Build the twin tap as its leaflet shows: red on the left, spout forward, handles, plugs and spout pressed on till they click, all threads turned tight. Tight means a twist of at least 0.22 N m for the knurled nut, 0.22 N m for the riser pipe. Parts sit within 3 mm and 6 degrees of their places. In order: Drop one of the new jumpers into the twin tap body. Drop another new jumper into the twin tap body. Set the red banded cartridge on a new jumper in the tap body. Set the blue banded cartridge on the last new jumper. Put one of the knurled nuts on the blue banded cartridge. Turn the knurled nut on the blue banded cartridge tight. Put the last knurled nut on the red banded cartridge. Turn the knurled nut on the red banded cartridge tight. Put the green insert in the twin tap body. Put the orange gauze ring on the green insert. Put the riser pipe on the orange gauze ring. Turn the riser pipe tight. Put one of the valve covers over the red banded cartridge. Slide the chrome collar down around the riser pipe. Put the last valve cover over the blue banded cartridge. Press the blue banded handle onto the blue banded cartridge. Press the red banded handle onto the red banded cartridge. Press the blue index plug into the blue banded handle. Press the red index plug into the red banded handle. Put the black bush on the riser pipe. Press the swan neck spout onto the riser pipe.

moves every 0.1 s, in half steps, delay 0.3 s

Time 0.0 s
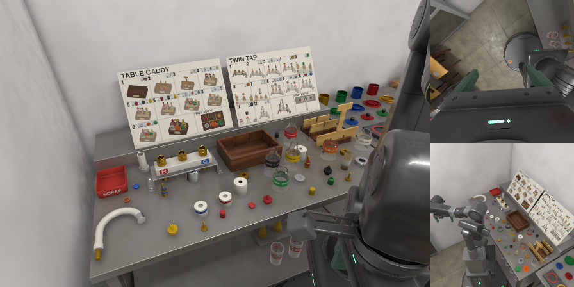C534 R545596289500600500513500599110e598519363

hold
R500500502 B500501498
B501504491
B502509482
B504514473
B505518464
B506521455
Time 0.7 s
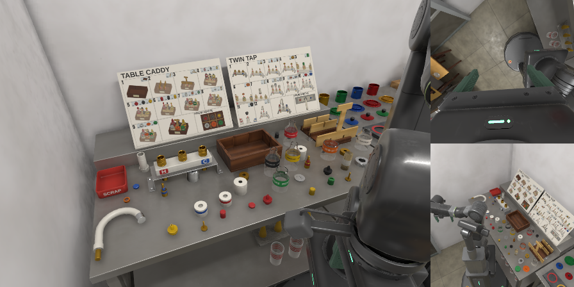C534 R543596290500600500516500599110e598519361

B507524448
B509528442
B510531435
B511533429
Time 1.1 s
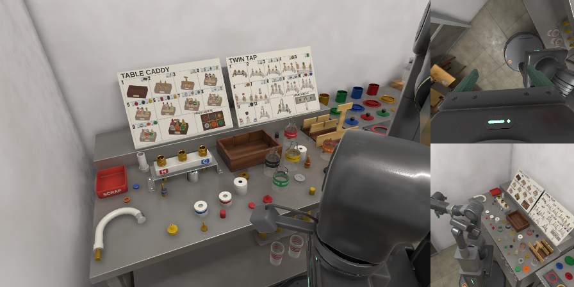C534 R531596291500600500529500596110e595519354

B511535425
B512537422
B512538420
B513539419
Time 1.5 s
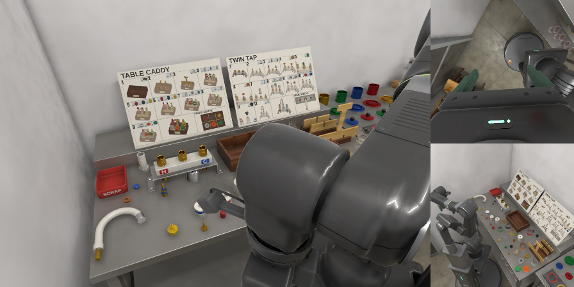C534 R510596296500600500550500586110e589519344

B513539418
B513539418
B512537420
B512536423
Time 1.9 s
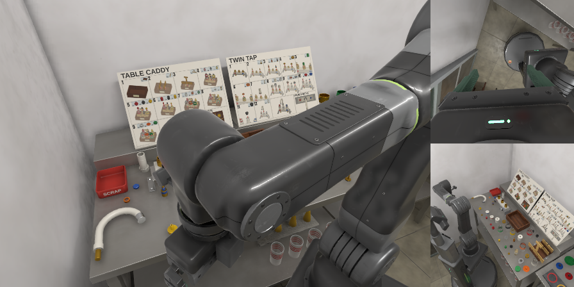C534 R493596305500600500568500574110e579519334

B511534427
B510533432
B509530438
B508527444
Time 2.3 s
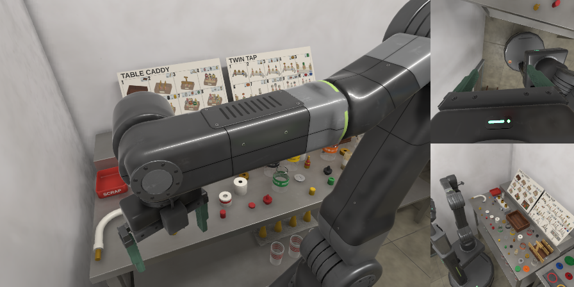C534 R477596318500600500583500556110e567519327

B507523451
B506519459
B505516467
B503512476
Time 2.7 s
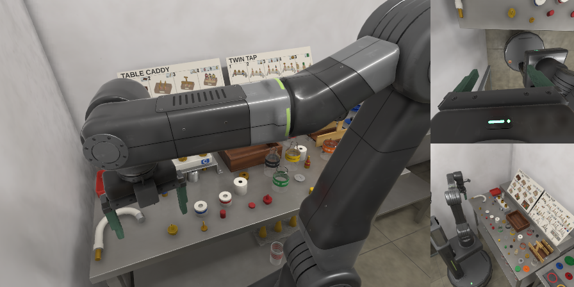C534 R467596330500600500591500541110e558519323

B502507485
hold
R502498502
hold
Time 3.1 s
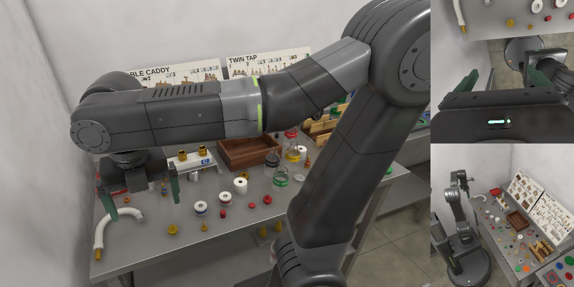C534 R464596337500600500594500533110e553519323

hold
R508502513500498500460
R521512525500496500460
R532540541500494500460
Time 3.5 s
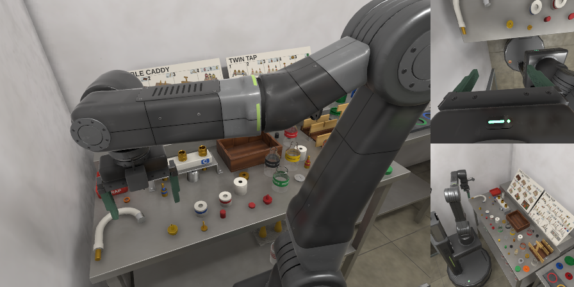C534 R464596337500600500594500533110e553519323

R540570552500492500500
R543584557500492500460
R543586557500492500460
R543586557502490500460
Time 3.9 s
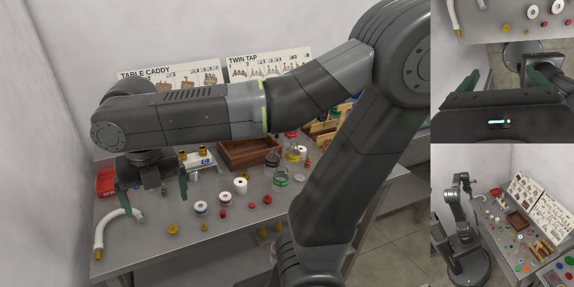C534 R470604345500600500593500538083e555519322

R543586557502490500466
R543584555500492502500
R540580554500492502500
R535570546502492500500
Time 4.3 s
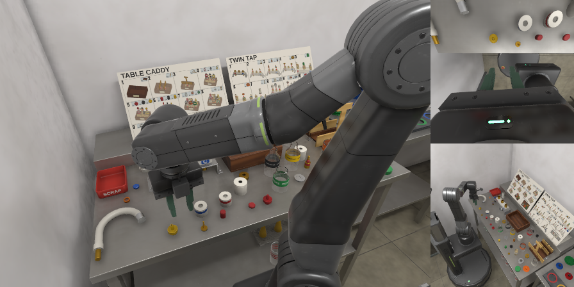C534 R479623357500600500590500544020e551519321

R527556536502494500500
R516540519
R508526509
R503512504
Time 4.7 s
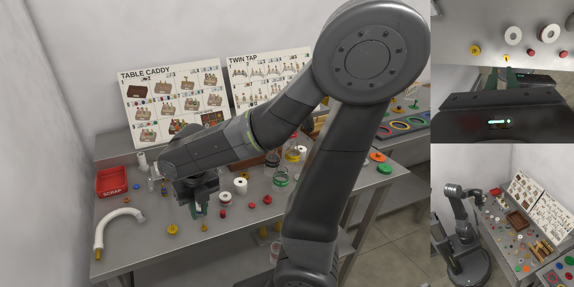C534 R487639366500600499587501549020e542518324

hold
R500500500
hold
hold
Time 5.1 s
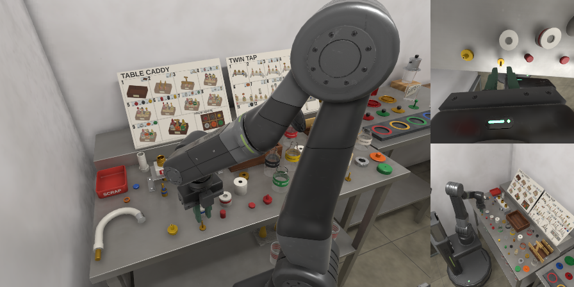C534 R488642367500600500587500549020e539519325

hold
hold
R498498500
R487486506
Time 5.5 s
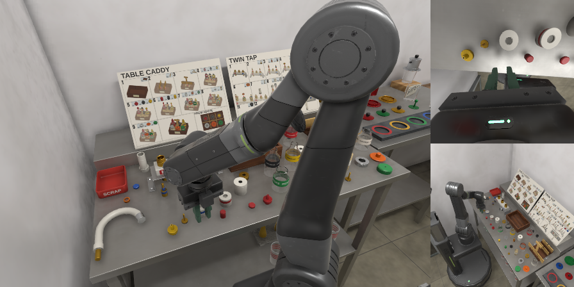C534 R488642367500600500587500549020e539519325

R470476514
R446484526
R427498534
R427506534
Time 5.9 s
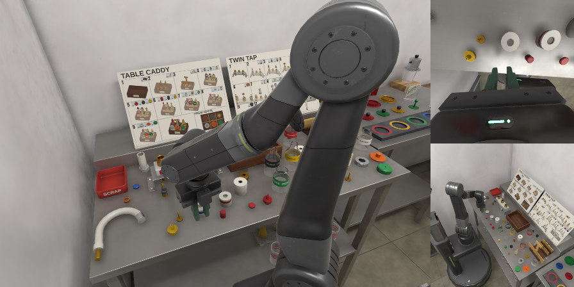C534 R483639369500600500587500549020e538519326

R442508527
R466512516502500500500
R487516506
R498510500
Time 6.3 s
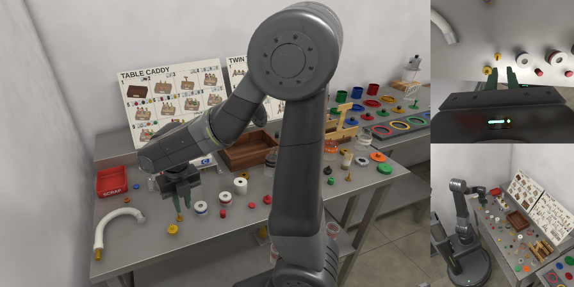C534 R470640376500600499587500549020e525521332

hold
hold
hold
hold
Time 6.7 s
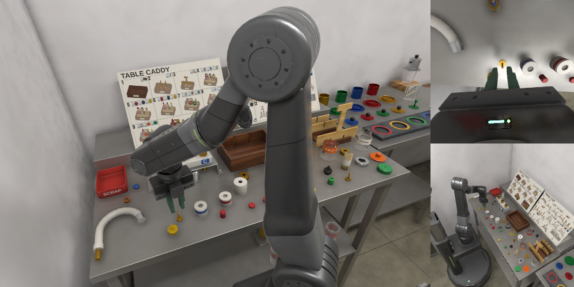C534 R468642376500600500587499549020e522521333

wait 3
R502498502
hold
R502500500
hold
R502502500
R502512500
R502524502
R502522502498500500500
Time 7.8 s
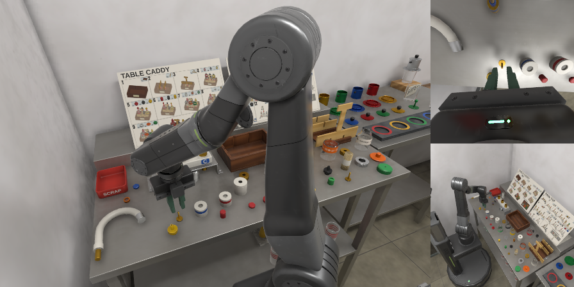C534 R468642377500600500587499549020e522521333

R502514500
R500506500
R500502500
hold
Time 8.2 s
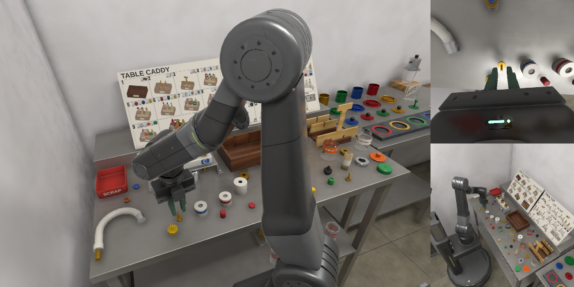C534 R469646377500600500587500549020e519522335

R502500500500500500480
hold
hold
hold
hold
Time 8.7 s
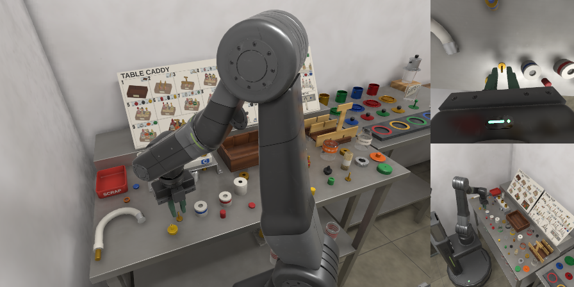C534 R469647377500600499587500549020e518523335

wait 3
R498476511
R490452524500502502500
R479440551500506502500
R471436573500508500500
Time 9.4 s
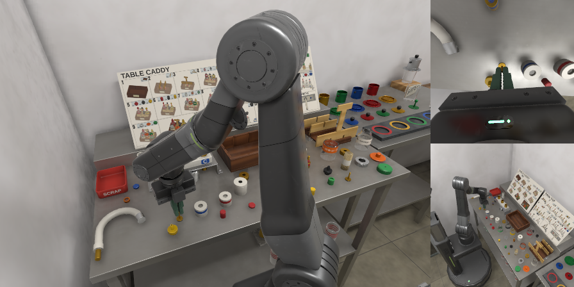C534 R469647377501600499587500549004e519522335

R465436584500508498500
R465436586502508500500
R465436586502510500500
R465434584500510500500
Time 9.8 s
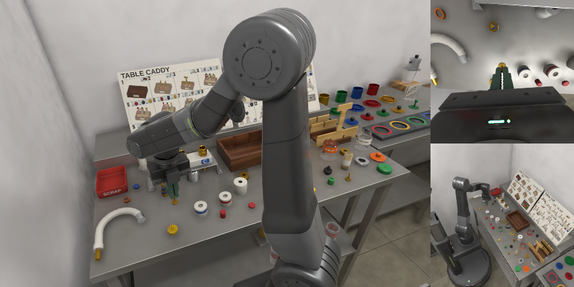C534 R463634389500600499589501545004e519523338

R464436582500510500500
R468444579500508500500
R474474566500506500500
R480504548502506502500
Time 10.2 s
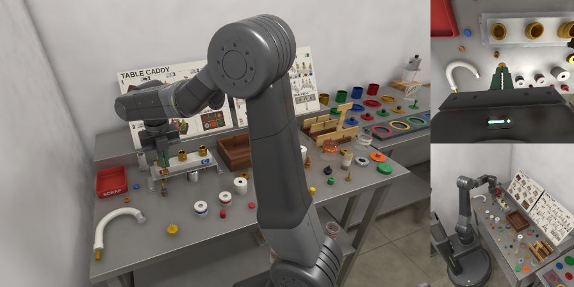C534 R455620408500600499592500538004e513526347

R490520524
R499520508
R502512500500500500500
hold
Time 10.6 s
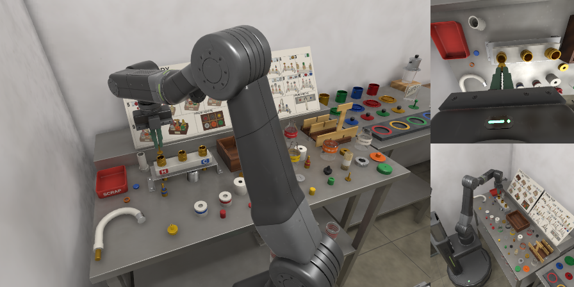C534 R450616421500600500594500534004e507530353

hold
hold
hold
hold
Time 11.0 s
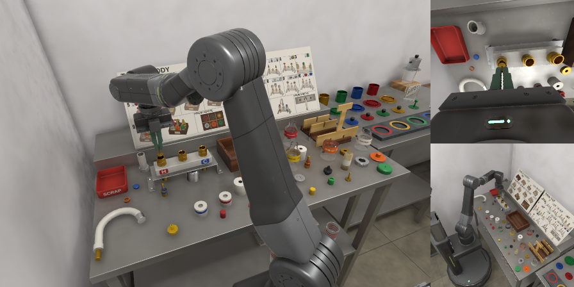C534 R450618421500600500594500534004e506531354

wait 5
R504498497
hold
hold
hold
R502500498
R502504498
R502508498
R504510499
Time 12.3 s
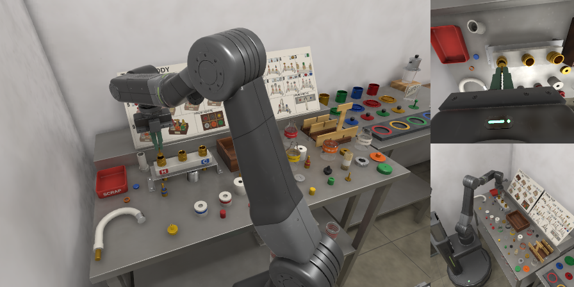C534 R450618421500600500594500534004e507530354

R504510499
R502510500
R502510498
R502510498
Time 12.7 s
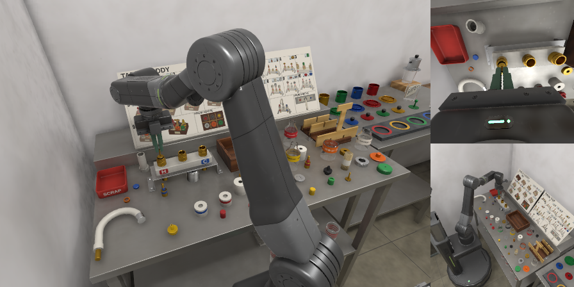C534 R450621421500600500594500534004e506531354

R502510498
R502510500
R502510500
R504510499
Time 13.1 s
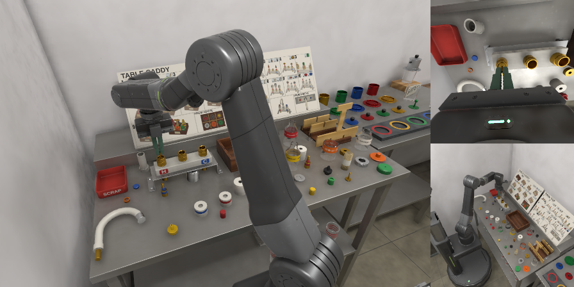C534 R450623421500600500594500534004e505531355

R504510497
R502508498
R502504498
R502502500
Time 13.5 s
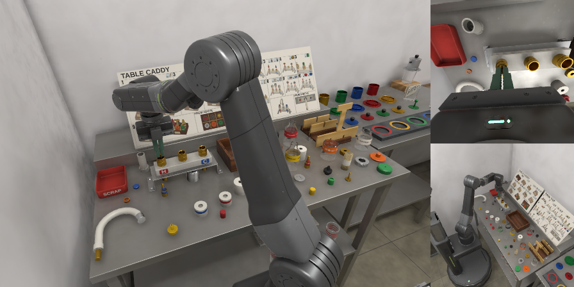C534 R450626421500600500594500534004e505532355

hold
hold
R502498500500500500511
hold
hold
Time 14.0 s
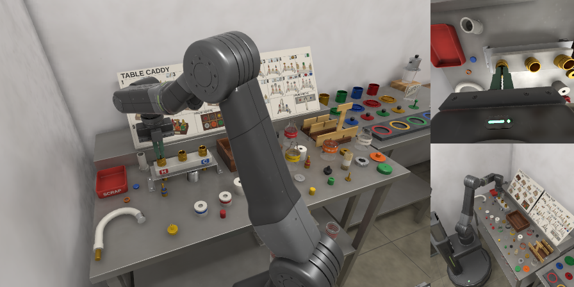C534 R450627421500600500594500534004e504532356

hold
hold
hold
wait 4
R504484497
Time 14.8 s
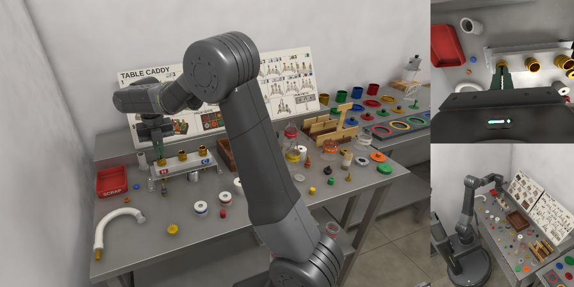C534 R450627421500600500594500534015e504532356

R506460497
R526442497500500500504
R557438498500502500500
R583452497500504500500
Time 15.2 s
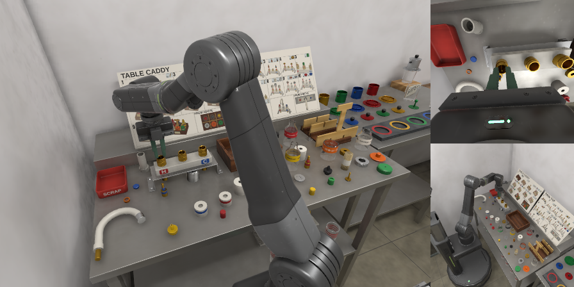C534 R450623421500600500594500534015e506531355

R601478496500506500500
R607500496500506500500
R611510496500506500500
R611512496500506500500
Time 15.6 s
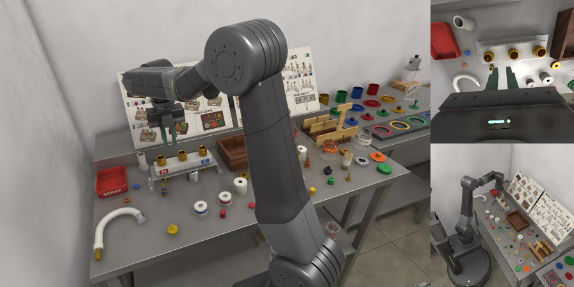C534 R466614420500600500595500531019e517525349

R611510496500506500500
R609510496502506498500
R609510496502504498500
R609510496500504498500
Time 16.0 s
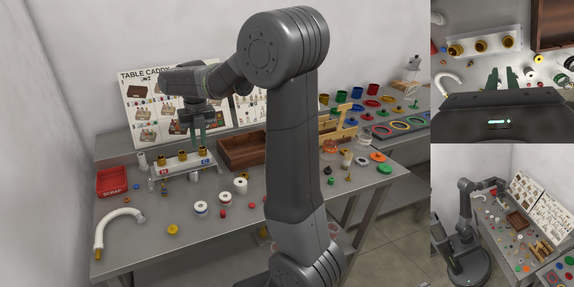C534 R490616420499600500596501527019e529522343

R609512498500506498500
R609512498500506500500
R609510496500506500500
R609510496500506498500
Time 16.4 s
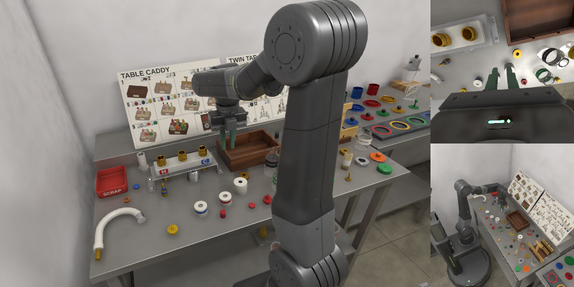C534 R513619419500600500597500523019e536520339

R609512498502506498500
R609512498502506498500
R609510496500506498500
R609510498500506498500
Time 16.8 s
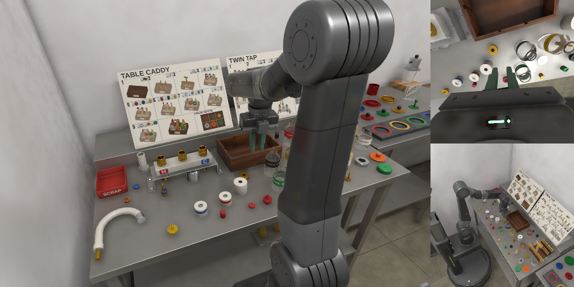C534 R537621418499600500598501519019e541519336

R609512498500506498500
R609512498500506498500
R609510498
R609510498502504498500
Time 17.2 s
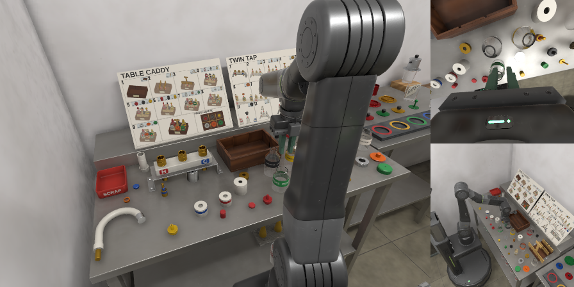C534 R561624417499600500599501514019e545520338

R609512498502506498500
R609512498500506498500
R610510500500506498500
R606518499500506498500
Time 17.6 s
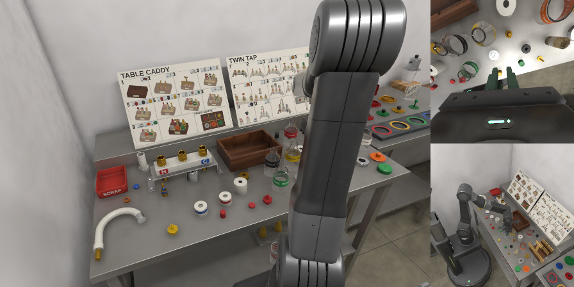C534 R584627416499600500599501511019e550521344

R597532498500506498500
R575546500
R545554500500502498500
R520550500
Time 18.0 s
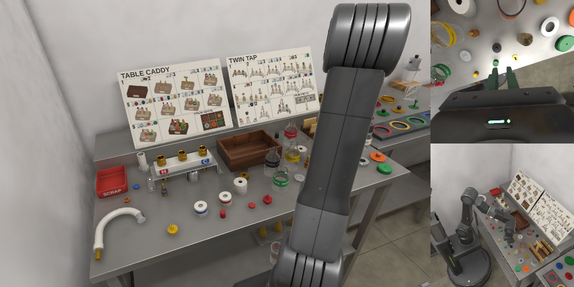C534 R607631415499600500600501506019e559524353

R506536499
R500518500
R498506498
hold
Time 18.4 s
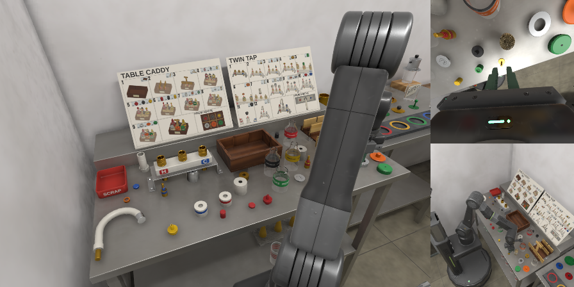C534 R613641415499600500600501505019e565527360

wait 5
R496500499
hold
hold
hold
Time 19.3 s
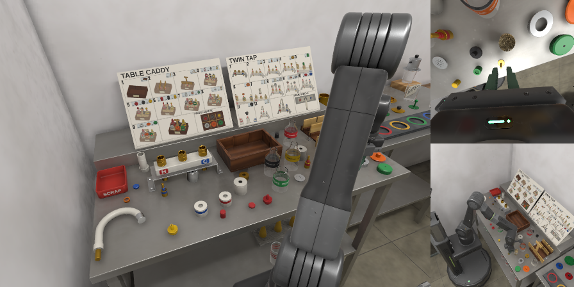C534 R613642415500600500600500505019e565527360

R498512498
R496524499
R496522499
R496514501
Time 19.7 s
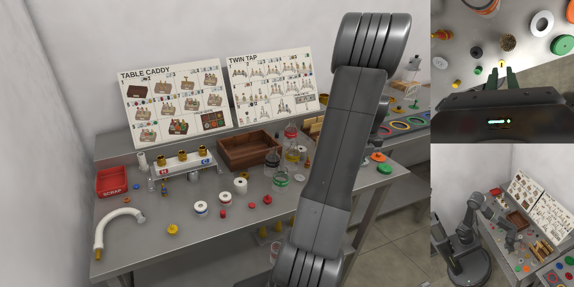C534 R613643415500600500600500505019e565527361

hold
R498502498
R500498498502500500481
hold
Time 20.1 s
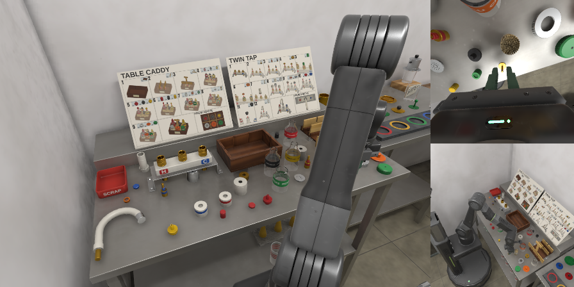C534 R612647416500600500600500505019e566528363

hold
R498500498
hold
hold
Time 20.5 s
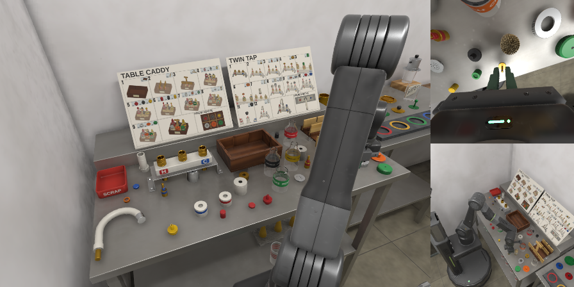C534 R612647415500600500600500505004e566528362

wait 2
R498474498
R498446498
R498416498
R494402499
R476398502
R454408504498498500500
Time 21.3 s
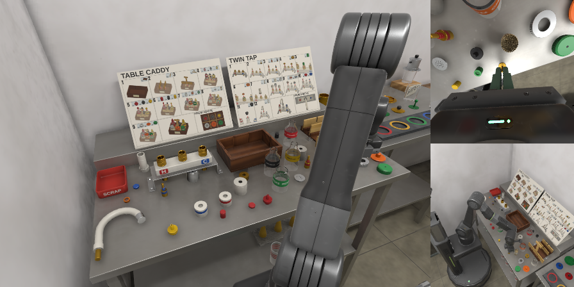C534 R612637415500600501600500505004e563526357

R426432508498496500500
R406458511500492500500
R395480513500492500500
R391492514500492500500
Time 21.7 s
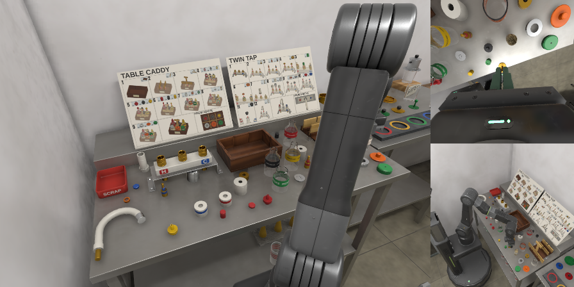C534 R605619416500600500600500506004e555522347

R391498514500492502500
R391496514500494502500
R391498514500494502500
R391498514500492502500
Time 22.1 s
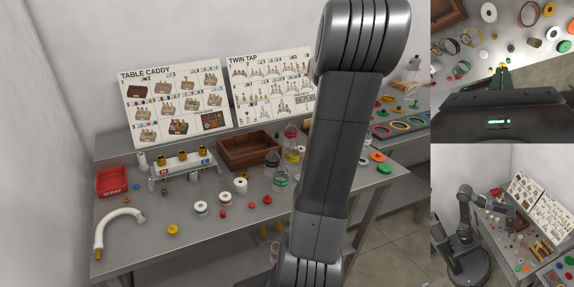C534 R583615420501600500599499512004e548520341

R391498514500492502500
R391498514500492502500
R391498514500494502500
R391498514500494502500
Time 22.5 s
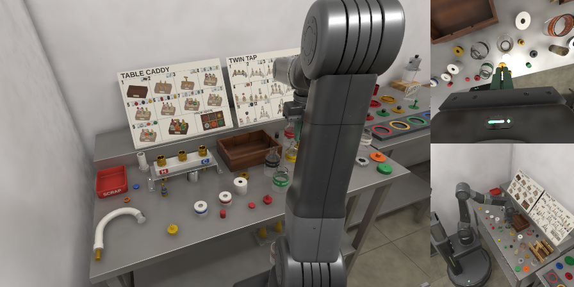C534 R560614423501600500599499517004e544520339

R391498514500492502500
R391498514500492502500
R391498514500492500500
R391498514500494500500
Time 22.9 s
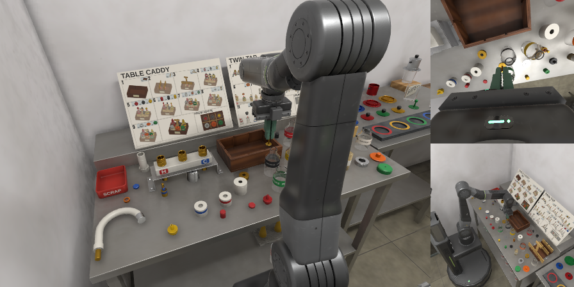C534 R536614426501600500597500522004e540520341

R391498516500494502500
R391498516500492502500
R395498513500492502500
R401500512500494502500
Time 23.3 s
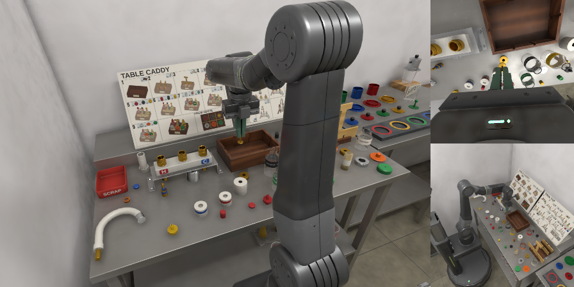C534 R513613430501600500596499527004e533522347

R421510511500496502500
R442520507500496502500
R470524503
R490520500
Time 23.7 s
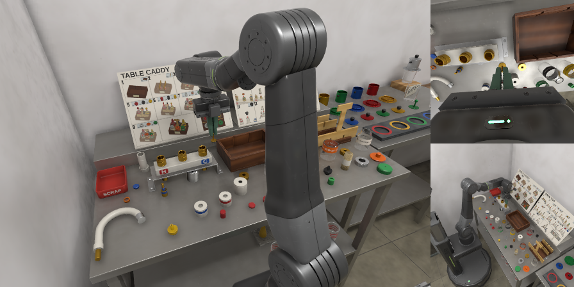C534 R490613433501600500595499532004e524525353

R500512500
hold
hold
hold
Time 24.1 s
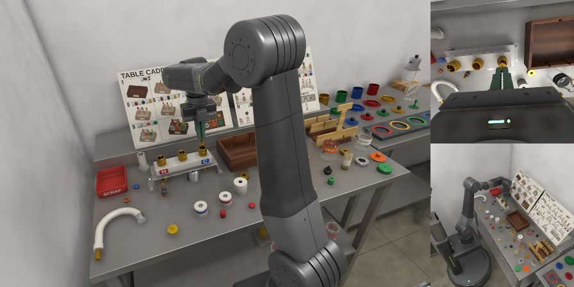C534 R484618434500600500594500533004e521526355

R502498498
hold
R502498498
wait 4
R504498499
hold
hold
hold
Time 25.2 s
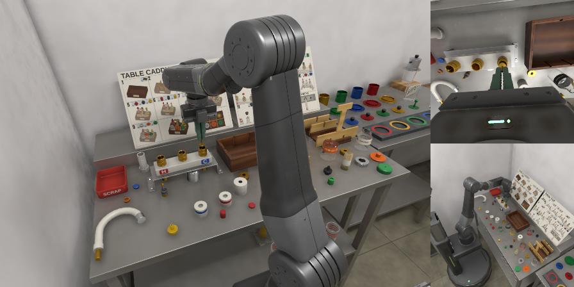C534 R485618434500600500594500534004e521526355

R502500498
R501504496
R499508496
R500510498
R502510500
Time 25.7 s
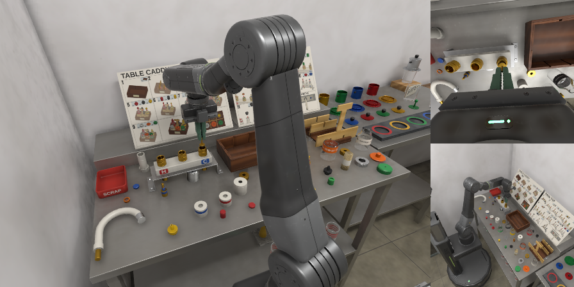C534 R485619434500600500594500533004e521526355

R502508500
R502508498
R502508498
R502508498
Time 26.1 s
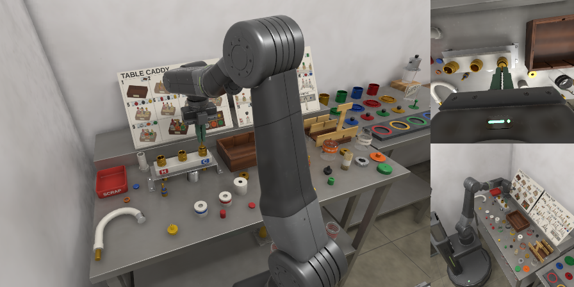C534 R485621434500600500594500534004e521527356

R502510498
R502510498
R502508498
R500508500
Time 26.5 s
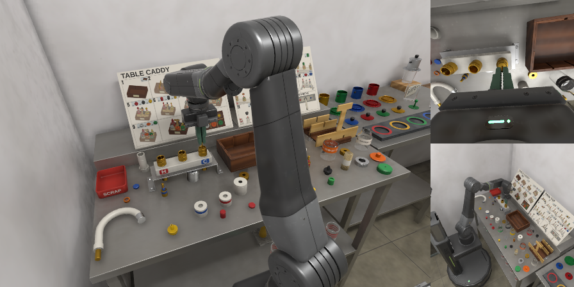C534 R485623434500600500594500534004e520527357

R500508500
R502508498
R502508498
R502506498
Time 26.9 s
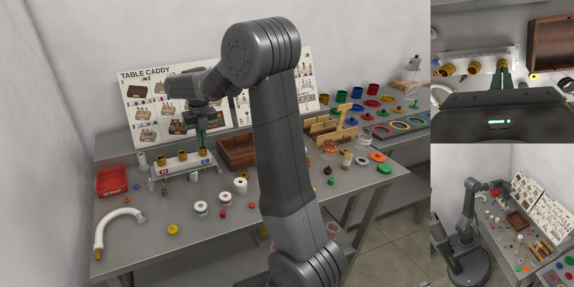C534 R485625434500600500594500534004e520527357

hold
hold
R502500498500500500511
hold
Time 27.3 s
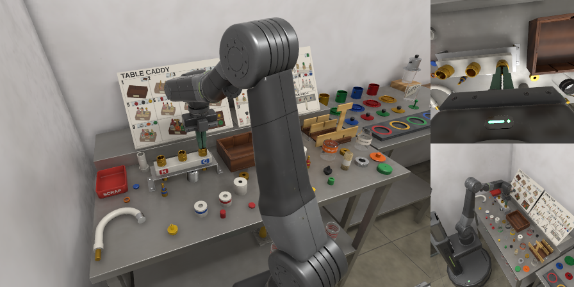C534 R485627434500600500594500534004e519527358

hold
hold
R506486499500502500500
R512464500500506500500
R535456500500516500511
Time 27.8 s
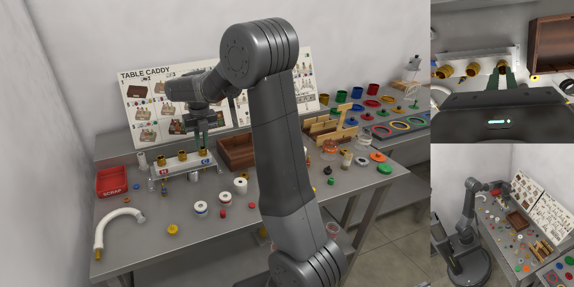C534 R485627434500600500594500533015e519528358

R569466499500528500500
R598478500500536500500
R608488498500538500500
R608492500500536500500
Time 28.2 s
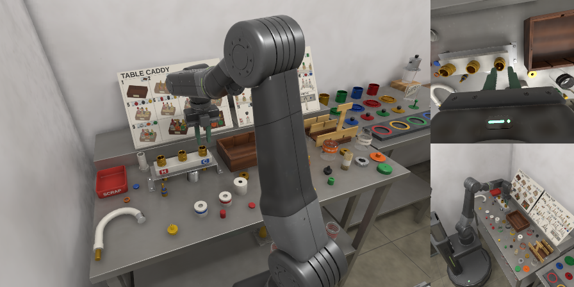C534 R490620434500600500597500525026e524525354

R606494501500536498500
R608496500500536498500
R608494500500534498500
R608494500500534500500
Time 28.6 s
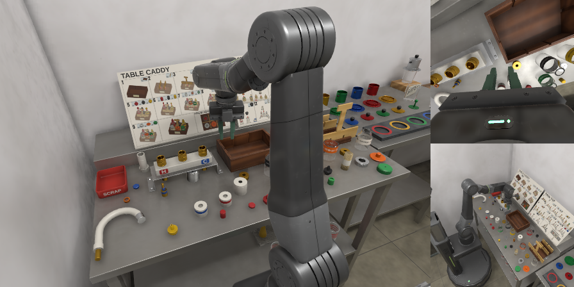C534 R513618434499600500600501498026e533523351

R606494501500536500500
R606494501500536498500
R606496501500536498500
R606496501502536498500
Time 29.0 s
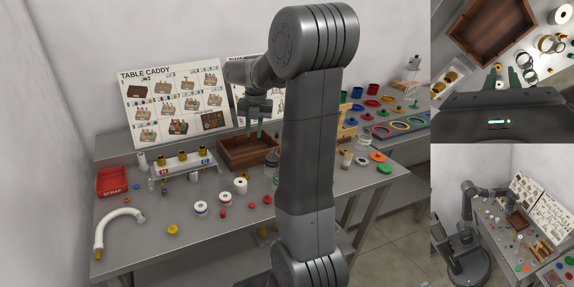C534 R536617434499600500596501472026e540522349

R606494501502534498500
R604502499500536498500
R602518500500542498500
R587542500500536498500
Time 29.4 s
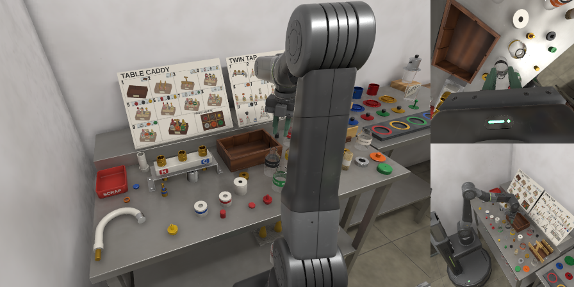C534 R559616434500600500585500447026e545522350

R563566501500518500500
R535576500
R514570499
R504552499
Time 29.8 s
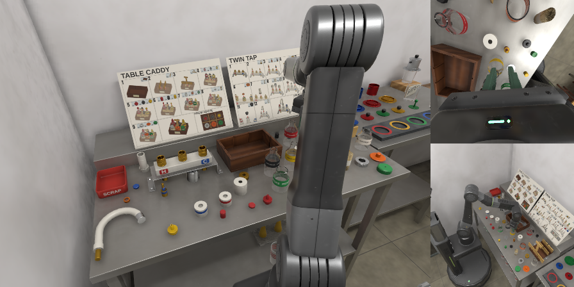C534 R581625434499600500568500426026e551524357

R500534498
R498516498
R497506496
hold
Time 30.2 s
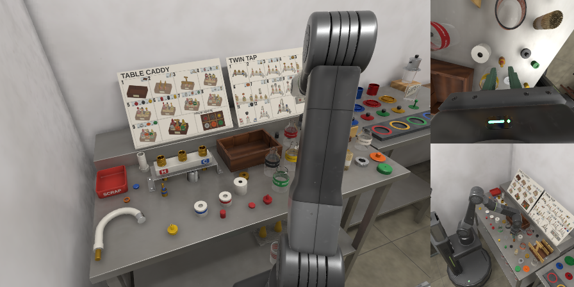C534 R583636435499600500568500426026e553527364

hold
hold
hold
hold
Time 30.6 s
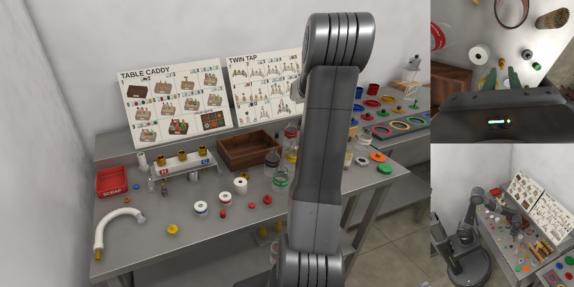C534 R582638434500600500568500426026e553527364

hold
R498498498
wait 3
R498514498
R498530498
R498538498500502498500
R500536498
R498528498
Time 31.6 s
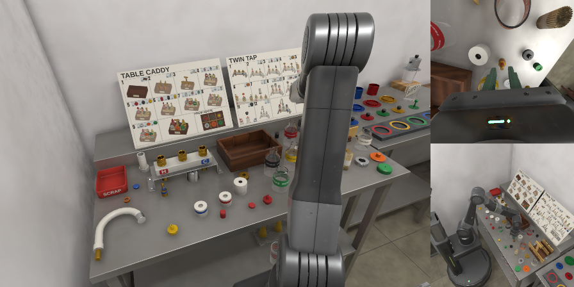C534 R582642434500600500568500426026e553528366

R500516498
R500506498
hold
hold
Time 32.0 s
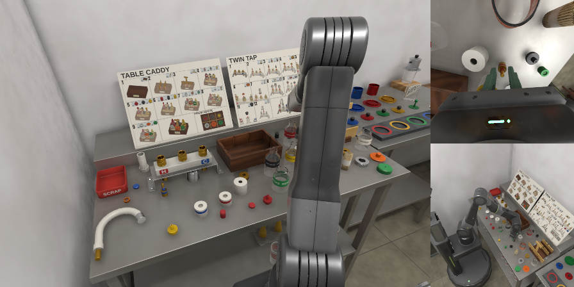C534 R582647434500600499567499426026e553529369

R498498498500500500481
hold
hold
hold
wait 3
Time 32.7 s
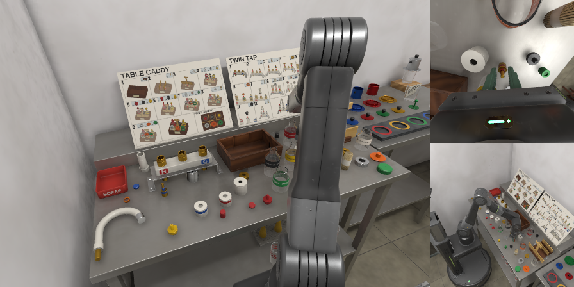C534 R582647434500600499567499426010e553529369

hold
R500474498
R500446498
R500418498
R498402498
R493394497
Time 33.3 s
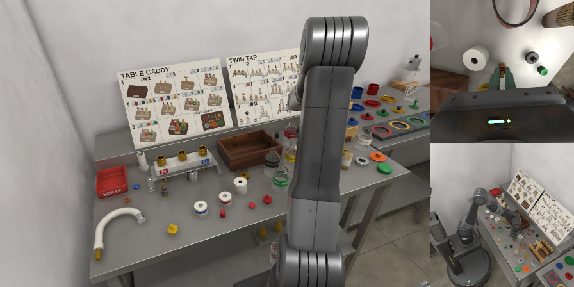C534 R582642435500600500567499426011e553528366

R483396495500498500500
R456410494500490500500
R429430491500482500500
R408460488500476500500
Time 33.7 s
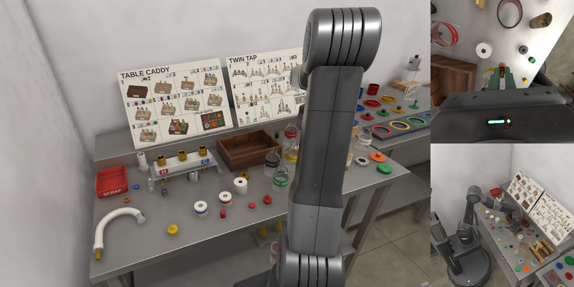C534 R581620434501600500567500426011e550524355

R398484488500472502500
R394498487498472502500
R392500487500472502500
R392502485500472500500
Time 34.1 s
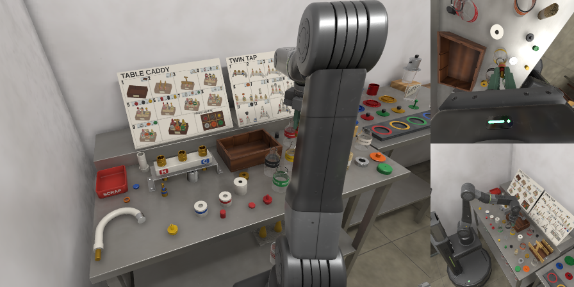C534 R562611432501600500579499439011e545521347

R392504485500472500500
R394504487500474502500
R394502487500474502500
R394502487500472502500
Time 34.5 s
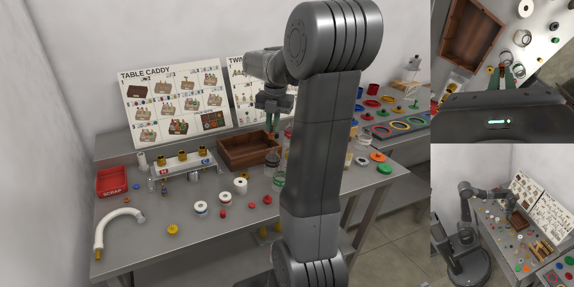C534 R539611430501600500590499456011e540520343

R394504487500472502500
R394504487498474502500
R392502487498474500500
R392502489500472500500
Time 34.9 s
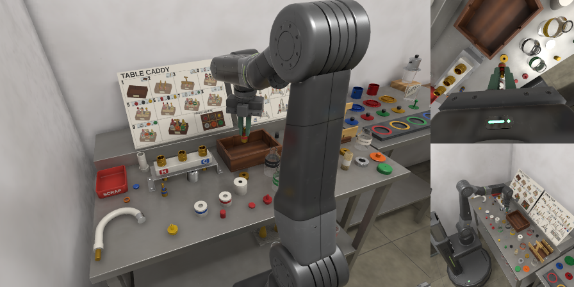C534 R516612428501600500597499476011e536521343

R394504489500472502500
R394504487500472502500
R394502487500472502500
R394502487500474502500
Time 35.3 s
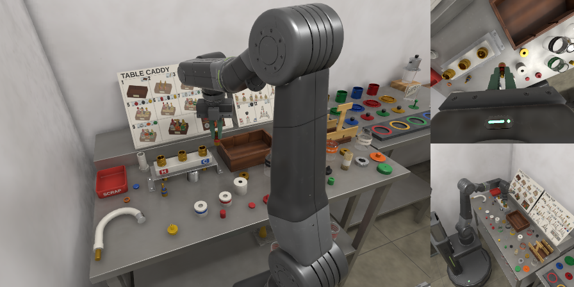C534 R493613425501600500600499496011e528522346

R396502489500474502500
R398502488500474502500
R404504487500474500500
R419504489500478500500
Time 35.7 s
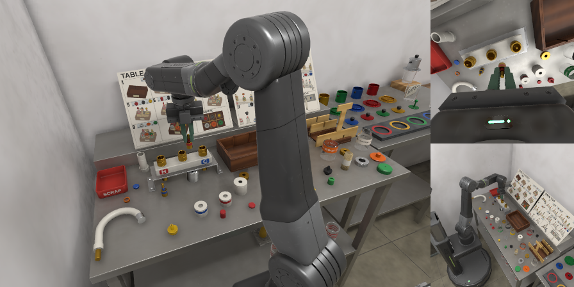C534 R470613423501600500599499516011e518525350

R437504491500484502500
R465510496500490502500
R487514498
R498508498
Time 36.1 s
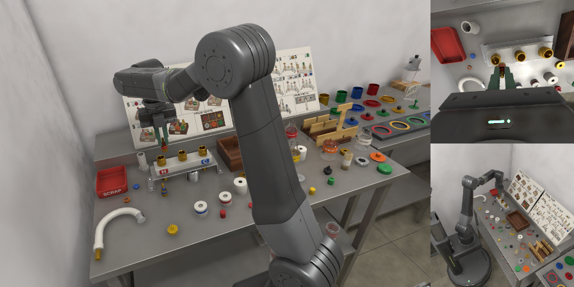C534 R451614421501600500595499532011e508529353

R502500498
hold
R504498499
hold
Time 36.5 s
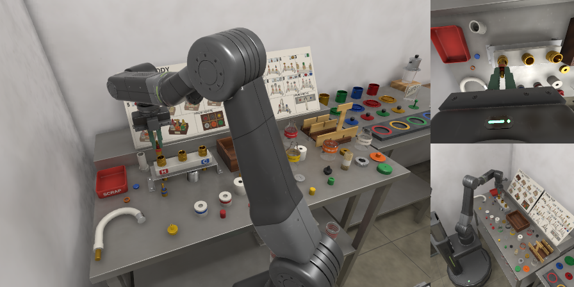C534 R449616421501600500594499534011e506530353

hold
hold
hold
R504498499
R506498499
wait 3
R502500500
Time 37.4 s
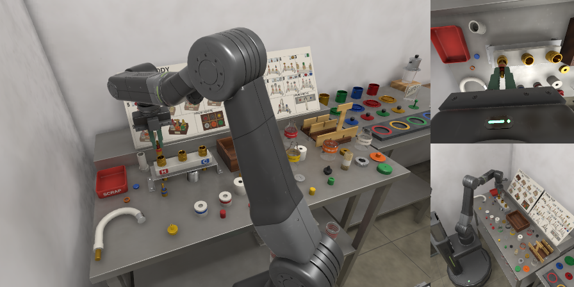C534 R450617421501600500594499534011e507530353

R502504500498500500500
R502508500
R502510498
R502508498
R502508498
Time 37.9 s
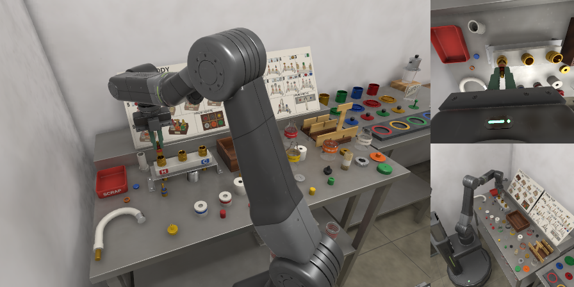C534 R450618421501600499594500534011e506531354

R504508499
R504510499
R504510497
R502508498
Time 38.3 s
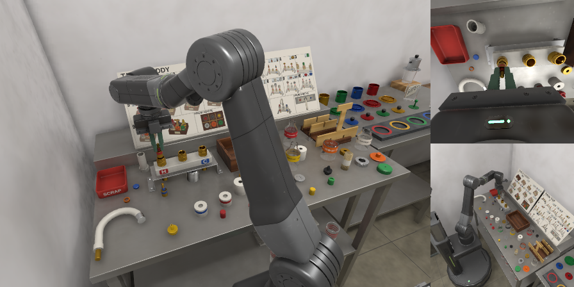C534 R450620421500600500594500534011e506531354

R502508500
R502508500
R502508498
R502510498
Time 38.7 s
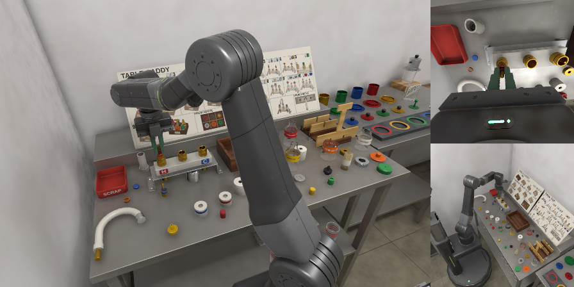C534 R450622421500600499594500534011e505531355

R504510499
R504508499
R502504498
hold
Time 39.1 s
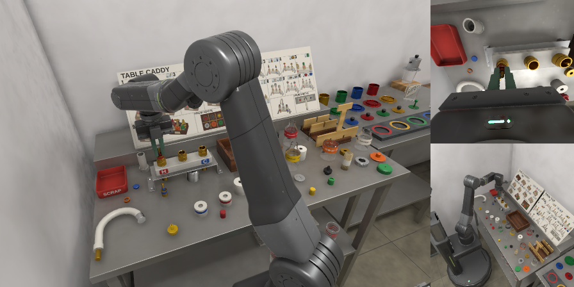C534 R450625421501600499594500534011e505532355

hold
hold
R504498499500500502510
hold
hold
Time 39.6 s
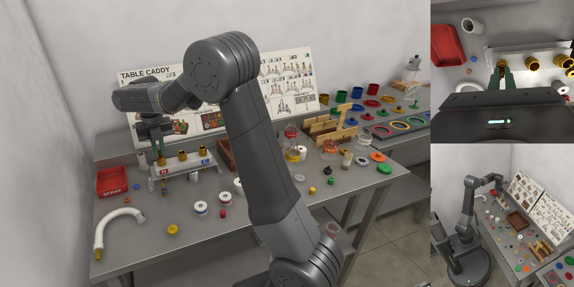C534 R450626421500600500594500534011e504532355

hold
hold
hold
R501488496
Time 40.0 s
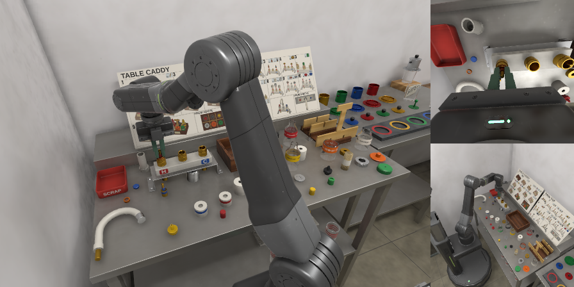C534 R450626421500600500594500534021e505532355

R502470489
R507474470500494500505
R513502441500484500500
R515530426500480500500
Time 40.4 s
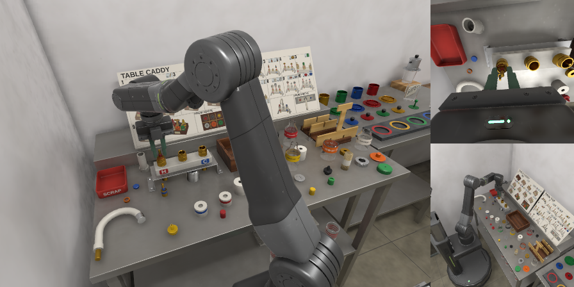C534 R450623420500600500594500534021e506531354

R514546430500482500500
R509552450500486500500
R507548470
R504540487
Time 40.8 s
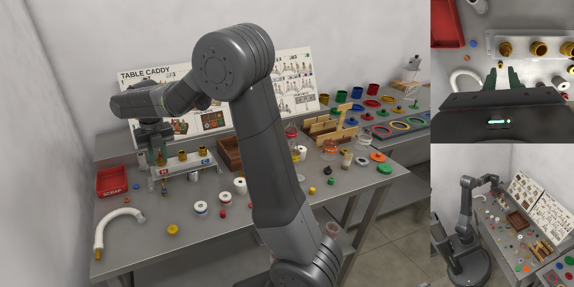C534 R452628407500600500589500545026e509527347

R503526495
R502514498
hold
R502500500
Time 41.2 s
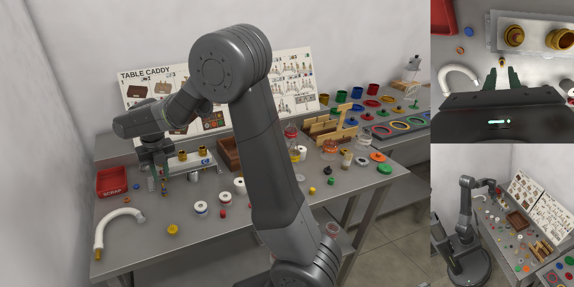C534 R453637403500600500588500548026e507528347

hold
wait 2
R502514500
R502530500
R502538500
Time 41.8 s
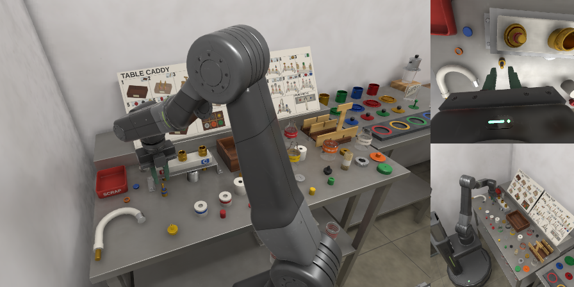C534 R453638403500600500588500548026e507528347

R502536500
R502526500
R502516500
hold
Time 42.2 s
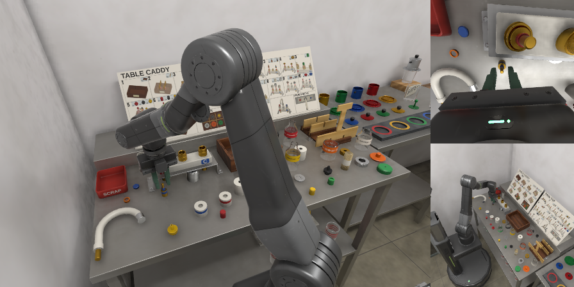C534 R453646403500600500588500548026e504530350

hold
R502500498500498500481
hold
R502498500
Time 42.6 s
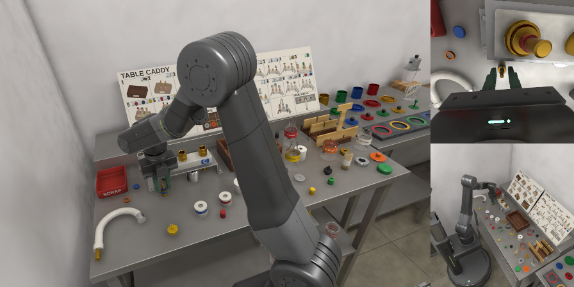C534 R453647403500600500588500548026e503531350

hold
hold
hold
hold
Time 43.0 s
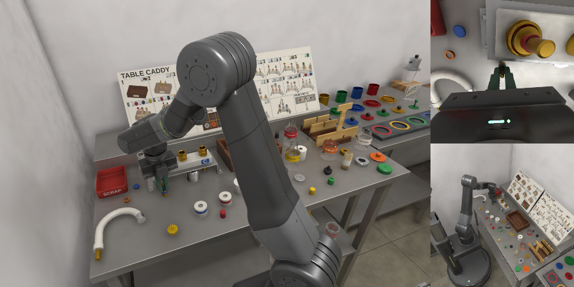C534 R452647403500600500588500548011e503531351

hold
R502476500
R504448499
R507422503
R512408508500502500500
R527408524500504500500
R544418539500506500500
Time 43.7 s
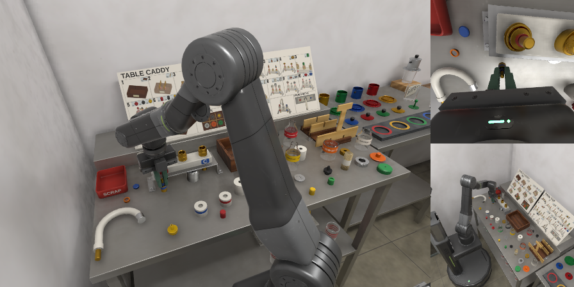C534 R453638403500600500587500548011e507528348

R557436553500508500500
R564452561500508500500
R571464566500510500500
R574472568502510498500
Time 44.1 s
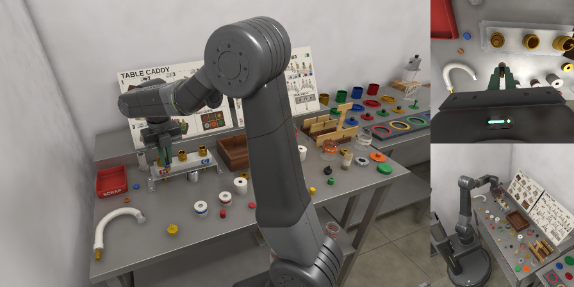C534 R461620411500600500589500545011e516525346

R571474566502510498500
R566478561500508500500
R554494549500508500500
R539510535
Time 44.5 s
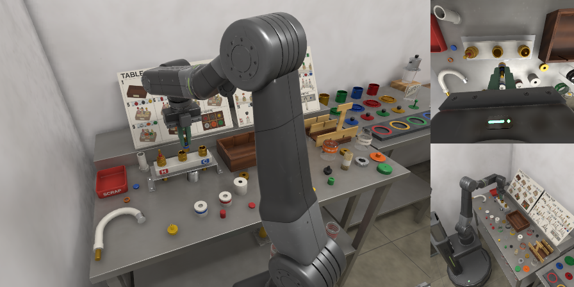C534 R476614425500600500592500538011e521525350

R520516519502502500500
R507516507
R502510498
hold
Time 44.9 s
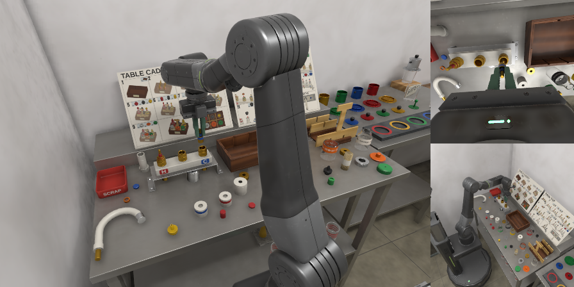C534 R485615434500600500594500534011e522526354

R502498498
hold
hold
hold
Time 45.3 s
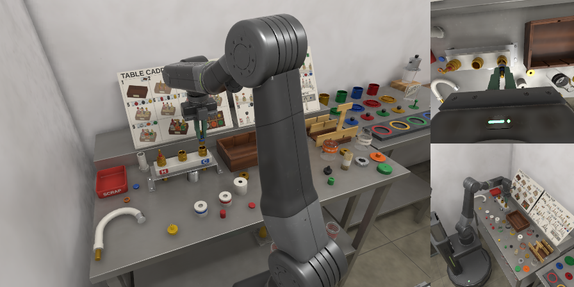C534 R485616434500600500594500534011e522526355

hold
hold
R500500498
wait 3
R501500496
R501504496
R501508496
R502508498
R502508498
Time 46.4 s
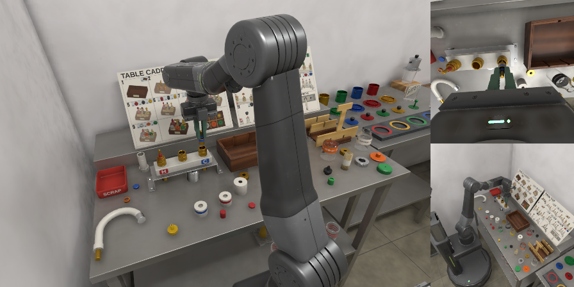C534 R485617434500600500594500534011e522526355

R502508498
R502510498
R502510500
R502510500
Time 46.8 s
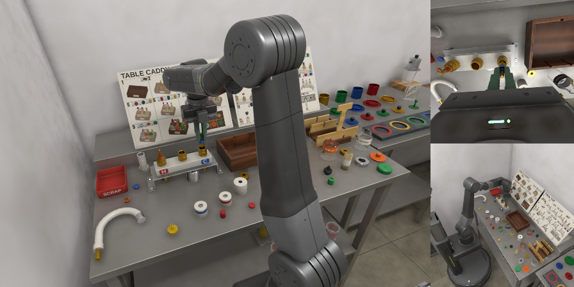C534 R485619433500600500594500534011e521526355

R502508498
R502508498
R500510498
R500510498
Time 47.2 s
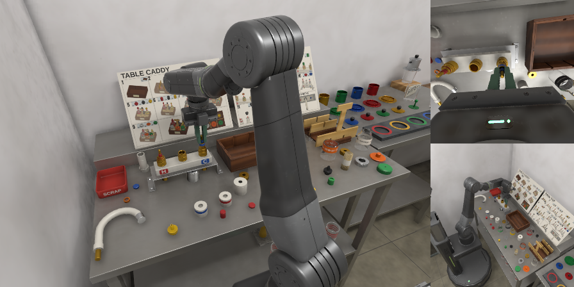C534 R485622433500600500594500534011e521527356

R502508498
R502508498
R502510500
hold
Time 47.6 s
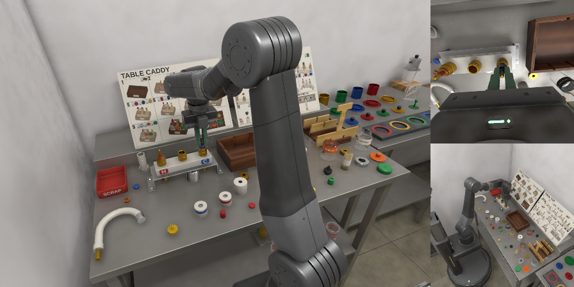C534 R485624433500600500594500534011e520527357

R502502498
hold
hold
hold
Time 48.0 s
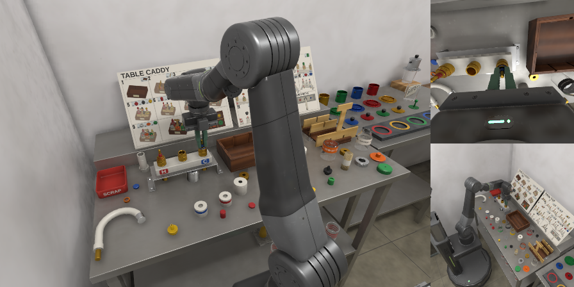C534 R485626434500600500594500534011e520527357

R502498498500502500510
hold
hold
hold
hold
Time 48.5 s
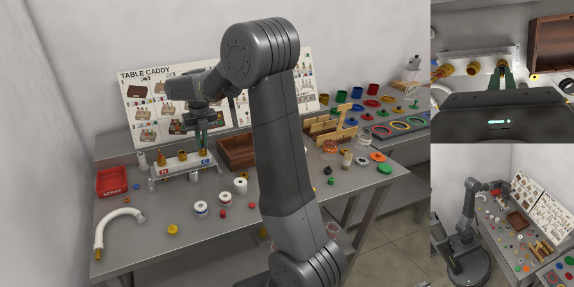C534 R485626433500600500594500534011e520527357

hold
R502484500
R504458499
R516434501500500500530
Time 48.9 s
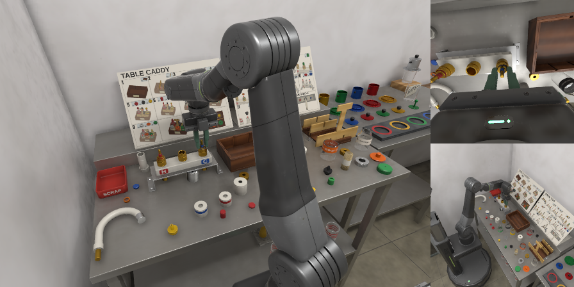C534 R485626433500600500594500534021e520527357

R539418503500502500500
R567428508500508500500
R594456513500516500500
R609486516500520500500
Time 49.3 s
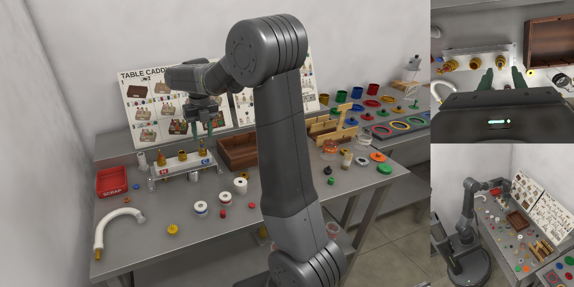C534 R489613434500600500594500533051e524525353

R613502516500518500500
R613510516500518498500
R613510516500518498500
R613510516500518498500
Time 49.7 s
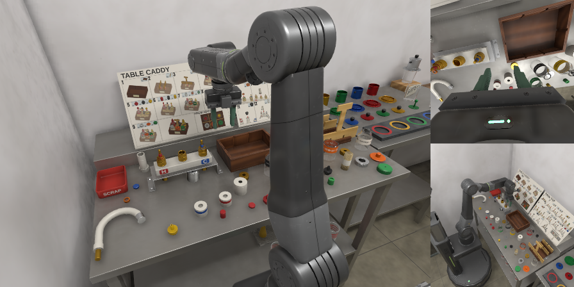C534 R514609438499600500598501519051e532523351

R613510516502518498500
R611510516502516498500
R610510514500516500500
R613510516500518500500
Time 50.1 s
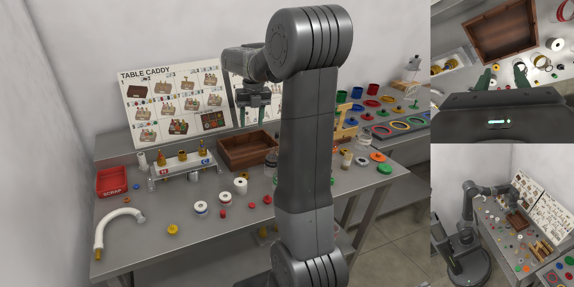C534 R535611441500600500600500507051e538523353

R613510516500518498500
R611510516500518498500
R611510516502518498500
R613510516502518498500
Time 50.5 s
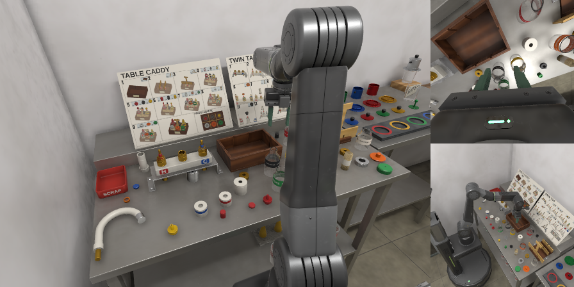C534 R559613444499600499600501494051e544524358

R610510514500516500500
R610510514500516500500
R611510516502518498500
R610510514502518498500
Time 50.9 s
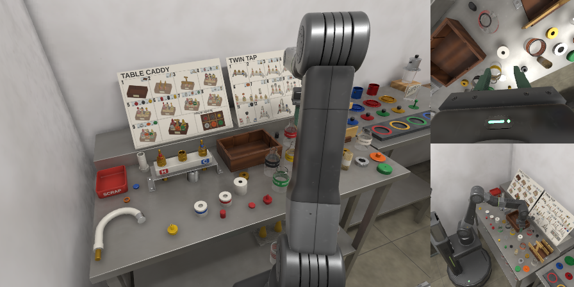C534 R587616448499600499598501480051e553528366

R610512514500518498500
R604524513500518498500
R596544513500516500500
R575568511500512500500
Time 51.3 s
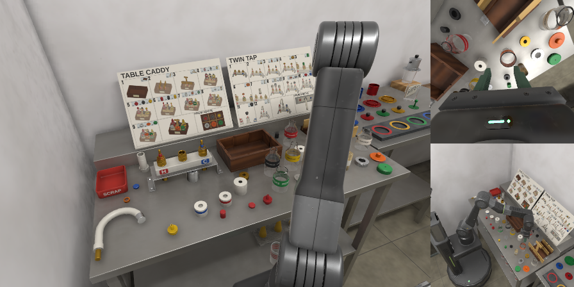C534 R608618451500600500595500468051e564533374

R548588505502506498500
R521590502502502498500
R506580499
R500562498
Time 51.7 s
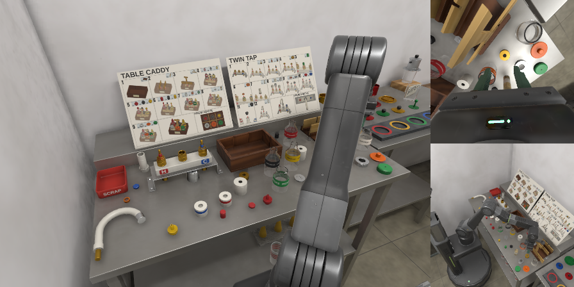C534 R625632454499600499592500460051e574542383

R497538496
R497518496
R498504498
hold
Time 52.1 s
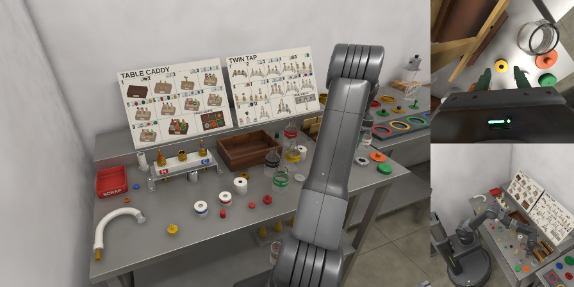C534 R626646454500600500592500460051e576546387

hold
R500498498
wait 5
R497498496
hold
hold
R498498498
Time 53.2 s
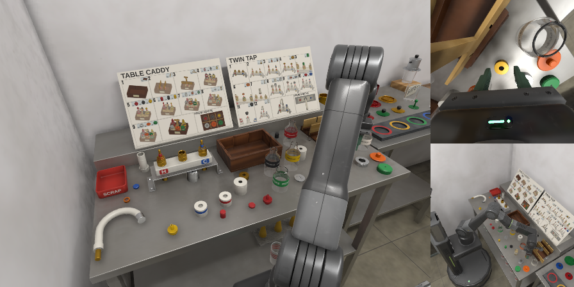C534 R626647454500600500592500460051e576546388

hold
R498500498
R500514498
R500528498
R498528498
R498518498
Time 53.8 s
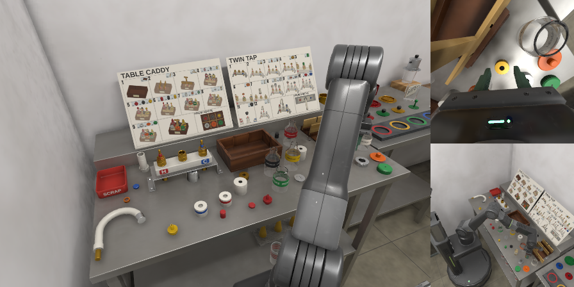C534 R626649454500600500592500460051e576547388

R498508498
hold
hold
R500496498500500500475
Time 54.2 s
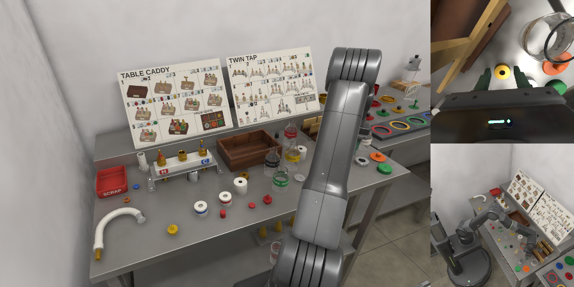C534 R625653454500600500592500460051e577548390

hold
hold
hold
hold
hold
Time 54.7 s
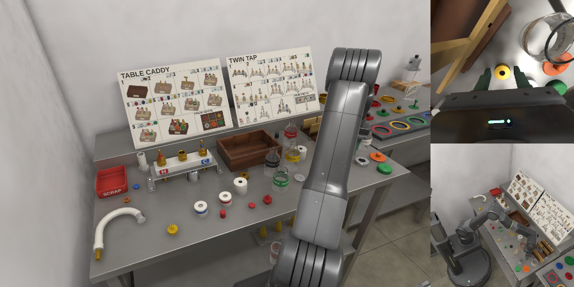C534 R626653454500600500592500460043e577548390

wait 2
R500474498
R500444498
R497416496
R493400495
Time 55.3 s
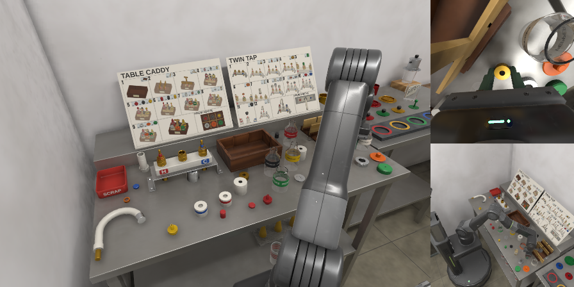C534 R626652454500600500592500460036e577548389

R477396494500498500500
R456406492500496500500
R428430487500490500500
R407454483500484500500
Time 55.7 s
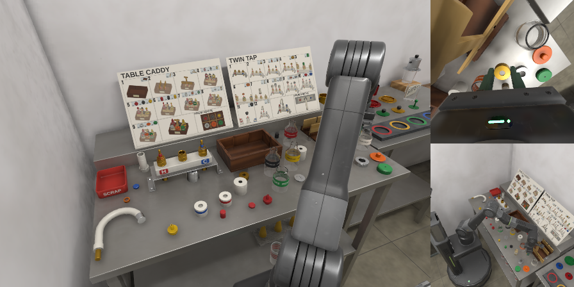C534 R624632454500600500592500460036e573541383

R395474483500482500500
R393486483500482500500
R393490481498484502500
R391490482500484502500
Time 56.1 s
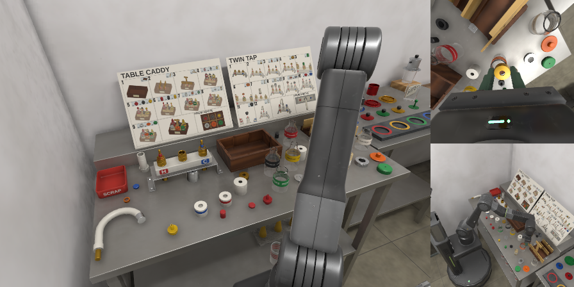C534 R605621451501600500595499470036e562533374

R391492482500482500500
R391492482500482500500
R391492482500484502500
R393492481500484502500
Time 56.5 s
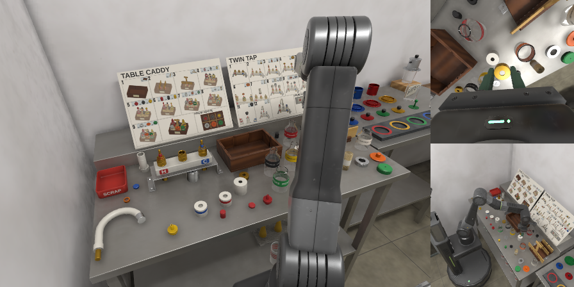C534 R582619448501600500598499483036e552528366

R393492481500484500500
R393492481500484500500
R391490482500484502500
R393492481500482502500
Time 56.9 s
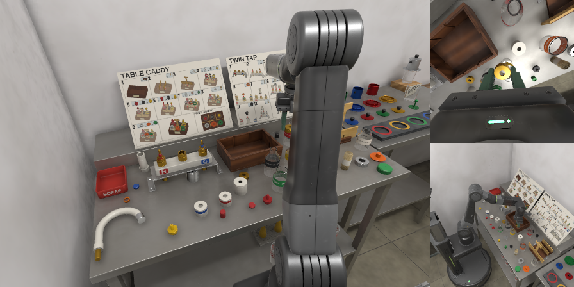C534 R558618444501600500600499495036e544525359

R393492481498482502500
R393492481498484500500
R393492483500484500500
R393492483500484502500
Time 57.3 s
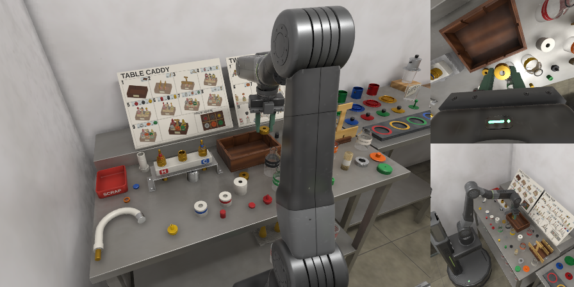C534 R535616441500600500600500508036e538524355

R393492481500484502500
R393492481500484502500
R395492483500482502500
R401494484500484502500
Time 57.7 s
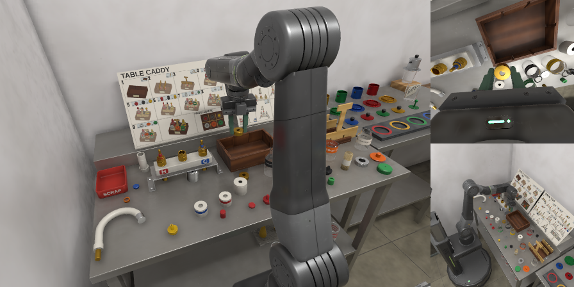C534 R508615437501600500598499521036e531524353

R416494487500486500500
R435498490500490500500
R462506493500494502500
R485512495
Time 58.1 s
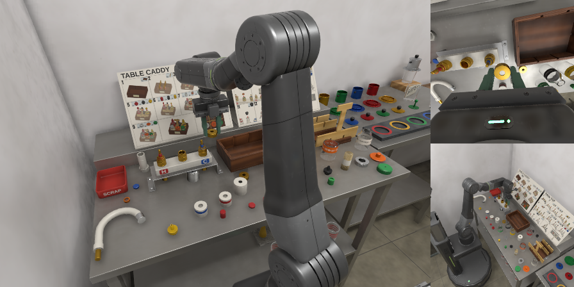C534 R490614434501600500595499531036e524525354

R497510496
hold
hold
hold
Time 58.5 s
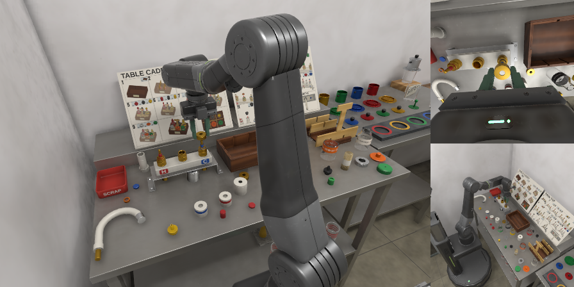C534 R485616434500600500594500534036e522526354

hold
hold
hold
R502498500
R504498499
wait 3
R500500500
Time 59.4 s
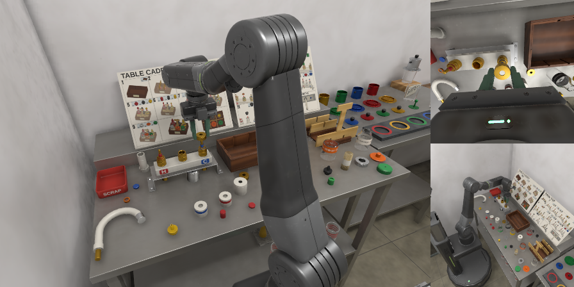C534 R485616434500600500594500534036e522526355

R500504500
R500508498
R502510498
R502508498
R502508500
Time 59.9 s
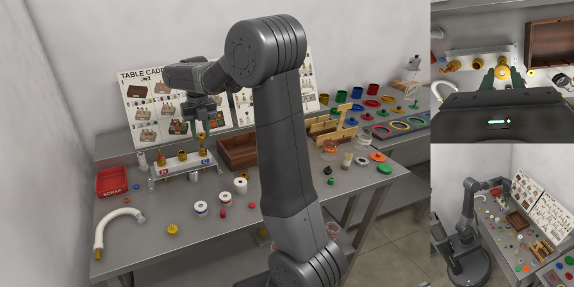C534 R485617434500600500594500534036e521526355

R502508498
R502508498
R502508498
R502510498
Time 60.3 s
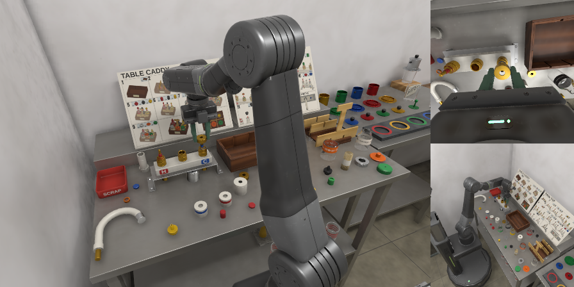C534 R485620434500600500594500534036e521526356

R502510498
R500508500
R500508500
R502508498
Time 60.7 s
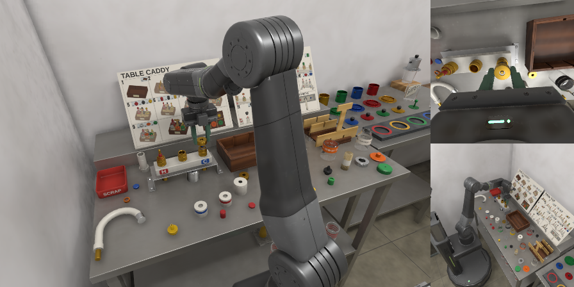C534 R485622434500600500594500534036e521527356

R502508498
R502508498
R502510498
R502508498
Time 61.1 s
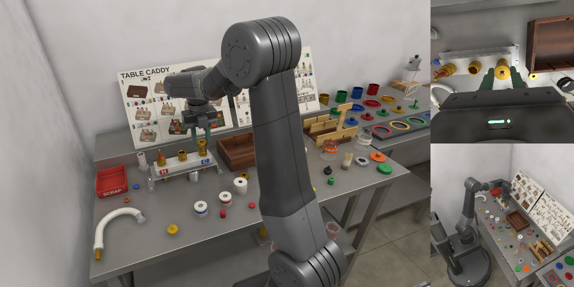C534 R485624434500600500594500534036e520527357

R502508498
R502508498
R502506500
hold
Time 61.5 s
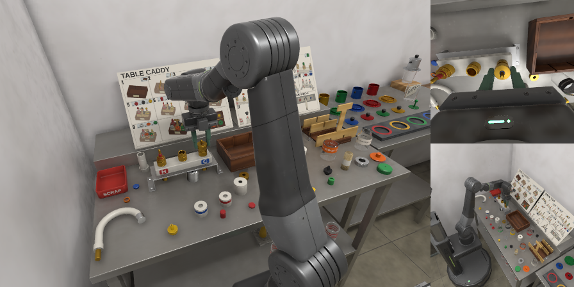C534 R485626434500600500594500534036e520527358

hold
R500500498500542500500
R500500498500582500500
R500500498498598500500
R500500498498600500500
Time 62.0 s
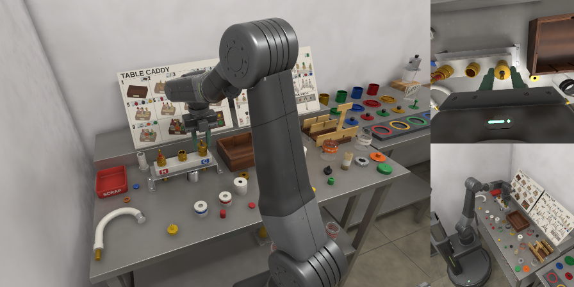C534 R485627434500600500595500530036e519528358

R500500498500600500500
R500500500500600500500
R500500500500600500500
R500500500500600500500
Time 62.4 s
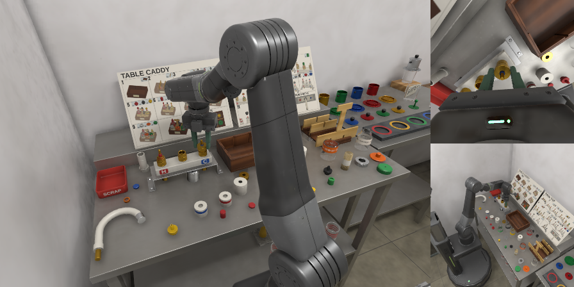C534 R485627434500600499591500459036e519528358

R500500500500600500500
R500500500500600500500
R500500500500598500500
R500500500500598500500
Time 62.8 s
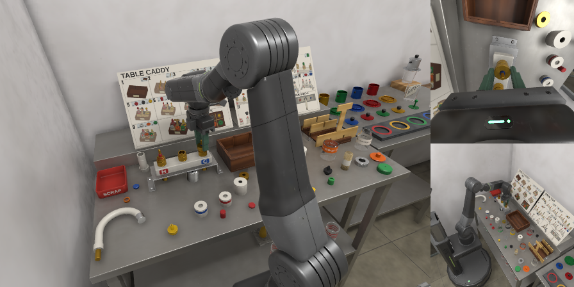C534 R485627434500600500539500408036e519528358

R500500500500600500500
R500500500500594500510
R500500500500558500509
R500500500500520500500
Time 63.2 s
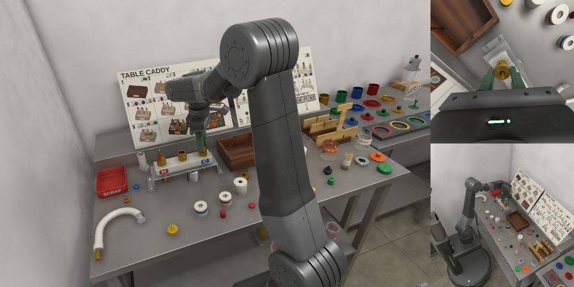C534 R485627434500600500466500406036e519528358

hold
R500498500500492500500
R500498498500454500500
R502498498500414500500
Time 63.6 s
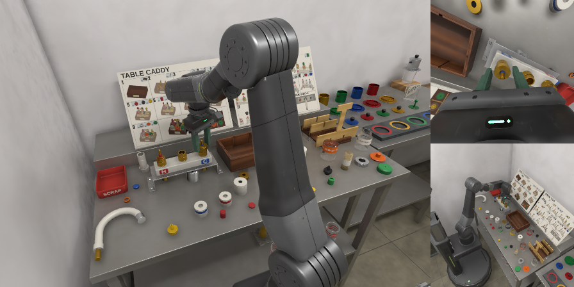C534 R485627434500600500435500424046e519528358

R502498498500394500500
R502498498500390500500
R502500498500388502500
R502500498500388502500
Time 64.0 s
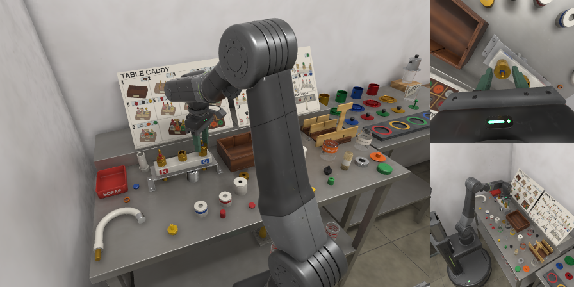C534 R485627434500600500473500404045e519528358

R502498500500390500500
R502498498500390500500
R502498498500390500500
R502498498500390500500
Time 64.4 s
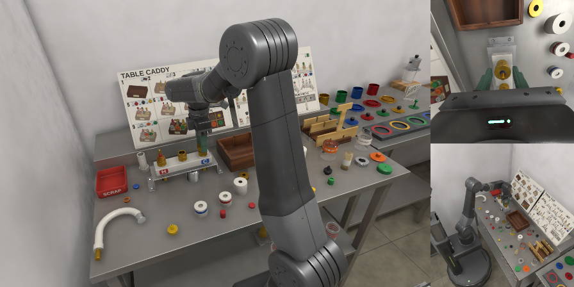C534 R485627434499600500554500416045e519528358

R502498500500390500500
R502500498500390500500
R502500498500390500500
R502498498500390500500
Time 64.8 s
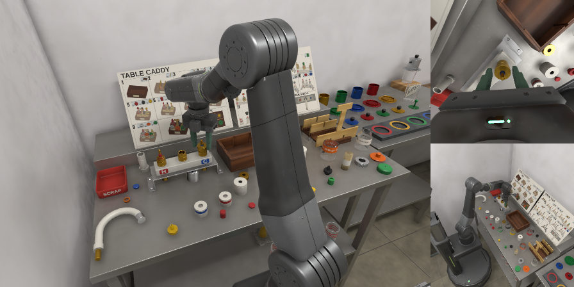C534 R485627434500600499598500482045e519528358

R502498500500390500500
R502498500500390500500
R502498498500390500500
R500498498500388502500
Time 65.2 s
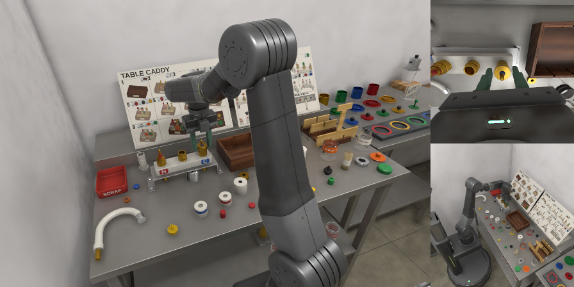C534 R485627434500600499580500560045e519528358

R500498498500388502500
R502498498502390500500
R502500498502390500500
R502500498500390500500
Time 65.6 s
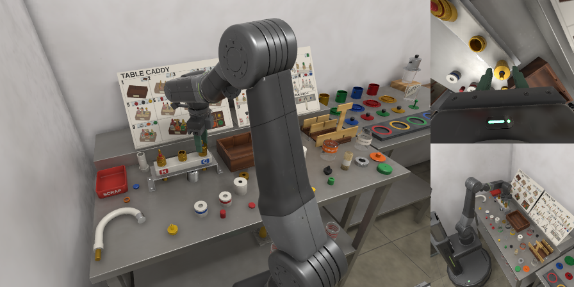C534 R485627434500600500499500600045e519528358

R502498500500390500500
R502498500500390500500
R502498500500390500500
R502498498500390500500
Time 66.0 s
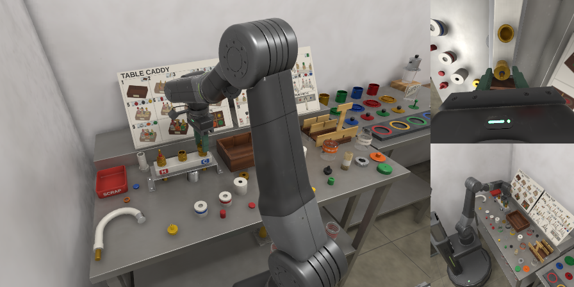C534 R485628434500600500433500574045e519528358

R502498498500390500500
R500498498500396502500
R500498498500436502500
R502498498500478500500
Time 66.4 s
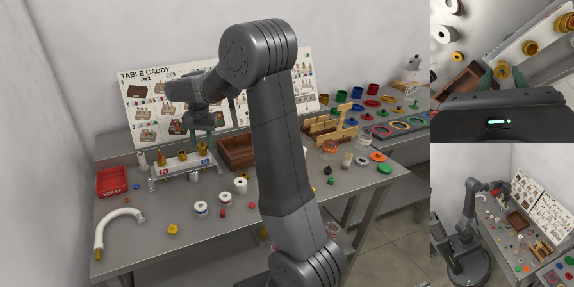C534 R485627434500600500400500501045e519528358

hold
R502500500500500500481
hold
hold
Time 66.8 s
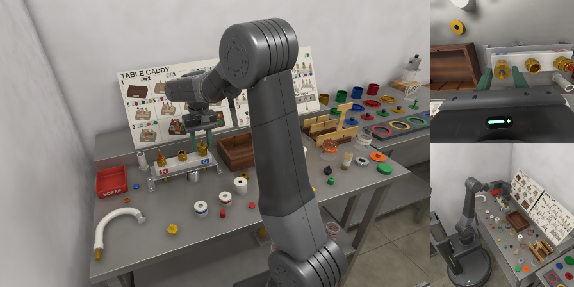C534 R485627434500600500407500462045e519528358

hold
hold
hold
R502498498502508500500
R502498498502546500500
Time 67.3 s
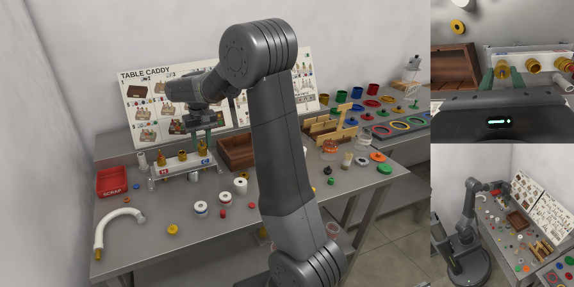C534 R485627434500600500407500463036e519528358

R502498498500586500500
R502498498500606500500
R500498498500610500500
R500498498500610500500
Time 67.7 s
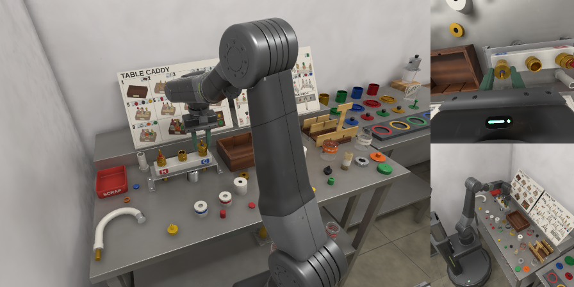C534 R485627434500600500401500485035e519528358

R500498498500610500500
R500498498500612500500
R500498498500612500500
R500498498500610500500
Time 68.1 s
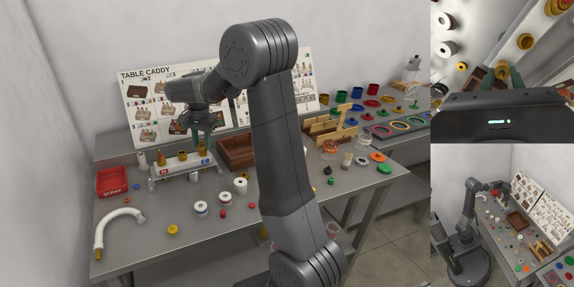C534 R485628434500600500422500562035e519528358

R498498498500610500500
R498498500500610500500
R498498500500610502500
R498498500500610502500
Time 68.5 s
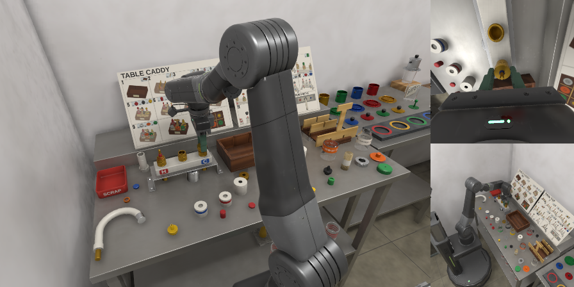C534 R485628434501600500493500600035e519528358

R498498500500610500500
R498498500500612500500
R498498500500612502500
R498498502502610502500
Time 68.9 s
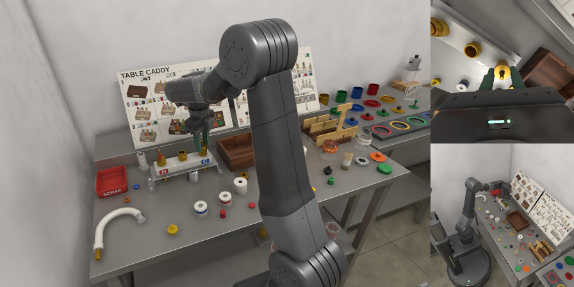C534 R485628433501600499569500573035e519528358

R500498502502610500500
R500498502502610500500
R500498502500610500500
R500498502500610500500
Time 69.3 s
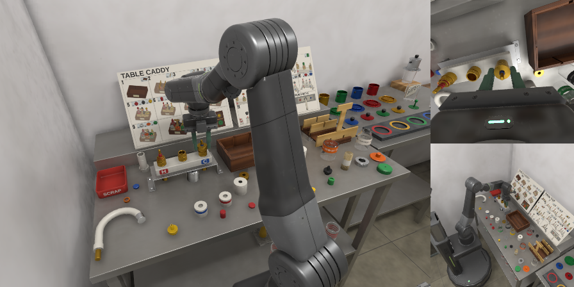C534 R485628433500600499599500488035e519528358

R500498502502612500500
R502498502502612500500
R502498502500610500500
R502498502500610500500
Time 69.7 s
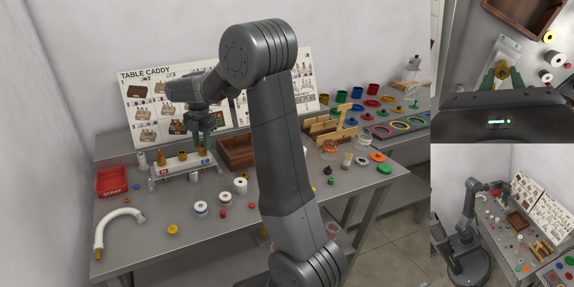C534 R485628433500600499567500425035e519528358

R502498500500610500500
R502498500500610500500
R502498500500604500500
R502498500500566500500
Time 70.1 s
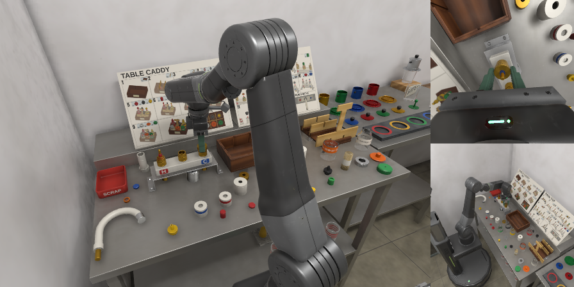C534 R485628434499600500490500401035e519528358

hold
hold
R502498500500500500500
R502498500500500500510
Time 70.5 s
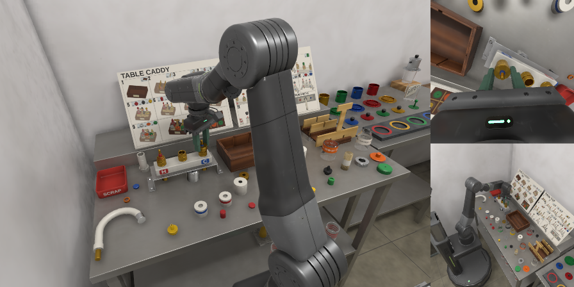C534 R485628434500600500435500424035e519528358

R502498498500500500509
hold
hold
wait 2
R502498500500492500500
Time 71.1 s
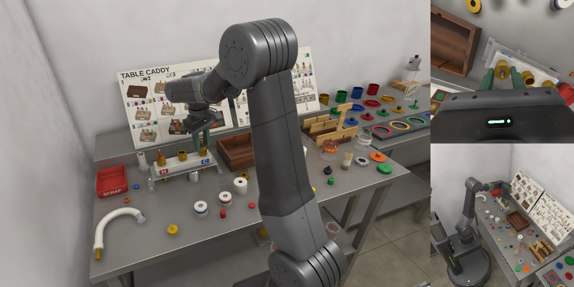C534 R485628434500600500435500424044e519528358

R502498500500454500500
R502500498500414500500
R502500498500394500500
R502498498500390500500
R502498498500390500500
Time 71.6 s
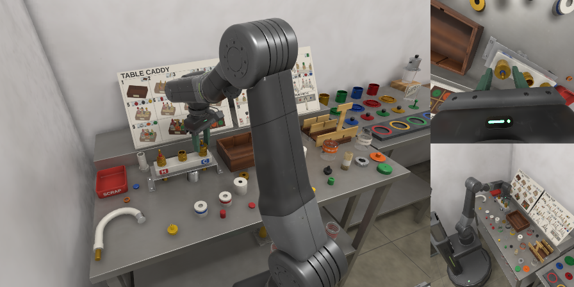C534 R485628434500600500455500411044e519528358

R500498498500390500500
R500498498500390500500
R502498498500388500500
R502500498500388500500
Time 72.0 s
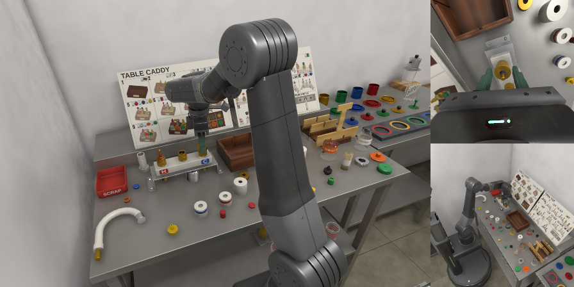C534 R485628434500600500534500406044e519528358

R502500500500390500500
R502498500500390500500
R502498498500390500500
R502498498500390500500
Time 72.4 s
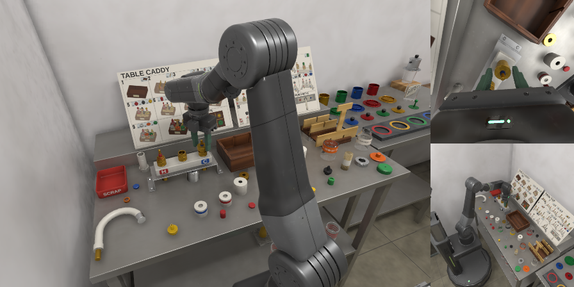C534 R485628434500600500593500462044e519528358

R502498498500390500500
R502498498500390500500
R502498498500390500500
R502498500500390500500
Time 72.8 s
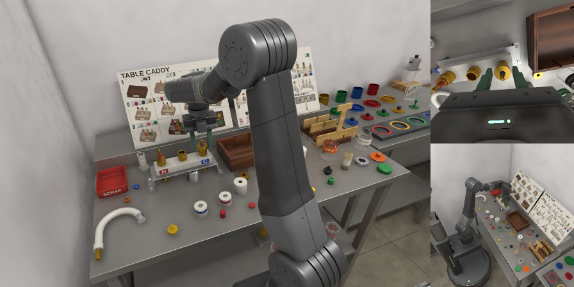C534 R485628434500600500590500543044e519528358

R502498500500390500500
R502500498500390500500
R502500498500390500500
R502498498500390500500
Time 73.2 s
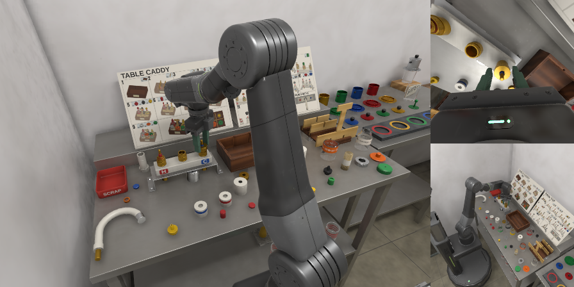C534 R485628434500600500530500595044e519528358

R502498500500390500500
R500498498500390500500
R500498498500390502500
R502498498500388502500
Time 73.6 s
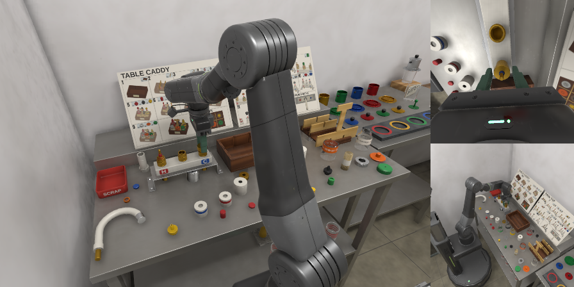C534 R485628434501600500441501581044e519528358

R504500499502390500500
R502500500502390500500
R500498498500396500500
R500498498500436500500
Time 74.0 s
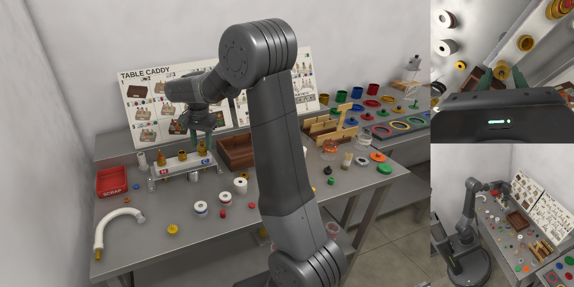C534 R485628434500600500402500521044e519528358

R502498498500478500500
hold
R502498500500500502481
hold
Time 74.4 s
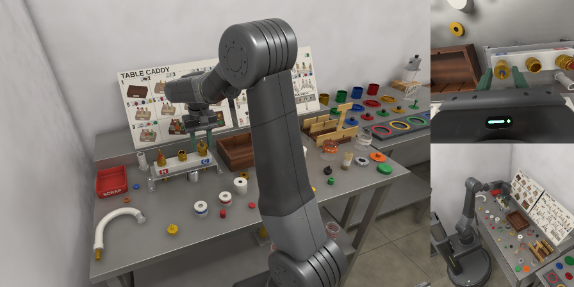C534 R485628434500600500407500463044e519528358

hold
hold
hold
hold
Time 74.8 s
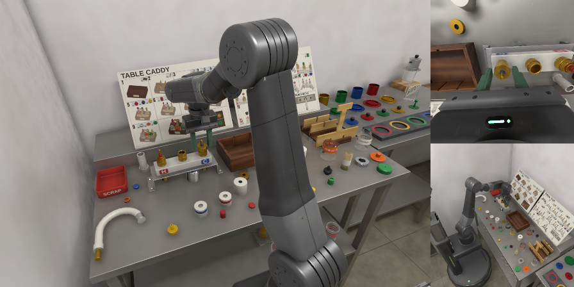C534 R485628434500600500407500463036e519528358

R502498498500508500500
R502498498500546500500
R502498498500588500500
R502498498500606500500
R500498498500610500500
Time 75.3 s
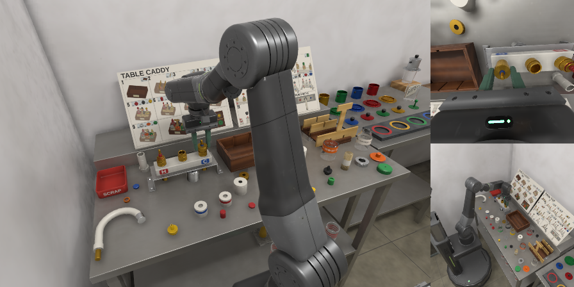C534 R485628434500600500405500469035e519528358

R500498498500610500500
R500498498500610500500
R500498498500610500500
R500498498500610500500
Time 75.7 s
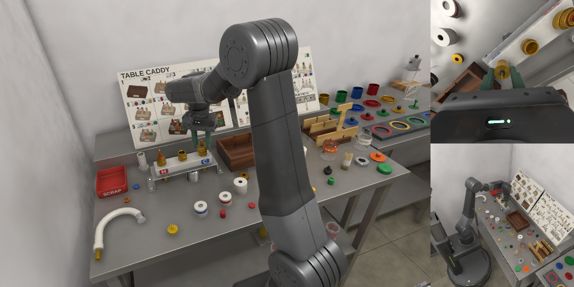C534 R485628434500600501411500545035e519528358

R500498498500612500500
R498498498500612500500
R498498500500610500500
R498498500500610502500
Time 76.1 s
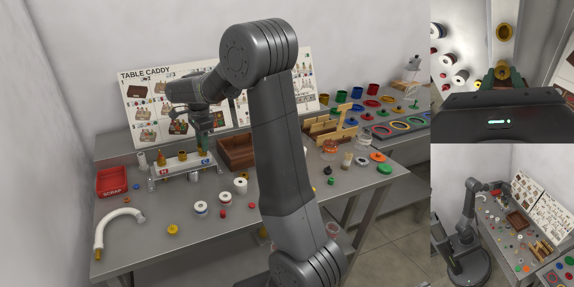C534 R485628434501600500473500596035e519528358

R498498500500610502500
R498498500500610502500
R498498500500610502500
R498498502500612502500
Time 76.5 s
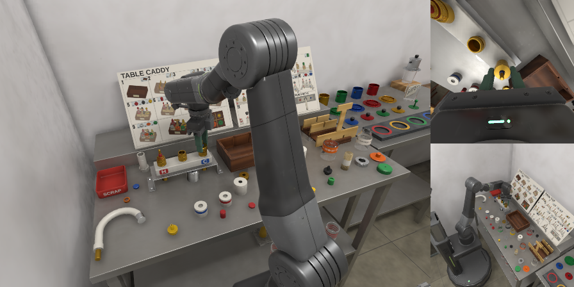C534 R485628434501600500553500585035e519528358

R498498502500612502500
R498498502500610502500
R500498502500610500500
R500498502502610500500
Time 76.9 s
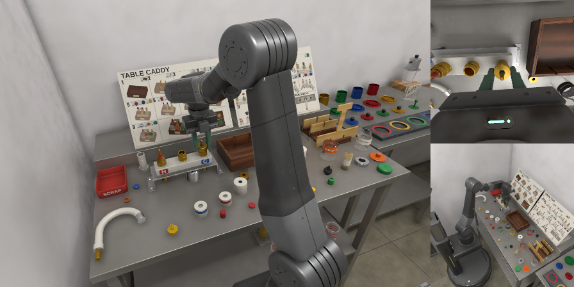C534 R485628433501600499598500518035e519528358

R500498502502610500500
R500498502502610500500
R502498502500612500500
R502498502500612500500
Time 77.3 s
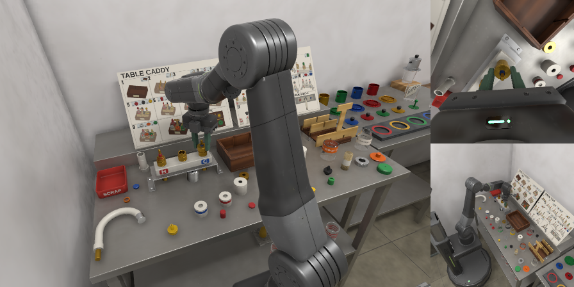C534 R485628433500600499580500440035e519528358

R502498502500610500500
R502498500502610500500
R502498500500610500500
R502498500500604500500
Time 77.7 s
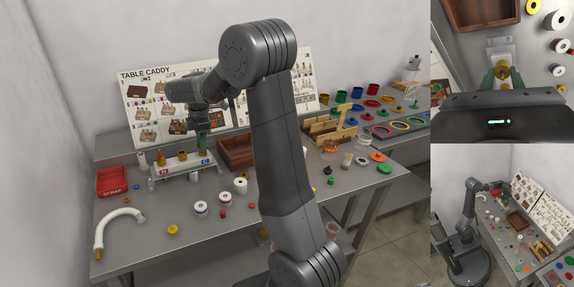C534 R485628434500600499510500400035e519528358

R502498500500566500500
hold
hold
hold
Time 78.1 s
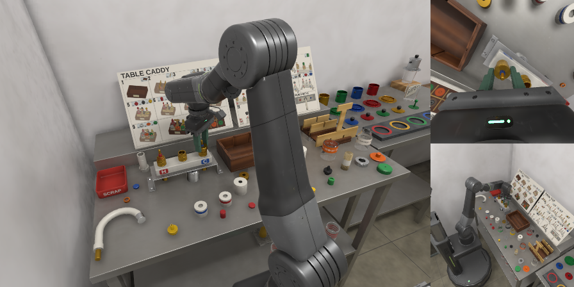C534 R485628434500600500436500423035e519528358

R502498500500500500510
R502498498500500500509
hold
hold
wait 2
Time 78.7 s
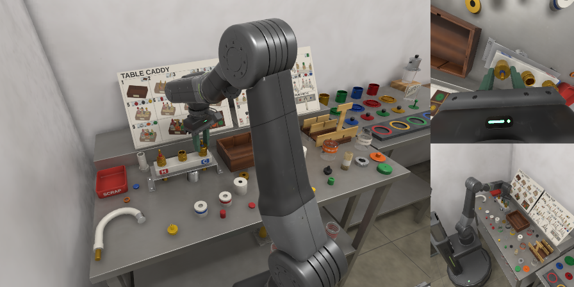C534 R485628434500600500435500424041e519528358

R502498500500476500500
R502498500502434500500
R502500498502404500500
R502500498500394500500
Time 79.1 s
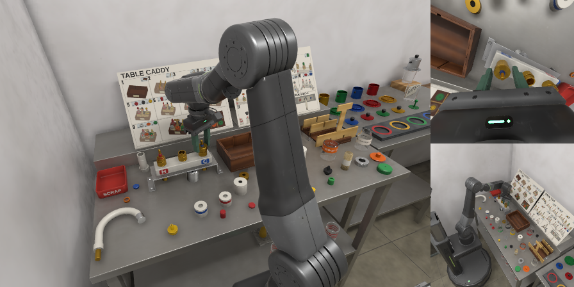C534 R485628434500600500437500423044e519528358

R502498498500392500500
R502498498500392500500
R500498498500392500500
R500498500500394500500
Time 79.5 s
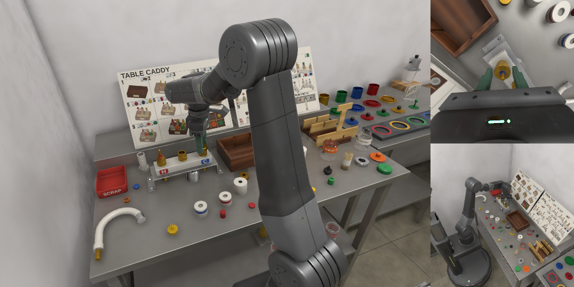C534 R485628434500600500502500400044e519528358

R502498498500394500500
R502498498500392500500
R502500498500392500500
R502500500500394500500
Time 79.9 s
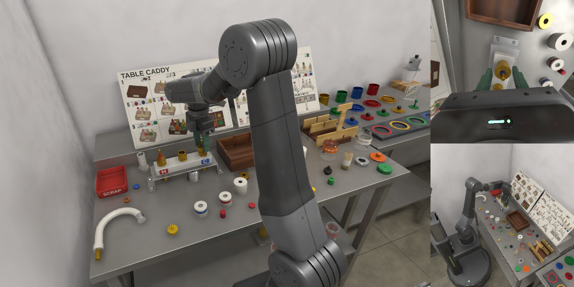C534 R485628434500600500573500432044e519528358

R502498500500394500500
R502498498500392500500
R502498498500392500500
R502498498500394500500
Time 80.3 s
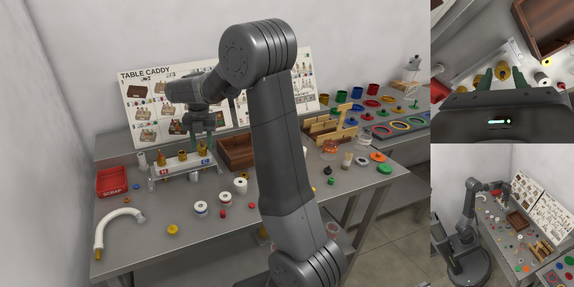C534 R485628434500600500600500506044e519528358

R502498498500394500500
R502500498500392500500
R502500498500392500500
R502498500502394500500
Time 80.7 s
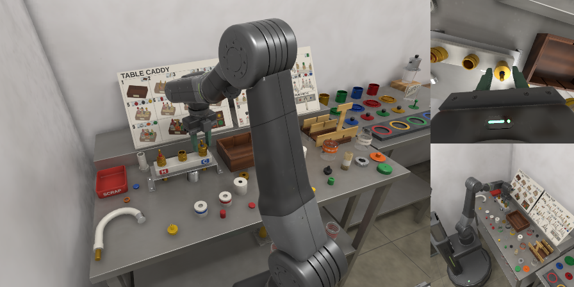C534 R485628434500600500565500576044e519528358

R502498500502394500500
R500498498500392500500
R500498498500392500500
R502498498500394500500
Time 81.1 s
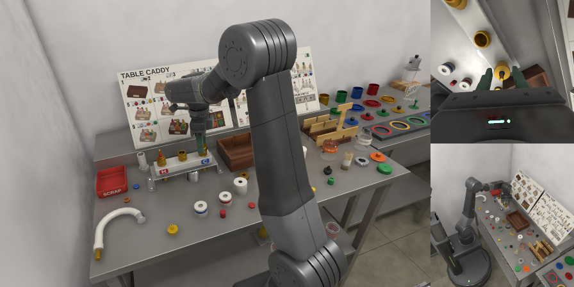C534 R485628434500600500491500600044e519528358

R502498498500394500500
R502498500500392500500
R502500500500392502500
R502500498500394502500
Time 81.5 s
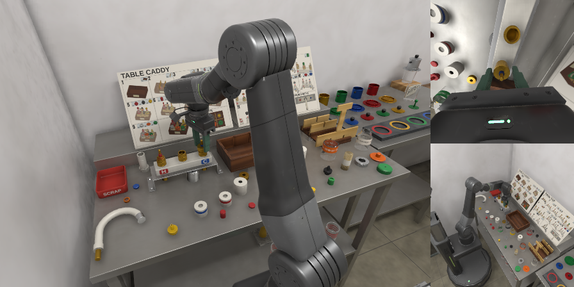C534 R485628434501600500422500562044e519528358

R502498498500418500500
R500498498502460500500
hold
R502498498500500500500
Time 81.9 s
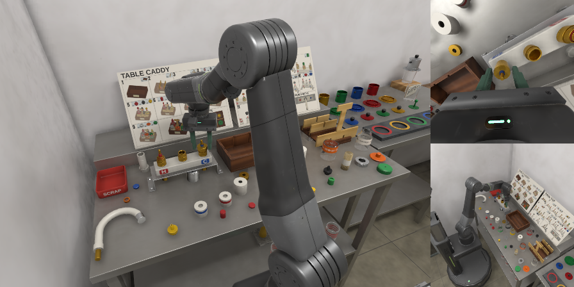C534 R485628434500600500401500489044e519528358

R502498500500500500481
R502498500
hold
hold
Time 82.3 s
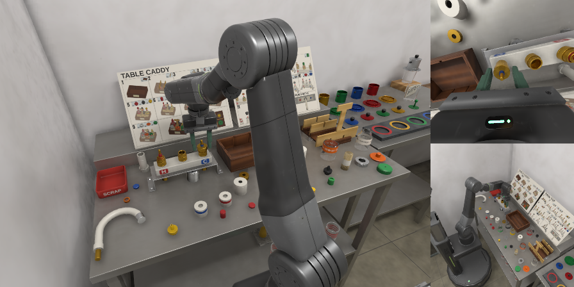C534 R485628434500600500402500479044e519528358

hold
hold
R502498498500524500500
R502498498500566500500
R502498498500596500500
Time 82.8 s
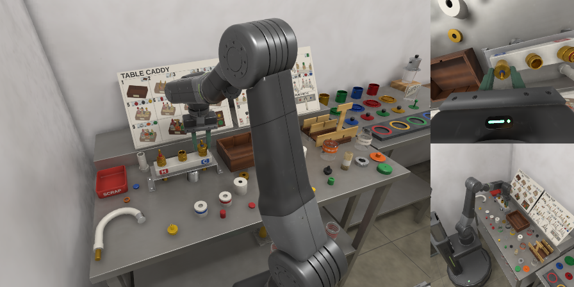C534 R485628434500600501402500479036e519528358

R500498498500606500500
R500498498500608500500
R500498498500608500500
R500498498500608500500
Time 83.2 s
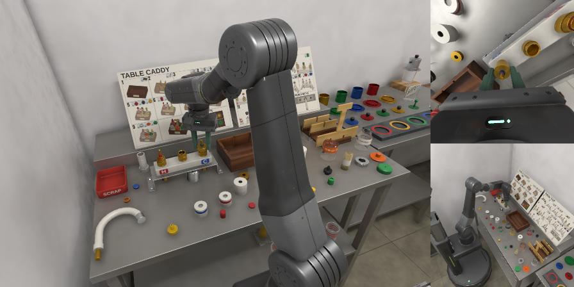C534 R485628434501600500408500540036e519528358

R500498498500608500500
R498498498500608500500
R498498498500606502500
R498498500500606502500
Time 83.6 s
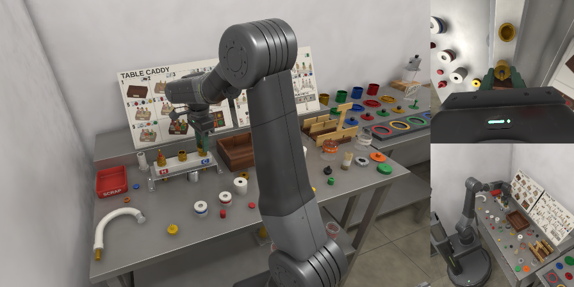C534 R485628434501600500466500594036e519528358

R498498500500608500500
R498498500500608500500
R498498500500608500500
R498498500502608502500
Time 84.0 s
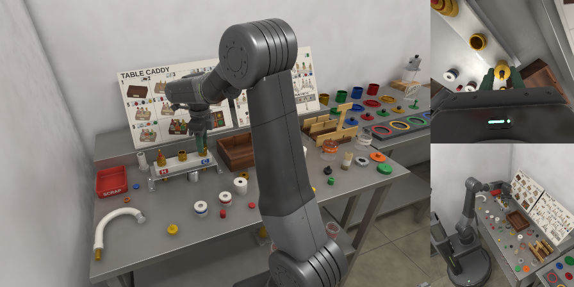C534 R485628433501600499553500585036e519528359

R498498502502608502500
R498498502502606500500
R498498502500606500500
R500498502500608500500
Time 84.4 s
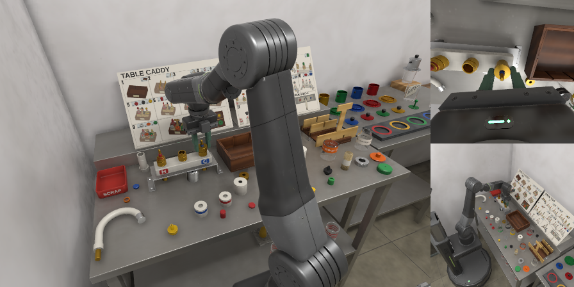C534 R485628433500600499595500530036e519528358

R500498502502608500500
R500498502502608500500
R500498502502608500500
R502498502500594500500
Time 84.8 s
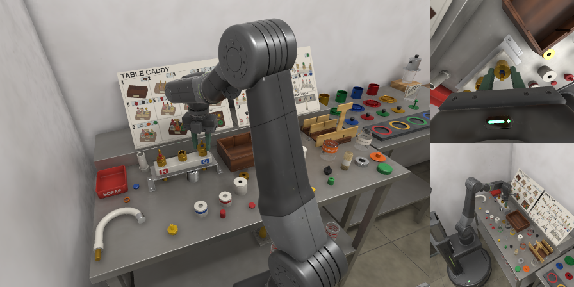C534 R485628433500600499588500452036e519528359

R502498502500572500500
R502498502500556500500
R502498502500550500500
R502498502500550500500
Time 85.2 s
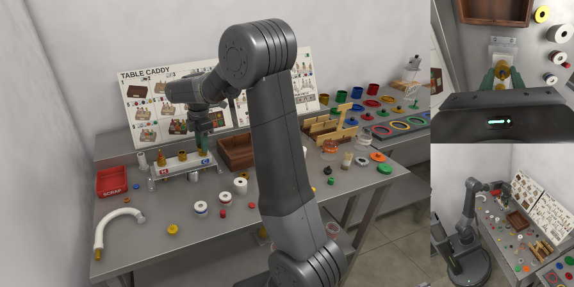C534 R485628434499600499538500407036e519528359

R502498500500550500500
R502498500502550500500
R500498500500550498500
R500498500500540500500
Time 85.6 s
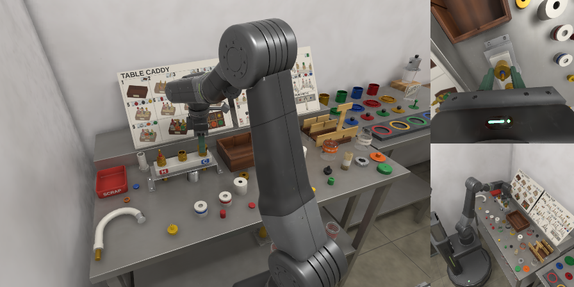C534 R485628434499600500501500400036e519528358

R500498500500520500500
hold
hold
R502498500500502500510
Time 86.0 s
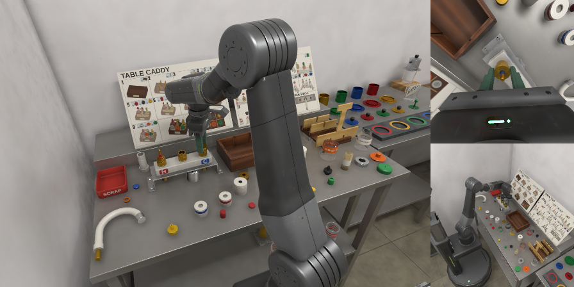C534 R485628434500600500476500403035e519528358

hold
hold
hold
R502486498500492500500
R504462497500474500500
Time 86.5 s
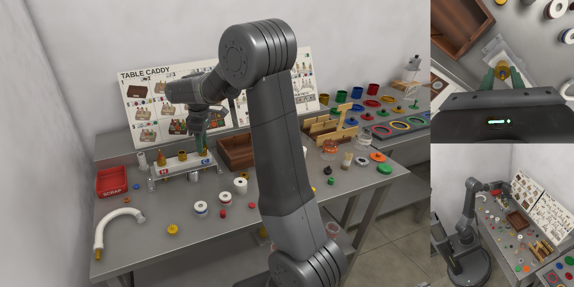C534 R485628434500600500475500403045e519528359

R513446494500454502505
R528444489500436502500
R538456487500426500500
R540474486500422498500
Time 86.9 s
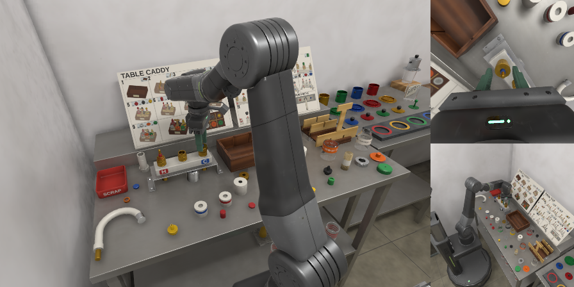C534 R486622433500600500493500400050e521526356

R542490486500422500500
R548498483500422500500
R554502482500422500500
R556506482500422500500
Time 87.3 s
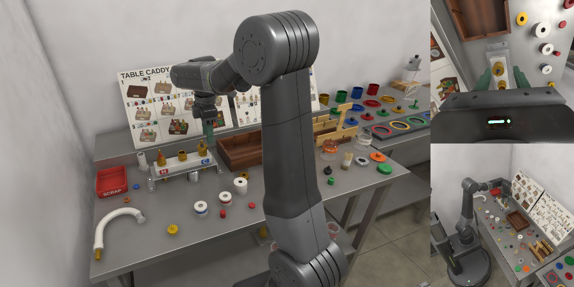C534 R493616431500600500542500409050e527524351

R556510482500422500500
R554512482500422500500
R550514483502422500500
R546518483502420498500
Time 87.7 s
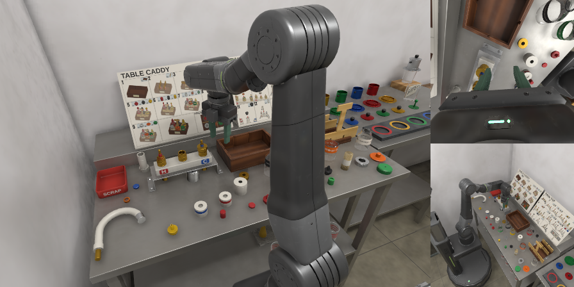C534 R504617428499600500585500448050e532522346

R542526486500426498500
R540538486500436498500
R536560487500454500500
R529582491500478500500
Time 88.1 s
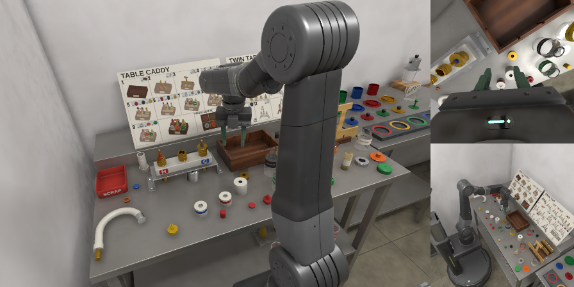C534 R516621424500600500599500510050e535521344

R517590495
R508580497
R502558498
R500536498
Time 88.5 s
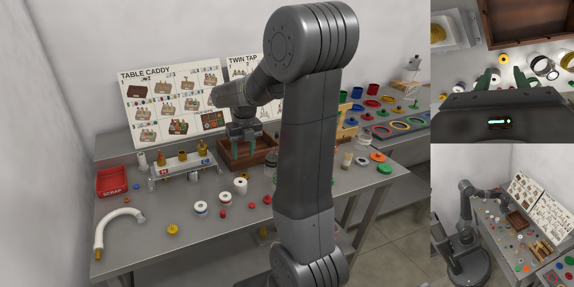C534 R522635422500600499595500531050e534522350

R500520498
hold
R502500498
hold
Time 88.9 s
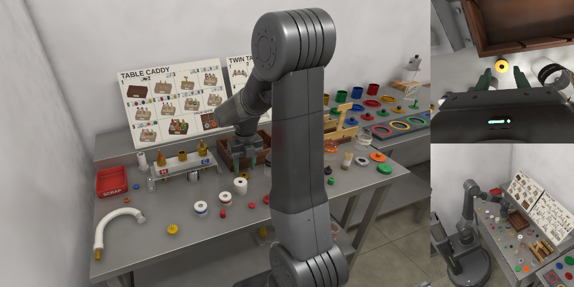C534 R522647422500600499595500531050e531524356

hold
hold
R500516500
R500530500
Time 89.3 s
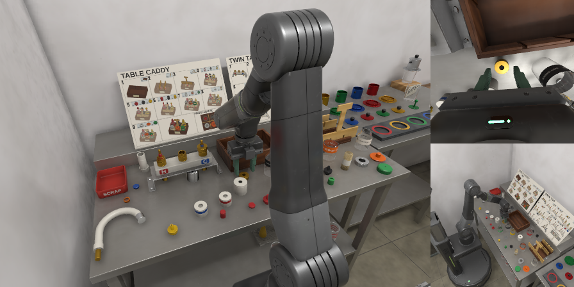C534 R522647422500600500595500531050e531524356

R500530500
R500518498
R500508498
hold
hold
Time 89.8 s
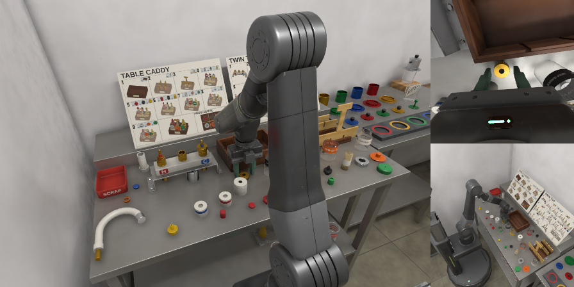C534 R522653422500600500595500531050e530526360

R502498498500500500475
hold
R500500500
R500500500
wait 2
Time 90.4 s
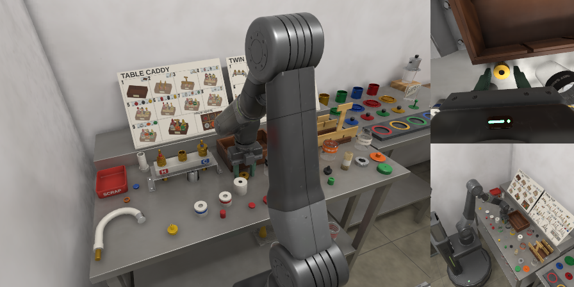C534 R522653422500600499595500531046e530526360

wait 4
R500500498
hold
hold
R500476498
R498448498
R491418498
R483404497
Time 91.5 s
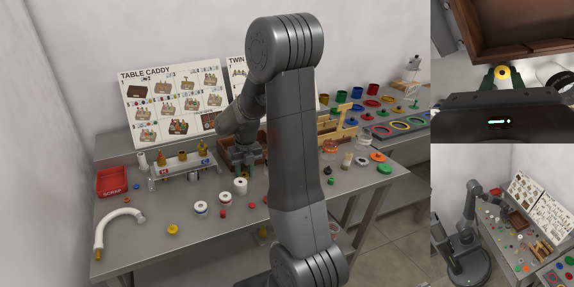C534 R522652422500600499595500531035e530526359

R461406497
R436418498
R414440500500498500500
R402458498
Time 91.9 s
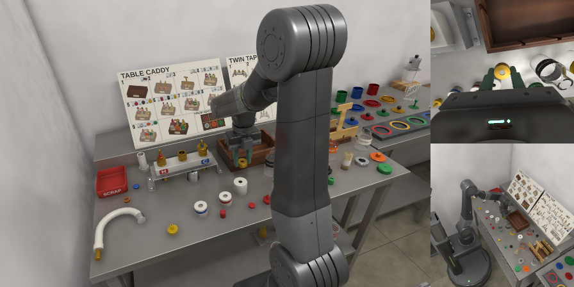C534 R515631421500600500595500530035e534522347

R396470497
R396472497500498502500
R396474497
R396474497
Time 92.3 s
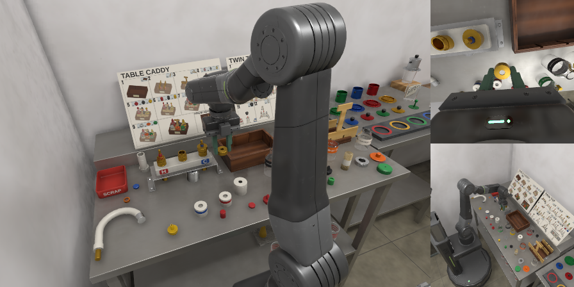C534 R497622421501600500595499531035e529522345

R396474497
R396474497498498502500
R398474499
R404478497500498500500
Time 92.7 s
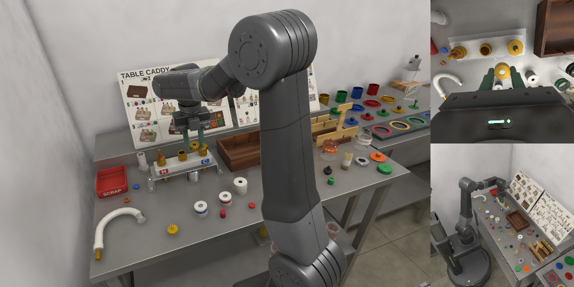C534 R474617421501600500595499532035e520524348

R422492496
R443508498
R469516500
R492516499
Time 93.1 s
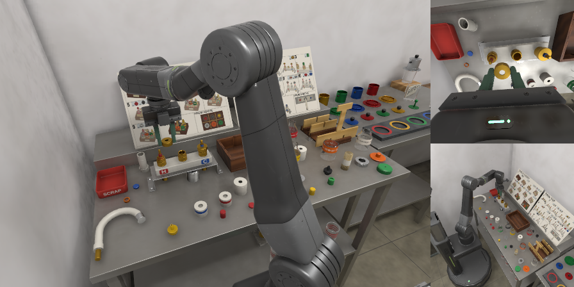C534 R453613421501600500594499533035e510529352

R502510498
hold
hold
hold
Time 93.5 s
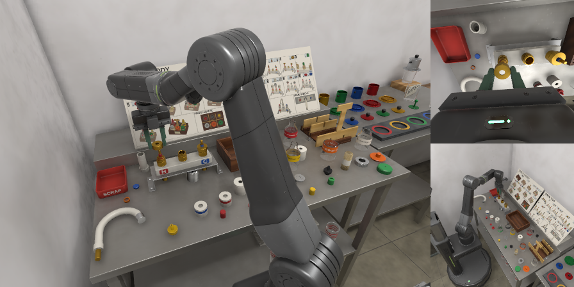C534 R449616421500600500594500533035e506530354

hold
hold
R504498499
R506496499
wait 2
R502498500
hold
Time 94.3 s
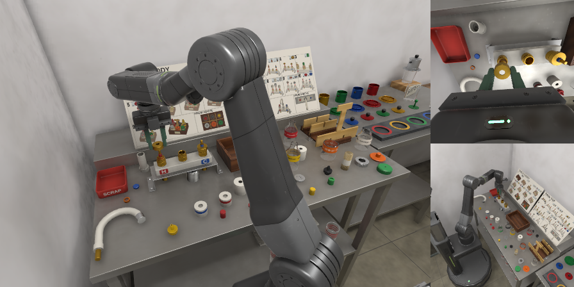C534 R450616421500600500594500533035e507530353

hold
R502502498500498502500
R501506496
R504508497
R504508497
R502508500
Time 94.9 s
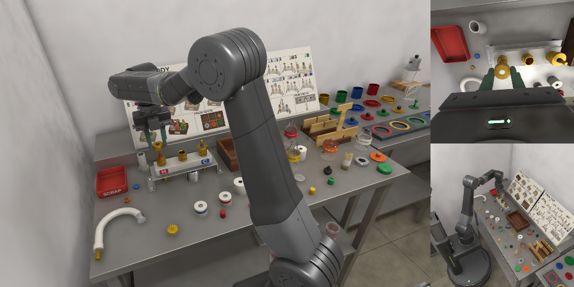C534 R449617421500600500594500534035e507530354

R502508500
R502508498
R504508497
R502508498
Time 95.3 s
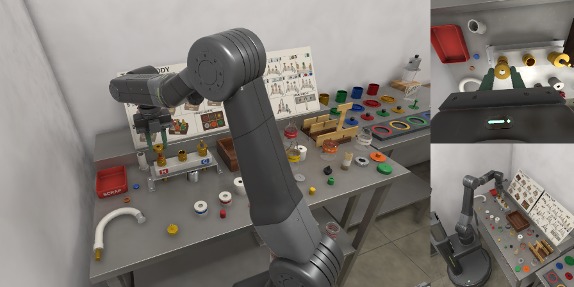C534 R449619421500600500594500534035e506531354

R502508500
R502508500
R504508499
R504508497
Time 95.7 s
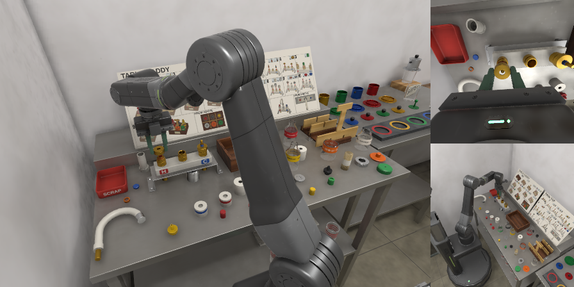C534 R449622421500600500594500534035e506531354

R502508498
R502508498
R502510500
R502510500
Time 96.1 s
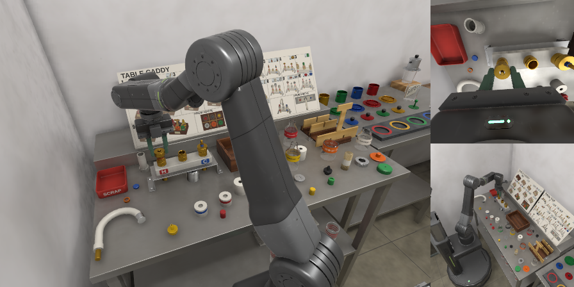C534 R450624421500600500594500534035e505531355

R502508500
R504506497
R504506497
hold
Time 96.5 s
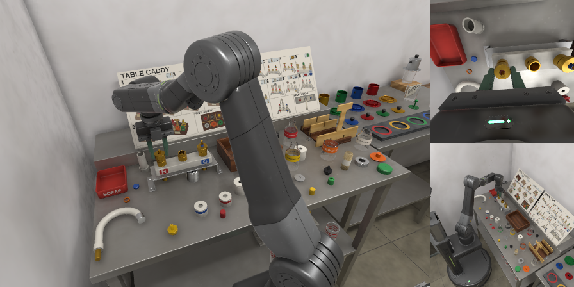C534 R449626421500600500594500534035e505532355

hold
R502500500500544500500
R502500500500588500500
R502500500500604500500
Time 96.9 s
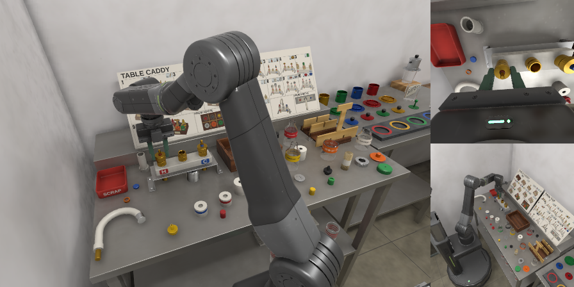C534 R450627421500600500595500531035e504532355

R502500500500606500500
R502500500500606500500
R502500500500604500500
R504500499500604500500
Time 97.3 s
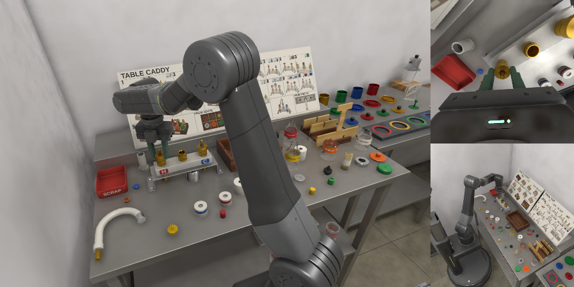C534 R449627421500600500589500455035e504532355

R504500499500606500500
R504500497500606500500
R504500497500604500500
R504500497500604500500
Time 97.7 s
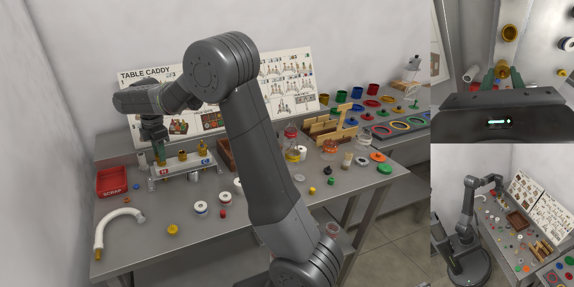C534 R449627421500600500541500409035e504532355

R504500497500598500510
R504500497500562500509
R504500497500522500500
hold
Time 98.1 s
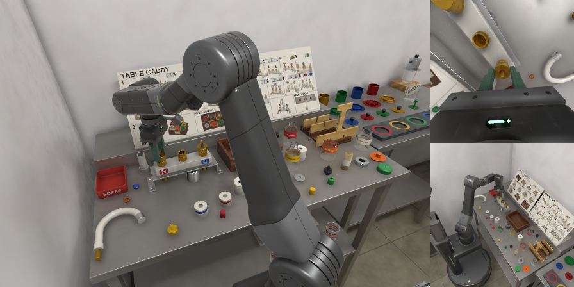C534 R449627421500600500466500406035e504532355

hold
hold
R502498498500492500500
R502498498500454500500
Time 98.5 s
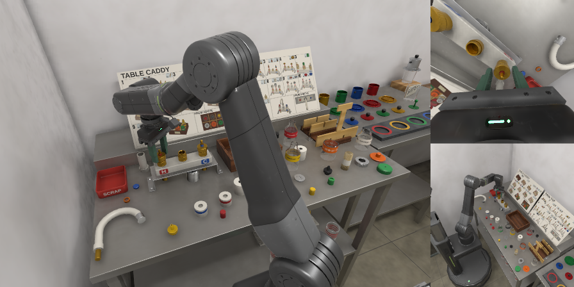C534 R450627421500600500457500410044e504532355

R502498500500412500500
R502498500500394500500
R504498499500390500500
R504498497500390500500
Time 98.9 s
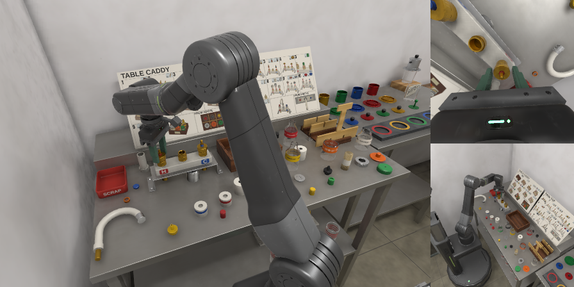C534 R449627421500600500489500401044e504532355

R502498498500390500500
R502498498500390500500
R502498500500390500500
R502498500500390500500
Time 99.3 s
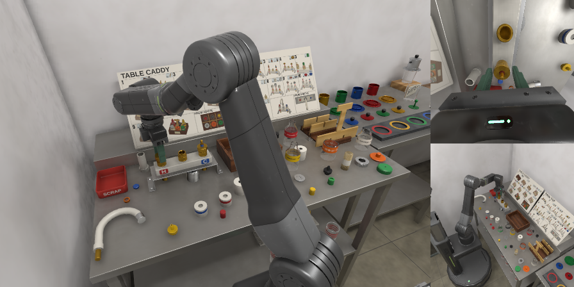C534 R450627421500600500573500432044e504532355

R502498500500390500500
R502498498500388500500
R504498497500388500500
R504498497500390500500
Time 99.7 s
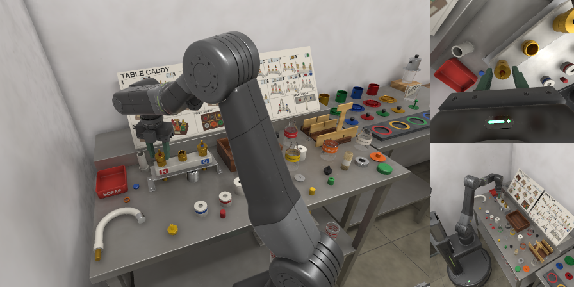C534 R449627421500600500600500497044e504532355

R502498500500390500500
R502498500500390500500
R502500500500390500500
R502498498500390500500
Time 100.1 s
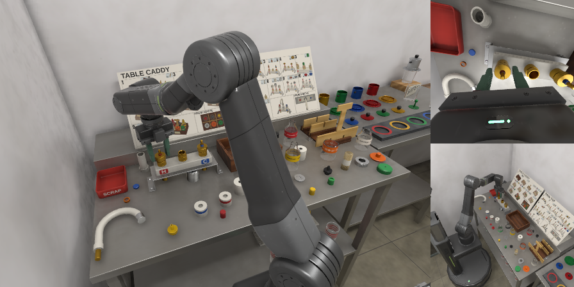C534 R450627421500600500569500572044e504532355

R502498498500390500500
R502498498500390500500
R504498499500390500500
R504498499500390500500
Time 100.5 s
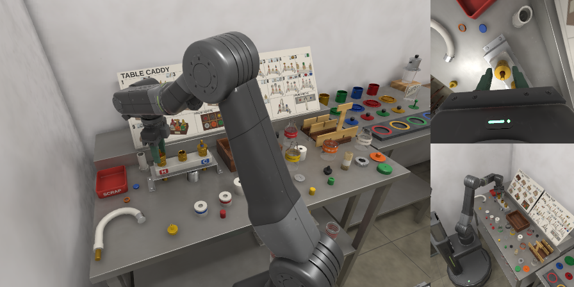C534 R449627421500600500494500600044e504532356

R502498500500390502500
R502498498500390502500
R502498500500390500500
R502498500502388500500
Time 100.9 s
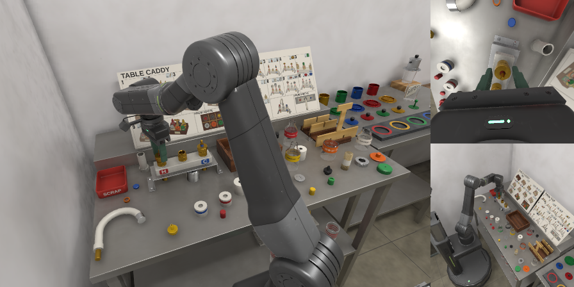C534 R450627421500600499416500555044e504532356

R502498498500388500500
R504498497500390500500
R502498500500398502500
R502498500500436502500
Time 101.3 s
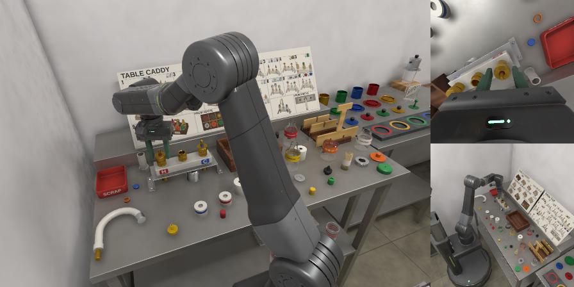C534 R450627421501600500403501475044e504532356

R502498500500476500500
hold
R502498498500502500481
hold
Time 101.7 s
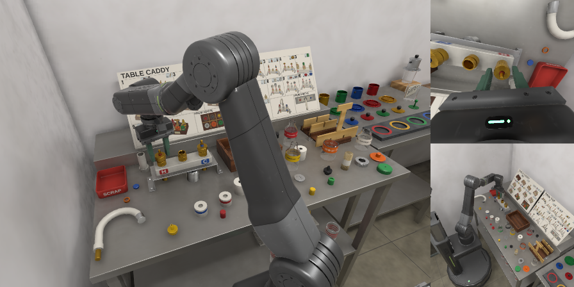C534 R450627421500600500420500440044e504532356

hold
hold
hold
hold
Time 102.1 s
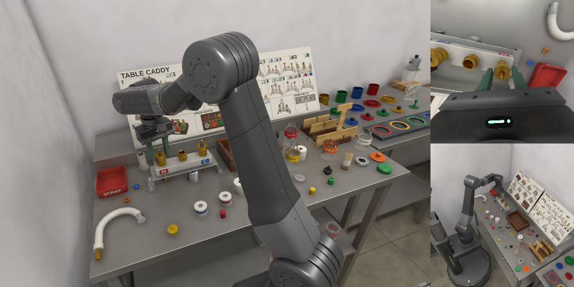C534 R450627421501600500420500440036e504532356

R502498498500506500500
R502498498500546500500
R502498498500588500500
R502498498500606500500
R502498498500610500500
R502498498500610500500
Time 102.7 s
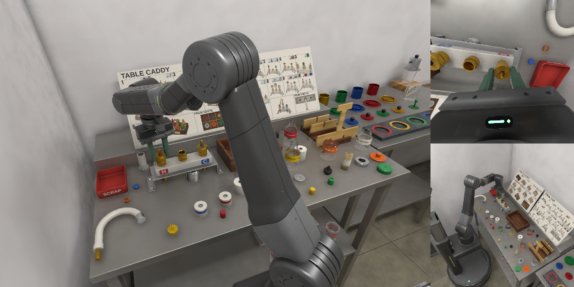C534 R450627421501600500408500460036e504532356

R502498498500610500500
R502498498500610500500
R502498498500612500500
R502498498500612500500
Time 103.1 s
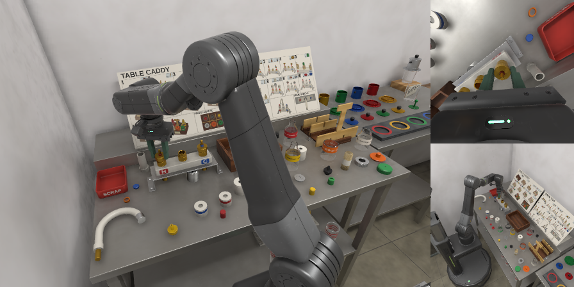C534 R450627421500600500413500549036e504532356

R502498498500610500500
R502498498500610500500
R504498497500610500500
R504498497500610500500
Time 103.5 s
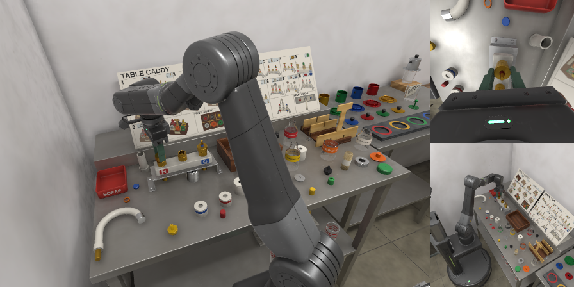C534 R450627421500600500468500595036e504532356

R504498497500610500500
R502498498500612500500
R502498498500612500500
R502498498500610500500
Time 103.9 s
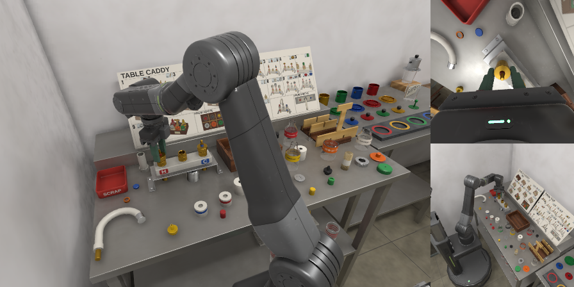C534 R450628421500600500548500588036e504532356

R502498498500610500500
R502498498500610500500
R502498498500610500500
R502498498500610500500
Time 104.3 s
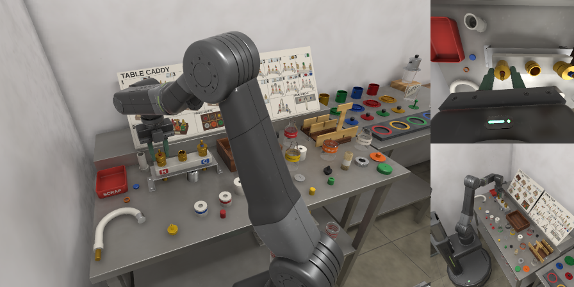C534 R450628421500600500597500524036e504532356

R502498498500610500500
R502498498500612500500
R502498498500612500500
R502498498500610500500
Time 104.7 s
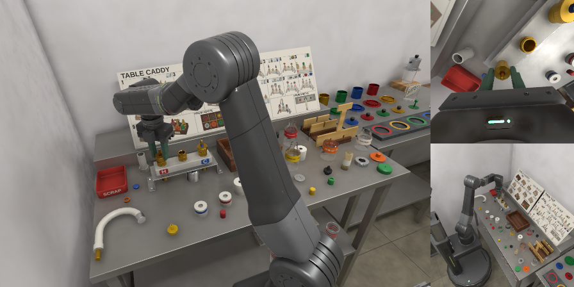C534 R450628421500600500583500445036e504532355

R502498498500610500500
R502498498500610500500
R502498498500602500500
R502498498500564500500
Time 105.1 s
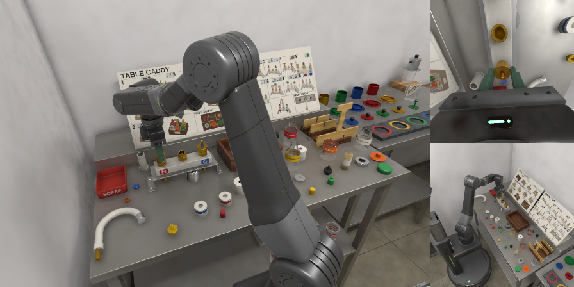C534 R450628421500600500505500400036e504532356

R502498498500524500500
hold
hold
R502498498500500502510
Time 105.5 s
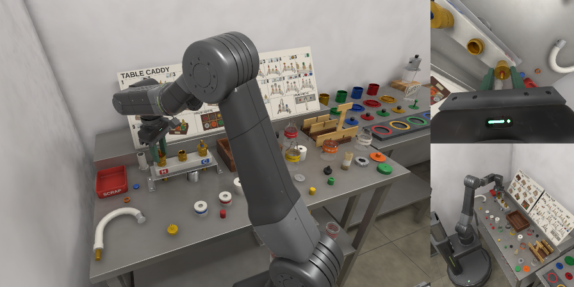C534 R450628421501600500458501409036e504532356

R502498498500500502509
hold
hold
R502498498500492500500
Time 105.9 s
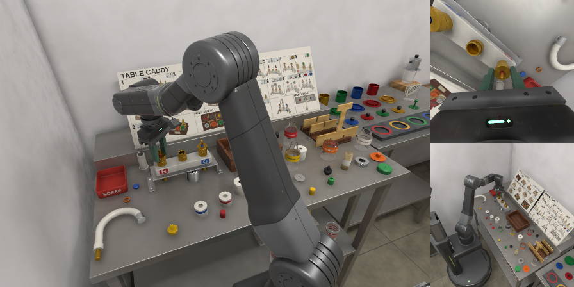C534 R450628421500600501457501410036e504532355

R502498500500454500500
R502498500500412500500
R504500499500394500500
R504500497500390500500
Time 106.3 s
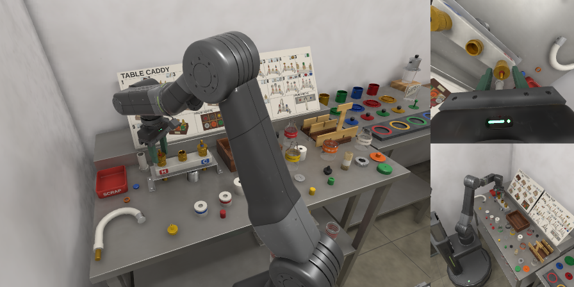C534 R449628421500600500463500407045e504532355

R502498498500390500500
R502496498500390500500
R502498500500390500500
R502498500500390500500
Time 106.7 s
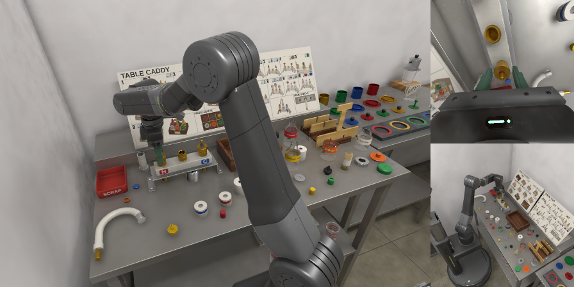C534 R450628421500600500540500408045e504532355

R502498500500390500500
R504498497500388500500
R504498497500388500500
R502498500500390500500
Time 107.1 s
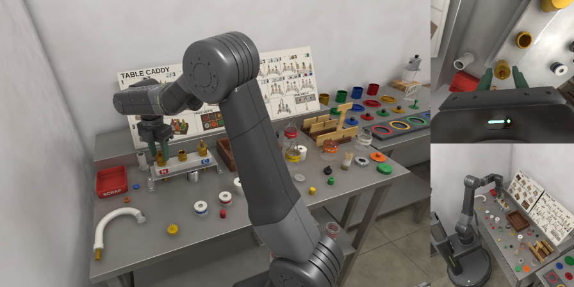C534 R449628421500600500594500467045e504532356

R502498500500390500500
R502498500500390500500
R502498498500390500500
R502498498500390500500
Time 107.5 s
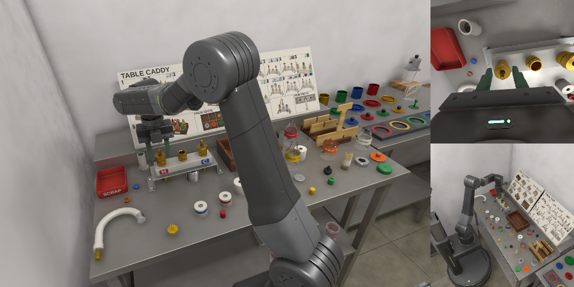C534 R450628421500600500588500547045e504532356

R502498498500390500500
R502498500500388502500
R502498500500388502500
R504498499500390500500
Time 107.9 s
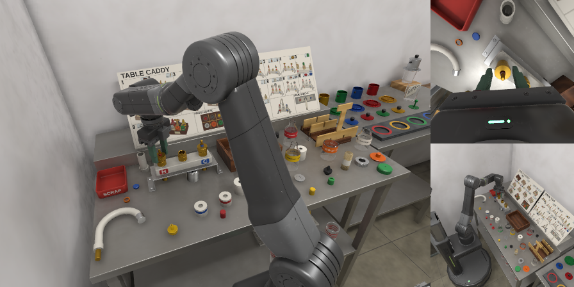C534 R450628421500600499525500597045e504532356

R504498497502390500500
R502498498500390500500
R502498500500390500500
R502500500500390500500
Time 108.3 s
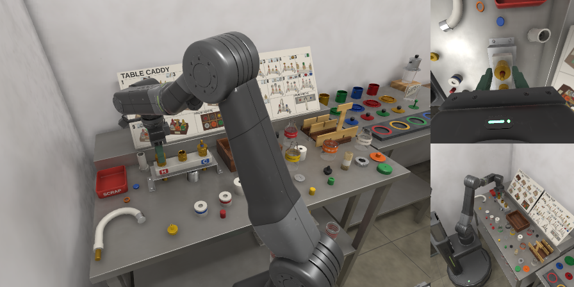C534 R450628421500600499445501583045e504532356

R502498500500390502500
R502498498500390502500
R504498497500390500500
R504498497500396500500
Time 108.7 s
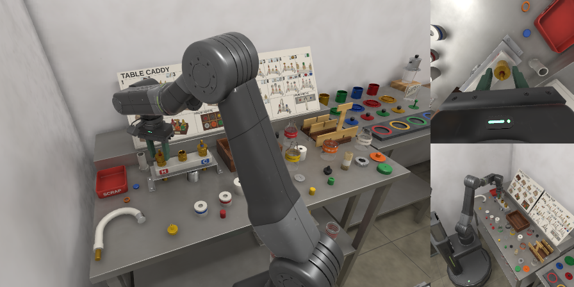C534 R450628421501600500401501516045e504532356

R502498500500434500500
hold
hold
R502498498500500502481
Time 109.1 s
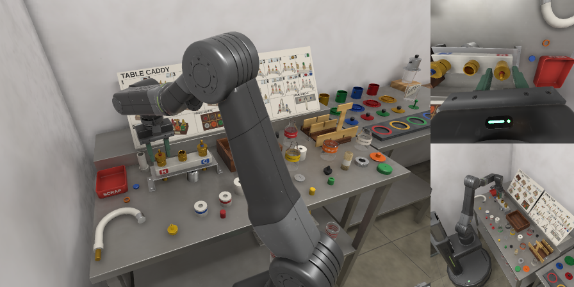C534 R450628421501600500418500443045e504532356

hold
hold
hold
hold
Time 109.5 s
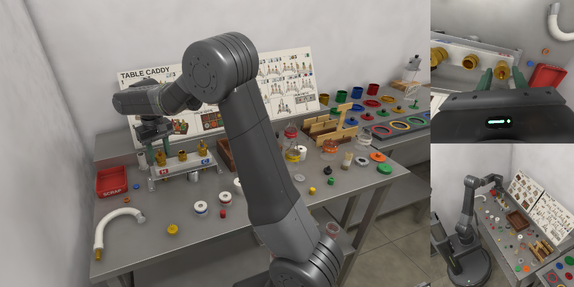C534 R449628421500600500421500439045e504532356

hold
hold
hold
R502498498500508500500
R502498498500546500500
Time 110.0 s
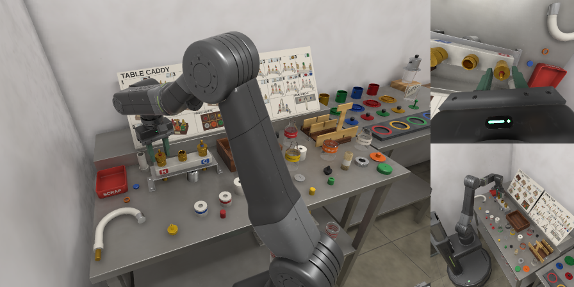C534 R450628421500600500420500439036e504532356

R502498498500586500500
R502498498500606500500
R502498498500610500500
R502498498500612500500
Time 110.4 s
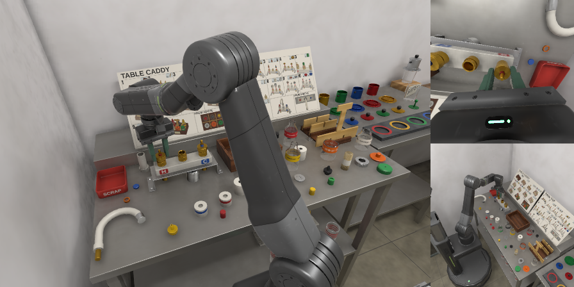C534 R450628421500600500409500459036e504532356

R502498498500612500500
R502498498500610500500
R502498498500610500500
R504498497500610500500
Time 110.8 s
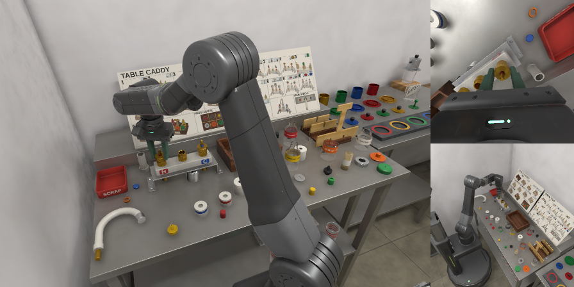C534 R450628421500600500413500549036e504532356

R504498497500610500500
R504498497500610500500
R504498497500612500500
R504498497500612500500
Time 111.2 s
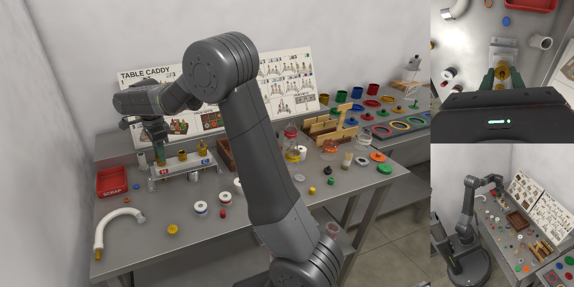C534 R449628421500600500477500597036e504532356

R504498497500610500500
R504498497500610500500
R504498497500610500500
R503498495500610500500
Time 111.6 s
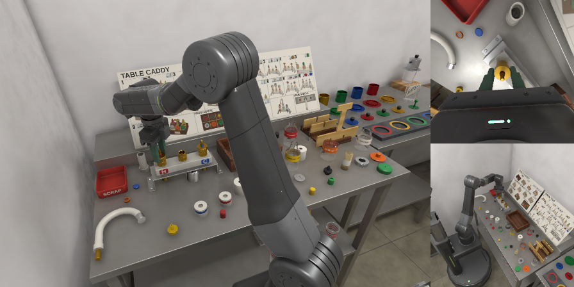C534 R449628421500600500548500588036e504532356

R503498495500612500500
R503498495500612500500
R501498496500610500500
R501498496500610500500
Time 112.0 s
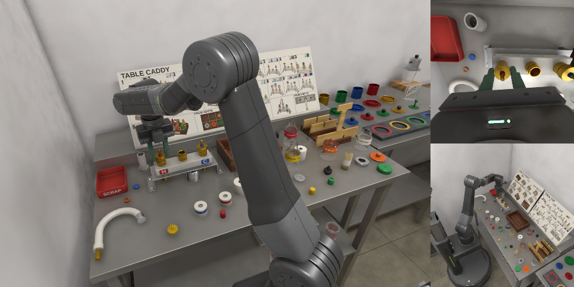C534 R450628421500600500597500525036e504532356

R501498496500610502500
R501498496500610502500
R501498496500610502500
R501498496500610502500
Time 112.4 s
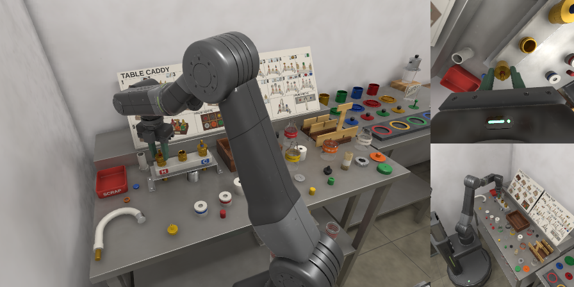C534 R450628421500600501584500445036e504532356

R502498498500610502500
R502498498500612502500
R502498498500604500500
R502498498500564500500
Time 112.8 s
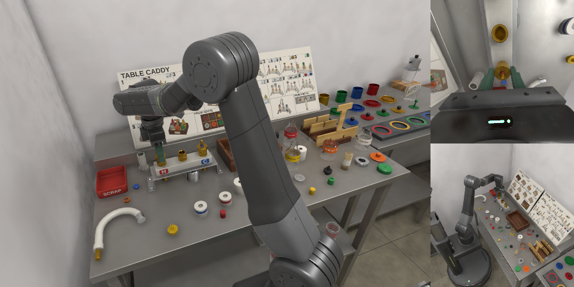C534 R450628421500600500516500401036e504532356

R502498498500524500500
hold
hold
R502498498500498500510
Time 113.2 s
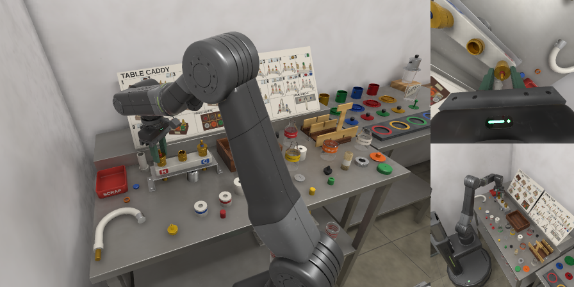C534 R450628421501600500458500409036e504532356

R502498498500498500509
hold
hold
R502498500500492500500
R502498500500454500500
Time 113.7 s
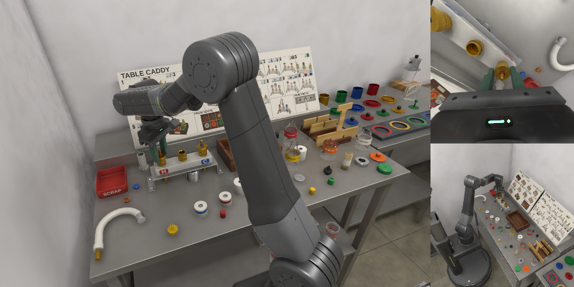C534 R450628421501600500458500409046e504532356

R502498500500414502500
R502498498500394502500
R504498497500390500500
R502498498500390500500
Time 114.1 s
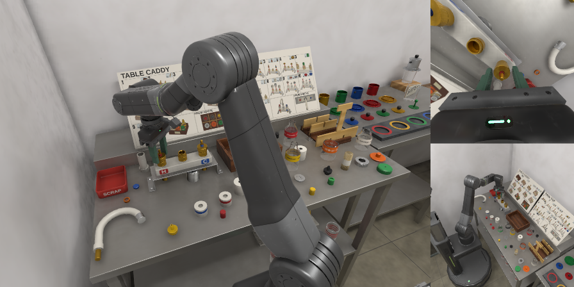C534 R450628421501600500480500402045e504532356

R502498500500390500500
R502498500500388500500
R504500499500388500500
R502500498500390500500
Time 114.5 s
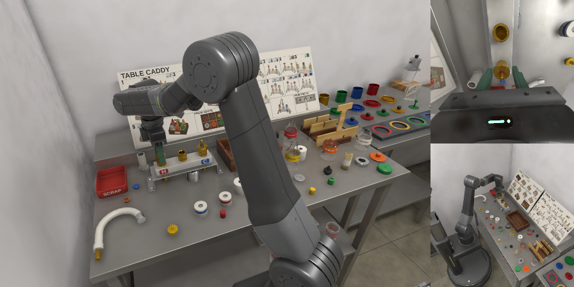C534 R449628421500600500558500418045e504532356

R502498498500390500500
R502498498500390500500
R504498499500390500500
R504498499500390500500
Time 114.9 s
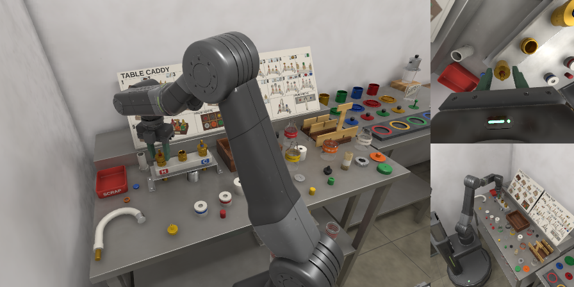C534 R449628421500600500599500488045e504532356

R502498500500390500500
R502498498500390500500
R502498498500390500500
R502498498500388500500
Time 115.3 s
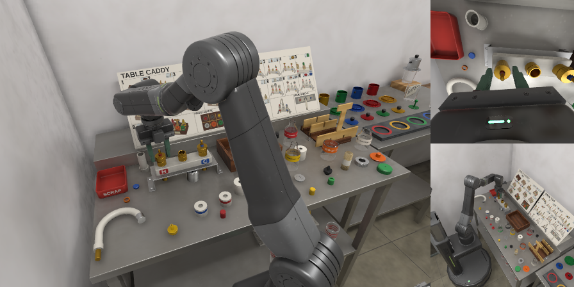C534 R450628421500600500569500572045e504532356

R502498500500388500500
R502498500500390502500
R502498500500390502500
R504498499500390500500
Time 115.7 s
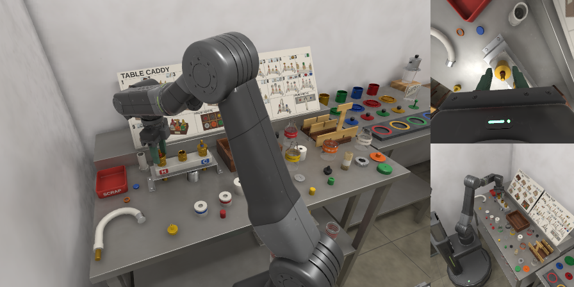C534 R450628421500600499503500600045e504532356

R504498497500390500500
R502498498500390500500
R502498500502390502500
R502498500500390502500
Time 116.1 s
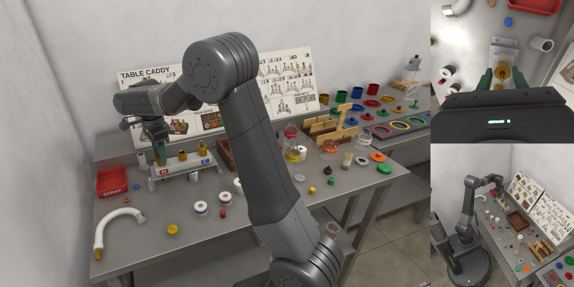C534 R450628421500600499429501570045e504532356

R502498498500390500500
R502498498500390500500
R502498500500396500500
R504498499500434500500
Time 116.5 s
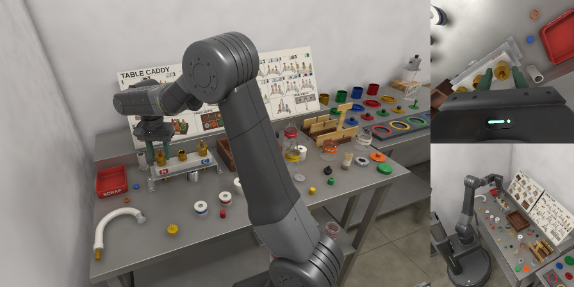C534 R450628421500600500400500495045e504532356

hold
hold
R502498498500500502481
hold
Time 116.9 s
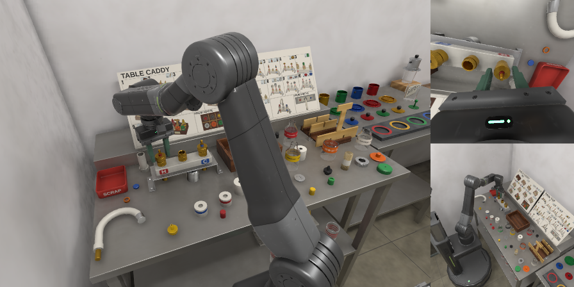C534 R450628421501600500421500439045e504532356

hold
R502498500
hold
hold
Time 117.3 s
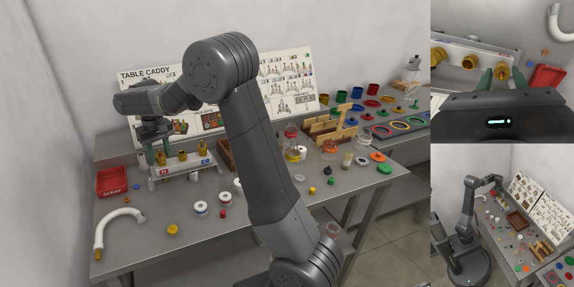C534 R450628421500600500421500439036e504532356

R502498498500508500500
R502498498500544500500
R502498498500582500500
R502498498500600500500
R502498500500604500500
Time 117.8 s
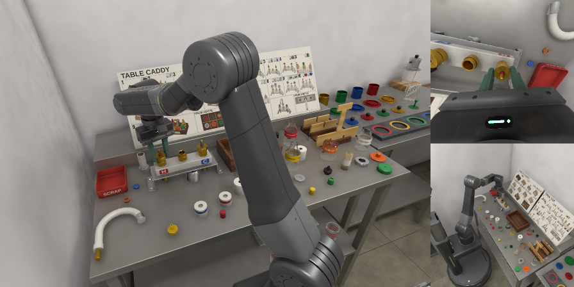C534 R450628421500600500413500450035e504532356

R502498500500604500500
R502498500500604500500
R502498498500604500500
R502498498500604500500
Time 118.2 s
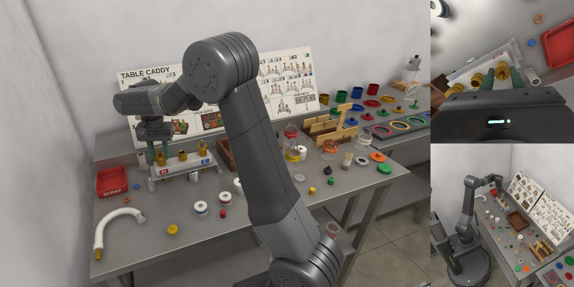C534 R450628421500600500403500524035e504532356

R504498497500604500500
R504498497500604500500
R504498497500604500500
R504498497500604500500
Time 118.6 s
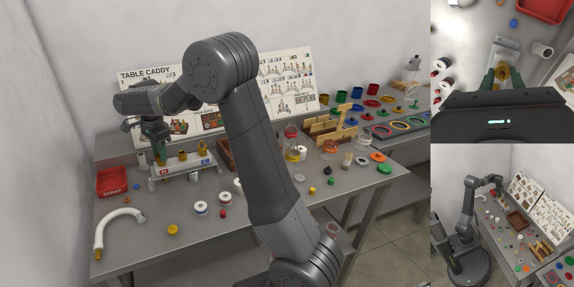C534 R449628421500600500448500585035e504532356

R504498497500604500500
R504498497500604500500
R504498497500604500500
R504498497500604500500
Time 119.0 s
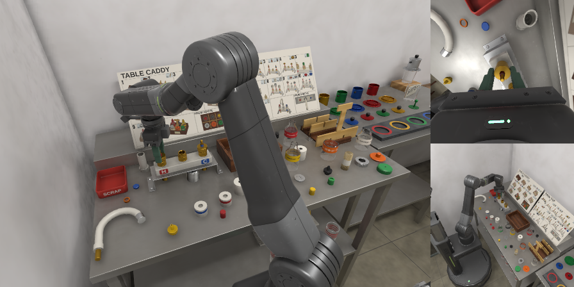C534 R449628421500600500523500597035e504532356

R504498497500606500500
R503498495500606500500
R503498495500604500500
R503498495500604500500
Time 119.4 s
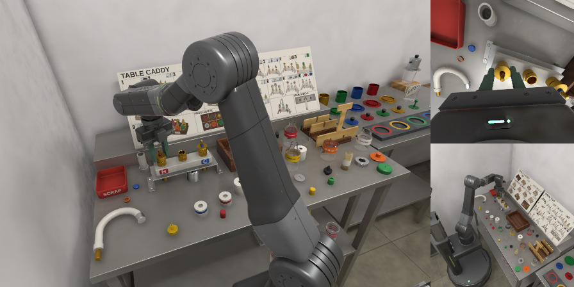C534 R449628421500600500585500552035e504532356

R503498495498604500500
R501498496498604502500
R501498496500604502500
R501498496500600500500
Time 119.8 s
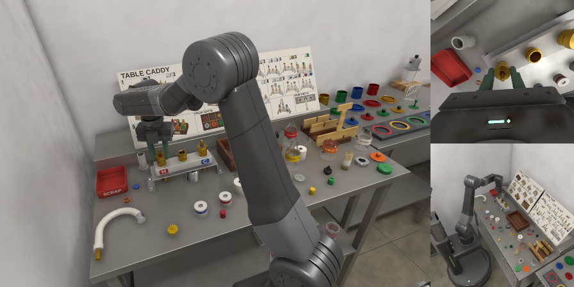C534 R450628421500600500597500477035e504532356

R501498496500582500500
R501498496500562502500
R501498496500552502500
R501498496500548500500
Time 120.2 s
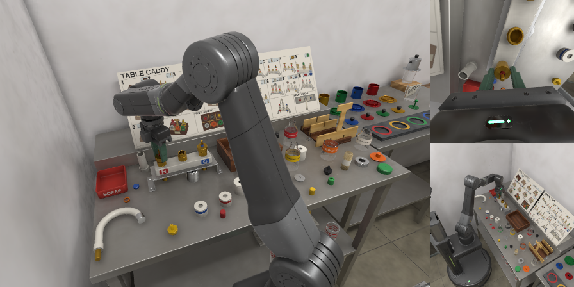C534 R450628421500600500559500419035e504532356

R501498496500550500500
R501498496500550500500
R502498498500550500500
R504498497500548502500
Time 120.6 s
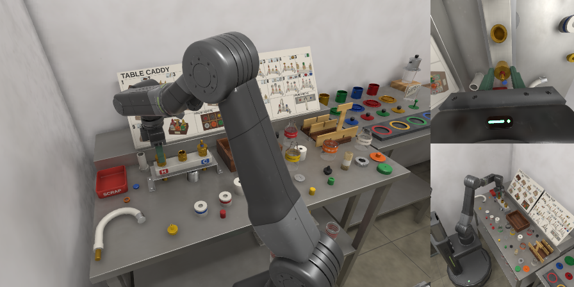C534 R450628421500600500525500403036e504532356

R504498497500530502500
R504498497500510500500
hold
hold
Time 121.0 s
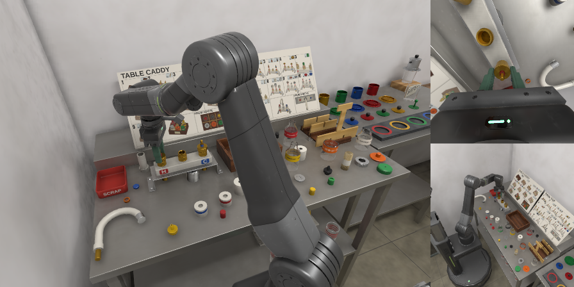C534 R449628421500600500494500400035e504532356

R504498497500502500510
hold
hold
hold
R504486499500498500500
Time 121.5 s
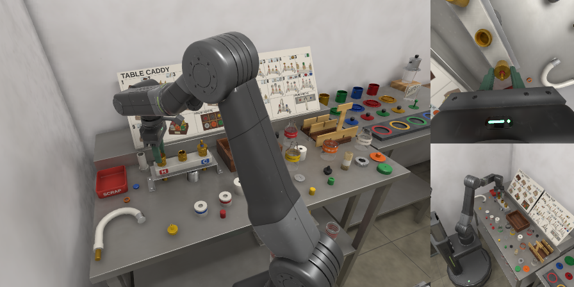C534 R450628421500600500493500400045e504532356

R506462499500494500500
R524442498500484500490
R552434496500472500500
R580448495500466500500
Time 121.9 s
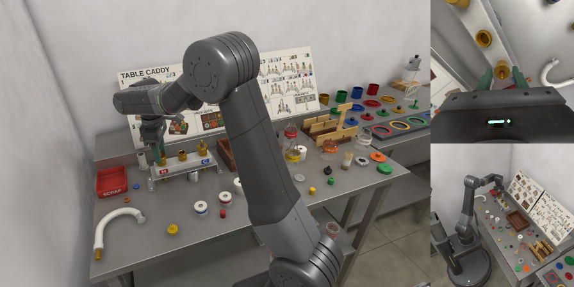C534 R450625421500600500495500400045e505531355

R598478492500464500500
R608500492500464500500
R611508494500464500500
R610508492500464498500
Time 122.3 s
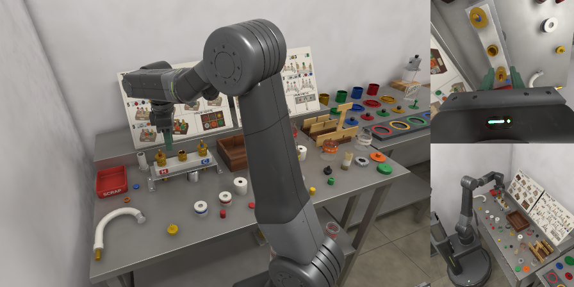C534 R465615420500600500518500402035e517526349

R608510492500466498500
R608510492500466500500
R609510494500466500500
R609508494502466498500
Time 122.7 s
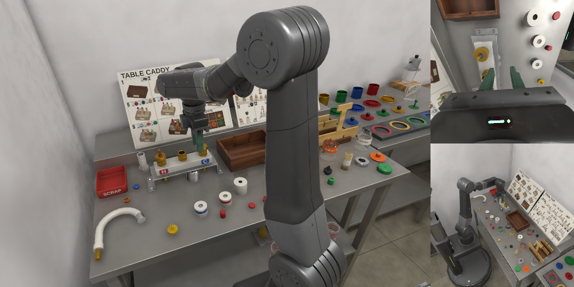C534 R489617418500600500544500410035e528522343

R609508494502464498500
R608510492500464498500
R608510492500466498500
R609510494500466498500
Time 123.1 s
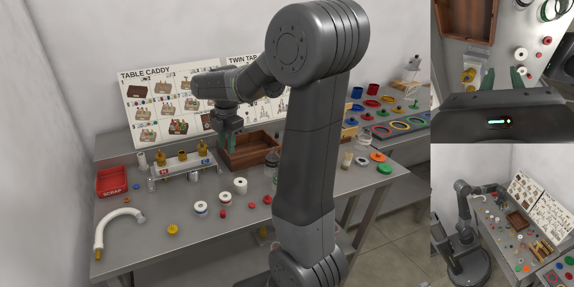C534 R512619417499600500566501425035e537520337

R609510494500466498500
R609510494500466498500
R609510494502464500500
R609510494502464500500
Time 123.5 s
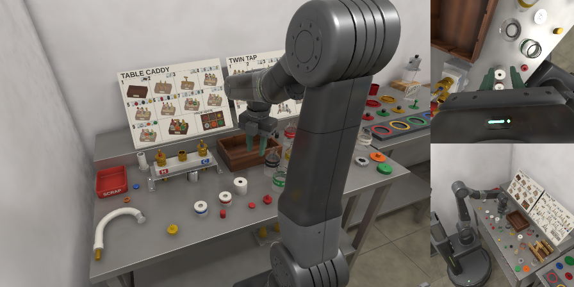C534 R536622415499600500583500444035e542519334

R609510494500466498500
R609510494499466496500
R609510496500466498500
R607512496500464498500
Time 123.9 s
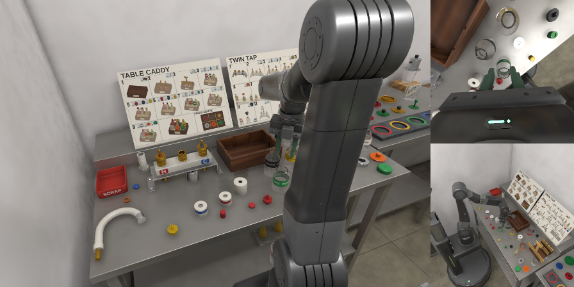C534 R559624413499600500595501468035e545519335

R607518496502462498500
R597532494502466498500
R582552495500472498500
R558566497500482498500
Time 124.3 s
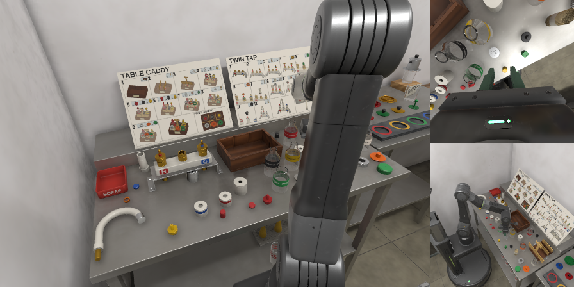C534 R582627412499600500600501495035e549520341

R533566500
R512554500
R504536499500500498500
R500520500
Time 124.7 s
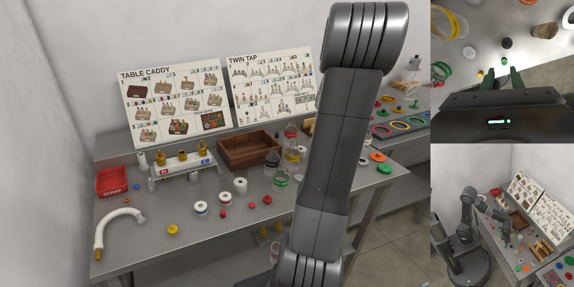C534 R596640411499600500600501509035e556523351

hold
hold
hold
hold
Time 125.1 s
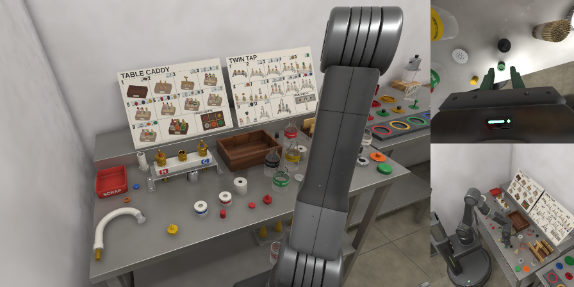C534 R596645411499600500600501509035e558524355

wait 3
R496500499
hold
hold
R498498498
hold
R498500498
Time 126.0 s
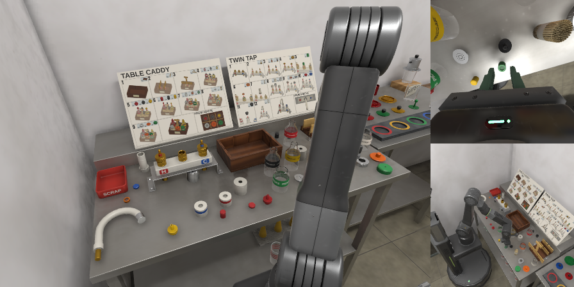C534 R596645411499600500600501509035e557524355

R498510498
R498520500500500498500
R500520500
R500512498
R500506498
R498502498
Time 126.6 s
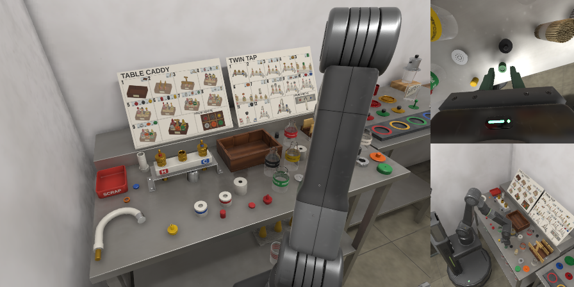C534 R596648411500600500600500508035e558525357

hold
R498498498500500500478
hold
hold
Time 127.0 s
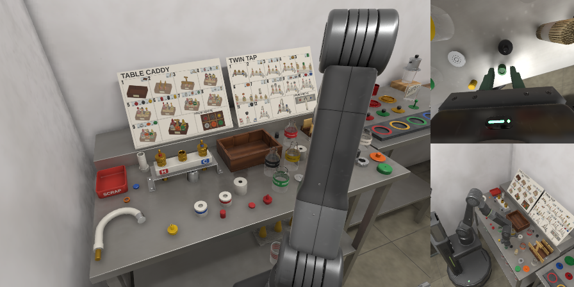C534 R596650411500600500600500509035e558525358

hold
hold
hold
hold
hold
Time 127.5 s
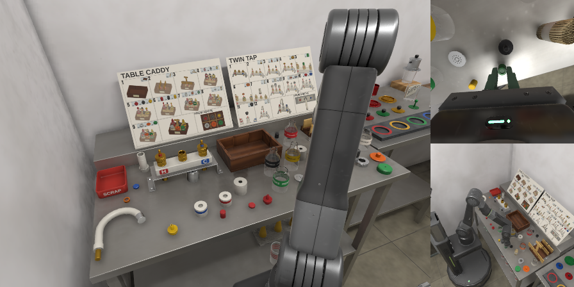C534 R596650411500600500600500509019e558525358

R500474498500500500490
R500444498
R498416498
R492402499
R474398503
R452408505500498500500
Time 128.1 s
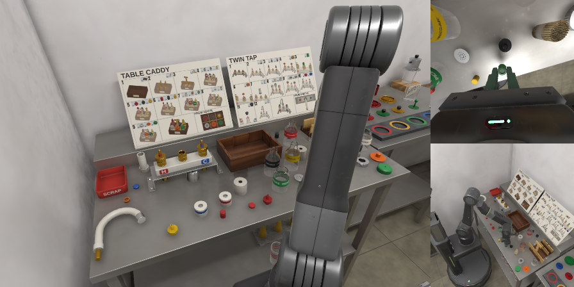C534 R596639411500600500600500508019e556523351

R426434508500496500500
R406460509500494500500
R394480511500492502500
R390492512500492502500
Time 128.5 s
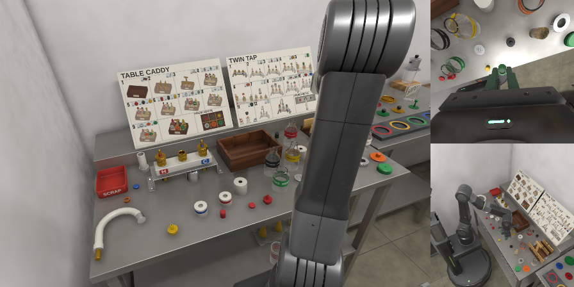C534 R586620413501600500600499510019e549520339

R390498512500494502500
R390500512500494502500
R388498511500494502500
R388498513500494502500
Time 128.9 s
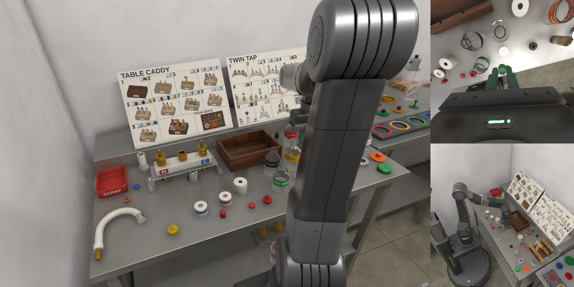C534 R563617415501600500599499515019e545519334

R390498512500494502500
R390500512500494502500
R388500513500494502500
R388500513500492502500
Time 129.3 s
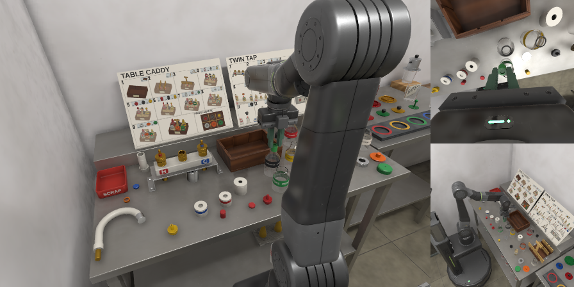C534 R540617418501600500598499520019e542519334

R389498514500492502500
R390498512500494500500
R390498512498494500500
R390500512498494502500
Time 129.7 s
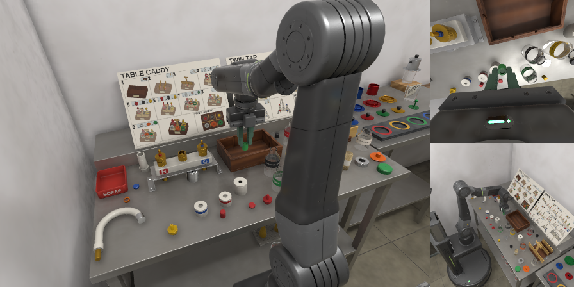C534 R516616421501600500597499525019e537520339

R391500514500494502500
R390498512500494502500
R392498512500494502500
R400500510500494502500
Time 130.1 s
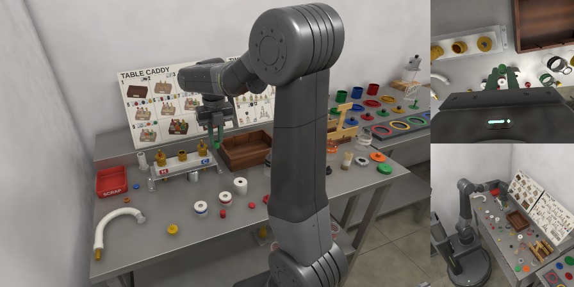C534 R492616424501600500596499529019e528522346

R420510509500494502500
R442522507
R470524503
R492520499
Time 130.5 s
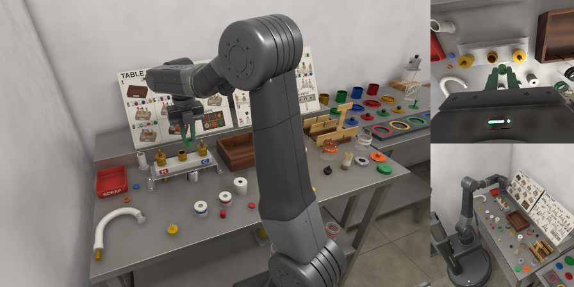C534 R471616427501600500594499533019e517527353

R502510500
hold
R502500500
hold
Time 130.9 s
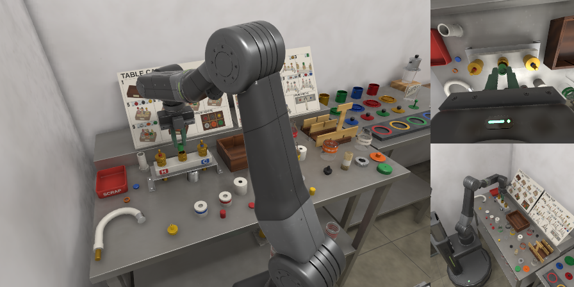C534 R467620427500600500594500534019e514528355

hold
hold
hold
R506498497
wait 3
R502500500
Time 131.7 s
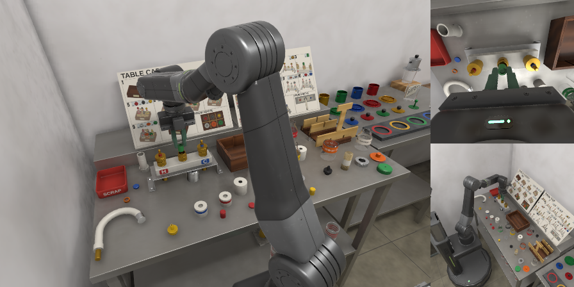C534 R467621427500600500594500534019e514528355

R502504498
R502508498
R502510498
R502508500
R502508500
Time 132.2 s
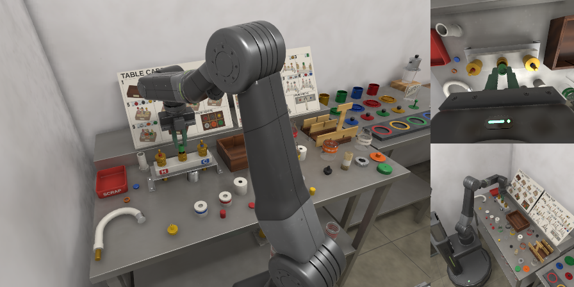C534 R467621427500600500594500534019e514528355

R502508498
R502510498
R502508498
R502508498
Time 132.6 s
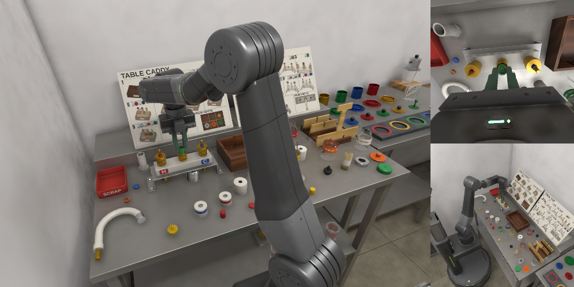C534 R467624427500600500594500534019e513529356

R502508498
R502508500
R502504500500498500500
hold
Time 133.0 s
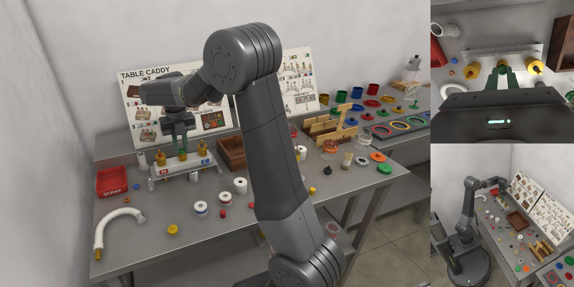C534 R467626427500600500594500534019e513529356

hold
R502498498500500500510
hold
hold
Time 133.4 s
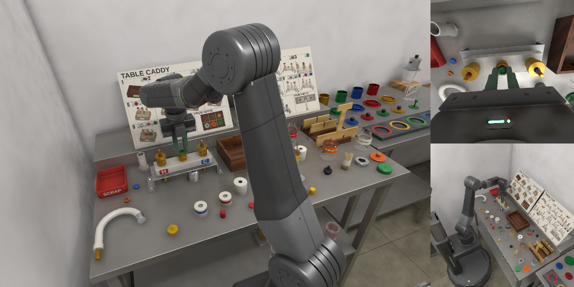C534 R467627427500600500594500534019e512529357

hold
R502496500
R500476498
R495454495500500500506
R478438480
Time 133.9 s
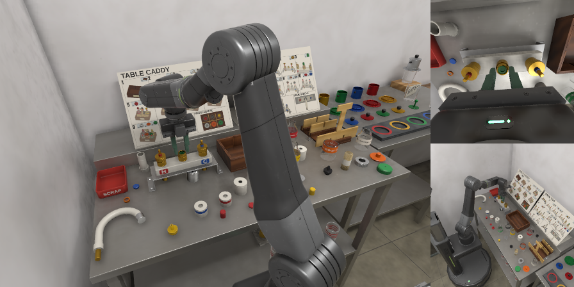C534 R467627427500600500594500534029e512529357

R455436466500496500500
R434458451500494500500
R421482446500492500500
R416498442500492500500
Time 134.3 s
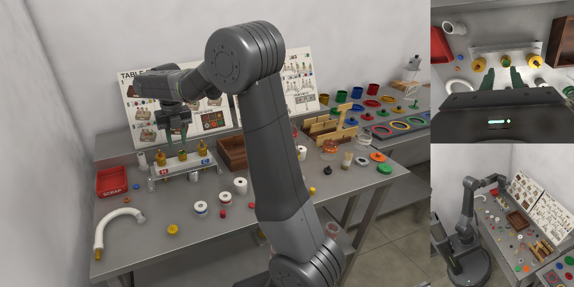C534 R462615424500600500594500535035e513528352

R416504440500494500500
R418506440500494500500
R418510442500492502500
R423524445498492502500
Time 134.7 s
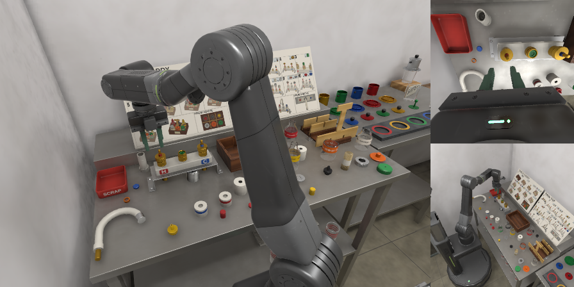C534 R441614410501600500591499541035e506529349

R430542450498492502500
R446566463
R467584476500498500500
R486594488
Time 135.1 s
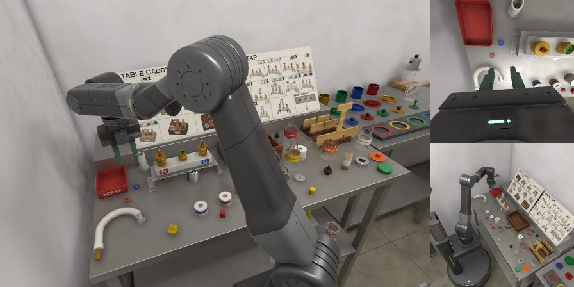C534 R426619400501600500589500546035e496533347

R497590494
R504576497
R504558499
R502540500
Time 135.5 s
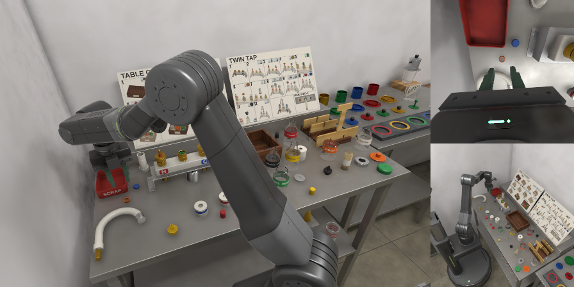C534 R421639397501600500589499546035e488538348

R502524500
R502510500
hold
hold
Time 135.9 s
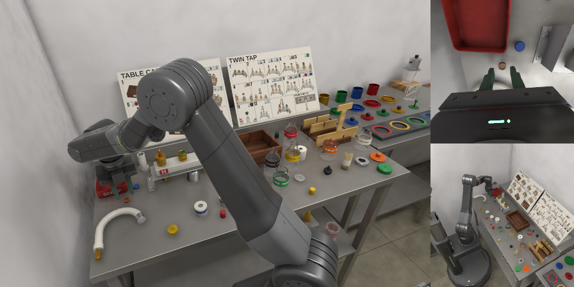C534 R421649397501600500589499546035e484541350

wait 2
R502508500500500502500
R502518500
R504518499
R504512499
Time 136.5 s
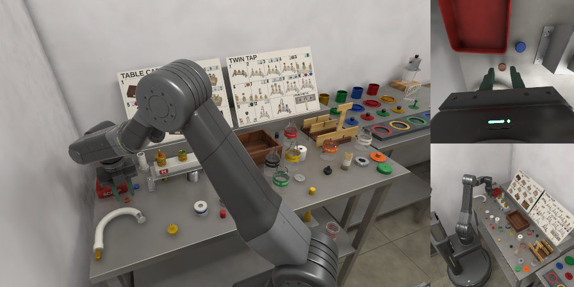C534 R421650397500600500589500546035e484542350

R502506500
hold
hold
R502498498500500500478
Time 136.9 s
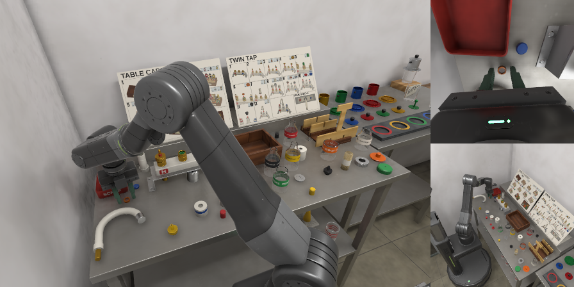C534 R421653397500600500589500546035e483543351

hold
hold
hold
hold
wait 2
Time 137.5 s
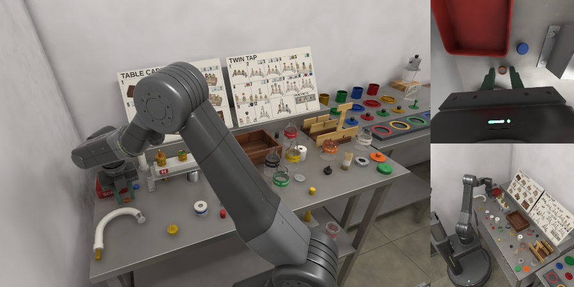C534 R421653397500600500589500546019e483543351

hold
R504474499500500500490
R504446499
R502418500
R502404500
R507396503
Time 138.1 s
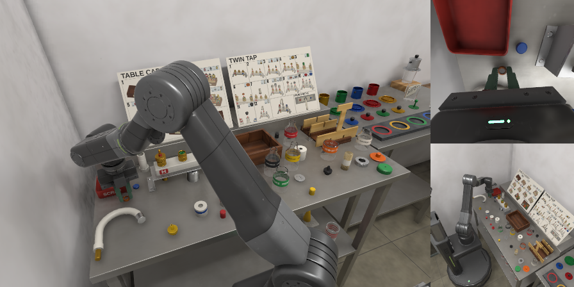C534 R421648397500600500589500546019e485541350

R516396507
R534406520500502500500
R553422533500504500500
R572448546500506500500
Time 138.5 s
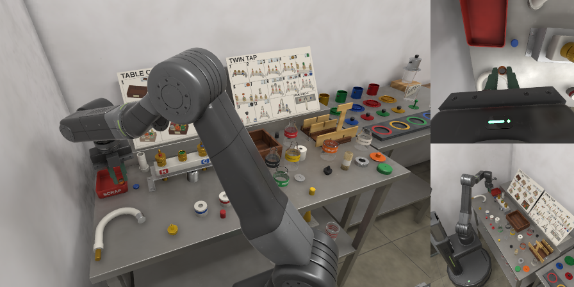C534 R423626398500600500589500546019e493535347

R583470554500508500500
R588484557500508500500
R588490557500508500500
R590492557502508500500
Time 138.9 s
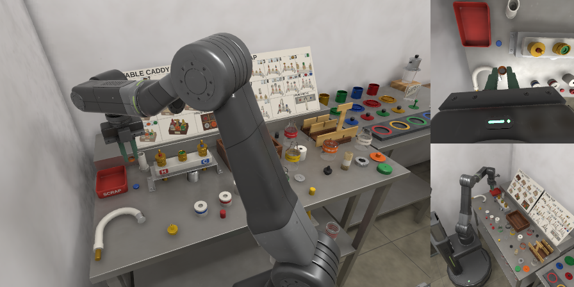C534 R437614407499600500591501542019e503530348

R590494557502508498500
R583506554500508498500
R574524547500506500500
R551540531
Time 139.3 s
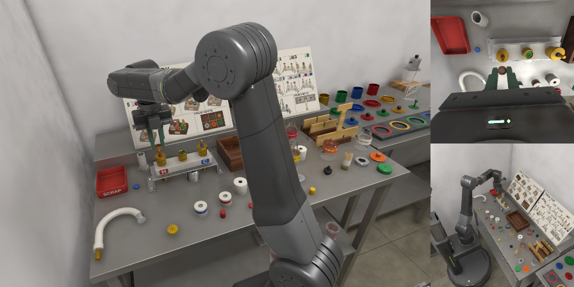C534 R458613421500600500593500536019e512527351

R527546515502502500500
R511538506
R504524501
R502510498
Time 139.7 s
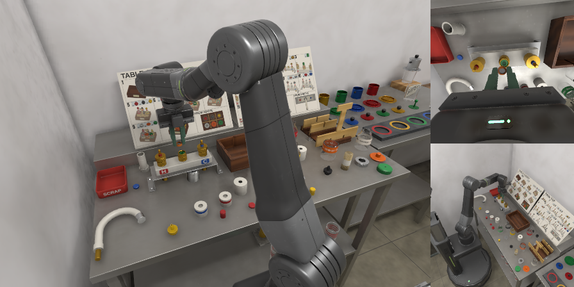C534 R467622427500600500594500534019e514528355

hold
R502500498
hold
hold
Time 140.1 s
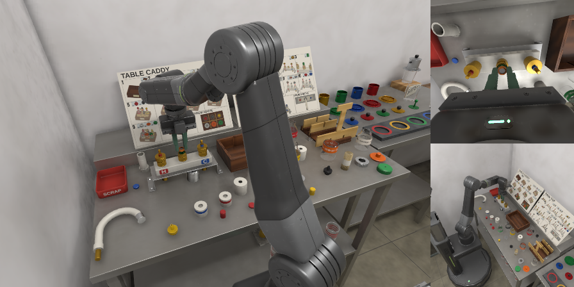C534 R467624427500600500594500534019e513529356

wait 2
R502504498
R502508498
R502508498
R502506500
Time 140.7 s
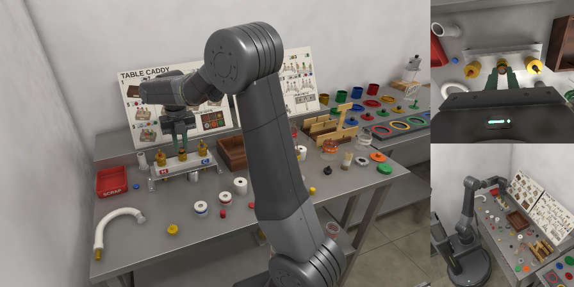C534 R467625427500600500594500534019e513529356

R502506500500500500500
R502504500
hold
hold
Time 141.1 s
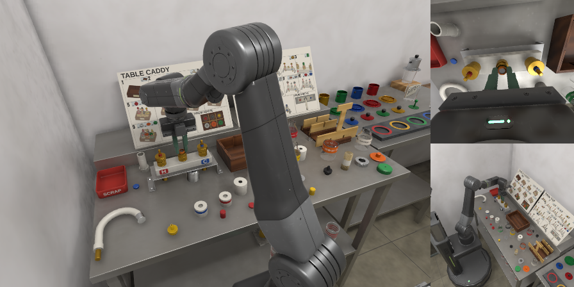C534 R467627427500600500594500534019e513529356

R502498498500500500510
hold
hold
hold
R502494498
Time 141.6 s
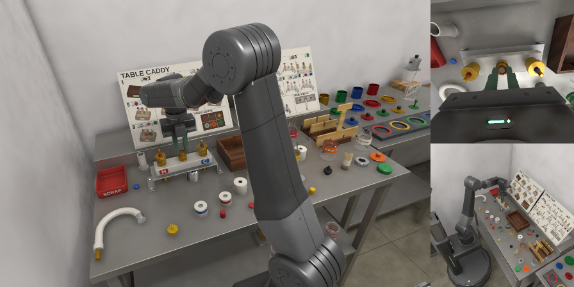C534 R467627427500600500594500534029e512529356

R500474498
R492452501500500500521
R469442508
R439446513
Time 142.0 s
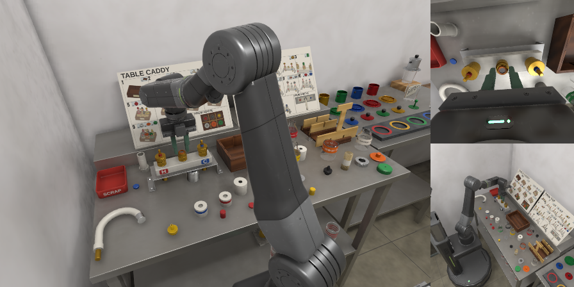C534 R467625427500600500594500534029e513529356

R416472518
R404498522
R399514525
R401520524
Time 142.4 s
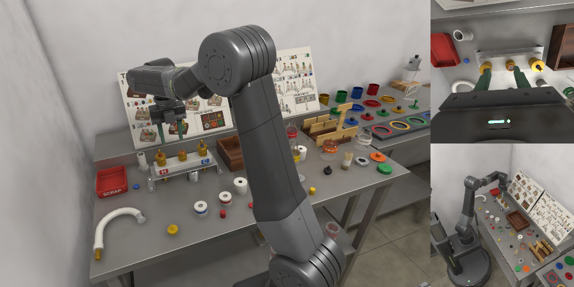C534 R455615430500600500594500534050e507531358

R410534521
R426546518
R451554511
R477552506
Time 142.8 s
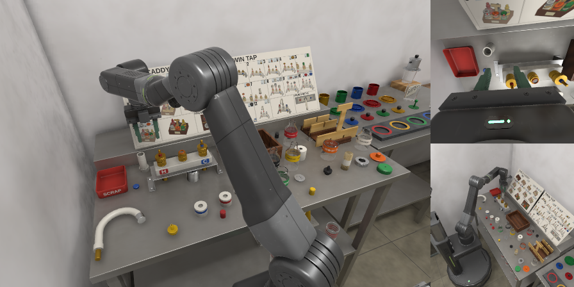C534 R434620436501600500594499534050e492543366

R494538501
R500524498
R502512498
hold
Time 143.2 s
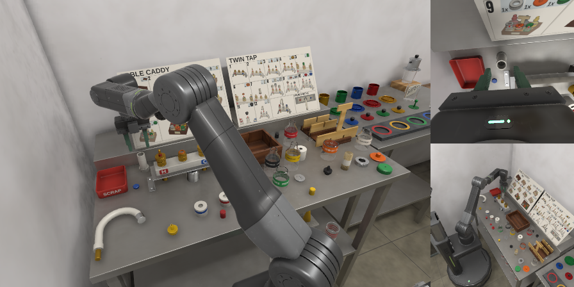C534 R426630438500600500594500534050e486550370

hold
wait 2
R504514499
R504532499
R502542500
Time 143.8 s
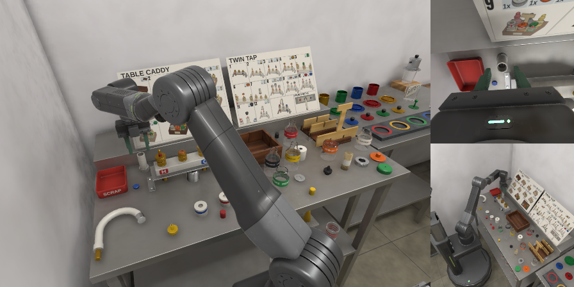C534 R426632438500600500594500534050e485550370

R502542500
R502544498
R502544500
R502544500
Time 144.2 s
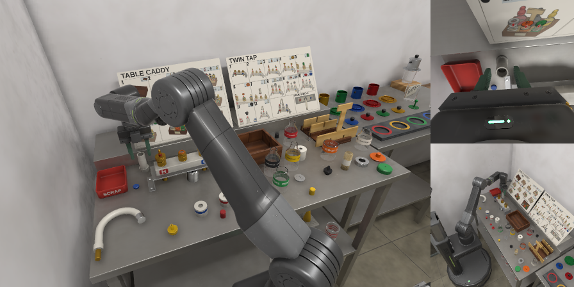C534 R426641438500600500594500534050e484552371

R502540500
R502530500
R502518500
R504506497
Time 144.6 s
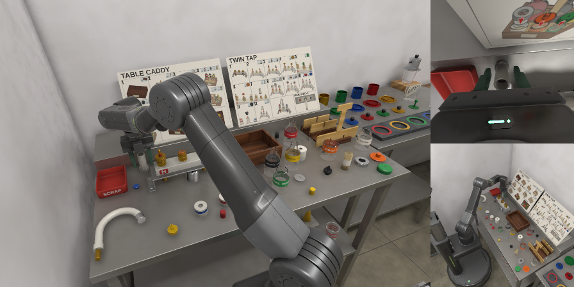C534 R426650438500600500594500534050e482555373

R504500497
hold
R502498500500502500475
hold
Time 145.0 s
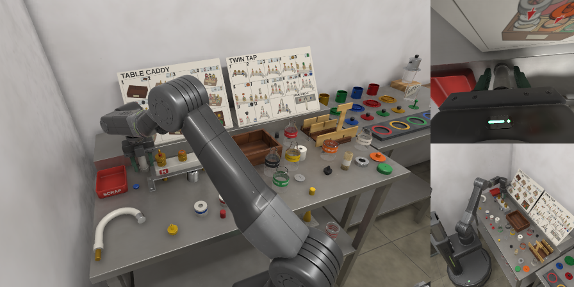C534 R426653438500600500594500534050e481556373

hold
hold
hold
hold
hold
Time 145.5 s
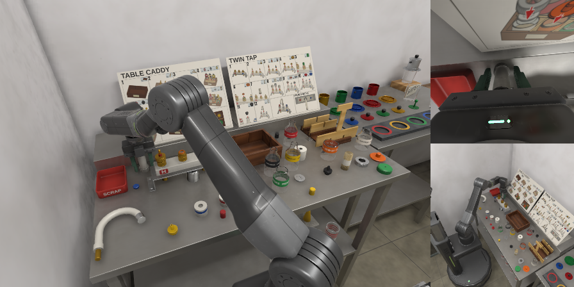C534 R426653438500600500594500533034e481556374

hold
R502474500
R502448500
R508422497
R517408495
R535404491
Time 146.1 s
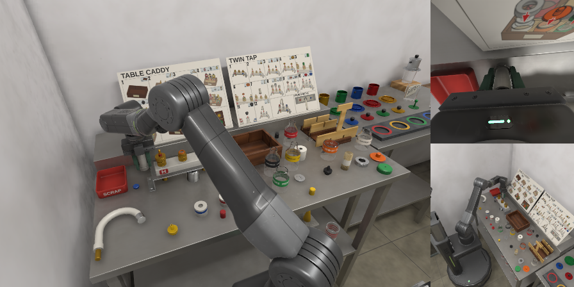C534 R426648438500600500594500533034e482554373

R554414486
R574432480
R585446478500498500500
R593458477
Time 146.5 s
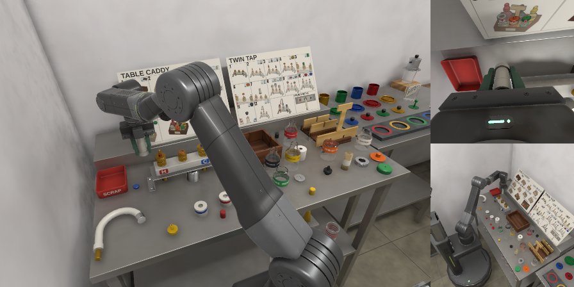C534 R435627436500600500594500533034e490545368

R597464476
R595470476
R587478478
R566504482
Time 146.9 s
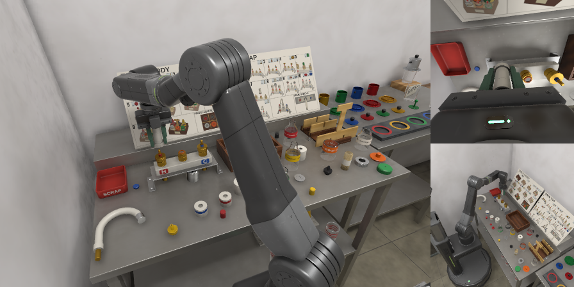C534 R452620431500600500594500534034e505533360

R543526488
R519530494
R508522499
hold
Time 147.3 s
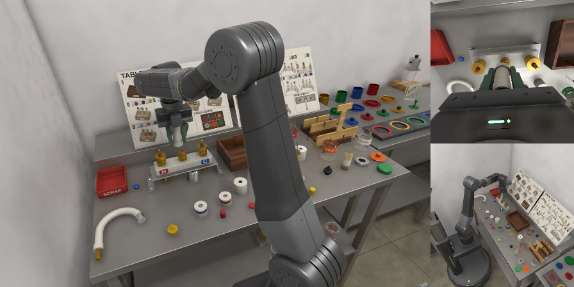C534 R467620427500600500594500534034e514528355

R502502498
hold
hold
hold
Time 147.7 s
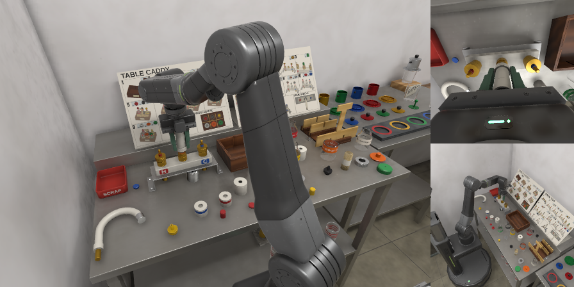C534 R467623427500600500594500534034e513528355

R502500500
R502504498
R502508498
R502508498
R502508498
R502508498
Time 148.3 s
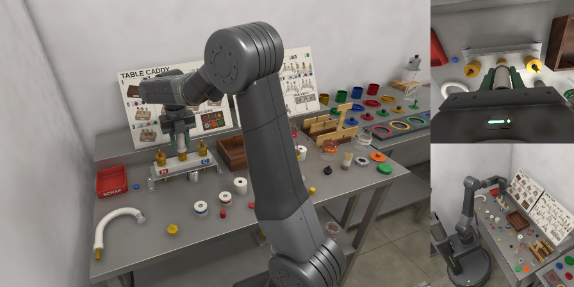C534 R467624427500600500594500534034e513529356

R502508500
R502506500
R502504498
hold
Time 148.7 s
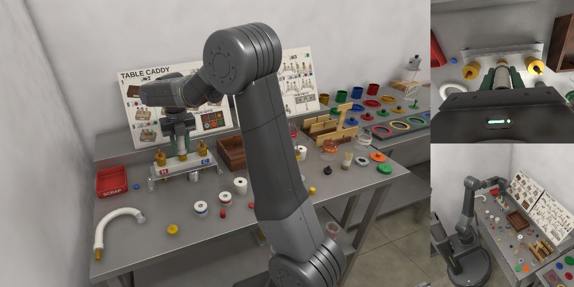C534 R467626427500600500594500534034e513529356

hold
R502498498500546502500
R502500498500592502500
R502500498500608500500
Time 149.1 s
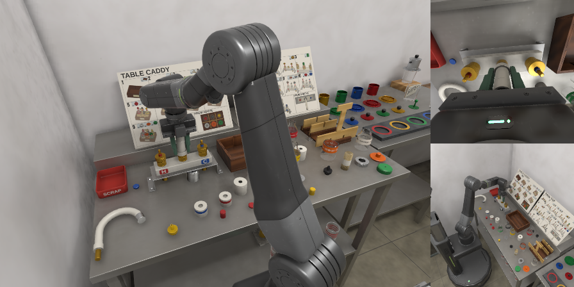C534 R467627427500600500594500534034e512529356

R502500498500610500500
R502500500500610502500
R502500500500610502500
R504500497500610500500
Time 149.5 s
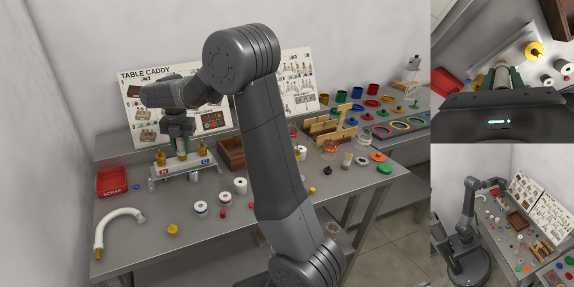C534 R467627427500600500592500461034e512529356

R504500497500612500500
R504500497500612500500
R504500497500610500500
R504500497500610500500
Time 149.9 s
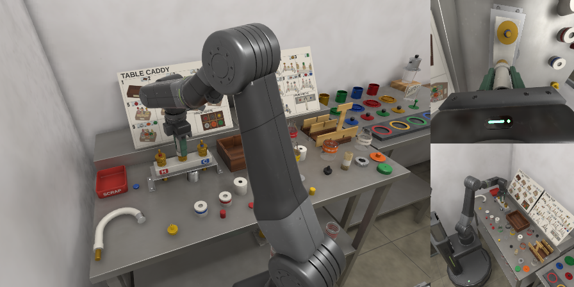C534 R467627427500600500534500406034e512529356

R504500497500602500510
R504500497500564500500
R504500497500524500500
hold
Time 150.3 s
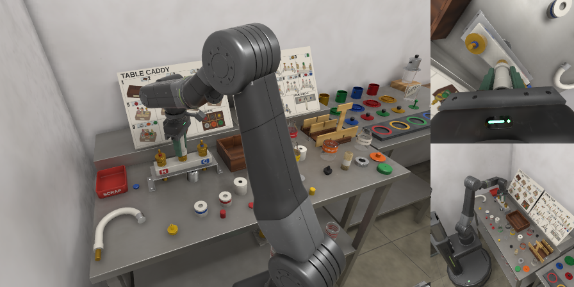C534 R467627427500600500455500410034e512529357

R502498498500492500500
R502498498500454500500
R502498500502412500500
R502498500502392500500
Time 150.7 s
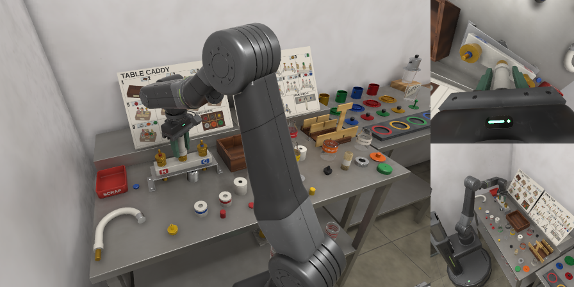C534 R467628427500600500448500415044e512529357

R502498498500390500500
R502498498500390500500
R502498498500390500500
R502498498500390500500
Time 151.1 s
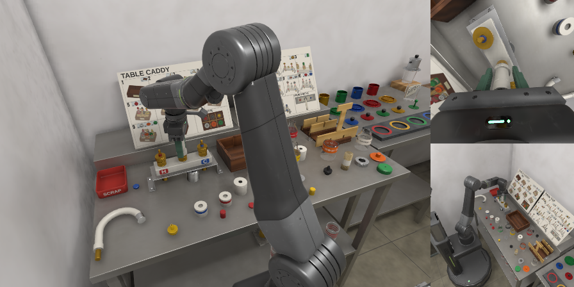C534 R467628427500600500518500402044e512529356

R502498500500390500500
R502498500500390500500
R502498498500390500500
R502498498500388500500
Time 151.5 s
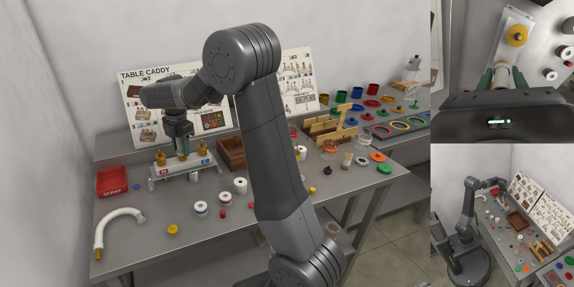C534 R467627427500600500590500456044e513529356

R502498498500388500500
R502500500500390500500
R502500500500390500500
R502498500500390500500
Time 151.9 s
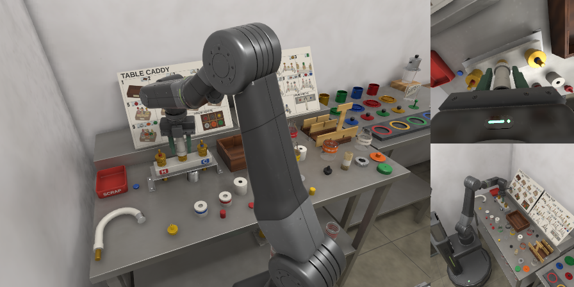C534 R467627427500600500593500537044e513529356

R502498498500390500500
R502498498500390500500
R502498498502390500500
R502498500502390500500
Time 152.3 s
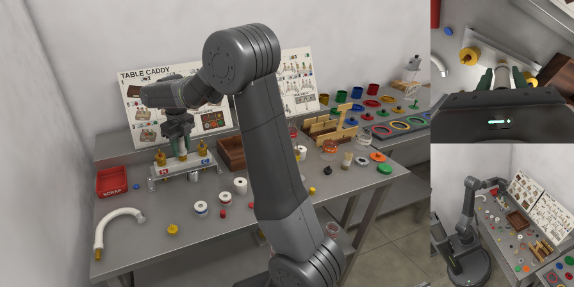C534 R467627427500600499546501589044e512529357

R502498500500390500500
R502498500500390500500
R502498498500390500500
R502498498500388500500
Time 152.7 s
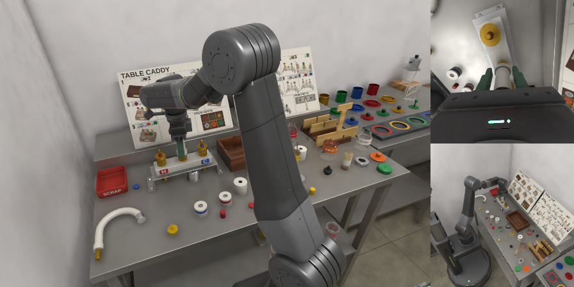C534 R467627427500600500465500594044e512529357

R502498498500388500500
R502500500500390500500
R502500500500390502500
R502498500500390502500
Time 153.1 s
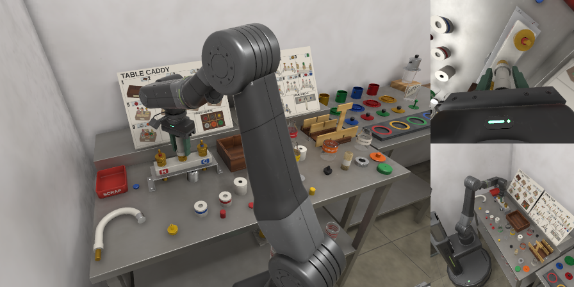C534 R467627427501600500407501537044e512529357

R502498498500398500500
R502498498500436500500
R502498498500476500500
hold
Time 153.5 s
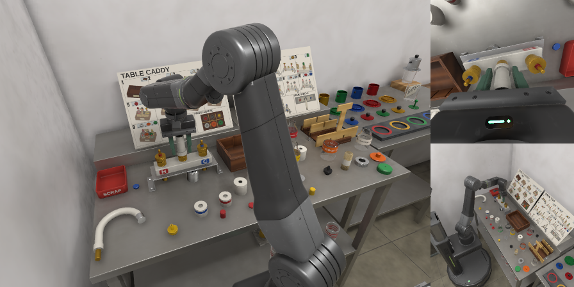C534 R467627427500600500409500459044e512529357

R502498498500502500481
hold
hold
hold
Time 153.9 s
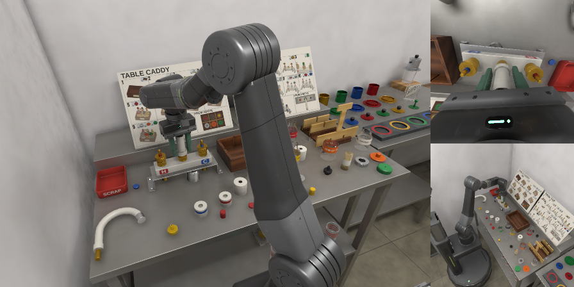C534 R467627427501600500413500450044e512529356

hold
hold
R502498500500506502500
R502498500500546500500
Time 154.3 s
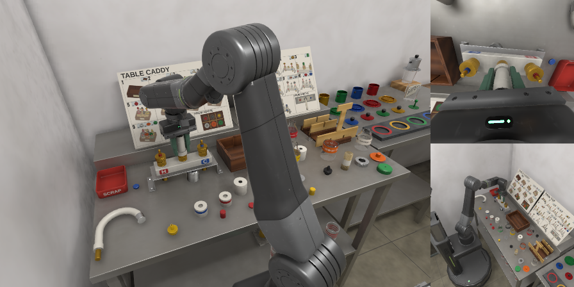C534 R467627427501600500413500450034e512529357

R502500500500588500500
R502500498500606500500
R502500500500610500500
R502500500500610500500
R502500500500610500500
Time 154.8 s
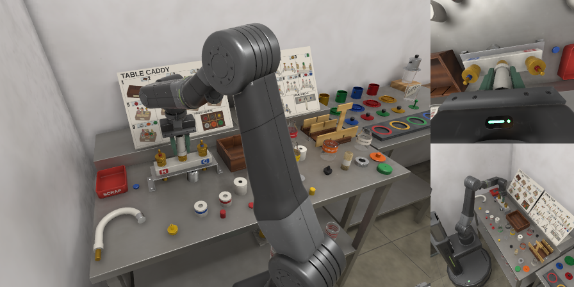C534 R467627427500600500400500492034e512529357

R504500499500610500500
R504500497500610500500
R504500497500612500500
R504500497500612500500
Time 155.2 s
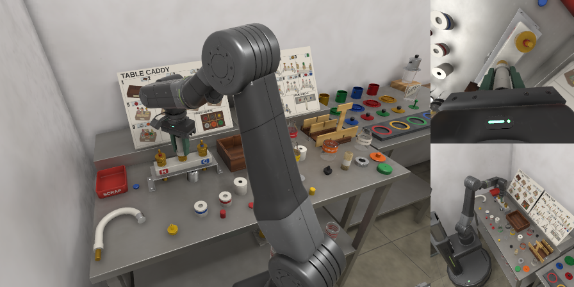C534 R467627427500600500426500567034e512529357

R504500497500610500500
R504500497500610500500
R504500497500610500500
R504500497500610500500
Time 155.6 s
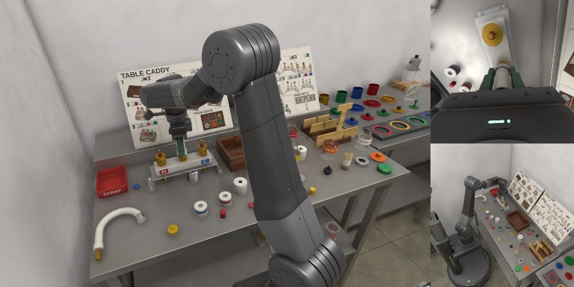C534 R467627427500600500500500600034e512529357

R504500497500610500500
R503500495500612500500
R503500495498612500500
R503500495498610500500
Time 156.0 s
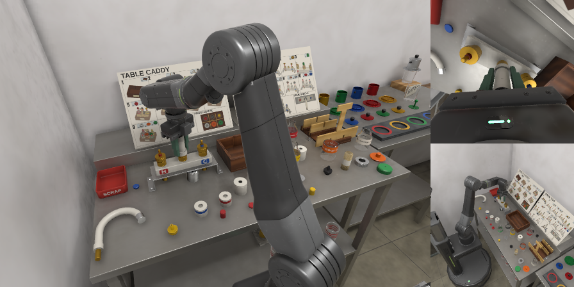C534 R467628428500600500574500568034e512529357

R503500495500610500500
R503500495498610500500
R501500496498610500500
R501500496500610500500
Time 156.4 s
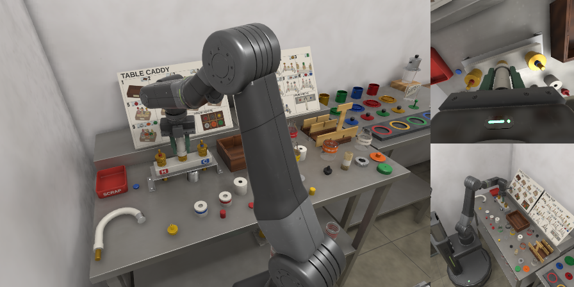C534 R467628428500600500600500491034e512529356

R501500496500610500500
R501500496500612500500
R501500496500612500500
R501500496500610502500
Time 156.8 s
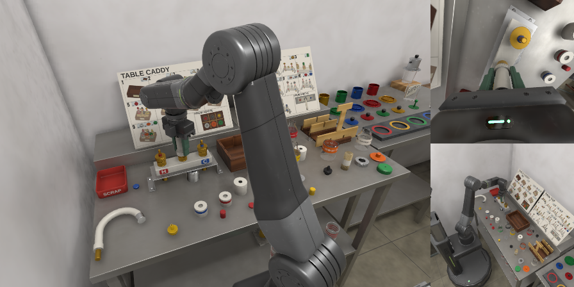C534 R467628427500600500561500421034e512529357

R502500498500610502500
R502500498500602500500
R500498498500564500500
R500498498500524500500
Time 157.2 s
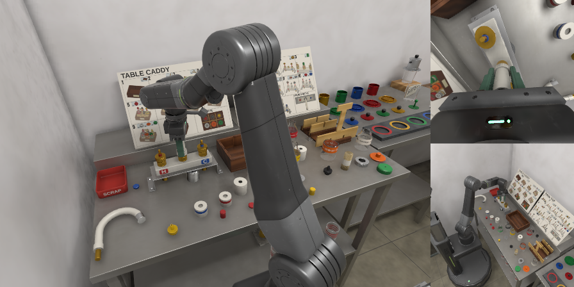C534 R467628427500600500483500402034e512529356

hold
hold
R502498498500500500510
hold
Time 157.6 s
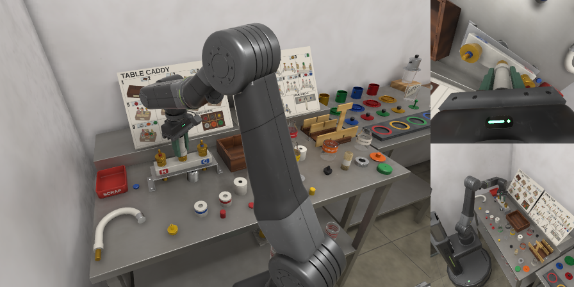C534 R467628427500600500446500416034e512529356

hold
hold
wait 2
R502500500500492500500
R502500500500454500500
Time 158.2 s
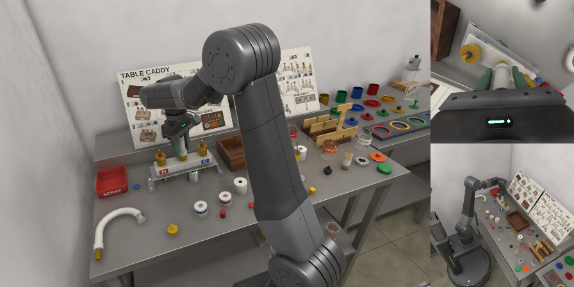C534 R467628427500600500446500416044e512529356

R502498498500412502500
R502498498500392502500
R502498498500390500500
R502498500500390500500
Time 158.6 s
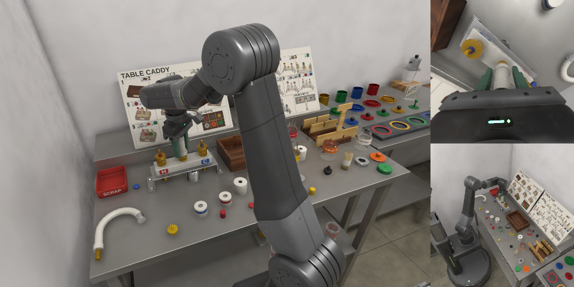C534 R467628427500600500477500403044e512529356

R502498500500390500500
R502498498500390500500
R502498498500388500500
R502498498500388500500
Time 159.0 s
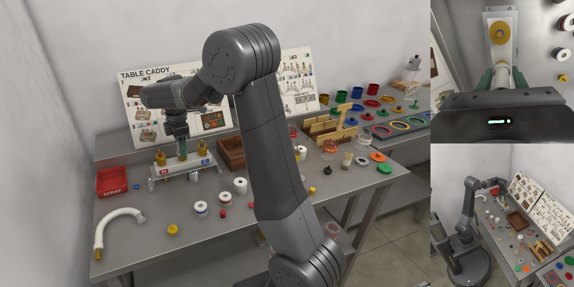C534 R467628427500600500564500423044e512529357

R502500500500390500500
R502500498500390500500
R502498498500390500500
R502498498500390500500
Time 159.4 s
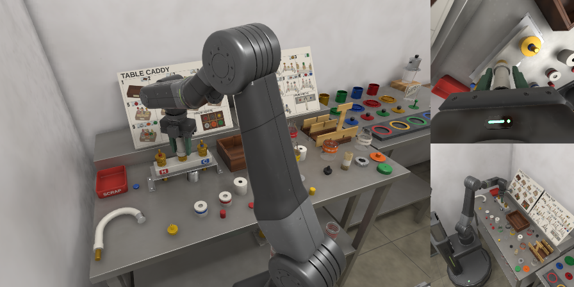C534 R467628427500600500599500486044e512529357

R502498500500390500500
R502498500500390500500
R502498500500390500500
R502498498500390500500
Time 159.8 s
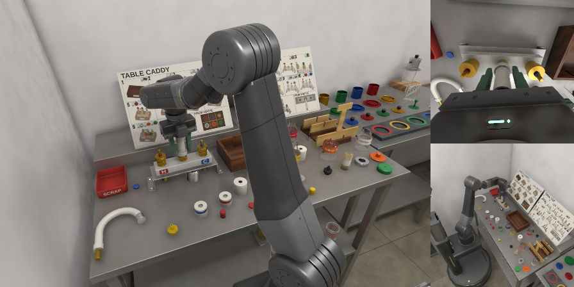C534 R467628427500600500578500563044e512529357

R502498498500388502500
R502498498500388502500
R502498500500390500500
R502500500502390500500
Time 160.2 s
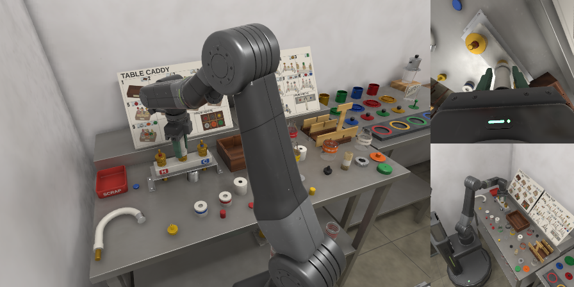C534 R467628427500600499505501600044e512529357

R502500500502390500500
R502498498500390500500
R502498498500390500500
R502498498500390500500
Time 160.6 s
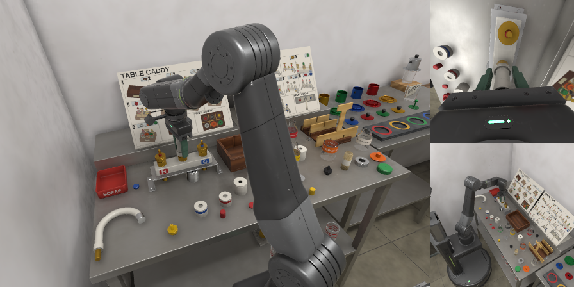C534 R467628427500600500430500572044e512529357

R502498498500390500500
R502498500500390500500
R502498500500396500500
R502498500500434502500
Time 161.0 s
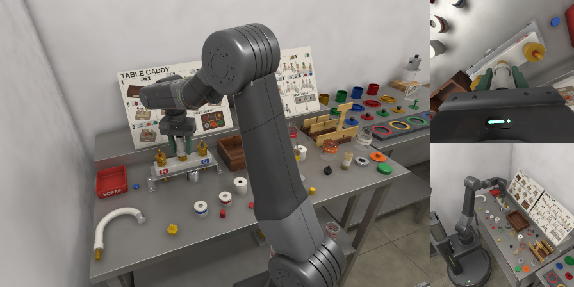C534 R467628427501600500400501497044e512529357

hold
hold
R502498498500500500481
hold
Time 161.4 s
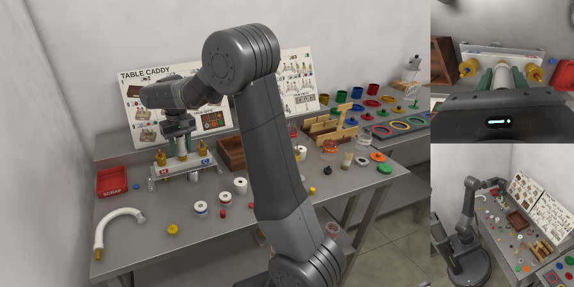C534 R467628427500600500414500450044e512529357

hold
hold
R502500498500508500500
R502500498500546500500
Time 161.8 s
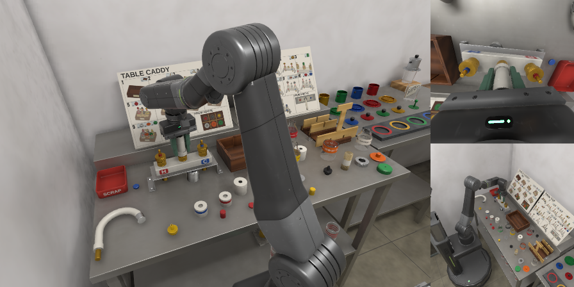C534 R467628427500600500414500449035e512529356

R502500498500588500500
R502500498500608500500
R502500498500610500500
R502500498500610500500
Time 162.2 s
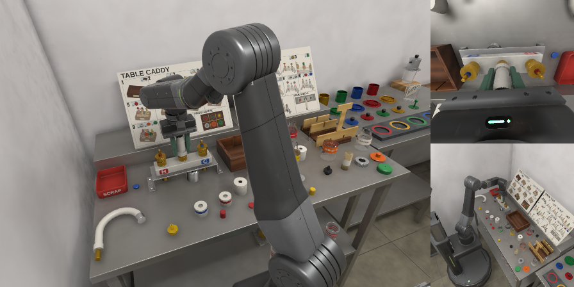C534 R467628427500600500402500481035e512529357

R502500498500610500500
R504500497500610500500
R504500497500610500500
R504500497500610500500
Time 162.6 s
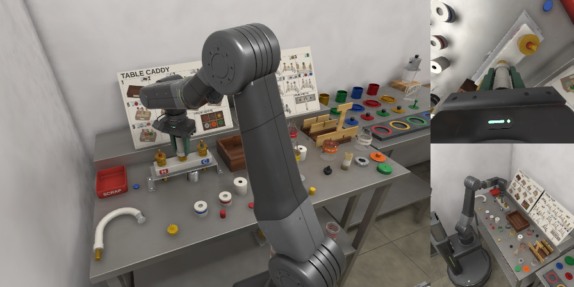C534 R467628427500600500426500567035e512529357

R504500497500612500500
R504500497500612500500
R504500497500610500500
R504500497500610500500
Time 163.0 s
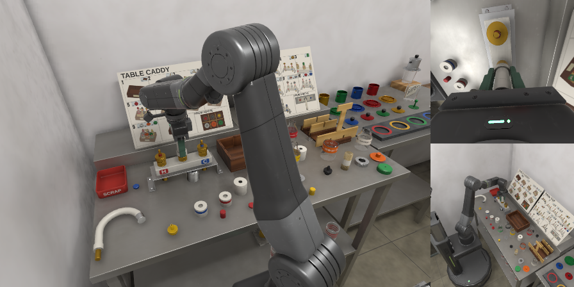C534 R467628427500600500489500599035e512529357

R504500497500610500500
R504500497500610500500
R504500497500612500500
R503500495500612500500
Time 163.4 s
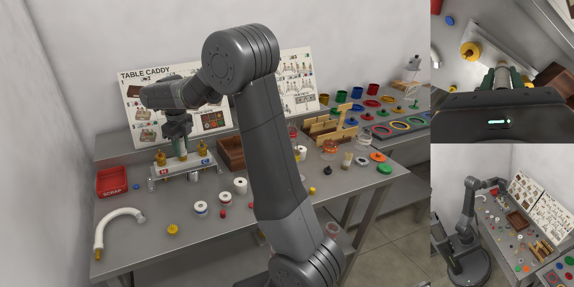C534 R467628427500600500566500575035e512529357

R503500495500610500500
R503500495500610500500
R501500496500610500500
R502500498500610500500
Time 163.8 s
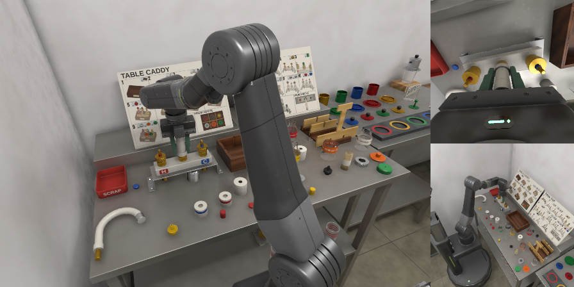C534 R467628427500600500600500492035e512529357

R502500498498610502500
R502500498500612502500
R502500498500612500500
R502500498500610500500
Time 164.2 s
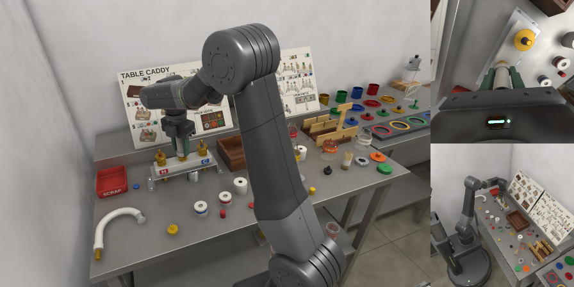C534 R467628427500600500570500428035e512529357

R502500498500610500500
R502500498500610500500
R502500498500604500500
R502500498500566500500
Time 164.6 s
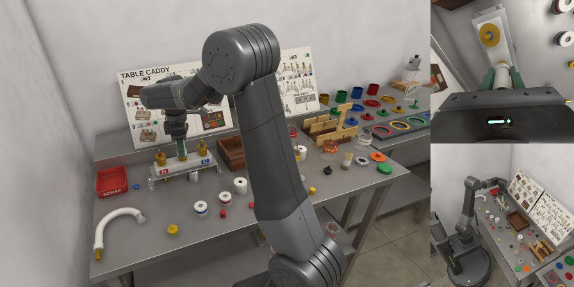C534 R467628427500600500494500400035e512529357

hold
hold
hold
R502500498500500500510
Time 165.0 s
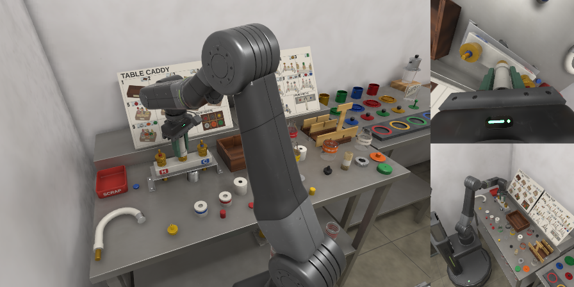C534 R467628427500600500447500415035e512529357

hold
hold
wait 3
R502496498500474502500
R502496498500432502500
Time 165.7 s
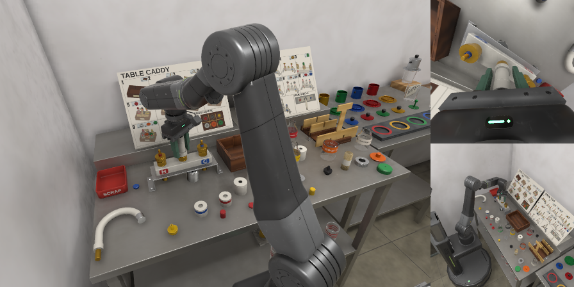C534 R467628427500600500447500415045e512529357

R502498500500402500500
R502500500500390500500
R502498500500388500500
R502498498500390500500
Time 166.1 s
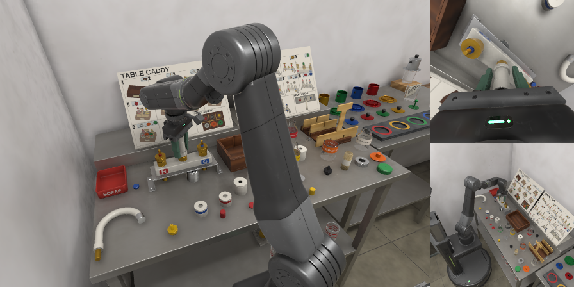C534 R467628427500600500487500401045e512529357

R502498498500390500500
R502498498500390500500
R502498500500390500500
R502498500500390500500
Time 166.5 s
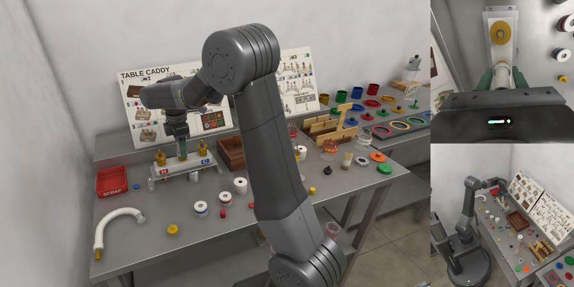C534 R467628427500600500557500418045e512529357

R502500498500390500500
R502500498500390500500
R502498498500390500500
R502498500500390500500
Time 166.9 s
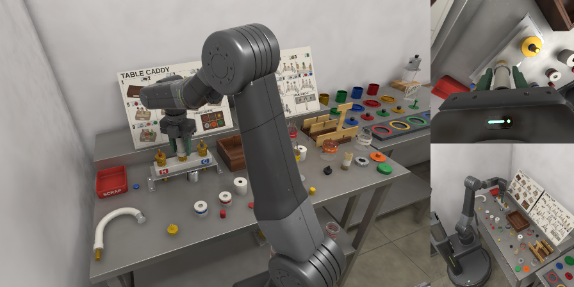C534 R467628427500600500599500486045e512529357

R502498500500390500500
R502498498500390500500
R502498498500390500500
R502498498500388500500
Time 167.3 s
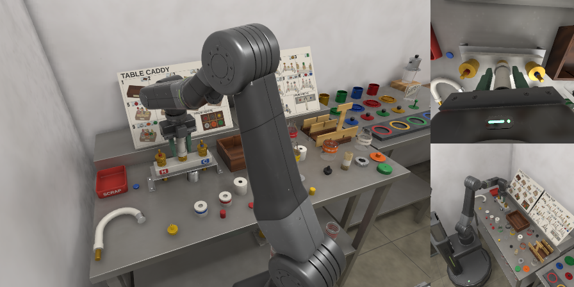C534 R467628427500600500571500571045e512529357

R502498500500388500500
R502498500500390500500
R502500498500390500500
R502500498500390500500
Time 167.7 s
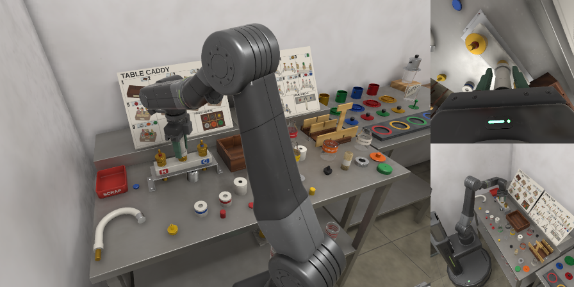C534 R467628427500600500505500600045e512529357

R502498498500390500500
R502498500500390502500
R502498500500390502500
R504498499500390500500
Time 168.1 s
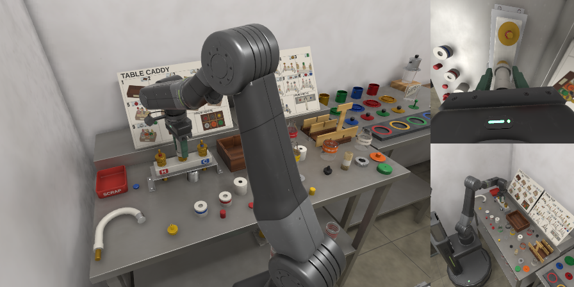C534 R467628427501600500423501564045e512529357

R504498497500390500500
R502498498500390500500
R502498498500414500500
R502498498500458500500
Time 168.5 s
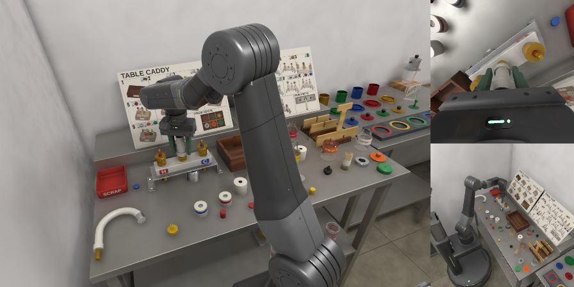C534 R467628427500600500400500497045e512529357

hold
hold
R502500500500500502480
hold
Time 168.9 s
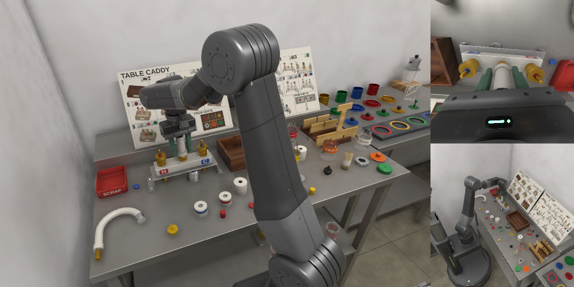C534 R467628427501600500414500450045e512529357

hold
hold
hold
hold
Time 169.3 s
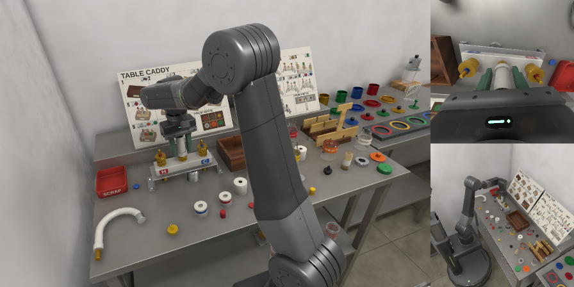C534 R467628427500600500414500450045e512529357

hold
hold
R502498498500524500500
R502498498500566500500
R502498498500594500500
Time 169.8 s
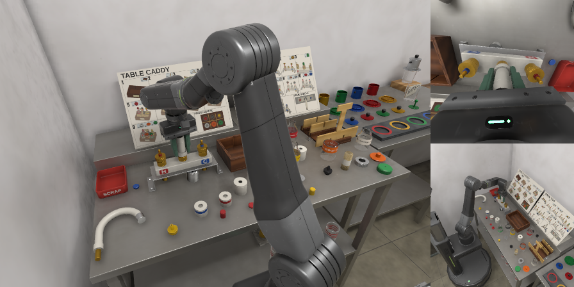C534 R467628427500600500414500450035e512529357

R502498498500602500500
R502498498500604500500
R502498498500604500500
R504498497500604500500
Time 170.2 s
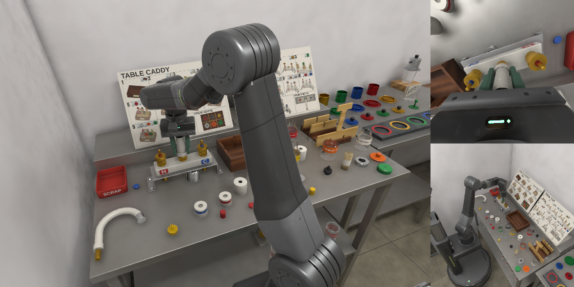C534 R467628427500600500400500508035e512529357

R504498497500604500500
R504498497500604500500
R504498497498604500500
R504498497498604500500
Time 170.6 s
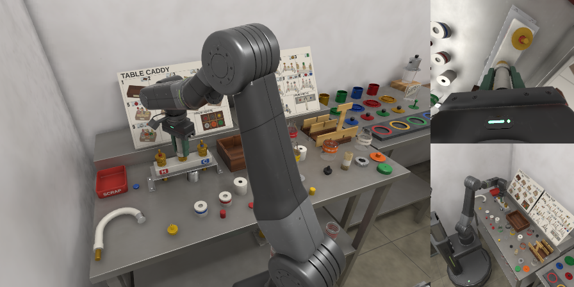C534 R467628427500600500435500576035e512529357

R504498497500604500500
R504498497500604500500
R504498497498604500500
R504498497498604500500
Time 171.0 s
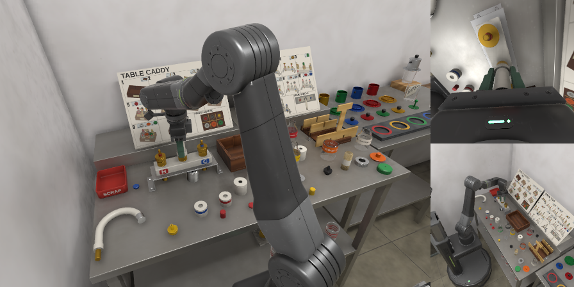C534 R467628427500600500507500600035e512529357

R504498497498604500500
R503498495498604500500
R503498495498604500500
R503498495498604500500
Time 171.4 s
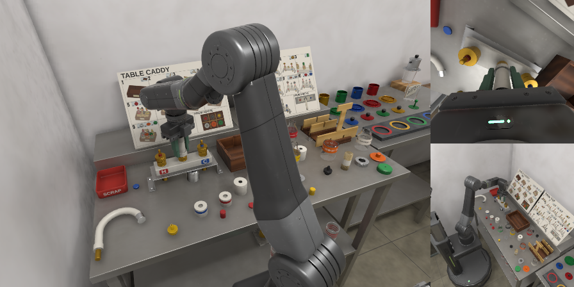C534 R467628427500600500575500566035e512529357

R503498495498604500500
R503498495498604500500
R501498496498604500500
R501498496500604502500
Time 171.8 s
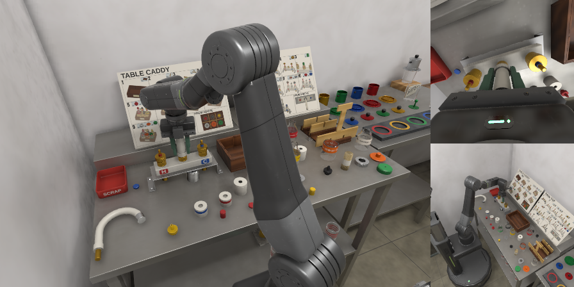C534 R467628428500600500600500494035e512529357

R501498496500604502500
R501498496500592502500
R501498496498570500500
R501498496500556500500
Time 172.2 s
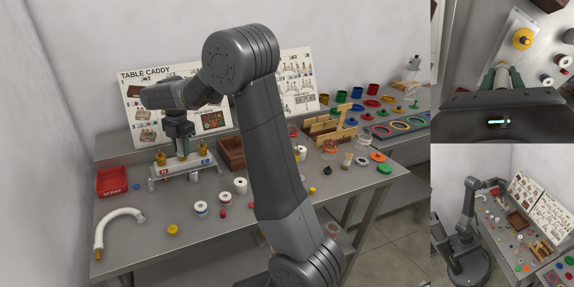C534 R467629427500600501567500426035e512529357

R502498498500550500500
R502498498500550500500
R502498498500550502500
R504498497500550502500
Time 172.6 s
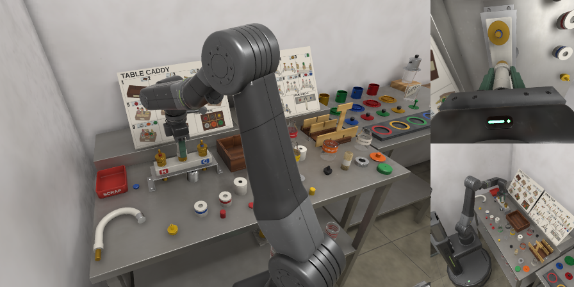C534 R467629427500600500527500404035e512529357

R504498497500552500500
R504498497500542500500
R504498497500522500500
hold
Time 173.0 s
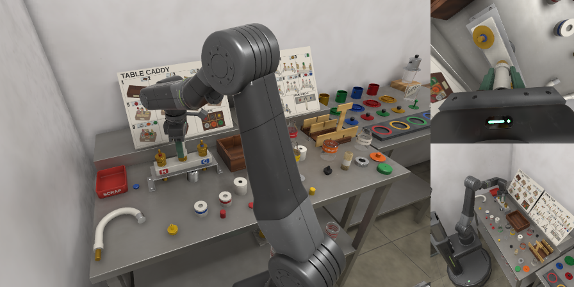C534 R467629427500600500491500400035e512529357

hold
R502498498500504500510
hold
hold
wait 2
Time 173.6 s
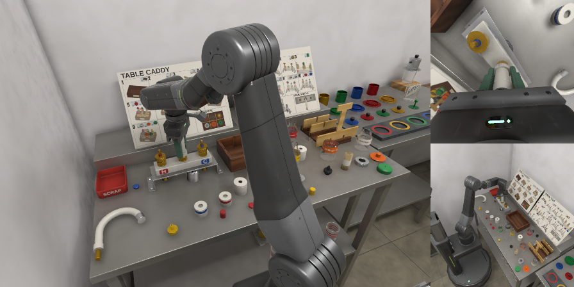C534 R467629427500600500482500402035e512529357

hold
R502494498500498500500
R502474498500492500500
R502448498500486500500
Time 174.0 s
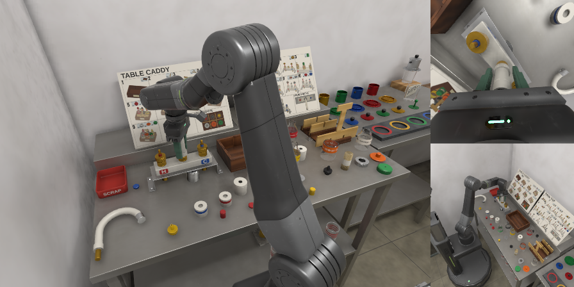C534 R467628427500600500481500402045e512529357

R502420500500478500500
R508406497500468500514
R523410490500456500500
R541430482500444500500
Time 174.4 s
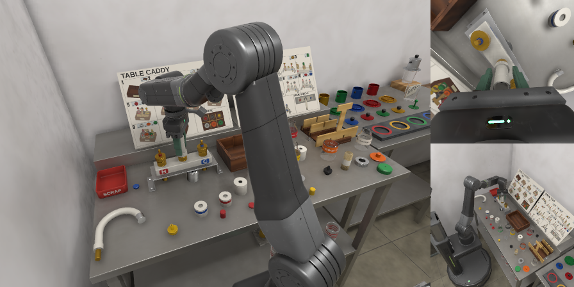C534 R467621427500600500488500401045e515528354

R560470475500436500500
R573510468500430500500
R579536465500430500500
R583550462500434500500
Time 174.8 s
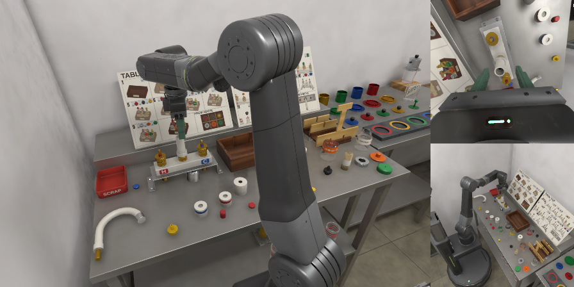C534 R473604425500600501524501403059e523524347

R584556462500436500500
R584554462500436498500
R585554464500436498500
R583556464500434500500
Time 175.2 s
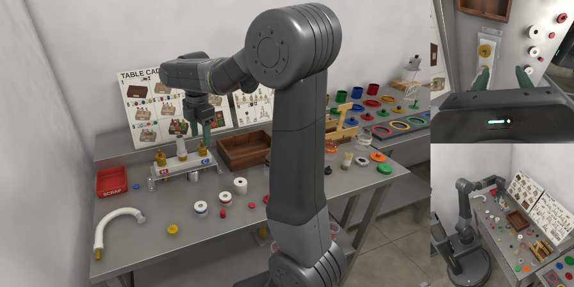C534 R490613417499600501569501427059e532520339

R577558465500434500500
R568558469500440498500
R549558479500462498500
R528554489500484500500
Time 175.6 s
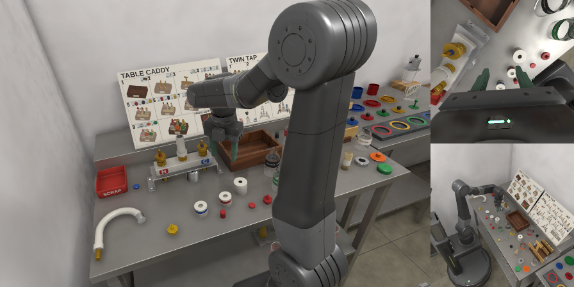C534 R508625409499600500595501468059e537519334

R511540496
R504526497
hold
R500502500
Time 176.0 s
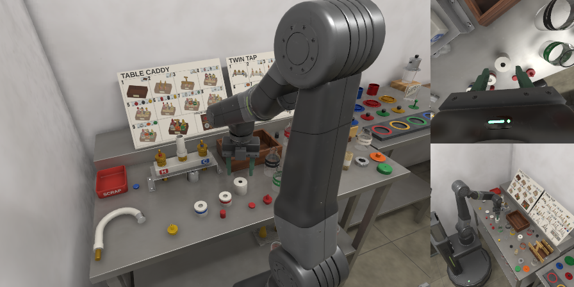C534 R517637405499600500600501492059e537520337

hold
hold
hold
hold
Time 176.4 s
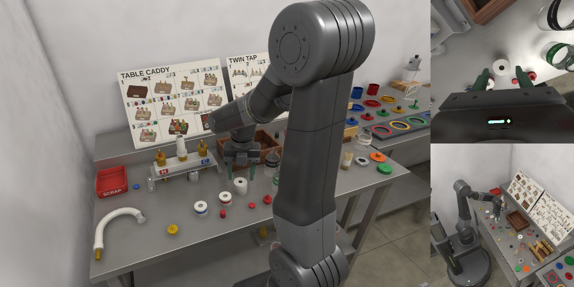C534 R517640405499600500600501492059e536520338

hold
R498500500
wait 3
R500520498
R500538498500500498500
R500538500
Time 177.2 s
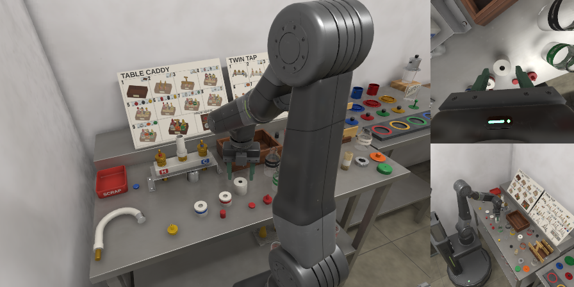C534 R517640405499600500600501492059e536520338

R500526500
hold
R500504500
hold
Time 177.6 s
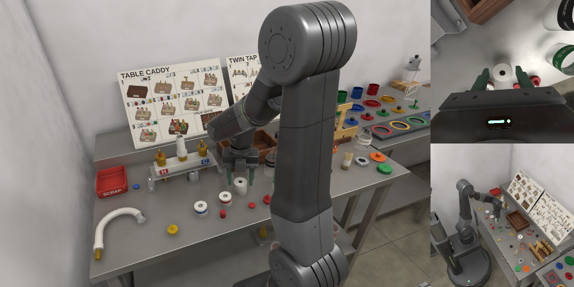C534 R517647405500600499600500492059e533521344

R500500498500500500478
R502498498
hold
hold
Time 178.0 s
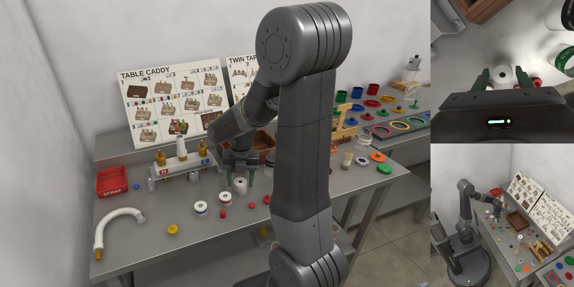C534 R517648405500600500600500492059e533521344

hold
hold
hold
hold
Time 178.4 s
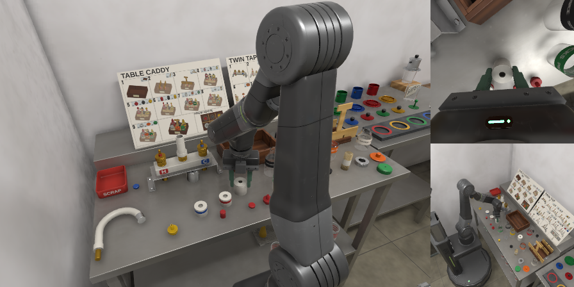C534 R517648405500600500600500492044e533521344

R500474500500500500490
R500446500
R500418498
R496402499
R482398503500498500500
R465402509500496500500
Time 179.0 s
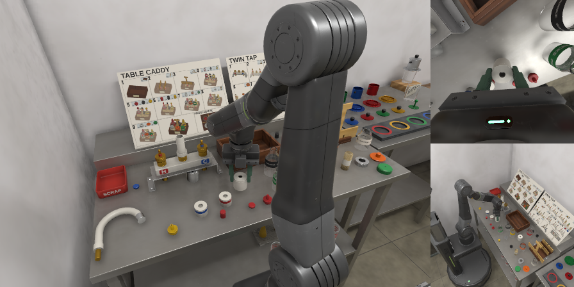C534 R517637405500600500600500492044e537520337

R441416513500490500500
R424432516500484500500
R410448521500480500500
R402460522500480500500
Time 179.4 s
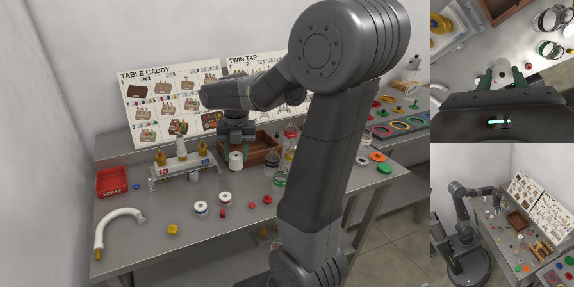C534 R508615407500600500600500497044e541519329

R400466522498482500500
R400466522498482502500
R400466522500482502500
R400466521500482502500
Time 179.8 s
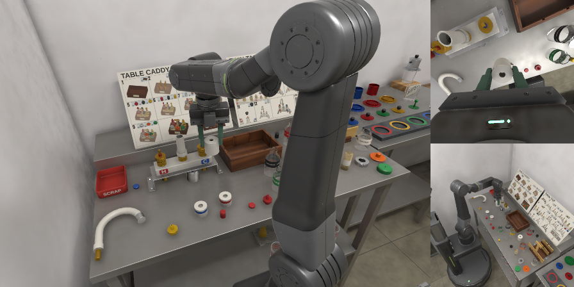C534 R489607412501600500600499510044e533520336

R400468521500482502500
R402474522500482502500
R408498521500482500500
R420526517500484500500
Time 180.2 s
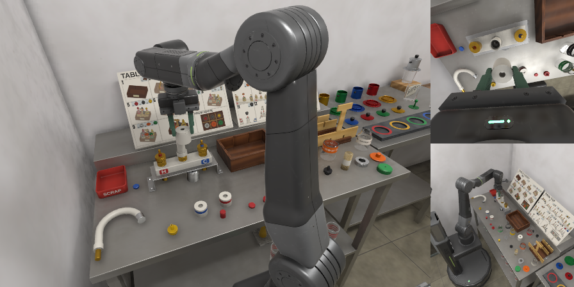C534 R467599417500600500597500523044e522523344

R447548512500490502500
R476554504
R496542501
R504526497
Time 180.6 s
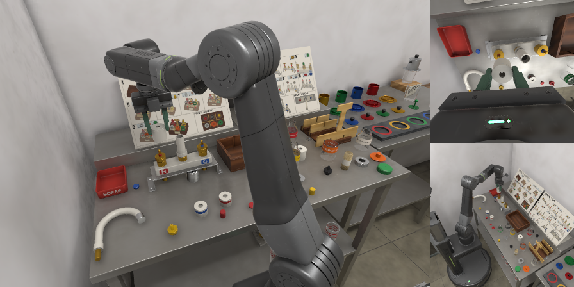C534 R450604421501600500594499534044e509529352

hold
R504502499
hold
hold
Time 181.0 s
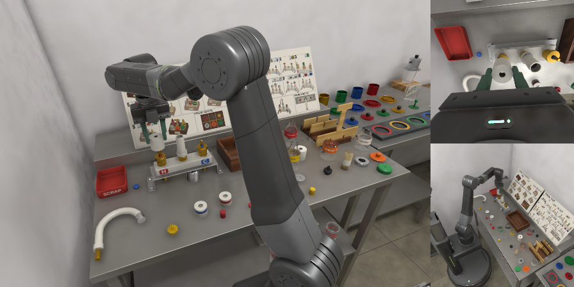C534 R449611421500600500594500534044e508529352

hold
hold
hold
R504498497
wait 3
R502508500
R502520500
R502530500
R502532500
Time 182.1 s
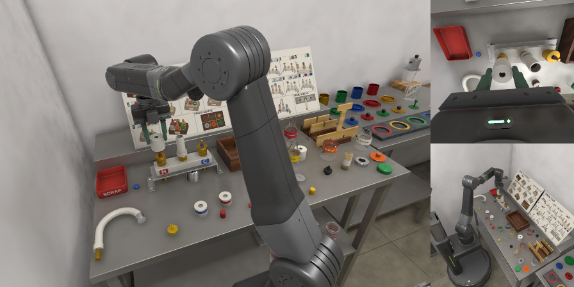C534 R450611421500600500594500534044e508530353

R502528498
R504522497
R502518498
R502518500
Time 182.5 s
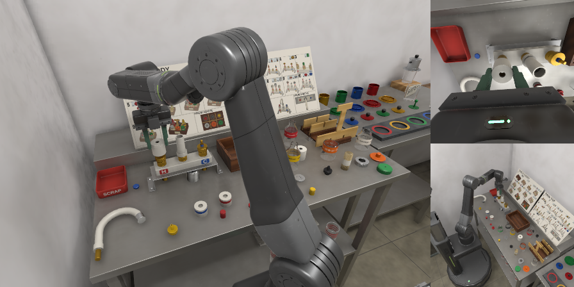C534 R450618421500600500594500534044e506530354

R502518500
R504518499
R504518497
R502518498
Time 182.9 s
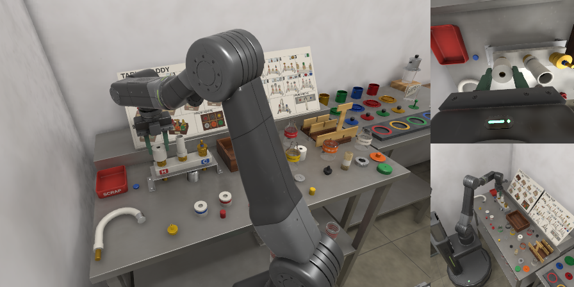C534 R449622421500600500594500534044e505531355

R502516498
R502514500
hold
hold
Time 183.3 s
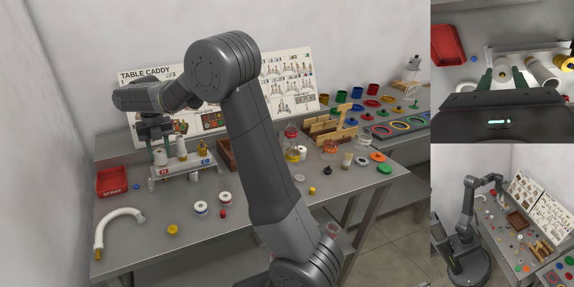C534 R450626421500600500594500534044e504532355

hold
hold
hold
R502498498500500500510
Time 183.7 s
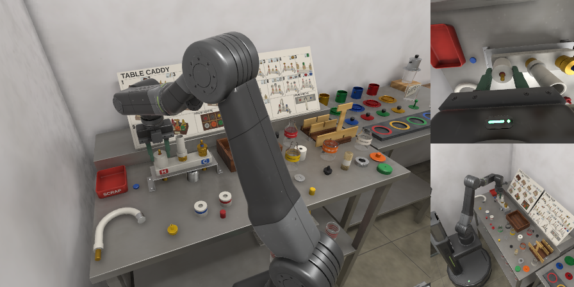C534 R450628421500600500594500534044e504532356

hold
hold
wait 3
R504486499
R504462499
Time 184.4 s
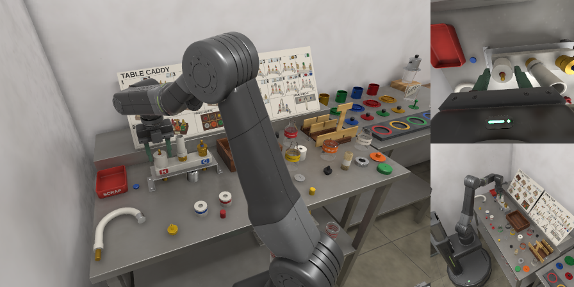C534 R449628421500600500594500534054e504532356

R504432497500500500505
R508410497
R511412496500488498500
R517436493497464494500
R517462493495444493500
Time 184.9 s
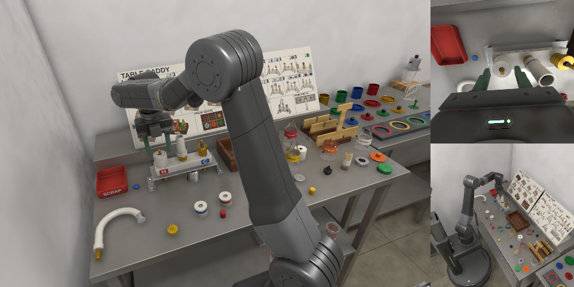C534 R450615421500600500594500534054e507530353

R517478495492432491500
R519486494492428489500
R519492492492426489500
R519494492492426489500
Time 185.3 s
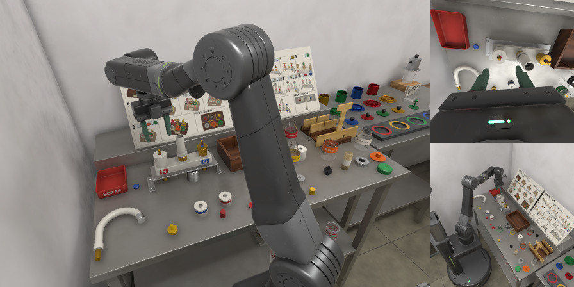C534 R453605420504600498579498561059e509529352

R521496494494426491500
R523498494496426489500
R523500494498426488500
R524502496502426487500
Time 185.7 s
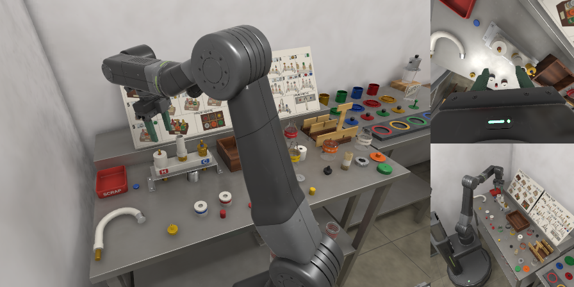C534 R456604419514599497535498594059e508529352

R526502497506426487500
R526500497506426487500
R524500498506426487500
R524500498508426486500
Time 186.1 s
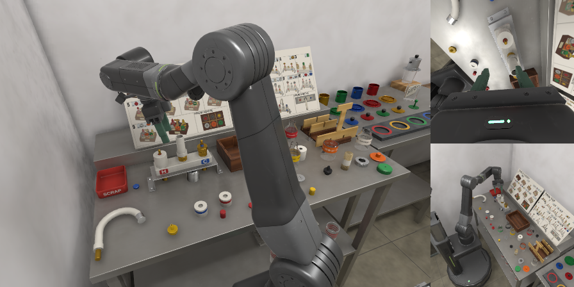C534 R461605418522597507480498598059e511527348

R522500496510426488500
R524500496512428490500
R526500497515428491500
R526500497519428492500
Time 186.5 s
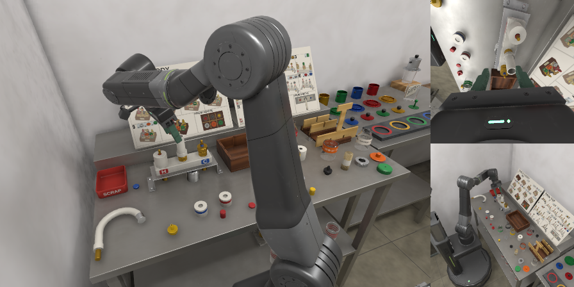C534 R466605418523594524431498572059e517524341

R526500495519428492500
R525504493522428496500
R527510493526430499500
R529524493527438503500
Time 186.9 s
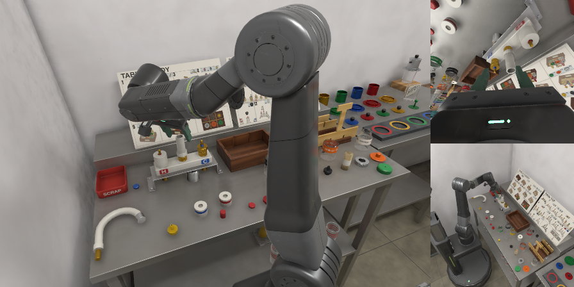C534 R471605417511589545403499525059e530520332

R525546493523450504500
R517568495517466503500
R509584496
R506586497
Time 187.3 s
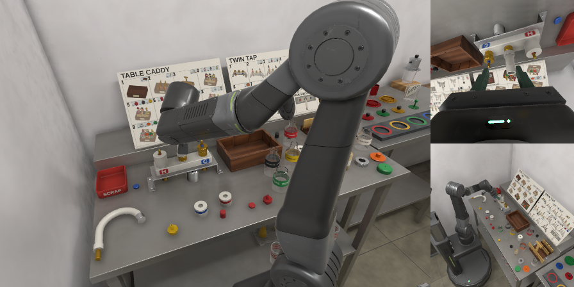C534 R477609415485579560403500476059e542518325

R502578500
R500566500
R500560500500498502500
R500556498
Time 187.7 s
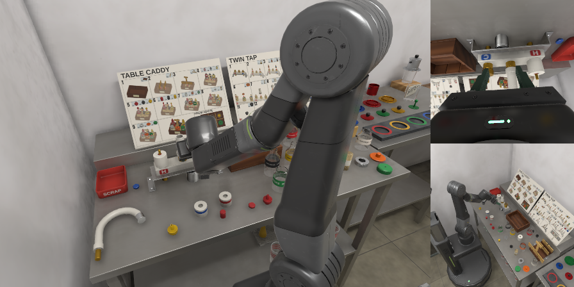C534 R479627415478575562406501467059e534519333

R502552500
R500542500
R500530500
R500518498498500500500
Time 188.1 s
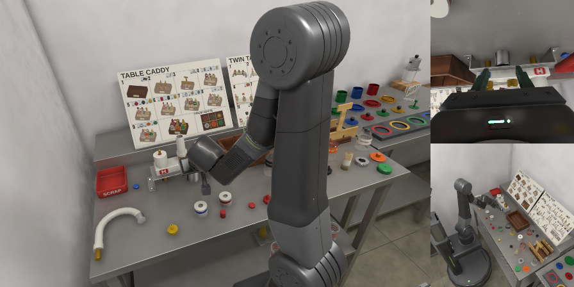C534 R479640414478575562406500466059e529522344

hold
hold
hold
hold
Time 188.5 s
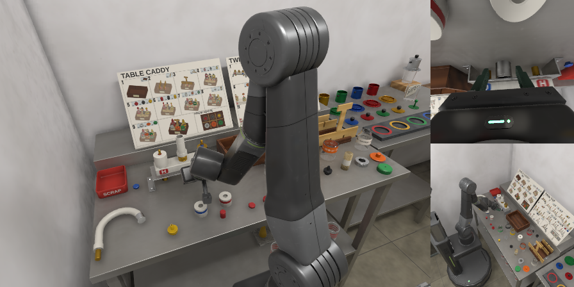C534 R479646414478576561406500466059e527523348

hold
hold
hold
R500500502
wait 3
R498504509
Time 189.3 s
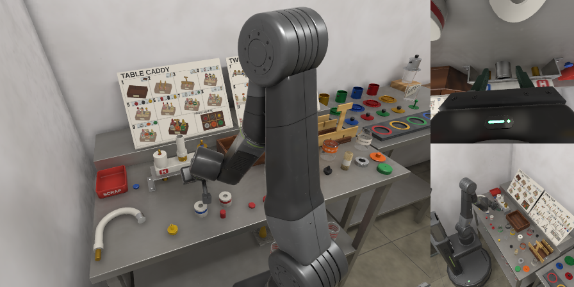C534 R478646415478576561406500466059e527523349

R493510518
R492514522
R492514522502500500500
R492514522
R492514522
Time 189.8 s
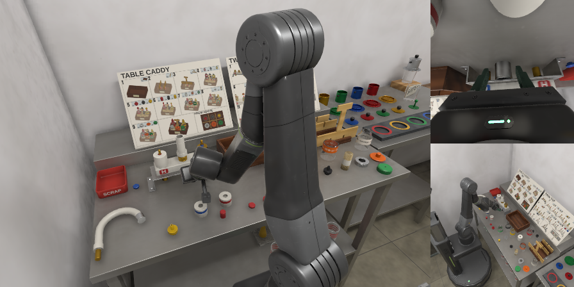C534 R477648418478576561406500466059e525525352

R495512517
R496506513
R499502506
hold
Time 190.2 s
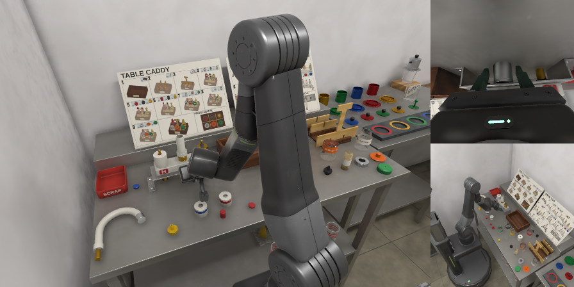C534 R476651422478575562406500466059e522527358

hold
R502498498500500500475
hold
hold
hold
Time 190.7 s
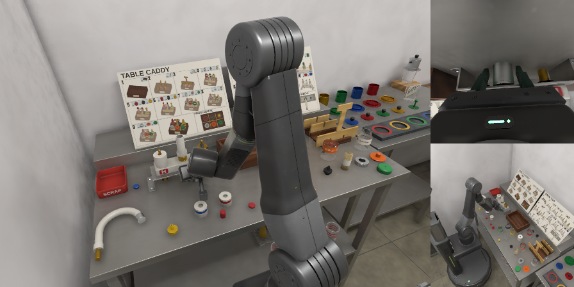C534 R475652423478575562406500466059e522527359

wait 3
R500500500
hold
hold
R507496482
R512494467
R516494456
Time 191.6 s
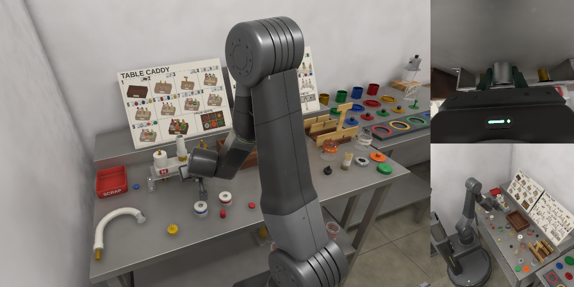C534 R475652423478575562406500466044e522527359

R518496454
R516488456500504500500
R513478463500508502500
R510472478500510500500
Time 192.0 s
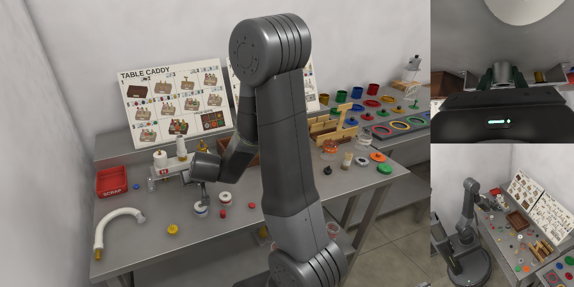C534 R478651415478576562406500466044e524525354

R505464493502514500500
R500456502502516500500
R499450504500518500500
R497444507500516500500
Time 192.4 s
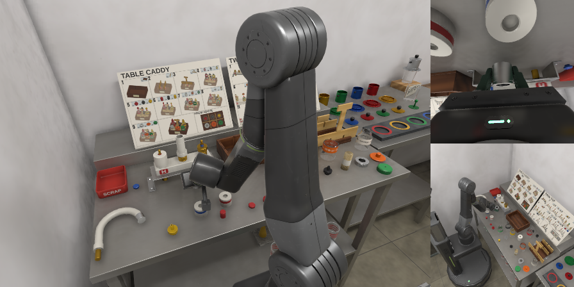C534 R480645410482575564404500473044e526522344

R497438507500516500500
R495424507500514500500
R493414505500512498500
R491408506500510498500
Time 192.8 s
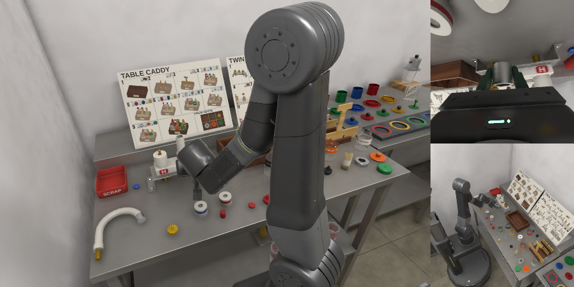C534 R479633412490575565401499485044e530520335

R488408510500508500500
R485418517500508500500
R480432526500506500500
R471456540500504500500
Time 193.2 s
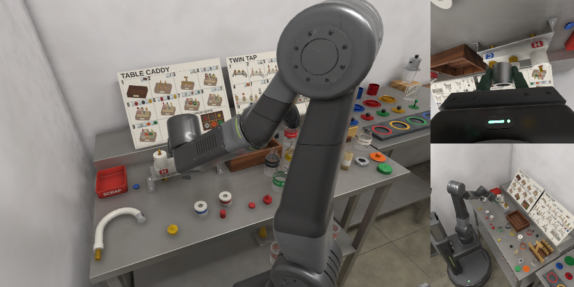C534 R477614413495575566400500492044e538519327

R467476551
R467494551
R473504542
R484512525
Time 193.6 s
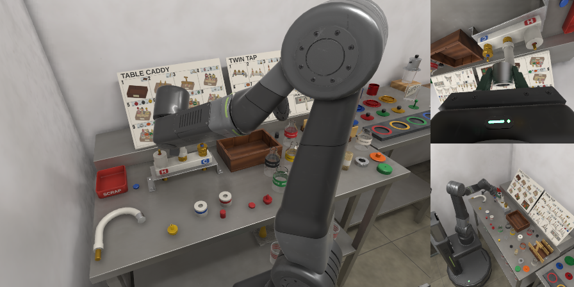C534 R471603421497576565400500495044e535519329

R494514511
R500508502
hold
hold
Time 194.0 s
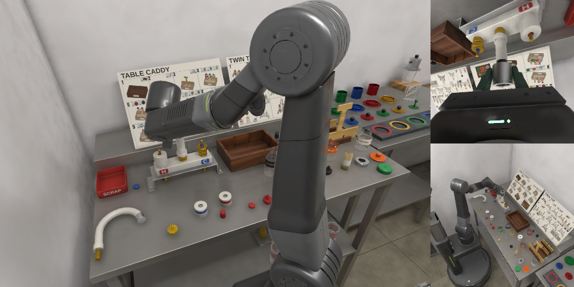C534 R467605427497575566400500495044e529520334

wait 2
R502514498
R502530498
R502540500
R502540500
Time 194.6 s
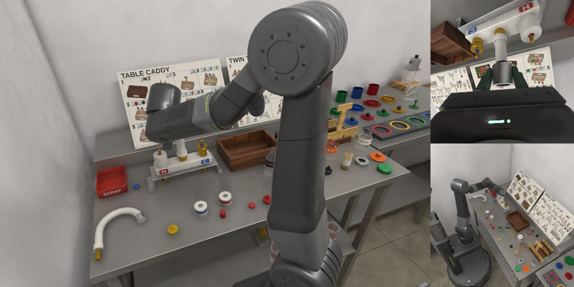C534 R467607427497575566400500495044e528520334

R502532500
R502522500
R502510500
hold
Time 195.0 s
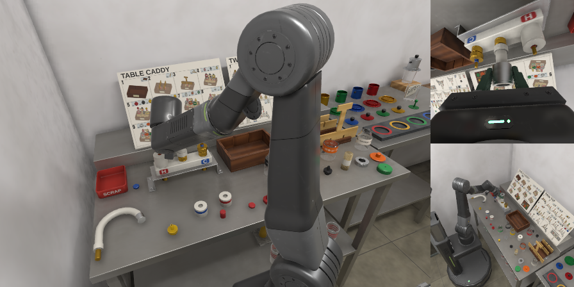C534 R467616427497575566400500495044e525521337

R502500500
hold
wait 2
R502504498
R502508500
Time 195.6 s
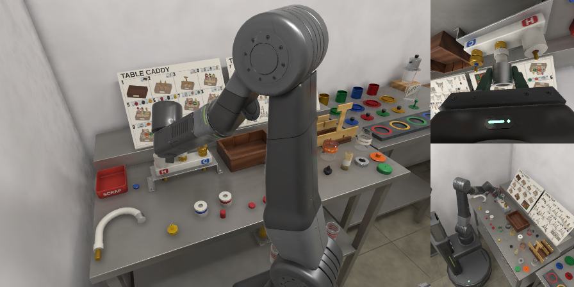C534 R467617427497575566400500495044e524521337

R502512500
R502514500
R502518500
R502520500
R500522498
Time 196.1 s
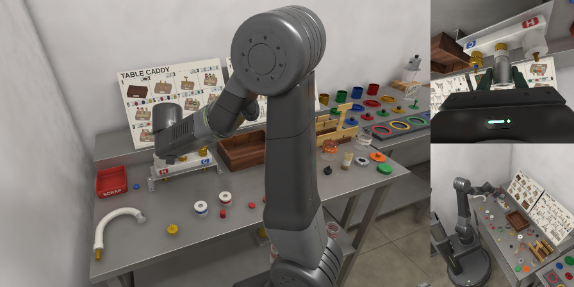C534 R467619427497575566400500495044e523522338

R502524498
R502524500
R502522500
R502522500
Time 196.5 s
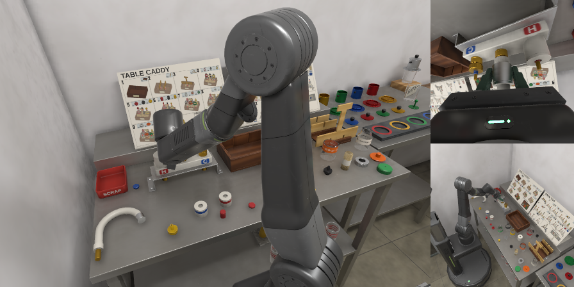C534 R467624427497575566400500495044e520523341

R502524498
R500520500
R500514500
R502508500
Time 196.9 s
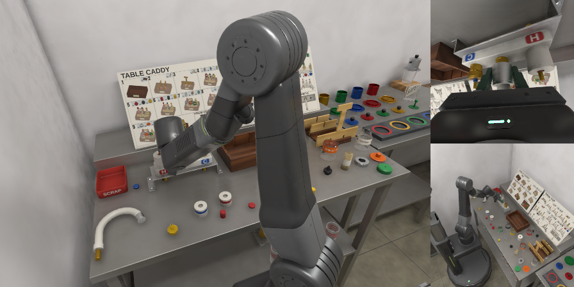C534 R467629427497575566400500495044e518524343

hold
hold
hold
hold
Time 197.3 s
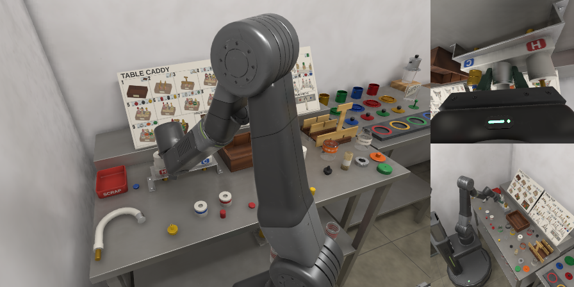C534 R467632427497575566400500495044e516525344

R502500500500500500510
R502500500500500500509
hold
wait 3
R502484498
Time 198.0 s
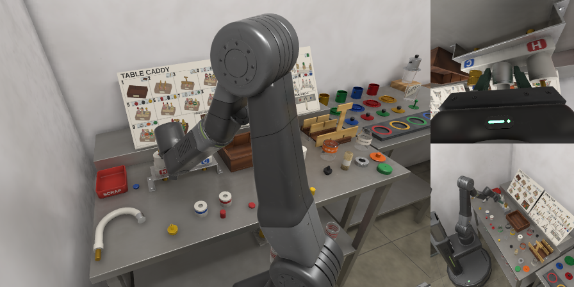C534 R467632427497575566400500495053e516525344

R502460498
R502432500
R500408500
R504396499
R513394502
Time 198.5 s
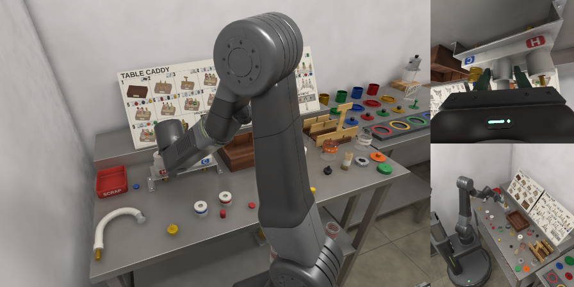C534 R467627427497575566400500495053e520523341

R536408508496510501507
R570434514488528502500
R595468519482540501500
R606500521482544501500
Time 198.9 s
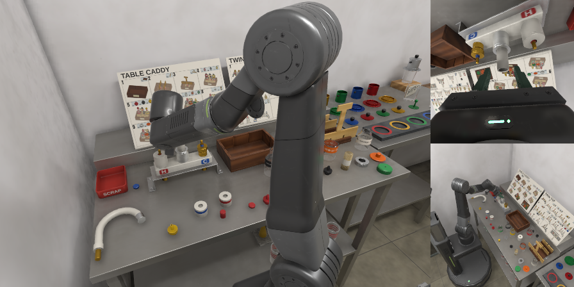C534 R469605428497576565400500496053e531520332

R610518520482548503500
R612524520483554505500
R612528520483562507500
R609528518483568509500
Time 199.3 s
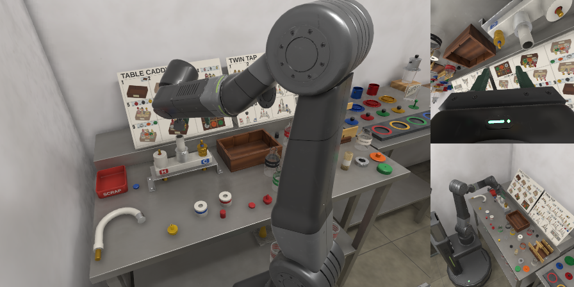C534 R489600431512583554403499524060e535519332

R609528518486572511500
R607526519486572511500
R601526516488574512500
R588522514494576513500
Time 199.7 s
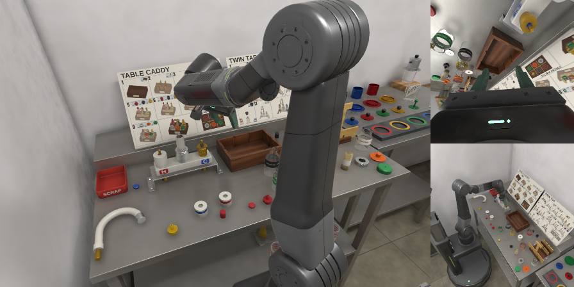C534 R512605435526591533424498565060e534520339

R579520512498576513500
R576520512498574513500
R574518513498574513500
R572518513498574513500
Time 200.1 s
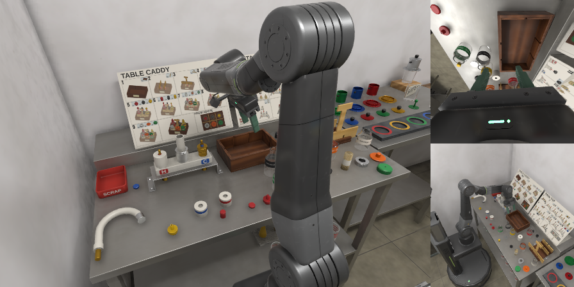C534 R533611439528595511470498595060e534522349

R572516513500574512500
R568516514504574511500
R563516513508574509500
R561514513510574508500
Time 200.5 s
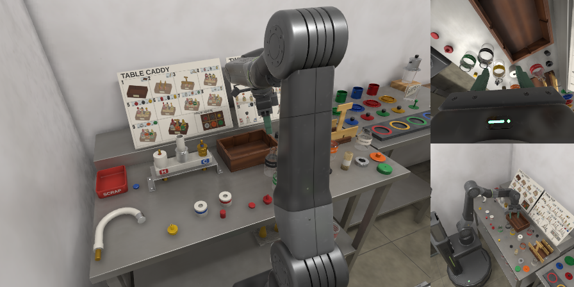C534 R549615442520598496526499597060e538525359

R559514513511574506500
R555516514511574506500
R549520513509574506500
R545524512509574506500
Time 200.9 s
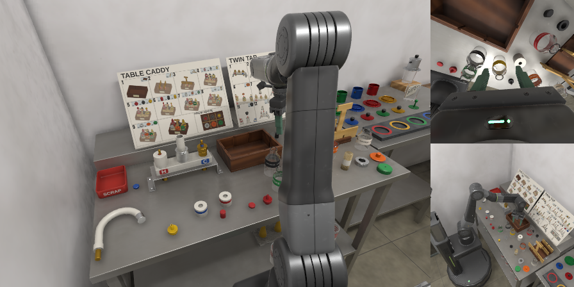C534 R563618445510599493573498568060e544527364

R543534510509564504500
R540550509507546505500
R534560508505526503500
R521560504502510500500
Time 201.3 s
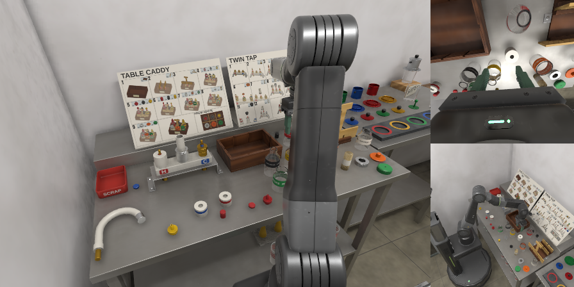C534 R574625448501600498599499514060e549529368

R508550501
R502534498
R499518496
hold
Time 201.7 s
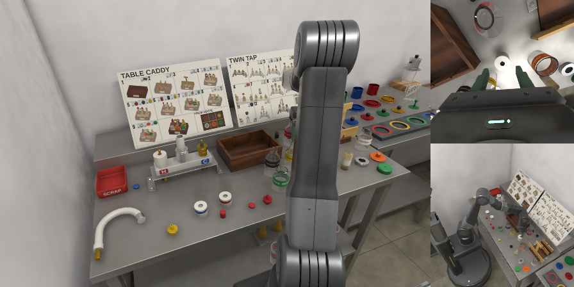C534 R580638450500600499600500502060e552532375

hold
hold
hold
hold
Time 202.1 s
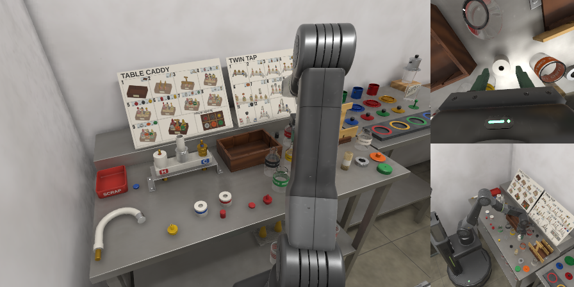C534 R580640450500600499600500502060e552533376

hold
hold
R497498496
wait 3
R500518498
R497536496502500500500
R498538498
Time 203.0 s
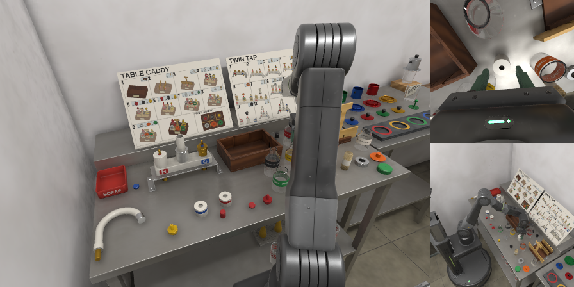C534 R579640449500600499600500502060e552533376

R498524498
R500512498
hold
hold
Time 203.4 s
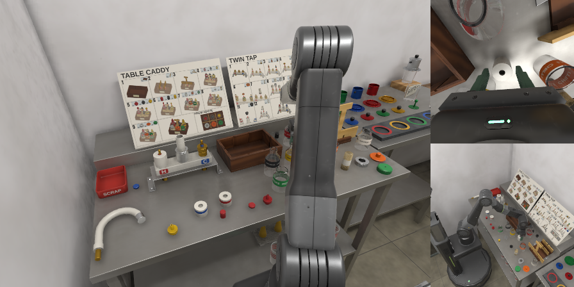C534 R579647449500600500600500502060e553534379

R499498496500500502478
hold
hold
hold
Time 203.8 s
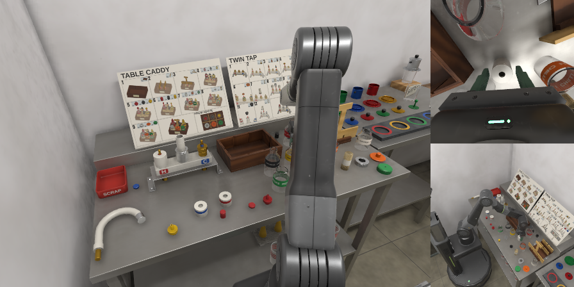C534 R579648449500600500600500502060e553535379

hold
hold
hold
R498498498
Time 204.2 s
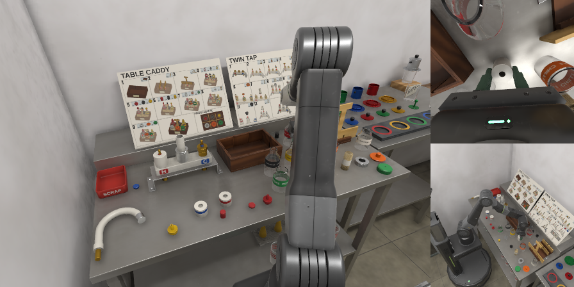C534 R579648449500600500600500502044e553535379

R498498498500500500490
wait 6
R500470498
R500442498
R497414496
R493398495
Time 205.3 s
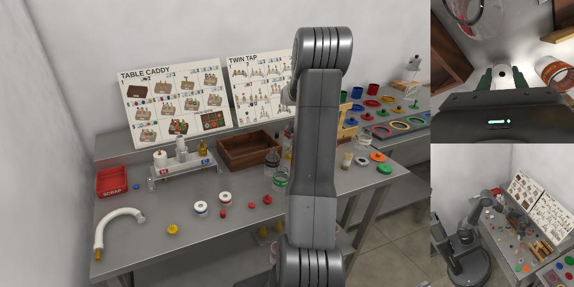C534 R579646450500600500600500502044e553534378

R474394493
R453404490500496500500
R426428485500492500500
R407452481500490500500
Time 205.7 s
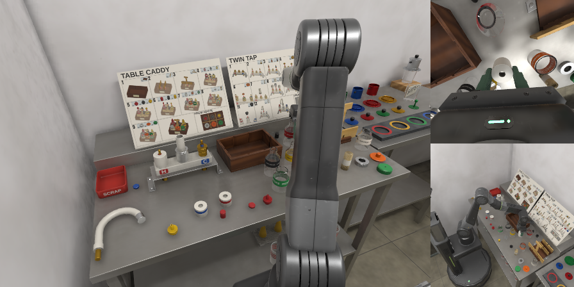C534 R577626449500600500600500502044e551529368

R394470479500488500500
R390480480500488500500
R390486480500490500500
R390488478500490502500
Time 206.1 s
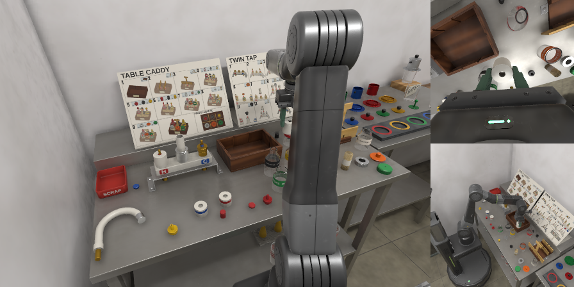C534 R558614446500600500600500509044e544525359

R390486478500490502500
R392486479498488502500
R390486480498488500500
R390486480500490500500
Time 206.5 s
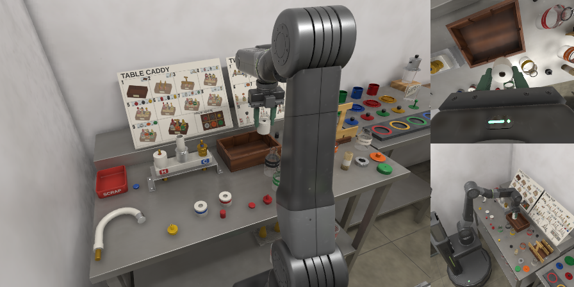C534 R531611441501600500598499518044e538523353

R390486478500490502500
R392486479500490502500
R395486481500490502500
R399490480500490502500
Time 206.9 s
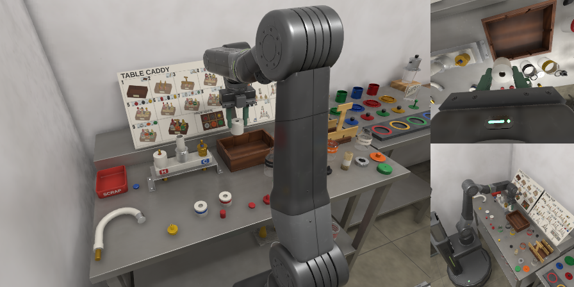C534 R508608437501600500597499526044e532523351

R417502483500490502500
R441514487
R468518494498496500500
R489518498
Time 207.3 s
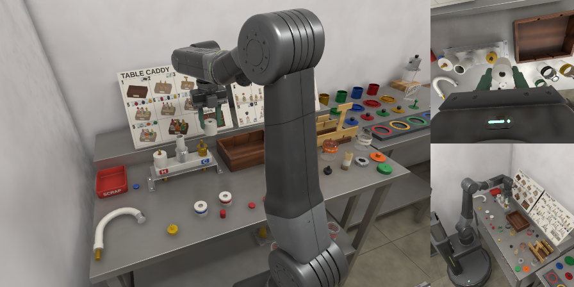C534 R489607434500600501595499532044e525524352

R500512498500500502500
hold
hold
hold
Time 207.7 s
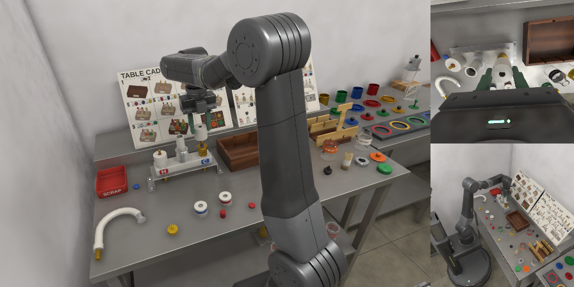C534 R485611433500600500594500534044e523525353

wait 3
R504498499
hold
R502500500
hold
hold
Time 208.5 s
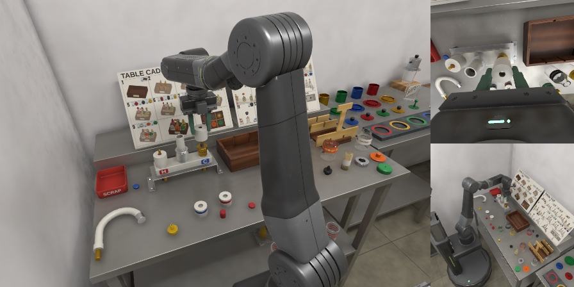C534 R485611433500600500594500534044e523525353

R502508498
R502520498
R502530498
R500532498
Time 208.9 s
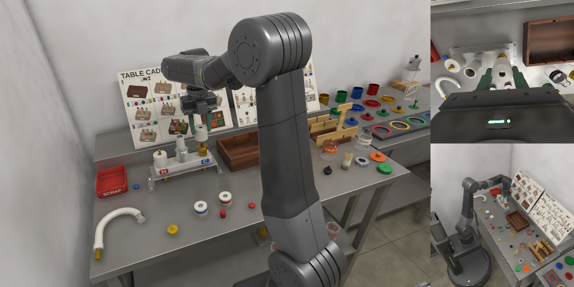C534 R485611433500600500594500534044e523525353

R500528498
R502524498
R502520498
R502518498
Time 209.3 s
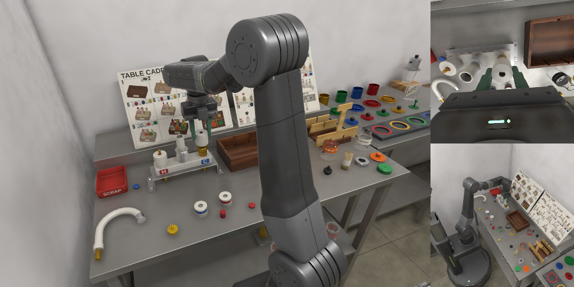C534 R485618433500600500594500534044e522526355

R502518498
R502518500
R502520500
R502520498
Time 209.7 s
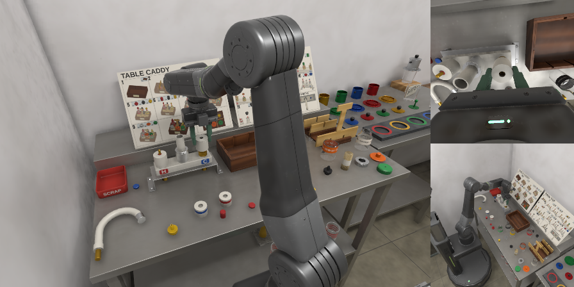C534 R485622433500600500594500534044e521527356

R502516498
R502512498
hold
R500502498
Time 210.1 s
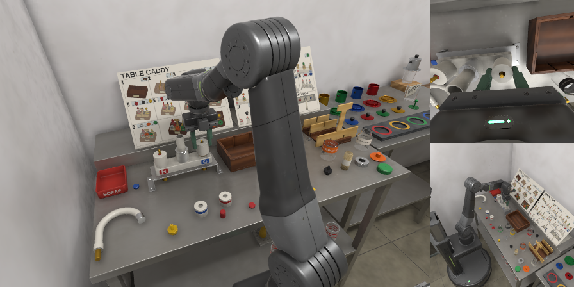C534 R485627433500600500594500534044e520527358

hold
hold
R502498500
hold
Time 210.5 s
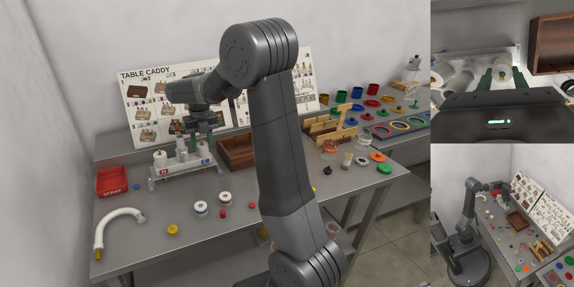C534 R485628433500600500594500534044e519528358

hold
hold
R502498498500500498510
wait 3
R502486498
R501464496
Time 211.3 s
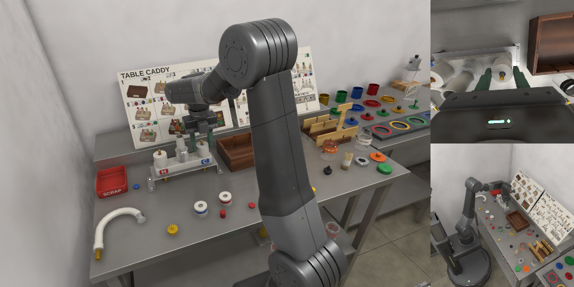C534 R485628433501600500594499534054e519528358

R502448477500498502500
R502448447500496500500
R501466418500494500500
R501498404500492500500
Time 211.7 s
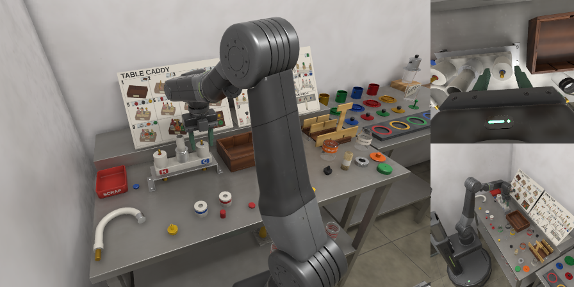C534 R485622432500600500594500534054e521526355

R502524400500492500500
R502532400500492500500
R504532400500494500500
R504532400498494500500
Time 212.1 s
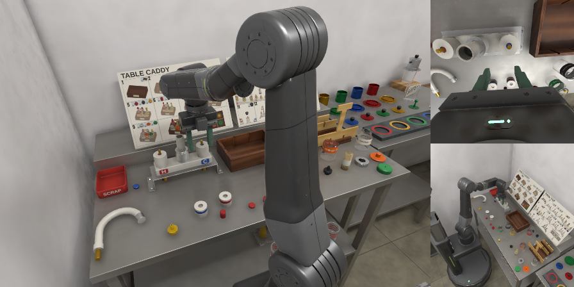C534 R485619415500600500592500538054e528521341

R501540408498492500500
R502552420498492500500
R501560441
R502560465
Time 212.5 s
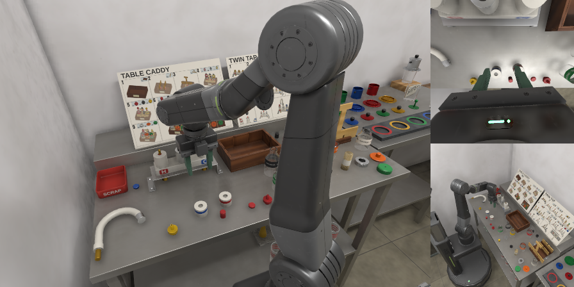C534 R485627394500600500590500543054e534519331

R501548486
R501532496
R502518498
hold
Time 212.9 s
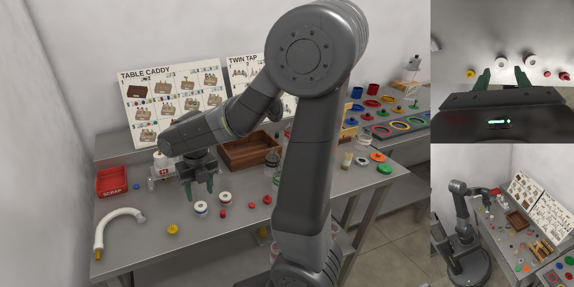C534 R485639383501600500589500546054e531520332

hold
hold
hold
hold
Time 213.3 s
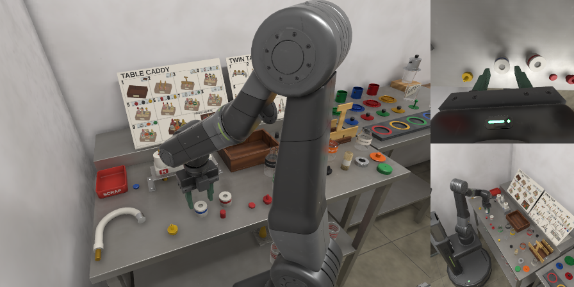C534 R485643382500600500589500546054e530520333

hold
R500500502
hold
hold
R500500500
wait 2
R502514500
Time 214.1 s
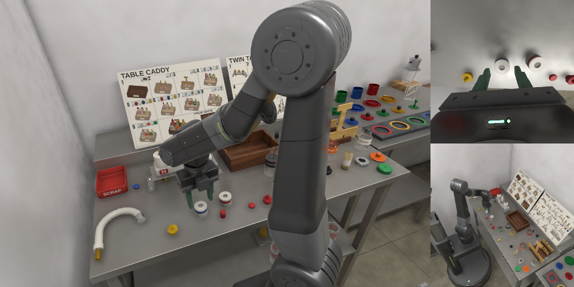C534 R485643383500600500589500546054e529520333

R500530500
R500536500
R500534500502498500500
R502526500
R502516500
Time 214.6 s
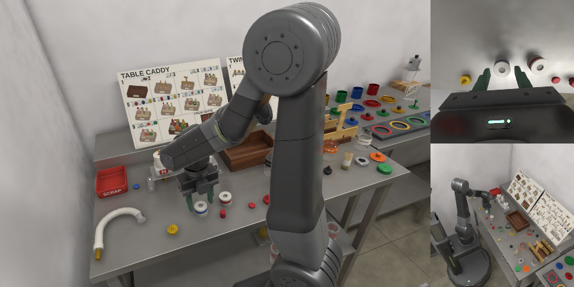C534 R485649383500600500589500546054e525521336

hold
hold
R500500500500500502475
R500500500
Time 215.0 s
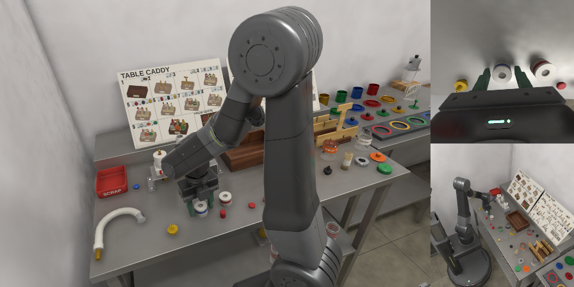C534 R485652383501600500589499546054e522522338

hold
hold
hold
hold
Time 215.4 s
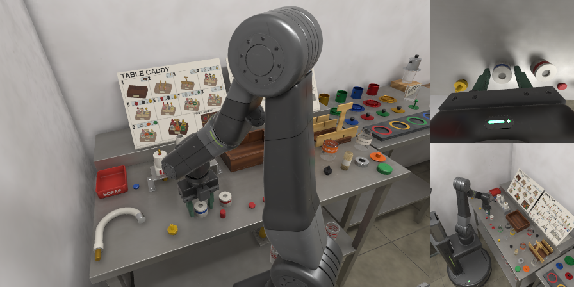C534 R485652383500600500589500546054e522522338

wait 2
R501476508500502500500
R502454522
R502440546500504500500
R501436569500504500500
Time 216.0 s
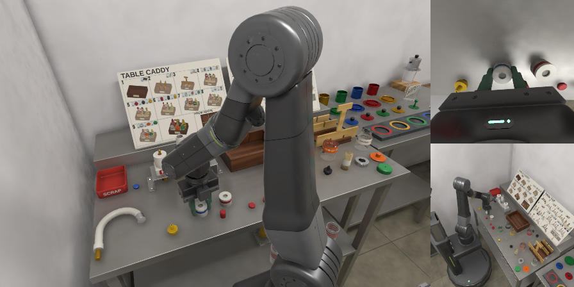C534 R485652383500600500589500546039e524521337

R499434582500506498500
R499432584500506498500
R501432581500506500500
R501432581502506500500
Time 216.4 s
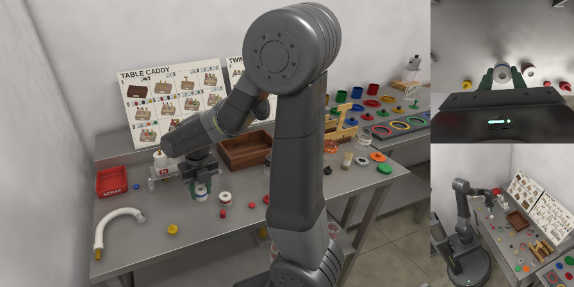C534 R485639394500600500590500544039e527521338

R501432581502506500500
R501434581500506500500
R500436579500506500500
R500442575500506500500
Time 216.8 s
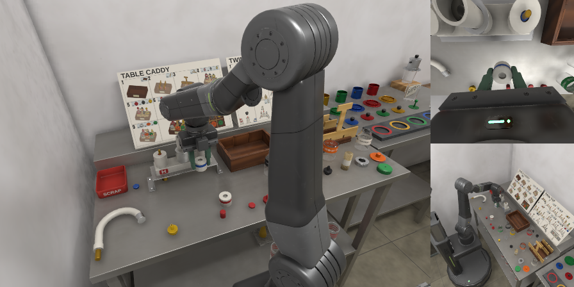C534 R485624412500600500592500539039e527522343

R501474561502506500500
R502506544
R500520522
R501518506
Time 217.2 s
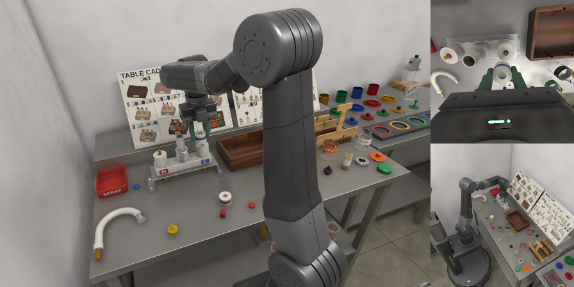C534 R485611429500600500594500535039e524524351

R502510498
hold
hold
hold
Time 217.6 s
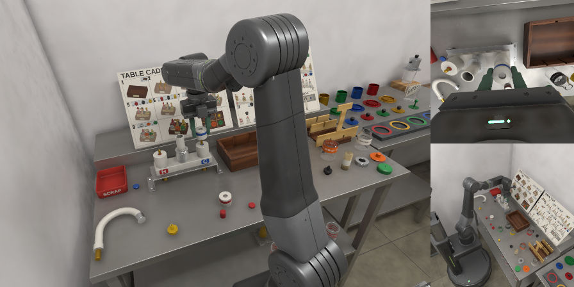C534 R485615434500600500594500534039e522526354

R502500498
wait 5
R502498498
hold
hold
R502500498
R500504498498502500500
R500508498
R502508498
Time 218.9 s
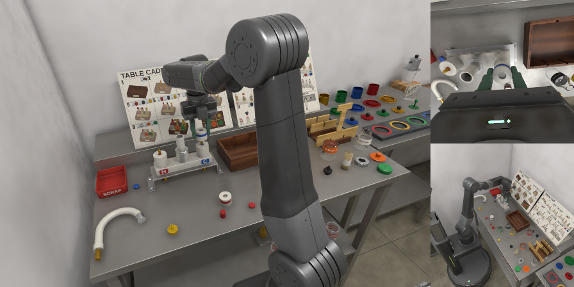C534 R485615434500600501594500534039e522526354

R502508498
R502508498
R502510498
R502508498
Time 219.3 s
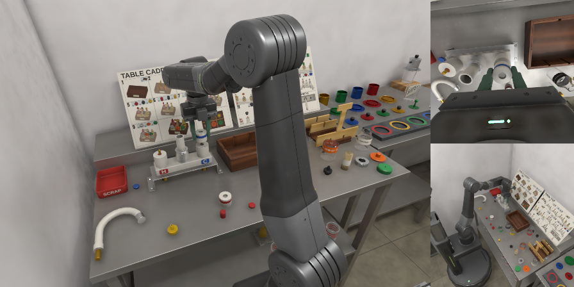C534 R485617434500600500594500533039e521526355

R502508498
R502508498
R502508500
R502508500
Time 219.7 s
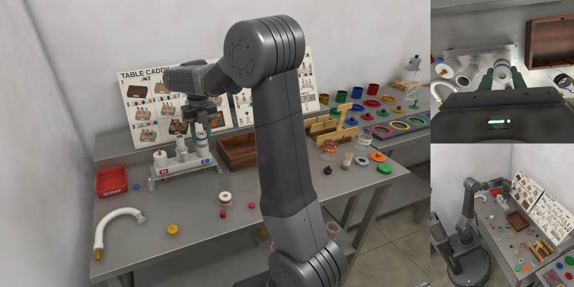C534 R485620433500600500594500533039e521526356

R502510498
R502512498
R502516498
R502520498
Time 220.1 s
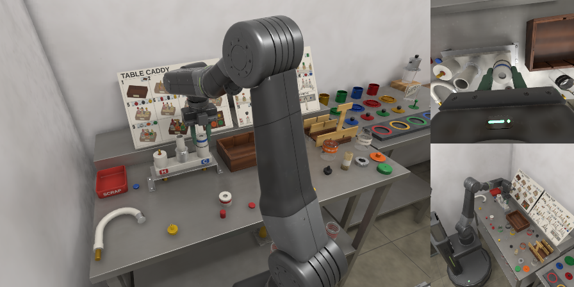C534 R485621434500600500594500534039e521527356

R502522498
hold
R502518498
R502514498
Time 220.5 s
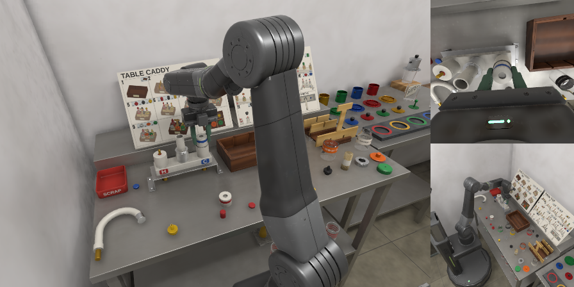C534 R485621433500600501594500534039e521527356

R502508498
R502504498
R502500498
R502494498
R502492500
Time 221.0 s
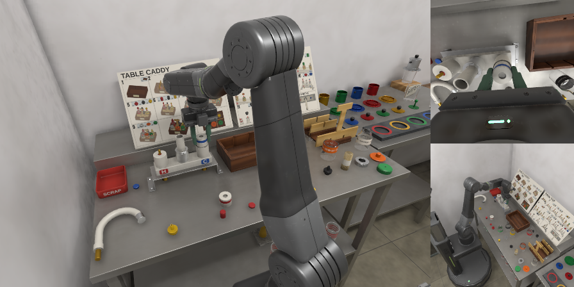C534 R485621433500600500594500534039e521527356

hold
hold
hold
hold
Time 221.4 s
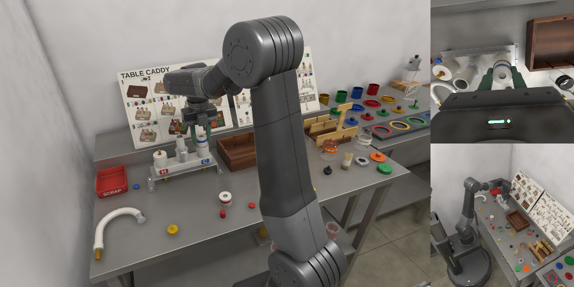C534 R485621433500600500594500534039e521527356

hold
R502498498
hold
hold
hold
R502498498500500500510
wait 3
R502490498
R504466497
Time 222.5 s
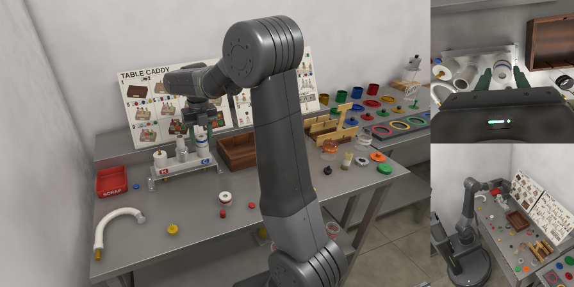C534 R485621433500600500594500534049e521527356

R508450486500500500505
R521454460500498500500
R531478435
R537512424500496500500
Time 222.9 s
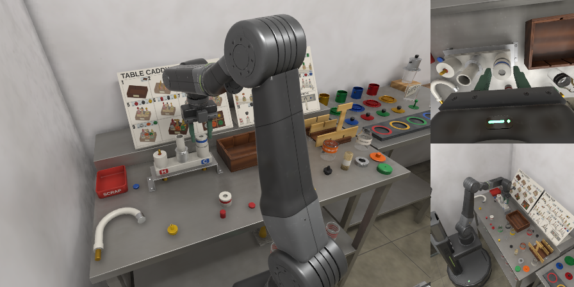C534 R486615432500600500594500534054e523525353

R538540422
R538552422500498500500
R538552422500498500500
R538552422500496500500
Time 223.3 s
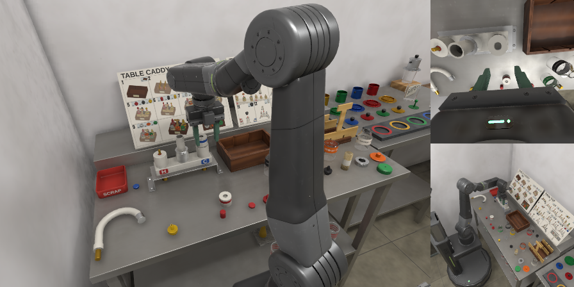C534 R493617417500600500593500536054e530521341

R537554424
R532556433498498500500
R527556446498498500500
R516554466500498500500
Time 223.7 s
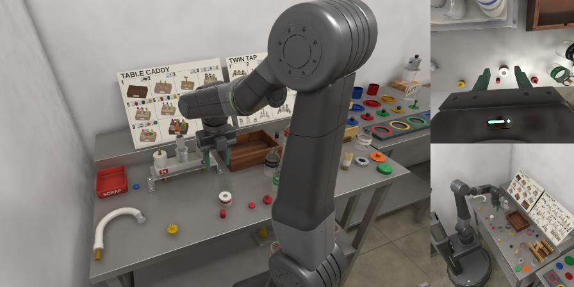C534 R500628401500600500593500538054e537519332

R509548482
R503534493
R502520498
hold
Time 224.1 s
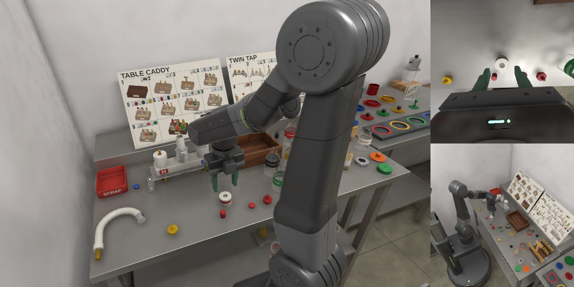C534 R504640392500600500592500539054e536519332

hold
hold
hold
hold
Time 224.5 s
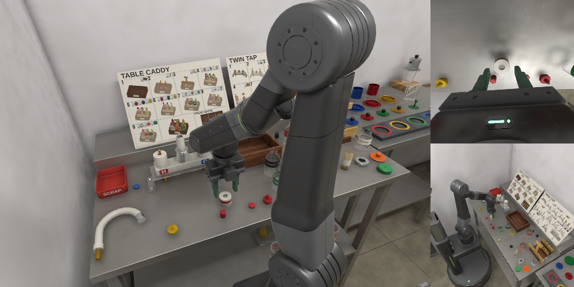C534 R504643392500600500592500539054e535519333

hold
hold
R498500500
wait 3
R500514500
R500530500
R500538500
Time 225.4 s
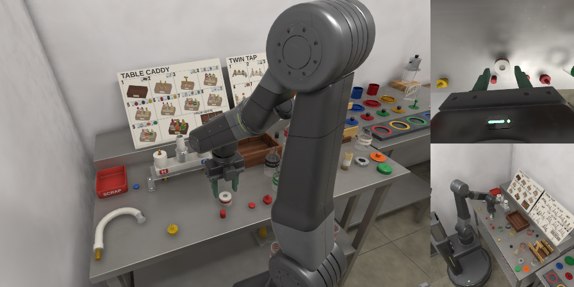C534 R504643392500600500592500539054e535519334

R500534500
R502526500
R500516500
hold
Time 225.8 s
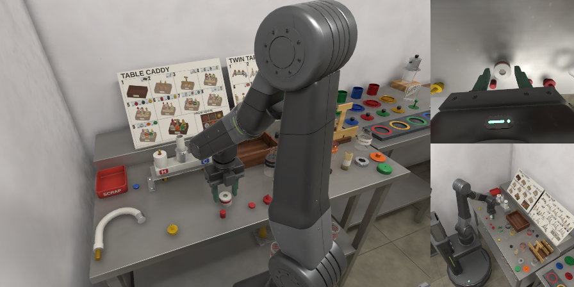C534 R504650392500600500592500539054e530521339

hold
R502500500500500500475
hold
hold
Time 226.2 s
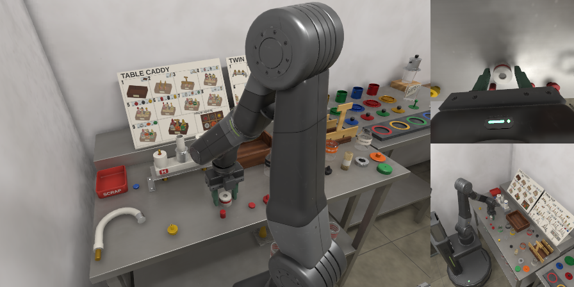C534 R504652392500600500592500539054e529521340

hold
hold
hold
hold
hold
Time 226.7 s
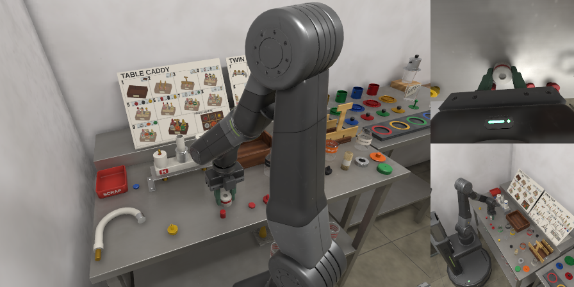C534 R504652392500600500592500539039e529521341

R491476504
R477452510
R455436522
R435432534500502500500
R426430538
R424430539500502500500
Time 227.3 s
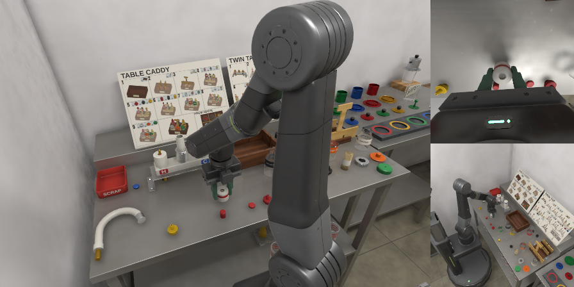C534 R499644395500600500592500539039e531520337

R424428539
R424428539500502502500
R424428540
R424430540498502500500
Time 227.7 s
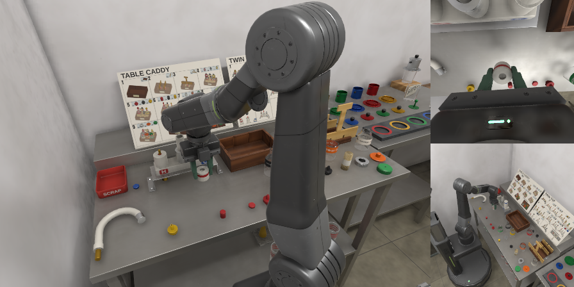C534 R482628404501600500593499537039e527521339

R424430539498504500500
R424434539
R424452540
R426478538502502500500
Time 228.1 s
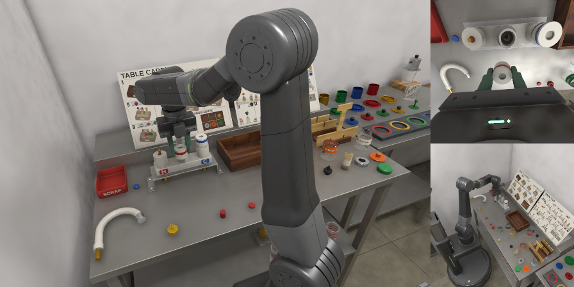C534 R466613413500600499594500535039e520524344

R446516526
R474546513
R495546505500500502500
R502528500
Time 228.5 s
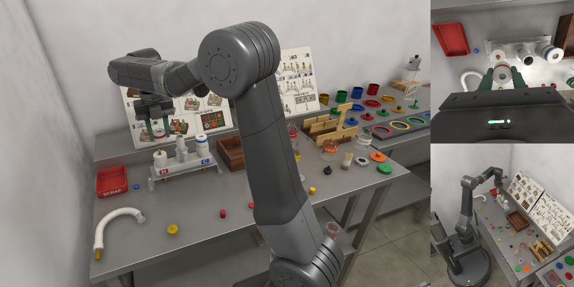C534 R450608420501600500594499534039e509529352

R504512497
hold
hold
hold
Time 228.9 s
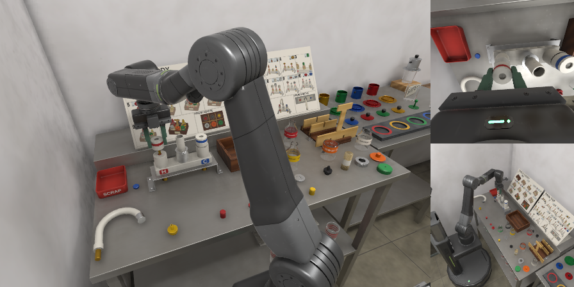C534 R449615421500600500594500534039e507530353

hold
hold
hold
R504496497
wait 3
R504500499
R502504500
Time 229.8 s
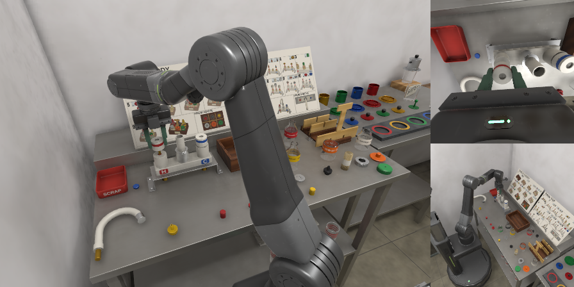C534 R450615421500600500594500534039e507530353

R502508500
R502510498
R502508498
R502508500
R502508500
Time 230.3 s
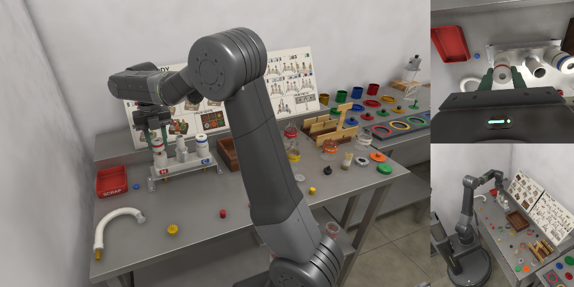C534 R450617421500600500594500534039e507530354

R502508498
R502508498
R502508498
R502508498
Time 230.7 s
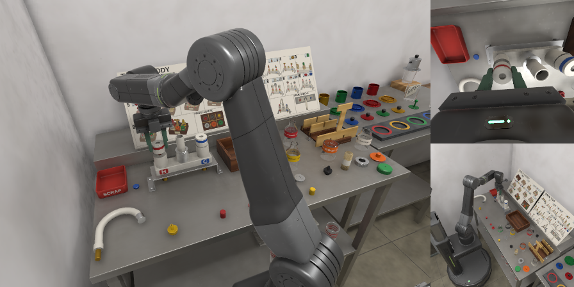C534 R450619421500600500594500534039e506531354

R502508500
R502510500
R502512500
R502516500
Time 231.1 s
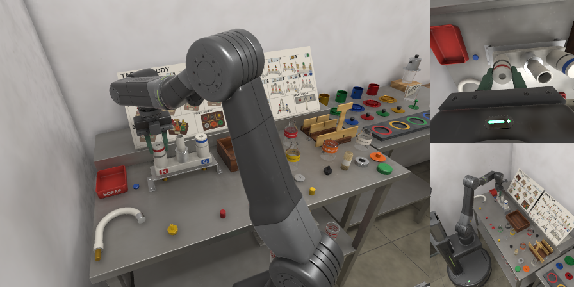C534 R450621421500600500594500534039e506531354

R502520498
R502522498
hold
R502518498
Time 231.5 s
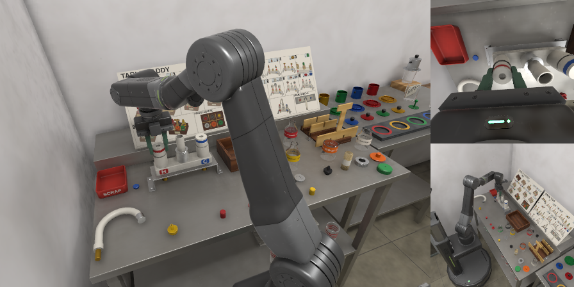C534 R450621421500600500594500534039e506531354

R502514498
R502510498
R502504498
R502500498
R502494498
R502492498
hold
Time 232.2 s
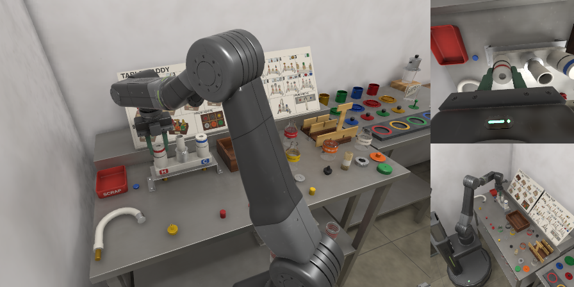C534 R450621421500600500594500534039e506531354

hold
hold
hold
hold
R502498498500500500500
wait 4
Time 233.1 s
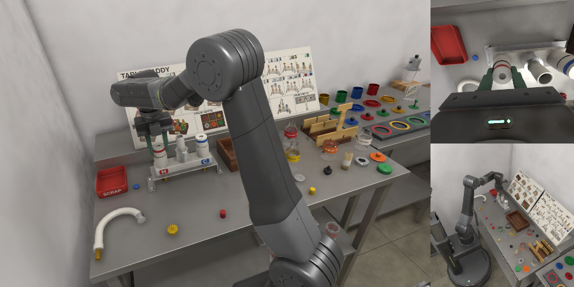C534 R450621421500600500594500534039e506531354

hold
hold
hold
R502498498500500500510
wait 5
R502494500500504500500
R502470500500516500500
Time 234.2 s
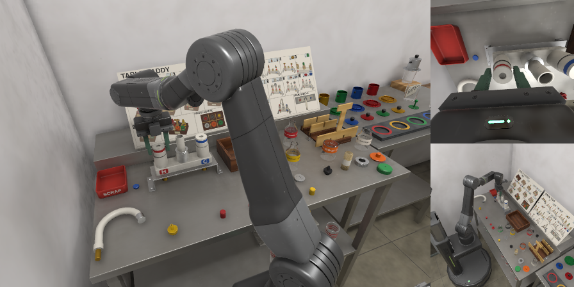C534 R449621421500600500594500534049e506531354

R500444498498532500487
R493432493498550502500
R482438489500564500500
R473462487500570500500
R469488487500572500500
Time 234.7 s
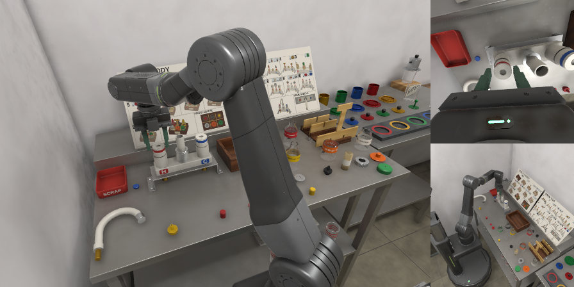C534 R449613421500600500598500517048e507530353

R465508486500574500500
R460522483500574500500
R458532479500574500500
R458538481500574500500
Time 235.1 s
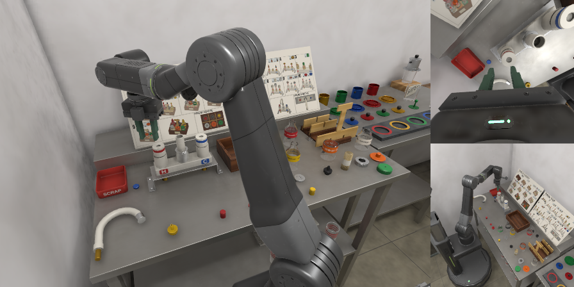C534 R443607419500600500594500465036e504531352

R460544483500574502500
R465552484500570502500
R471564485500554502500
R475576488500536500500
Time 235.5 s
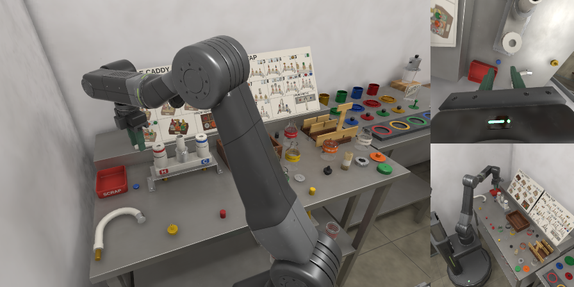C534 R433615415500600500561500421036e497534353

R484584493
R491588496500504502500
R499576496
R502558498
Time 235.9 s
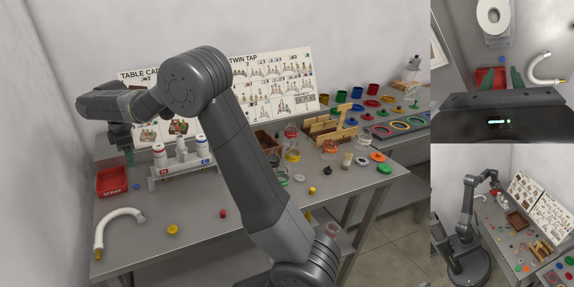C534 R426630412500600500530500404036e490539355

R502538500
R504522499
R504510499
hold
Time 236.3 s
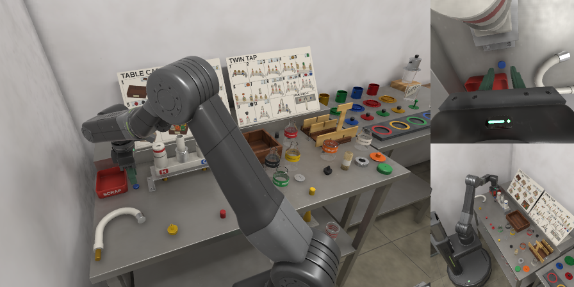C534 R425645412500600500529500404036e486543357

hold
hold
hold
R502510498
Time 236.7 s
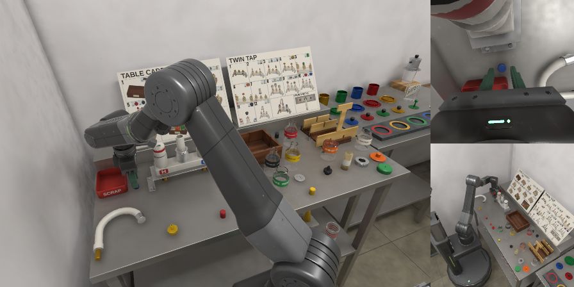C534 R426648412500600500529500404036e486543358

R502520500
R500520500
R502512500
hold
R502500500
R502500500500500500475
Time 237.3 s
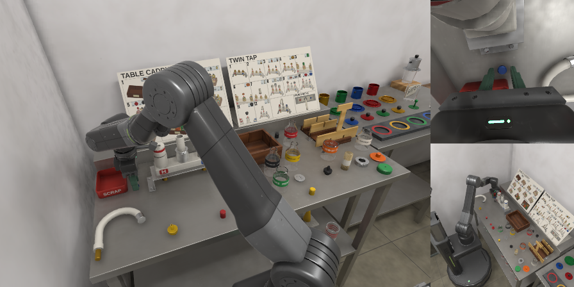C534 R425651412500600500529500404036e484545359

hold
hold
hold
hold
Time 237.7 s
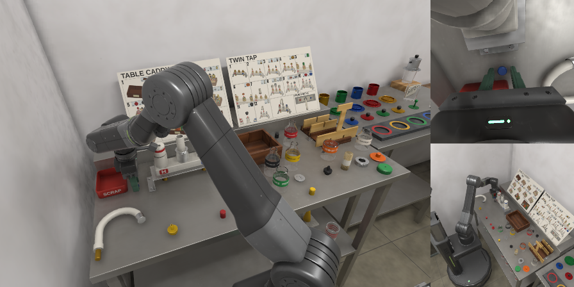C534 R425652412500600500529500404036e484545359

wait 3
R502474498
R502446498
R502418500
R502404500
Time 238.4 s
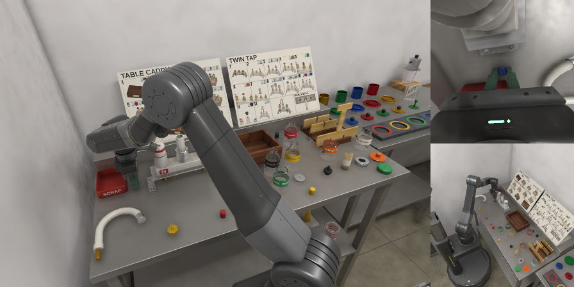C534 R426652412500600500529500404021e485544358

R504396499
R506396499
R515396503
R526402507500496498500
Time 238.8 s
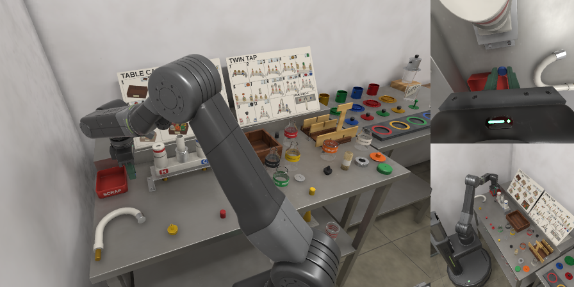C534 R425631412499600500529500404021e491539355

R541420515500474498500
R557442520500452500500
R572464525500436500500
R582478527500430500500
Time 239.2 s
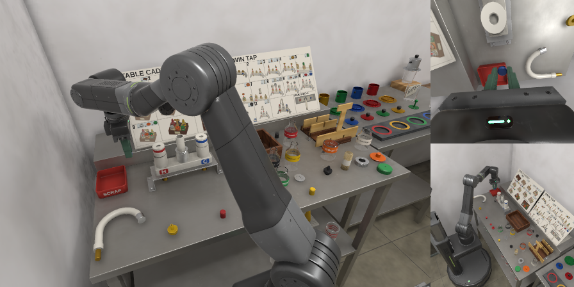C534 R430611414500600500537500407021e497534352

R589486530500428500500
R594490534500426500500
R596492533502426500500
R596490533502426500500
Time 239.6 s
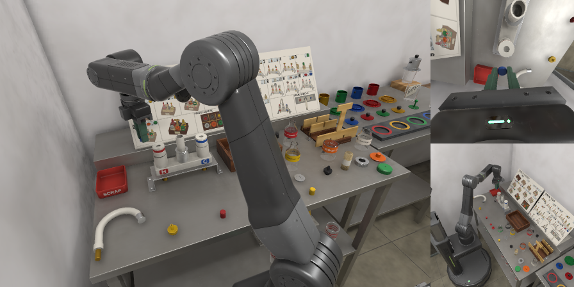C534 R445606419500600500573500431021e508529352

R596490533500426498500
R594492534500428498500
R587498529502430498500
R574506525502436500500
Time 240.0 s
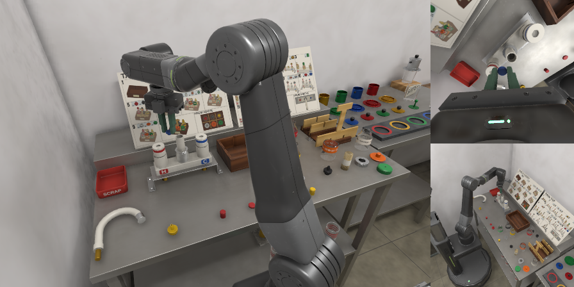C534 R465604426499600500598501480021e517526352

R552522517500456500500
R532534510500480500500
R517532503500494498500
R506522501
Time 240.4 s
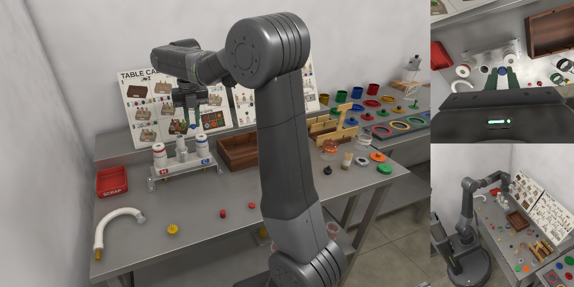C534 R482605433499600500596501529021e523525352

hold
R500502498
hold
hold
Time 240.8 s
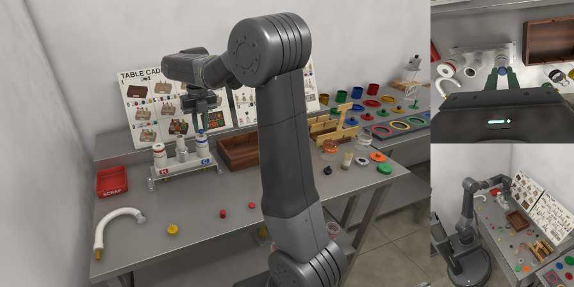C534 R485611434500600499594500534021e523525354

hold
R502502500
R500506500502498502500
R500508500
R502508498
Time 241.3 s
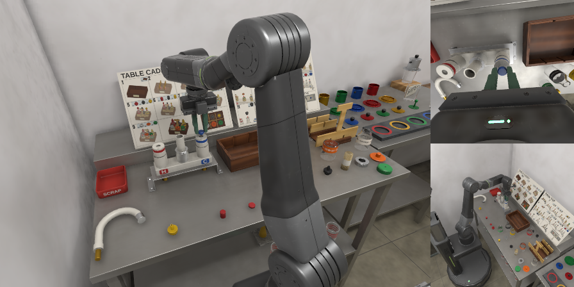C534 R485611434500600500594500533021e522525354

R502508498
R502508498
R502508498
R502508498
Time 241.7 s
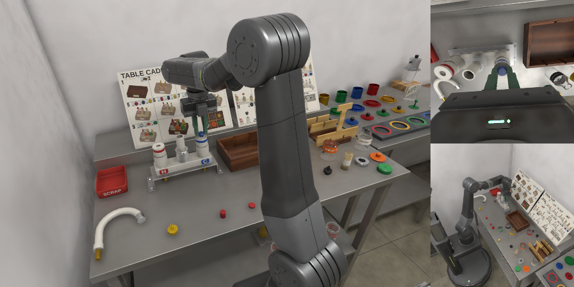C534 R485613434500600500594500534021e522526354

R502510500
R502512500
R502514500
R502512500
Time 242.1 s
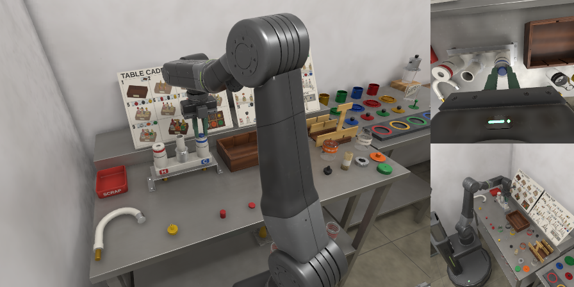C534 R485615434499600501594500534021e522526354

R502510500
R502506500
R502500500
R502496500
R502494500
hold
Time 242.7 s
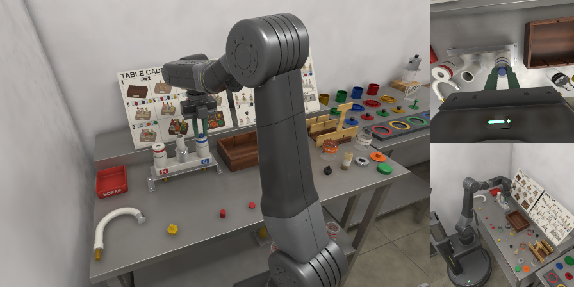C534 R485615434499600501594500534021e522526354

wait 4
R502498498
hold
hold
hold
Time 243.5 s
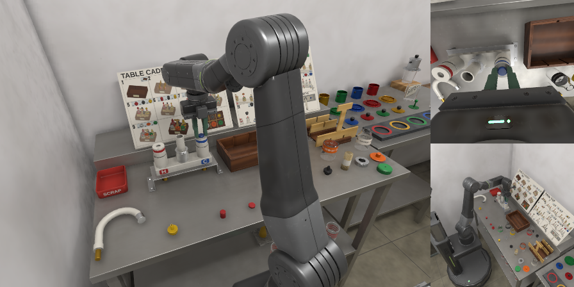C534 R485615434500600500594500534021e522526354

R502498498500500500511
hold
hold
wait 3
R504490497500498500504
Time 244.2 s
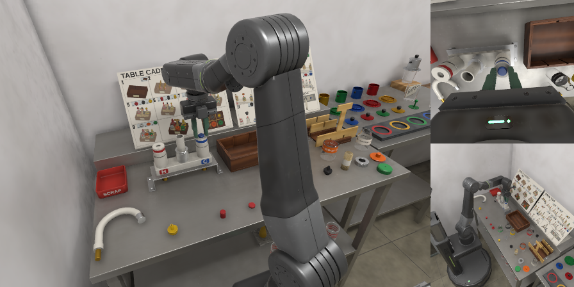C534 R485615434500600501594500534032e522526354

R509470492500490500500
R520466478500478500500
R540494454500462500500
R555524437500452500500
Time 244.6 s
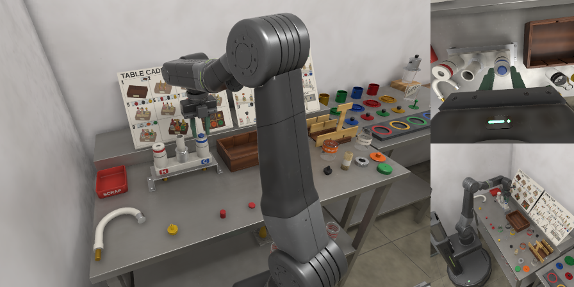C534 R485612433500600500593500537036e523525353

R560540430500450500500
R562544430500452500500
R562546430500454500500
R562546430500454498500
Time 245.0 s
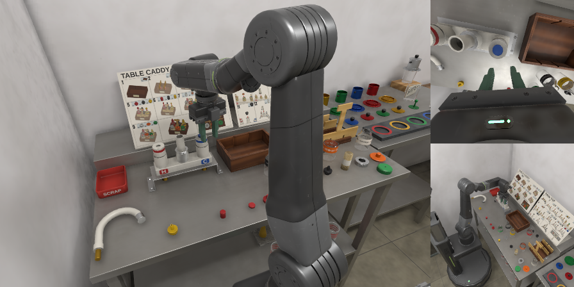C534 R496615421499600500576500565036e531521343

R560548430500452498500
R560546430500452500500
R560546430500454500500
R561548432500454500500
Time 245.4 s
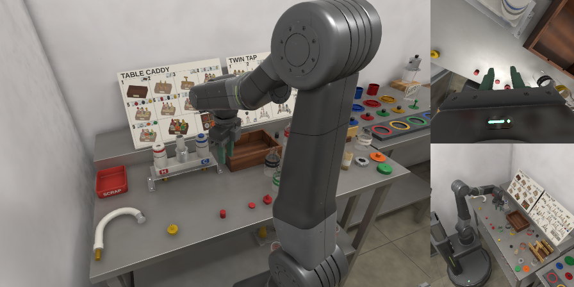C534 R509626406500600500549500587036e538519332

R556552439500452498500
R543552449500460498500
R528552466500478500500
R515548483
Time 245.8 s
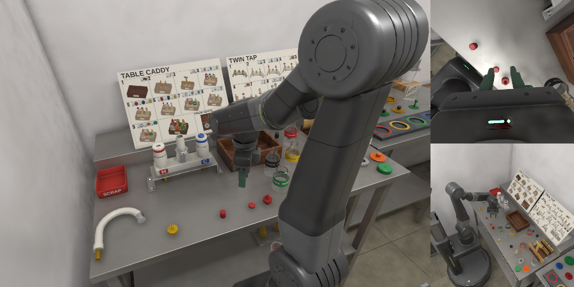C534 R521636391499600500515500599036e544518324

R507536493
R502520498
hold
hold
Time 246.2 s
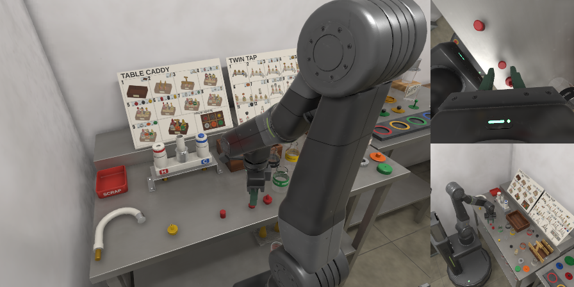C534 R525646387499600500505500600036e542519327

R500500500
hold
hold
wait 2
R498500500
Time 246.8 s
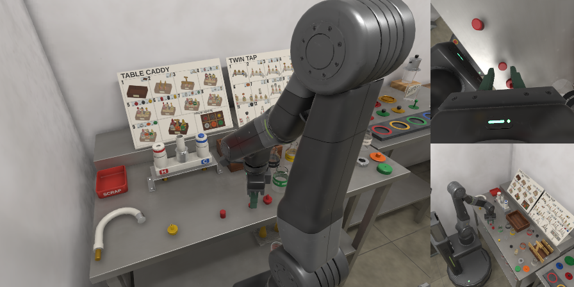C534 R525647387499600500505500600036e541519328

R496500503
hold
R500500500
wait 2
R500512500
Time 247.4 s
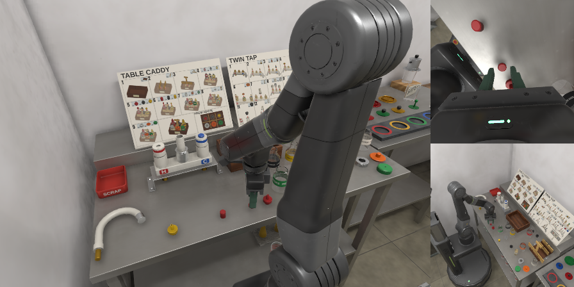C534 R525648387499600500505500600036e541519329

R500524500500500498500
R500522500
R500514500
R502508500
hold
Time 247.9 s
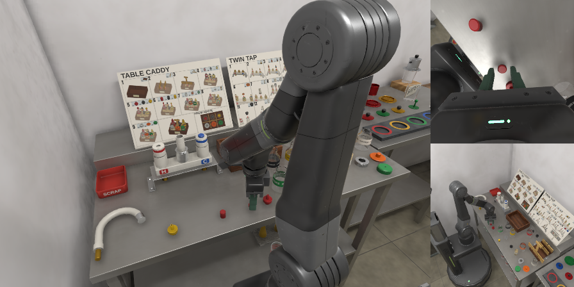C534 R525651387500600500505500600036e539519333

hold
R500498498500500500476
hold
R500500500
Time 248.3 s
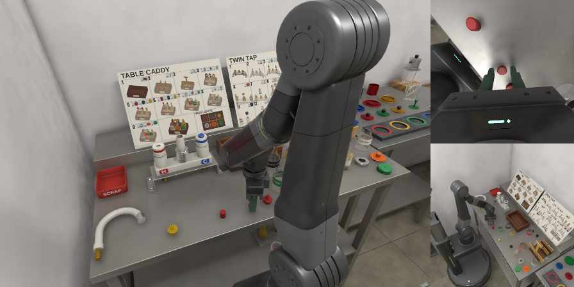C534 R525652387500600500505500600036e538519334

hold
hold
hold
hold
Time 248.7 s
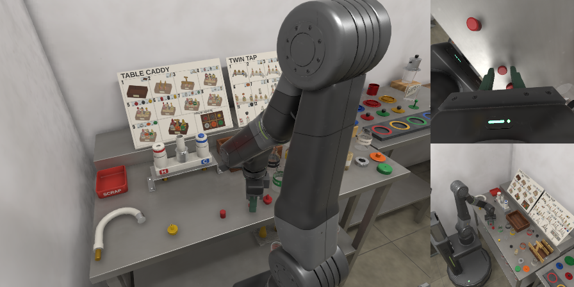C534 R525652387500600500505500600021e538519334

hold
R489478504500504500500
R472456511500512500500
R447446522500524500500
R423446535500534500500
R412446539498538500500
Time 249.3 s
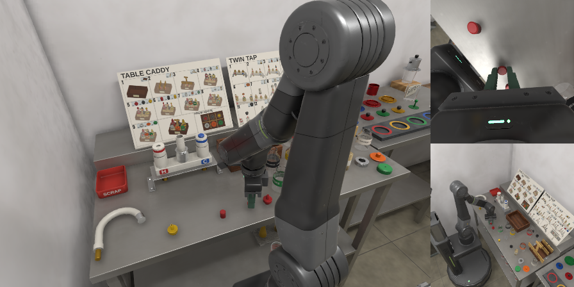C534 R522648388500600500509500600021e540519330

R410446539498540502500
R410446541500540502500
R410446541500540502500
R410446539500540500500
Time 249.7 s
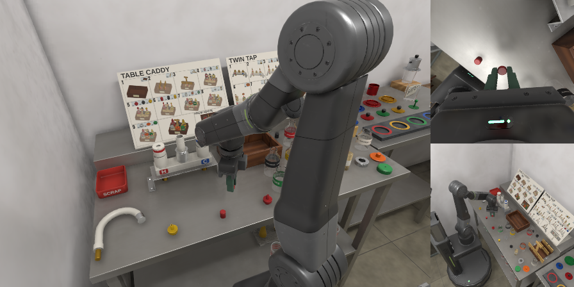C534 R504636396501600500536500593021e537519332

R412446539500540500500
R412446539500540502500
R412446539500540502500
R412446539500540502500
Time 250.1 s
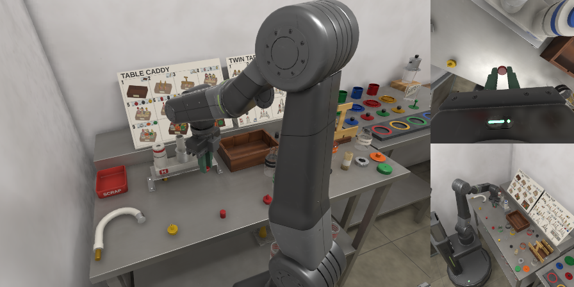C534 R485624405501600500562500578021e529521338

R412446539500538500500
R414448538500538500500
R417456536500538502500
R432484529500532502500
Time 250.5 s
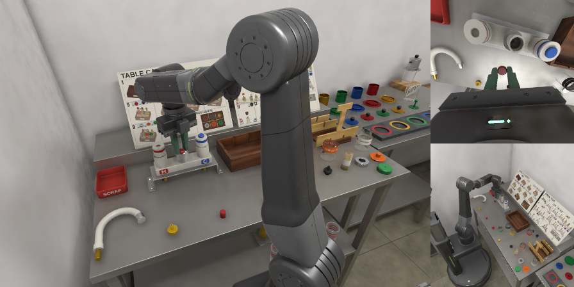C534 R465612414501600500583500556021e519524345

R453512521500522502500
R476524513
R494520503
R504510497500500500500
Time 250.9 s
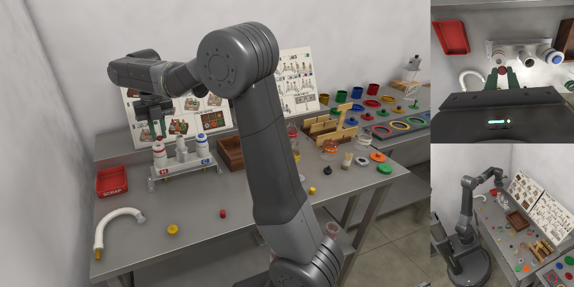C534 R450608421500600500594500535021e509529352

hold
R502500500
hold
hold
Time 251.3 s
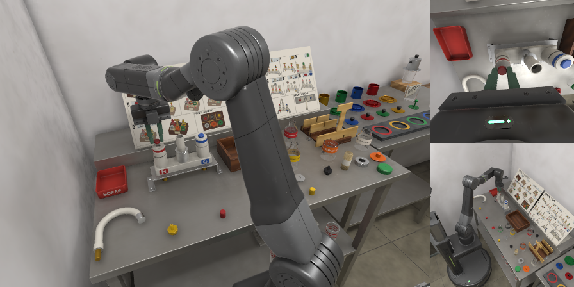C534 R449611421500600500594500534021e508530353

hold
hold
hold
R506498497
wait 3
R502500498
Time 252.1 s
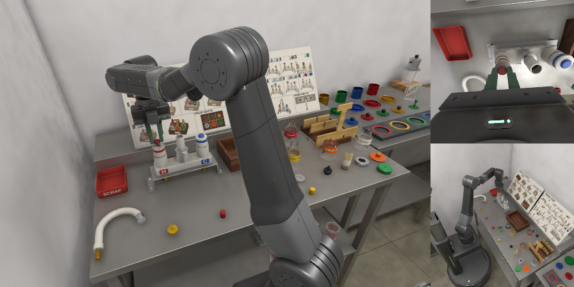C534 R450611421500600500594500534021e508530353

R502504498
R502506498
R502508498
R504508497
R504508497
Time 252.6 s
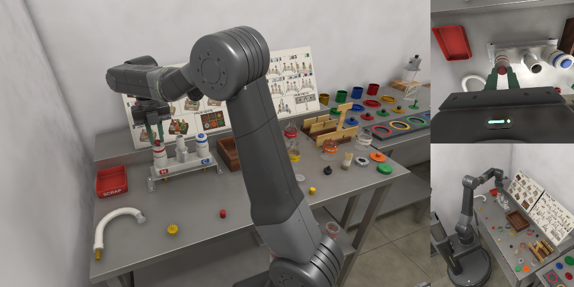C534 R450612421500600500594500534021e508530353

R502506500
R502508500500502500500
R502508498
R502512498
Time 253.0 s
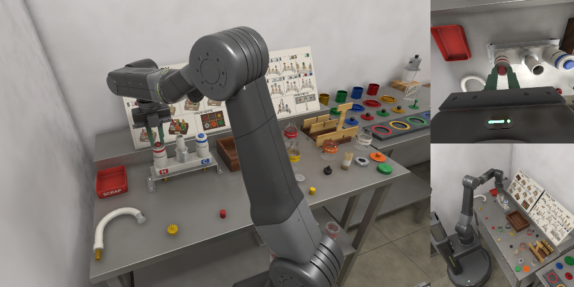C534 R450614421500600500594500534021e507530353

R502514498
hold
R502510498
R502504498
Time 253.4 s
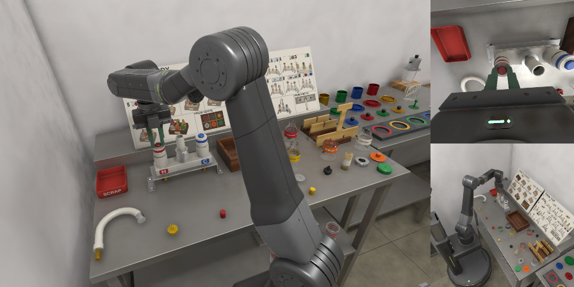C534 R450615421500600500594500533021e507530353

R502500498
R502496498
R502494498
hold
hold
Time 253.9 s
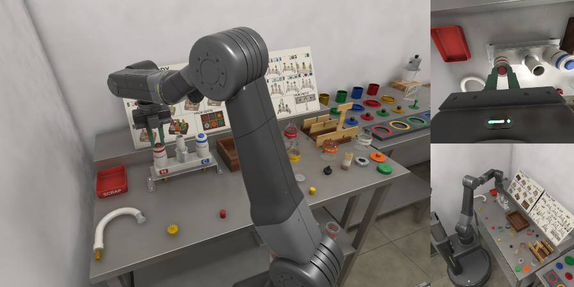C534 R450615421500600500594500533021e507530353

hold
hold
hold
R502498498
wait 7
R502498498500500500510
hold
hold
hold
hold
hold
R504492499
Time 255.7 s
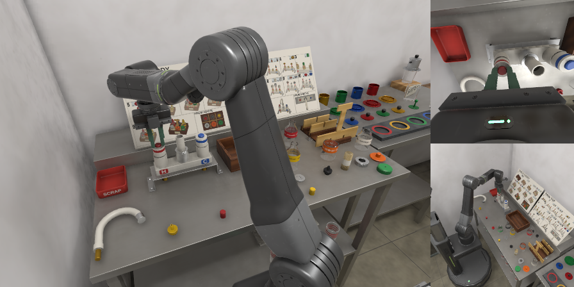C534 R450615421500600500594500534031e507530353

R504468501
R513444506500500502512
R540436519
R567446534500502500500
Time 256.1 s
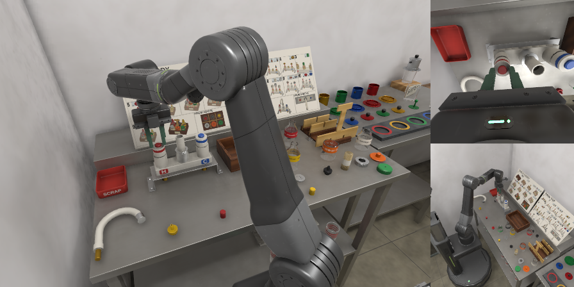C534 R450612421500600500594500534031e508530353

R586476547500504500500
R595506552500504500500
R597518551
R597520551502504500500
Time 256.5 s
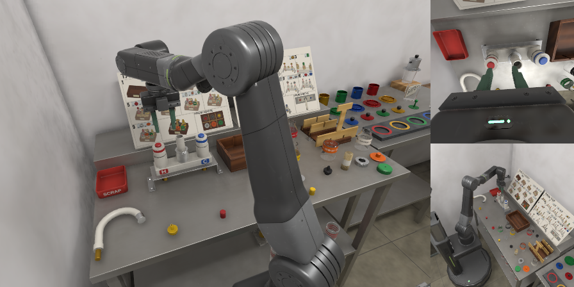C534 R462602428500600500595500532043e514527353

R597520551
R597520551500504498500
R597520551500504498500
R595520554
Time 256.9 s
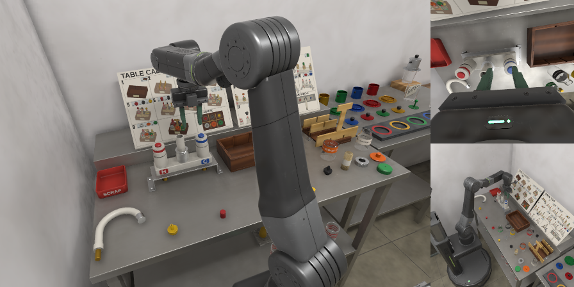C534 R483607439499600500595501530043e521527357

R595520552502504500500
R595520552
R597520551500504500500
R597520551500504500500
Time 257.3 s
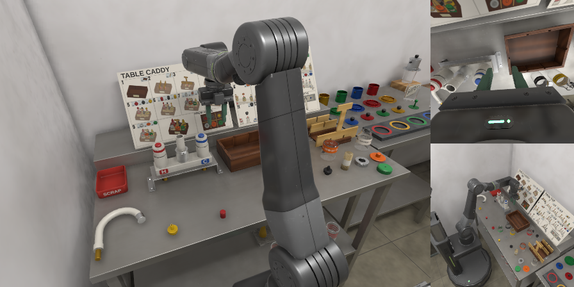C534 R504611451500600500596501527043e526528364

R597520551502504498500
R595518552502504498500
R595520552
R595520552500504500500
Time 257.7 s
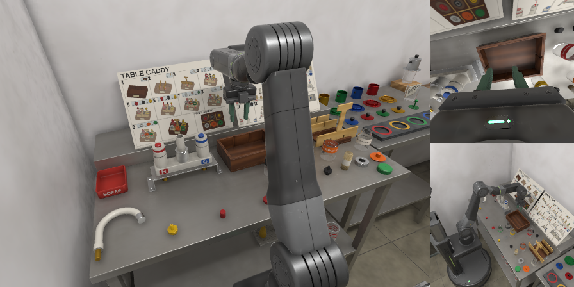C534 R525616462500600500597501525043e532532373

R595520550
R595520550502504500500
R595520552
R593520552502504498500
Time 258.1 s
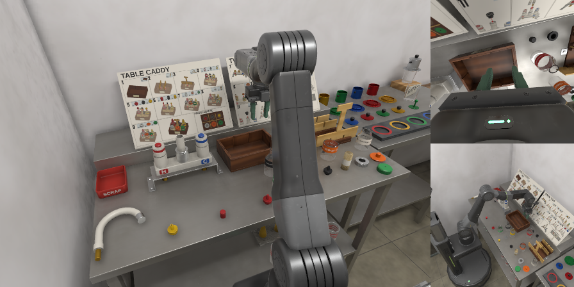C534 R546621474499600499598501522043e539538384

R593524550500504498500
R588534549500504500500
R577552541
R559566532502502500500
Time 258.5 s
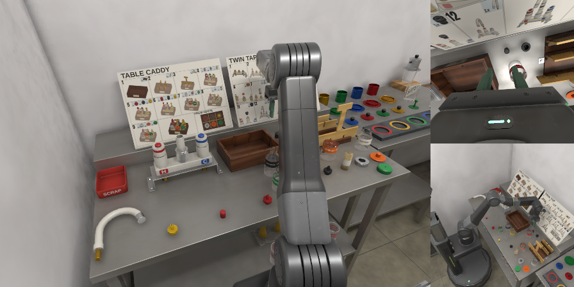C534 R566626485500600500598500519043e547548396

R536568518
R516562507
R504542501
R500524498
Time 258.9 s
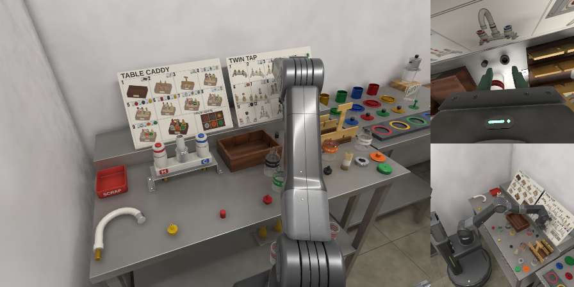C534 R580639492499600500598501518043e554558406

R499510496
hold
hold
hold
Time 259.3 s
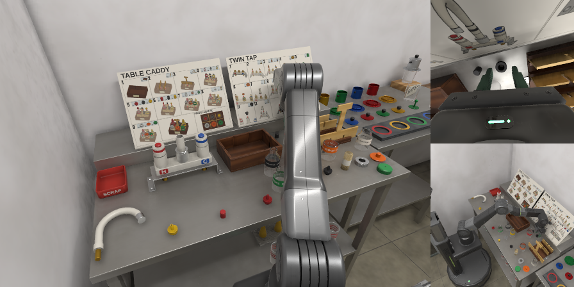C534 R580646493499600500598501518043e555560407

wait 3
R496498499
R495498497
R495498497
hold
hold
R500500498
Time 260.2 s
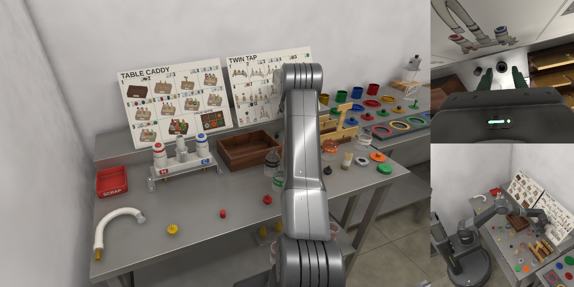C534 R580646493500600500598500518043e554560407

R500510498
R498522498500500498500
R498522498
R498514498
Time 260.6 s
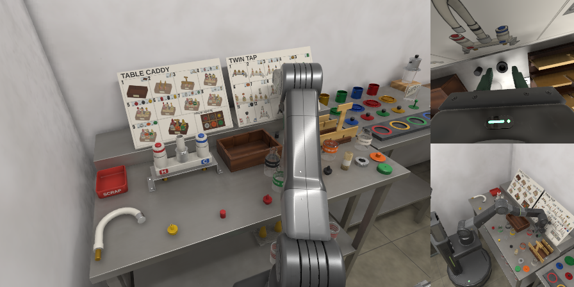C534 R580647493500600500598500518043e554561408

hold
hold
R500498498500500500478
hold
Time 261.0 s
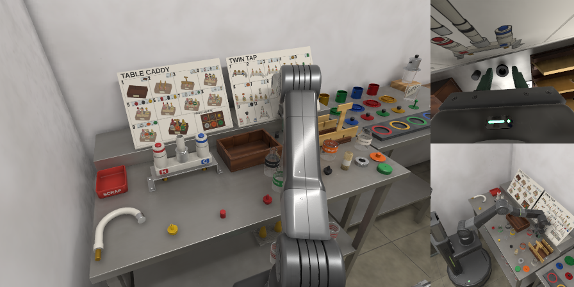C534 R580651493500600500598500518043e554562409

hold
hold
hold
hold
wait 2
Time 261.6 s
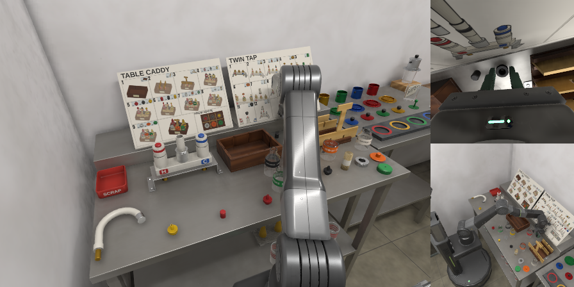C534 R580651493500600500598500518028e554562409

R497470496500500500490
R493442495
R481416487
R463408476
R440416462500498500500
R424436453500496500500
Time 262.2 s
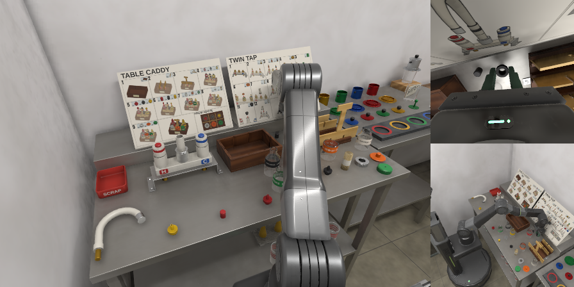C534 R578640492500600500598500518028e553558406

R411454447500494500500
R406466442
R404472441500496500500
R406472442500496500500
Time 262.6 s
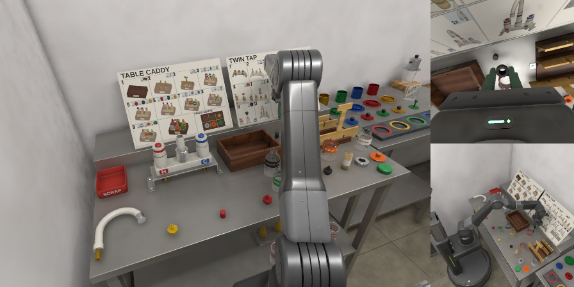C534 R565627484500600500598499520028e545546394

R406472440498496500500
R404472443498496502500
R404472443500496502500
R406472442500496500500
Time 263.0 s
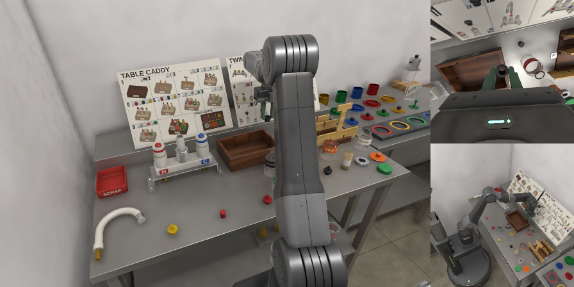C534 R545621472501600500597499523028e537536381

R406472440500496500500
R406472442498496500500
R406472442498496502500
R406472442500496502500
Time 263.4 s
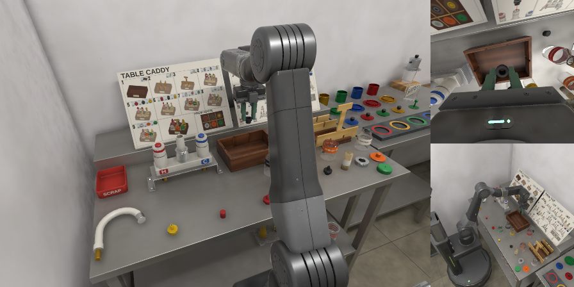C534 R524615460501600500597499526028e531530370

R406472442500496500500
R406472442498496500500
R406472442498496502500
R408472442500496502500
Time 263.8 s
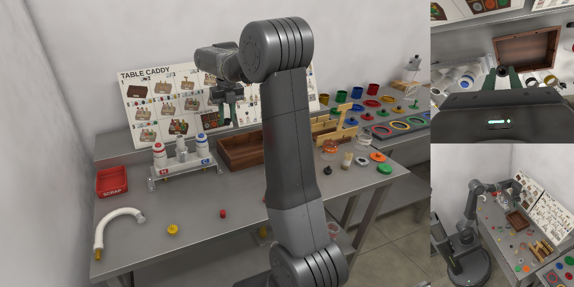C534 R503609448501600501596499529028e526527360

R408472442500496500500
R413476445500496500500
R427490455500496502500
R445504465
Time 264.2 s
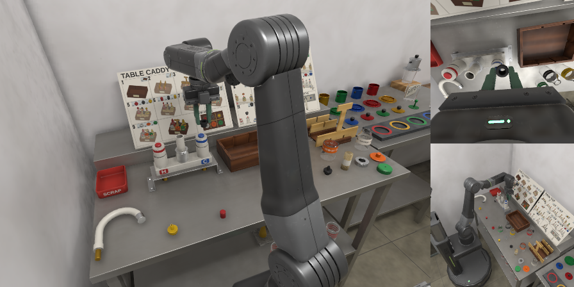C534 R482604436501600500595499531028e521526354

R470516481498498500500
R491520494
R502512498
R504502497
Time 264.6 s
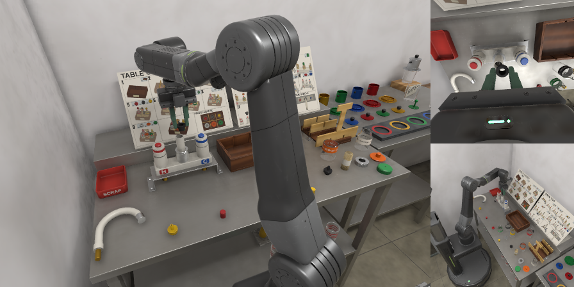C534 R467602427500600500594499534028e517526352

hold
hold
hold
hold
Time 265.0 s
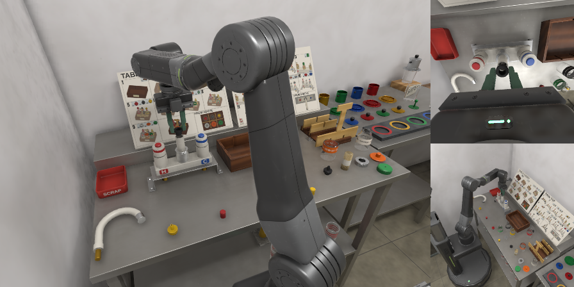C534 R467605427501600500594500534028e517526352

hold
R504498499
R506498501
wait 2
R502500498
hold
R500502498
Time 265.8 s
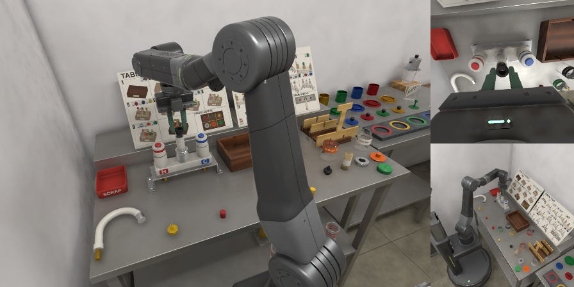C534 R467605427501600500594500534028e517526352

R500506498500500502500
R502508498
R502508498
R502508498
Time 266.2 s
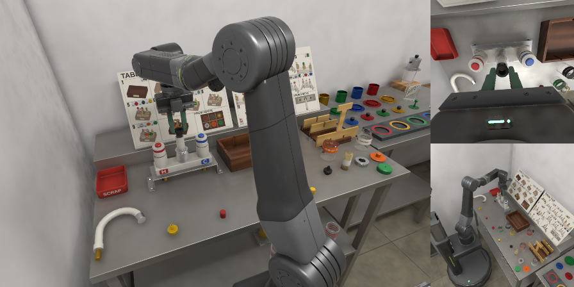C534 R467606427500600500594500534028e517526352

R502508498
R502508500
R502510500
R502508498
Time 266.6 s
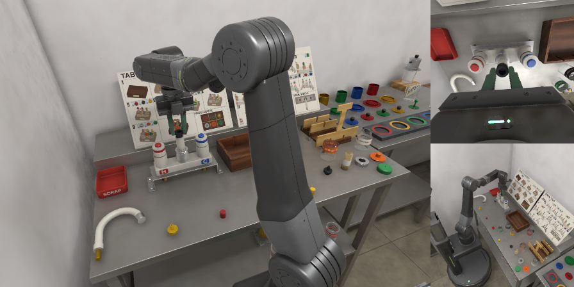C534 R467608427500600500594500534028e517526352

R502506498
hold
hold
hold
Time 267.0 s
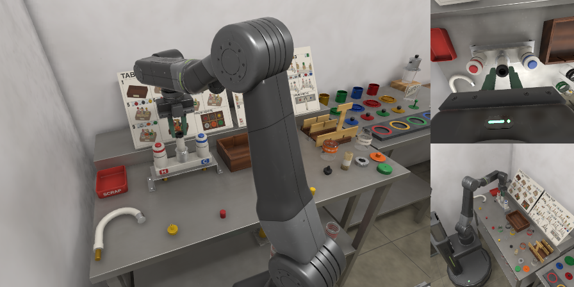C534 R467610427500600500594500534028e516527352

R502500498500500500510
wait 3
R502498500
hold
R502486498
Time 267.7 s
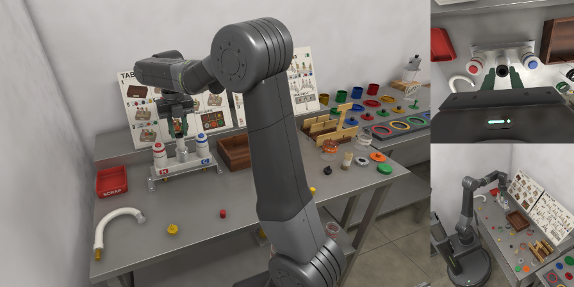C534 R467610427500600500594500534038e516527353

R499464494
R485458474496500501493
R465472445488500500500
R447496424479500498500
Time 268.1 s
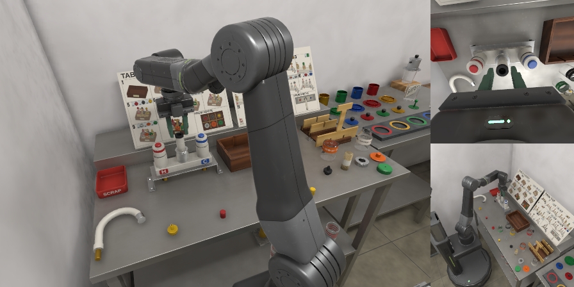C534 R467607427500600500594500534038e517526352

R442518417477500498500
R442532415478498500500
R444536415478498500500
R444536415477498498500
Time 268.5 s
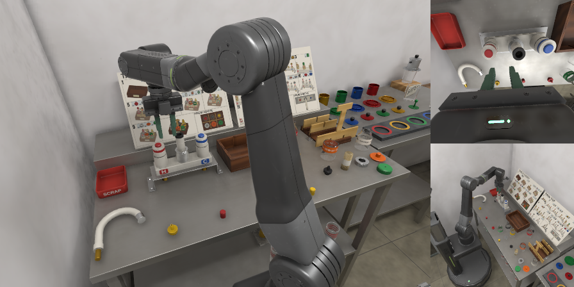C534 R455606411501599486594504534031e513527350

R442536415477498498500
R442536415478498500500
R442534417478498500500
R444534417478498500500
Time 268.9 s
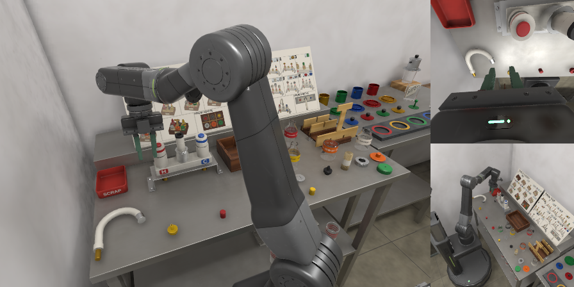C534 R444613395502596472594508534031e506529349

R442534417478498500500
R442534417478498500500
R444536417478496500500
R449542424480496500500
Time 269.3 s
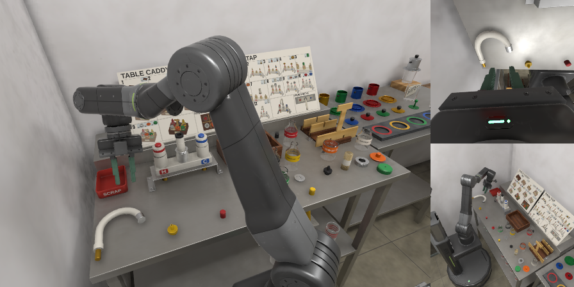C534 R430621377503590456593513534031e496533349

R455552435482498499500
R467558451486500501500
R482558471
R494546489498500502500
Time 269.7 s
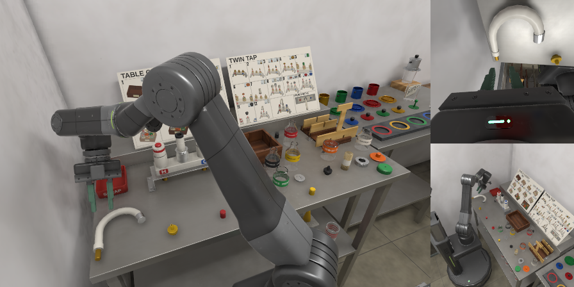C534 R419631361506582444592517534031e485540348

R499532496
R502518500
hold
hold
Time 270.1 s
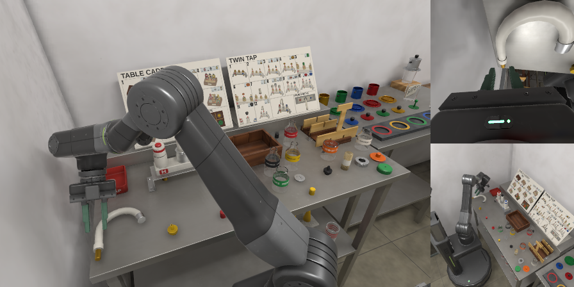C534 R416642357505581441592519534031e480544349

hold
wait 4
R500512498
R496526499
R495532497
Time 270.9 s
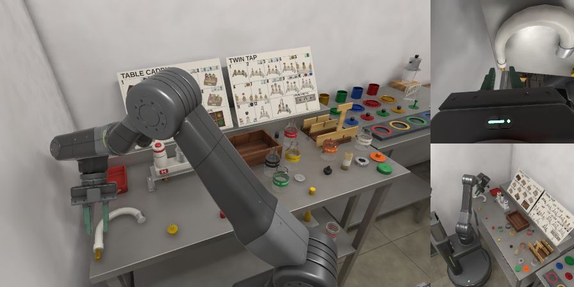C534 R416642357505581441592519534031e480544349

R495530497
R498522498
R498514500
R500506500
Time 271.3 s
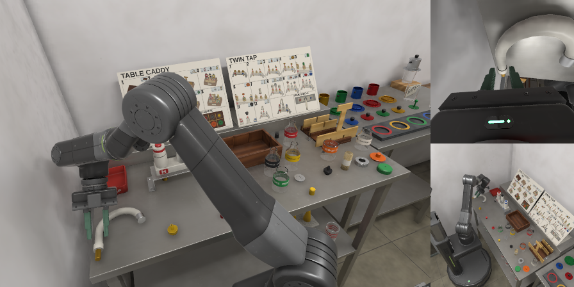C534 R415649357505581441592519534031e477547350

hold
hold
hold
hold
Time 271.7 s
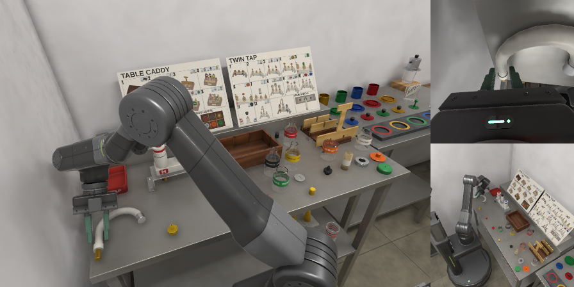C534 R414651357505581441592519534031e475549351

R504498497498500500481
hold
R502498500500500500500
hold
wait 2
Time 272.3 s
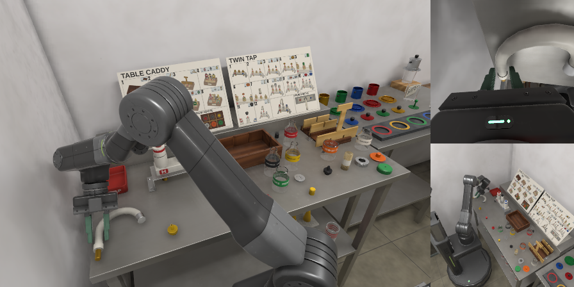C534 R414651357505580440592519534020e475549351

R504484499
R504460501
R508438509504504501500
R516424521508508501500
R522426532518518501500
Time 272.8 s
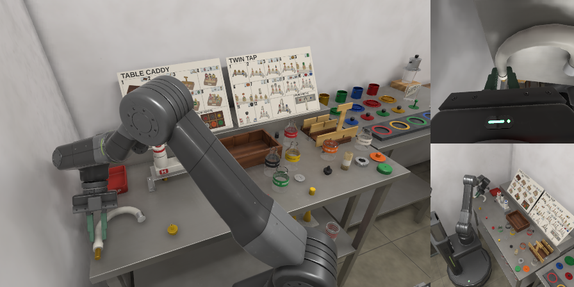C534 R414647357505580441592519534020e477547350

R526440542529530501500
R529452549537538501500
R533458557539540503500
R535462559539540501500
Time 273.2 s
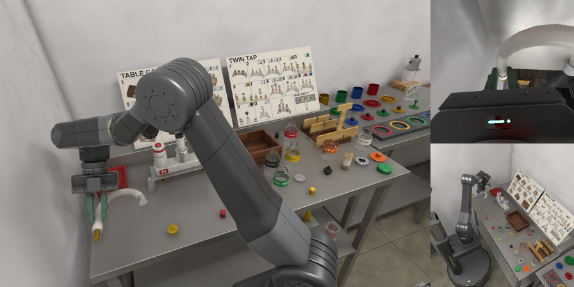C534 R418633364497587451596516523020e489537347

R537464558538542497500
R537464556535544491500
R536466552532546488500
R536468552530546488500
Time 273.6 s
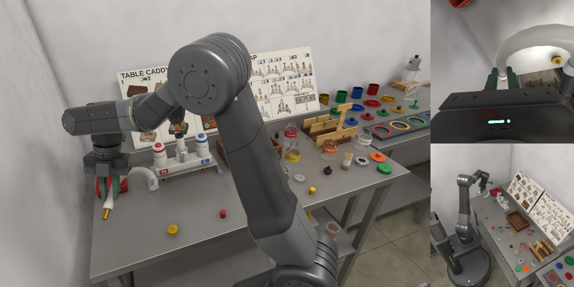C534 R425625376487597480599513496020e503528340

R538466552530546488500
R540466552530544486500
R542464551532544484500
R545462555531542480500
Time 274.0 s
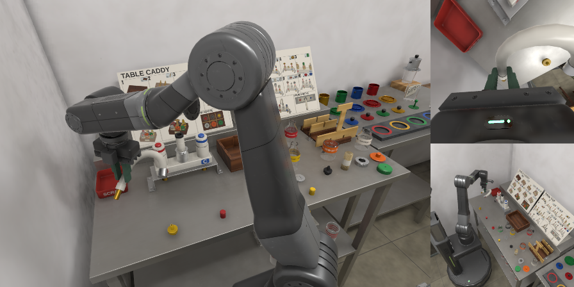C534 R433617388493600506593509465020e510525337

R549458558530540474500
R552456560527540471500
R553454557527540469500
R556450561528536466500
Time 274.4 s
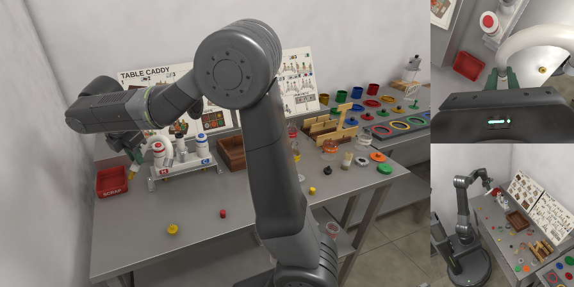C534 R443609399513595527579507439020e509525337

R559446566528530462500
R563444568527524458500
R566440569526518454500
R558450560523514457500
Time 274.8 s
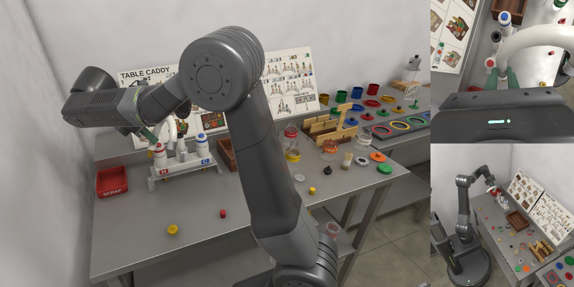C534 R454598413543582538562504422020e503529341

R543474547516510466500
R527498527510506478500
R514512512
R507514503
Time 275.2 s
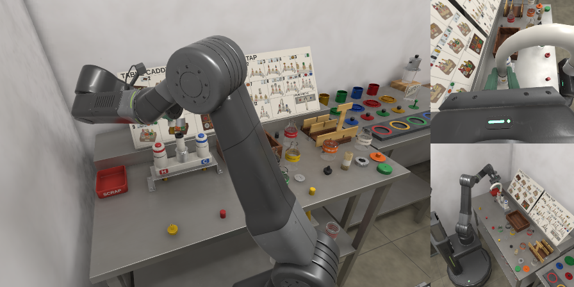C534 R465589426568559543553500415020e497533348

R504508499
hold
hold
hold
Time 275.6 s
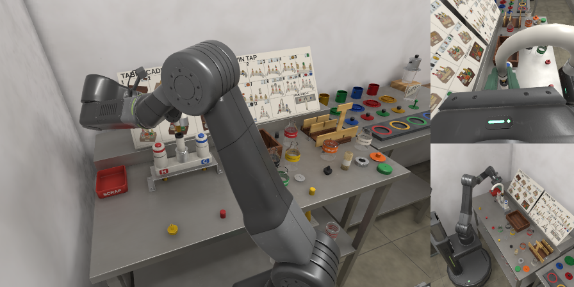C534 R467591427571555544552500415020e496534350

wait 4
R502504498500502500500
R502508498
R502510498
R504508497
R504508497
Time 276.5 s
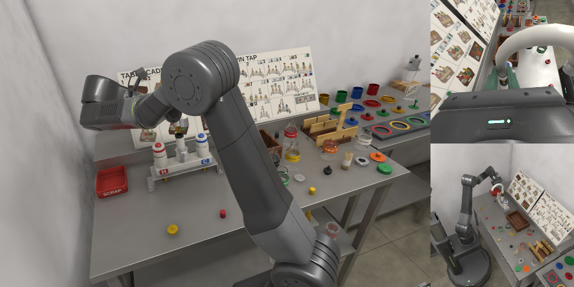C534 R467592427571555543552500414020e495534350

R502508500
R502510500
R504510499
R504508499
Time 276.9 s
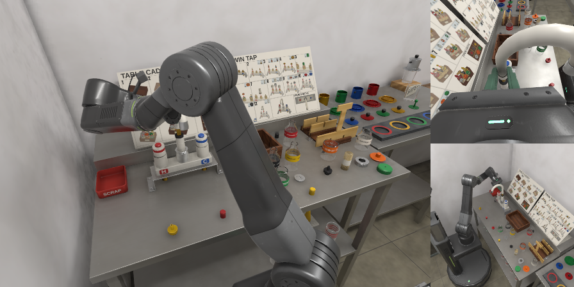C534 R467594427571555543552500414020e495535350

R502508500
R502508498
R504508497
R504508499
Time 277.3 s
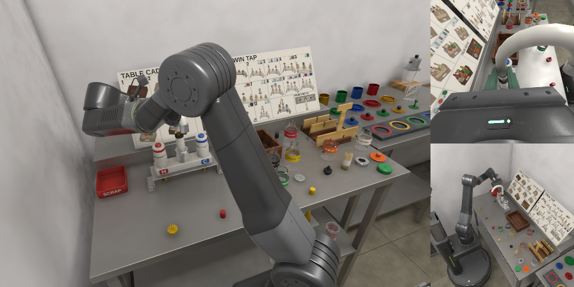C534 R467597427571555543552500414020e494535351

R504508499
R504508499
R502508498
R502510498
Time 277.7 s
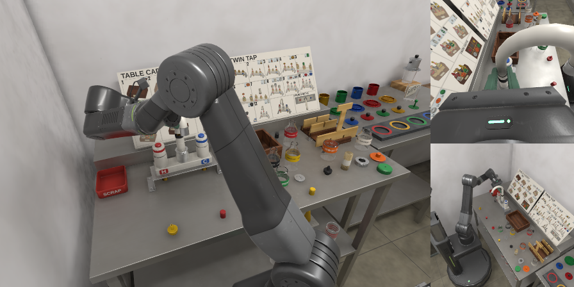C534 R467599427571555543552500414020e494536351

R502510498
R504514499498500500500
R504516499
hold
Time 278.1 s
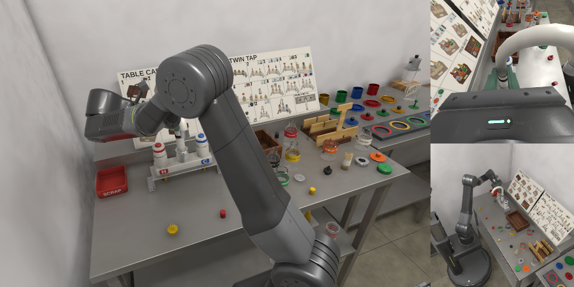C534 R467600427572554543552500414020e493536351

R502512500
R502508500
R502502500
R502498498
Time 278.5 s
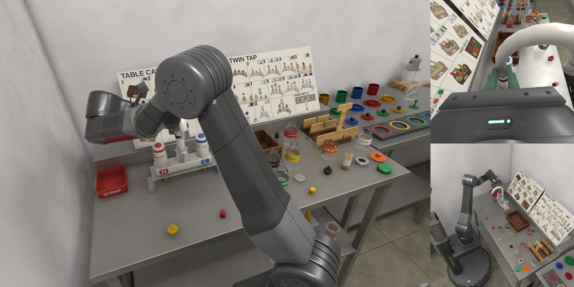C534 R467601427572554544552500414020e493536351

R502496498
hold
hold
hold
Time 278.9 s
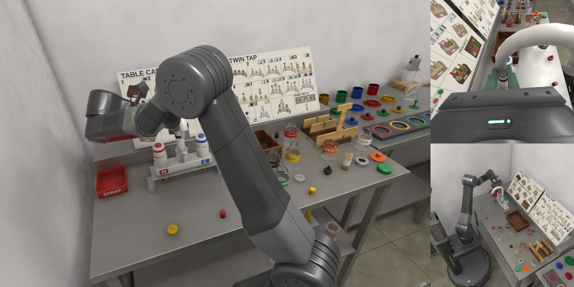C534 R467601427572555543552500414020e493536351

hold
hold
R502496498500500500520
hold
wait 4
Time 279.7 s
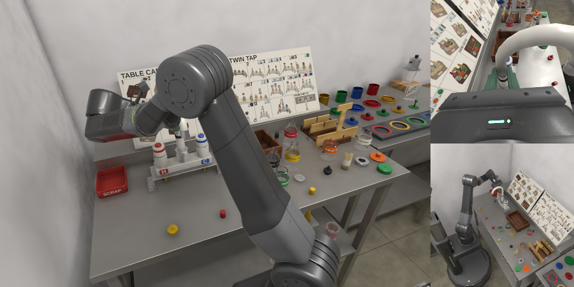C534 R467600427572555543552500414034e493536351

R495492493498500502500
R476480482497500507500
R464468468492500514500
R459460457488500521500
R460458450485500527500
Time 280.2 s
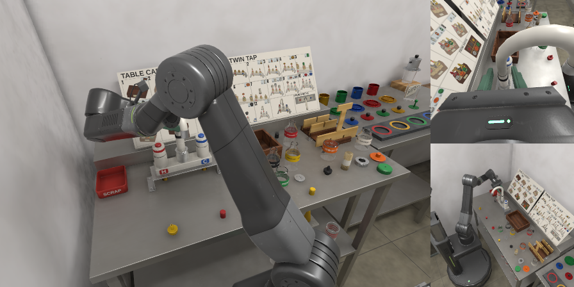C534 R465599426571556542552499414040e493536350

R466462449483500530500
R473468454483500528500
R481472461486500521500
R486478470491500516500
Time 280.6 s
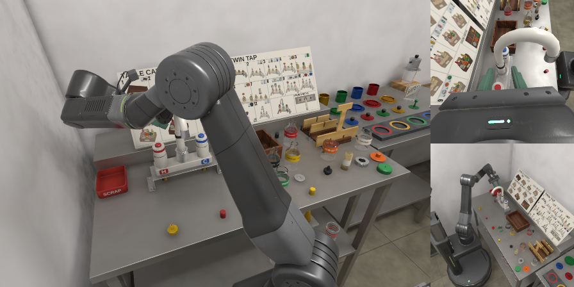C534 R456591417560571537552500414040e496533345

R490486481494500511500
R496492491495500507500
R501496496
hold
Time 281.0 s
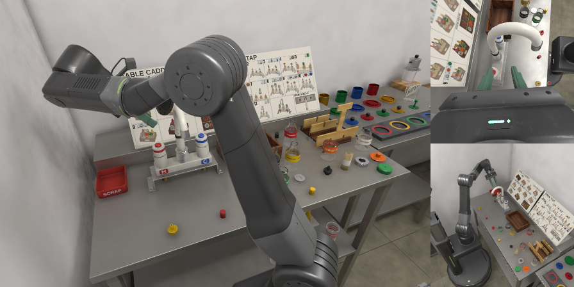C534 R451586409549582530552500415040e500530342

hold
hold
hold
hold
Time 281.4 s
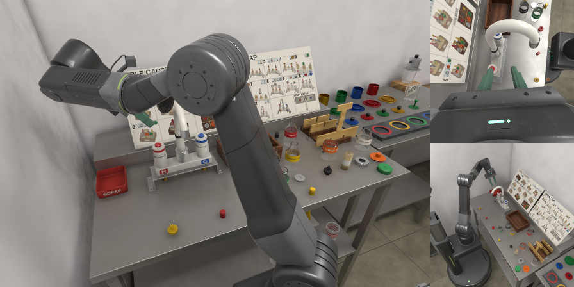C534 R451586409547583529552500415040e500530342

hold
hold
hold
hold
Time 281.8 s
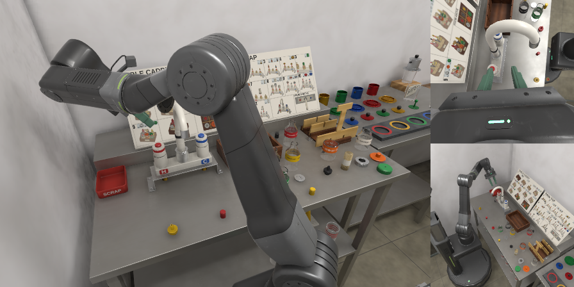C534 R451586409547583529552500415040e500530342

hold
hold
hold
hold
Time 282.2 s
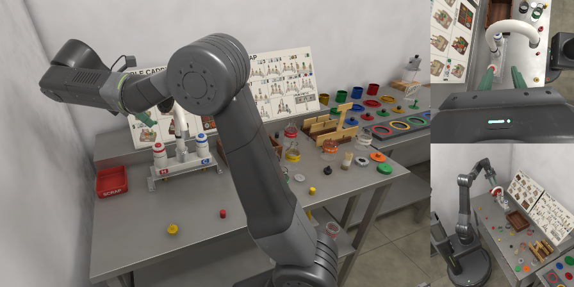C534 R451586409547583529552500415040e500530342

done
